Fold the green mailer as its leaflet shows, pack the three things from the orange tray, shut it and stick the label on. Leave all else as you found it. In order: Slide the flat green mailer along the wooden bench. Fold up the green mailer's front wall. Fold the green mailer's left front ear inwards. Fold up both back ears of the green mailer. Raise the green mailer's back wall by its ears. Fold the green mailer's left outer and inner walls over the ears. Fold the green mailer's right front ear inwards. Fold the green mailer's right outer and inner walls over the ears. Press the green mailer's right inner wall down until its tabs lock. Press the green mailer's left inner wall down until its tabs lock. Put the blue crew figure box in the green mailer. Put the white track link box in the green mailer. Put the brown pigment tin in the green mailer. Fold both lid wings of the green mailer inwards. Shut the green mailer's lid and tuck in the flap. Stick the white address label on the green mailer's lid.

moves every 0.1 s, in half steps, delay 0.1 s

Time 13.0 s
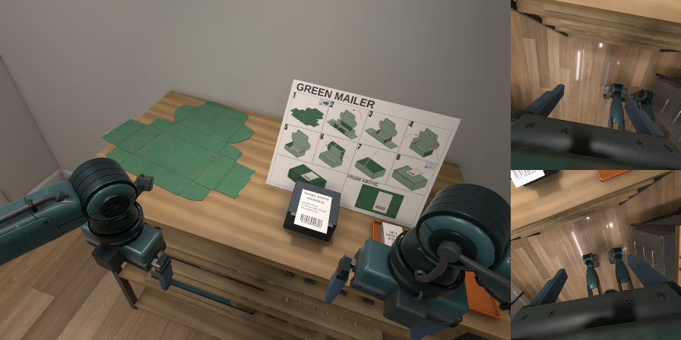C543 R550603289500600500593500463110e601561235 L458625310500600499593500463110e405575258

hold
R500496500 L500496500
R500484500e500484500 L500484500e500484500
R500468500e500466500 L500466500e500466500
R500454500e500456500 L500452500e500454500
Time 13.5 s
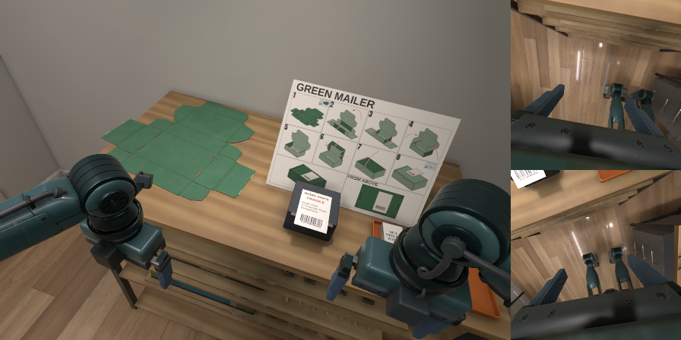C543 R550600289500600500593500463110e601559235 L458622311500600499593500463110e405574258

R500446500e498454499 L500446500e503452499
R500450500e498456499 L500452500e501454498
R498456499e498458499 L500456500e500458500
R500460500e500460500 L500460500e500460500
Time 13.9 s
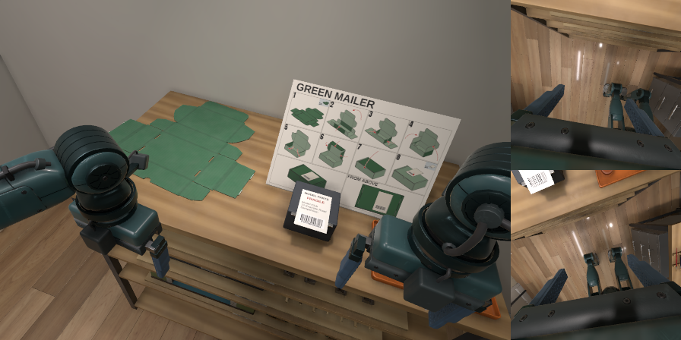C543 R550590289500600500593500463110e601550235 L458612310500600499593500463110e406564257

R500460500e500460500 L500462500e500460500
R500462500e500460500 L500462500e500460500
R500462500e502460501 L500462500e500462500
R500468500e504462502 L500468500e497464501
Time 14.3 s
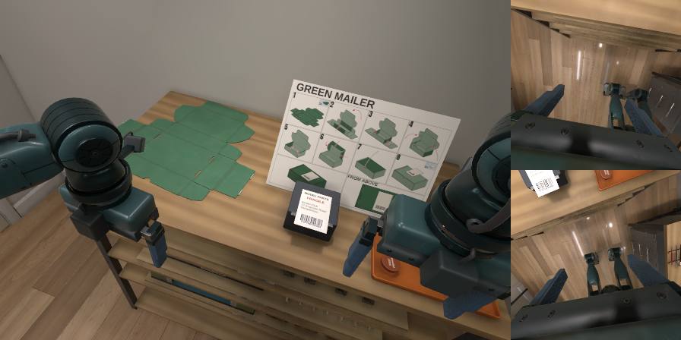C543 R550581289500600500593500463110e600541235 L458603310500600499593500463110e406555257

R500484500e504474502 L500484500e496476503
hold
hold
hold
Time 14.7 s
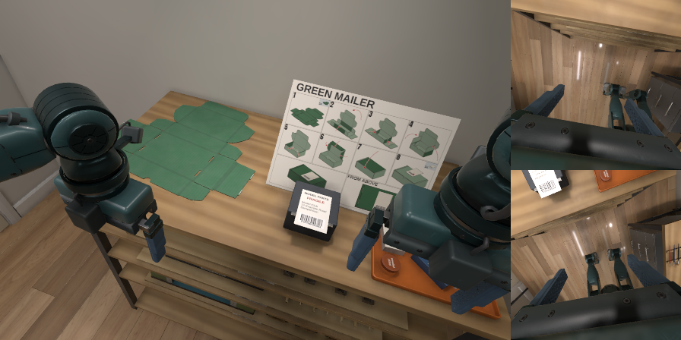C543 R550578289500600500593500463110e601536235 L458600310500600499593500463110e405550258

hold
hold
B500501500
B502503500
B503506501
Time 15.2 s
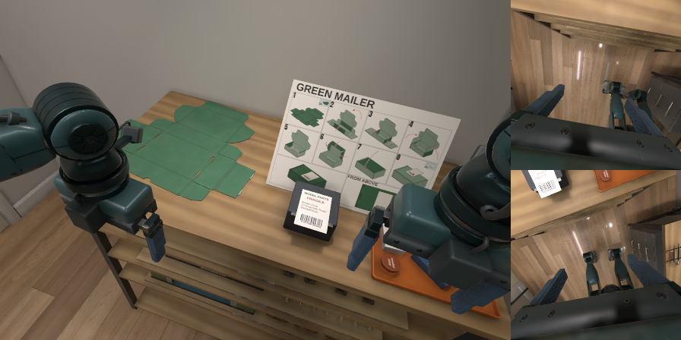C543 R550578289500600500593500463110e601536235 L458600310500600499593500463110e405550258

B505510501
B506513502
B507516502
B508518502
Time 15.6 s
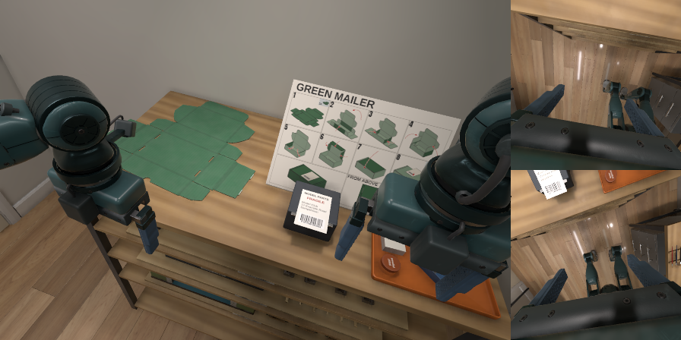C543 R547578292500600500593500464110e598536238 L455600313500600499593500463110e402550261

B510521502
B512524503
B513526503
B513528503
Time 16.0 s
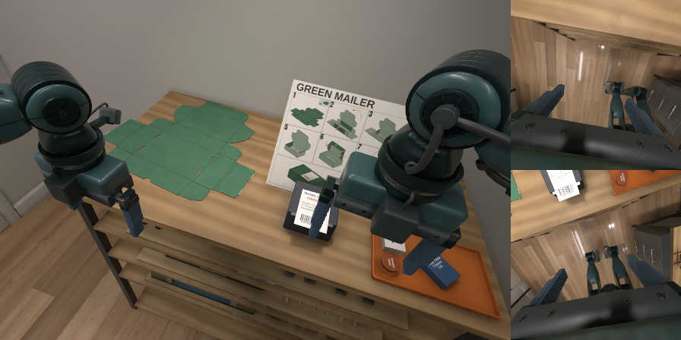C543 R538578301500600500593500464110e591536246 L446600321500600499593500464110e395550267

B514531503
B515533504
B516534504
B517536504
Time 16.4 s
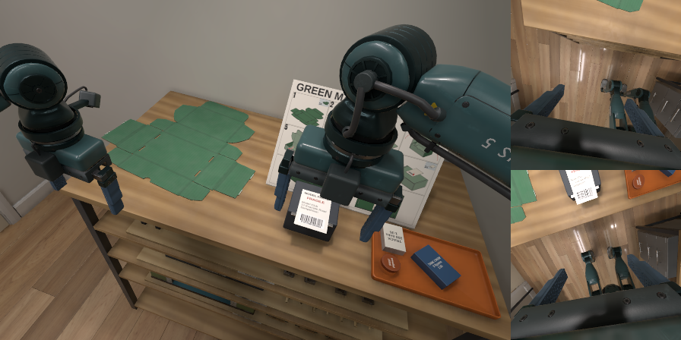C543 R527578312500600500594500465110e581536257 L435600331500600499594500465110e384550276

B518537504
B518538505
B518539505
B519540505
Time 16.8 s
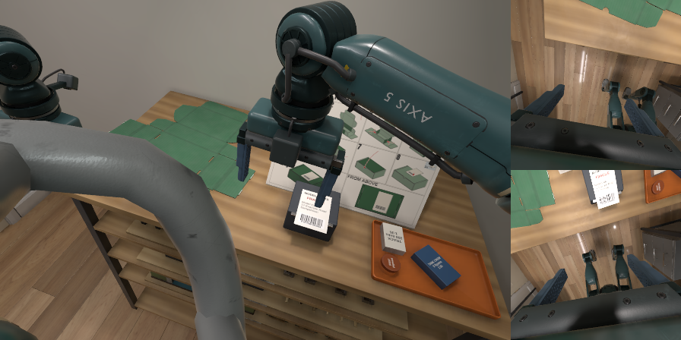C543 R515578323500600500594500466110e568536271 L423600342500600499594500466110e371550287

B519540505
B519540505
B519540504
B519540504
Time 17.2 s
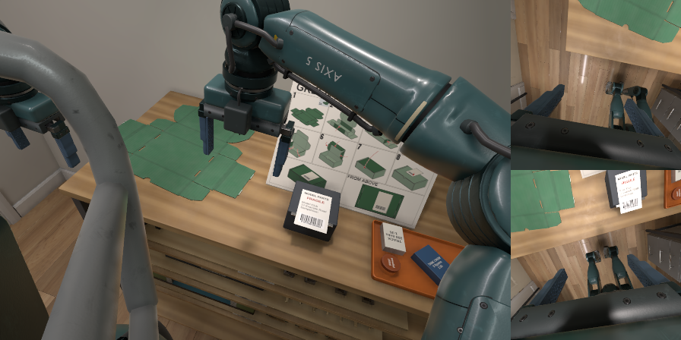C543 R498578339500600500595500468110e554536286 L406600356500600499595500467110e357550299

B518539504
B518538505
B518537505
B517536504
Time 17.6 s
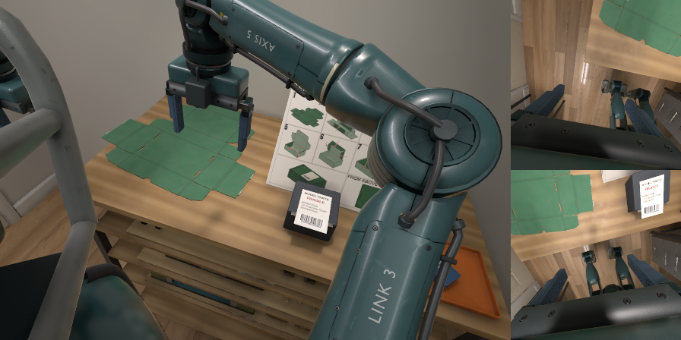C543 R484578352500600500595500469110e540536300 L391600368500600499595500469110e343550311

B516535504
B515533504
B515531504
B514529503
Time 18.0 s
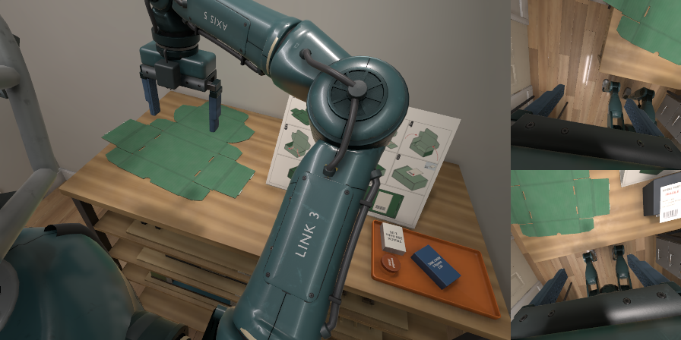C543 R470578364500600500596500470110e527536312 L377600378500600499595500470110e330550320

B513526503
B511524503
B510522502
B509519502
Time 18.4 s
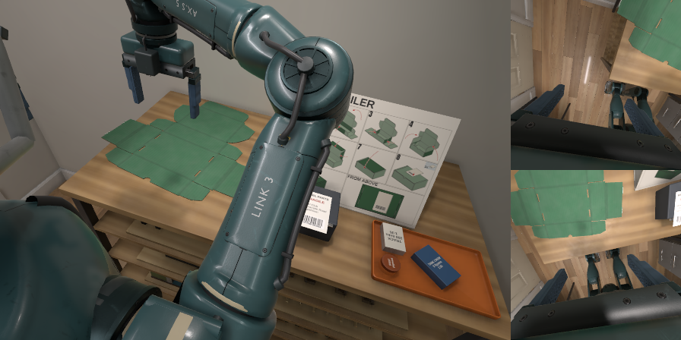C543 R461578372500600500596500471110e517536322 L367600386500600499596500471110e320550328

B508516502
B506513502
B505510501
B503507501
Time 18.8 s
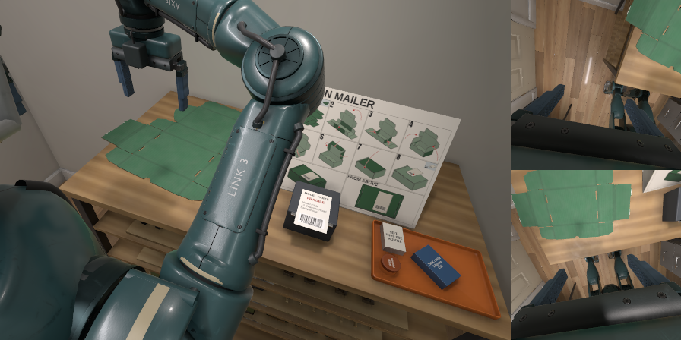C543 R455578377500600500596500472110e511536328 L361600391500600499596500471110e314550333

B502504500
hold
hold
hold
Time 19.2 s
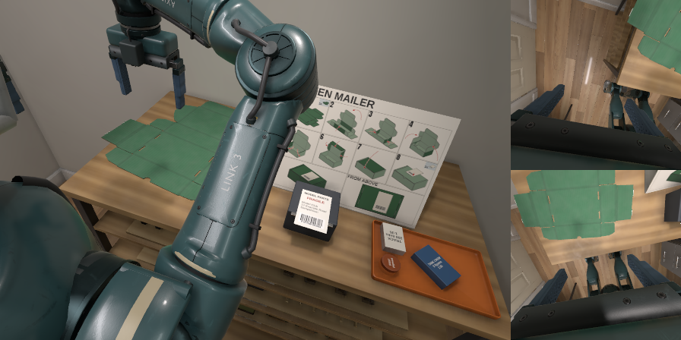C543 R453578379500600500596500472110e509536329 L360600392500600499596500471110e312550334

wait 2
L501502503
L502506510505504498500
L502512523511510496500
L503518535518516496500
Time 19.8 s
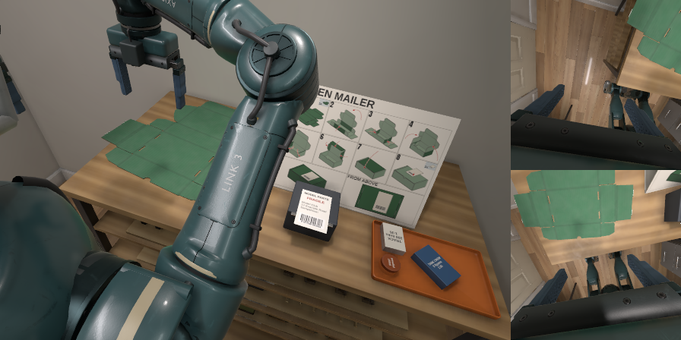C543 R454578379500600500596500472110e509536329 L360600392500600501595500470110e312550335

L505524547523520494500
L508526560530526495500
L510526570536532496500
L512526578544538497500
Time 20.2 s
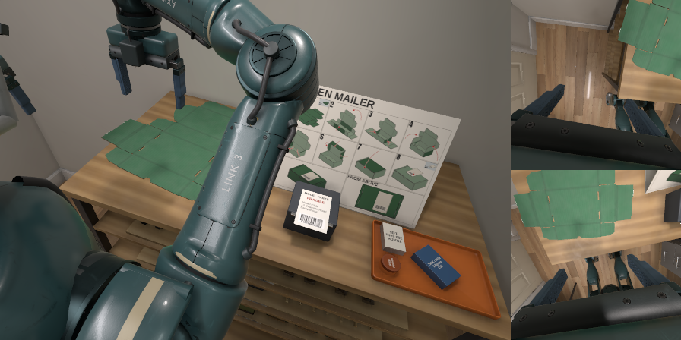C543 R453578379500600500596500472110e509536329 L362605402506598517590502456110e310555336

L515522581550544498500
L521516582557550502500
L527508581563552505500
L532498574567556509500
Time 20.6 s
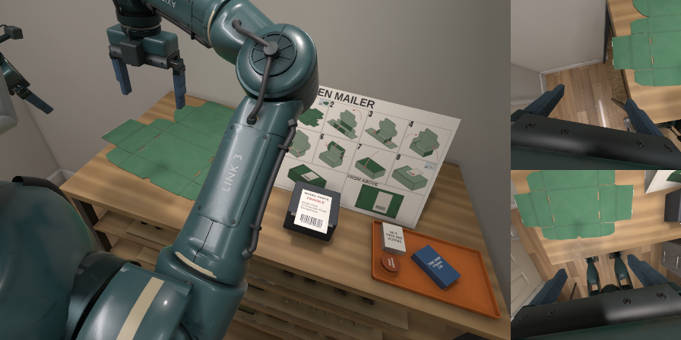C543 R453578379500600500596500472110e509536329 L365610419517587546572520434110e307565337

L537490564573558515500
L542480550578556519500
L542472537581556525500
L537466523585552532500
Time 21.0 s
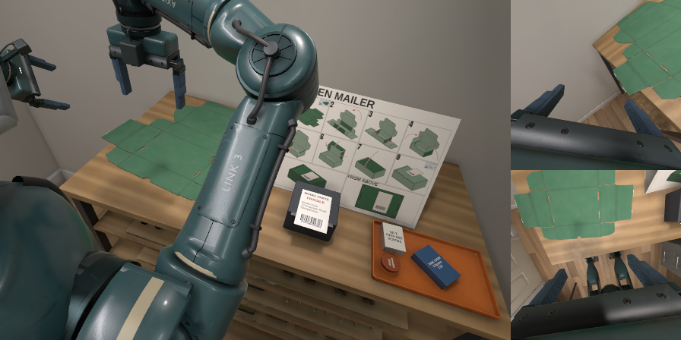C543 R453578379500600500596500472110e509536329 L373608433536557573539562432110e304577335

L530464511588548535500
L522468500589542541500
L513474493591534546500
L507486486589528549500
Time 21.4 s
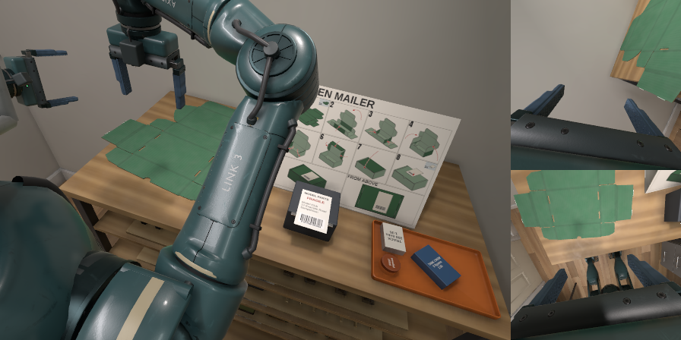C543 R453578379500600500596500472110e509536329 L379602436554523581505595470110e302590332

L505500480586524552500
L505512476579520551500
L507524472570518549500
L510532471562516545500
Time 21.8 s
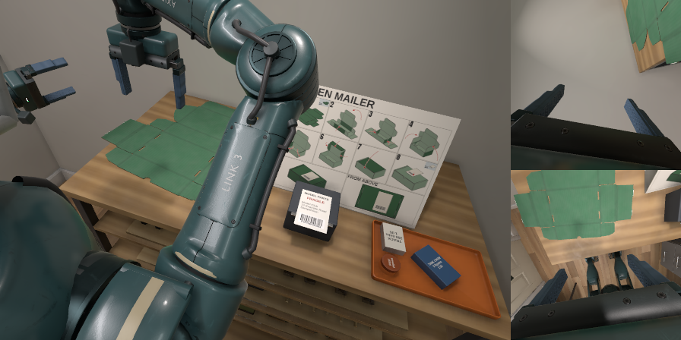C543 R453578379500600500596500472110e509536329 L381601432569491571467584543110e303602329

L510536471554514539500e507528495
L509534473545512531500
L510530476536510527500
L509526482526508520500
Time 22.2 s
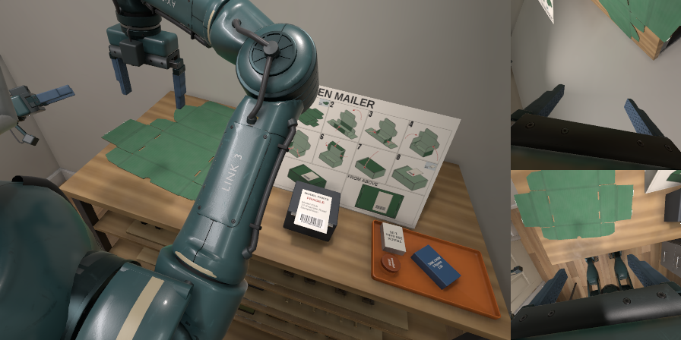C543 R453578379500600500596500472110e509536329 L383608425580486558454547575110e305609327

L505518489516506513500
L501510494508502506500
hold
hold
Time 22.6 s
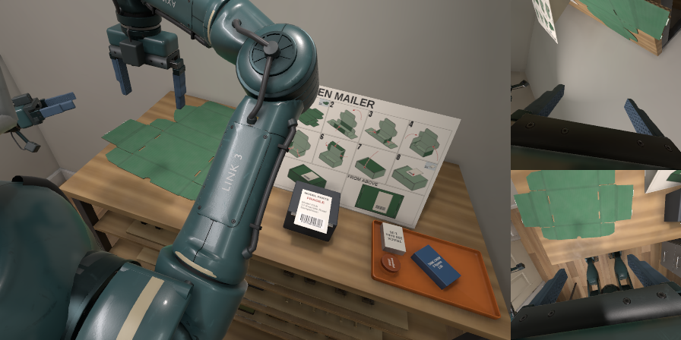C543 R453578379500600500596500472110e509536329 L384612423584486553453531583110e305611327

hold
R508512511 L509504509502506510494
R516526522502502501500 L516508517504510522482
R525538530502504501500 L521512524505514534500e503466547
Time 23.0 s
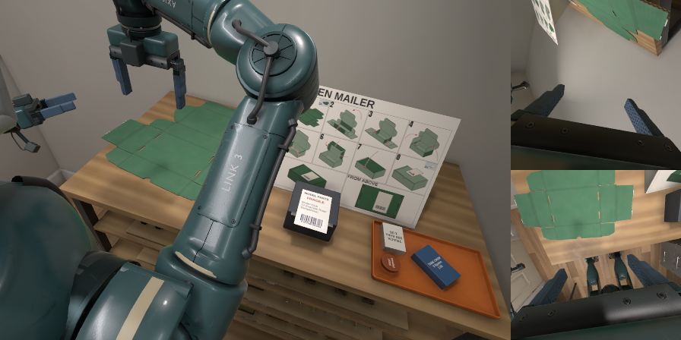C543 R454579379500600500596500472110e509536330 L385613423585488551454529584109e305610328

R529544535502504501500 L524516528506516541500e512480551
R531548540504504500497 L525518530509518545485e522500554
R533552546504504500500 L529520535509520549500e532512561
R537558548504504500500 L533524537509520554478e545522570
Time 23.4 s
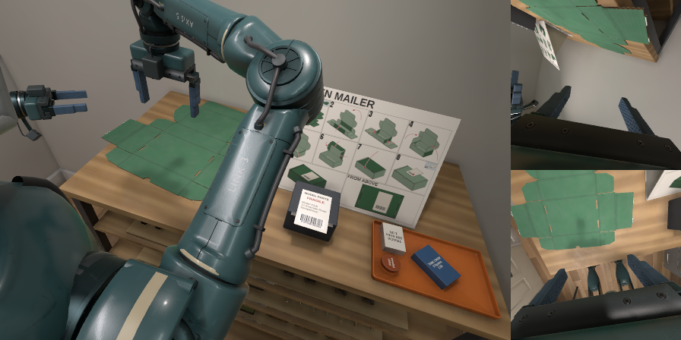C543 R460588387499600502595501469108e513541332 L390616428591510540459512590084e308606339

R543564553504504502500 L537524543512522560500e559518583
R545570556504506502497 L541528548513526567478
R548574560504506500500 L542528550512526569500
R547574562506506501500 L542526550512526569478
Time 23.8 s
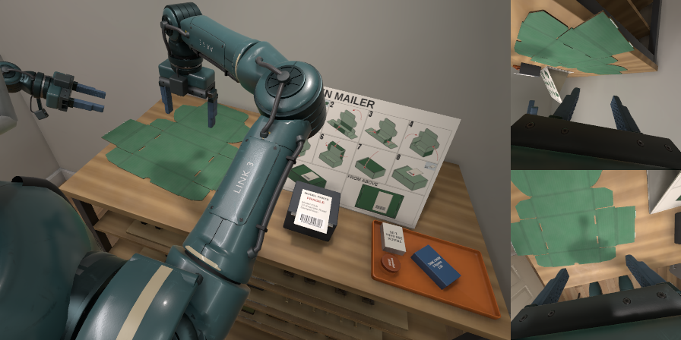C543 R467600396499600504594503466104e516549336 L398621436587541528473492596058e320609356

R547574562506506501500 L543528548514528570500
R548574560506506501500 L543528548514528570478
R546574559504506500500 L541532548514528570500
R545574558504506500496 L540536545514526570485
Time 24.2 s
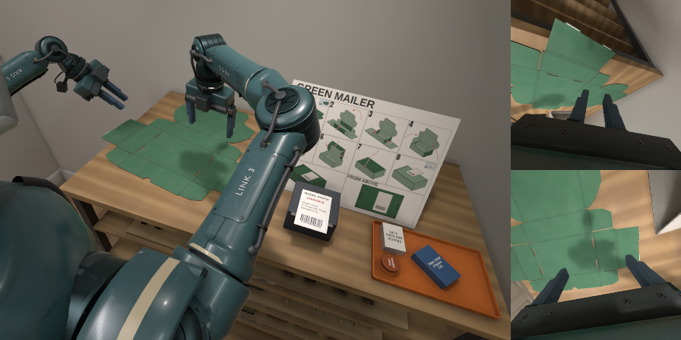C543 R479618411498600508592505462104e517560340 L408628447556581517507475596023e341602374

R537574550506504501500 L533542537512524564500
R530572538506504501500e490540515 L523544525511522555493
R518562522 L512540515508516538500
R506548510 L507532508504508518500
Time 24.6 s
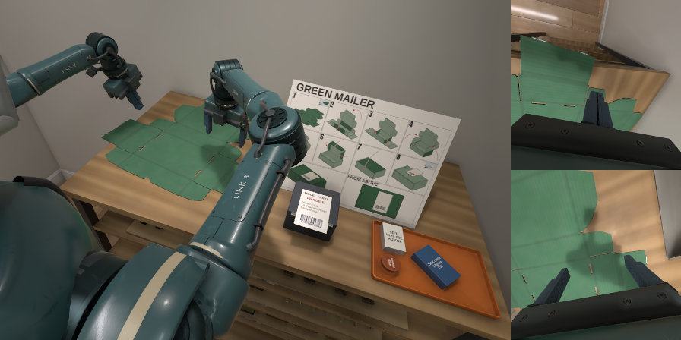C543 R488633421498599512591507459100e514570345 L415637455517597519537476590000e363594383

R503530504 L501522503502502505500
R501514503 L500512500
hold
hold
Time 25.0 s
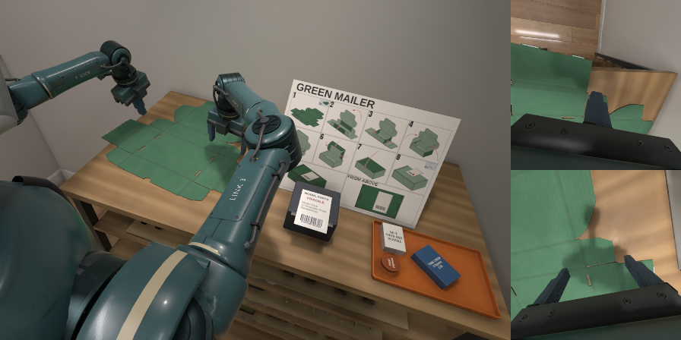C543 R489641423498599512591507458100e513574346 L416642456510597520542477588000e367595383

hold
R502510501500502500500 L505514503
R502522501 L508526506
R502530501 L509534509
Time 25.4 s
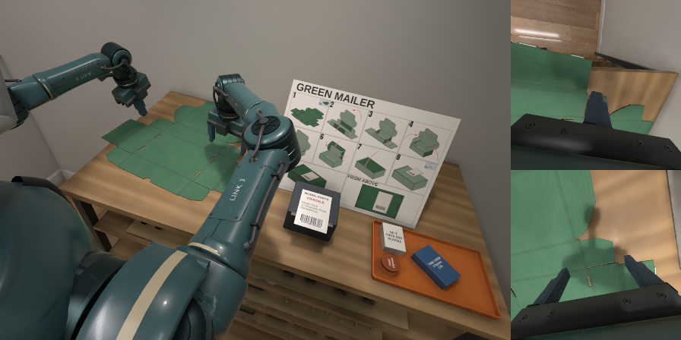C543 R489641423498599512590507458100e513575346 L416643456510597521542477588000e368595383

R502528501 L507532508
R502526501 L504532504
R500526500 L502528501
R500516500 L502516501
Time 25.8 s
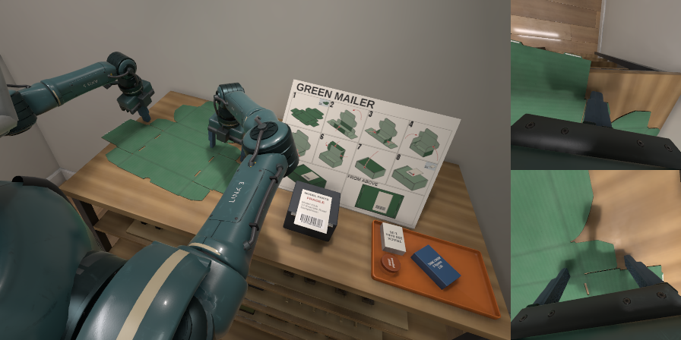C543 R489648423498599512590507457100e513578346 L418650457510597520542477588000e371597383

hold
hold
R496506496 L500504496
R490506493 L500504487
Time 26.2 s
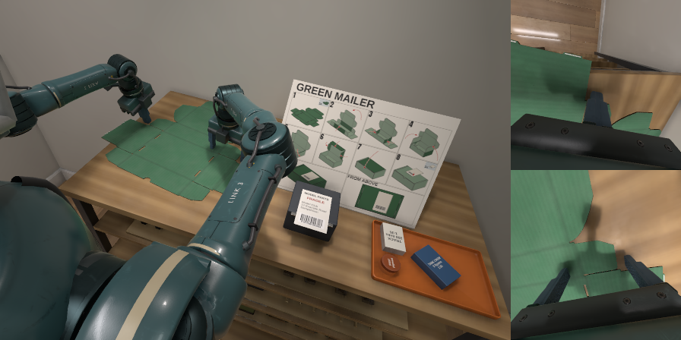C543 R489649423499599512590506457100e512579347 L418651457510597521542477588000e371598383

R486504488 L501502480
R486502484 L500502478
R494502481498496504500 L500502469497496501500
R504502479499492502500 L501502458497492501500
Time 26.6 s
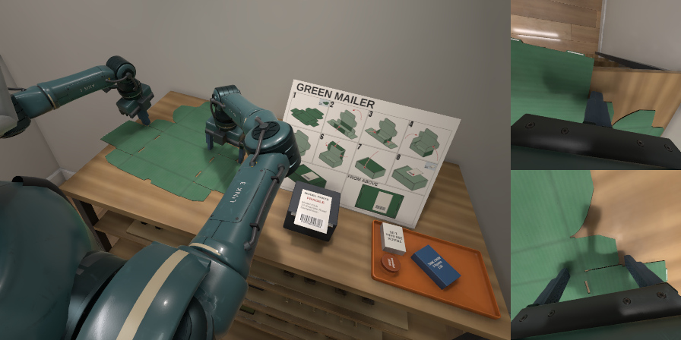C543 R488649422499599512591506458100e514578346 L418651454510597521542477588000e367599383

R510502476499492502500 L500502451500490500500
R513502475499492502500 L500502451500490500500
R513502475499490502500 L501502449498490499500
R513502475499490502500 L504502448498490499500
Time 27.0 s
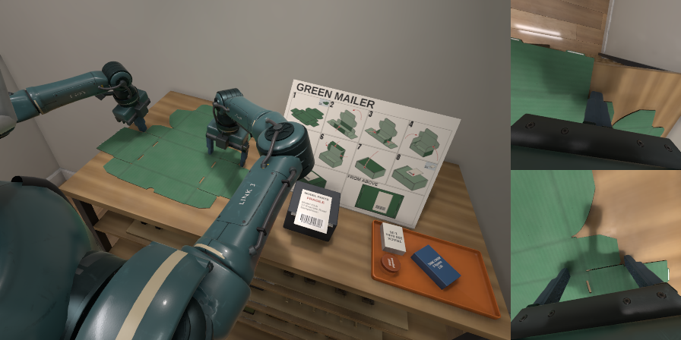C543 R489649416498599512593506465099e519576343 L418651444508597522535477591000e359601381

R513502475499490502500 L504502448498488499500
R511500479500490500500 L503500450497490501500
R506490487500494500500 L505478460
R499478497497498501500 L513458462
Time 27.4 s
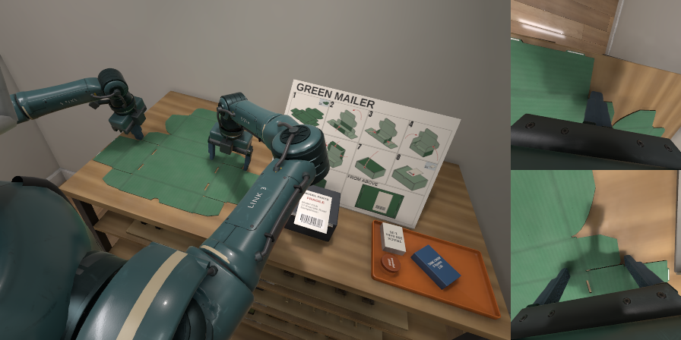C543 R491648412497599512596506472100e525574340 L418651433506597521529478593000e353603379

R483470503494494499500 L520464438496498500500
R469472504487488498500 L526488408490498502500
R459482502486486497500 L529502394487500504500
R455496500486486497500 L531504390487502504500
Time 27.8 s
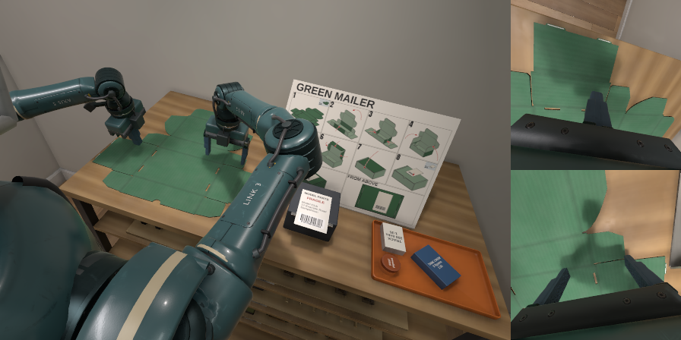C543 R487643412497600505597504477100e521573342 L423645418506598518528482594000e351601379

R453502499486486497500 L532504388487500503500
R453502499484488496500 L531504390487500503500
R453502499484488496500 L530504392487500504500
R453502499486486497500 L531504390487500504500e527500509
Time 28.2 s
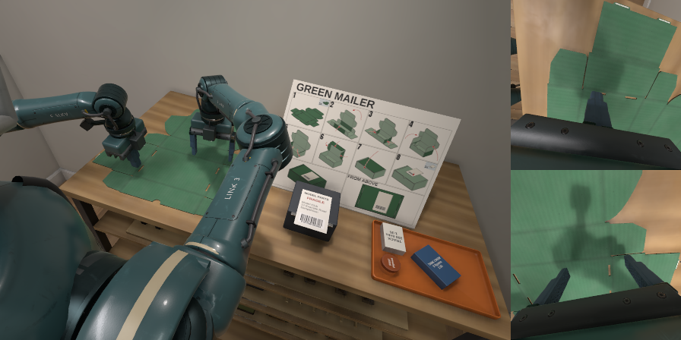C543 R477643412499600494599500487100e510575347 L429645394503600509529490595000e353604379

R453504499486486497500 L530504396487500503500e529492510
R458506499486488497500 L528504404490500502500e528484512
R470508498492492498500 L521508428492500503500e527490509
R483512498496496498500 L514512454e518502505
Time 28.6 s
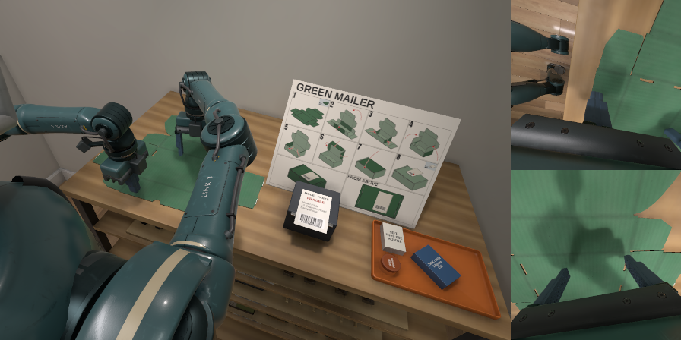C543 R469644412502599484600498496100e495580351 L434646375501600502529498596000e359603380

R495508502 L507512477e511504501
R497506501 L503506490
hold
hold
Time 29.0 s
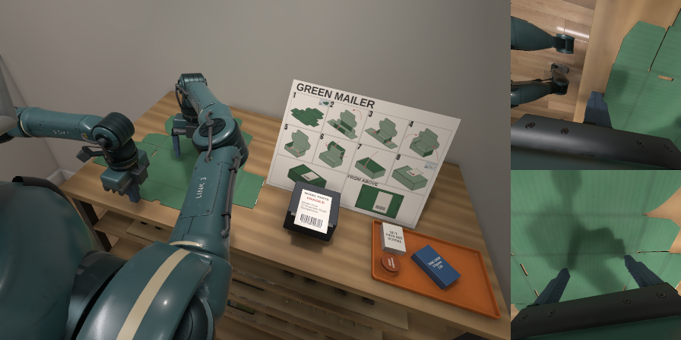C543 R466645412503598482600497498100e491582351 L435648368500600500529500596000e362603381

hold
hold
R503502495500498500500 L504500493500498500500
R505506489500494500500 L506502487500496500500
R504512493 L504506491500496500500
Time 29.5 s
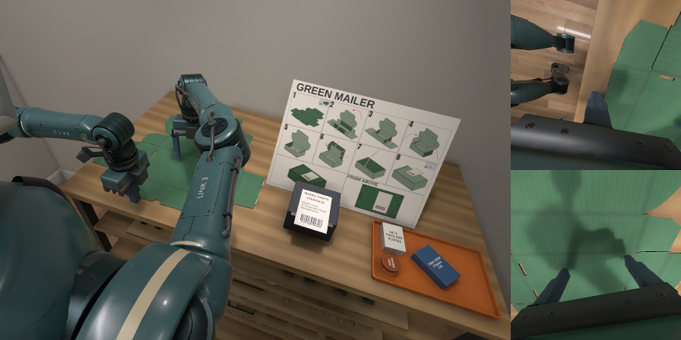C543 R467646411503598483600497499100e492582351 L436648367500600500528500596000e362603381

R501514498 L502512496
R500514500 L500516500
R500512500 L500514500
R500510500 L500508500
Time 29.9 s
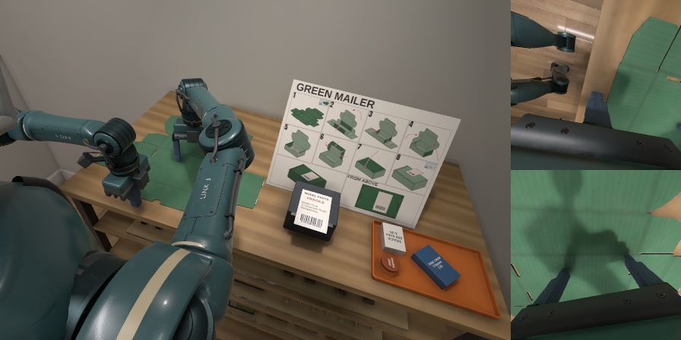C543 R467648410503598483600497500100e494582351 L436650366500600500526500596000e363604381

hold
hold
L499506502
L501508503
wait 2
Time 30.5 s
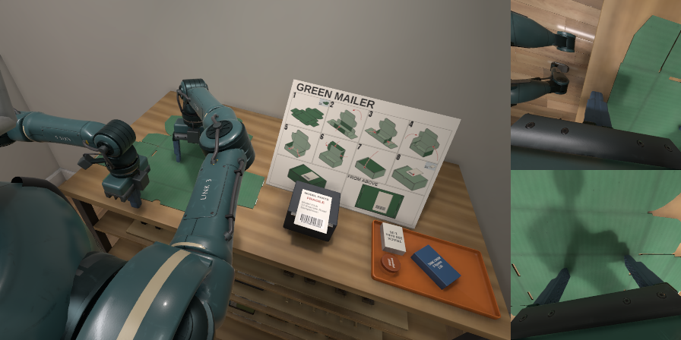C543 R467648410502599483600498500099e494583351 L436651366500600500526500596000e363605381

R501518498 L502506510
R501528498 L504502520
R503530499 L506502528
R504528497497500496500 L506500528
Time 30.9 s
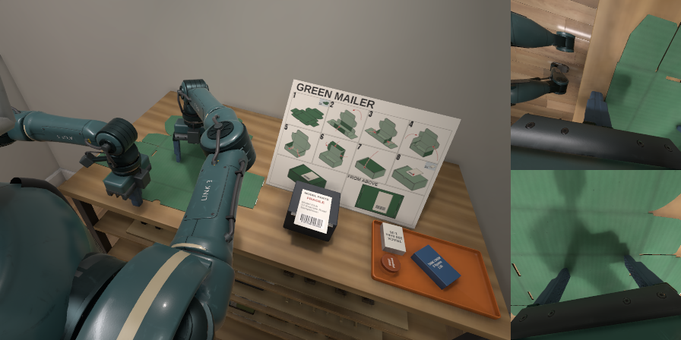C543 R467649410501599484600499500099e494583351 L437651368500600500526500596000e363604381

L505500521
L504496515
R502528496 L504488515505500498500
L504480515508500497500
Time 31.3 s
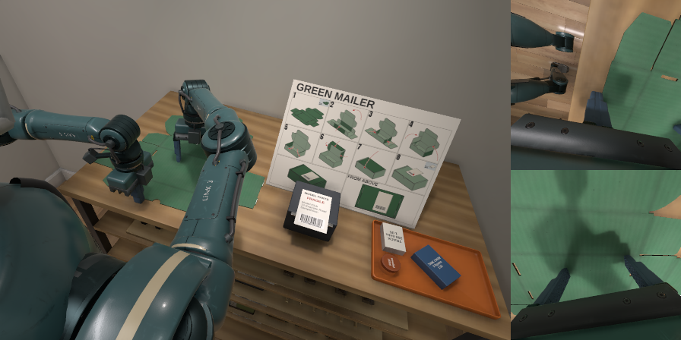C543 R467649411500599484600500500099e495583351 L437650370500600499527501596000e363604381

L504476515511498496500
L505476516511498496500
L506476519511500496500
L507474521513500496500
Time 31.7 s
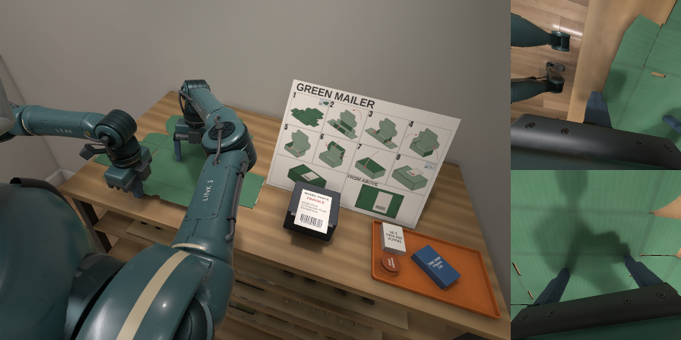C543 R467649411500599484600500500099e495583351 L437646371501600504527495596000e363602382

L508472529516500495500
L510470534519498494500
L511472544526498493500
L513478549531500491500
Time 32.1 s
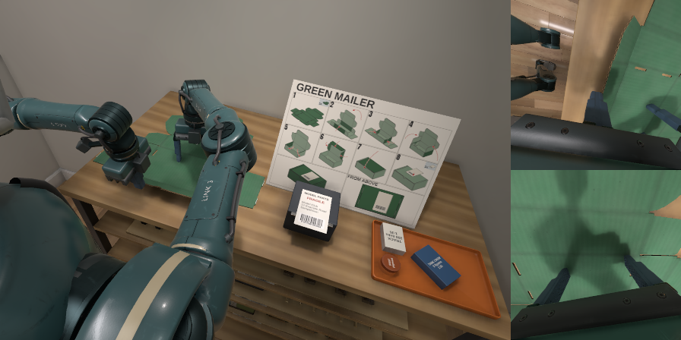C543 R467649411500599484600500500099e495583351 L438641374504599513527486595000e363598382

L514488552534500490500
L514496552534500490500
L512504551533500492500
L510504547533498492500
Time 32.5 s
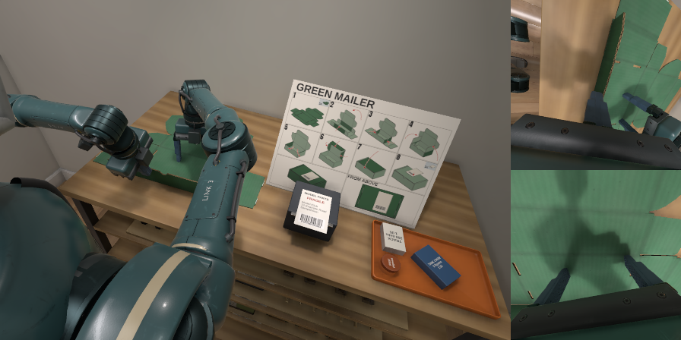C543 R467649411500599484600500500099e495583351 L441637384511592538525461589000e363596383

L506508546528498494500
L503510544523500494500
L498516548523500494500
L495522554523498494500
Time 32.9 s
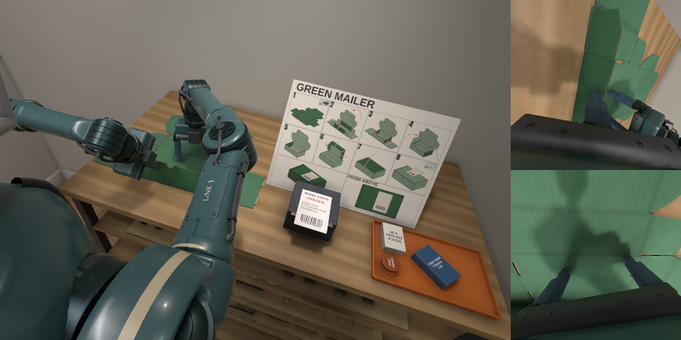C543 R467649411500599484600500500099e495583351 L443638392516582555522443579000e362596382

L494532551520498496500
L494538544515498496500
L490536533510498498500
L487538529506496501500
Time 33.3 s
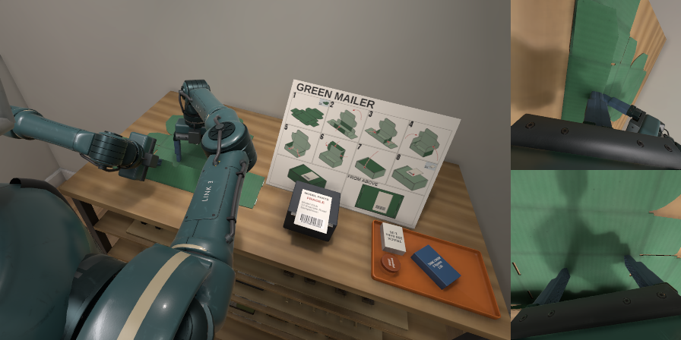C543 R467649411500599485600500499100e495583351 L443642398520573565520432570000e359599381

L488534528
L486524520497496505500
L477508497494500508500
L467492472492506512500
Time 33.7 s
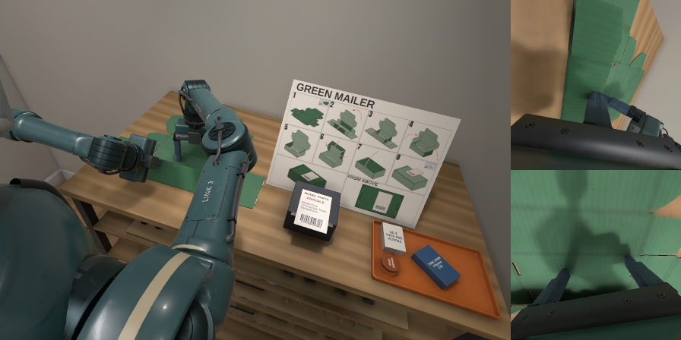C543 R467649411500599485600500499100e495583351 L443642399521572566520431569000e358600381

L466484461489516517500
L475480461486524520500
L477484466485526521500
L473488469485528521500
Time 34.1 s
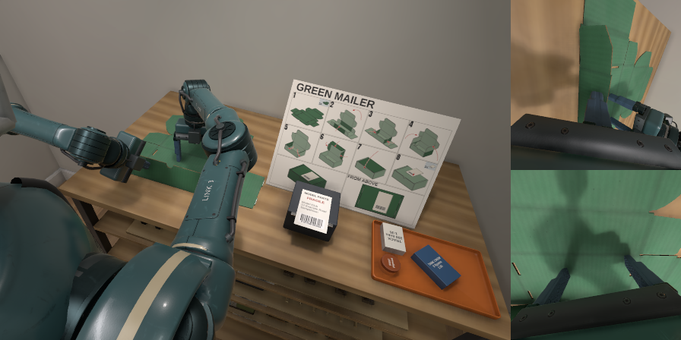C543 R467649411500599484600500499100e495583351 L437639392520578559534438571000e353596380

L468496470485528521500
L464504473484528519500
L462512478484528519500
L460516486486526520500
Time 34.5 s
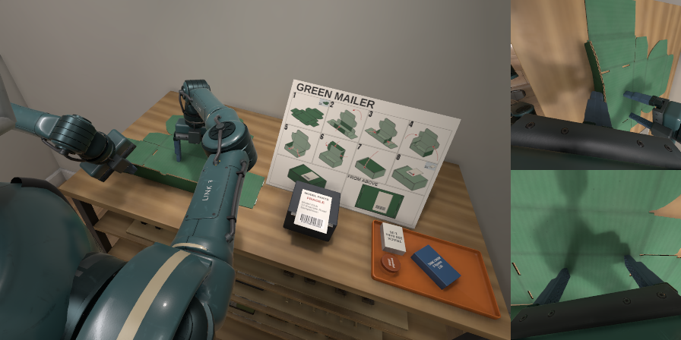C543 R467649411500599484600500499100e495583351 L429638384518588545559454566000e347591379

L461522494485526521500
L462526501483528521500
L465528507484526519500
L471528512487522516500
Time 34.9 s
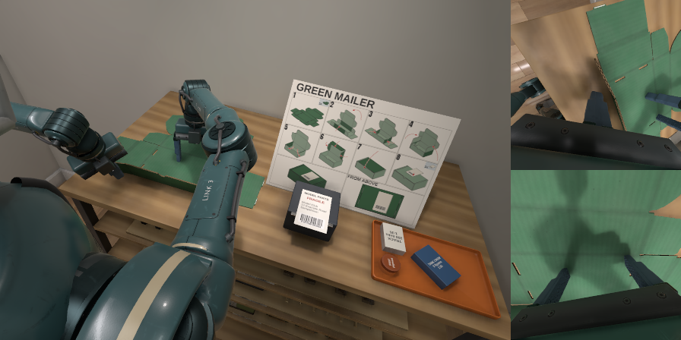C543 R467649411500599484600500499100e495583351 L421642383512594531578471556000e340590376

L478522512491518513500
L485516508493512510500
L492510507496506504500
L497504505499502502500
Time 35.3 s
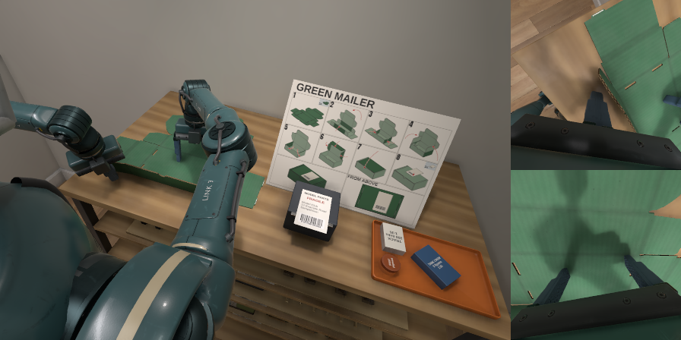C543 R467649411500599484600500499100e495583351 L417646385507597524586482548000e337590374

L498502504499502502500
L501502503
hold
hold
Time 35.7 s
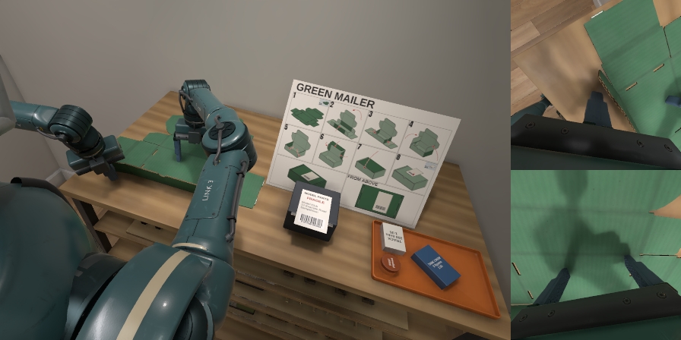C543 R467649411500599484600500499100e495583351 L416647385507597524587482547000e337590374

hold
hold
hold
L500504504
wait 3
L496500512503504499500e493490496
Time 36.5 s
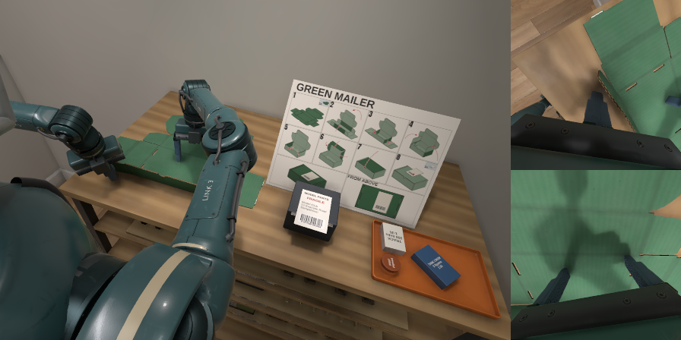C543 R467649411500599484600500499100e495583351 L416647385507597524586482547000e337590374

L493498523504510500500
L492494534503520504500
L497490541498528508500
L510486547498532508500
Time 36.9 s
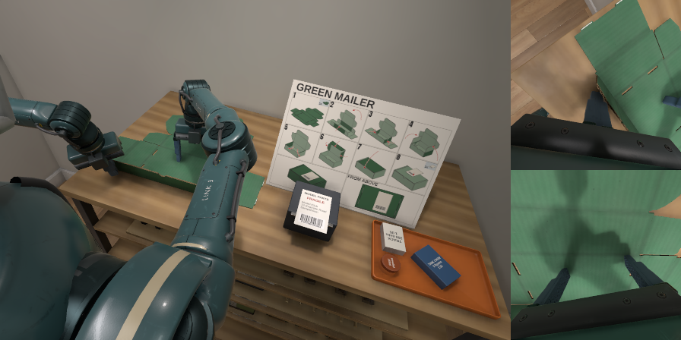C543 R467649411500599484600500499100e495583351 L415646389508596526590482540000e335588373

L521488547498534508500
L534490539497536505500
L540490531497538501500
L545496522497538496500
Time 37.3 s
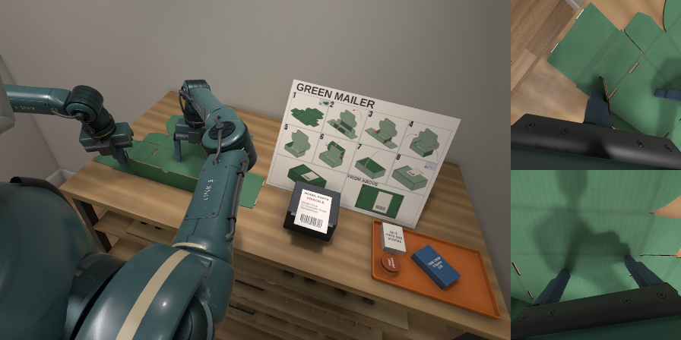C543 R467649411500599484600500499100e495583351 L420643398509597521598488513000e340587376

L545502514496538496500
L547508504495536493500
L550514494494534490500
L548524475493530492500
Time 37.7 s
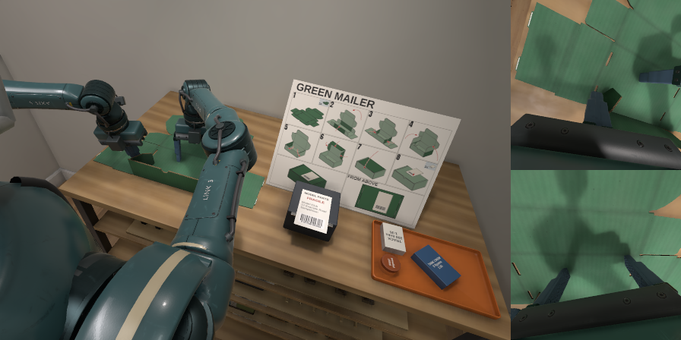C543 R467649411500599484600500499100e495583351 L428643400517597516598485489000e345587378

L541528463494524495500
L527524464497516496500
L513516475499508497500
L504508493
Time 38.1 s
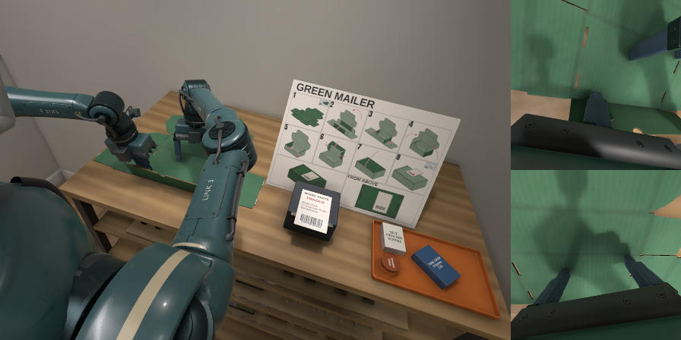C543 R467649411500599484600500499099e495583351 L437648393524597508594480472000e349591379

L497504505497500501500
L482500531499498506500
L463496555502498510500
L444500550503498513500
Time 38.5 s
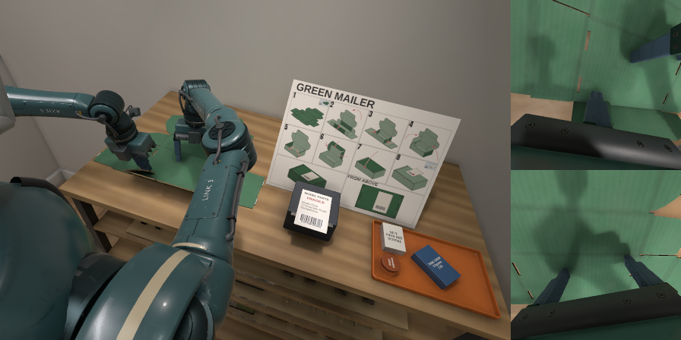C543 R467649411500599484600500499099e495583351 L435647396522597509594482472000e349591379

R503520495496498494496 L433502536501500512500
R513486500498500495500 L448486545498500508500
R529452505500504496483 L472466564493500505518
R553448511507512499500 L494466569491500504500
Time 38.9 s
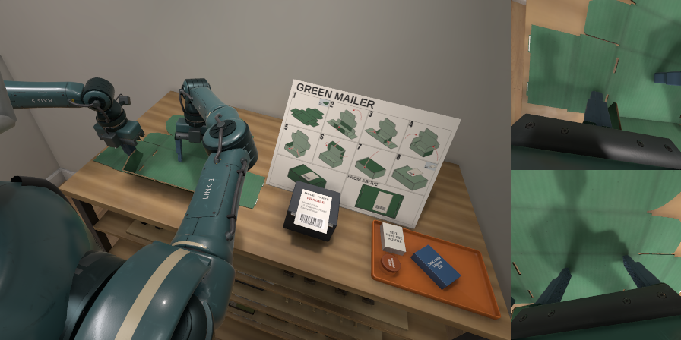C543 R469646411501599483600499499091e496582351 L423645407515599508595488472000e344589377

R570474508512516504482 L506482568494500504533e544482520
R580494509513518505500e574476481 L511496568496500504500e551490519
R582498510511518505486 L514500570496500504531e555496519
R580502509513518506500 L513506567494500504500
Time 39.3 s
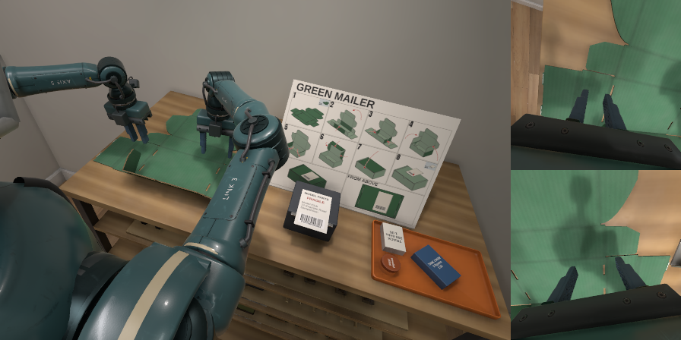C543 R484641413497600492599502487065e508576348 L425642422512599502595490472033e352586381

R577510507513518506500 L513512563494500504522
R557518506511516505500 L508520547496500503500
R532528503507512504500 L503526529496500503505
R515524501504508502500 L499522515
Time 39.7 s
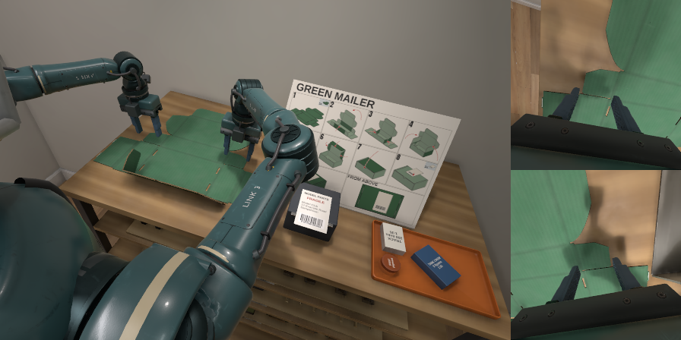C543 R498643414492600501597508475059e521576342 L427645433509600498596491472060e365587384

R506512501 L502512505
R502504501 L499504502
hold
hold
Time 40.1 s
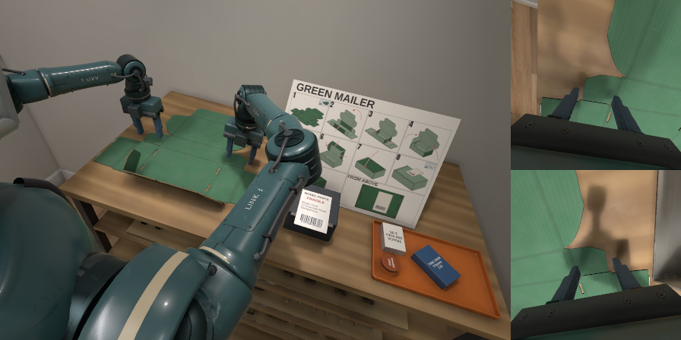C543 R499646414491600502596509473059e523577342 L427647434509600497596491472060e368588384

hold
hold
hold
L499498497
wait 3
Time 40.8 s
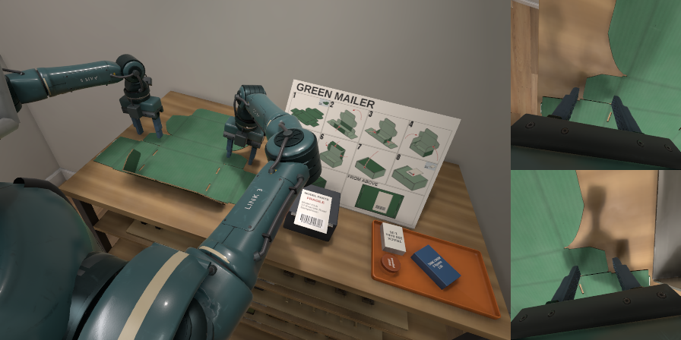C543 R499646414492600502596509473059e522577342 L427647434509600497596491472060e367588384

R500508500 L502510501
R500516500 L502520501
R498522499 L501524503
R496518500 L504522502
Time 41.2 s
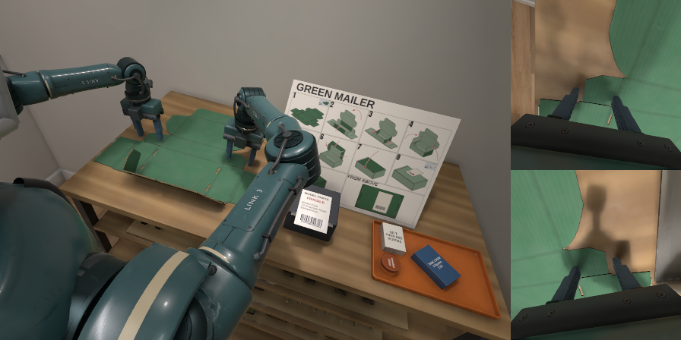C543 R499648414492600502596509473059e522578342 L427649434509600497596491473060e368589384

R485510504 L516514499
R474506507 L528506494
R474494507501500503500 L528494494
R482478504502500505500 L515478496498500495500
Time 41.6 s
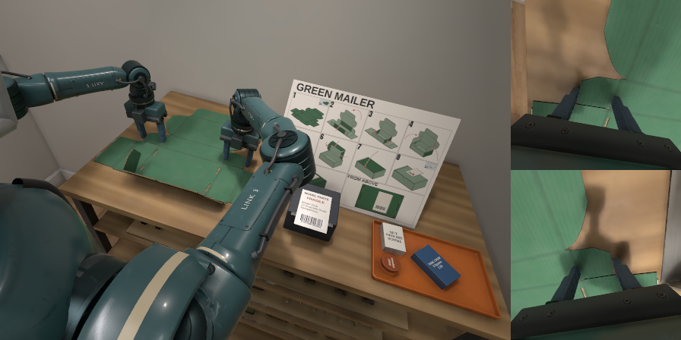C543 R497649415493600502596507473061e521579343 L430651434507600498596493473062e370590384

R483464503503498508500 L516464495
R479460503502498510495 L520462492498502490495
R476466504503498513500 L524464492497502487500
R472468506504500515491 L527468491496500485490
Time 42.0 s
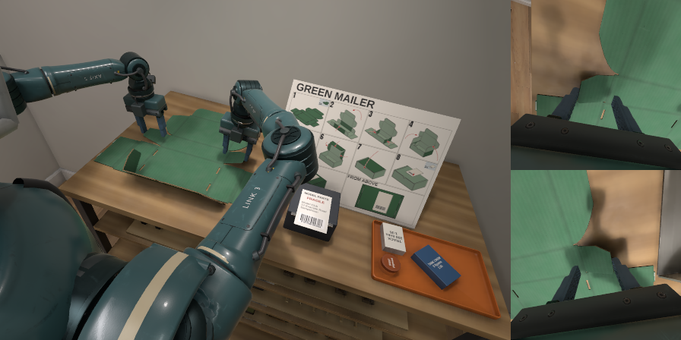C543 R496642415490599503596510473058e521577342 L431644433510599497596490473059e370587384

R467470508505500521500 L531470491495500479500
R460474509505498525489 L539474488493502474488
R460482509506498532500 L539480488491502469500
R457492510508498538485 L542492488489502463484
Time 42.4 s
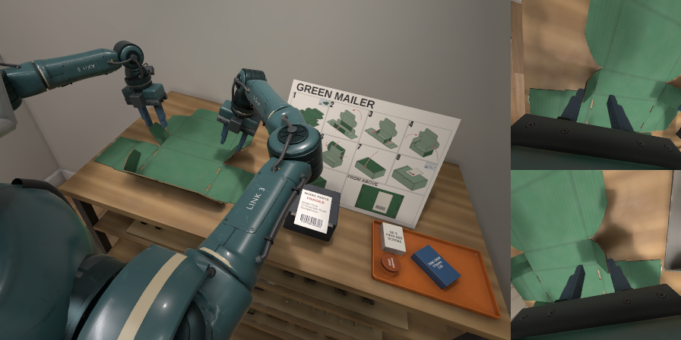C543 R492635416480598506594521473042e523575341 L435636432521598495594479473043e368586384

R454506511510500538500e523524489 L542504488488500462500
R452518511509500536488 L547516488488500465488
R452538511504500522500 L547534488493500479500
R455546513502500510500 L548548489
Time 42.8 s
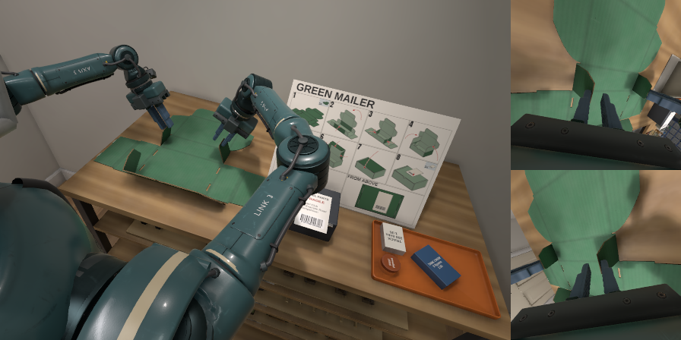C543 R482634419455588513585547476020e526579340 L445636429546588487585452476020e366590384

R459548511500500500500 L541548489500500500500
R470552507498500495500 L529554492501500503500
R484544505 L517542497501500503500
R496524500499500497509 L504526500502500505510
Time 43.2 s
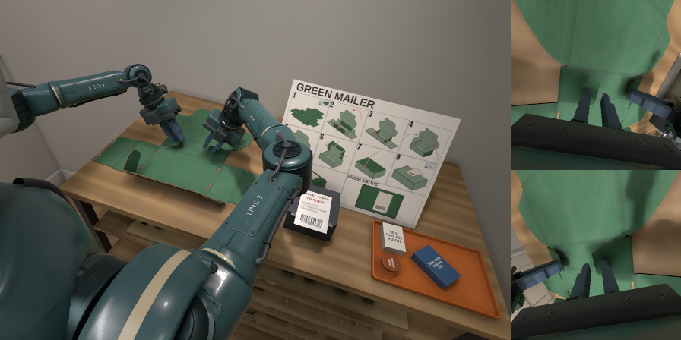C543 R474645421455588512585547476020e521585343 L452646427546588487584452476020e371596384

R504498497497500487500 L496498500504500513500
R511484496492500476514 L490480502505500525516
R522474496491500469500 L479472505509500531500
R523468494492500467500 L479468505509500531500
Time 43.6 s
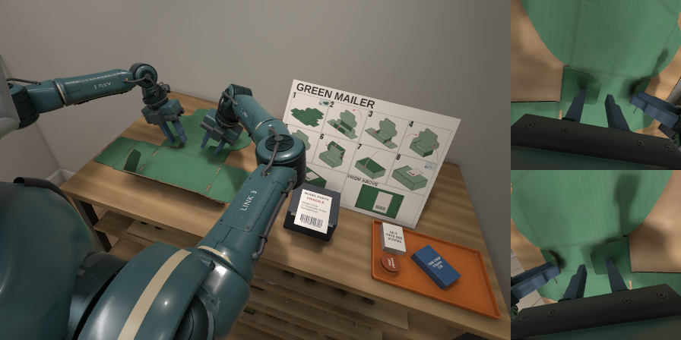C543 R475643421466593510590536474035e518583344 L451645428534593490590464474036e374594384

R527480491489500468500 L474482507506500532500
R532492494488500471500 L468492511503500533500
R539502493485498477500 L460502513499500529500
R543510490483498480500 L458510512496500525500
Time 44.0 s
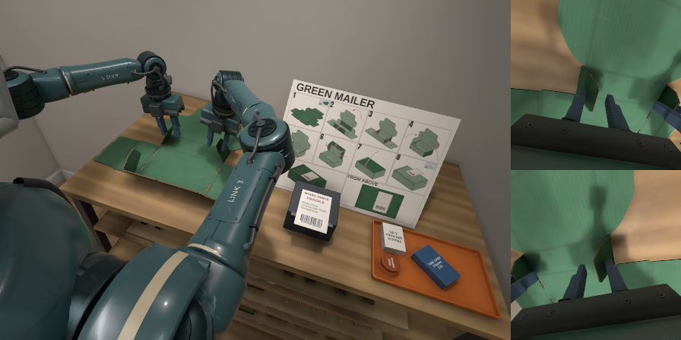C543 R482640419487599501595513473035e511577347 L445641430511599495595488473036e380586384

R536512491486500484500 L466512510495500520500
R523508494490500488500 L479508507495502513500
R513504497 L488504505499502506500
R505502498 L495502502501500503500
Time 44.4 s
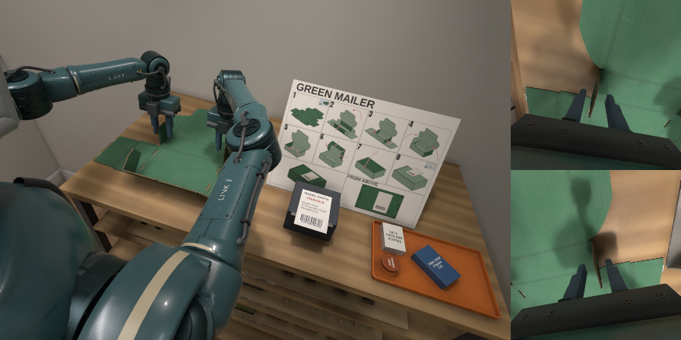C543 R488642418497600492596500473035e506579349 L438643432499600491596499472036e385586384

R503500499498500499500
R500500500 L500500500
hold
hold
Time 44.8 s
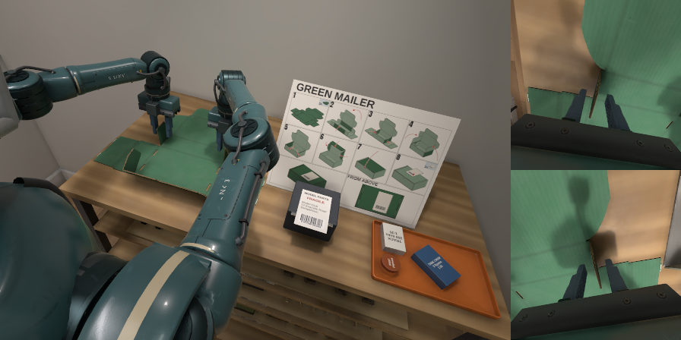C543 R489642418498600491596500473035e505579349 L438643432498600492596500472036e385586384

R495502479503500499496 L500500500500500500492
R488508458504500500495 L500500500500500500481
R486524444504500500500e566470475 L502500501
R485544445504500500500 L502500501500500500488
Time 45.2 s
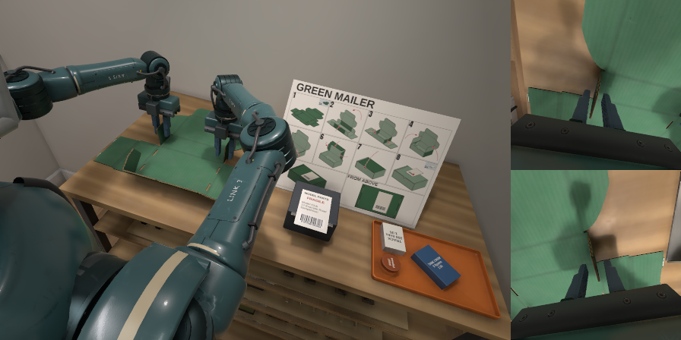C543 R487643412498600493596500473030e512576346 L438643432498600492596500472018e385586384

R490544466
R496530487
R499516497
L501502503500500500490
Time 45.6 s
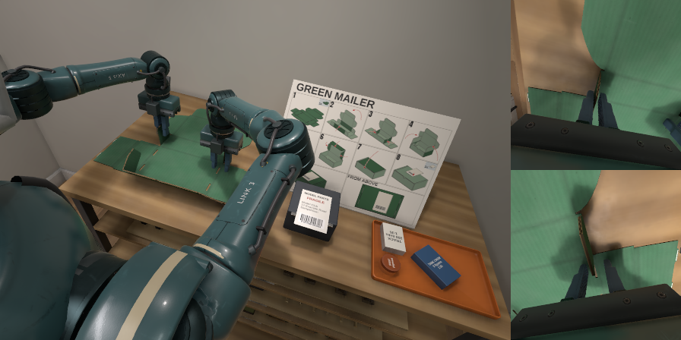C543 R485649406499600496596500473030e519574343 L438643432498600492596500472011e385585384

hold
L502502501
hold
L500500500507498499500
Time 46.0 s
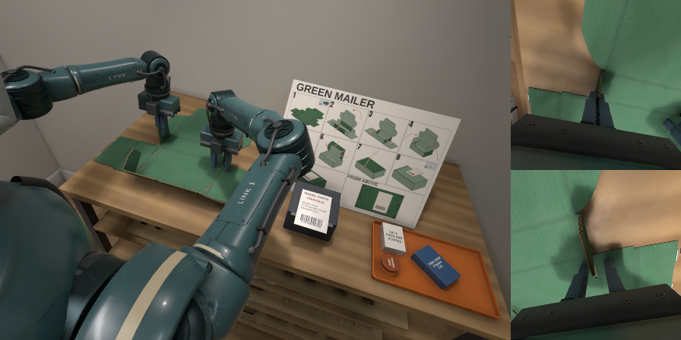C543 R485649406499600496596500472030e519575343 L438643432498600492596500472003e385585384

L500498496521498495500
L499496493530498490500
L497496492532500489500
L497496492533500492500
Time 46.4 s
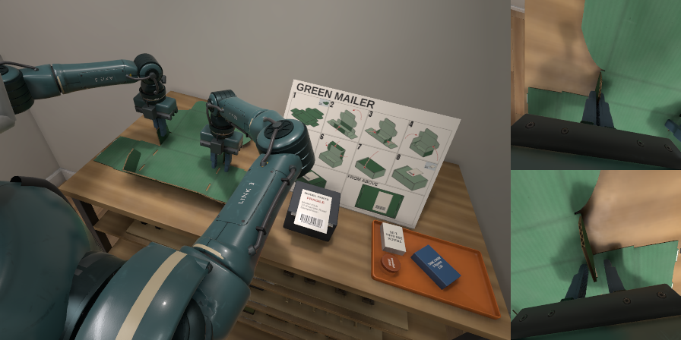C543 R485649406499600496596500473030e519575343 L438642431502600508596500472003e376584384

L498496490533498492500
L496498489534498490500
L496498489532500489500
L498498490532500489500
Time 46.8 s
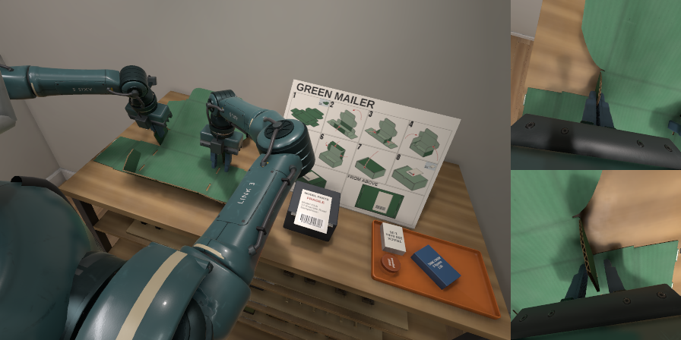C543 R485649406498600496596500473030e519575343 L437641428509594533596500473003e363583383

L498500490533500492500
L498500490533500492500
L496502489534500490500
R500506500490500502495 L497502492526500493500
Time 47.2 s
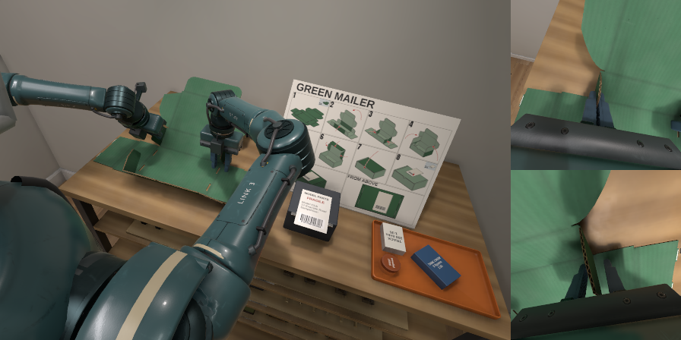C543 R485649406498600496596500473030e519575343 L436641426515584552596500472003e355583382

R500490500478500504500 L499502497511500496500
R500474500470500507490
R499464502471500508500
R499470502477500506500
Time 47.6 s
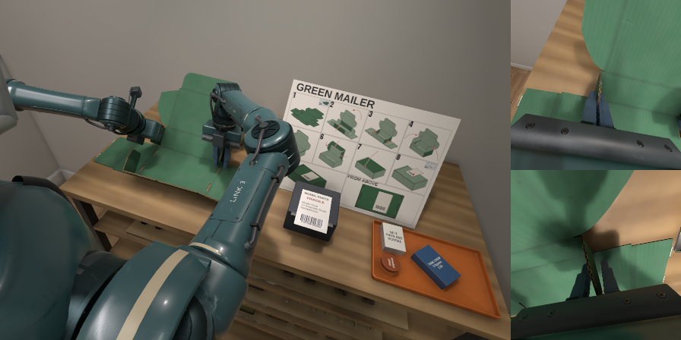C543 R486645406495598481596500473020e513577346 L436640425518577561596500472003e352585381

R499480502485500504500
R498488499490500502500
hold
R500498500
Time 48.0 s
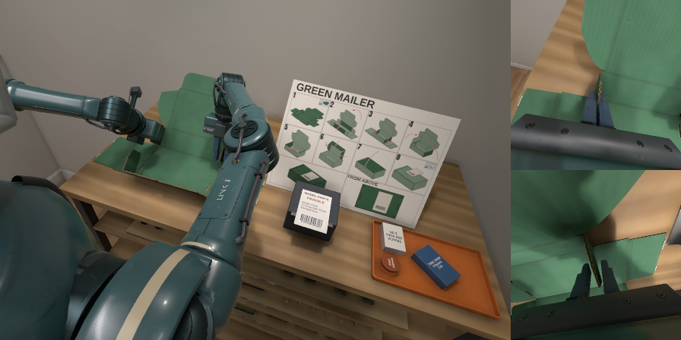C543 R485641406492595470596500473020e505580349 L436640425518577561596500472003e352585381

R502500501500500500500
hold
hold
hold
R500500500500498500492
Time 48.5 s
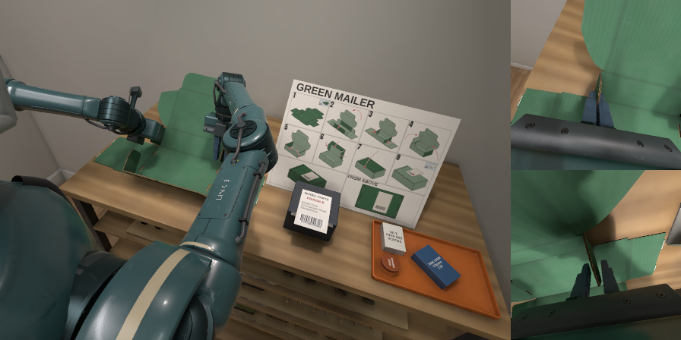C543 R485641406492595470596500473020e504580349 L436640425518577561596500472003e352585381

R502500501500498500480
hold
hold
hold
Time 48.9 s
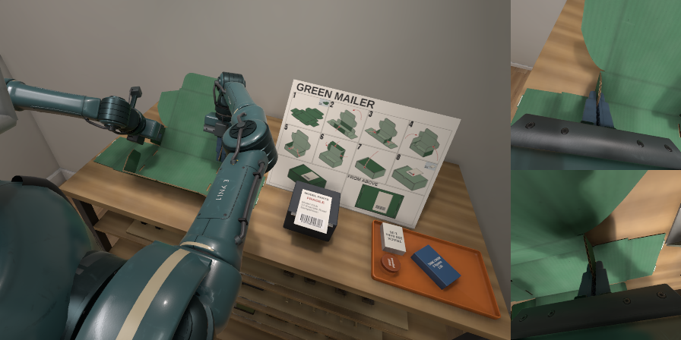C543 R485641406492595470597500474003e504580349 L436640425518577561596500472003e353585381

L500502500503498499514
hold
hold
hold
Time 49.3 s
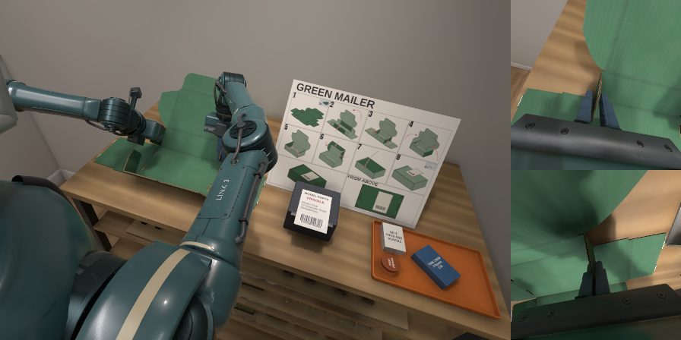C543 R486641406491595470596500474002e504580349 L436641425518577562596500473017e353585381

L499494497
L494470477
R500502500504500497500 L486446457497500501500
R499504497516500495500 L472448457487500503500
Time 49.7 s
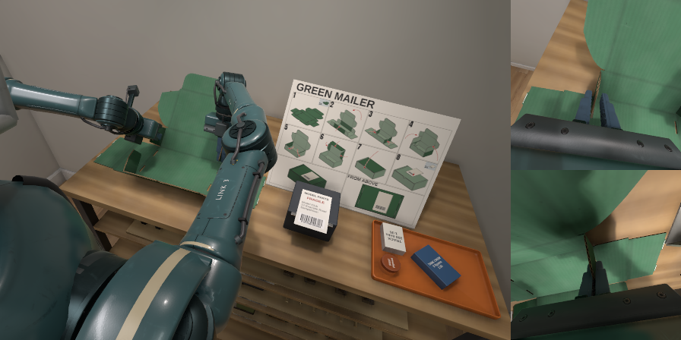C543 R486641406492595470596500474002e504580349 L435637421518577562596500473017e352584381

R501508494529498492500 L460464469477500506500
R500510491533498492500 L456472476471500508500
R499510493533500492500 L456474476470500507495e474472485
R497510492534500490500 L454474479470500507500
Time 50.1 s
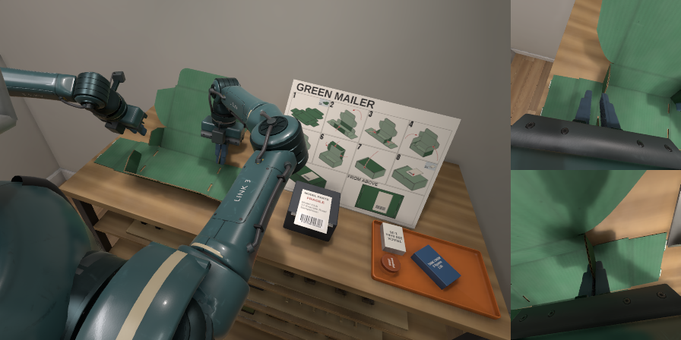C543 R485642405497599489596500474002e516574344 L427628415514586548596500473017e345578378

R497510492534500490500e536464473 L451478482471500508494
R496510494533498492500e528466476 L450482488471500508500
R498510495533498492500 L447486494471500508500
R498512495534500490500 L445492502470500507500
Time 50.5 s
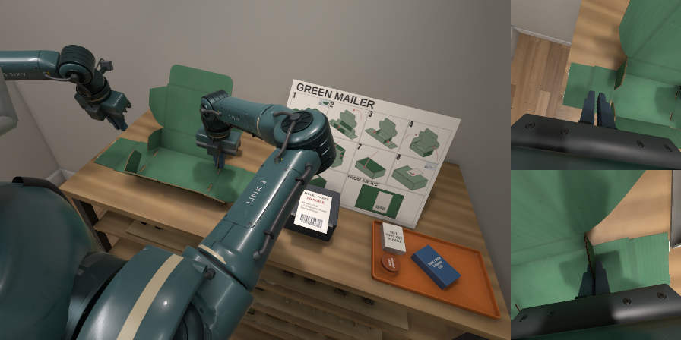C543 R485644403504599514596500474002e524567339 L416624412509595529596499473007e339574375

R498512495532500489500 L445498508471500508494
R497510496531500491500 L447504511473500509500
R499510497526498493500 L455506513477500506500
R498508499521498495500 L467506512482498504500
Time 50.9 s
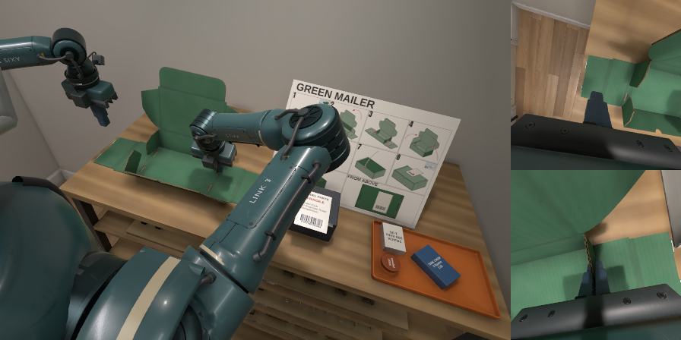C543 R485646402510592537596500474002e527562335 L405623413503600508596500473000e337574373

R500504500515500496500 L478504509487498504500
R500502500508500497500e507512499 L488504505
L494502504497500501500
hold
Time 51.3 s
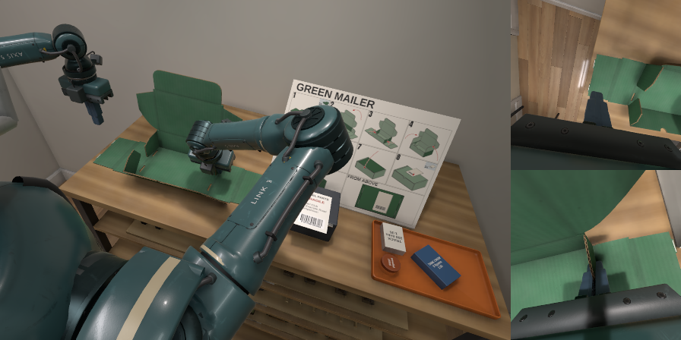C543 R484647402512589545597500474002e528562335 L401624415500600500596500474000e337575374

L500500500
hold
hold
R502500501503500504500 L493502501
R502498501504500506500 L486506502
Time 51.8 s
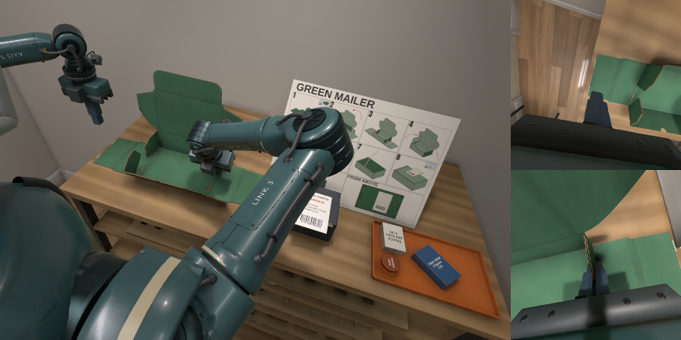C543 R484647402512589545597500474002e528563335 L400624415501600500596500474000e337575374

R500496500505500512500 L480514504
R500494500505500516500 L479520503500498500500
R502494501505502521500 L483526503
R502494501504500518500 L490532502
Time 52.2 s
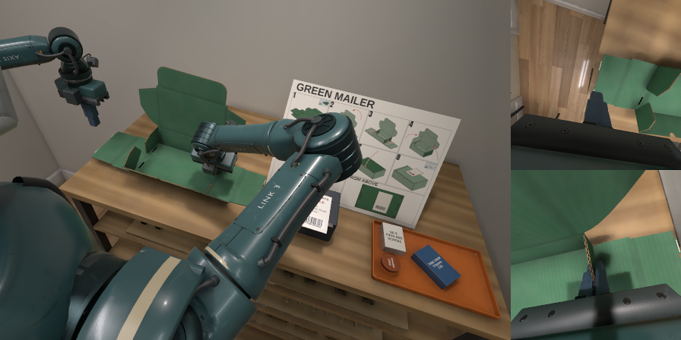C543 R485646402505588547596508474002e532563332 L397627416501600500597499474000e335576372

R500498500504500511500 L495538502
R500500500502500505500 L495542502499500497500
L499538502496500485500e483512489
L504530500494500472500
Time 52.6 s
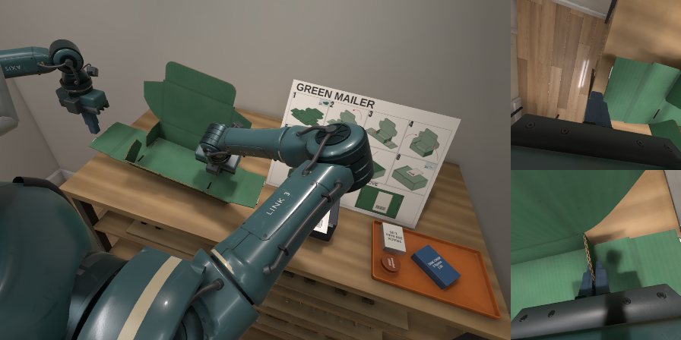C543 R485646402498587549595516474002e536565329 L395633416501600500597499474000e333580372

L515518496492500467500
L523510494493500470500
R499500502501500498500 L520502496495500475500
R499502502500500496500 L513500497496500482500
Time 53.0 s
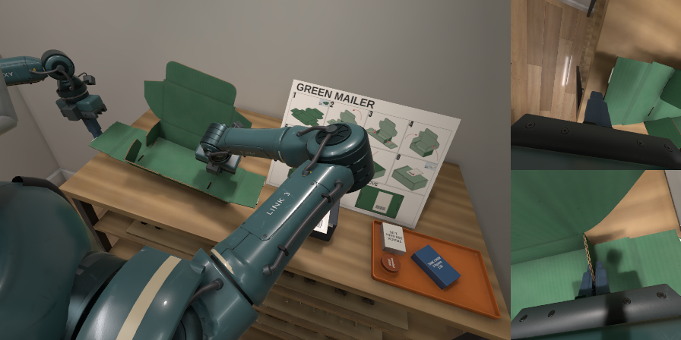C543 R485646402498587548595517474002e536565329 L398639415522597494594477475000e329583369

R496502503500500496500 L513500497496500485500
R496502500501498494500 L517498497496500482500
R493502501500498491500 L521498495496500480500
R493502501498498490500 L523498494496500480500
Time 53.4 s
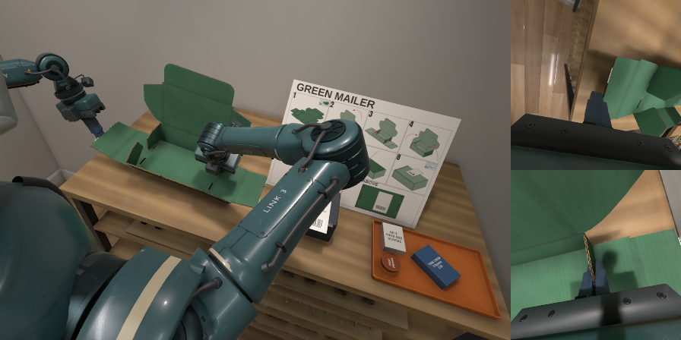C543 R486646402503588548596512473002e534564331 L400639415535593491590464477000e327585367

R493504501497498487500 L528498494495500479500
R493506501499496488500 L532496494496500482500
R493514501502496492500 L544474489
R494520499506498496500 L557450484
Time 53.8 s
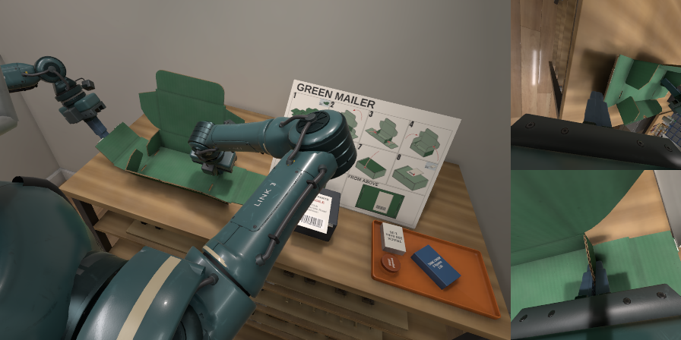C543 R485647402512588545596501473002e529563334 L405639414547587488585451478000e326587366

R495524497 L567444482501500507500
R496528498500498500500 L571452484502500514512
L571468484503490517500e547464531
L564482485503480517526e545470527
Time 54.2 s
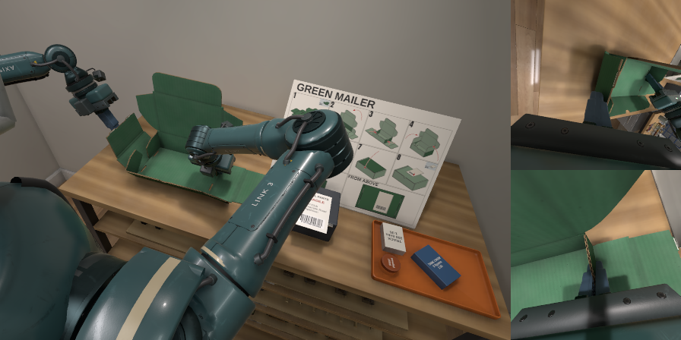C543 R485648402514586549596500473002e529564335 L417628410544589489586455478001e333583372

L545494487501472516500e536474518
L529500488499468515523e527480513
L515504488498466517500e522480509
L513504488499466515521
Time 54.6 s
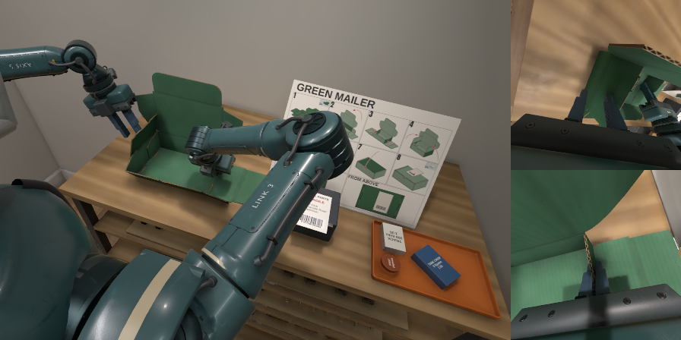C543 R485648402514586549596500473002e529564335 L427626406533594498594466494035e340578376

L509508487497466514500
L507506486496466512521
L506508483496464512500
L507510481497464510520
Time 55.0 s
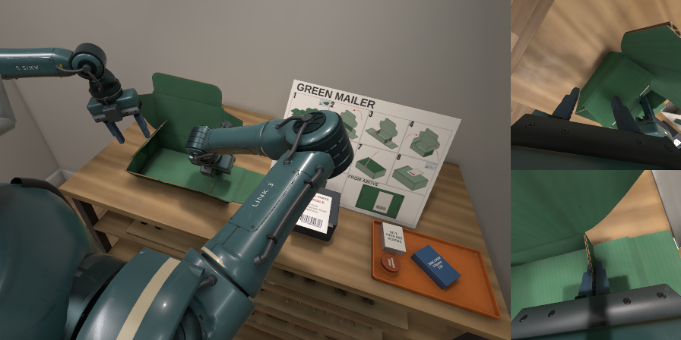C543 R485648402514586549596500473002e529564335 L429626403523597504595477519064e345574377

L505512480496464507500
L504512479496464504518
L505514478496462504500
L505512476496462504514
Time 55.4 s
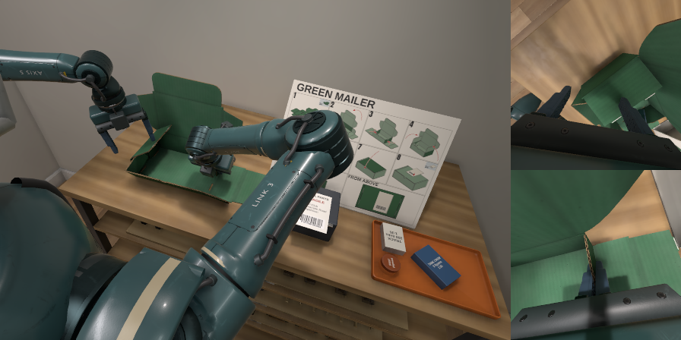C543 R485648402514586549596500473002e529564335 L429628398515599508588483545092e347572378

L505512476496464503500
L505512476497468501505
L504512479497476501500
L503510486497484501500
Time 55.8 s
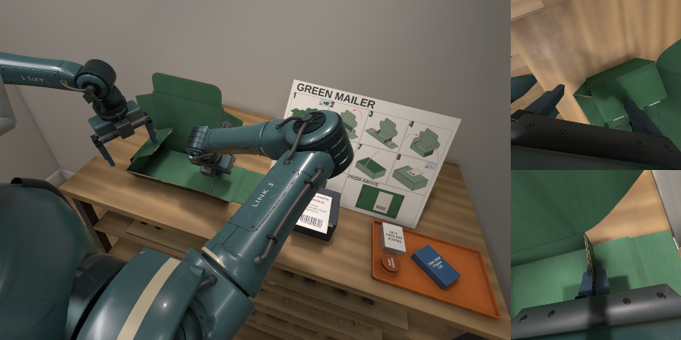C543 R485648402514586549596500473002e529564335 L430630393511599510575485565110e349571379

L502508492497492501500
L500508496
L498506499496500503500
hold
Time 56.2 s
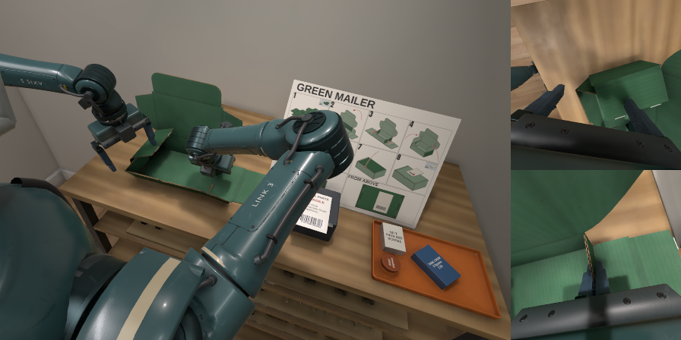C543 R485648402513586549596500473002e529564335 L431630390511599512567484573110e350571379

hold
L505510498501500498500
L511514496508496493500
L512518499516496486500e485500495
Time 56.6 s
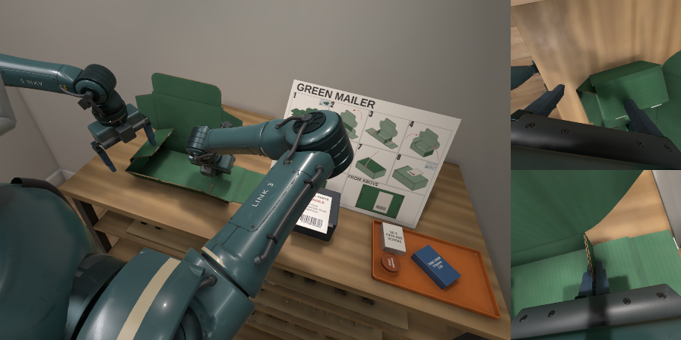C543 R485648402514586549596500473002e529564335 L431631390511599513566483573110e350571379

L511520501521498481500e475508492
L508520502521500481500e475514492
L507518504517500484488
L510510512510498489500
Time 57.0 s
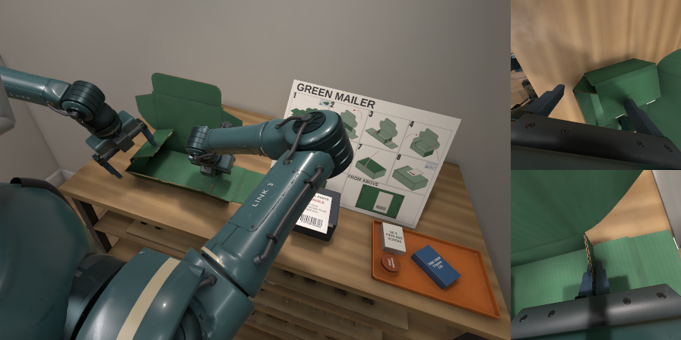C543 R485648402514586549596500473002e529564335 L433633390523593528559464572110e345572377

L512506517504498496478
L512506522504496497500
L514504525504494497483
L515502528506494496500
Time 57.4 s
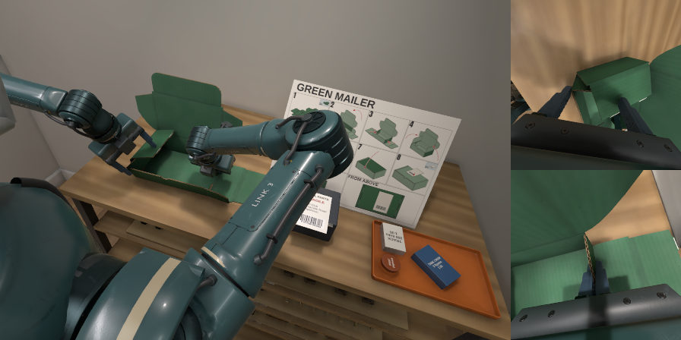C543 R485648402514586549596500473002e529564335 L435634392528589535555455571086e345574377

L513502527505494498494
L507506517496496503500
L504510511487500507497
L503514508480500512500
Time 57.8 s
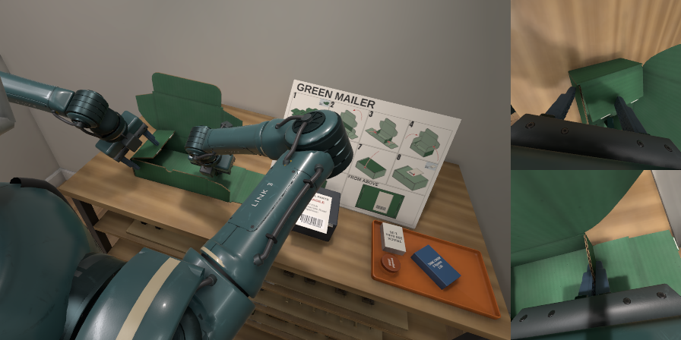C543 R485648402514586549596500473002e529564335 L437634396527589538552454572072e348574378

L503516508477500515500
L501520507475502519500
R497528496 L496522507473504518497
L494522508472506520500
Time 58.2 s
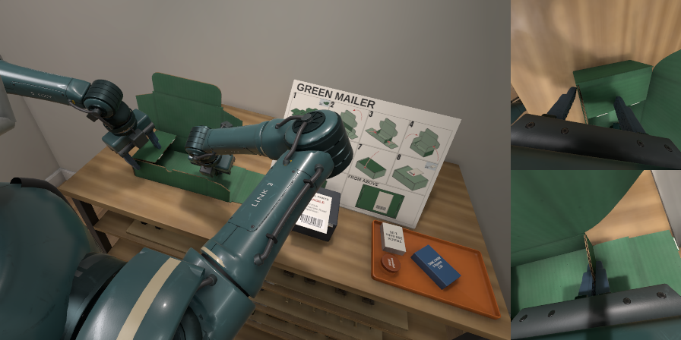C543 R485648402514586549596500473002e529564335 L437636396517596523556472578069e353573380

L492524507474508520511
L489520504482514513500
L485514499493520505521
L479508496498526504500
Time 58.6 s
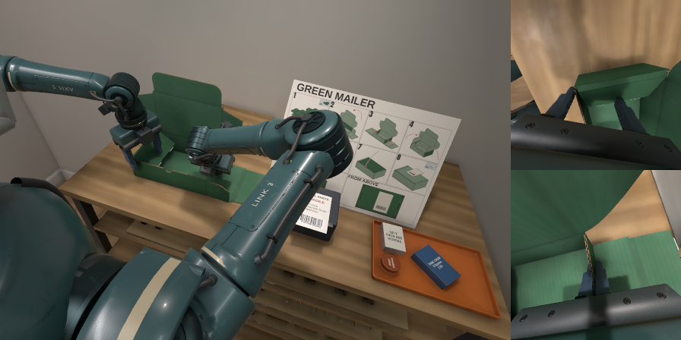C543 R485648402514586549596500472002e529564335 L436639396505600507561491578072e359575382

L480506499501532503500e487494495
L484508505504534504500
L486506511507536504500
L488506514509538504500
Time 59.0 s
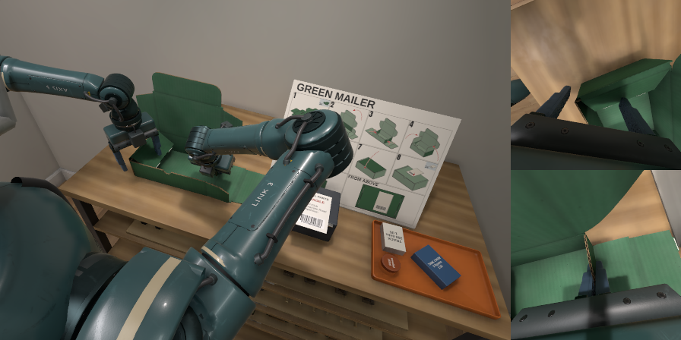C543 R485648402514586549596500473002e529564335 L433640396505600506578492562089e356574381

L490506515511536505495
L494506517513536506500
L495504520515534505489
L499504520518534505500
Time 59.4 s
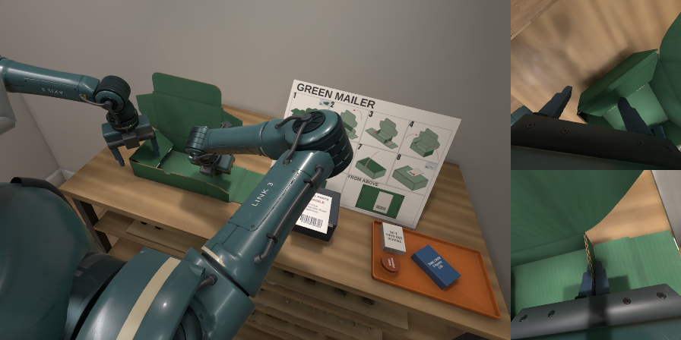C543 R485648402514586549596500473002e529564335 L431640398505599512591491541085e354574381

L501504521520534505492
L504504520520532505500
L502502519519532507494
L504502518519532507500
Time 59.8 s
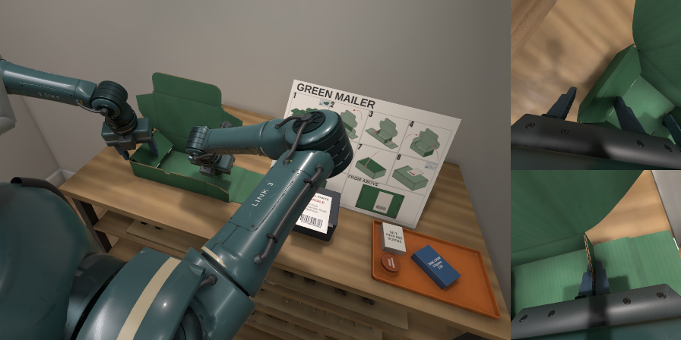C543 R485648402514586549596500473002e529564335 L431640402507596526599490511070e353574380

L505502516521530506495
L506502514523526507500
L504502513522524509497
L506502510517520506500
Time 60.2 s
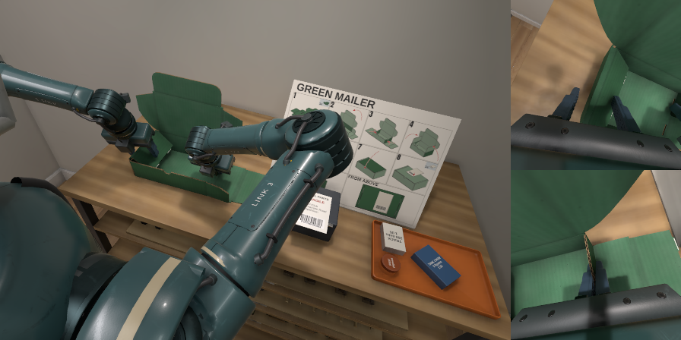C543 R485648402514586549596500473002e529564335 L432640405510591539599494487059e353573380

L504502506513514505500
hold
L500504504
hold
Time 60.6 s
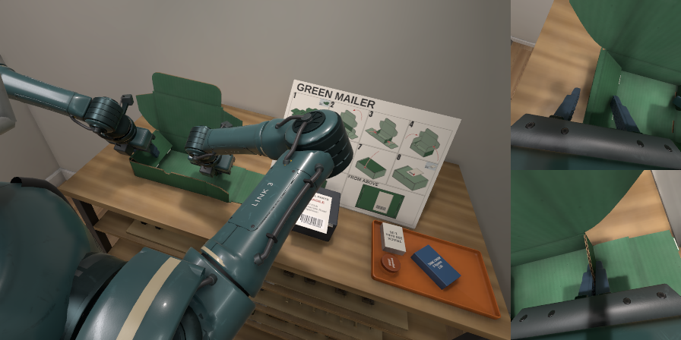C543 R485648402514586549596500473002e529564335 L433640406512587547597499476057e353573380

hold
L501510503507500499500
L503518504514500498500e505502503
L504526502524502496500
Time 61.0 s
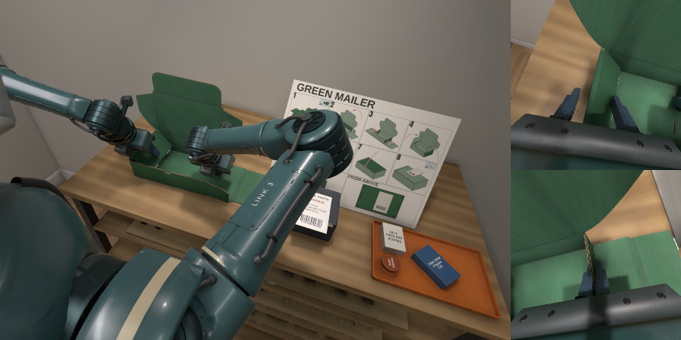C543 R485648402514586549596500473002e529564335 L433641406513585550597499476057e353573380

L502530501530502495500
L501530498528502494500
L502524501522502496500
L503514508513502497500
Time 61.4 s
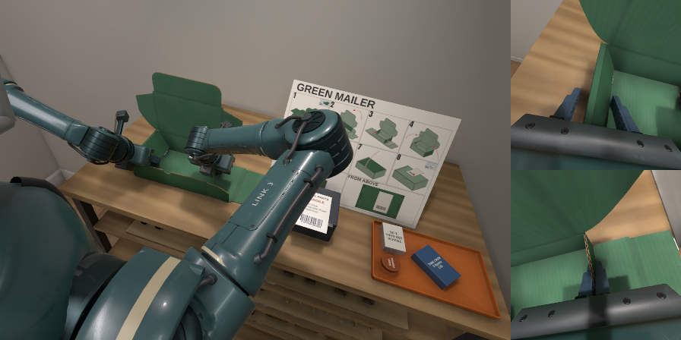C543 R485648402514586549596500473002e529564335 L434646405518573566597499475057e355577381

L504506518503500499497
L504504524
L503504526500498500482
L499504520
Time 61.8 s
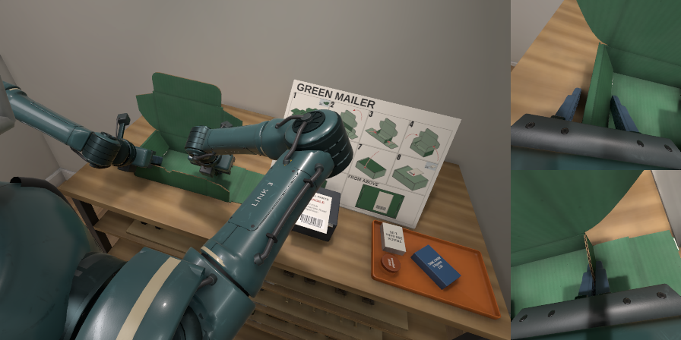C543 R485648402514586549596500472002e529564335 L435647408519571568597499474050e355579381

L497504514502498501473
L494504513
L492506512500500500490
L495506511500500500490
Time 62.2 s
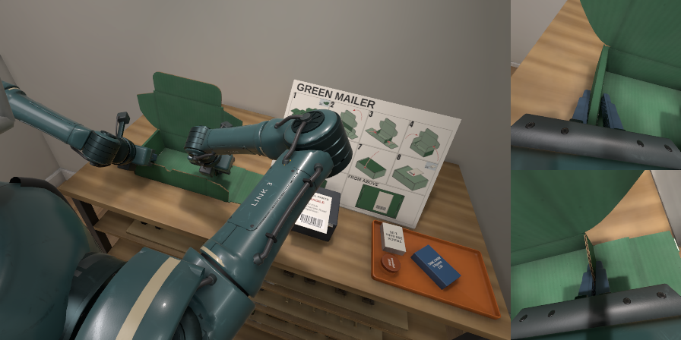C543 R485648402514586549596500472002e528564335 L434647409519571568597499474021e355579381

L495506511499498502490
L496506509499498502490
L498506508499500502492
L501506507501500503494
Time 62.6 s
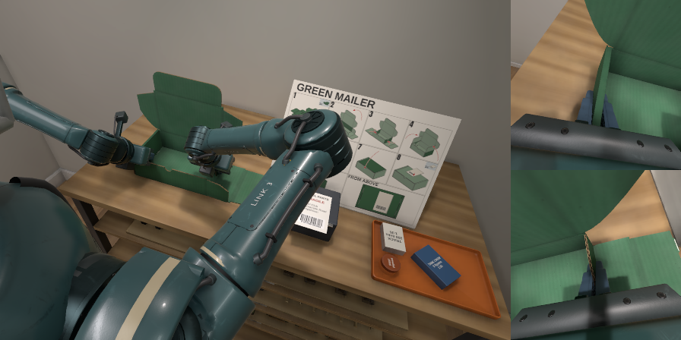C543 R485648402514586549596500472002e528564335 L433647409519571568597499474011e353579381

L503506508500498500495
L503506508500498500495
L503506508500498500495
hold
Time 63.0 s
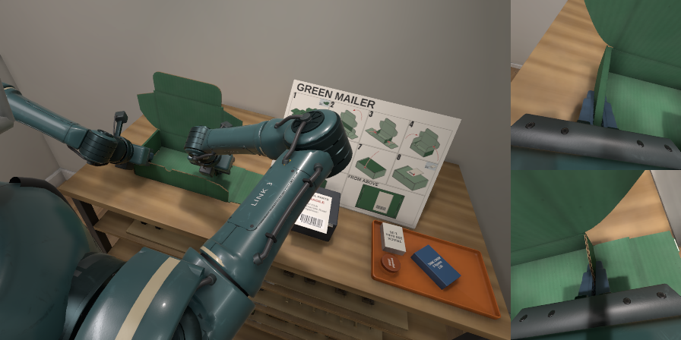C543 R485648402514586549596500472002e528564335 L433647409519571568596500473009e353579381

hold
R497510496497494501514 L503506508500496500500
R496492494
R495468484
R492444476
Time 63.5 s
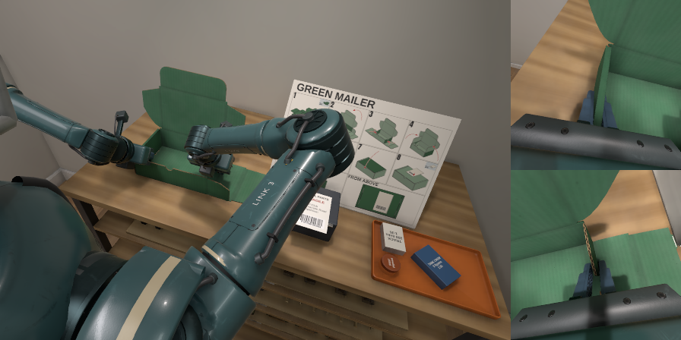C543 R484646401513587548596500474016e529563334 L433647410518571568597500474009e353579381

R492440467 L500506500
R494444463498500499500
R500452446487500503500 L496506500
R506464427474502507492 L490506497
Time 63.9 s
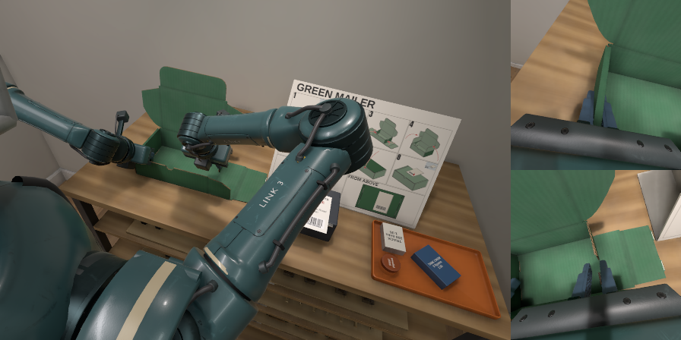C543 R483635395513586549597500474016e531556329 L433647410518571568597500475009e354579381

R507476416467502508500 L487506498
R506488413467500508489 L487506498500502500500
R499510417467500508500 L487506498
R496532424467502508500e513512493 L489506499
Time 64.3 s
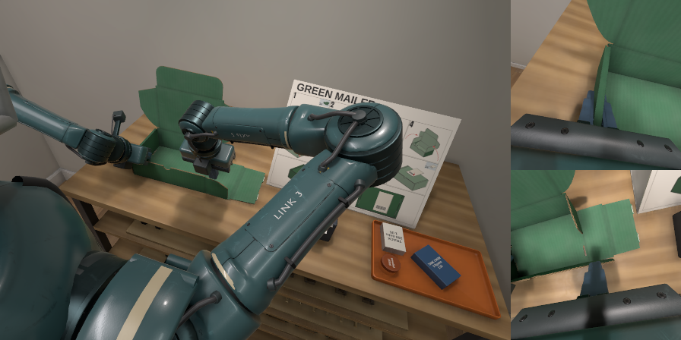C543 R484629376507596527596500473000e538552321 L431647410519571568597500474009e351579380

R492552453469502509500e500522513 L493510501
R491562482472500506500 L496514500
R491554500479500505500 L497516501
R494538504487500504500 L497518501
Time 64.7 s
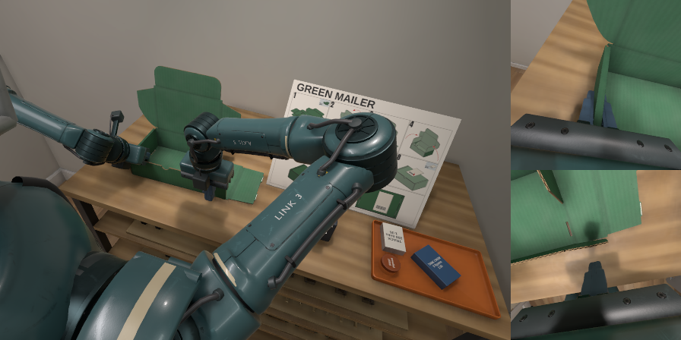C543 R482638367502600508596500473000e539556323 L430647410519571568597500474009e350579380

R496520504493500501500 L497520501
R498510504
hold
R501502503499500502500
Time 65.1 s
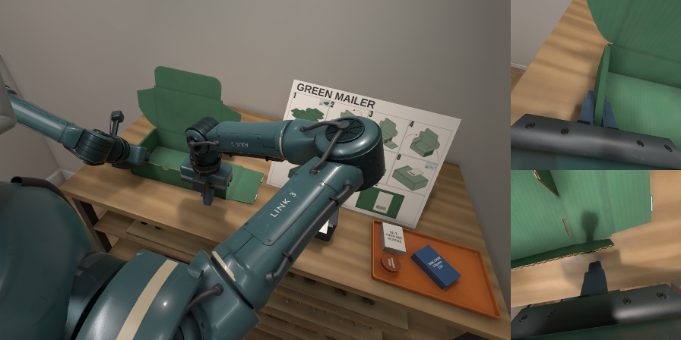C543 R481644368501600502596500473000e537560326 L430647410519571568597500474009e350579380

hold
hold
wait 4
R500502504
hold
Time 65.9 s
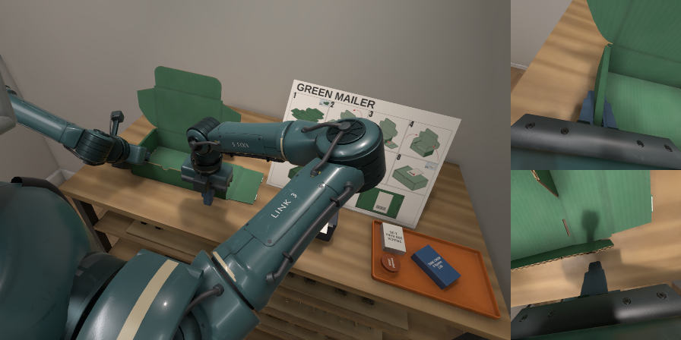C543 R481644368500600502596500473000e537560326 L430647410519571568597500474009e350579380

hold
hold
R516502517501496498500
R531502536503494499500
R535500556503494499500
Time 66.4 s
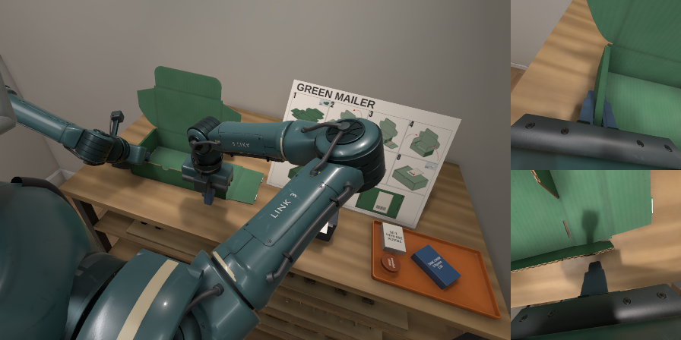C543 R483644369501600502597500474000e538561326 L430647410519571568597500474009e350579380

R524500568500498500500
R499500573499500506500
R476504571503500513500
R453510557504500518500e475522528
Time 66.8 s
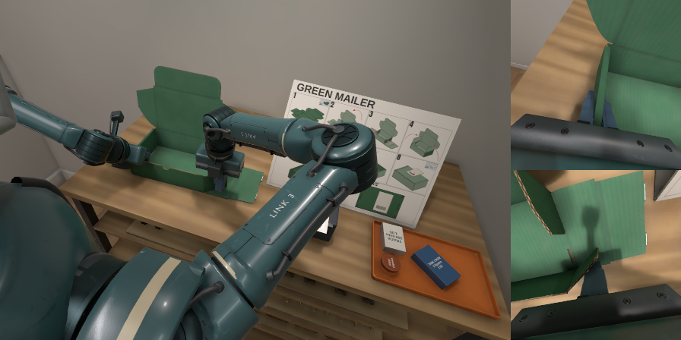C543 R487644382499600502597502476000e536564329 L430647410518570569597500475009e351579380

R437518536504500522500e479522523
R429518507504500522500
R431516485503500517500
R453510478
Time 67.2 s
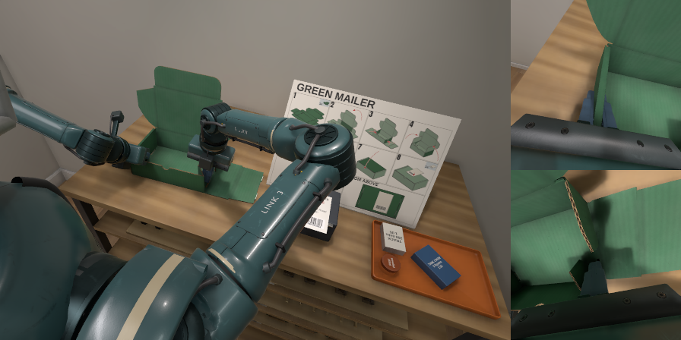C543 R475646390484599506596517477000e532569334 L430647410518570569597500475009e351579380

R475504483501500503500
hold
R504502502
R530502520498500495500
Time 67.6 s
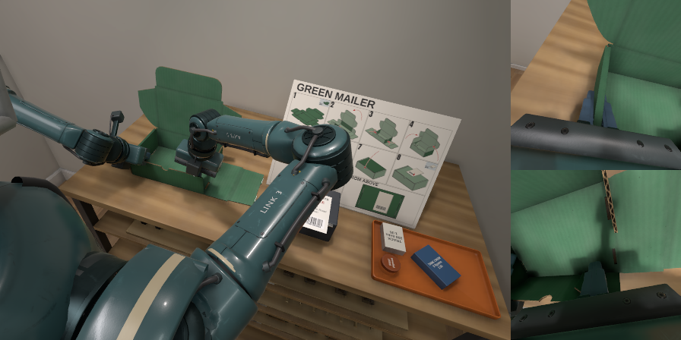C543 R469647386480598507595521477000e532569334 L430647410520570568596500473009e350579380

R558502531496500489500
R571502515496500489500
R574496495496500489500
R573468497496500489500 L496518500
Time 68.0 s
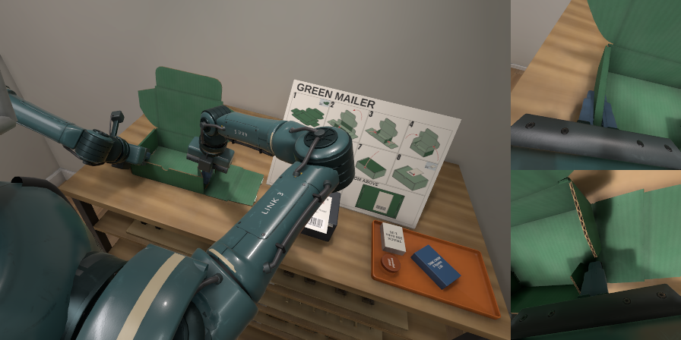C543 R478647390486599505596515477000e533570333 L430647410519570568596500473009e350579380

R569438510496500489500e515462474 L496516500
R572428514496500489500 L496514500
R579432513496500491500 L496512500
R582442510496500491500 L497510501
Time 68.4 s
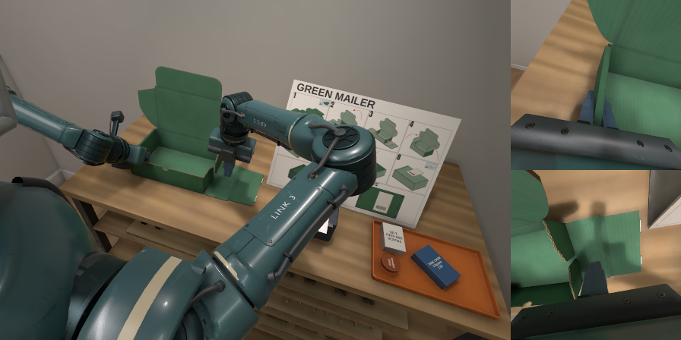C543 R494637390493600503597507476000e538564328 L430647410519570568596500473009e350579380

R577452507497500492500 L497508501
R560464506497500492500
R541478503 L497506501
R521490502
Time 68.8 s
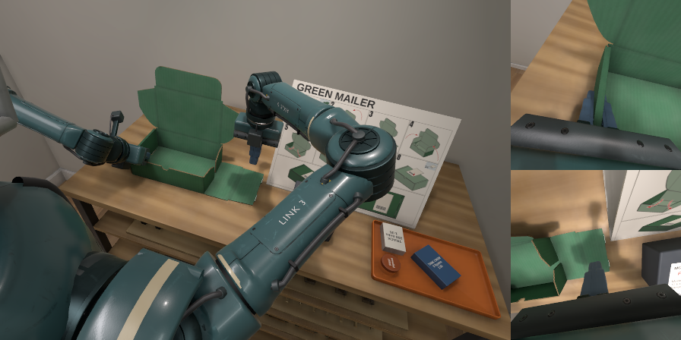C543 R510626391499600500597501476000e541561323 L430647410519570569596500474009e350579380

R510496503
hold
hold
hold
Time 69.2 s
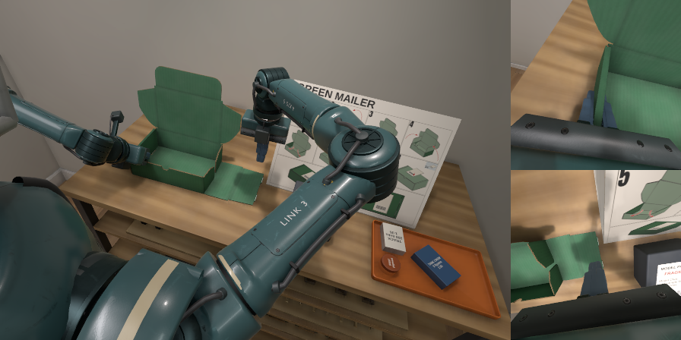C543 R513624392499600500597501476000e541561322 L430647410519570569596500474009e350579380

hold
hold
hold
R498502499
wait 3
R506502496 L497506501497500496500
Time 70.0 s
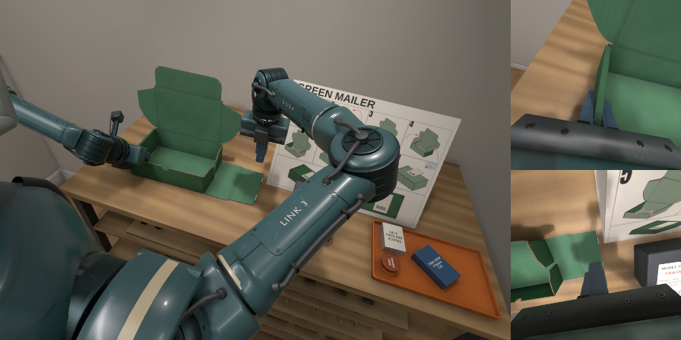C543 R513624391500600500597500476000e541561322 L430647410519570569597500474009e350579380

R513504491 L496506500497500492500
R518512487 L496504500496500487500
R520520483 L496504500495500484500
R513528487498502499500e510504489 L496504500496500482500
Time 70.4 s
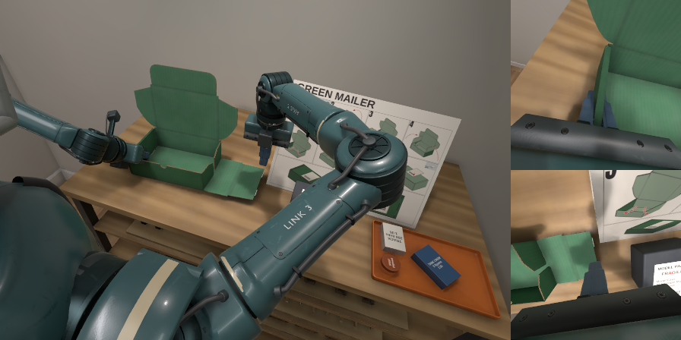C543 R516626389500600500597500476000e543561320 L430647410524570567596492474009e347580379

R511532492 L497504501495500484500
R506538496500500500500 L497504501496500489500
R505544498502500505500
R502540501505500516500
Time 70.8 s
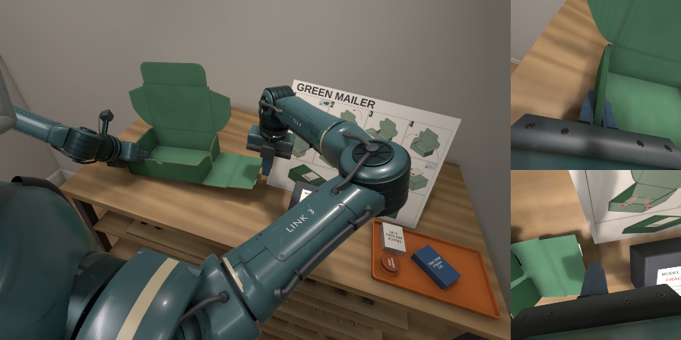C543 R518633387499600500597500476000e545563319 L429647410531569565595482474009e342581377

R495530502507500526500
R483520503507500530500
R477512506507500530500
R481504506505500525500 L500504500499500502500
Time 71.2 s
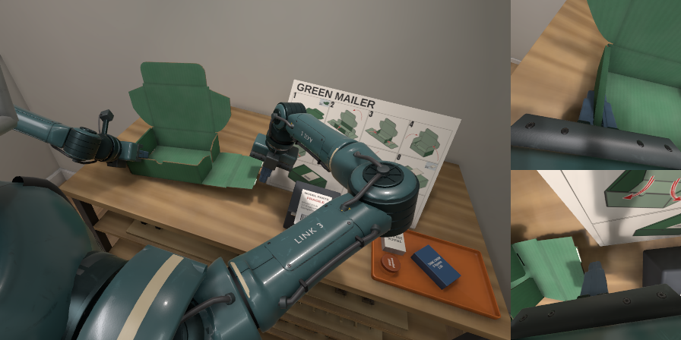C543 R515639388481598505595520476000e549570316 L429647410530569565595483474009e342581376

R487498504504500518500 L500504500500500504500
R490496502504500515500 L500506500501500507500
R486496502504500518500 L500506500502500510500
R482496504504500520500 L503506499501500512500
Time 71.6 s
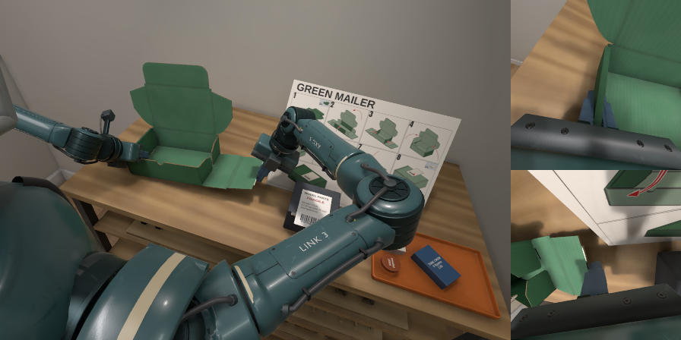C543 R513639389467594508591534477000e551574313 L429647410528570566596486474009e343581377

R477496506504500520500 L503506499503500513500
R472496506504500518500 L504506500502500514500
R468492506504498518500e501502498 L504506500502500514500
R457472510e493490510 L503510499
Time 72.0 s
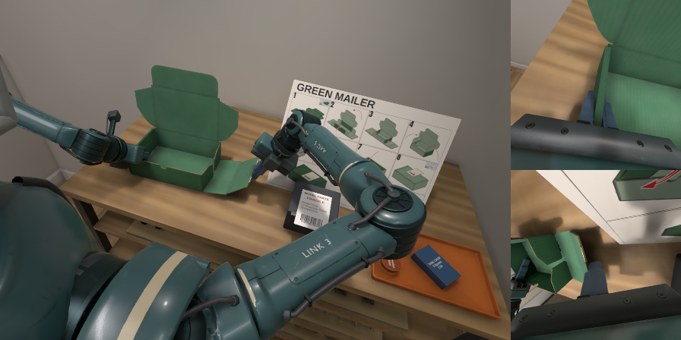C543 R509637390455588512586547478000e553577312 L429647410520570568596498474009e348580379

R444450514e484474519 L503514499
R433444518499500493500 L503516499498500499500e505504503
R430452519496500485510 Le505502503
R430468519495500484500 L502518501
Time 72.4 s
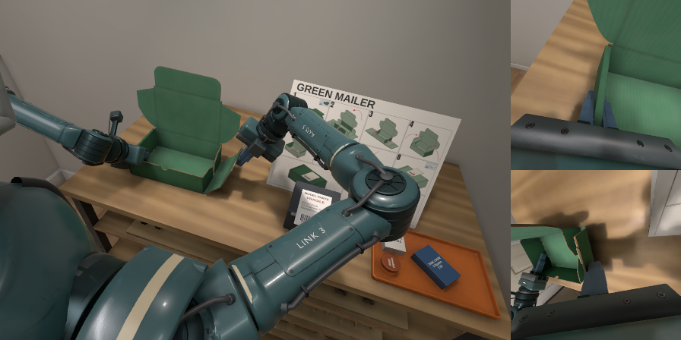C543 R499629392453588512585548479000e550572315 L429647410519570569597500474009e350579380

R436484517495500484523
R450496515497500483500
R464502513501500480521
R476506512503500477500
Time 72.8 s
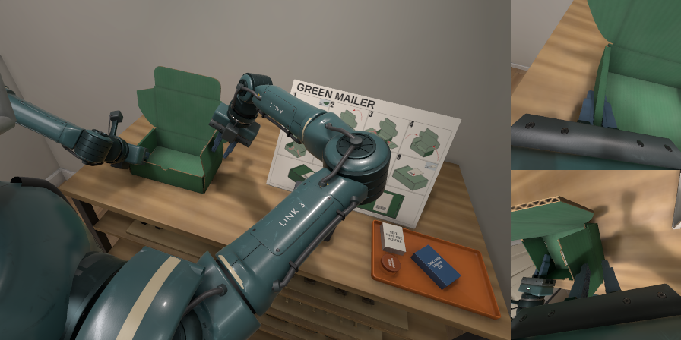C543 R485624396467594509591534477027e540565325 L429647410519570569596500474009e350578380

R480510512505500476521
R485514512506502474500
R490520511509502473520 L503518499
R496524509512504472500
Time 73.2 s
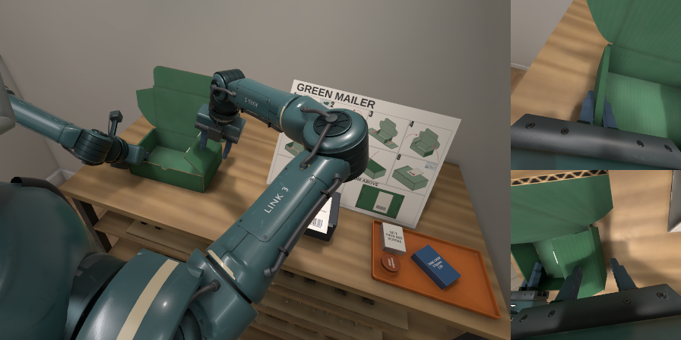C543 R481626397483598512596519477051e533560330 L429647410519570569597499474009e350579380

R501528507513504473511
R504526506513502479500
R504520504509502487500
R507514504504502491500
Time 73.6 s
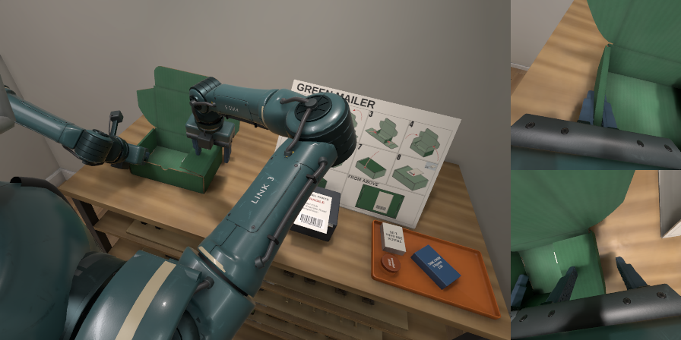C543 R481631398503598522597503477071e527556333 L429647410518570569597500474009e350578380

hold
hold
hold
R502512505505500498497
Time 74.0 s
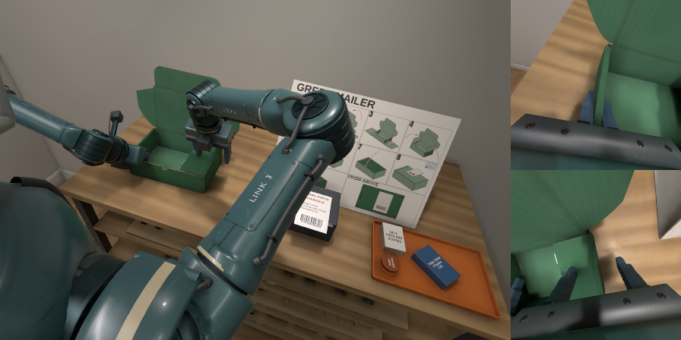C543 R481632399505597524597500476071e526555333 L429647410518570569597500474009e350578380

R498516508511500496493
R495518513516500495500e487490503
R495522513521502495494
R496524512521502493500
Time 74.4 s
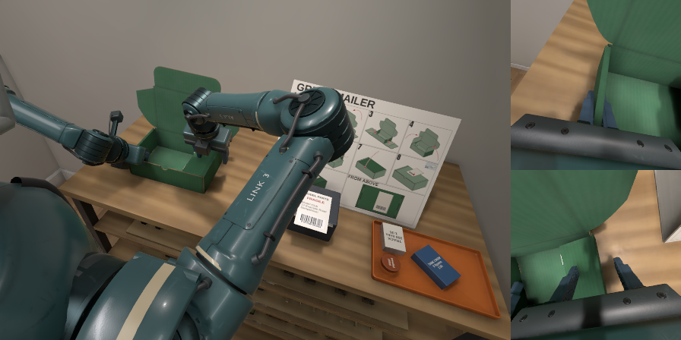C543 R480634400508594533597500476060e525554333 L429647410518570569597500474009e350579380

R502526510521500493490
R502530505526500493500e502512505
R503532504530500493486e509528509
R501536503529500492500e505532512
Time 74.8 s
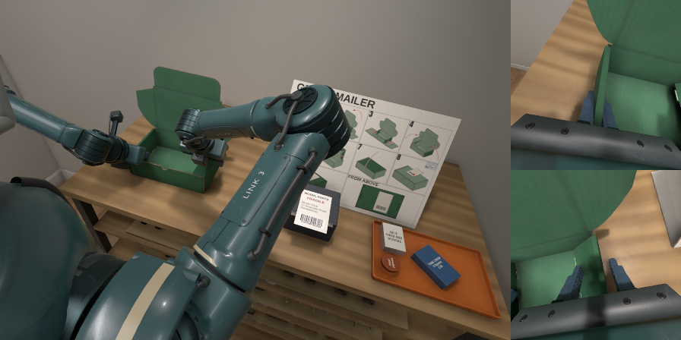C543 R480638402512587547597500475048e524554334 L429647410518570569597500474009e350578380

R501534503526500493485e498528513
R502522501515500496500
R507510499505500498486
R506504501
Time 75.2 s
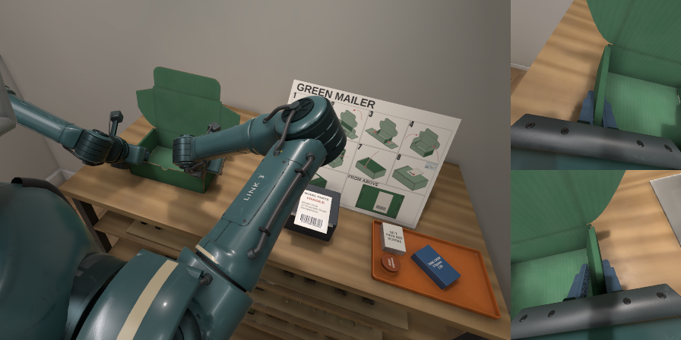C543 R480644402515577562597500476025e525559336 L429647410518570569597500474009e350579380

R506502501498500499490
R506500501498500499490
R504500500498500499491e510508498
R504498502499500497493e510510498
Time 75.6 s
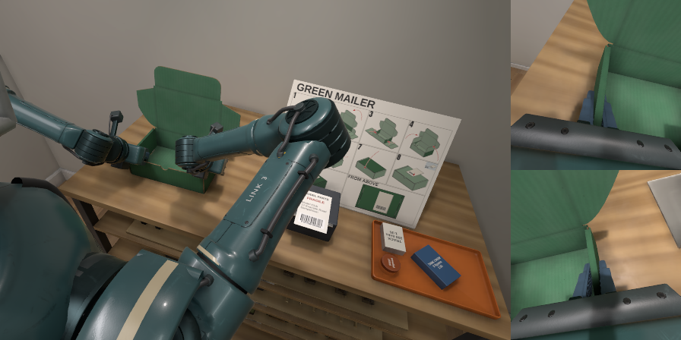C543 R481643401515576563597501475011e526559335 L429647410518570569597500474009e350579380

R502498501498500499495e503504499
R499498502498500499495
hold
hold
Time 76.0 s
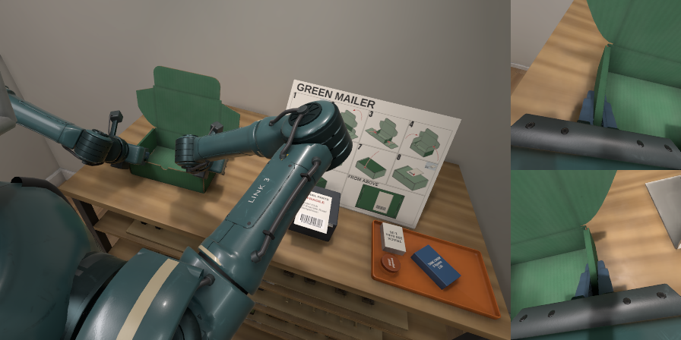C543 R482643401516576562597500475008e527560335 L429647410519570569597500474009e350579380

R502510501499500502507 L503518499499500502507
R502520501
R502526501500498500500 L503518499498500499500
R502534501
R502538501
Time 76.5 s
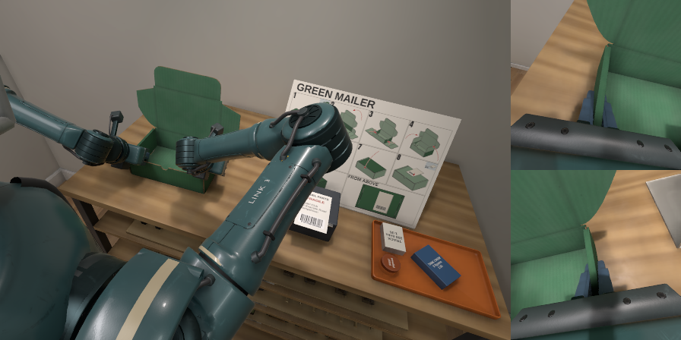C543 R482644401516576563597500475009e527561335 L429647410518570569597500474010e350579380

R502540501 L502516501498500499510
R504540502 L498510499498500499509
L496502503497496501500
L503492517491496504500
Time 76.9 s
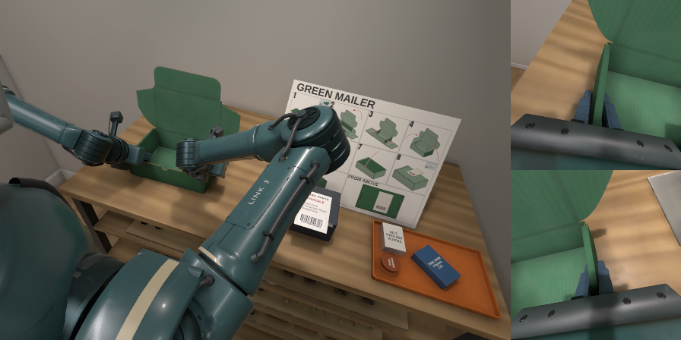C543 R482646401516577562597500475009e527562336 L430647409519571568597499474019e350579380

L512482530485500504497
L511484528488500501500
R503534504 L504494515496500500497
L498502508
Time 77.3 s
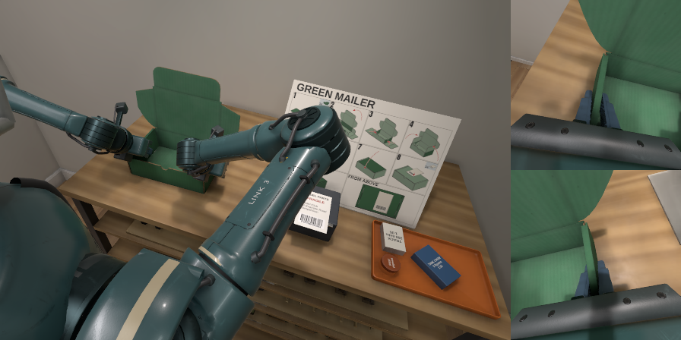C543 R482646401515578561597500475009e527562335 L431645413516576563597499475016e351576380

L497504505499500502497
L497512505
L498520504500500500497
L498526504
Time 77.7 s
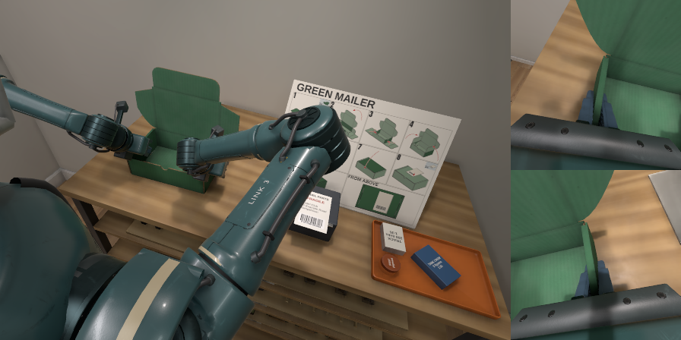C543 R481646401515578561597500475009e527562335 L430645413516576562597500475011e351576380

L498534504
L498542504
L496546503
L496544503497498501500
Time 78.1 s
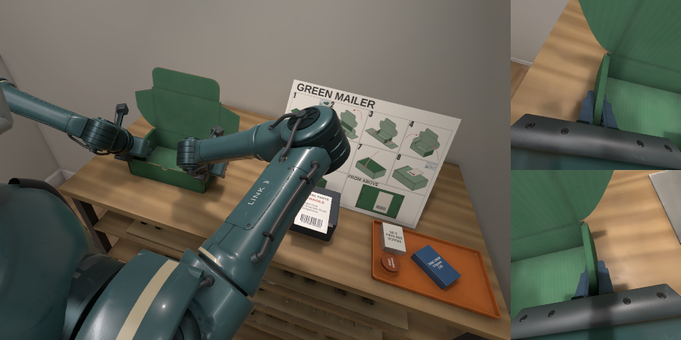C543 R481646401515578561597500475009e527562336 L430646413517576563597500475010e351577380

hold
hold
hold
hold
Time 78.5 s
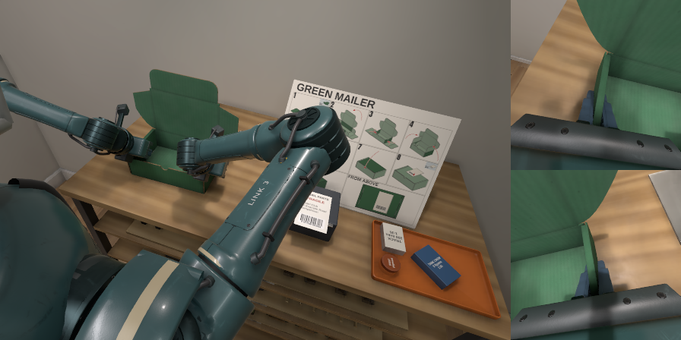C543 R481646401515578561597500475009e527563336 L430647413516577562597500475010e351577380

R503512504505498498519 L498518504500498500519
R504488502 L498498504
R499440488 L496478498e497480496
R497396470 L496460491e492474494
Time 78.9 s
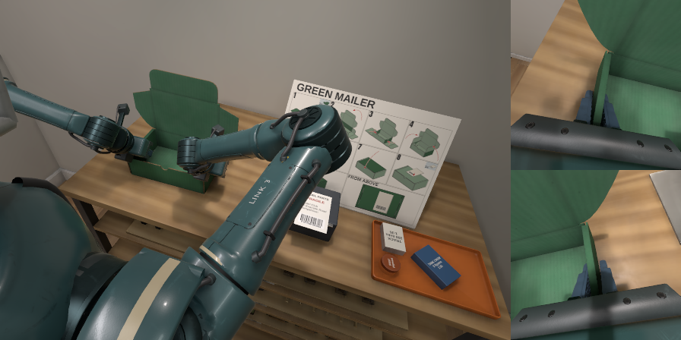C543 R482646401515578560597500476020e528562335 L430647413516578560597500475019e351577380

R513386453 L496452482
R537402445500502500503 L497454483503500499500
R571440439498510504500e561464414 L497458483
R599474438498522508507e575496410 L493456483
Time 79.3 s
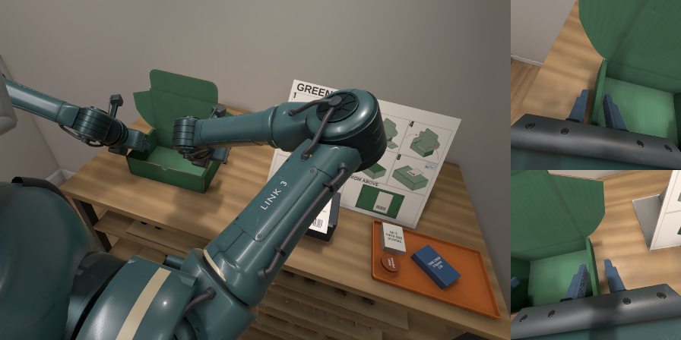C543 R484624392515577562597500476031e534549322 L429638411516577562597500476029e348571378

R614494439497540514500e583536412 L487458487
R618502443496556521508 L481462488496494498500
R622504449495562524500 L473466491488480492500
R623504452495564524508e555556418 L468470493479466487500
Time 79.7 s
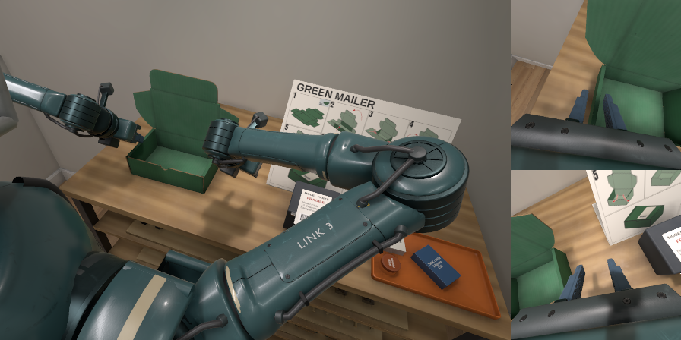C543 R507620379523579556587509451046e550553303 L426629408515577562597499477029e344567376

R623504452495564522500e547558421 L462476496476458486500
R623504452495562522507e532546422 L458480499474458485500
R621502456495562522500e525546428 L457484501474458485500
R622502454495564524508e520550434 L456484503474458485500
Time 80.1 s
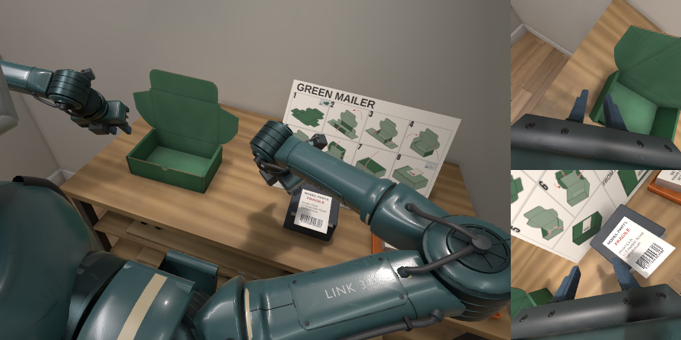C543 R533620368531586541553520418062e559563285 L418623407508585551599488506029e339565372

R622502454495562522500 L460480509476458486500
R620502453495562522508 L463476515477458484500
R620502453495562522500 L469474522475458483500
R619502455495562522500 L477474529474458485500
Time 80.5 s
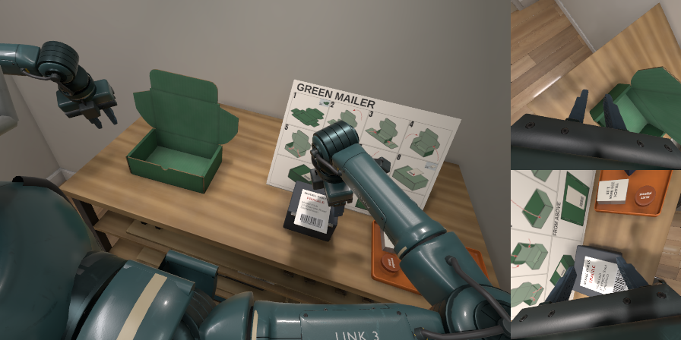C543 R558620358530592524507523403078e562573272 L409618409504593536590481539029e334565369

R619500455495562522500 L484474532474458485500
R619502455495560522500 L489472535476458486500
R616502456496560521500 L491472536476460486500
R616502456496560521500e499486520 L493472537476460486500
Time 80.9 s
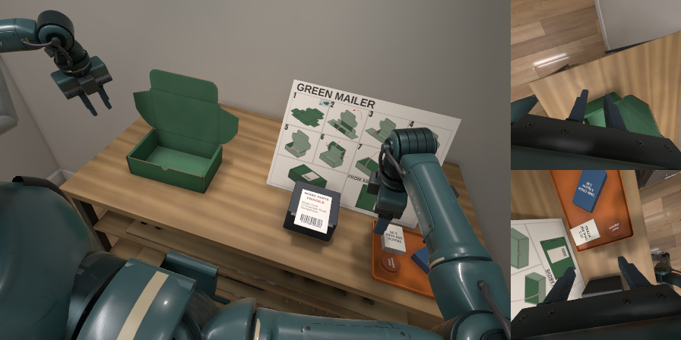C543 R581620349522597511465518408078e562576269 L406613414506598521573482565029e335565370

R613508458496558521500e498482535 L494474535478460487500
R607514462497554519500e497484550 L495476533478462487500
R592536468496546516500 L493476532479466487500
R576554478496536512500 L494478530481468488500
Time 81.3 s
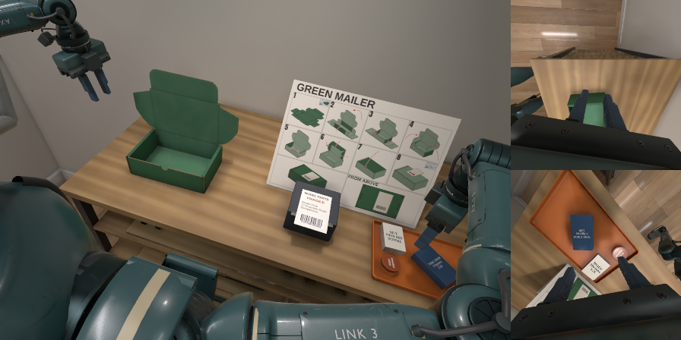C543 R608622338506600502424505436078e562573275 L404606423512599504546491588029e340564373

R552556486497522505500 L497484523485474490500
R532548494500508500500 L498488517490480493500
R517530497 L497492510496488496500
R509514500 L498496504
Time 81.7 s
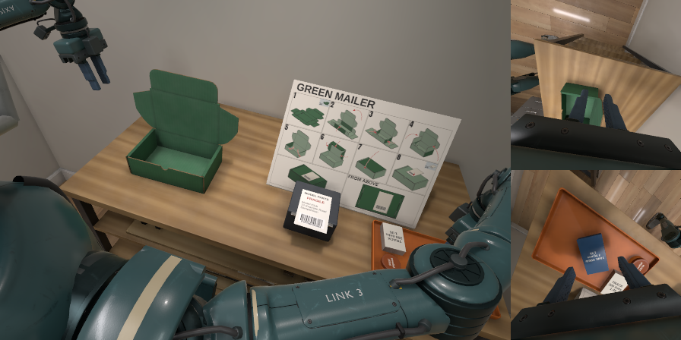C543 R619633334499600500413499451078e561576287 L404603428519598496527499596029e344564375

R504506502 L499500502498498499500
hold
hold
hold
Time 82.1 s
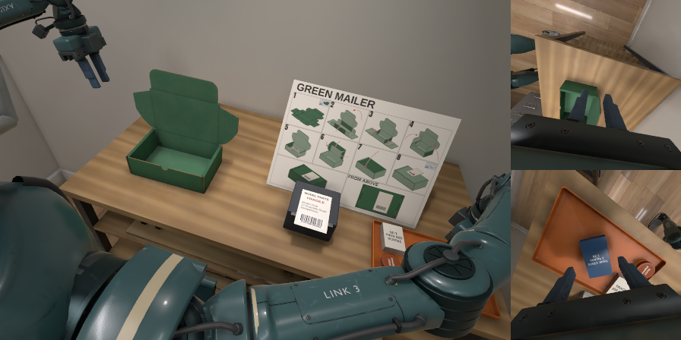C543 R621635334500600500413500450078e561577288 L403602429521598495524500597029e345564375

L500500500
hold
R501498498
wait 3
R498518499500500500497
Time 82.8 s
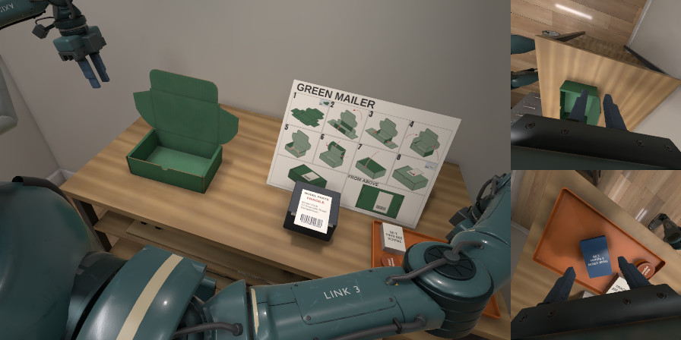C543 R621634334500600500413500450078e561577288 L403602429521598495524500597029e345564375

R497538501
R496556500500500500496
R496560500500500500496
R496542498500502500496
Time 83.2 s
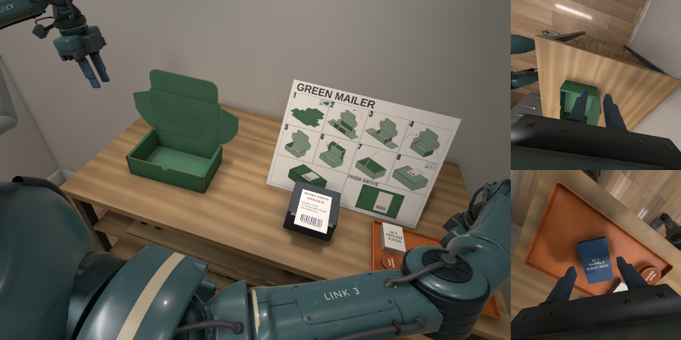C543 R620642334500600500413500450073e562580288 L403602429521598495524500597029e345564375

R497514501500500500497
hold
R500498500500500500496
hold
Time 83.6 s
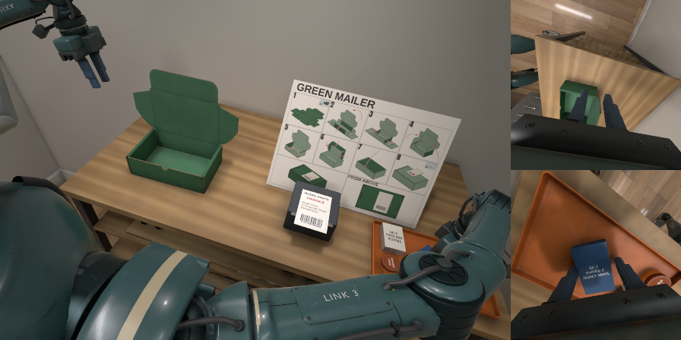C543 R620647334500600500413500451068e562581287 L403602429521598495524500597029e345564375

R500500500500500500496
hold
R500500500500500500496
hold
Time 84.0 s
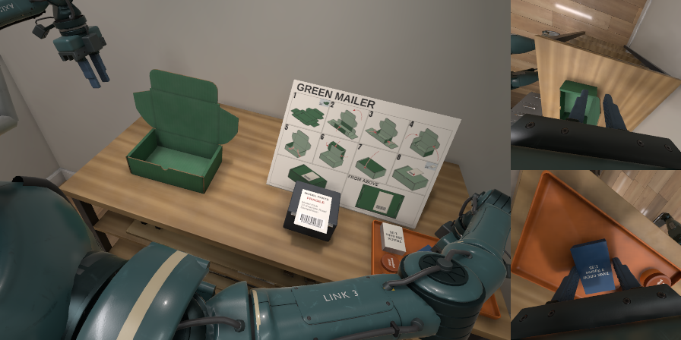C543 R620647334500600500413500451060e562581287 L403602429521598495524500597029e345564375

R500500500500500500496
hold
R500500500500500500496
hold
R500500500500500500496
hold
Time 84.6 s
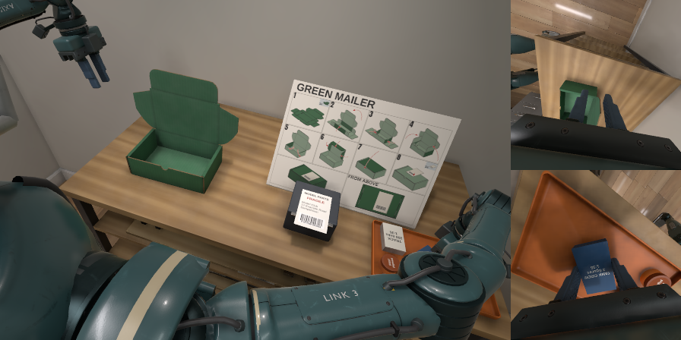C543 R620647334500600500413500451053e562581287 L403602429521598495524500597029e345564375

hold
R500476500
R499448502
R494418504
R486402506500496500500
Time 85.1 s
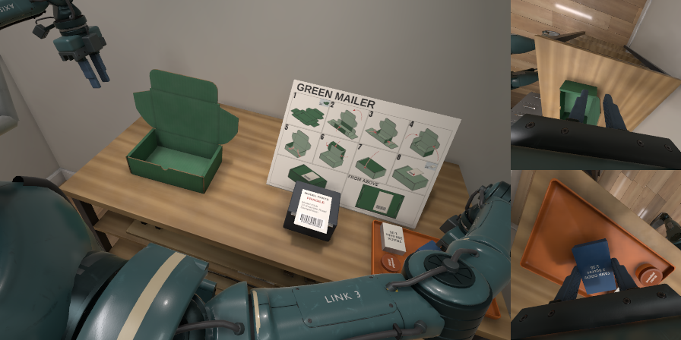C543 R620642334500600500413500451053e562579287 L403602429521598495524500597029e345564375

R456400516500480500500
R420416529499460502500e500468460
R393450540499446502500e499478457
R377482543499440502500
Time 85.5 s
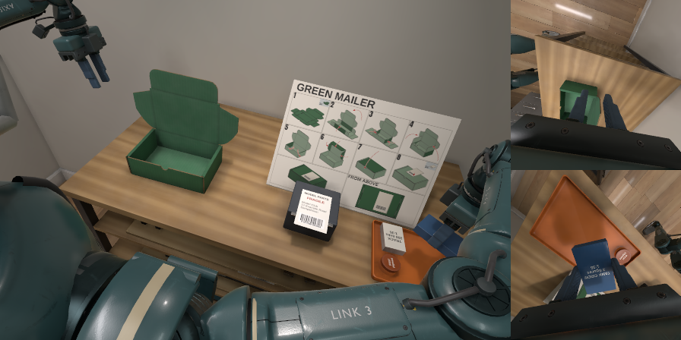C543 R608620339501600500425500434053e562572281 L403602429521598495524500597029e345564375

R371500547499436502500
R370502549501436503500
R367504550501436503500
R367504550499436502500
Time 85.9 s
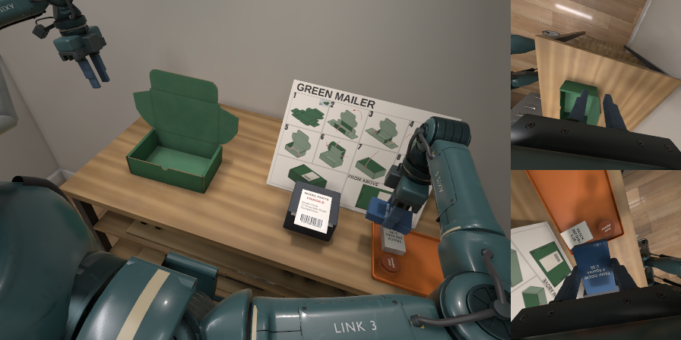C543 R581619349501600500462500408053e562572276 L403602429521598495524500597029e345564375

R367504550499436502500e492478538
R367504550499436502500e490474546 Le501492498
R368502548501436503500e486476555
R368504548501436503500e481476564
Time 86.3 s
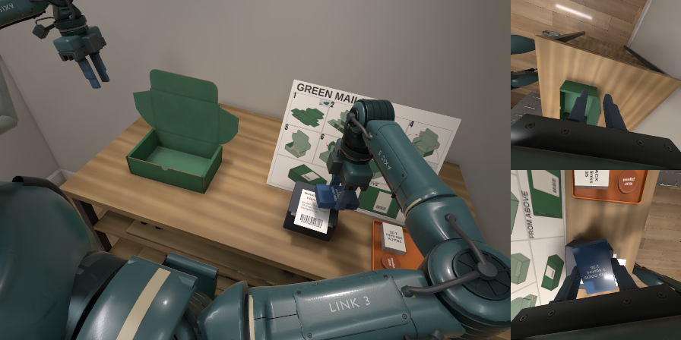C543 R553619360501600500508500400053e560568284 L403602429520598495524500597029e345563375

R370504549499438502500e475476572
R370502549499438502500e468476580
R370502549499438502500e460478583
R368502548499436502500
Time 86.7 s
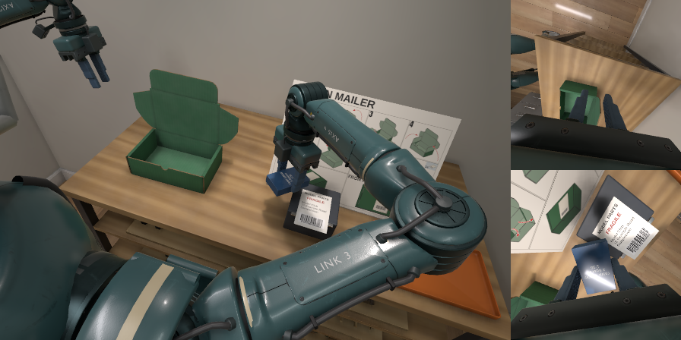C543 R529620369501600500547499412053e555563299 L403602429521598495524500597029e345563375

R370504549499436502500
R373504548501438503500
R373506548502438501500e428494585
R372508550502440501500e417496584
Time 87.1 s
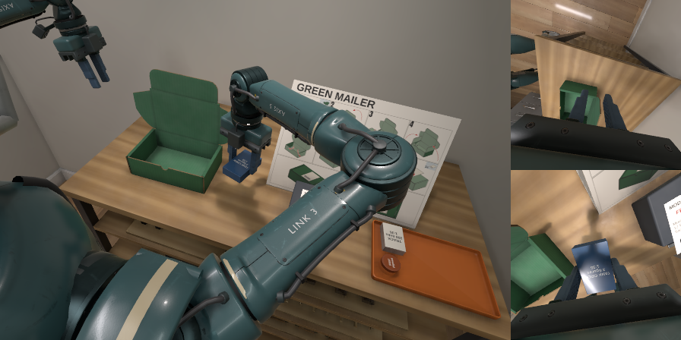C543 R498620381500600499585500448053e544560318 L403602429521598495524500597029e345563375

R373512552500454500500e409504582
R375516553502472501500e404512575
R376518552502488501500e397516567
R376518550e390520559
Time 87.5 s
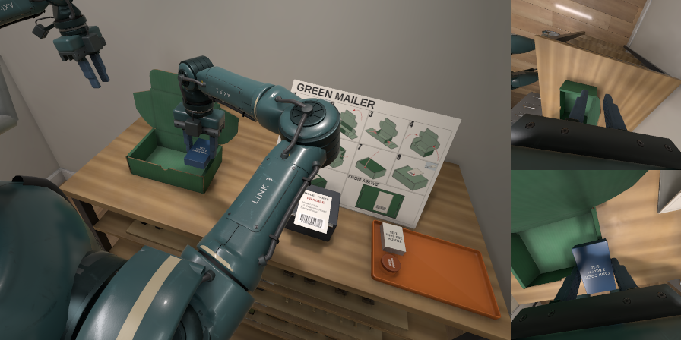C543 R471623392500600500597499476053e525561336 L403602429520598495524500597029e345563374

R384516549e386518548
R397516544
R422512535
R448508523
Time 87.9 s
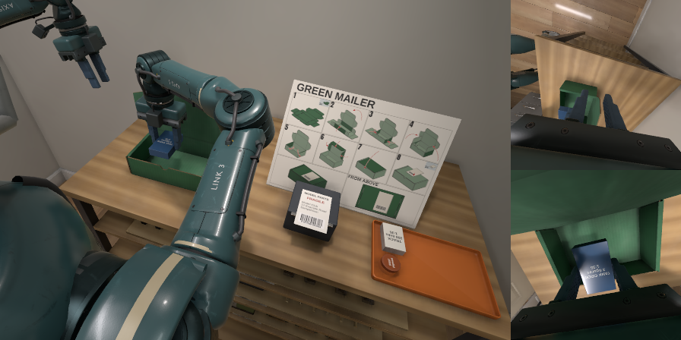C543 R449627401500600499597500476053e501565347 L403602429521598495524500597029e345563374

R472502515
R489500508
R498500504
R502500501500500500500
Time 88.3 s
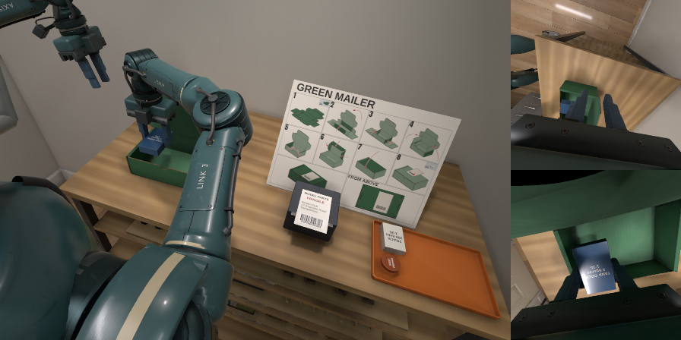C543 R441628405500600500597500476053e492567349 L403602429521598495524500597029e345563375

hold
R500500500
R500502500
R500516500
R500532500
R500550500
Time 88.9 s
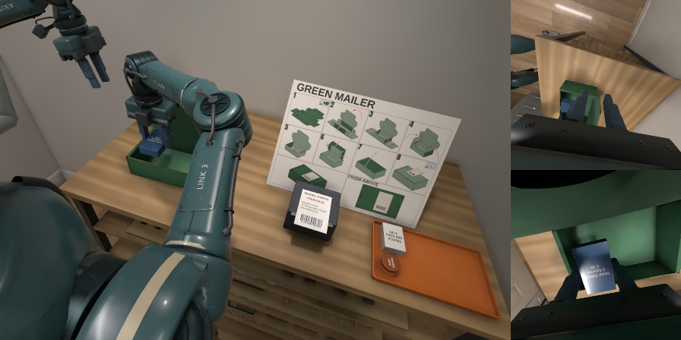C543 R441630405500600500597500476053e492568350 L403602429521598495524500597029e345563375

R500560500
R500556500
R498544499
R500532500
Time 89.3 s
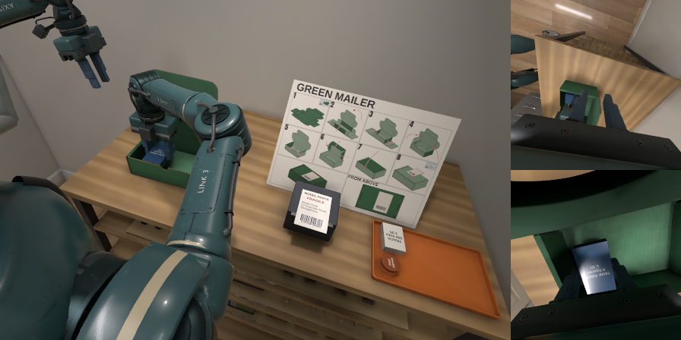C543 R441641405500600500597500476053e492574351 L403602429521598495524500597029e345563374

R499522502
R500516500
R500514500
R500510500
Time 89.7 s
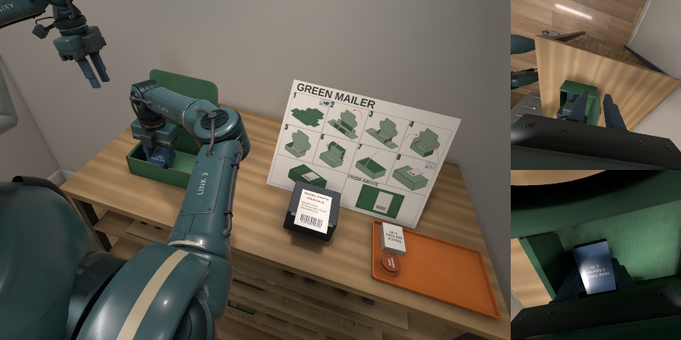C543 R441646405500600500597500476053e492577351 L403602429521598495524500597029e345563374

hold
R500500500
hold
R500500500500500500511
hold
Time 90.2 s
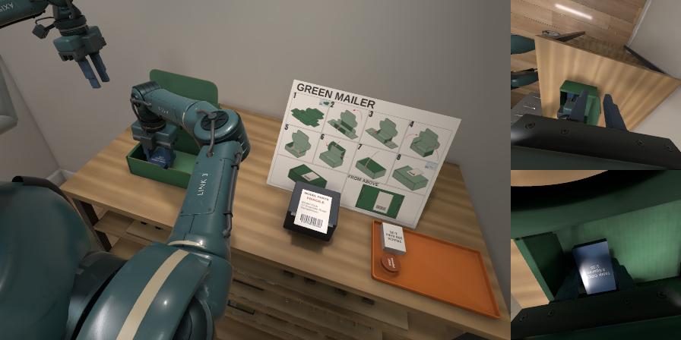C543 R441647405500600500597500475053e492578351 L403602429521598495524500597029e345563374

hold
hold
R500490500
R500442496
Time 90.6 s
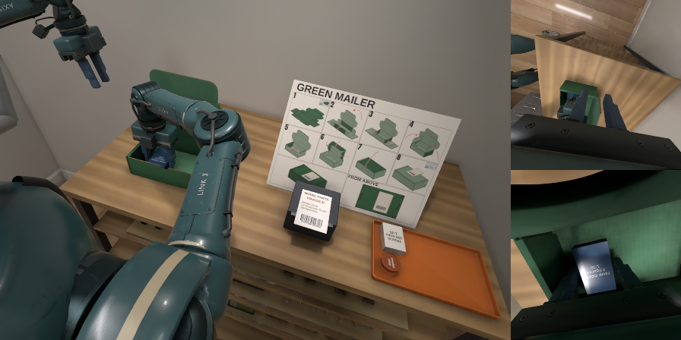C543 R441647405500600500597500475064e492578351 L403602429521598495524500597029e345563374

R503392490
R522376478
R549394464e563428473
R583436450497512501500
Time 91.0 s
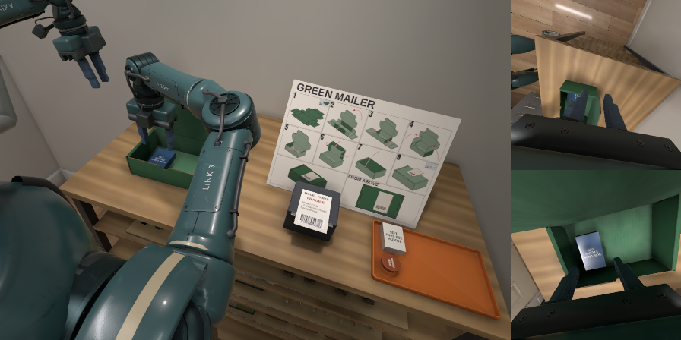C543 R444626402500600501597500476064e496568349 L403602429521598495524500597029e345563375

R608474442497526501500
R620496444500548500500
R620502453500566500500
R619502459498576499500e591484439
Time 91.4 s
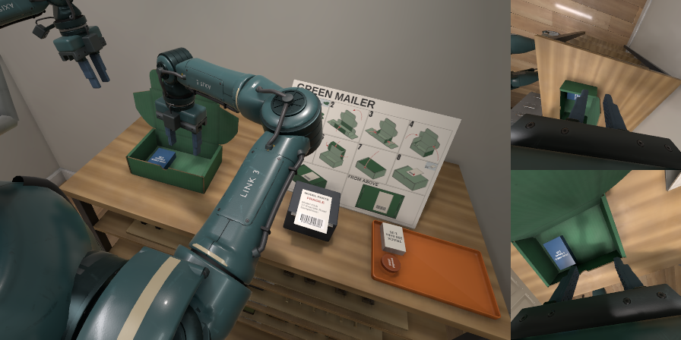C543 R467620390500600501588501452064e518559339 L403602429521598495524500597029e345563375

R621502465498576499500e580484435
R623502465498576499500e577494431
R620502466497576501500e572500429
R620502466498576499500e564500427
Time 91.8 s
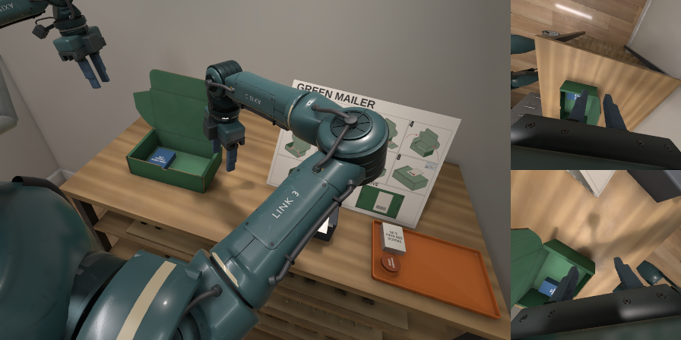C543 R492620382500600500548500412064e536556325 L403602429521598495524500597029e344563374

R619500468500576500500e557504428
R622500467500576500500e552510428
R622500467498576499497e545512429
R620500466499574497500e538512434
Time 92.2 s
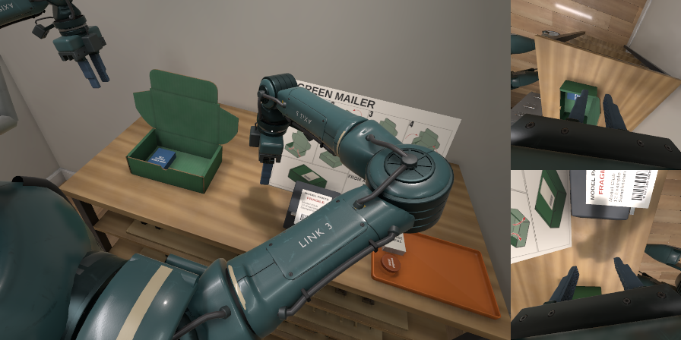C543 R518620375499600500493500400064e549557309 L403602429521598495524500597029e345563374

R620500466499574497500e532514436
R621500469500576500500e527516442
R621502469500576500500e525528450
R619500468499574497500e522534455
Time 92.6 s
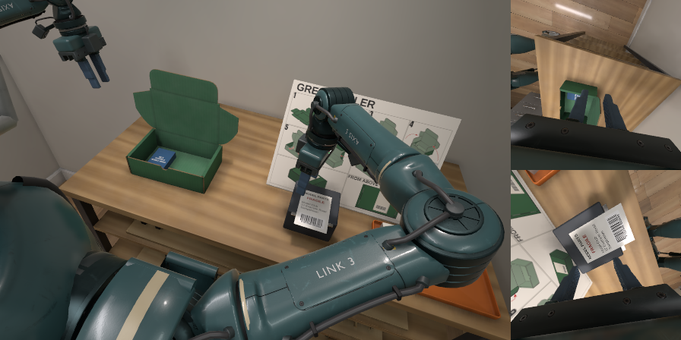C543 R544620368499600500441500419061e556560295 L403602429521598495524500597029e344563374

R620500466499574497500e516526463
R620500466500576500500e511516470
R619502468500576500500
R619506468499574497500
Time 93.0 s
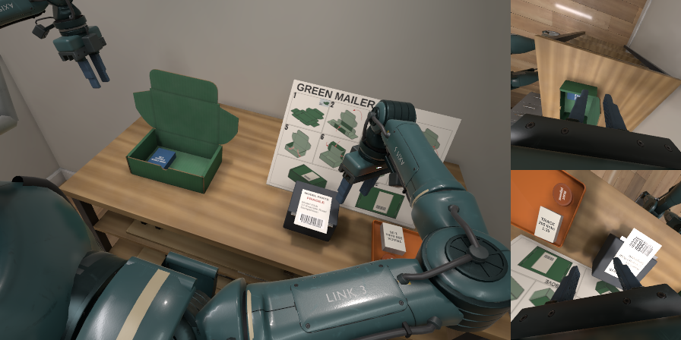C543 R570620360499600500407499464061e560566286 L403602429521598495524500597029e345563374

R614516470499572497500
R601536473501562498500
R582556479501548498500
R556560486498526499500
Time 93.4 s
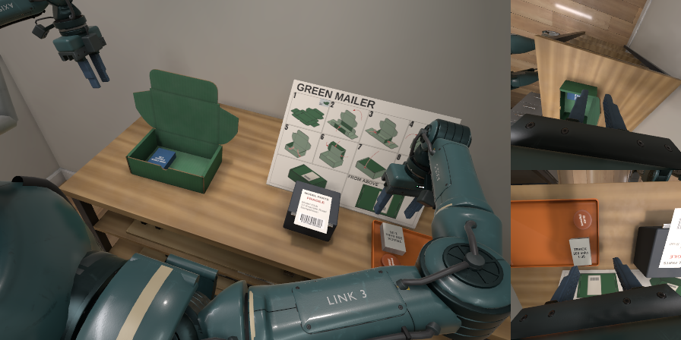C543 R590624354499600500400499508061e561569285 L403602429521598495524500597029e344563374

R532548494
R516528499501500498500
R507514499
hold
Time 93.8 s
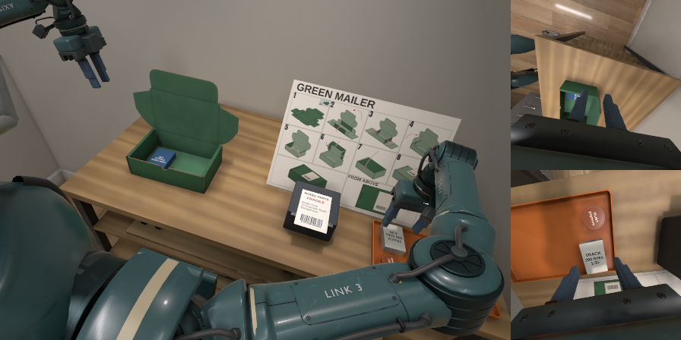C543 R599634352500600500402500520061e561573288 L403602429521598495524500597029e345563374

hold
hold
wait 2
R500518500
R501538503500502500497
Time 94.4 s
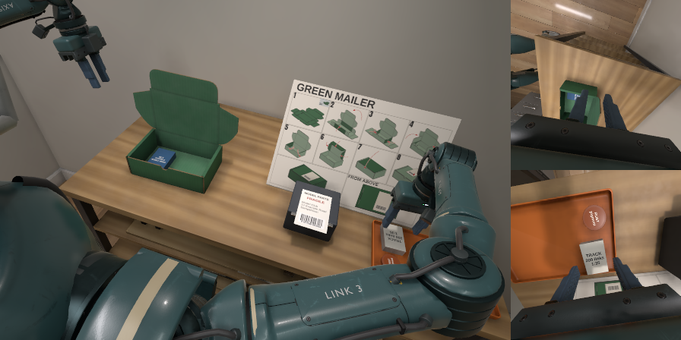C543 R599635352500600500402500520061e561573287 L403602429521598495524500597029e345563374

R503556504500504500500
R503560504500504500500
R502540501
hold
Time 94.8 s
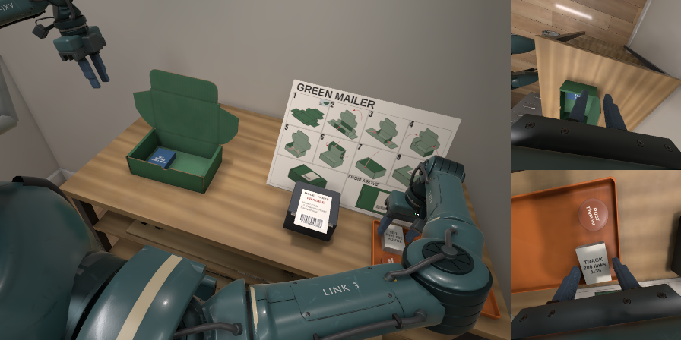C543 R600645352500600500402500522058e561577289 L403602429521598495524500597029e345563375

R500500500
R500500500500500500496
hold
R500500500500500500496
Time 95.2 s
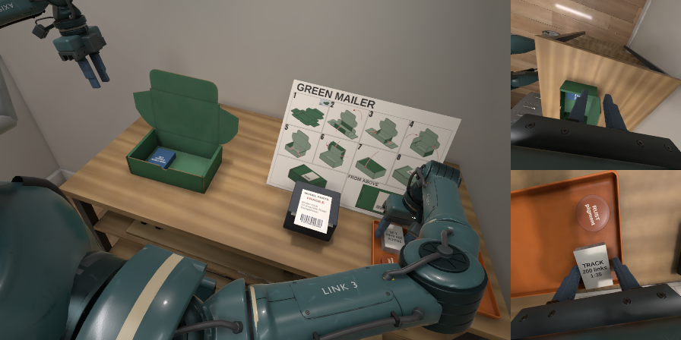C543 R600647352500600500403500522056e561577290 L403602429521598495524500597029e345563374

R500500500500500500496
R500500500500500500496
R500500500500500500496
hold
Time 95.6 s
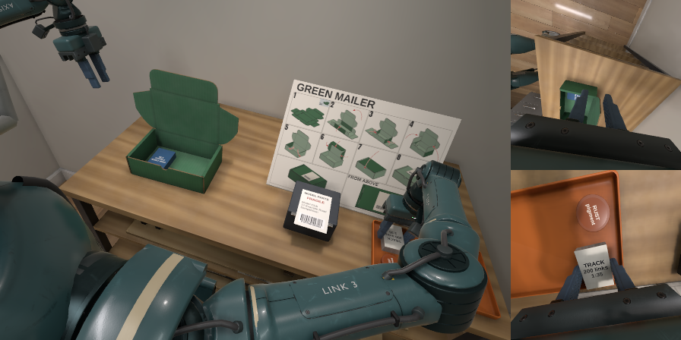C543 R600647352500600500403500522049e561577290 L403602429521598495524500597029e345563374

R500500500500500500496
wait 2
R500476500
R499450502500498500500
R496424503500484500500
R489408504500468500500
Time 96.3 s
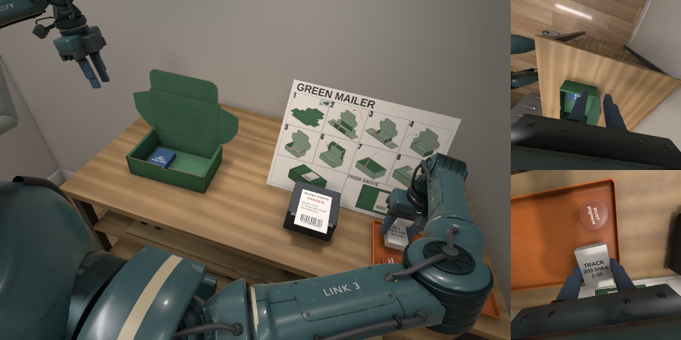C543 R600640353500600500402500521049e561576289 L403602429521598495524500597029e345563375

R469404509500448500500
R443414516500434500500
R417442523499428502500
R399472527499426502500
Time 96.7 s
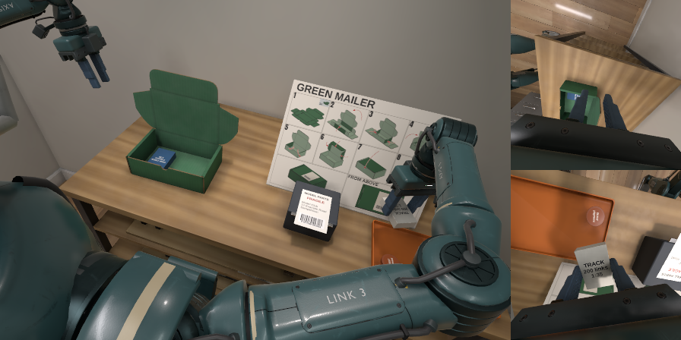C543 R593623355500600500401500486049e561570286 L403602429521598495524500597029e345563375

R389490529499426502500
R388498531500426500500e496488509
R386502530499426502500e493484519
R386502530499426502500
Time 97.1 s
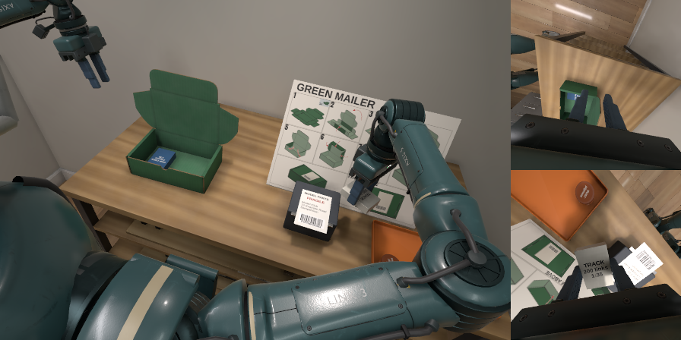C543 R568619362501600500428501431049e560568286 L403602429521598495524500597029e345563374

R388502531499428502500
R388502531501428503500
R387500533501426503500
R388500531500426500500e477484554
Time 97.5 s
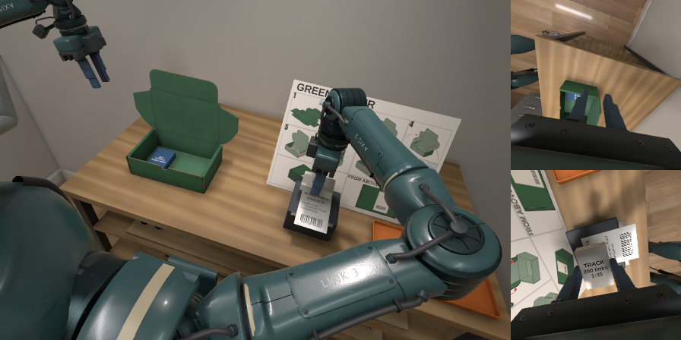C543 R544620368500600500474500403049e558566293 L403602429521598495524500597029e345563374

R386500530500426500500e472478555
R386502530499426502500
R388502531499428502500
R390502532502428501500
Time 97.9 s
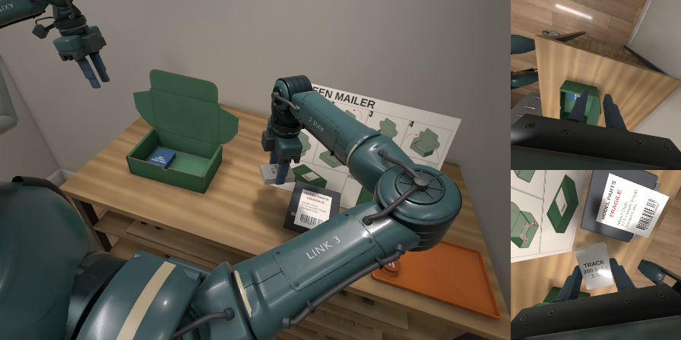C543 R519620375500600499529499404049e552562306 L403602429521598495524500597029e345563375

R390502532502426501500
R391504535500426500500e444494570
R391508539499426502500e434496572
R393512543499428502500
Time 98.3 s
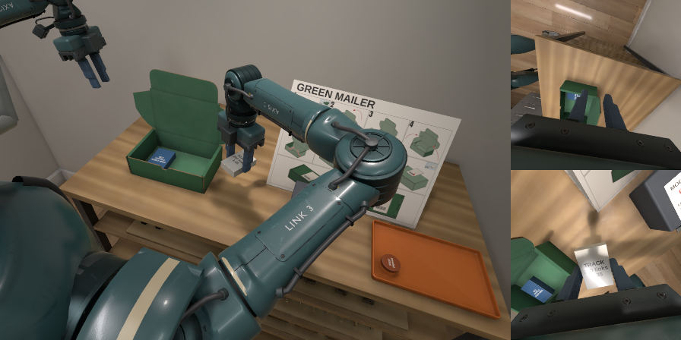C543 R496621383501600500575499434049e542561321 L403602429521598495524500597029e345563374

R393516547500434500500
R393518552502442501500
R399520550502464501500
R409520548
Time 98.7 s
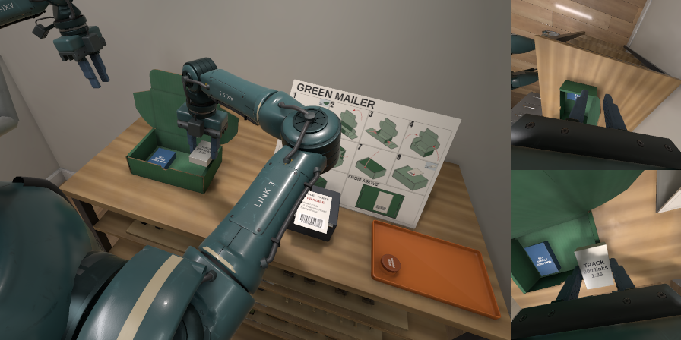C543 R473625393500600499597500474049e526564337 L403602429521598495524500597029e345563374

R429514538
R451508527
R474504516
R489502508
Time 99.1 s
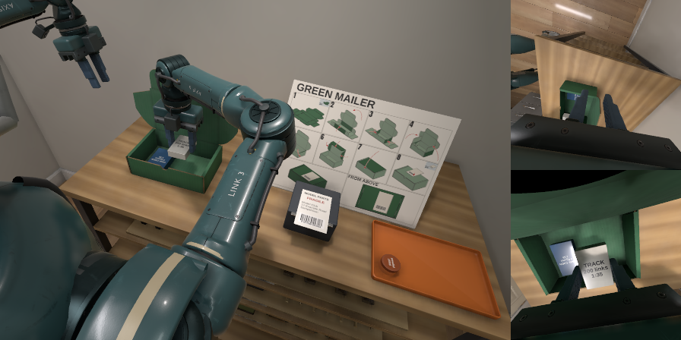C543 R459627401500600500597500476049e511567345 L403602429521598495524500597029e345563374

hold
hold
hold
R500514500
R500532500
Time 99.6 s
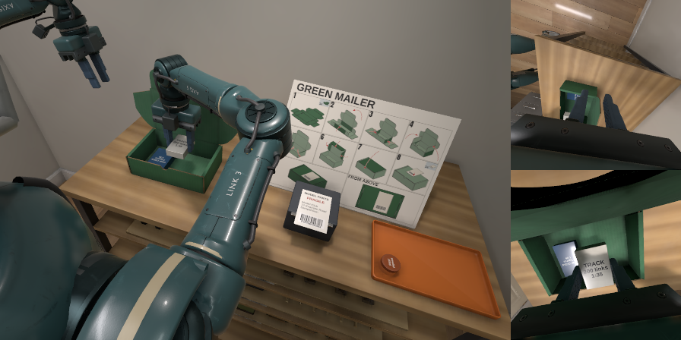C543 R458628401500600500597500476049e509568346 L403602429521598495524500597029e345563374

R498552499e497518505
R498560499
R498554499
R500544500
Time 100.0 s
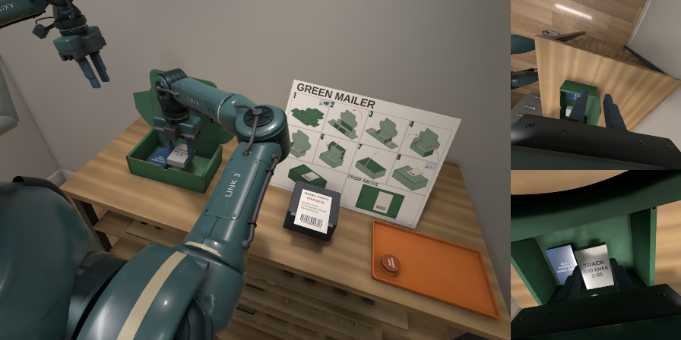C543 R458637401500600500597500476049e509572347 L403602429521598495524500597029e345563374

R500532500
R500522500
R500516500
R500514500
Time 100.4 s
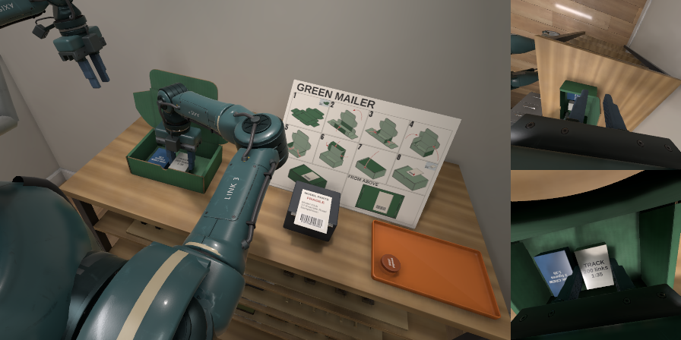C543 R458645401500600500597500476049e508576348 L403602429521598495524500597029e345563374

R500508500
R500502500
hold
hold
R500500500500500500511
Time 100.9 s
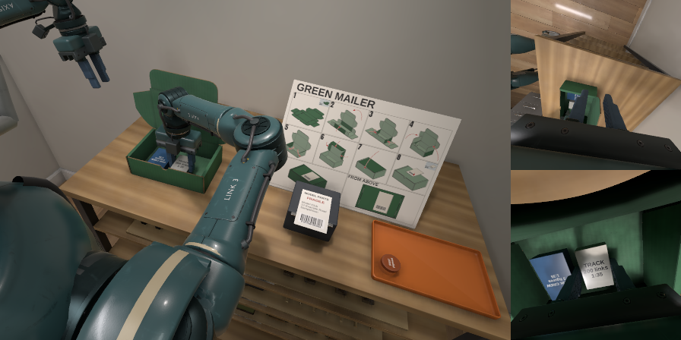C543 R458647401500600500597500476049e508577348 L403602429521598495524500597029e345563374

hold
hold
R500502500
R499472497
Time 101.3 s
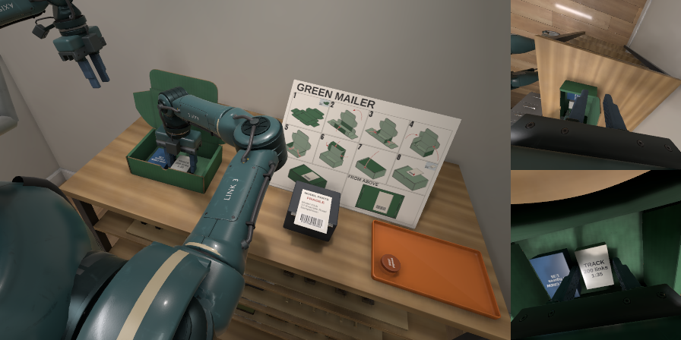C543 R458647401500600500597500476060e508577348 L403602429521598495524500597029e345563375

R499416493
R511380483
R530380471
R562412457500506500500
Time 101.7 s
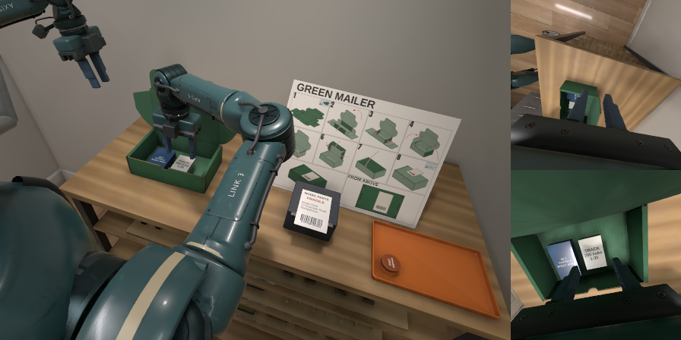C543 R459629399500600500597500476060e511569346 L403602429521598495524500597029e345563374

R595454445498516499500e590462445
R614486439498528499500
R621498438499538502500
R623502439499544502497
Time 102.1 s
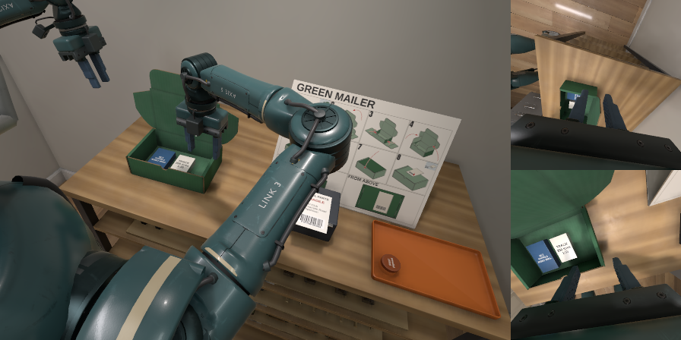C543 R479620387500600501592500462060e528561334 L403602429521598495524500597029e345563375

R625504440498546499500e585500411
R624502441498548499500
R624502441498548499500
R623502443498546499500
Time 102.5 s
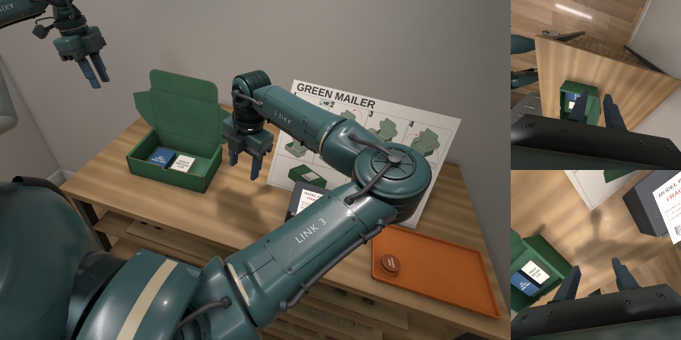C543 R502620375500600501577501436057e547561315 L403602429521598495524500597029e345563375

R624500444498546499500
R623500443498546499497e541520402
R624502441498546499500
R623500443498544499500
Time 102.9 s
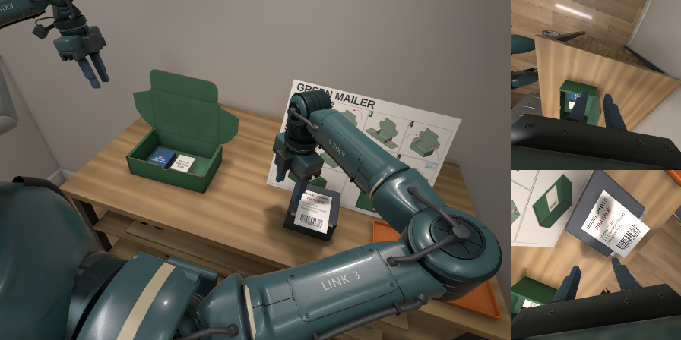C543 R532620361499600500547500412054e558566293 L403602429521598495524500597029e345563374

R622500445499544497500
R623500443501546498500
R623500443501546498500
R624504444498546499500
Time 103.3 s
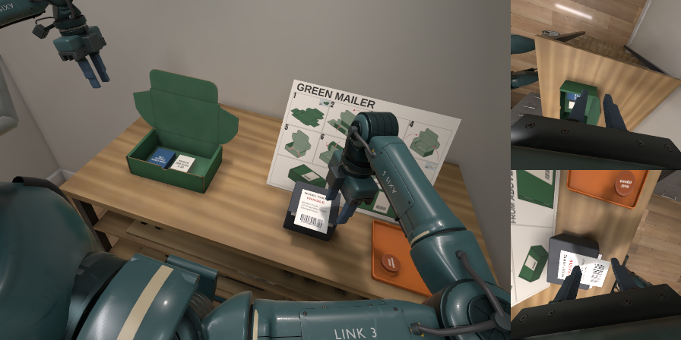C543 R558620348500600500515500401054e562574275 L403602429521598495524500597029e345563374

R624510446498546499500
R612526451498542499500
R593548462499534497500
R568560476499522497500
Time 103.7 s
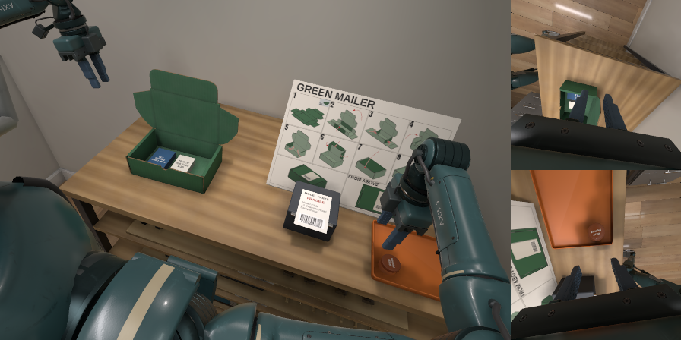C543 R583624337499600500483500402054e562579266 L403602429521598495524500597029e345563375

R542554488501510498500
R522538496
R510520498
R504508500
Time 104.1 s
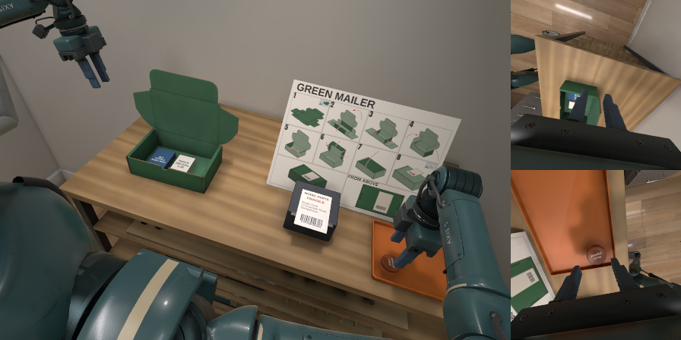C543 R591634334500600500476500403054e562582264 L403602429521598495524500597029e345563374

Re498492504
hold
hold
hold
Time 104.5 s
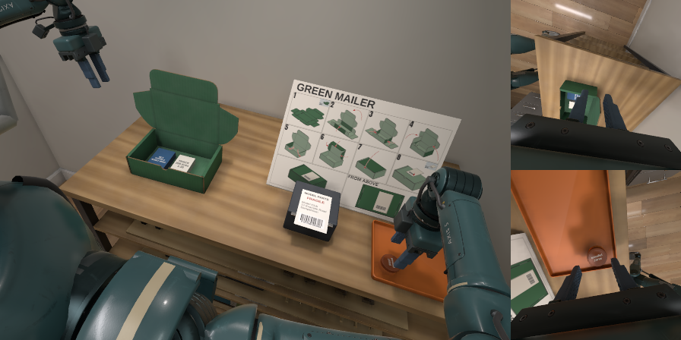C543 R591635334500600500476500403054e562581265 L403602429521598495524500597029e345563375

R500518500
R499536497
R499554493
R501560494
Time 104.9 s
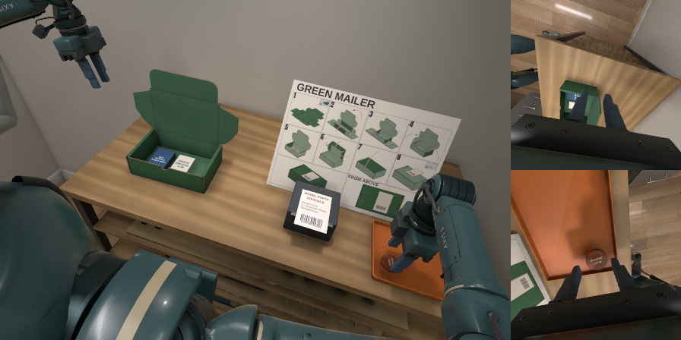C543 R591640334500600500476500403054e562581264 L403602429521598495524500597029e345563374

R500540496
R501514498
hold
R500500500500500500496
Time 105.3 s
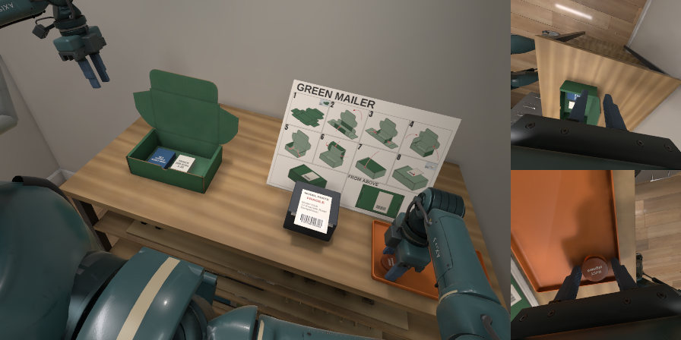C543 R591647333500600500476500403054e562582264 L403602429521598495524500597029e345563374

hold
R500500500500500500496
hold
R500500500500500500496
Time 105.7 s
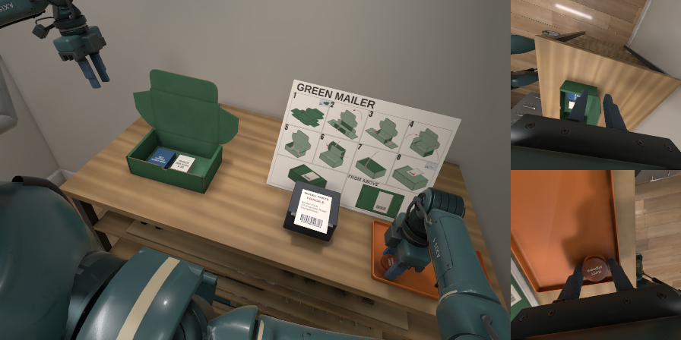C543 R591647333500600500476500403046e562582264 L403602429521598495524500597029e345563374

hold
R500500500500500500496
hold
R500500500500500500496
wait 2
R500478500
R500454500
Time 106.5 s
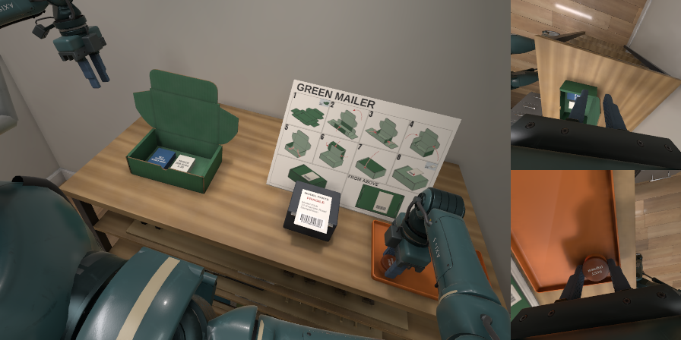C543 R591647333500600500476500403042e562582264 L403602429521598495524500597029e345563374

R496426503
R490410506
R466404519
R437410531
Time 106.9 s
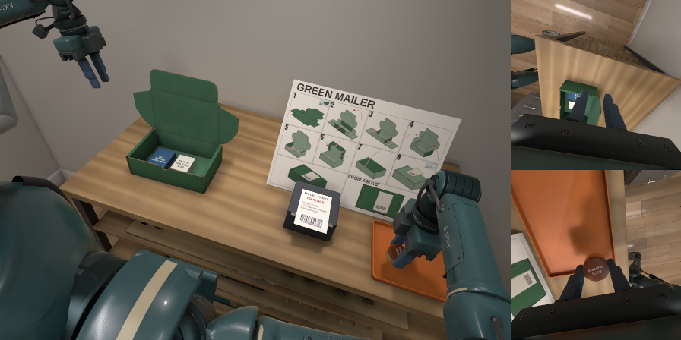C543 R590633334500600500476500403042e562581264 L403602429521598495524500597029e345563375

R410438544
R394472554e499472533
R384494558e498468544
R384500558
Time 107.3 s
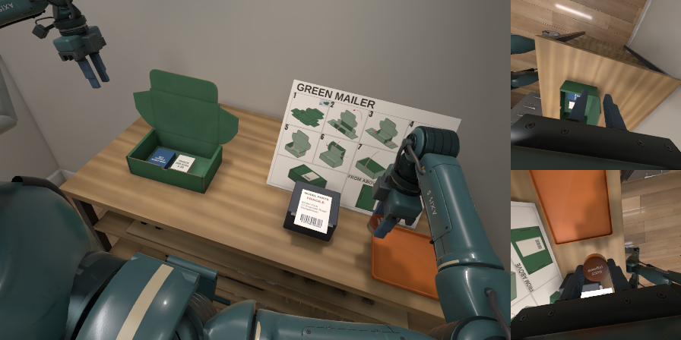C543 R573619343501600500476500403042e562577269 L403602429521598495524500597029e345563374

R384504556
R384504556
R382502557
R382502557e477466580
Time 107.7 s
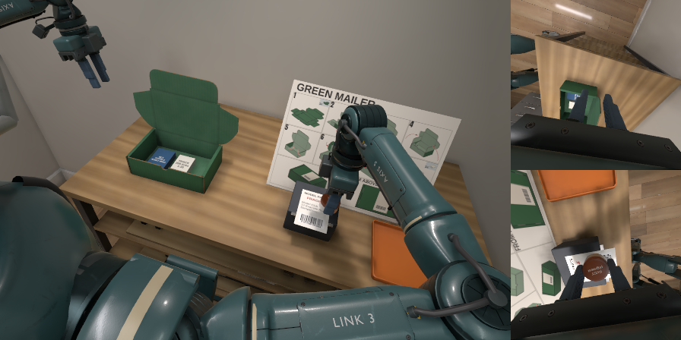C543 R548619355501600500476500403042e561571281 L403602429521598495524500597029e345563375

R384502558e470464586
R384500558e462466588
R384502558
R384502558
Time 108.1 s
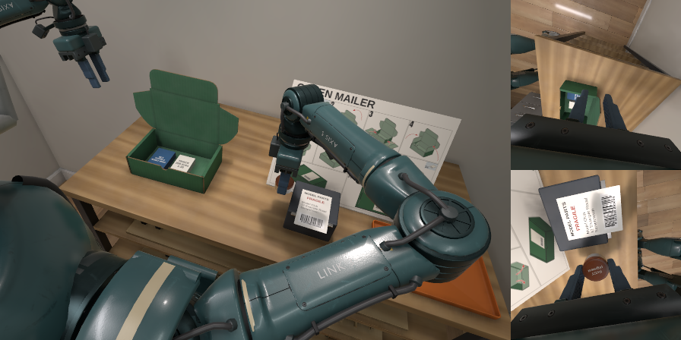C543 R523620367500600499476499403042e555563300 L403602429521598495524500597029e345563374

R384504558
R385508559
R387514560e424492585
R388520558e417496579
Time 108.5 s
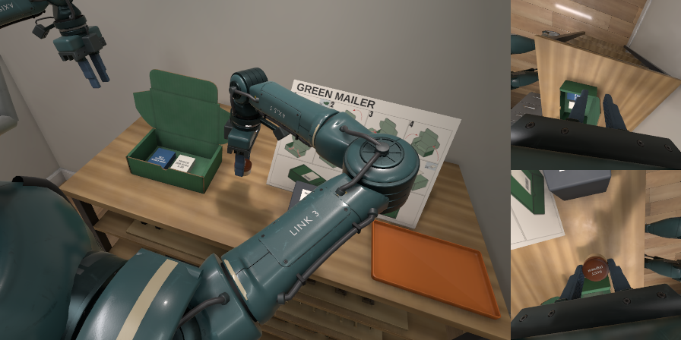C543 R498621380500600499476499403042e543560320 L403602429521598495524500597029e345563375

R400522552
R413524548
R436520537
R456514525
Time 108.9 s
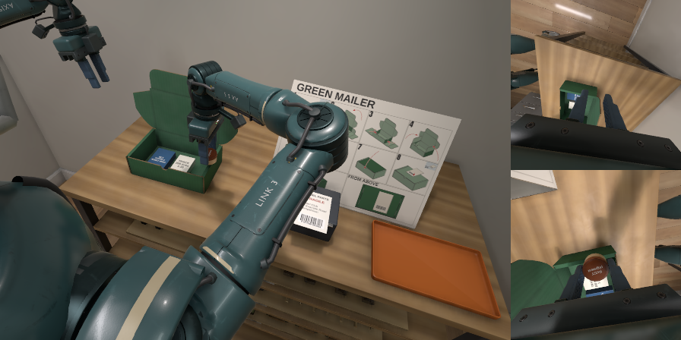C543 R477625392500600499476499403042e526561336 L403602429521598495524500597029e345563374

R478508513
R490504506
hold
hold
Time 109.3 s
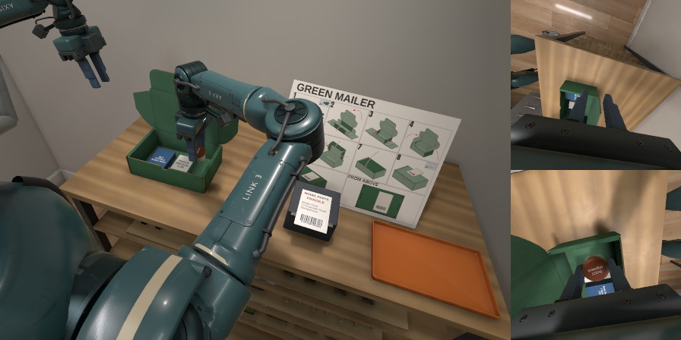C543 R470628396500600499476499403042e520563340 L403602429521598495524500597029e345563375

hold
R502516501
R502534501
R500550500
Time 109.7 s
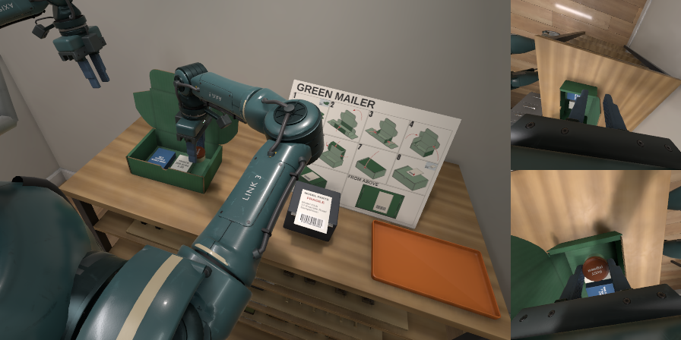C543 R470630396500600500476500403042e520564340 L403602429521598495524500597029e345563375

R500558500
R500556500
R502546501
R500530500
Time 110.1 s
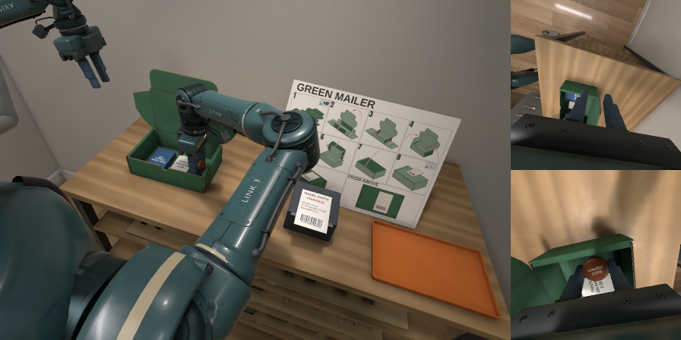C543 R470640396500600499476499403042e520569342 L403602429521598495524500597029e345563374

R500522500
R501516498
R501516498
hold
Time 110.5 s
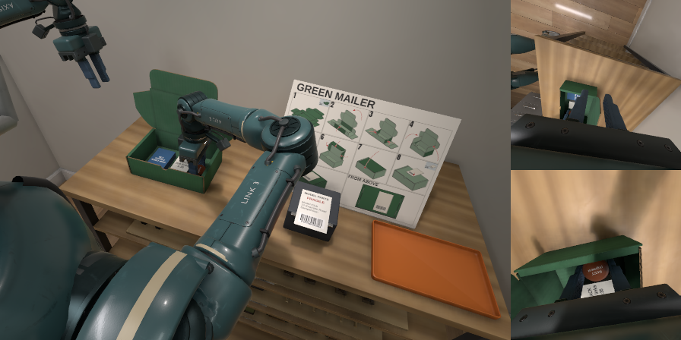C543 R470646396500600500476500403042e520572342 L403602429521598495524500597029e345563374

hold
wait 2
R499502502500500500511
R500494500 L504498500
R500448500 L521492502
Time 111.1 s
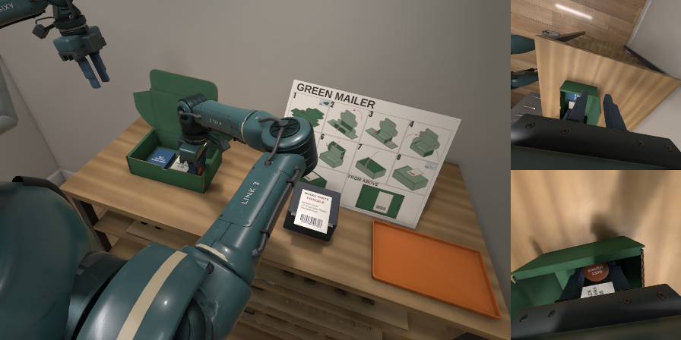C543 R470647396500600500476500403042e520573343 L403602429521598495524500597029e345563374

R502394501e504442484 L540486505
R513372497501500503495e515436474 L551482506499500502500
R529374492501500507484e528444467 L553482506497500501500
R555390485500500513500 L553484506
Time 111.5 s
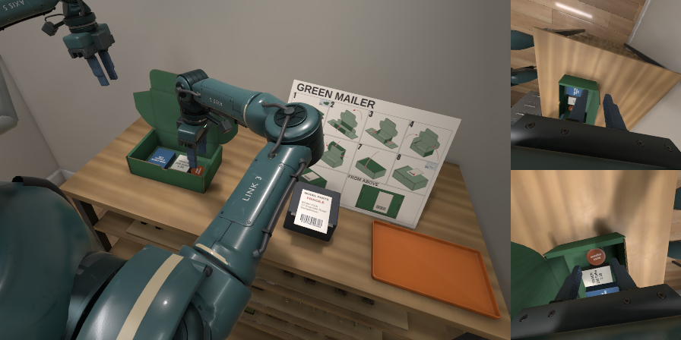C543 R471629396499600500476500403049e521564340 L410600429520598494524501597029e351561377

R572400485500500518490 L551490506
R579408504500500518500 L550504503
R571416529500500518500 L546518503497500501500
R548438560500500513500 L530530502
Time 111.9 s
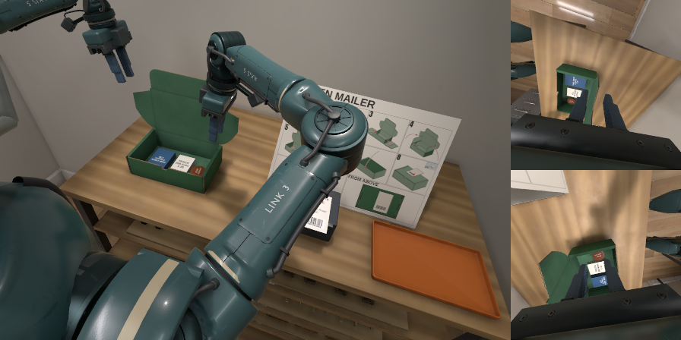C543 R483609393489599501476498403030e532557330 L420597430520598493524502597029e361560379

R526462582500500509500 L519536498
R508492582499500506500 L513540497
R494536560 L510540498498500499500
R488568537 L508536497
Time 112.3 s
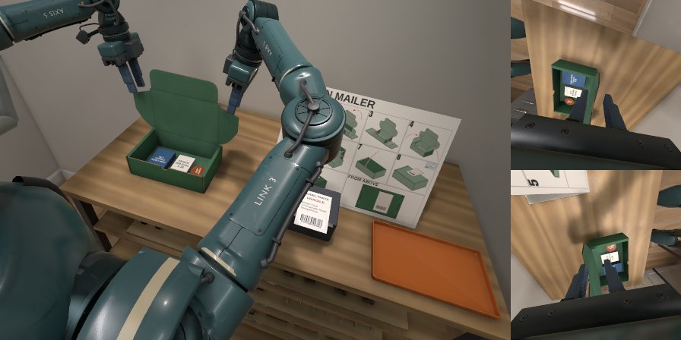C543 R492597408479598501476496403030e523559337 L427605430520598492524503597029e364563380

R487566518 L505528498
R490544506 L503516499
R494522499 L501508498
R498510499
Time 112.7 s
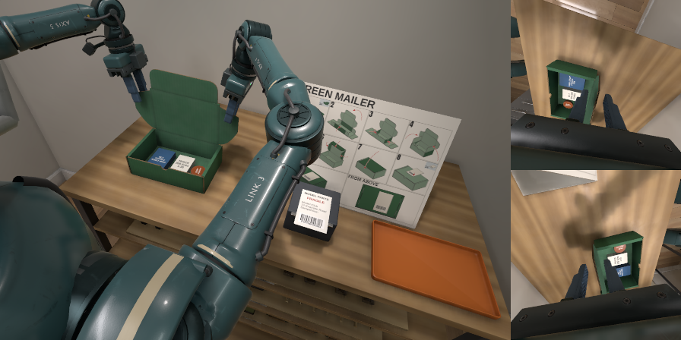C543 R490609413479598501476496403030e520565340 L428611429520598491524504597029e364566381

L500502500
hold
hold
hold
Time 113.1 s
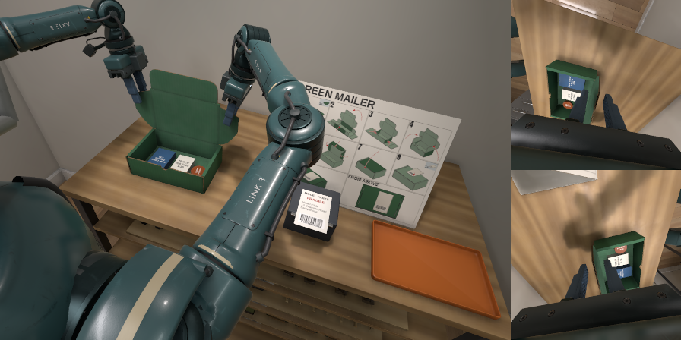C543 R490610413479598501476496403030e521565340 L428612429520598491524504597029e364566381

R502500501500500500492 L503498504500500500493
R503500499500502500470 L506498505500498500471
L506500505
R502500501500500500500
L500500500
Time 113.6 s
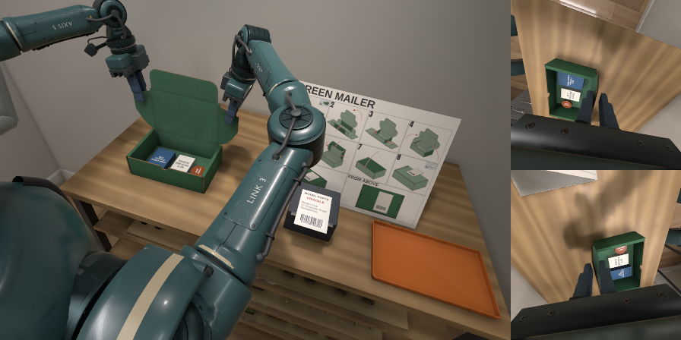C543 R490610413479598501475496403009e521565340 L429612430520598491523504597009e365566381

R500500500500502500500 L500500500500496500500
R499500497500516500500 L501500498499484502500
R501500494501530498500e518484487 L504500497501472503500
R503500495501536498500 L505500494502466501500
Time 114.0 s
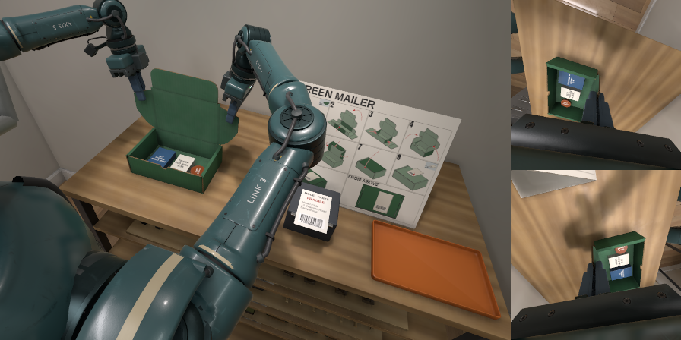C543 R490610413479598502471496404002e522565340 L429611430520598492519504598002e365566381

R503500495501538498500 L505500494502464501500
R500500496501538498500 L507500495502464501500
R500500496501538498500 L509500496502464501500
R500500496501538498500 L509500496502464501500e495482493
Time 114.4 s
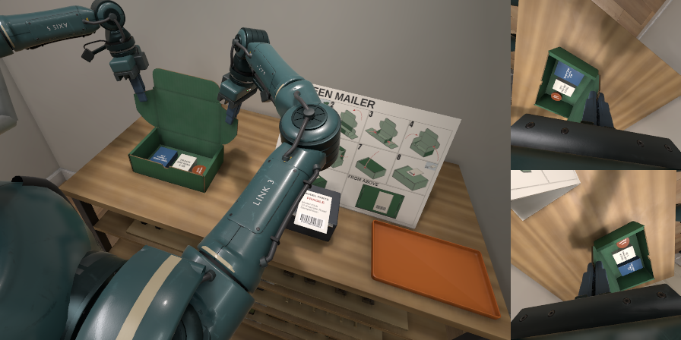C543 R491610412482598508446497416002e526562336 L430611429520598499493503600002e362564380

R498500495503540499500 L510502494502464501500e495484493
R498500495503540499500 L510502494503464499500
R498500495503538499500 L508502493503464499500
R497500496503538499500 L510502494503464499500
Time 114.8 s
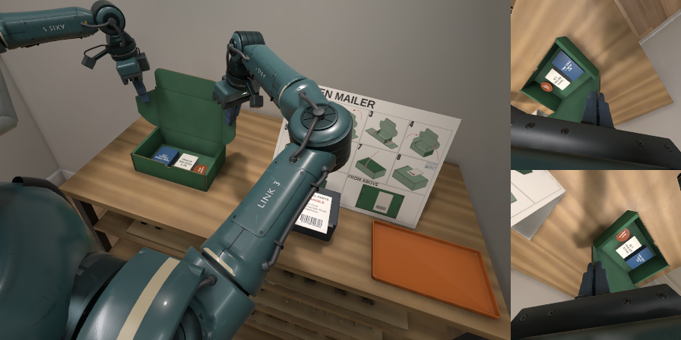C543 R490610410486598515425499434002e528559333 L432611428520598506467501594002e360562379

R496500496505538498500 L510502494503464499500
R496500496505538498500 L512502495504464497500
R497500496504538500500 L512502495504464497500
R496500498504538500500 L513502493504464497500
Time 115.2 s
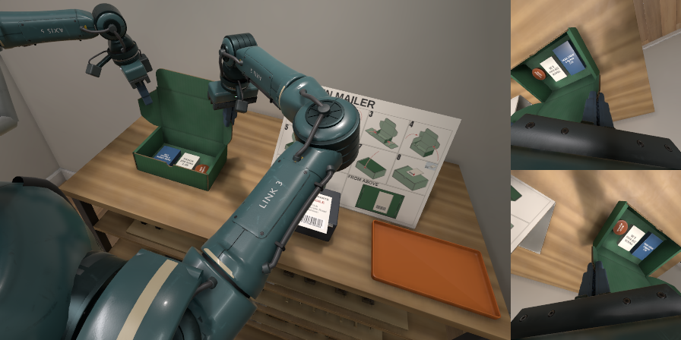C543 R490610409492597521410501457002e529557331 L434612426518597514443499582002e360559378

R495500497507538499500e495478493 L512502495504466497500
R495502497507538499500 L512504495504466496500
R495502497509538500500 L512504495504464496500
R494502499508538502500 L513504496504464496500
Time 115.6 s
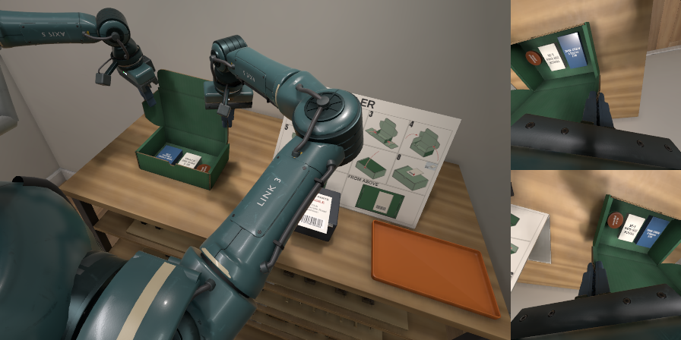C543 R489611409498597526401503484002e528553330 L436612425516596522424498565002e361557378

R494502499508538502500 L512504495504464496500
R494502499509538500500 L513504496505466494500
R496502500511536501500 L513504496505466494500e513484496
R495502502510536503500 L513504496506466492500e515484496
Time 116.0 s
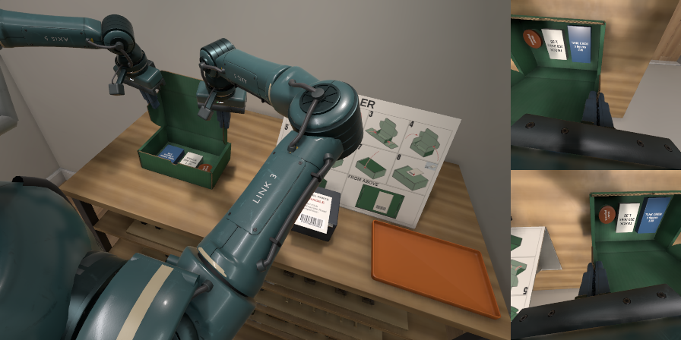C543 R487611408506595531401502512002e527550330 L439612424512595530410498543002e363555377

R494502499513534502500 L512506495509468491500e511486496
R494508490523522498500 L504512488519480489500
R493514479533508492500 L496518480530492488500
R493518474537502489500e502468474 L493522474537498489500
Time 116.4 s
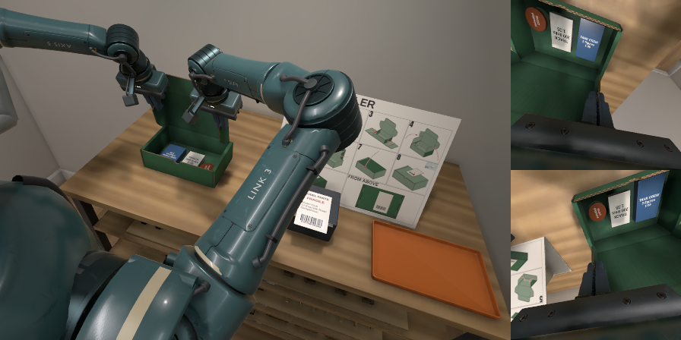C543 R486612408513591539406499534002e525546329 L441613422511591541403501523002e364551376

R492520476537500489500 L492524476537498489500
R494522477537500489500e499494493 L491528478536498491500
R493524479537500489500e512520508 L492530480536500491500
R494524481536500491500e510530516 L493530483533500492500
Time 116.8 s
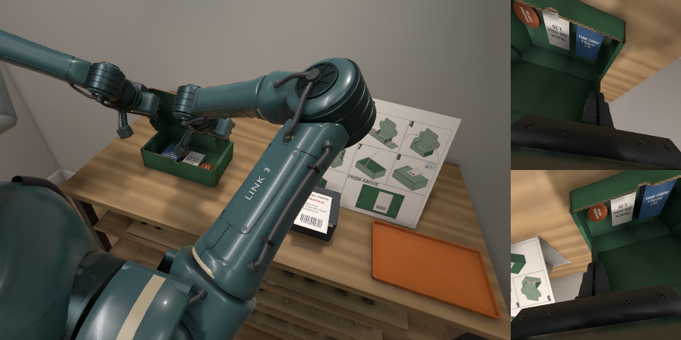C543 R485617402521575563406498534002e525542325 L439618417518575564403504523002e359550374

R494522486532500494500e499526520 L494528486531498491500
R496518491525500495500 L495526488525498495500
R496512494518500496500 L496518494517498497500
R497504496510500498500 L497512496508498497500
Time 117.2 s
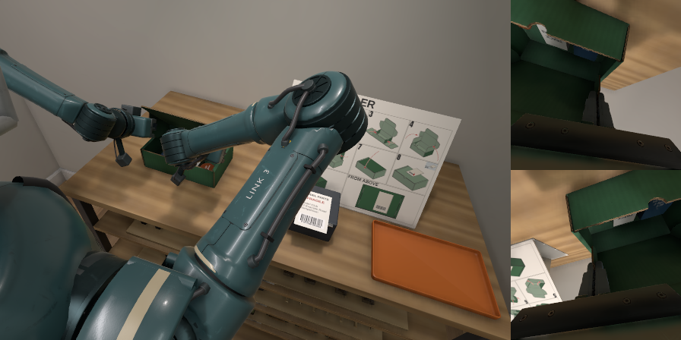C543 R484622399525557578406496533002e525547329 L438622413523556579403505524002e360554376

hold
R498498499 L499506502499500502500
L499504502
hold
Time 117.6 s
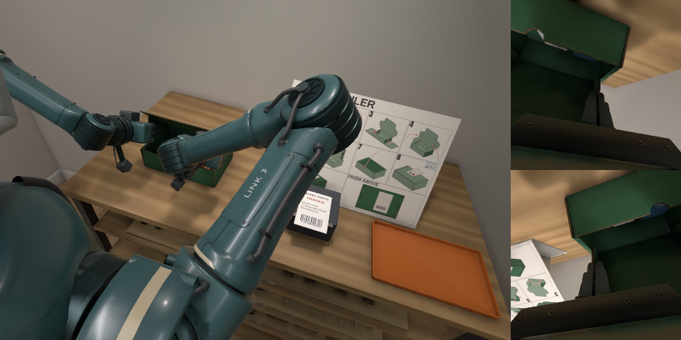C543 R484623398526553581406496534002e525549330 L438623413524553582403506525002e360556377

L500500500500500500500
hold
hold
hold
L500500500
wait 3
L500500500500500500518
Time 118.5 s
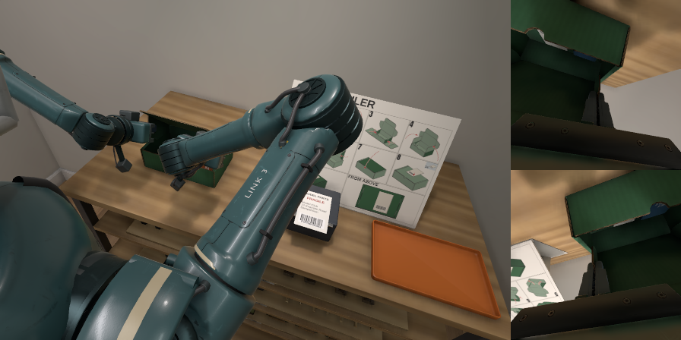C543 R484623398526553581406496533002e525549330 L438623413524553582403506525002e360556377

hold
hold
hold
hold
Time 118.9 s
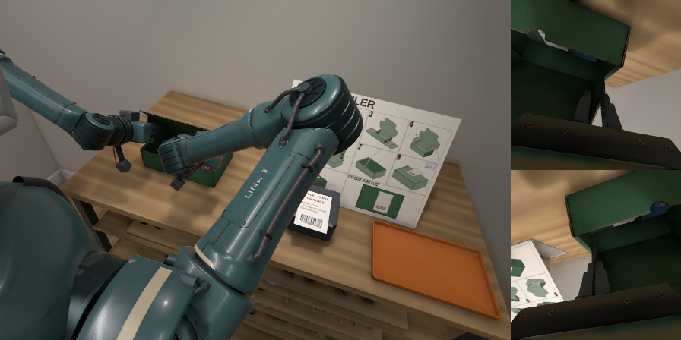C543 R483622398526553581406496533002e525549330 L438623413524553582403506525020e360556377

L494492486499498502500
L488478462
R500500500 L463470479497502501500e451480477
L427472528491506500515e387504461
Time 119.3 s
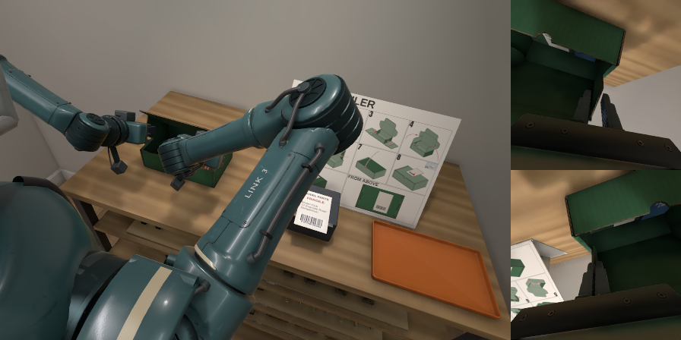C543 R483622398526553581406496533002e525549330 L436620408523553581403505524020e359555376

L423480564480514499500e365528452
L446484576470522498527e392536457
L482482576465528498500
L505480574462530499524e494508499
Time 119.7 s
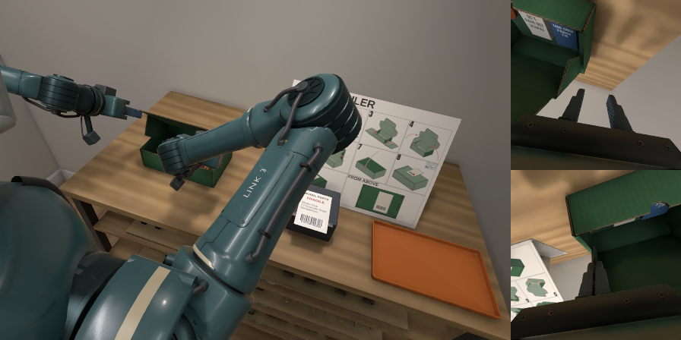C543 R483622398526553580406496533002e525548330 L423616421532566568407511534046e336558368

L525480571462530499500e527510522
L540486563463530497521
L554490548465530498500
L568498530463530497521
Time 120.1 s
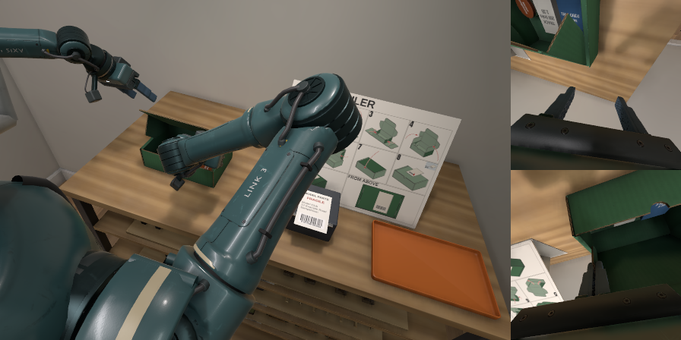C543 R483622398526553580406496533002e525548330 L430613436544581539416523549079e340560372

L576504509463530497500
L577510494463530497521
L573510488465528498500
L567510487469526500500
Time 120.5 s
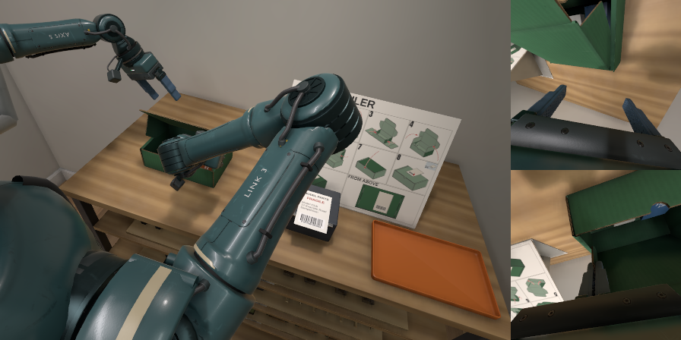C543 R483622398526553580406496533002e525548330 L446614437550586504428539557108e361567381

L560510488471522499500
L546510489481514497500
L531508491492506498500
L523506494497502501500
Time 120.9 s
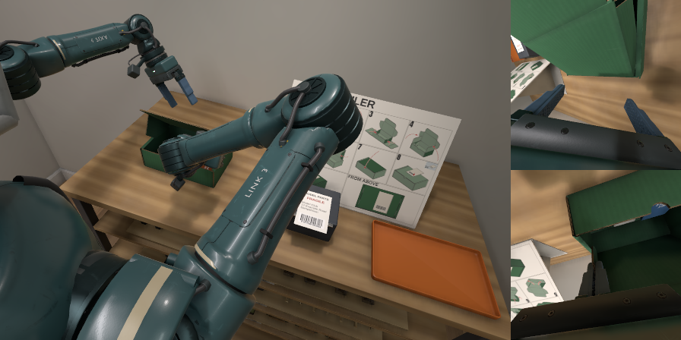C543 R484623398526554580406496533002e525548330 L457616433550585482437550559110e384573383

L525506495497502501500
L527506496496504500500
L527506496496504500500
L528508494496504500500
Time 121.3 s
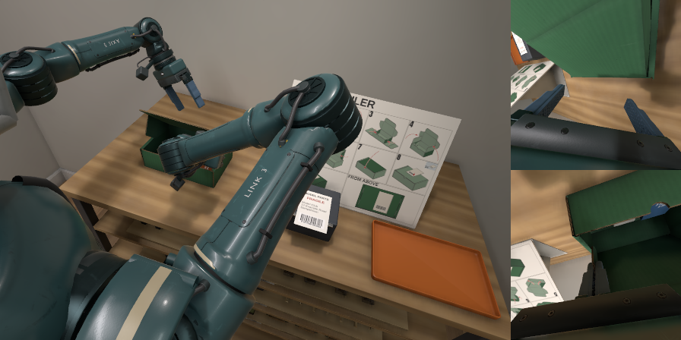C543 R483622398526553580406496533002e525548330 L463617432549584478438552559110e392575382

L528508494496502500500
L525510490496502500500e584518471
L517516488e520510496
L512522486e453500519
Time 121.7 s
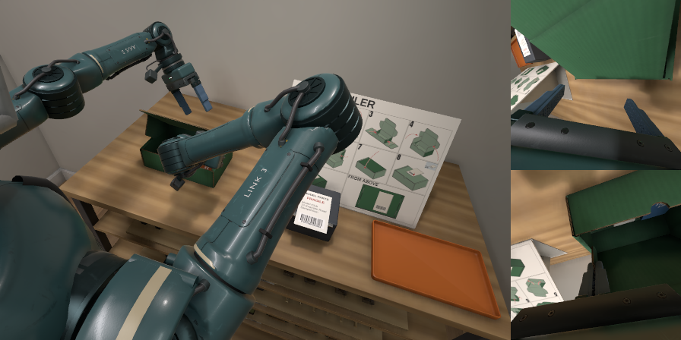C543 R483622398526553580406496533002e525548330 L468619430549583474439554559110e407578377

L504524488e442500522
L507524486
L510524485
L508526484
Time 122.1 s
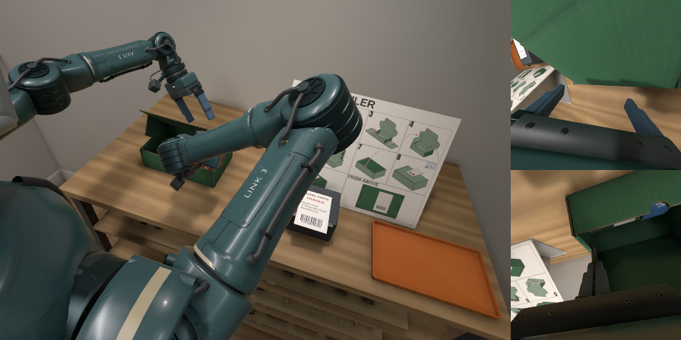C543 R483622398526553580406496533002e525548330 L470624427549583474439554559110e399579381

L508526484
R500500500502500501518 L509524487
L506514492
hold
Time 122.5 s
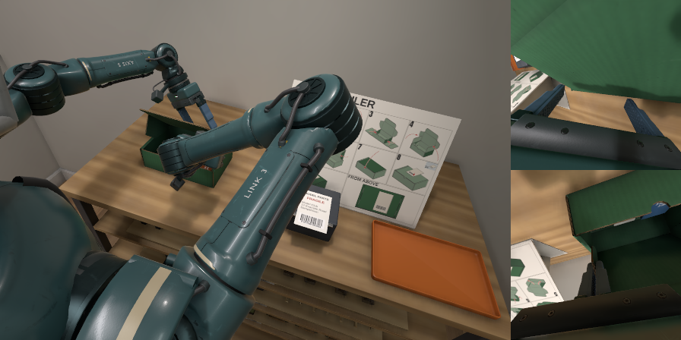C543 R484622398526553581406496533008e525549330 L472630424549583474439554559110e395580382

hold
R497498496
R493482474
R493464452498498499500
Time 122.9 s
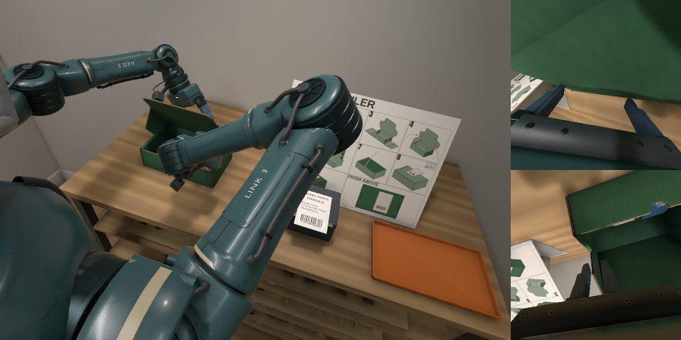C543 R483622397526553581406495533020e525549330 L472630424549583474439554558110e394580382

R526448453495490493500
R561438464491482482500e575472408 L501500498
R557430475482470469500e575480401
R527424482477458457503e547476412
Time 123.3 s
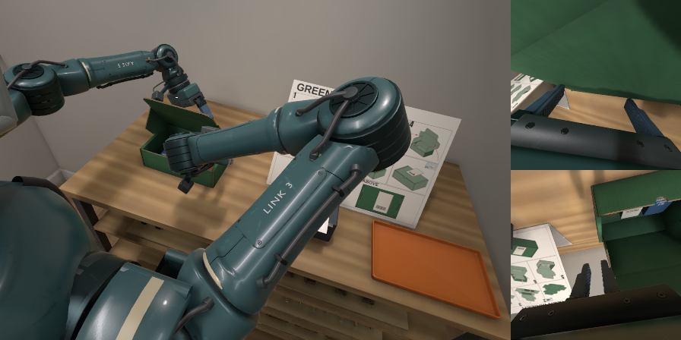C543 R490610388523555580403505524020e534543318 L472630424549583474439554558110e394580382

R496422489474452453500
R476424495473450451506
R453438503473450451500
R436456511473450451508
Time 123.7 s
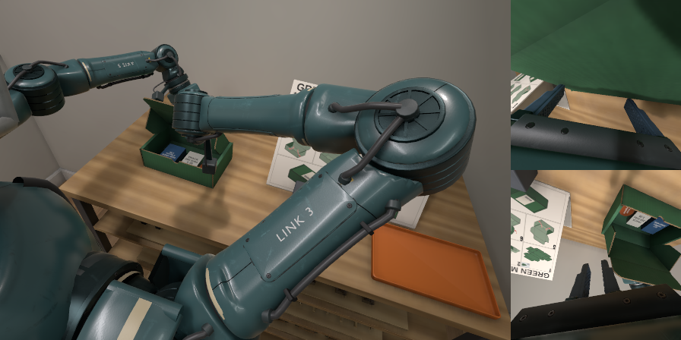C543 R488594386516564575409539486025e537535302 L472630423549583474439554558110e394581382

R424478518472450450500
R419492522473450451503
R420502525473450451500e421482554
R422504526475452452500
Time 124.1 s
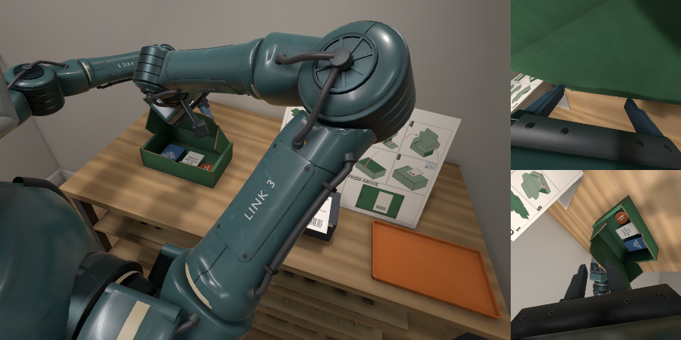C543 R472590390514573566440560447032e524528309 L472630424549583474439554558110e394581382

R425506525479458458500
R432508524482466469500
R446510522489480481500
R461508519
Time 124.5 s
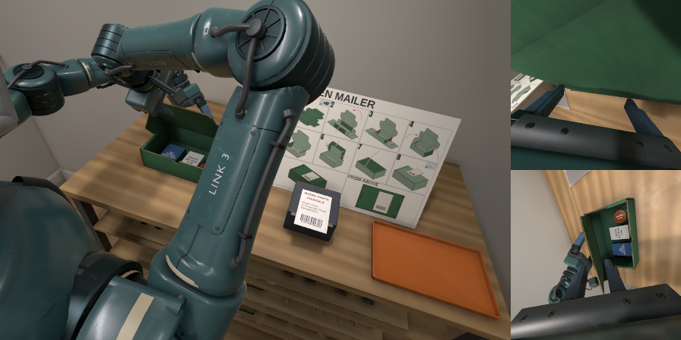C543 R458591395517579559473562426032e508527321 L472630424549583474439554558110e394580382

R476504512
R490502506
hold
R500500500
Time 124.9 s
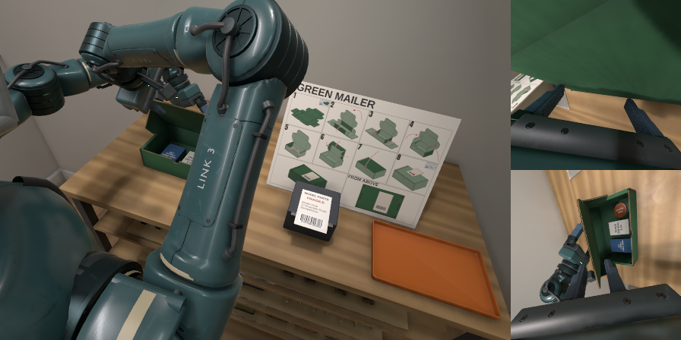C543 R453592398518579559477561424032e502529325 L472630424549583474439554558110e394580382

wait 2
R496502512495502502500
R495506524489504504486
R498522530492502503500
R503536529
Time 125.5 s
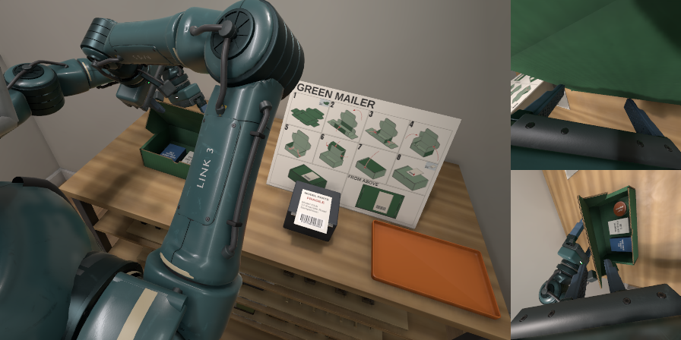C543 R452593400518581555475558423027e501530327 L472630423549583474439554558110e394580382

R507528517
hold
R500500500
R500498500500500500482
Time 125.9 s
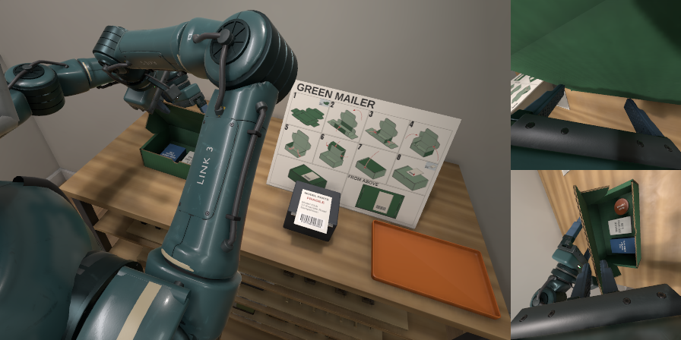C543 R453598404517582554475557422018e501533330 L472630424549583474439554558110e394580382

hold
R500500500
hold
R500500500503500499500
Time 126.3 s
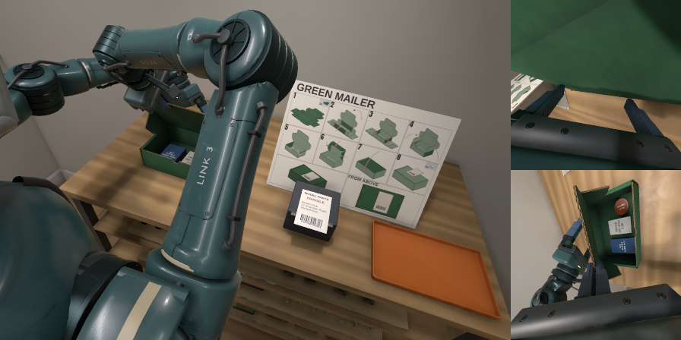C543 R453598404517582554475557422002e501533330 L472630424549583474439554558110e394580382

R499502497513500496500e487482487 L498500499
R496506494527500491500 L498500499499502497500
R496508491535500488500 L496500498
R497508492535500488500 L498500499499500497500
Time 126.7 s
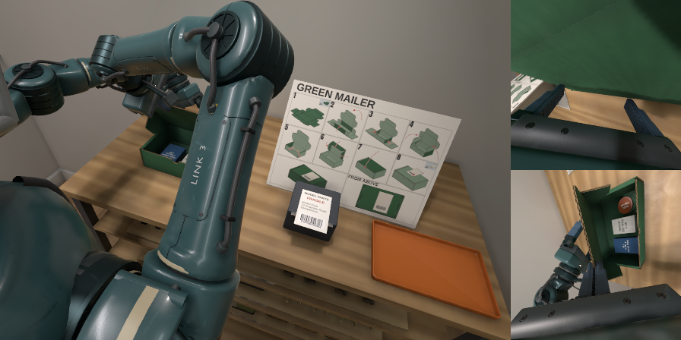C543 R453598404520575562477566428002e498530328 L472630423549583474440554559110e394581382

R498508495535500488500 L498498499499500497500
R498508495536500487500 L499498497500500496500
R498510495538500488500 L499500497500502496500
R499510497538500488500e460512513 L498500499499502497500
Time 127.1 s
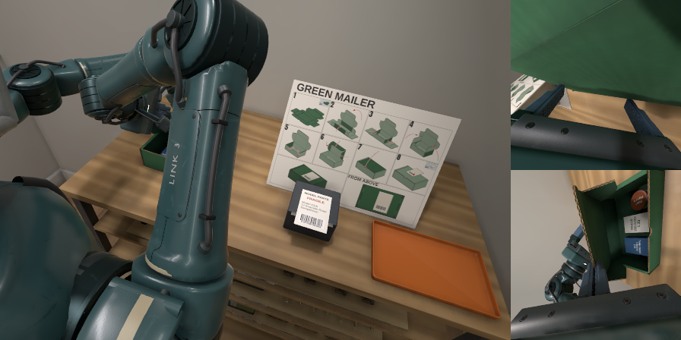C543 R452600402526555579483583447002e490527325 L471629423551582473441556558110e392581383

R499508497538500488500e469526527 L498500499499500497500
R498510499535500488500e476536535 L499500497499500497500
R498510499537500489500e476542539 L497500496499500497500
R500510500537500489500e474548538 L499500497499502497500
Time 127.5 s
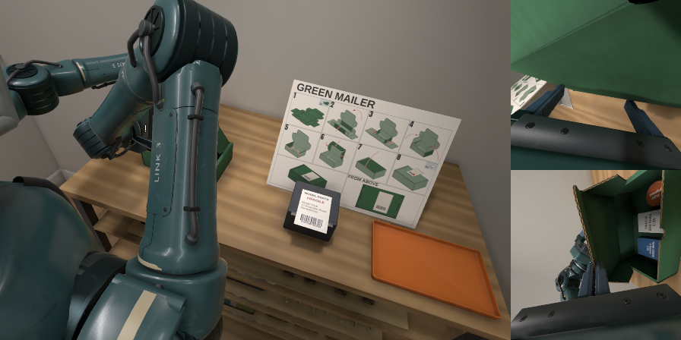C543 R452603401530531590491595471002e483532330 L471629423553580472443558558110e390581383

R502510501538498488500e476554539 L498500499499502497500
R501510503538500488500e476558539 L499500497499502497500
R501510503537500489500e478562538 L497500496500502496500
R501512503535500488500e480564535
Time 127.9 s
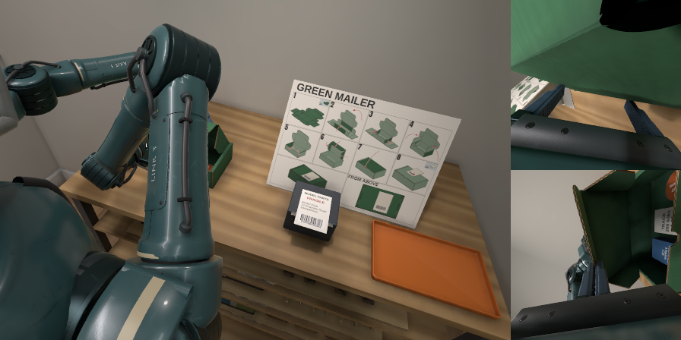C543 R452605401531503595499600497002e478543339 L471629423555578471444560557110e389582383

R501510503534500490500e483564529 L497502496499502497500
R503510504531500491500e480554521
R503508504524500492500e480540512
R503504504519500494500e487528509 L499500497501502498500
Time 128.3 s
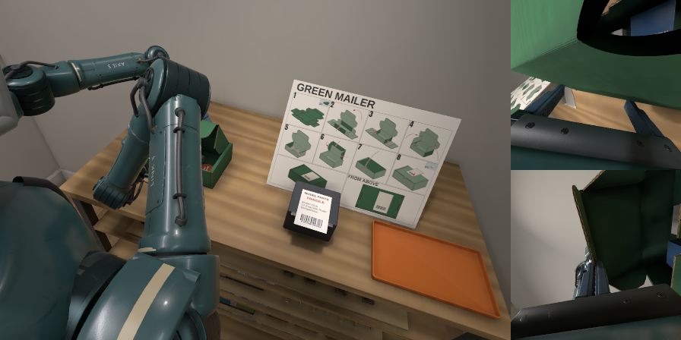C543 R451607401530481593506598518002e474555345 L470629422557577471446562557110e388582383

hold
R501500503
hold
hold
R500508500497500501512
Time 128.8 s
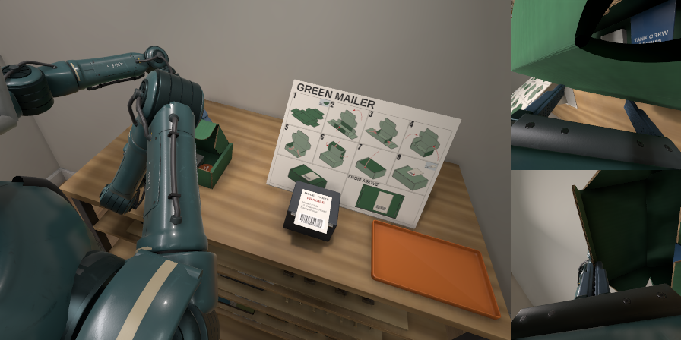C543 R452608401529470591509595529002e472559346 L470628422558576470447563557110e387582384

R500518500495502502515
R499522497487502504500 L497502496499502497500
R497520496479500507506 L497500496
R497522496469498509500 L500502496500502504500
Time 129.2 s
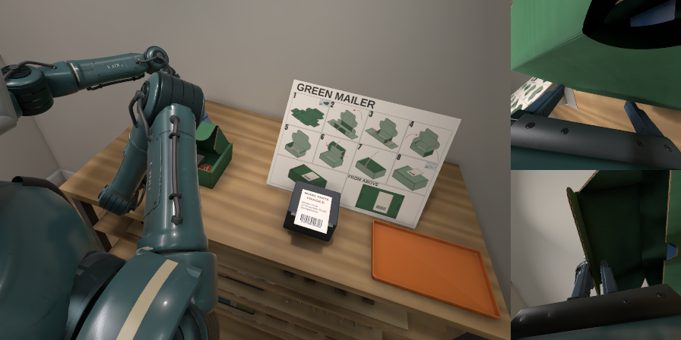C543 R451611401531474592508597524018e472560346 L470628422558576470448563558110e386583384

R498526495463500511503 L504506496503500513500
R498526495461500512500 L506508496504500518500
R498528495460500513500 L506508496504500518500
R498528495460500513500 L506508496503500517500
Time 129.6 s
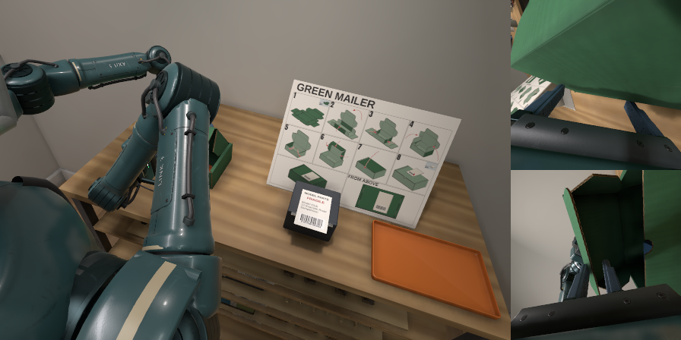C543 R451615399532499595500600501025e479556346 L470629422553580472444558560110e389581383

R498528495460500513500 L505508498504498515500
R498526495461498512500 L504508497504500511500
R499526497459498511496 L502506496501502507500
R499524497458500512500 L500508496502504505500
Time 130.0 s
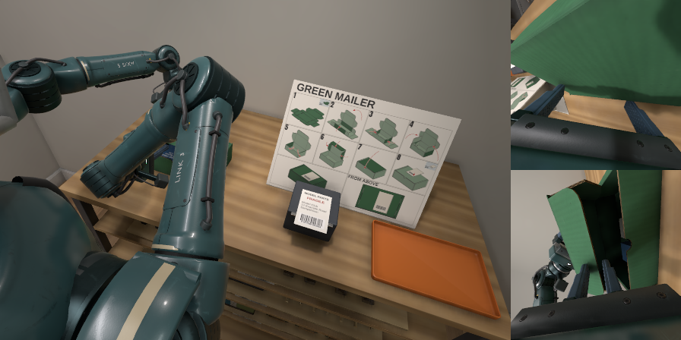C543 R450620398530528591491596474025e488553345 L471631421544586475439549562110e393579382

R499520497460500513486 L500508496502504505500
R501516498462500512500 L500508496502504505500
R502516501463500511483 L500510496502504505500
R503514504469500509500 L500510496503504504500
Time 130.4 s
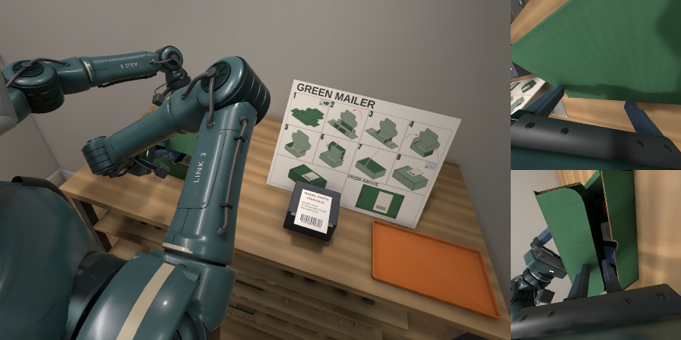C543 R450623397527551582484586451024e497551343 L471631421541588476439546565110e395579382

R503514504476500508493 L500510496501502503500
R503520504 L500510496502502505500
R502526501495500502495 L501512494504504506500
R503526499 L501514494504506506500
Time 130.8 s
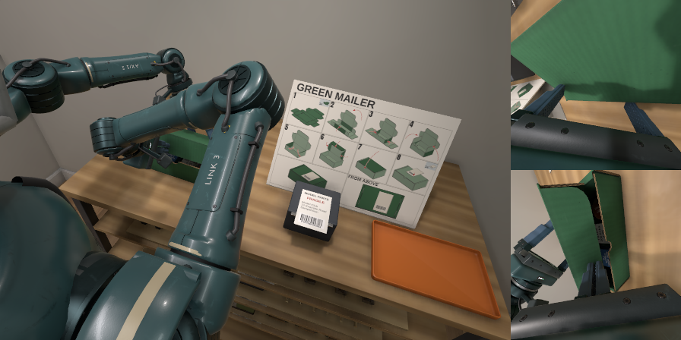C543 R450625397523567570479574436003e501553343 L471633420538590477440543568110e395578382

R501522498 L499514493504506506500
R502514501
hold
L500508496499500502500
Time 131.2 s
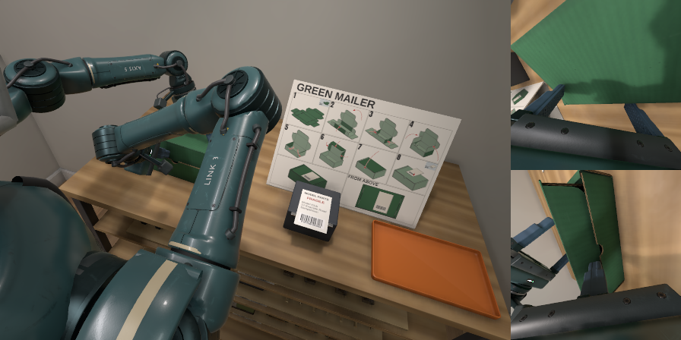C543 R450630396523569569479573435000e501555344 L471634420534592480442537572110e396578381

hold
R503500504
R502500501
R499498488e493490496 L500510496501502503500
R495494475 L500514496504502506500
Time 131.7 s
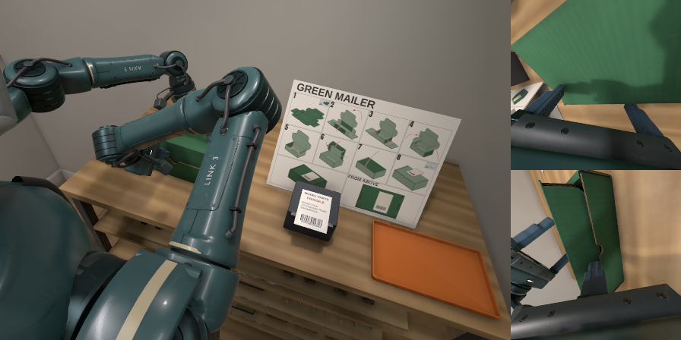C543 R450630396523569569479573435000e501555344 L471634420534592480442537572110e396578381

R491490464 L500516496504502509500
R489492463500502500500 L502516496504502509500
R494496477 L502522496507502513500
R497500492500500500500 L502524496510502516500
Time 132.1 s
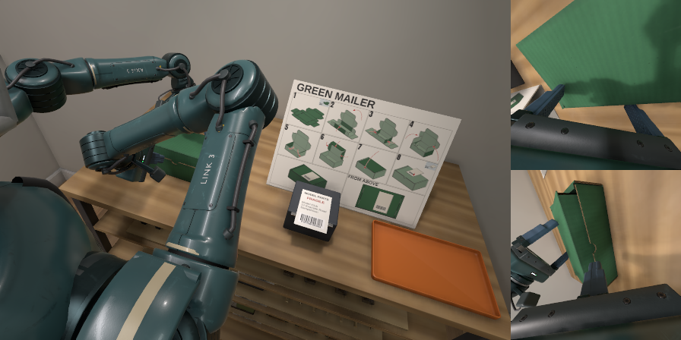C543 R448629389523568569478573435000e499552343 L471636419530594481442533574110e397578381

R500500500 L504520497507502513500
L503510499504500506500
hold
hold
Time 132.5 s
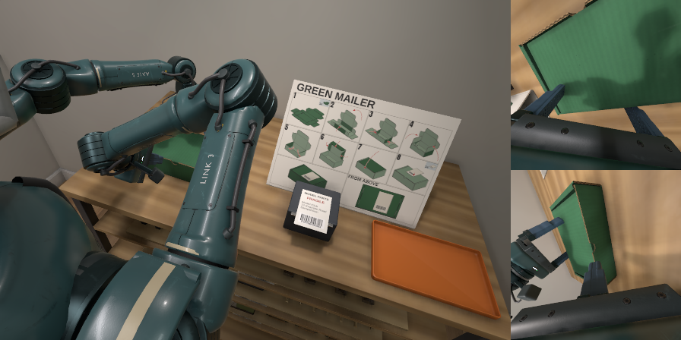C543 R447629388523568569478573435000e499552343 L471638419523596485440526576110e400577380

R511500496496508512510 L502502501
R525502490493514523509 L502496501
R539502484488522537500 L502488501
R549502478485528548507 L502480501
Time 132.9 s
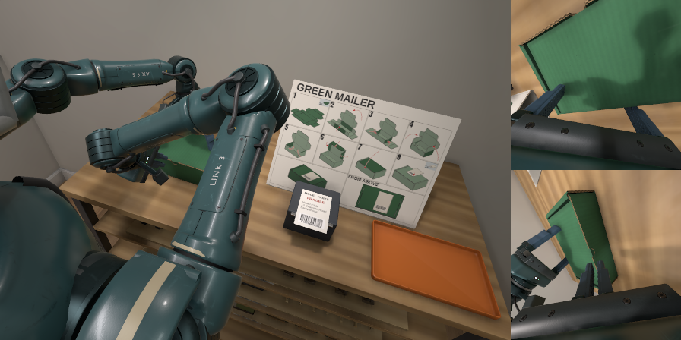C543 R451629387520573565466568435008e504553342 L471638419522596485440525576110e400577380

R558502469483534556500 L501474503
R566500462483538561511 L498472504
R571498457482538563500e634536417 L496470504
R573498454479536563508e628542397 L491470504500500500492
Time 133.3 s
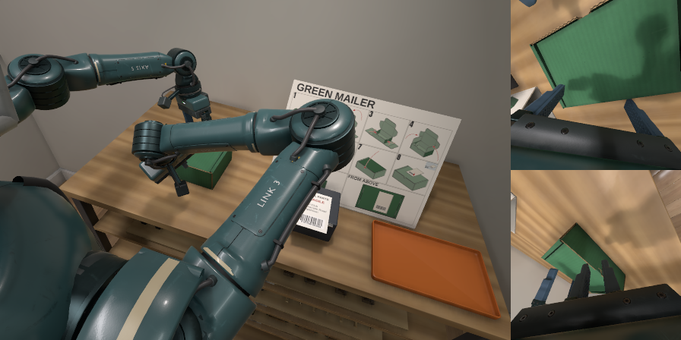C543 R464629380501585553427537443022e529558333 L471632419522596486440525576110e400575380

R574496450479536563500e621550375 L486472506501494503500
R579496446482536563508e610560354 L480476508501486507480
R585494442482536563500e590562335 L476478508502480510500
R589494439479536563508 L472482506502478510484
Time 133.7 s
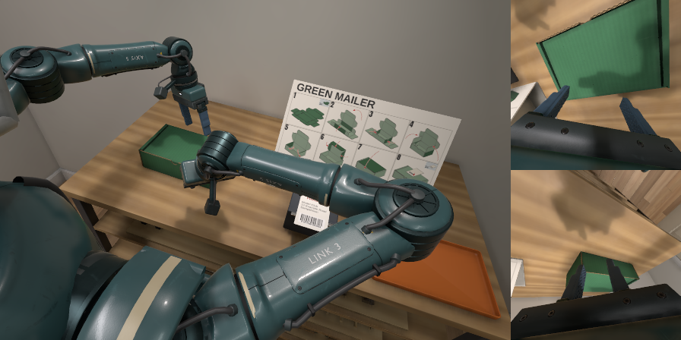C543 R480628368473585545407490463038e554569306 L468627421520597488434522572089e399571380

R591494440479536563500 L467484508504476511500
R590494442479536563506 L467486508504476511484
R593496444479536563500 L469486509502476510500
R594496447479536563500 L469488509502476510485
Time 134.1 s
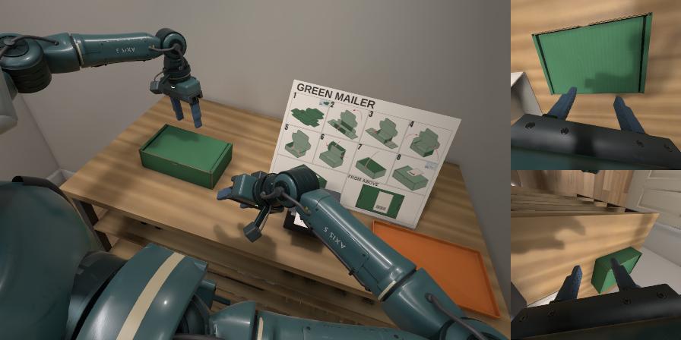C543 R498626355446572544418443492052e563582268 L461623423514599494421515560065e394566380

R597496450479536563500 L469488509504478511500
R596496456479536563500e468524412 L469488509502478510486
R592498464479534563500e473524437 L471488508502480510500
R590498472479534563500e480520461 L471488508502480510489
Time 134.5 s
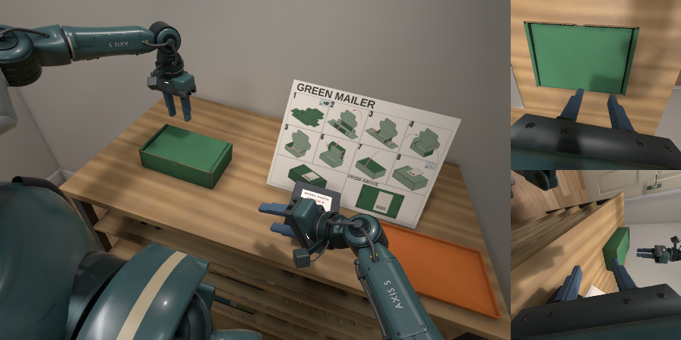C543 R517625346432552552449416517052e556588243 L455621424508600497412509547045e391563380

R586498481479532559500 L474490507502482510500
R576500487483530552500 L477492506501484507497
R558502491486524540500 L484494505502488505500
R540500496490516529500 L489496504501492503500
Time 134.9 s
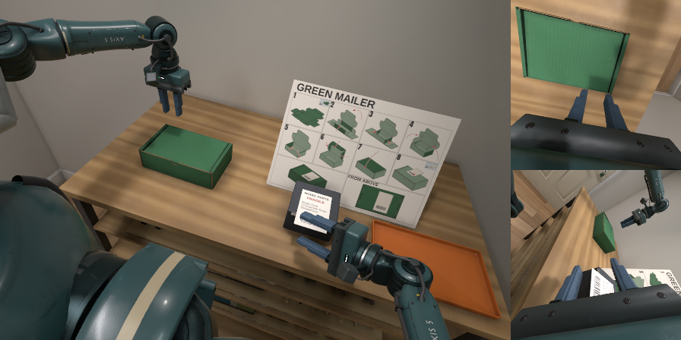C543 R535625341428528563496407537052e553591237 L450619426502600499406502535031e390560379

R523500498495508515500 L495498502501496503500
R511502501497504505500
R502502501
hold
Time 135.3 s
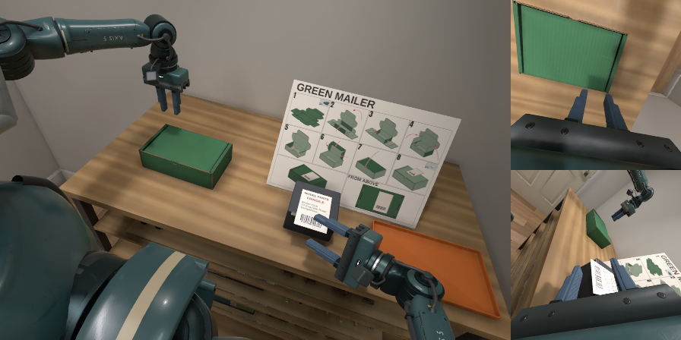C543 R541625340430521568512409540052e553591236 L448618427500600500405500531031e390560379

hold
hold
R504506513
R507512526
R509514531 L500500500
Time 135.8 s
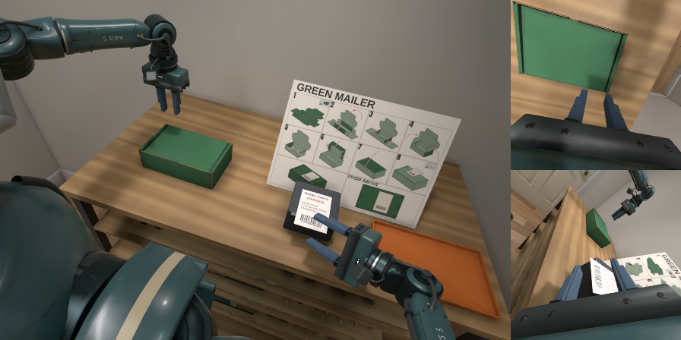C543 R542626342430521568512409541052e553591237 L448618427500600500405500532031e390560379

R508512529
R504508518
hold
hold
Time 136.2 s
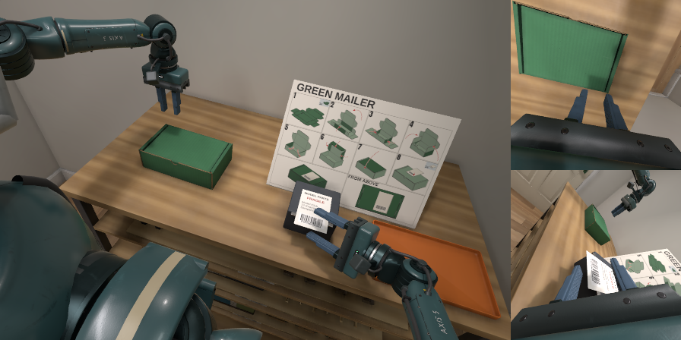C543 R543628347430521568512409540052e557589244 L448618427500600500405500532031e390559379

R501500498500500500460
R500500500500500500460
R500500500500500500460
R498500499500500500461
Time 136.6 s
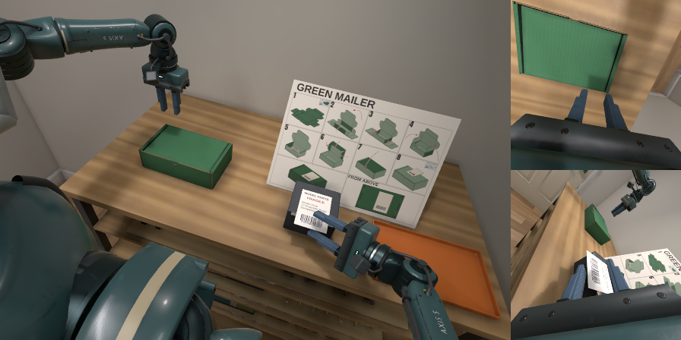C543 R543628347430521568512409540034e557589244 L448618427500600500405500532031e389559379

hold
hold
hold
hold
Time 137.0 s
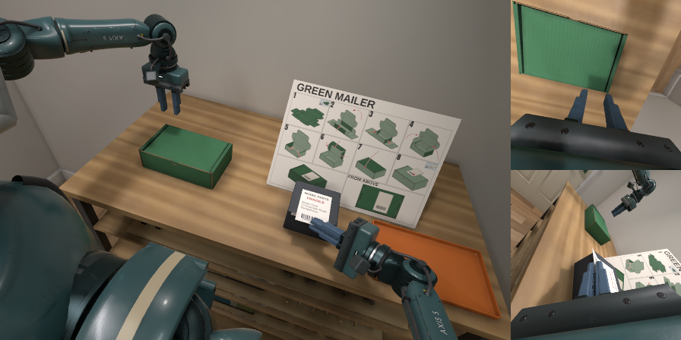C543 R543628347430521568512409540002e557590244 L448618427500600500405500532031e389559379

hold
hold
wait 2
R501484503
R504460506
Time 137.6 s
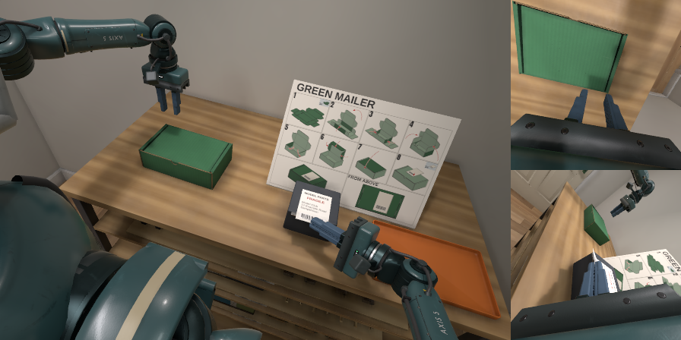C543 R543628347430521568512409540000e557590244 L448618427500600500405500532031e389559379

R502430514
R494418521e500502500
R470424537e504504513
R444440553
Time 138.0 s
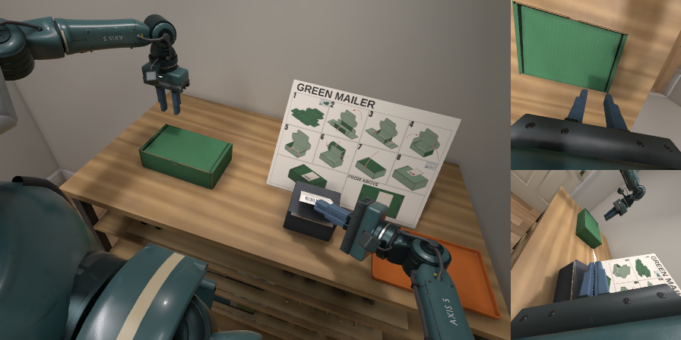C543 R542613351430521568512409541000e556589243 L448618427500600500405500532031e390560379

R424466562
R412490563
R410502562
R410502562500502500500
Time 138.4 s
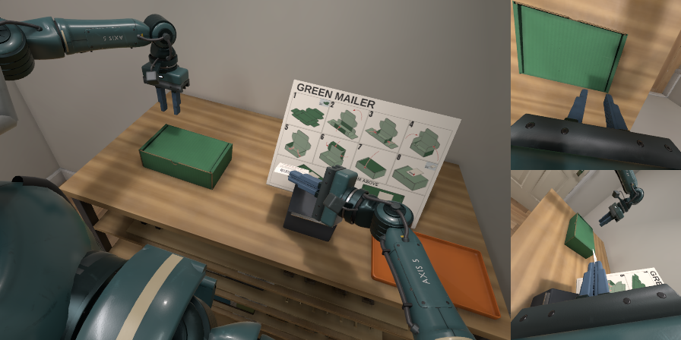C543 R528607362430522568511409541000e559587250 L448618427500600500405500532031e390560379

R410504562
R410504562
R409506561500502500500
R409506561
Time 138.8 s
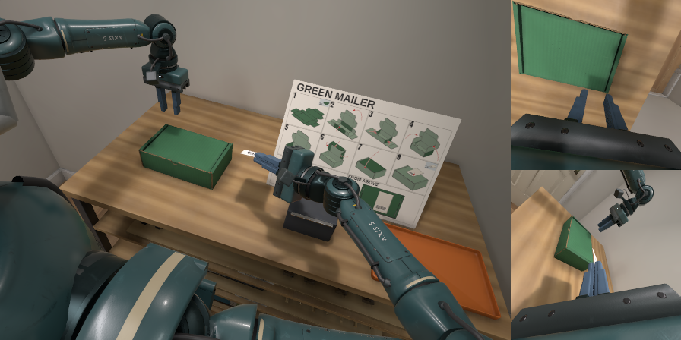C543 R507607378430522568512410541000e562584266 L448618427500600500405500532031e390560379

R409508560
R409508560502502501500
R409508561
R409510560500502500500
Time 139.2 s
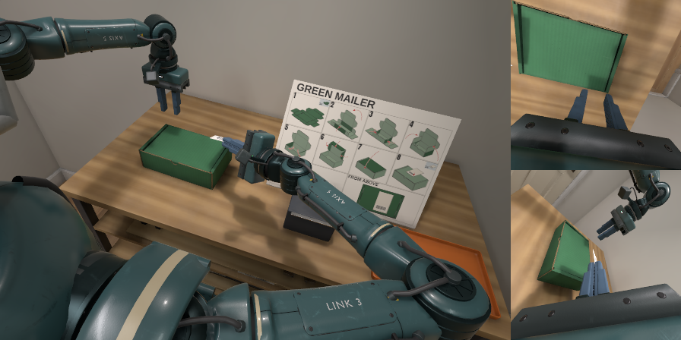C543 R487609391430521569513409540000e562582286 L448618427500600500405500532031e390560379

R411510556
R420510552
R436506542500502500500
R458504530
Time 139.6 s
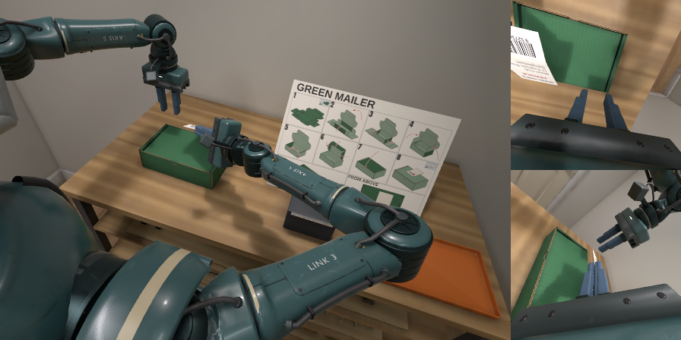C543 R469611402431521569513410541000e556583306 L448618427500600500405500532031e390560379

R477502515
R490502506
hold
hold
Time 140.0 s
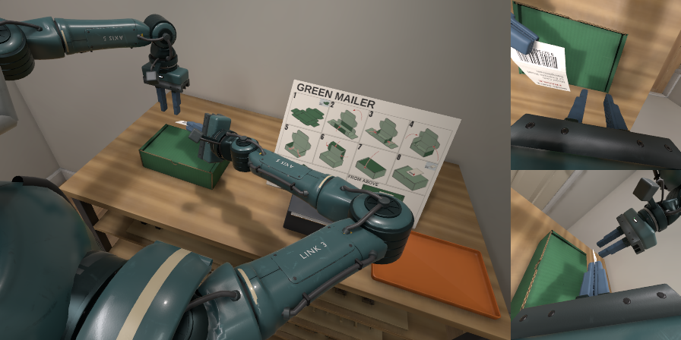C543 R465611406431521570513410541000e552583313 L448618427500600500405500532031e390560379

hold
R499512488500502500500
R497524479
R496534473
R496538476
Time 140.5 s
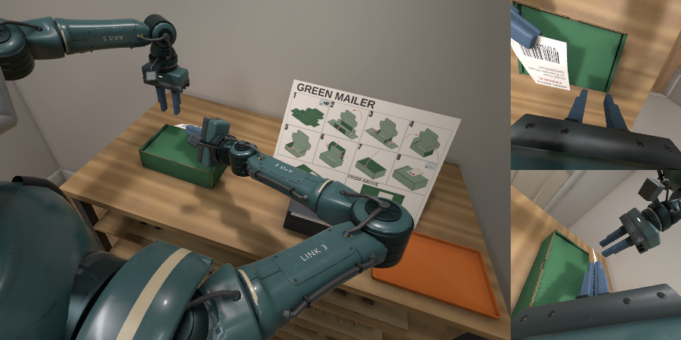C543 R464614403432521570514410541000e553586312 L448618427500600500405500532031e390560379

R496544478
R493544479
R494542481
R497536487
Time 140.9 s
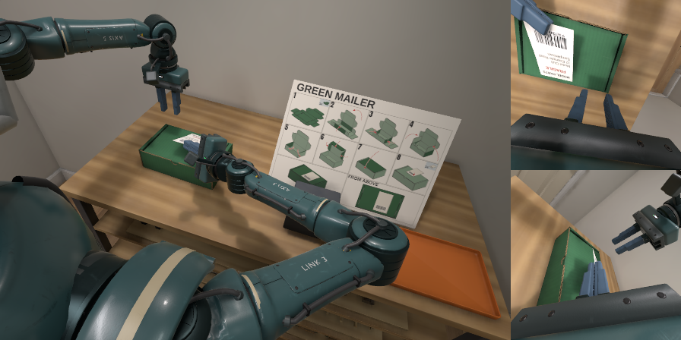C543 R463622398432521570514410541000e554594309 L448618427500600500405500532031e389560379

R500522496
hold
R500500500
hold
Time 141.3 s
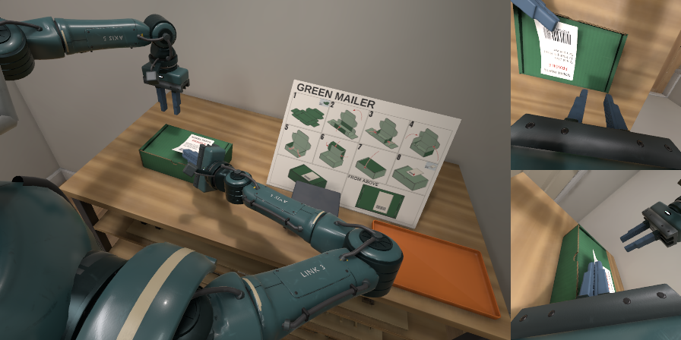C543 R463627397432521570514410540000e554599308 L448618427500600500405500532031e389560379

R500500500 L503500499
L520504492
L540508482
L563512473
L578516470
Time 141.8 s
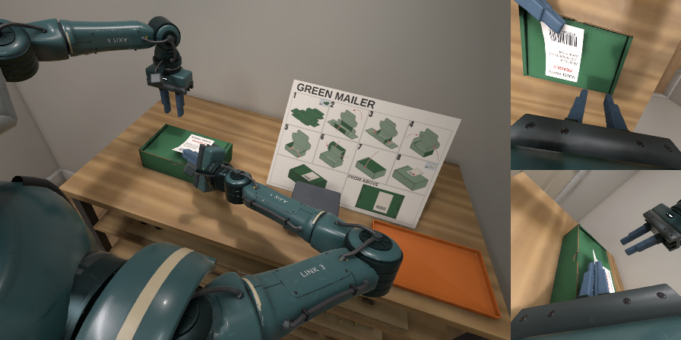C543 R463627397432521570514410540000e554599308 L451618425500600500405500531031e393560378

L577534467
L564550472
L539558481
L517554493
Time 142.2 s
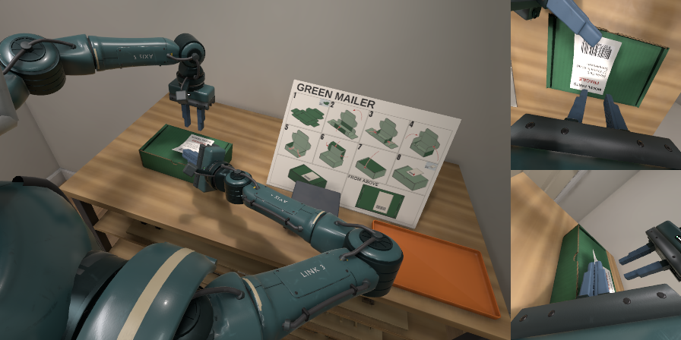C543 R463627397432521570514410540000e554599308 L467626418500600500405500532031e405565376

L505542498e504514500
R500500500501500498510 L500528500500502500500
R500500500500500500509 L500512500
R498500499500500500500
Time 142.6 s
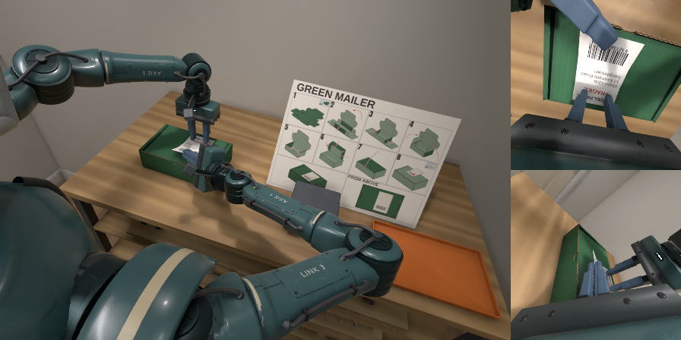C543 R463627397432521570513409540003e554599308 L470634417500600500405500532031e407569376

R500502500
R499500497
R493490479
R492478458 L498504499
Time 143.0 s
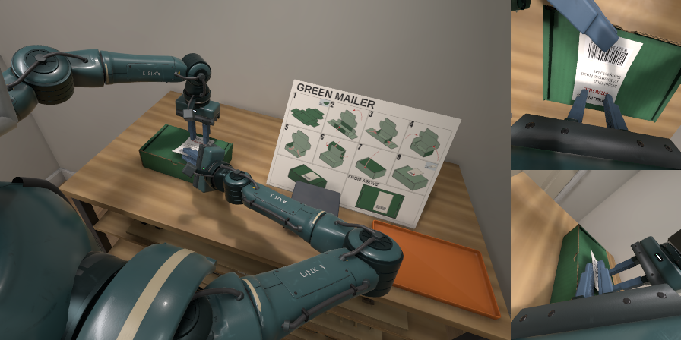C543 R462627397432521570513409540008e554599308 L470634417500600500405500532031e407569376

R518474460 L496484487
R549476473 L490468470
R564476479 L487482460
R567476478500500500510 L484512456
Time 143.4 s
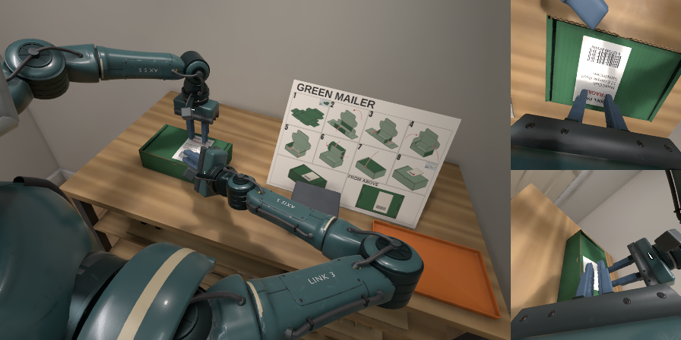C543 R466623389432521571513409540008e558594300 L469631414500600500405500532031e404565376

R572476478 L490522470
R574476477500500500519 L496516489
R577478476 L501512498
R572478478
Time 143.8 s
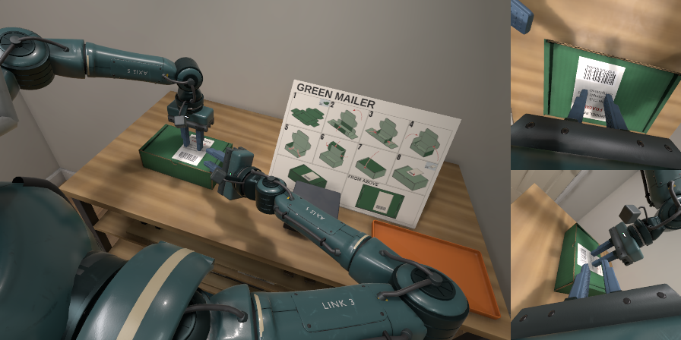C543 R479618384432521571513409540022e562589286 L467634408500600500405500532031e399563377

R545488487 L496486494
R516496495 L495466484
L490470470
L486490457
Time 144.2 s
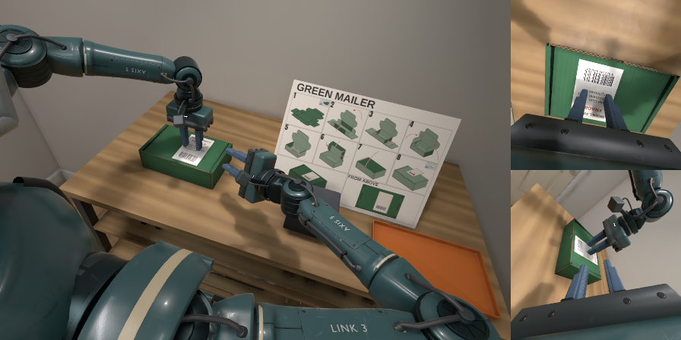C543 R491614380432521571513409540029e563586276 L466631406500600500405500532031e398561377

L489512463
L493524479
L496528491
L497524496
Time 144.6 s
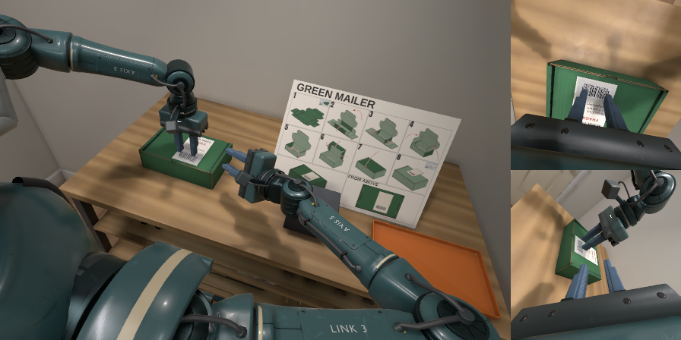C543 R491614380432521571513409540029e563586276 L464632399500600500405500532031e394558377

L501514498
L502506501
hold
hold
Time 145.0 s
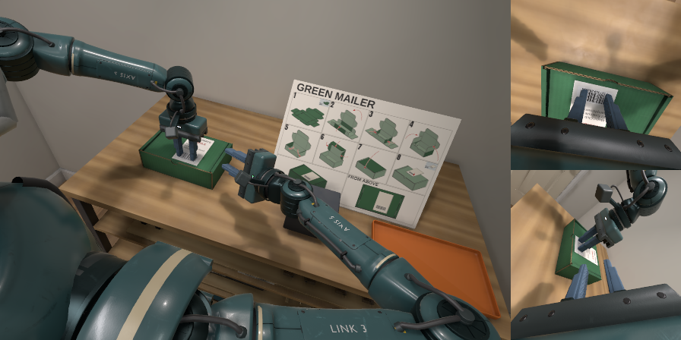C543 R491614380432521571513409540029e563586277 L463635399500600500405500532031e394559378

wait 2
R501500503
hold
R501500503
R501502503
hold
R502500501500500500504 L502502501
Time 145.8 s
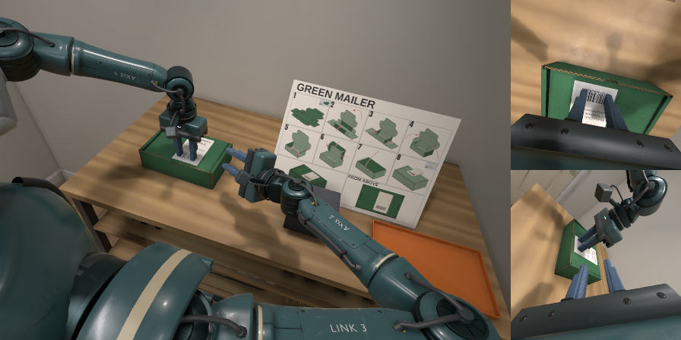C543 R491614381432521571513409540029e563586277 L463635399500600500405500532031e394559378

R505496498 L500488500
R511492496500500500508 L500468500
R515488492 L487442503
R521484490500500500509 L471428508500500500507
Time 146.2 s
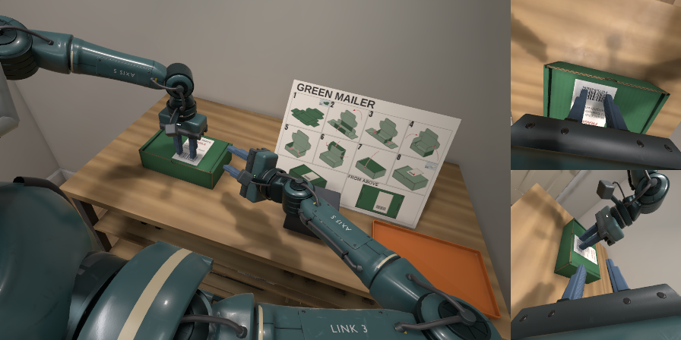C543 R492614380432521571513409540041e563586276 L463632399500600500405500532031e393558377

R524480488 L444438519e445464493
R526478488500500500509 L419458527498500499514e428472497
R526478488 L404472530
R526480488500500500510 L402478531500500500518
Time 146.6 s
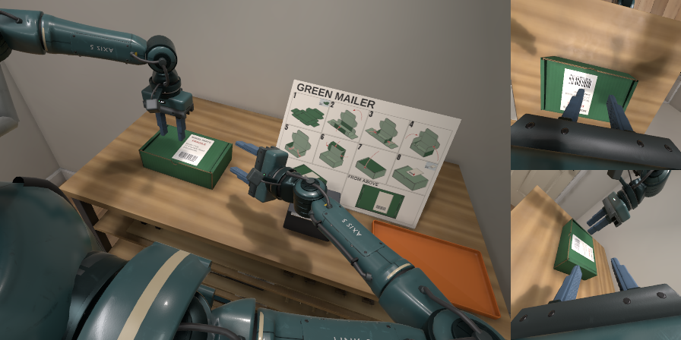C543 R497610378432521571513409540059e563584270 L452620403500600500405500532047e382551376

R527480487 L402480529
R527480487500500500509 L402480529500500500516
R526480488 L407482529
R522482491500500500503 L418484526499500502507
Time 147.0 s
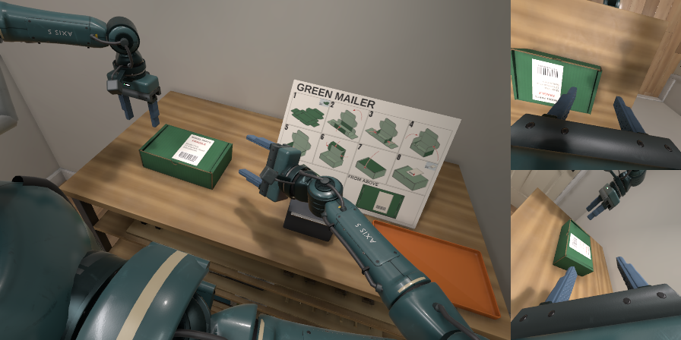C543 R503605375432521571513409540076e562584265 L431615410501600500405501532073e364550375

R517486493 L438488520
R512490495 L459490515
R506494496 L476496508
L489498504
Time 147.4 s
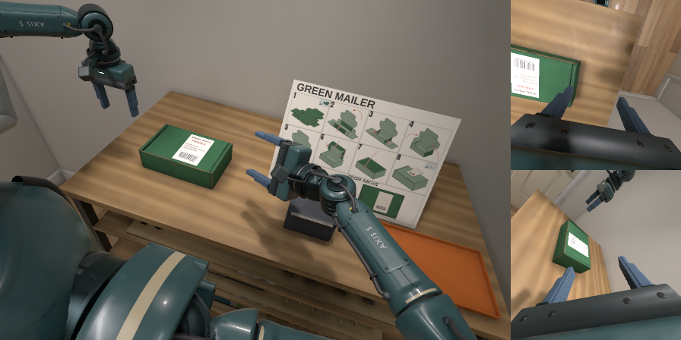C543 R507602373433521571513409540079e562584261 L418612414500600500405500532080e354551373

Le502494496
hold
hold
R500500500
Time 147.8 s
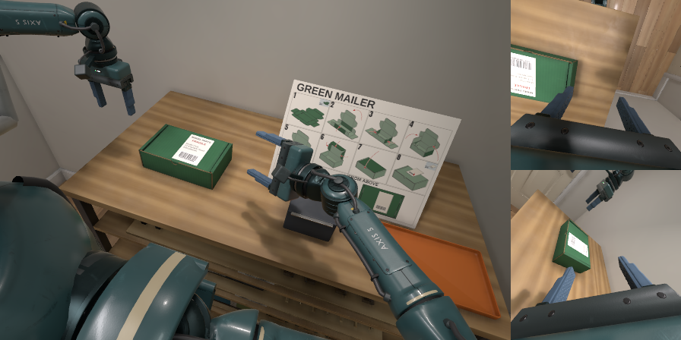C543 R507602373432521571513409540079e562584261 L416612415500600500405500532080e354550372

hold
hold
hold
R501500498
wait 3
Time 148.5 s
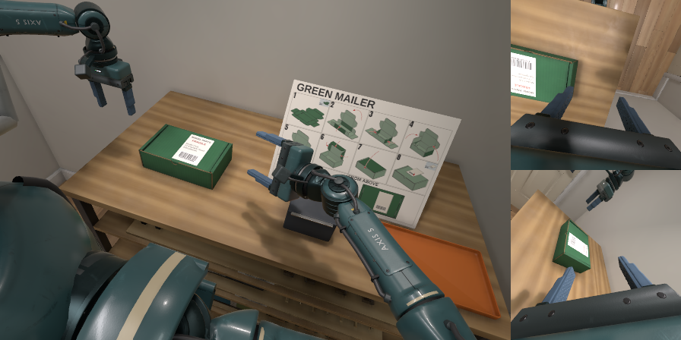C543 R507602373432521571513409540079e562584261 L416612415500600500405500532080e354550373

hold
hold
hold
hold
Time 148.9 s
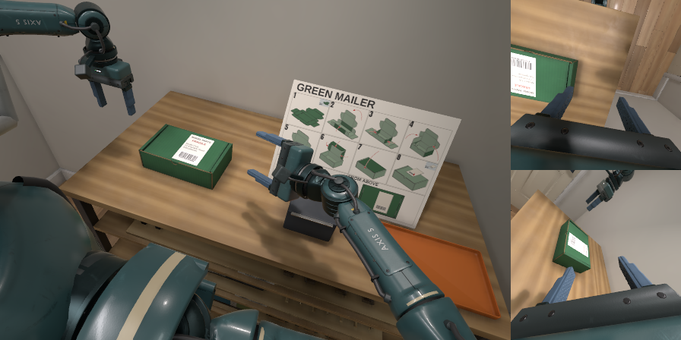C543 R507602373432521571513409540079e562584261 L416612415500600500405500532080e354550373

hold
hold
hold
hold
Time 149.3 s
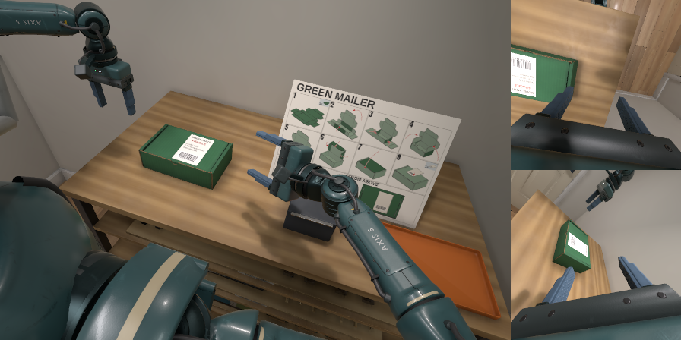C543 R507602373432521571513409540079e562584261 L416612415500600500405500532080e354550373

done
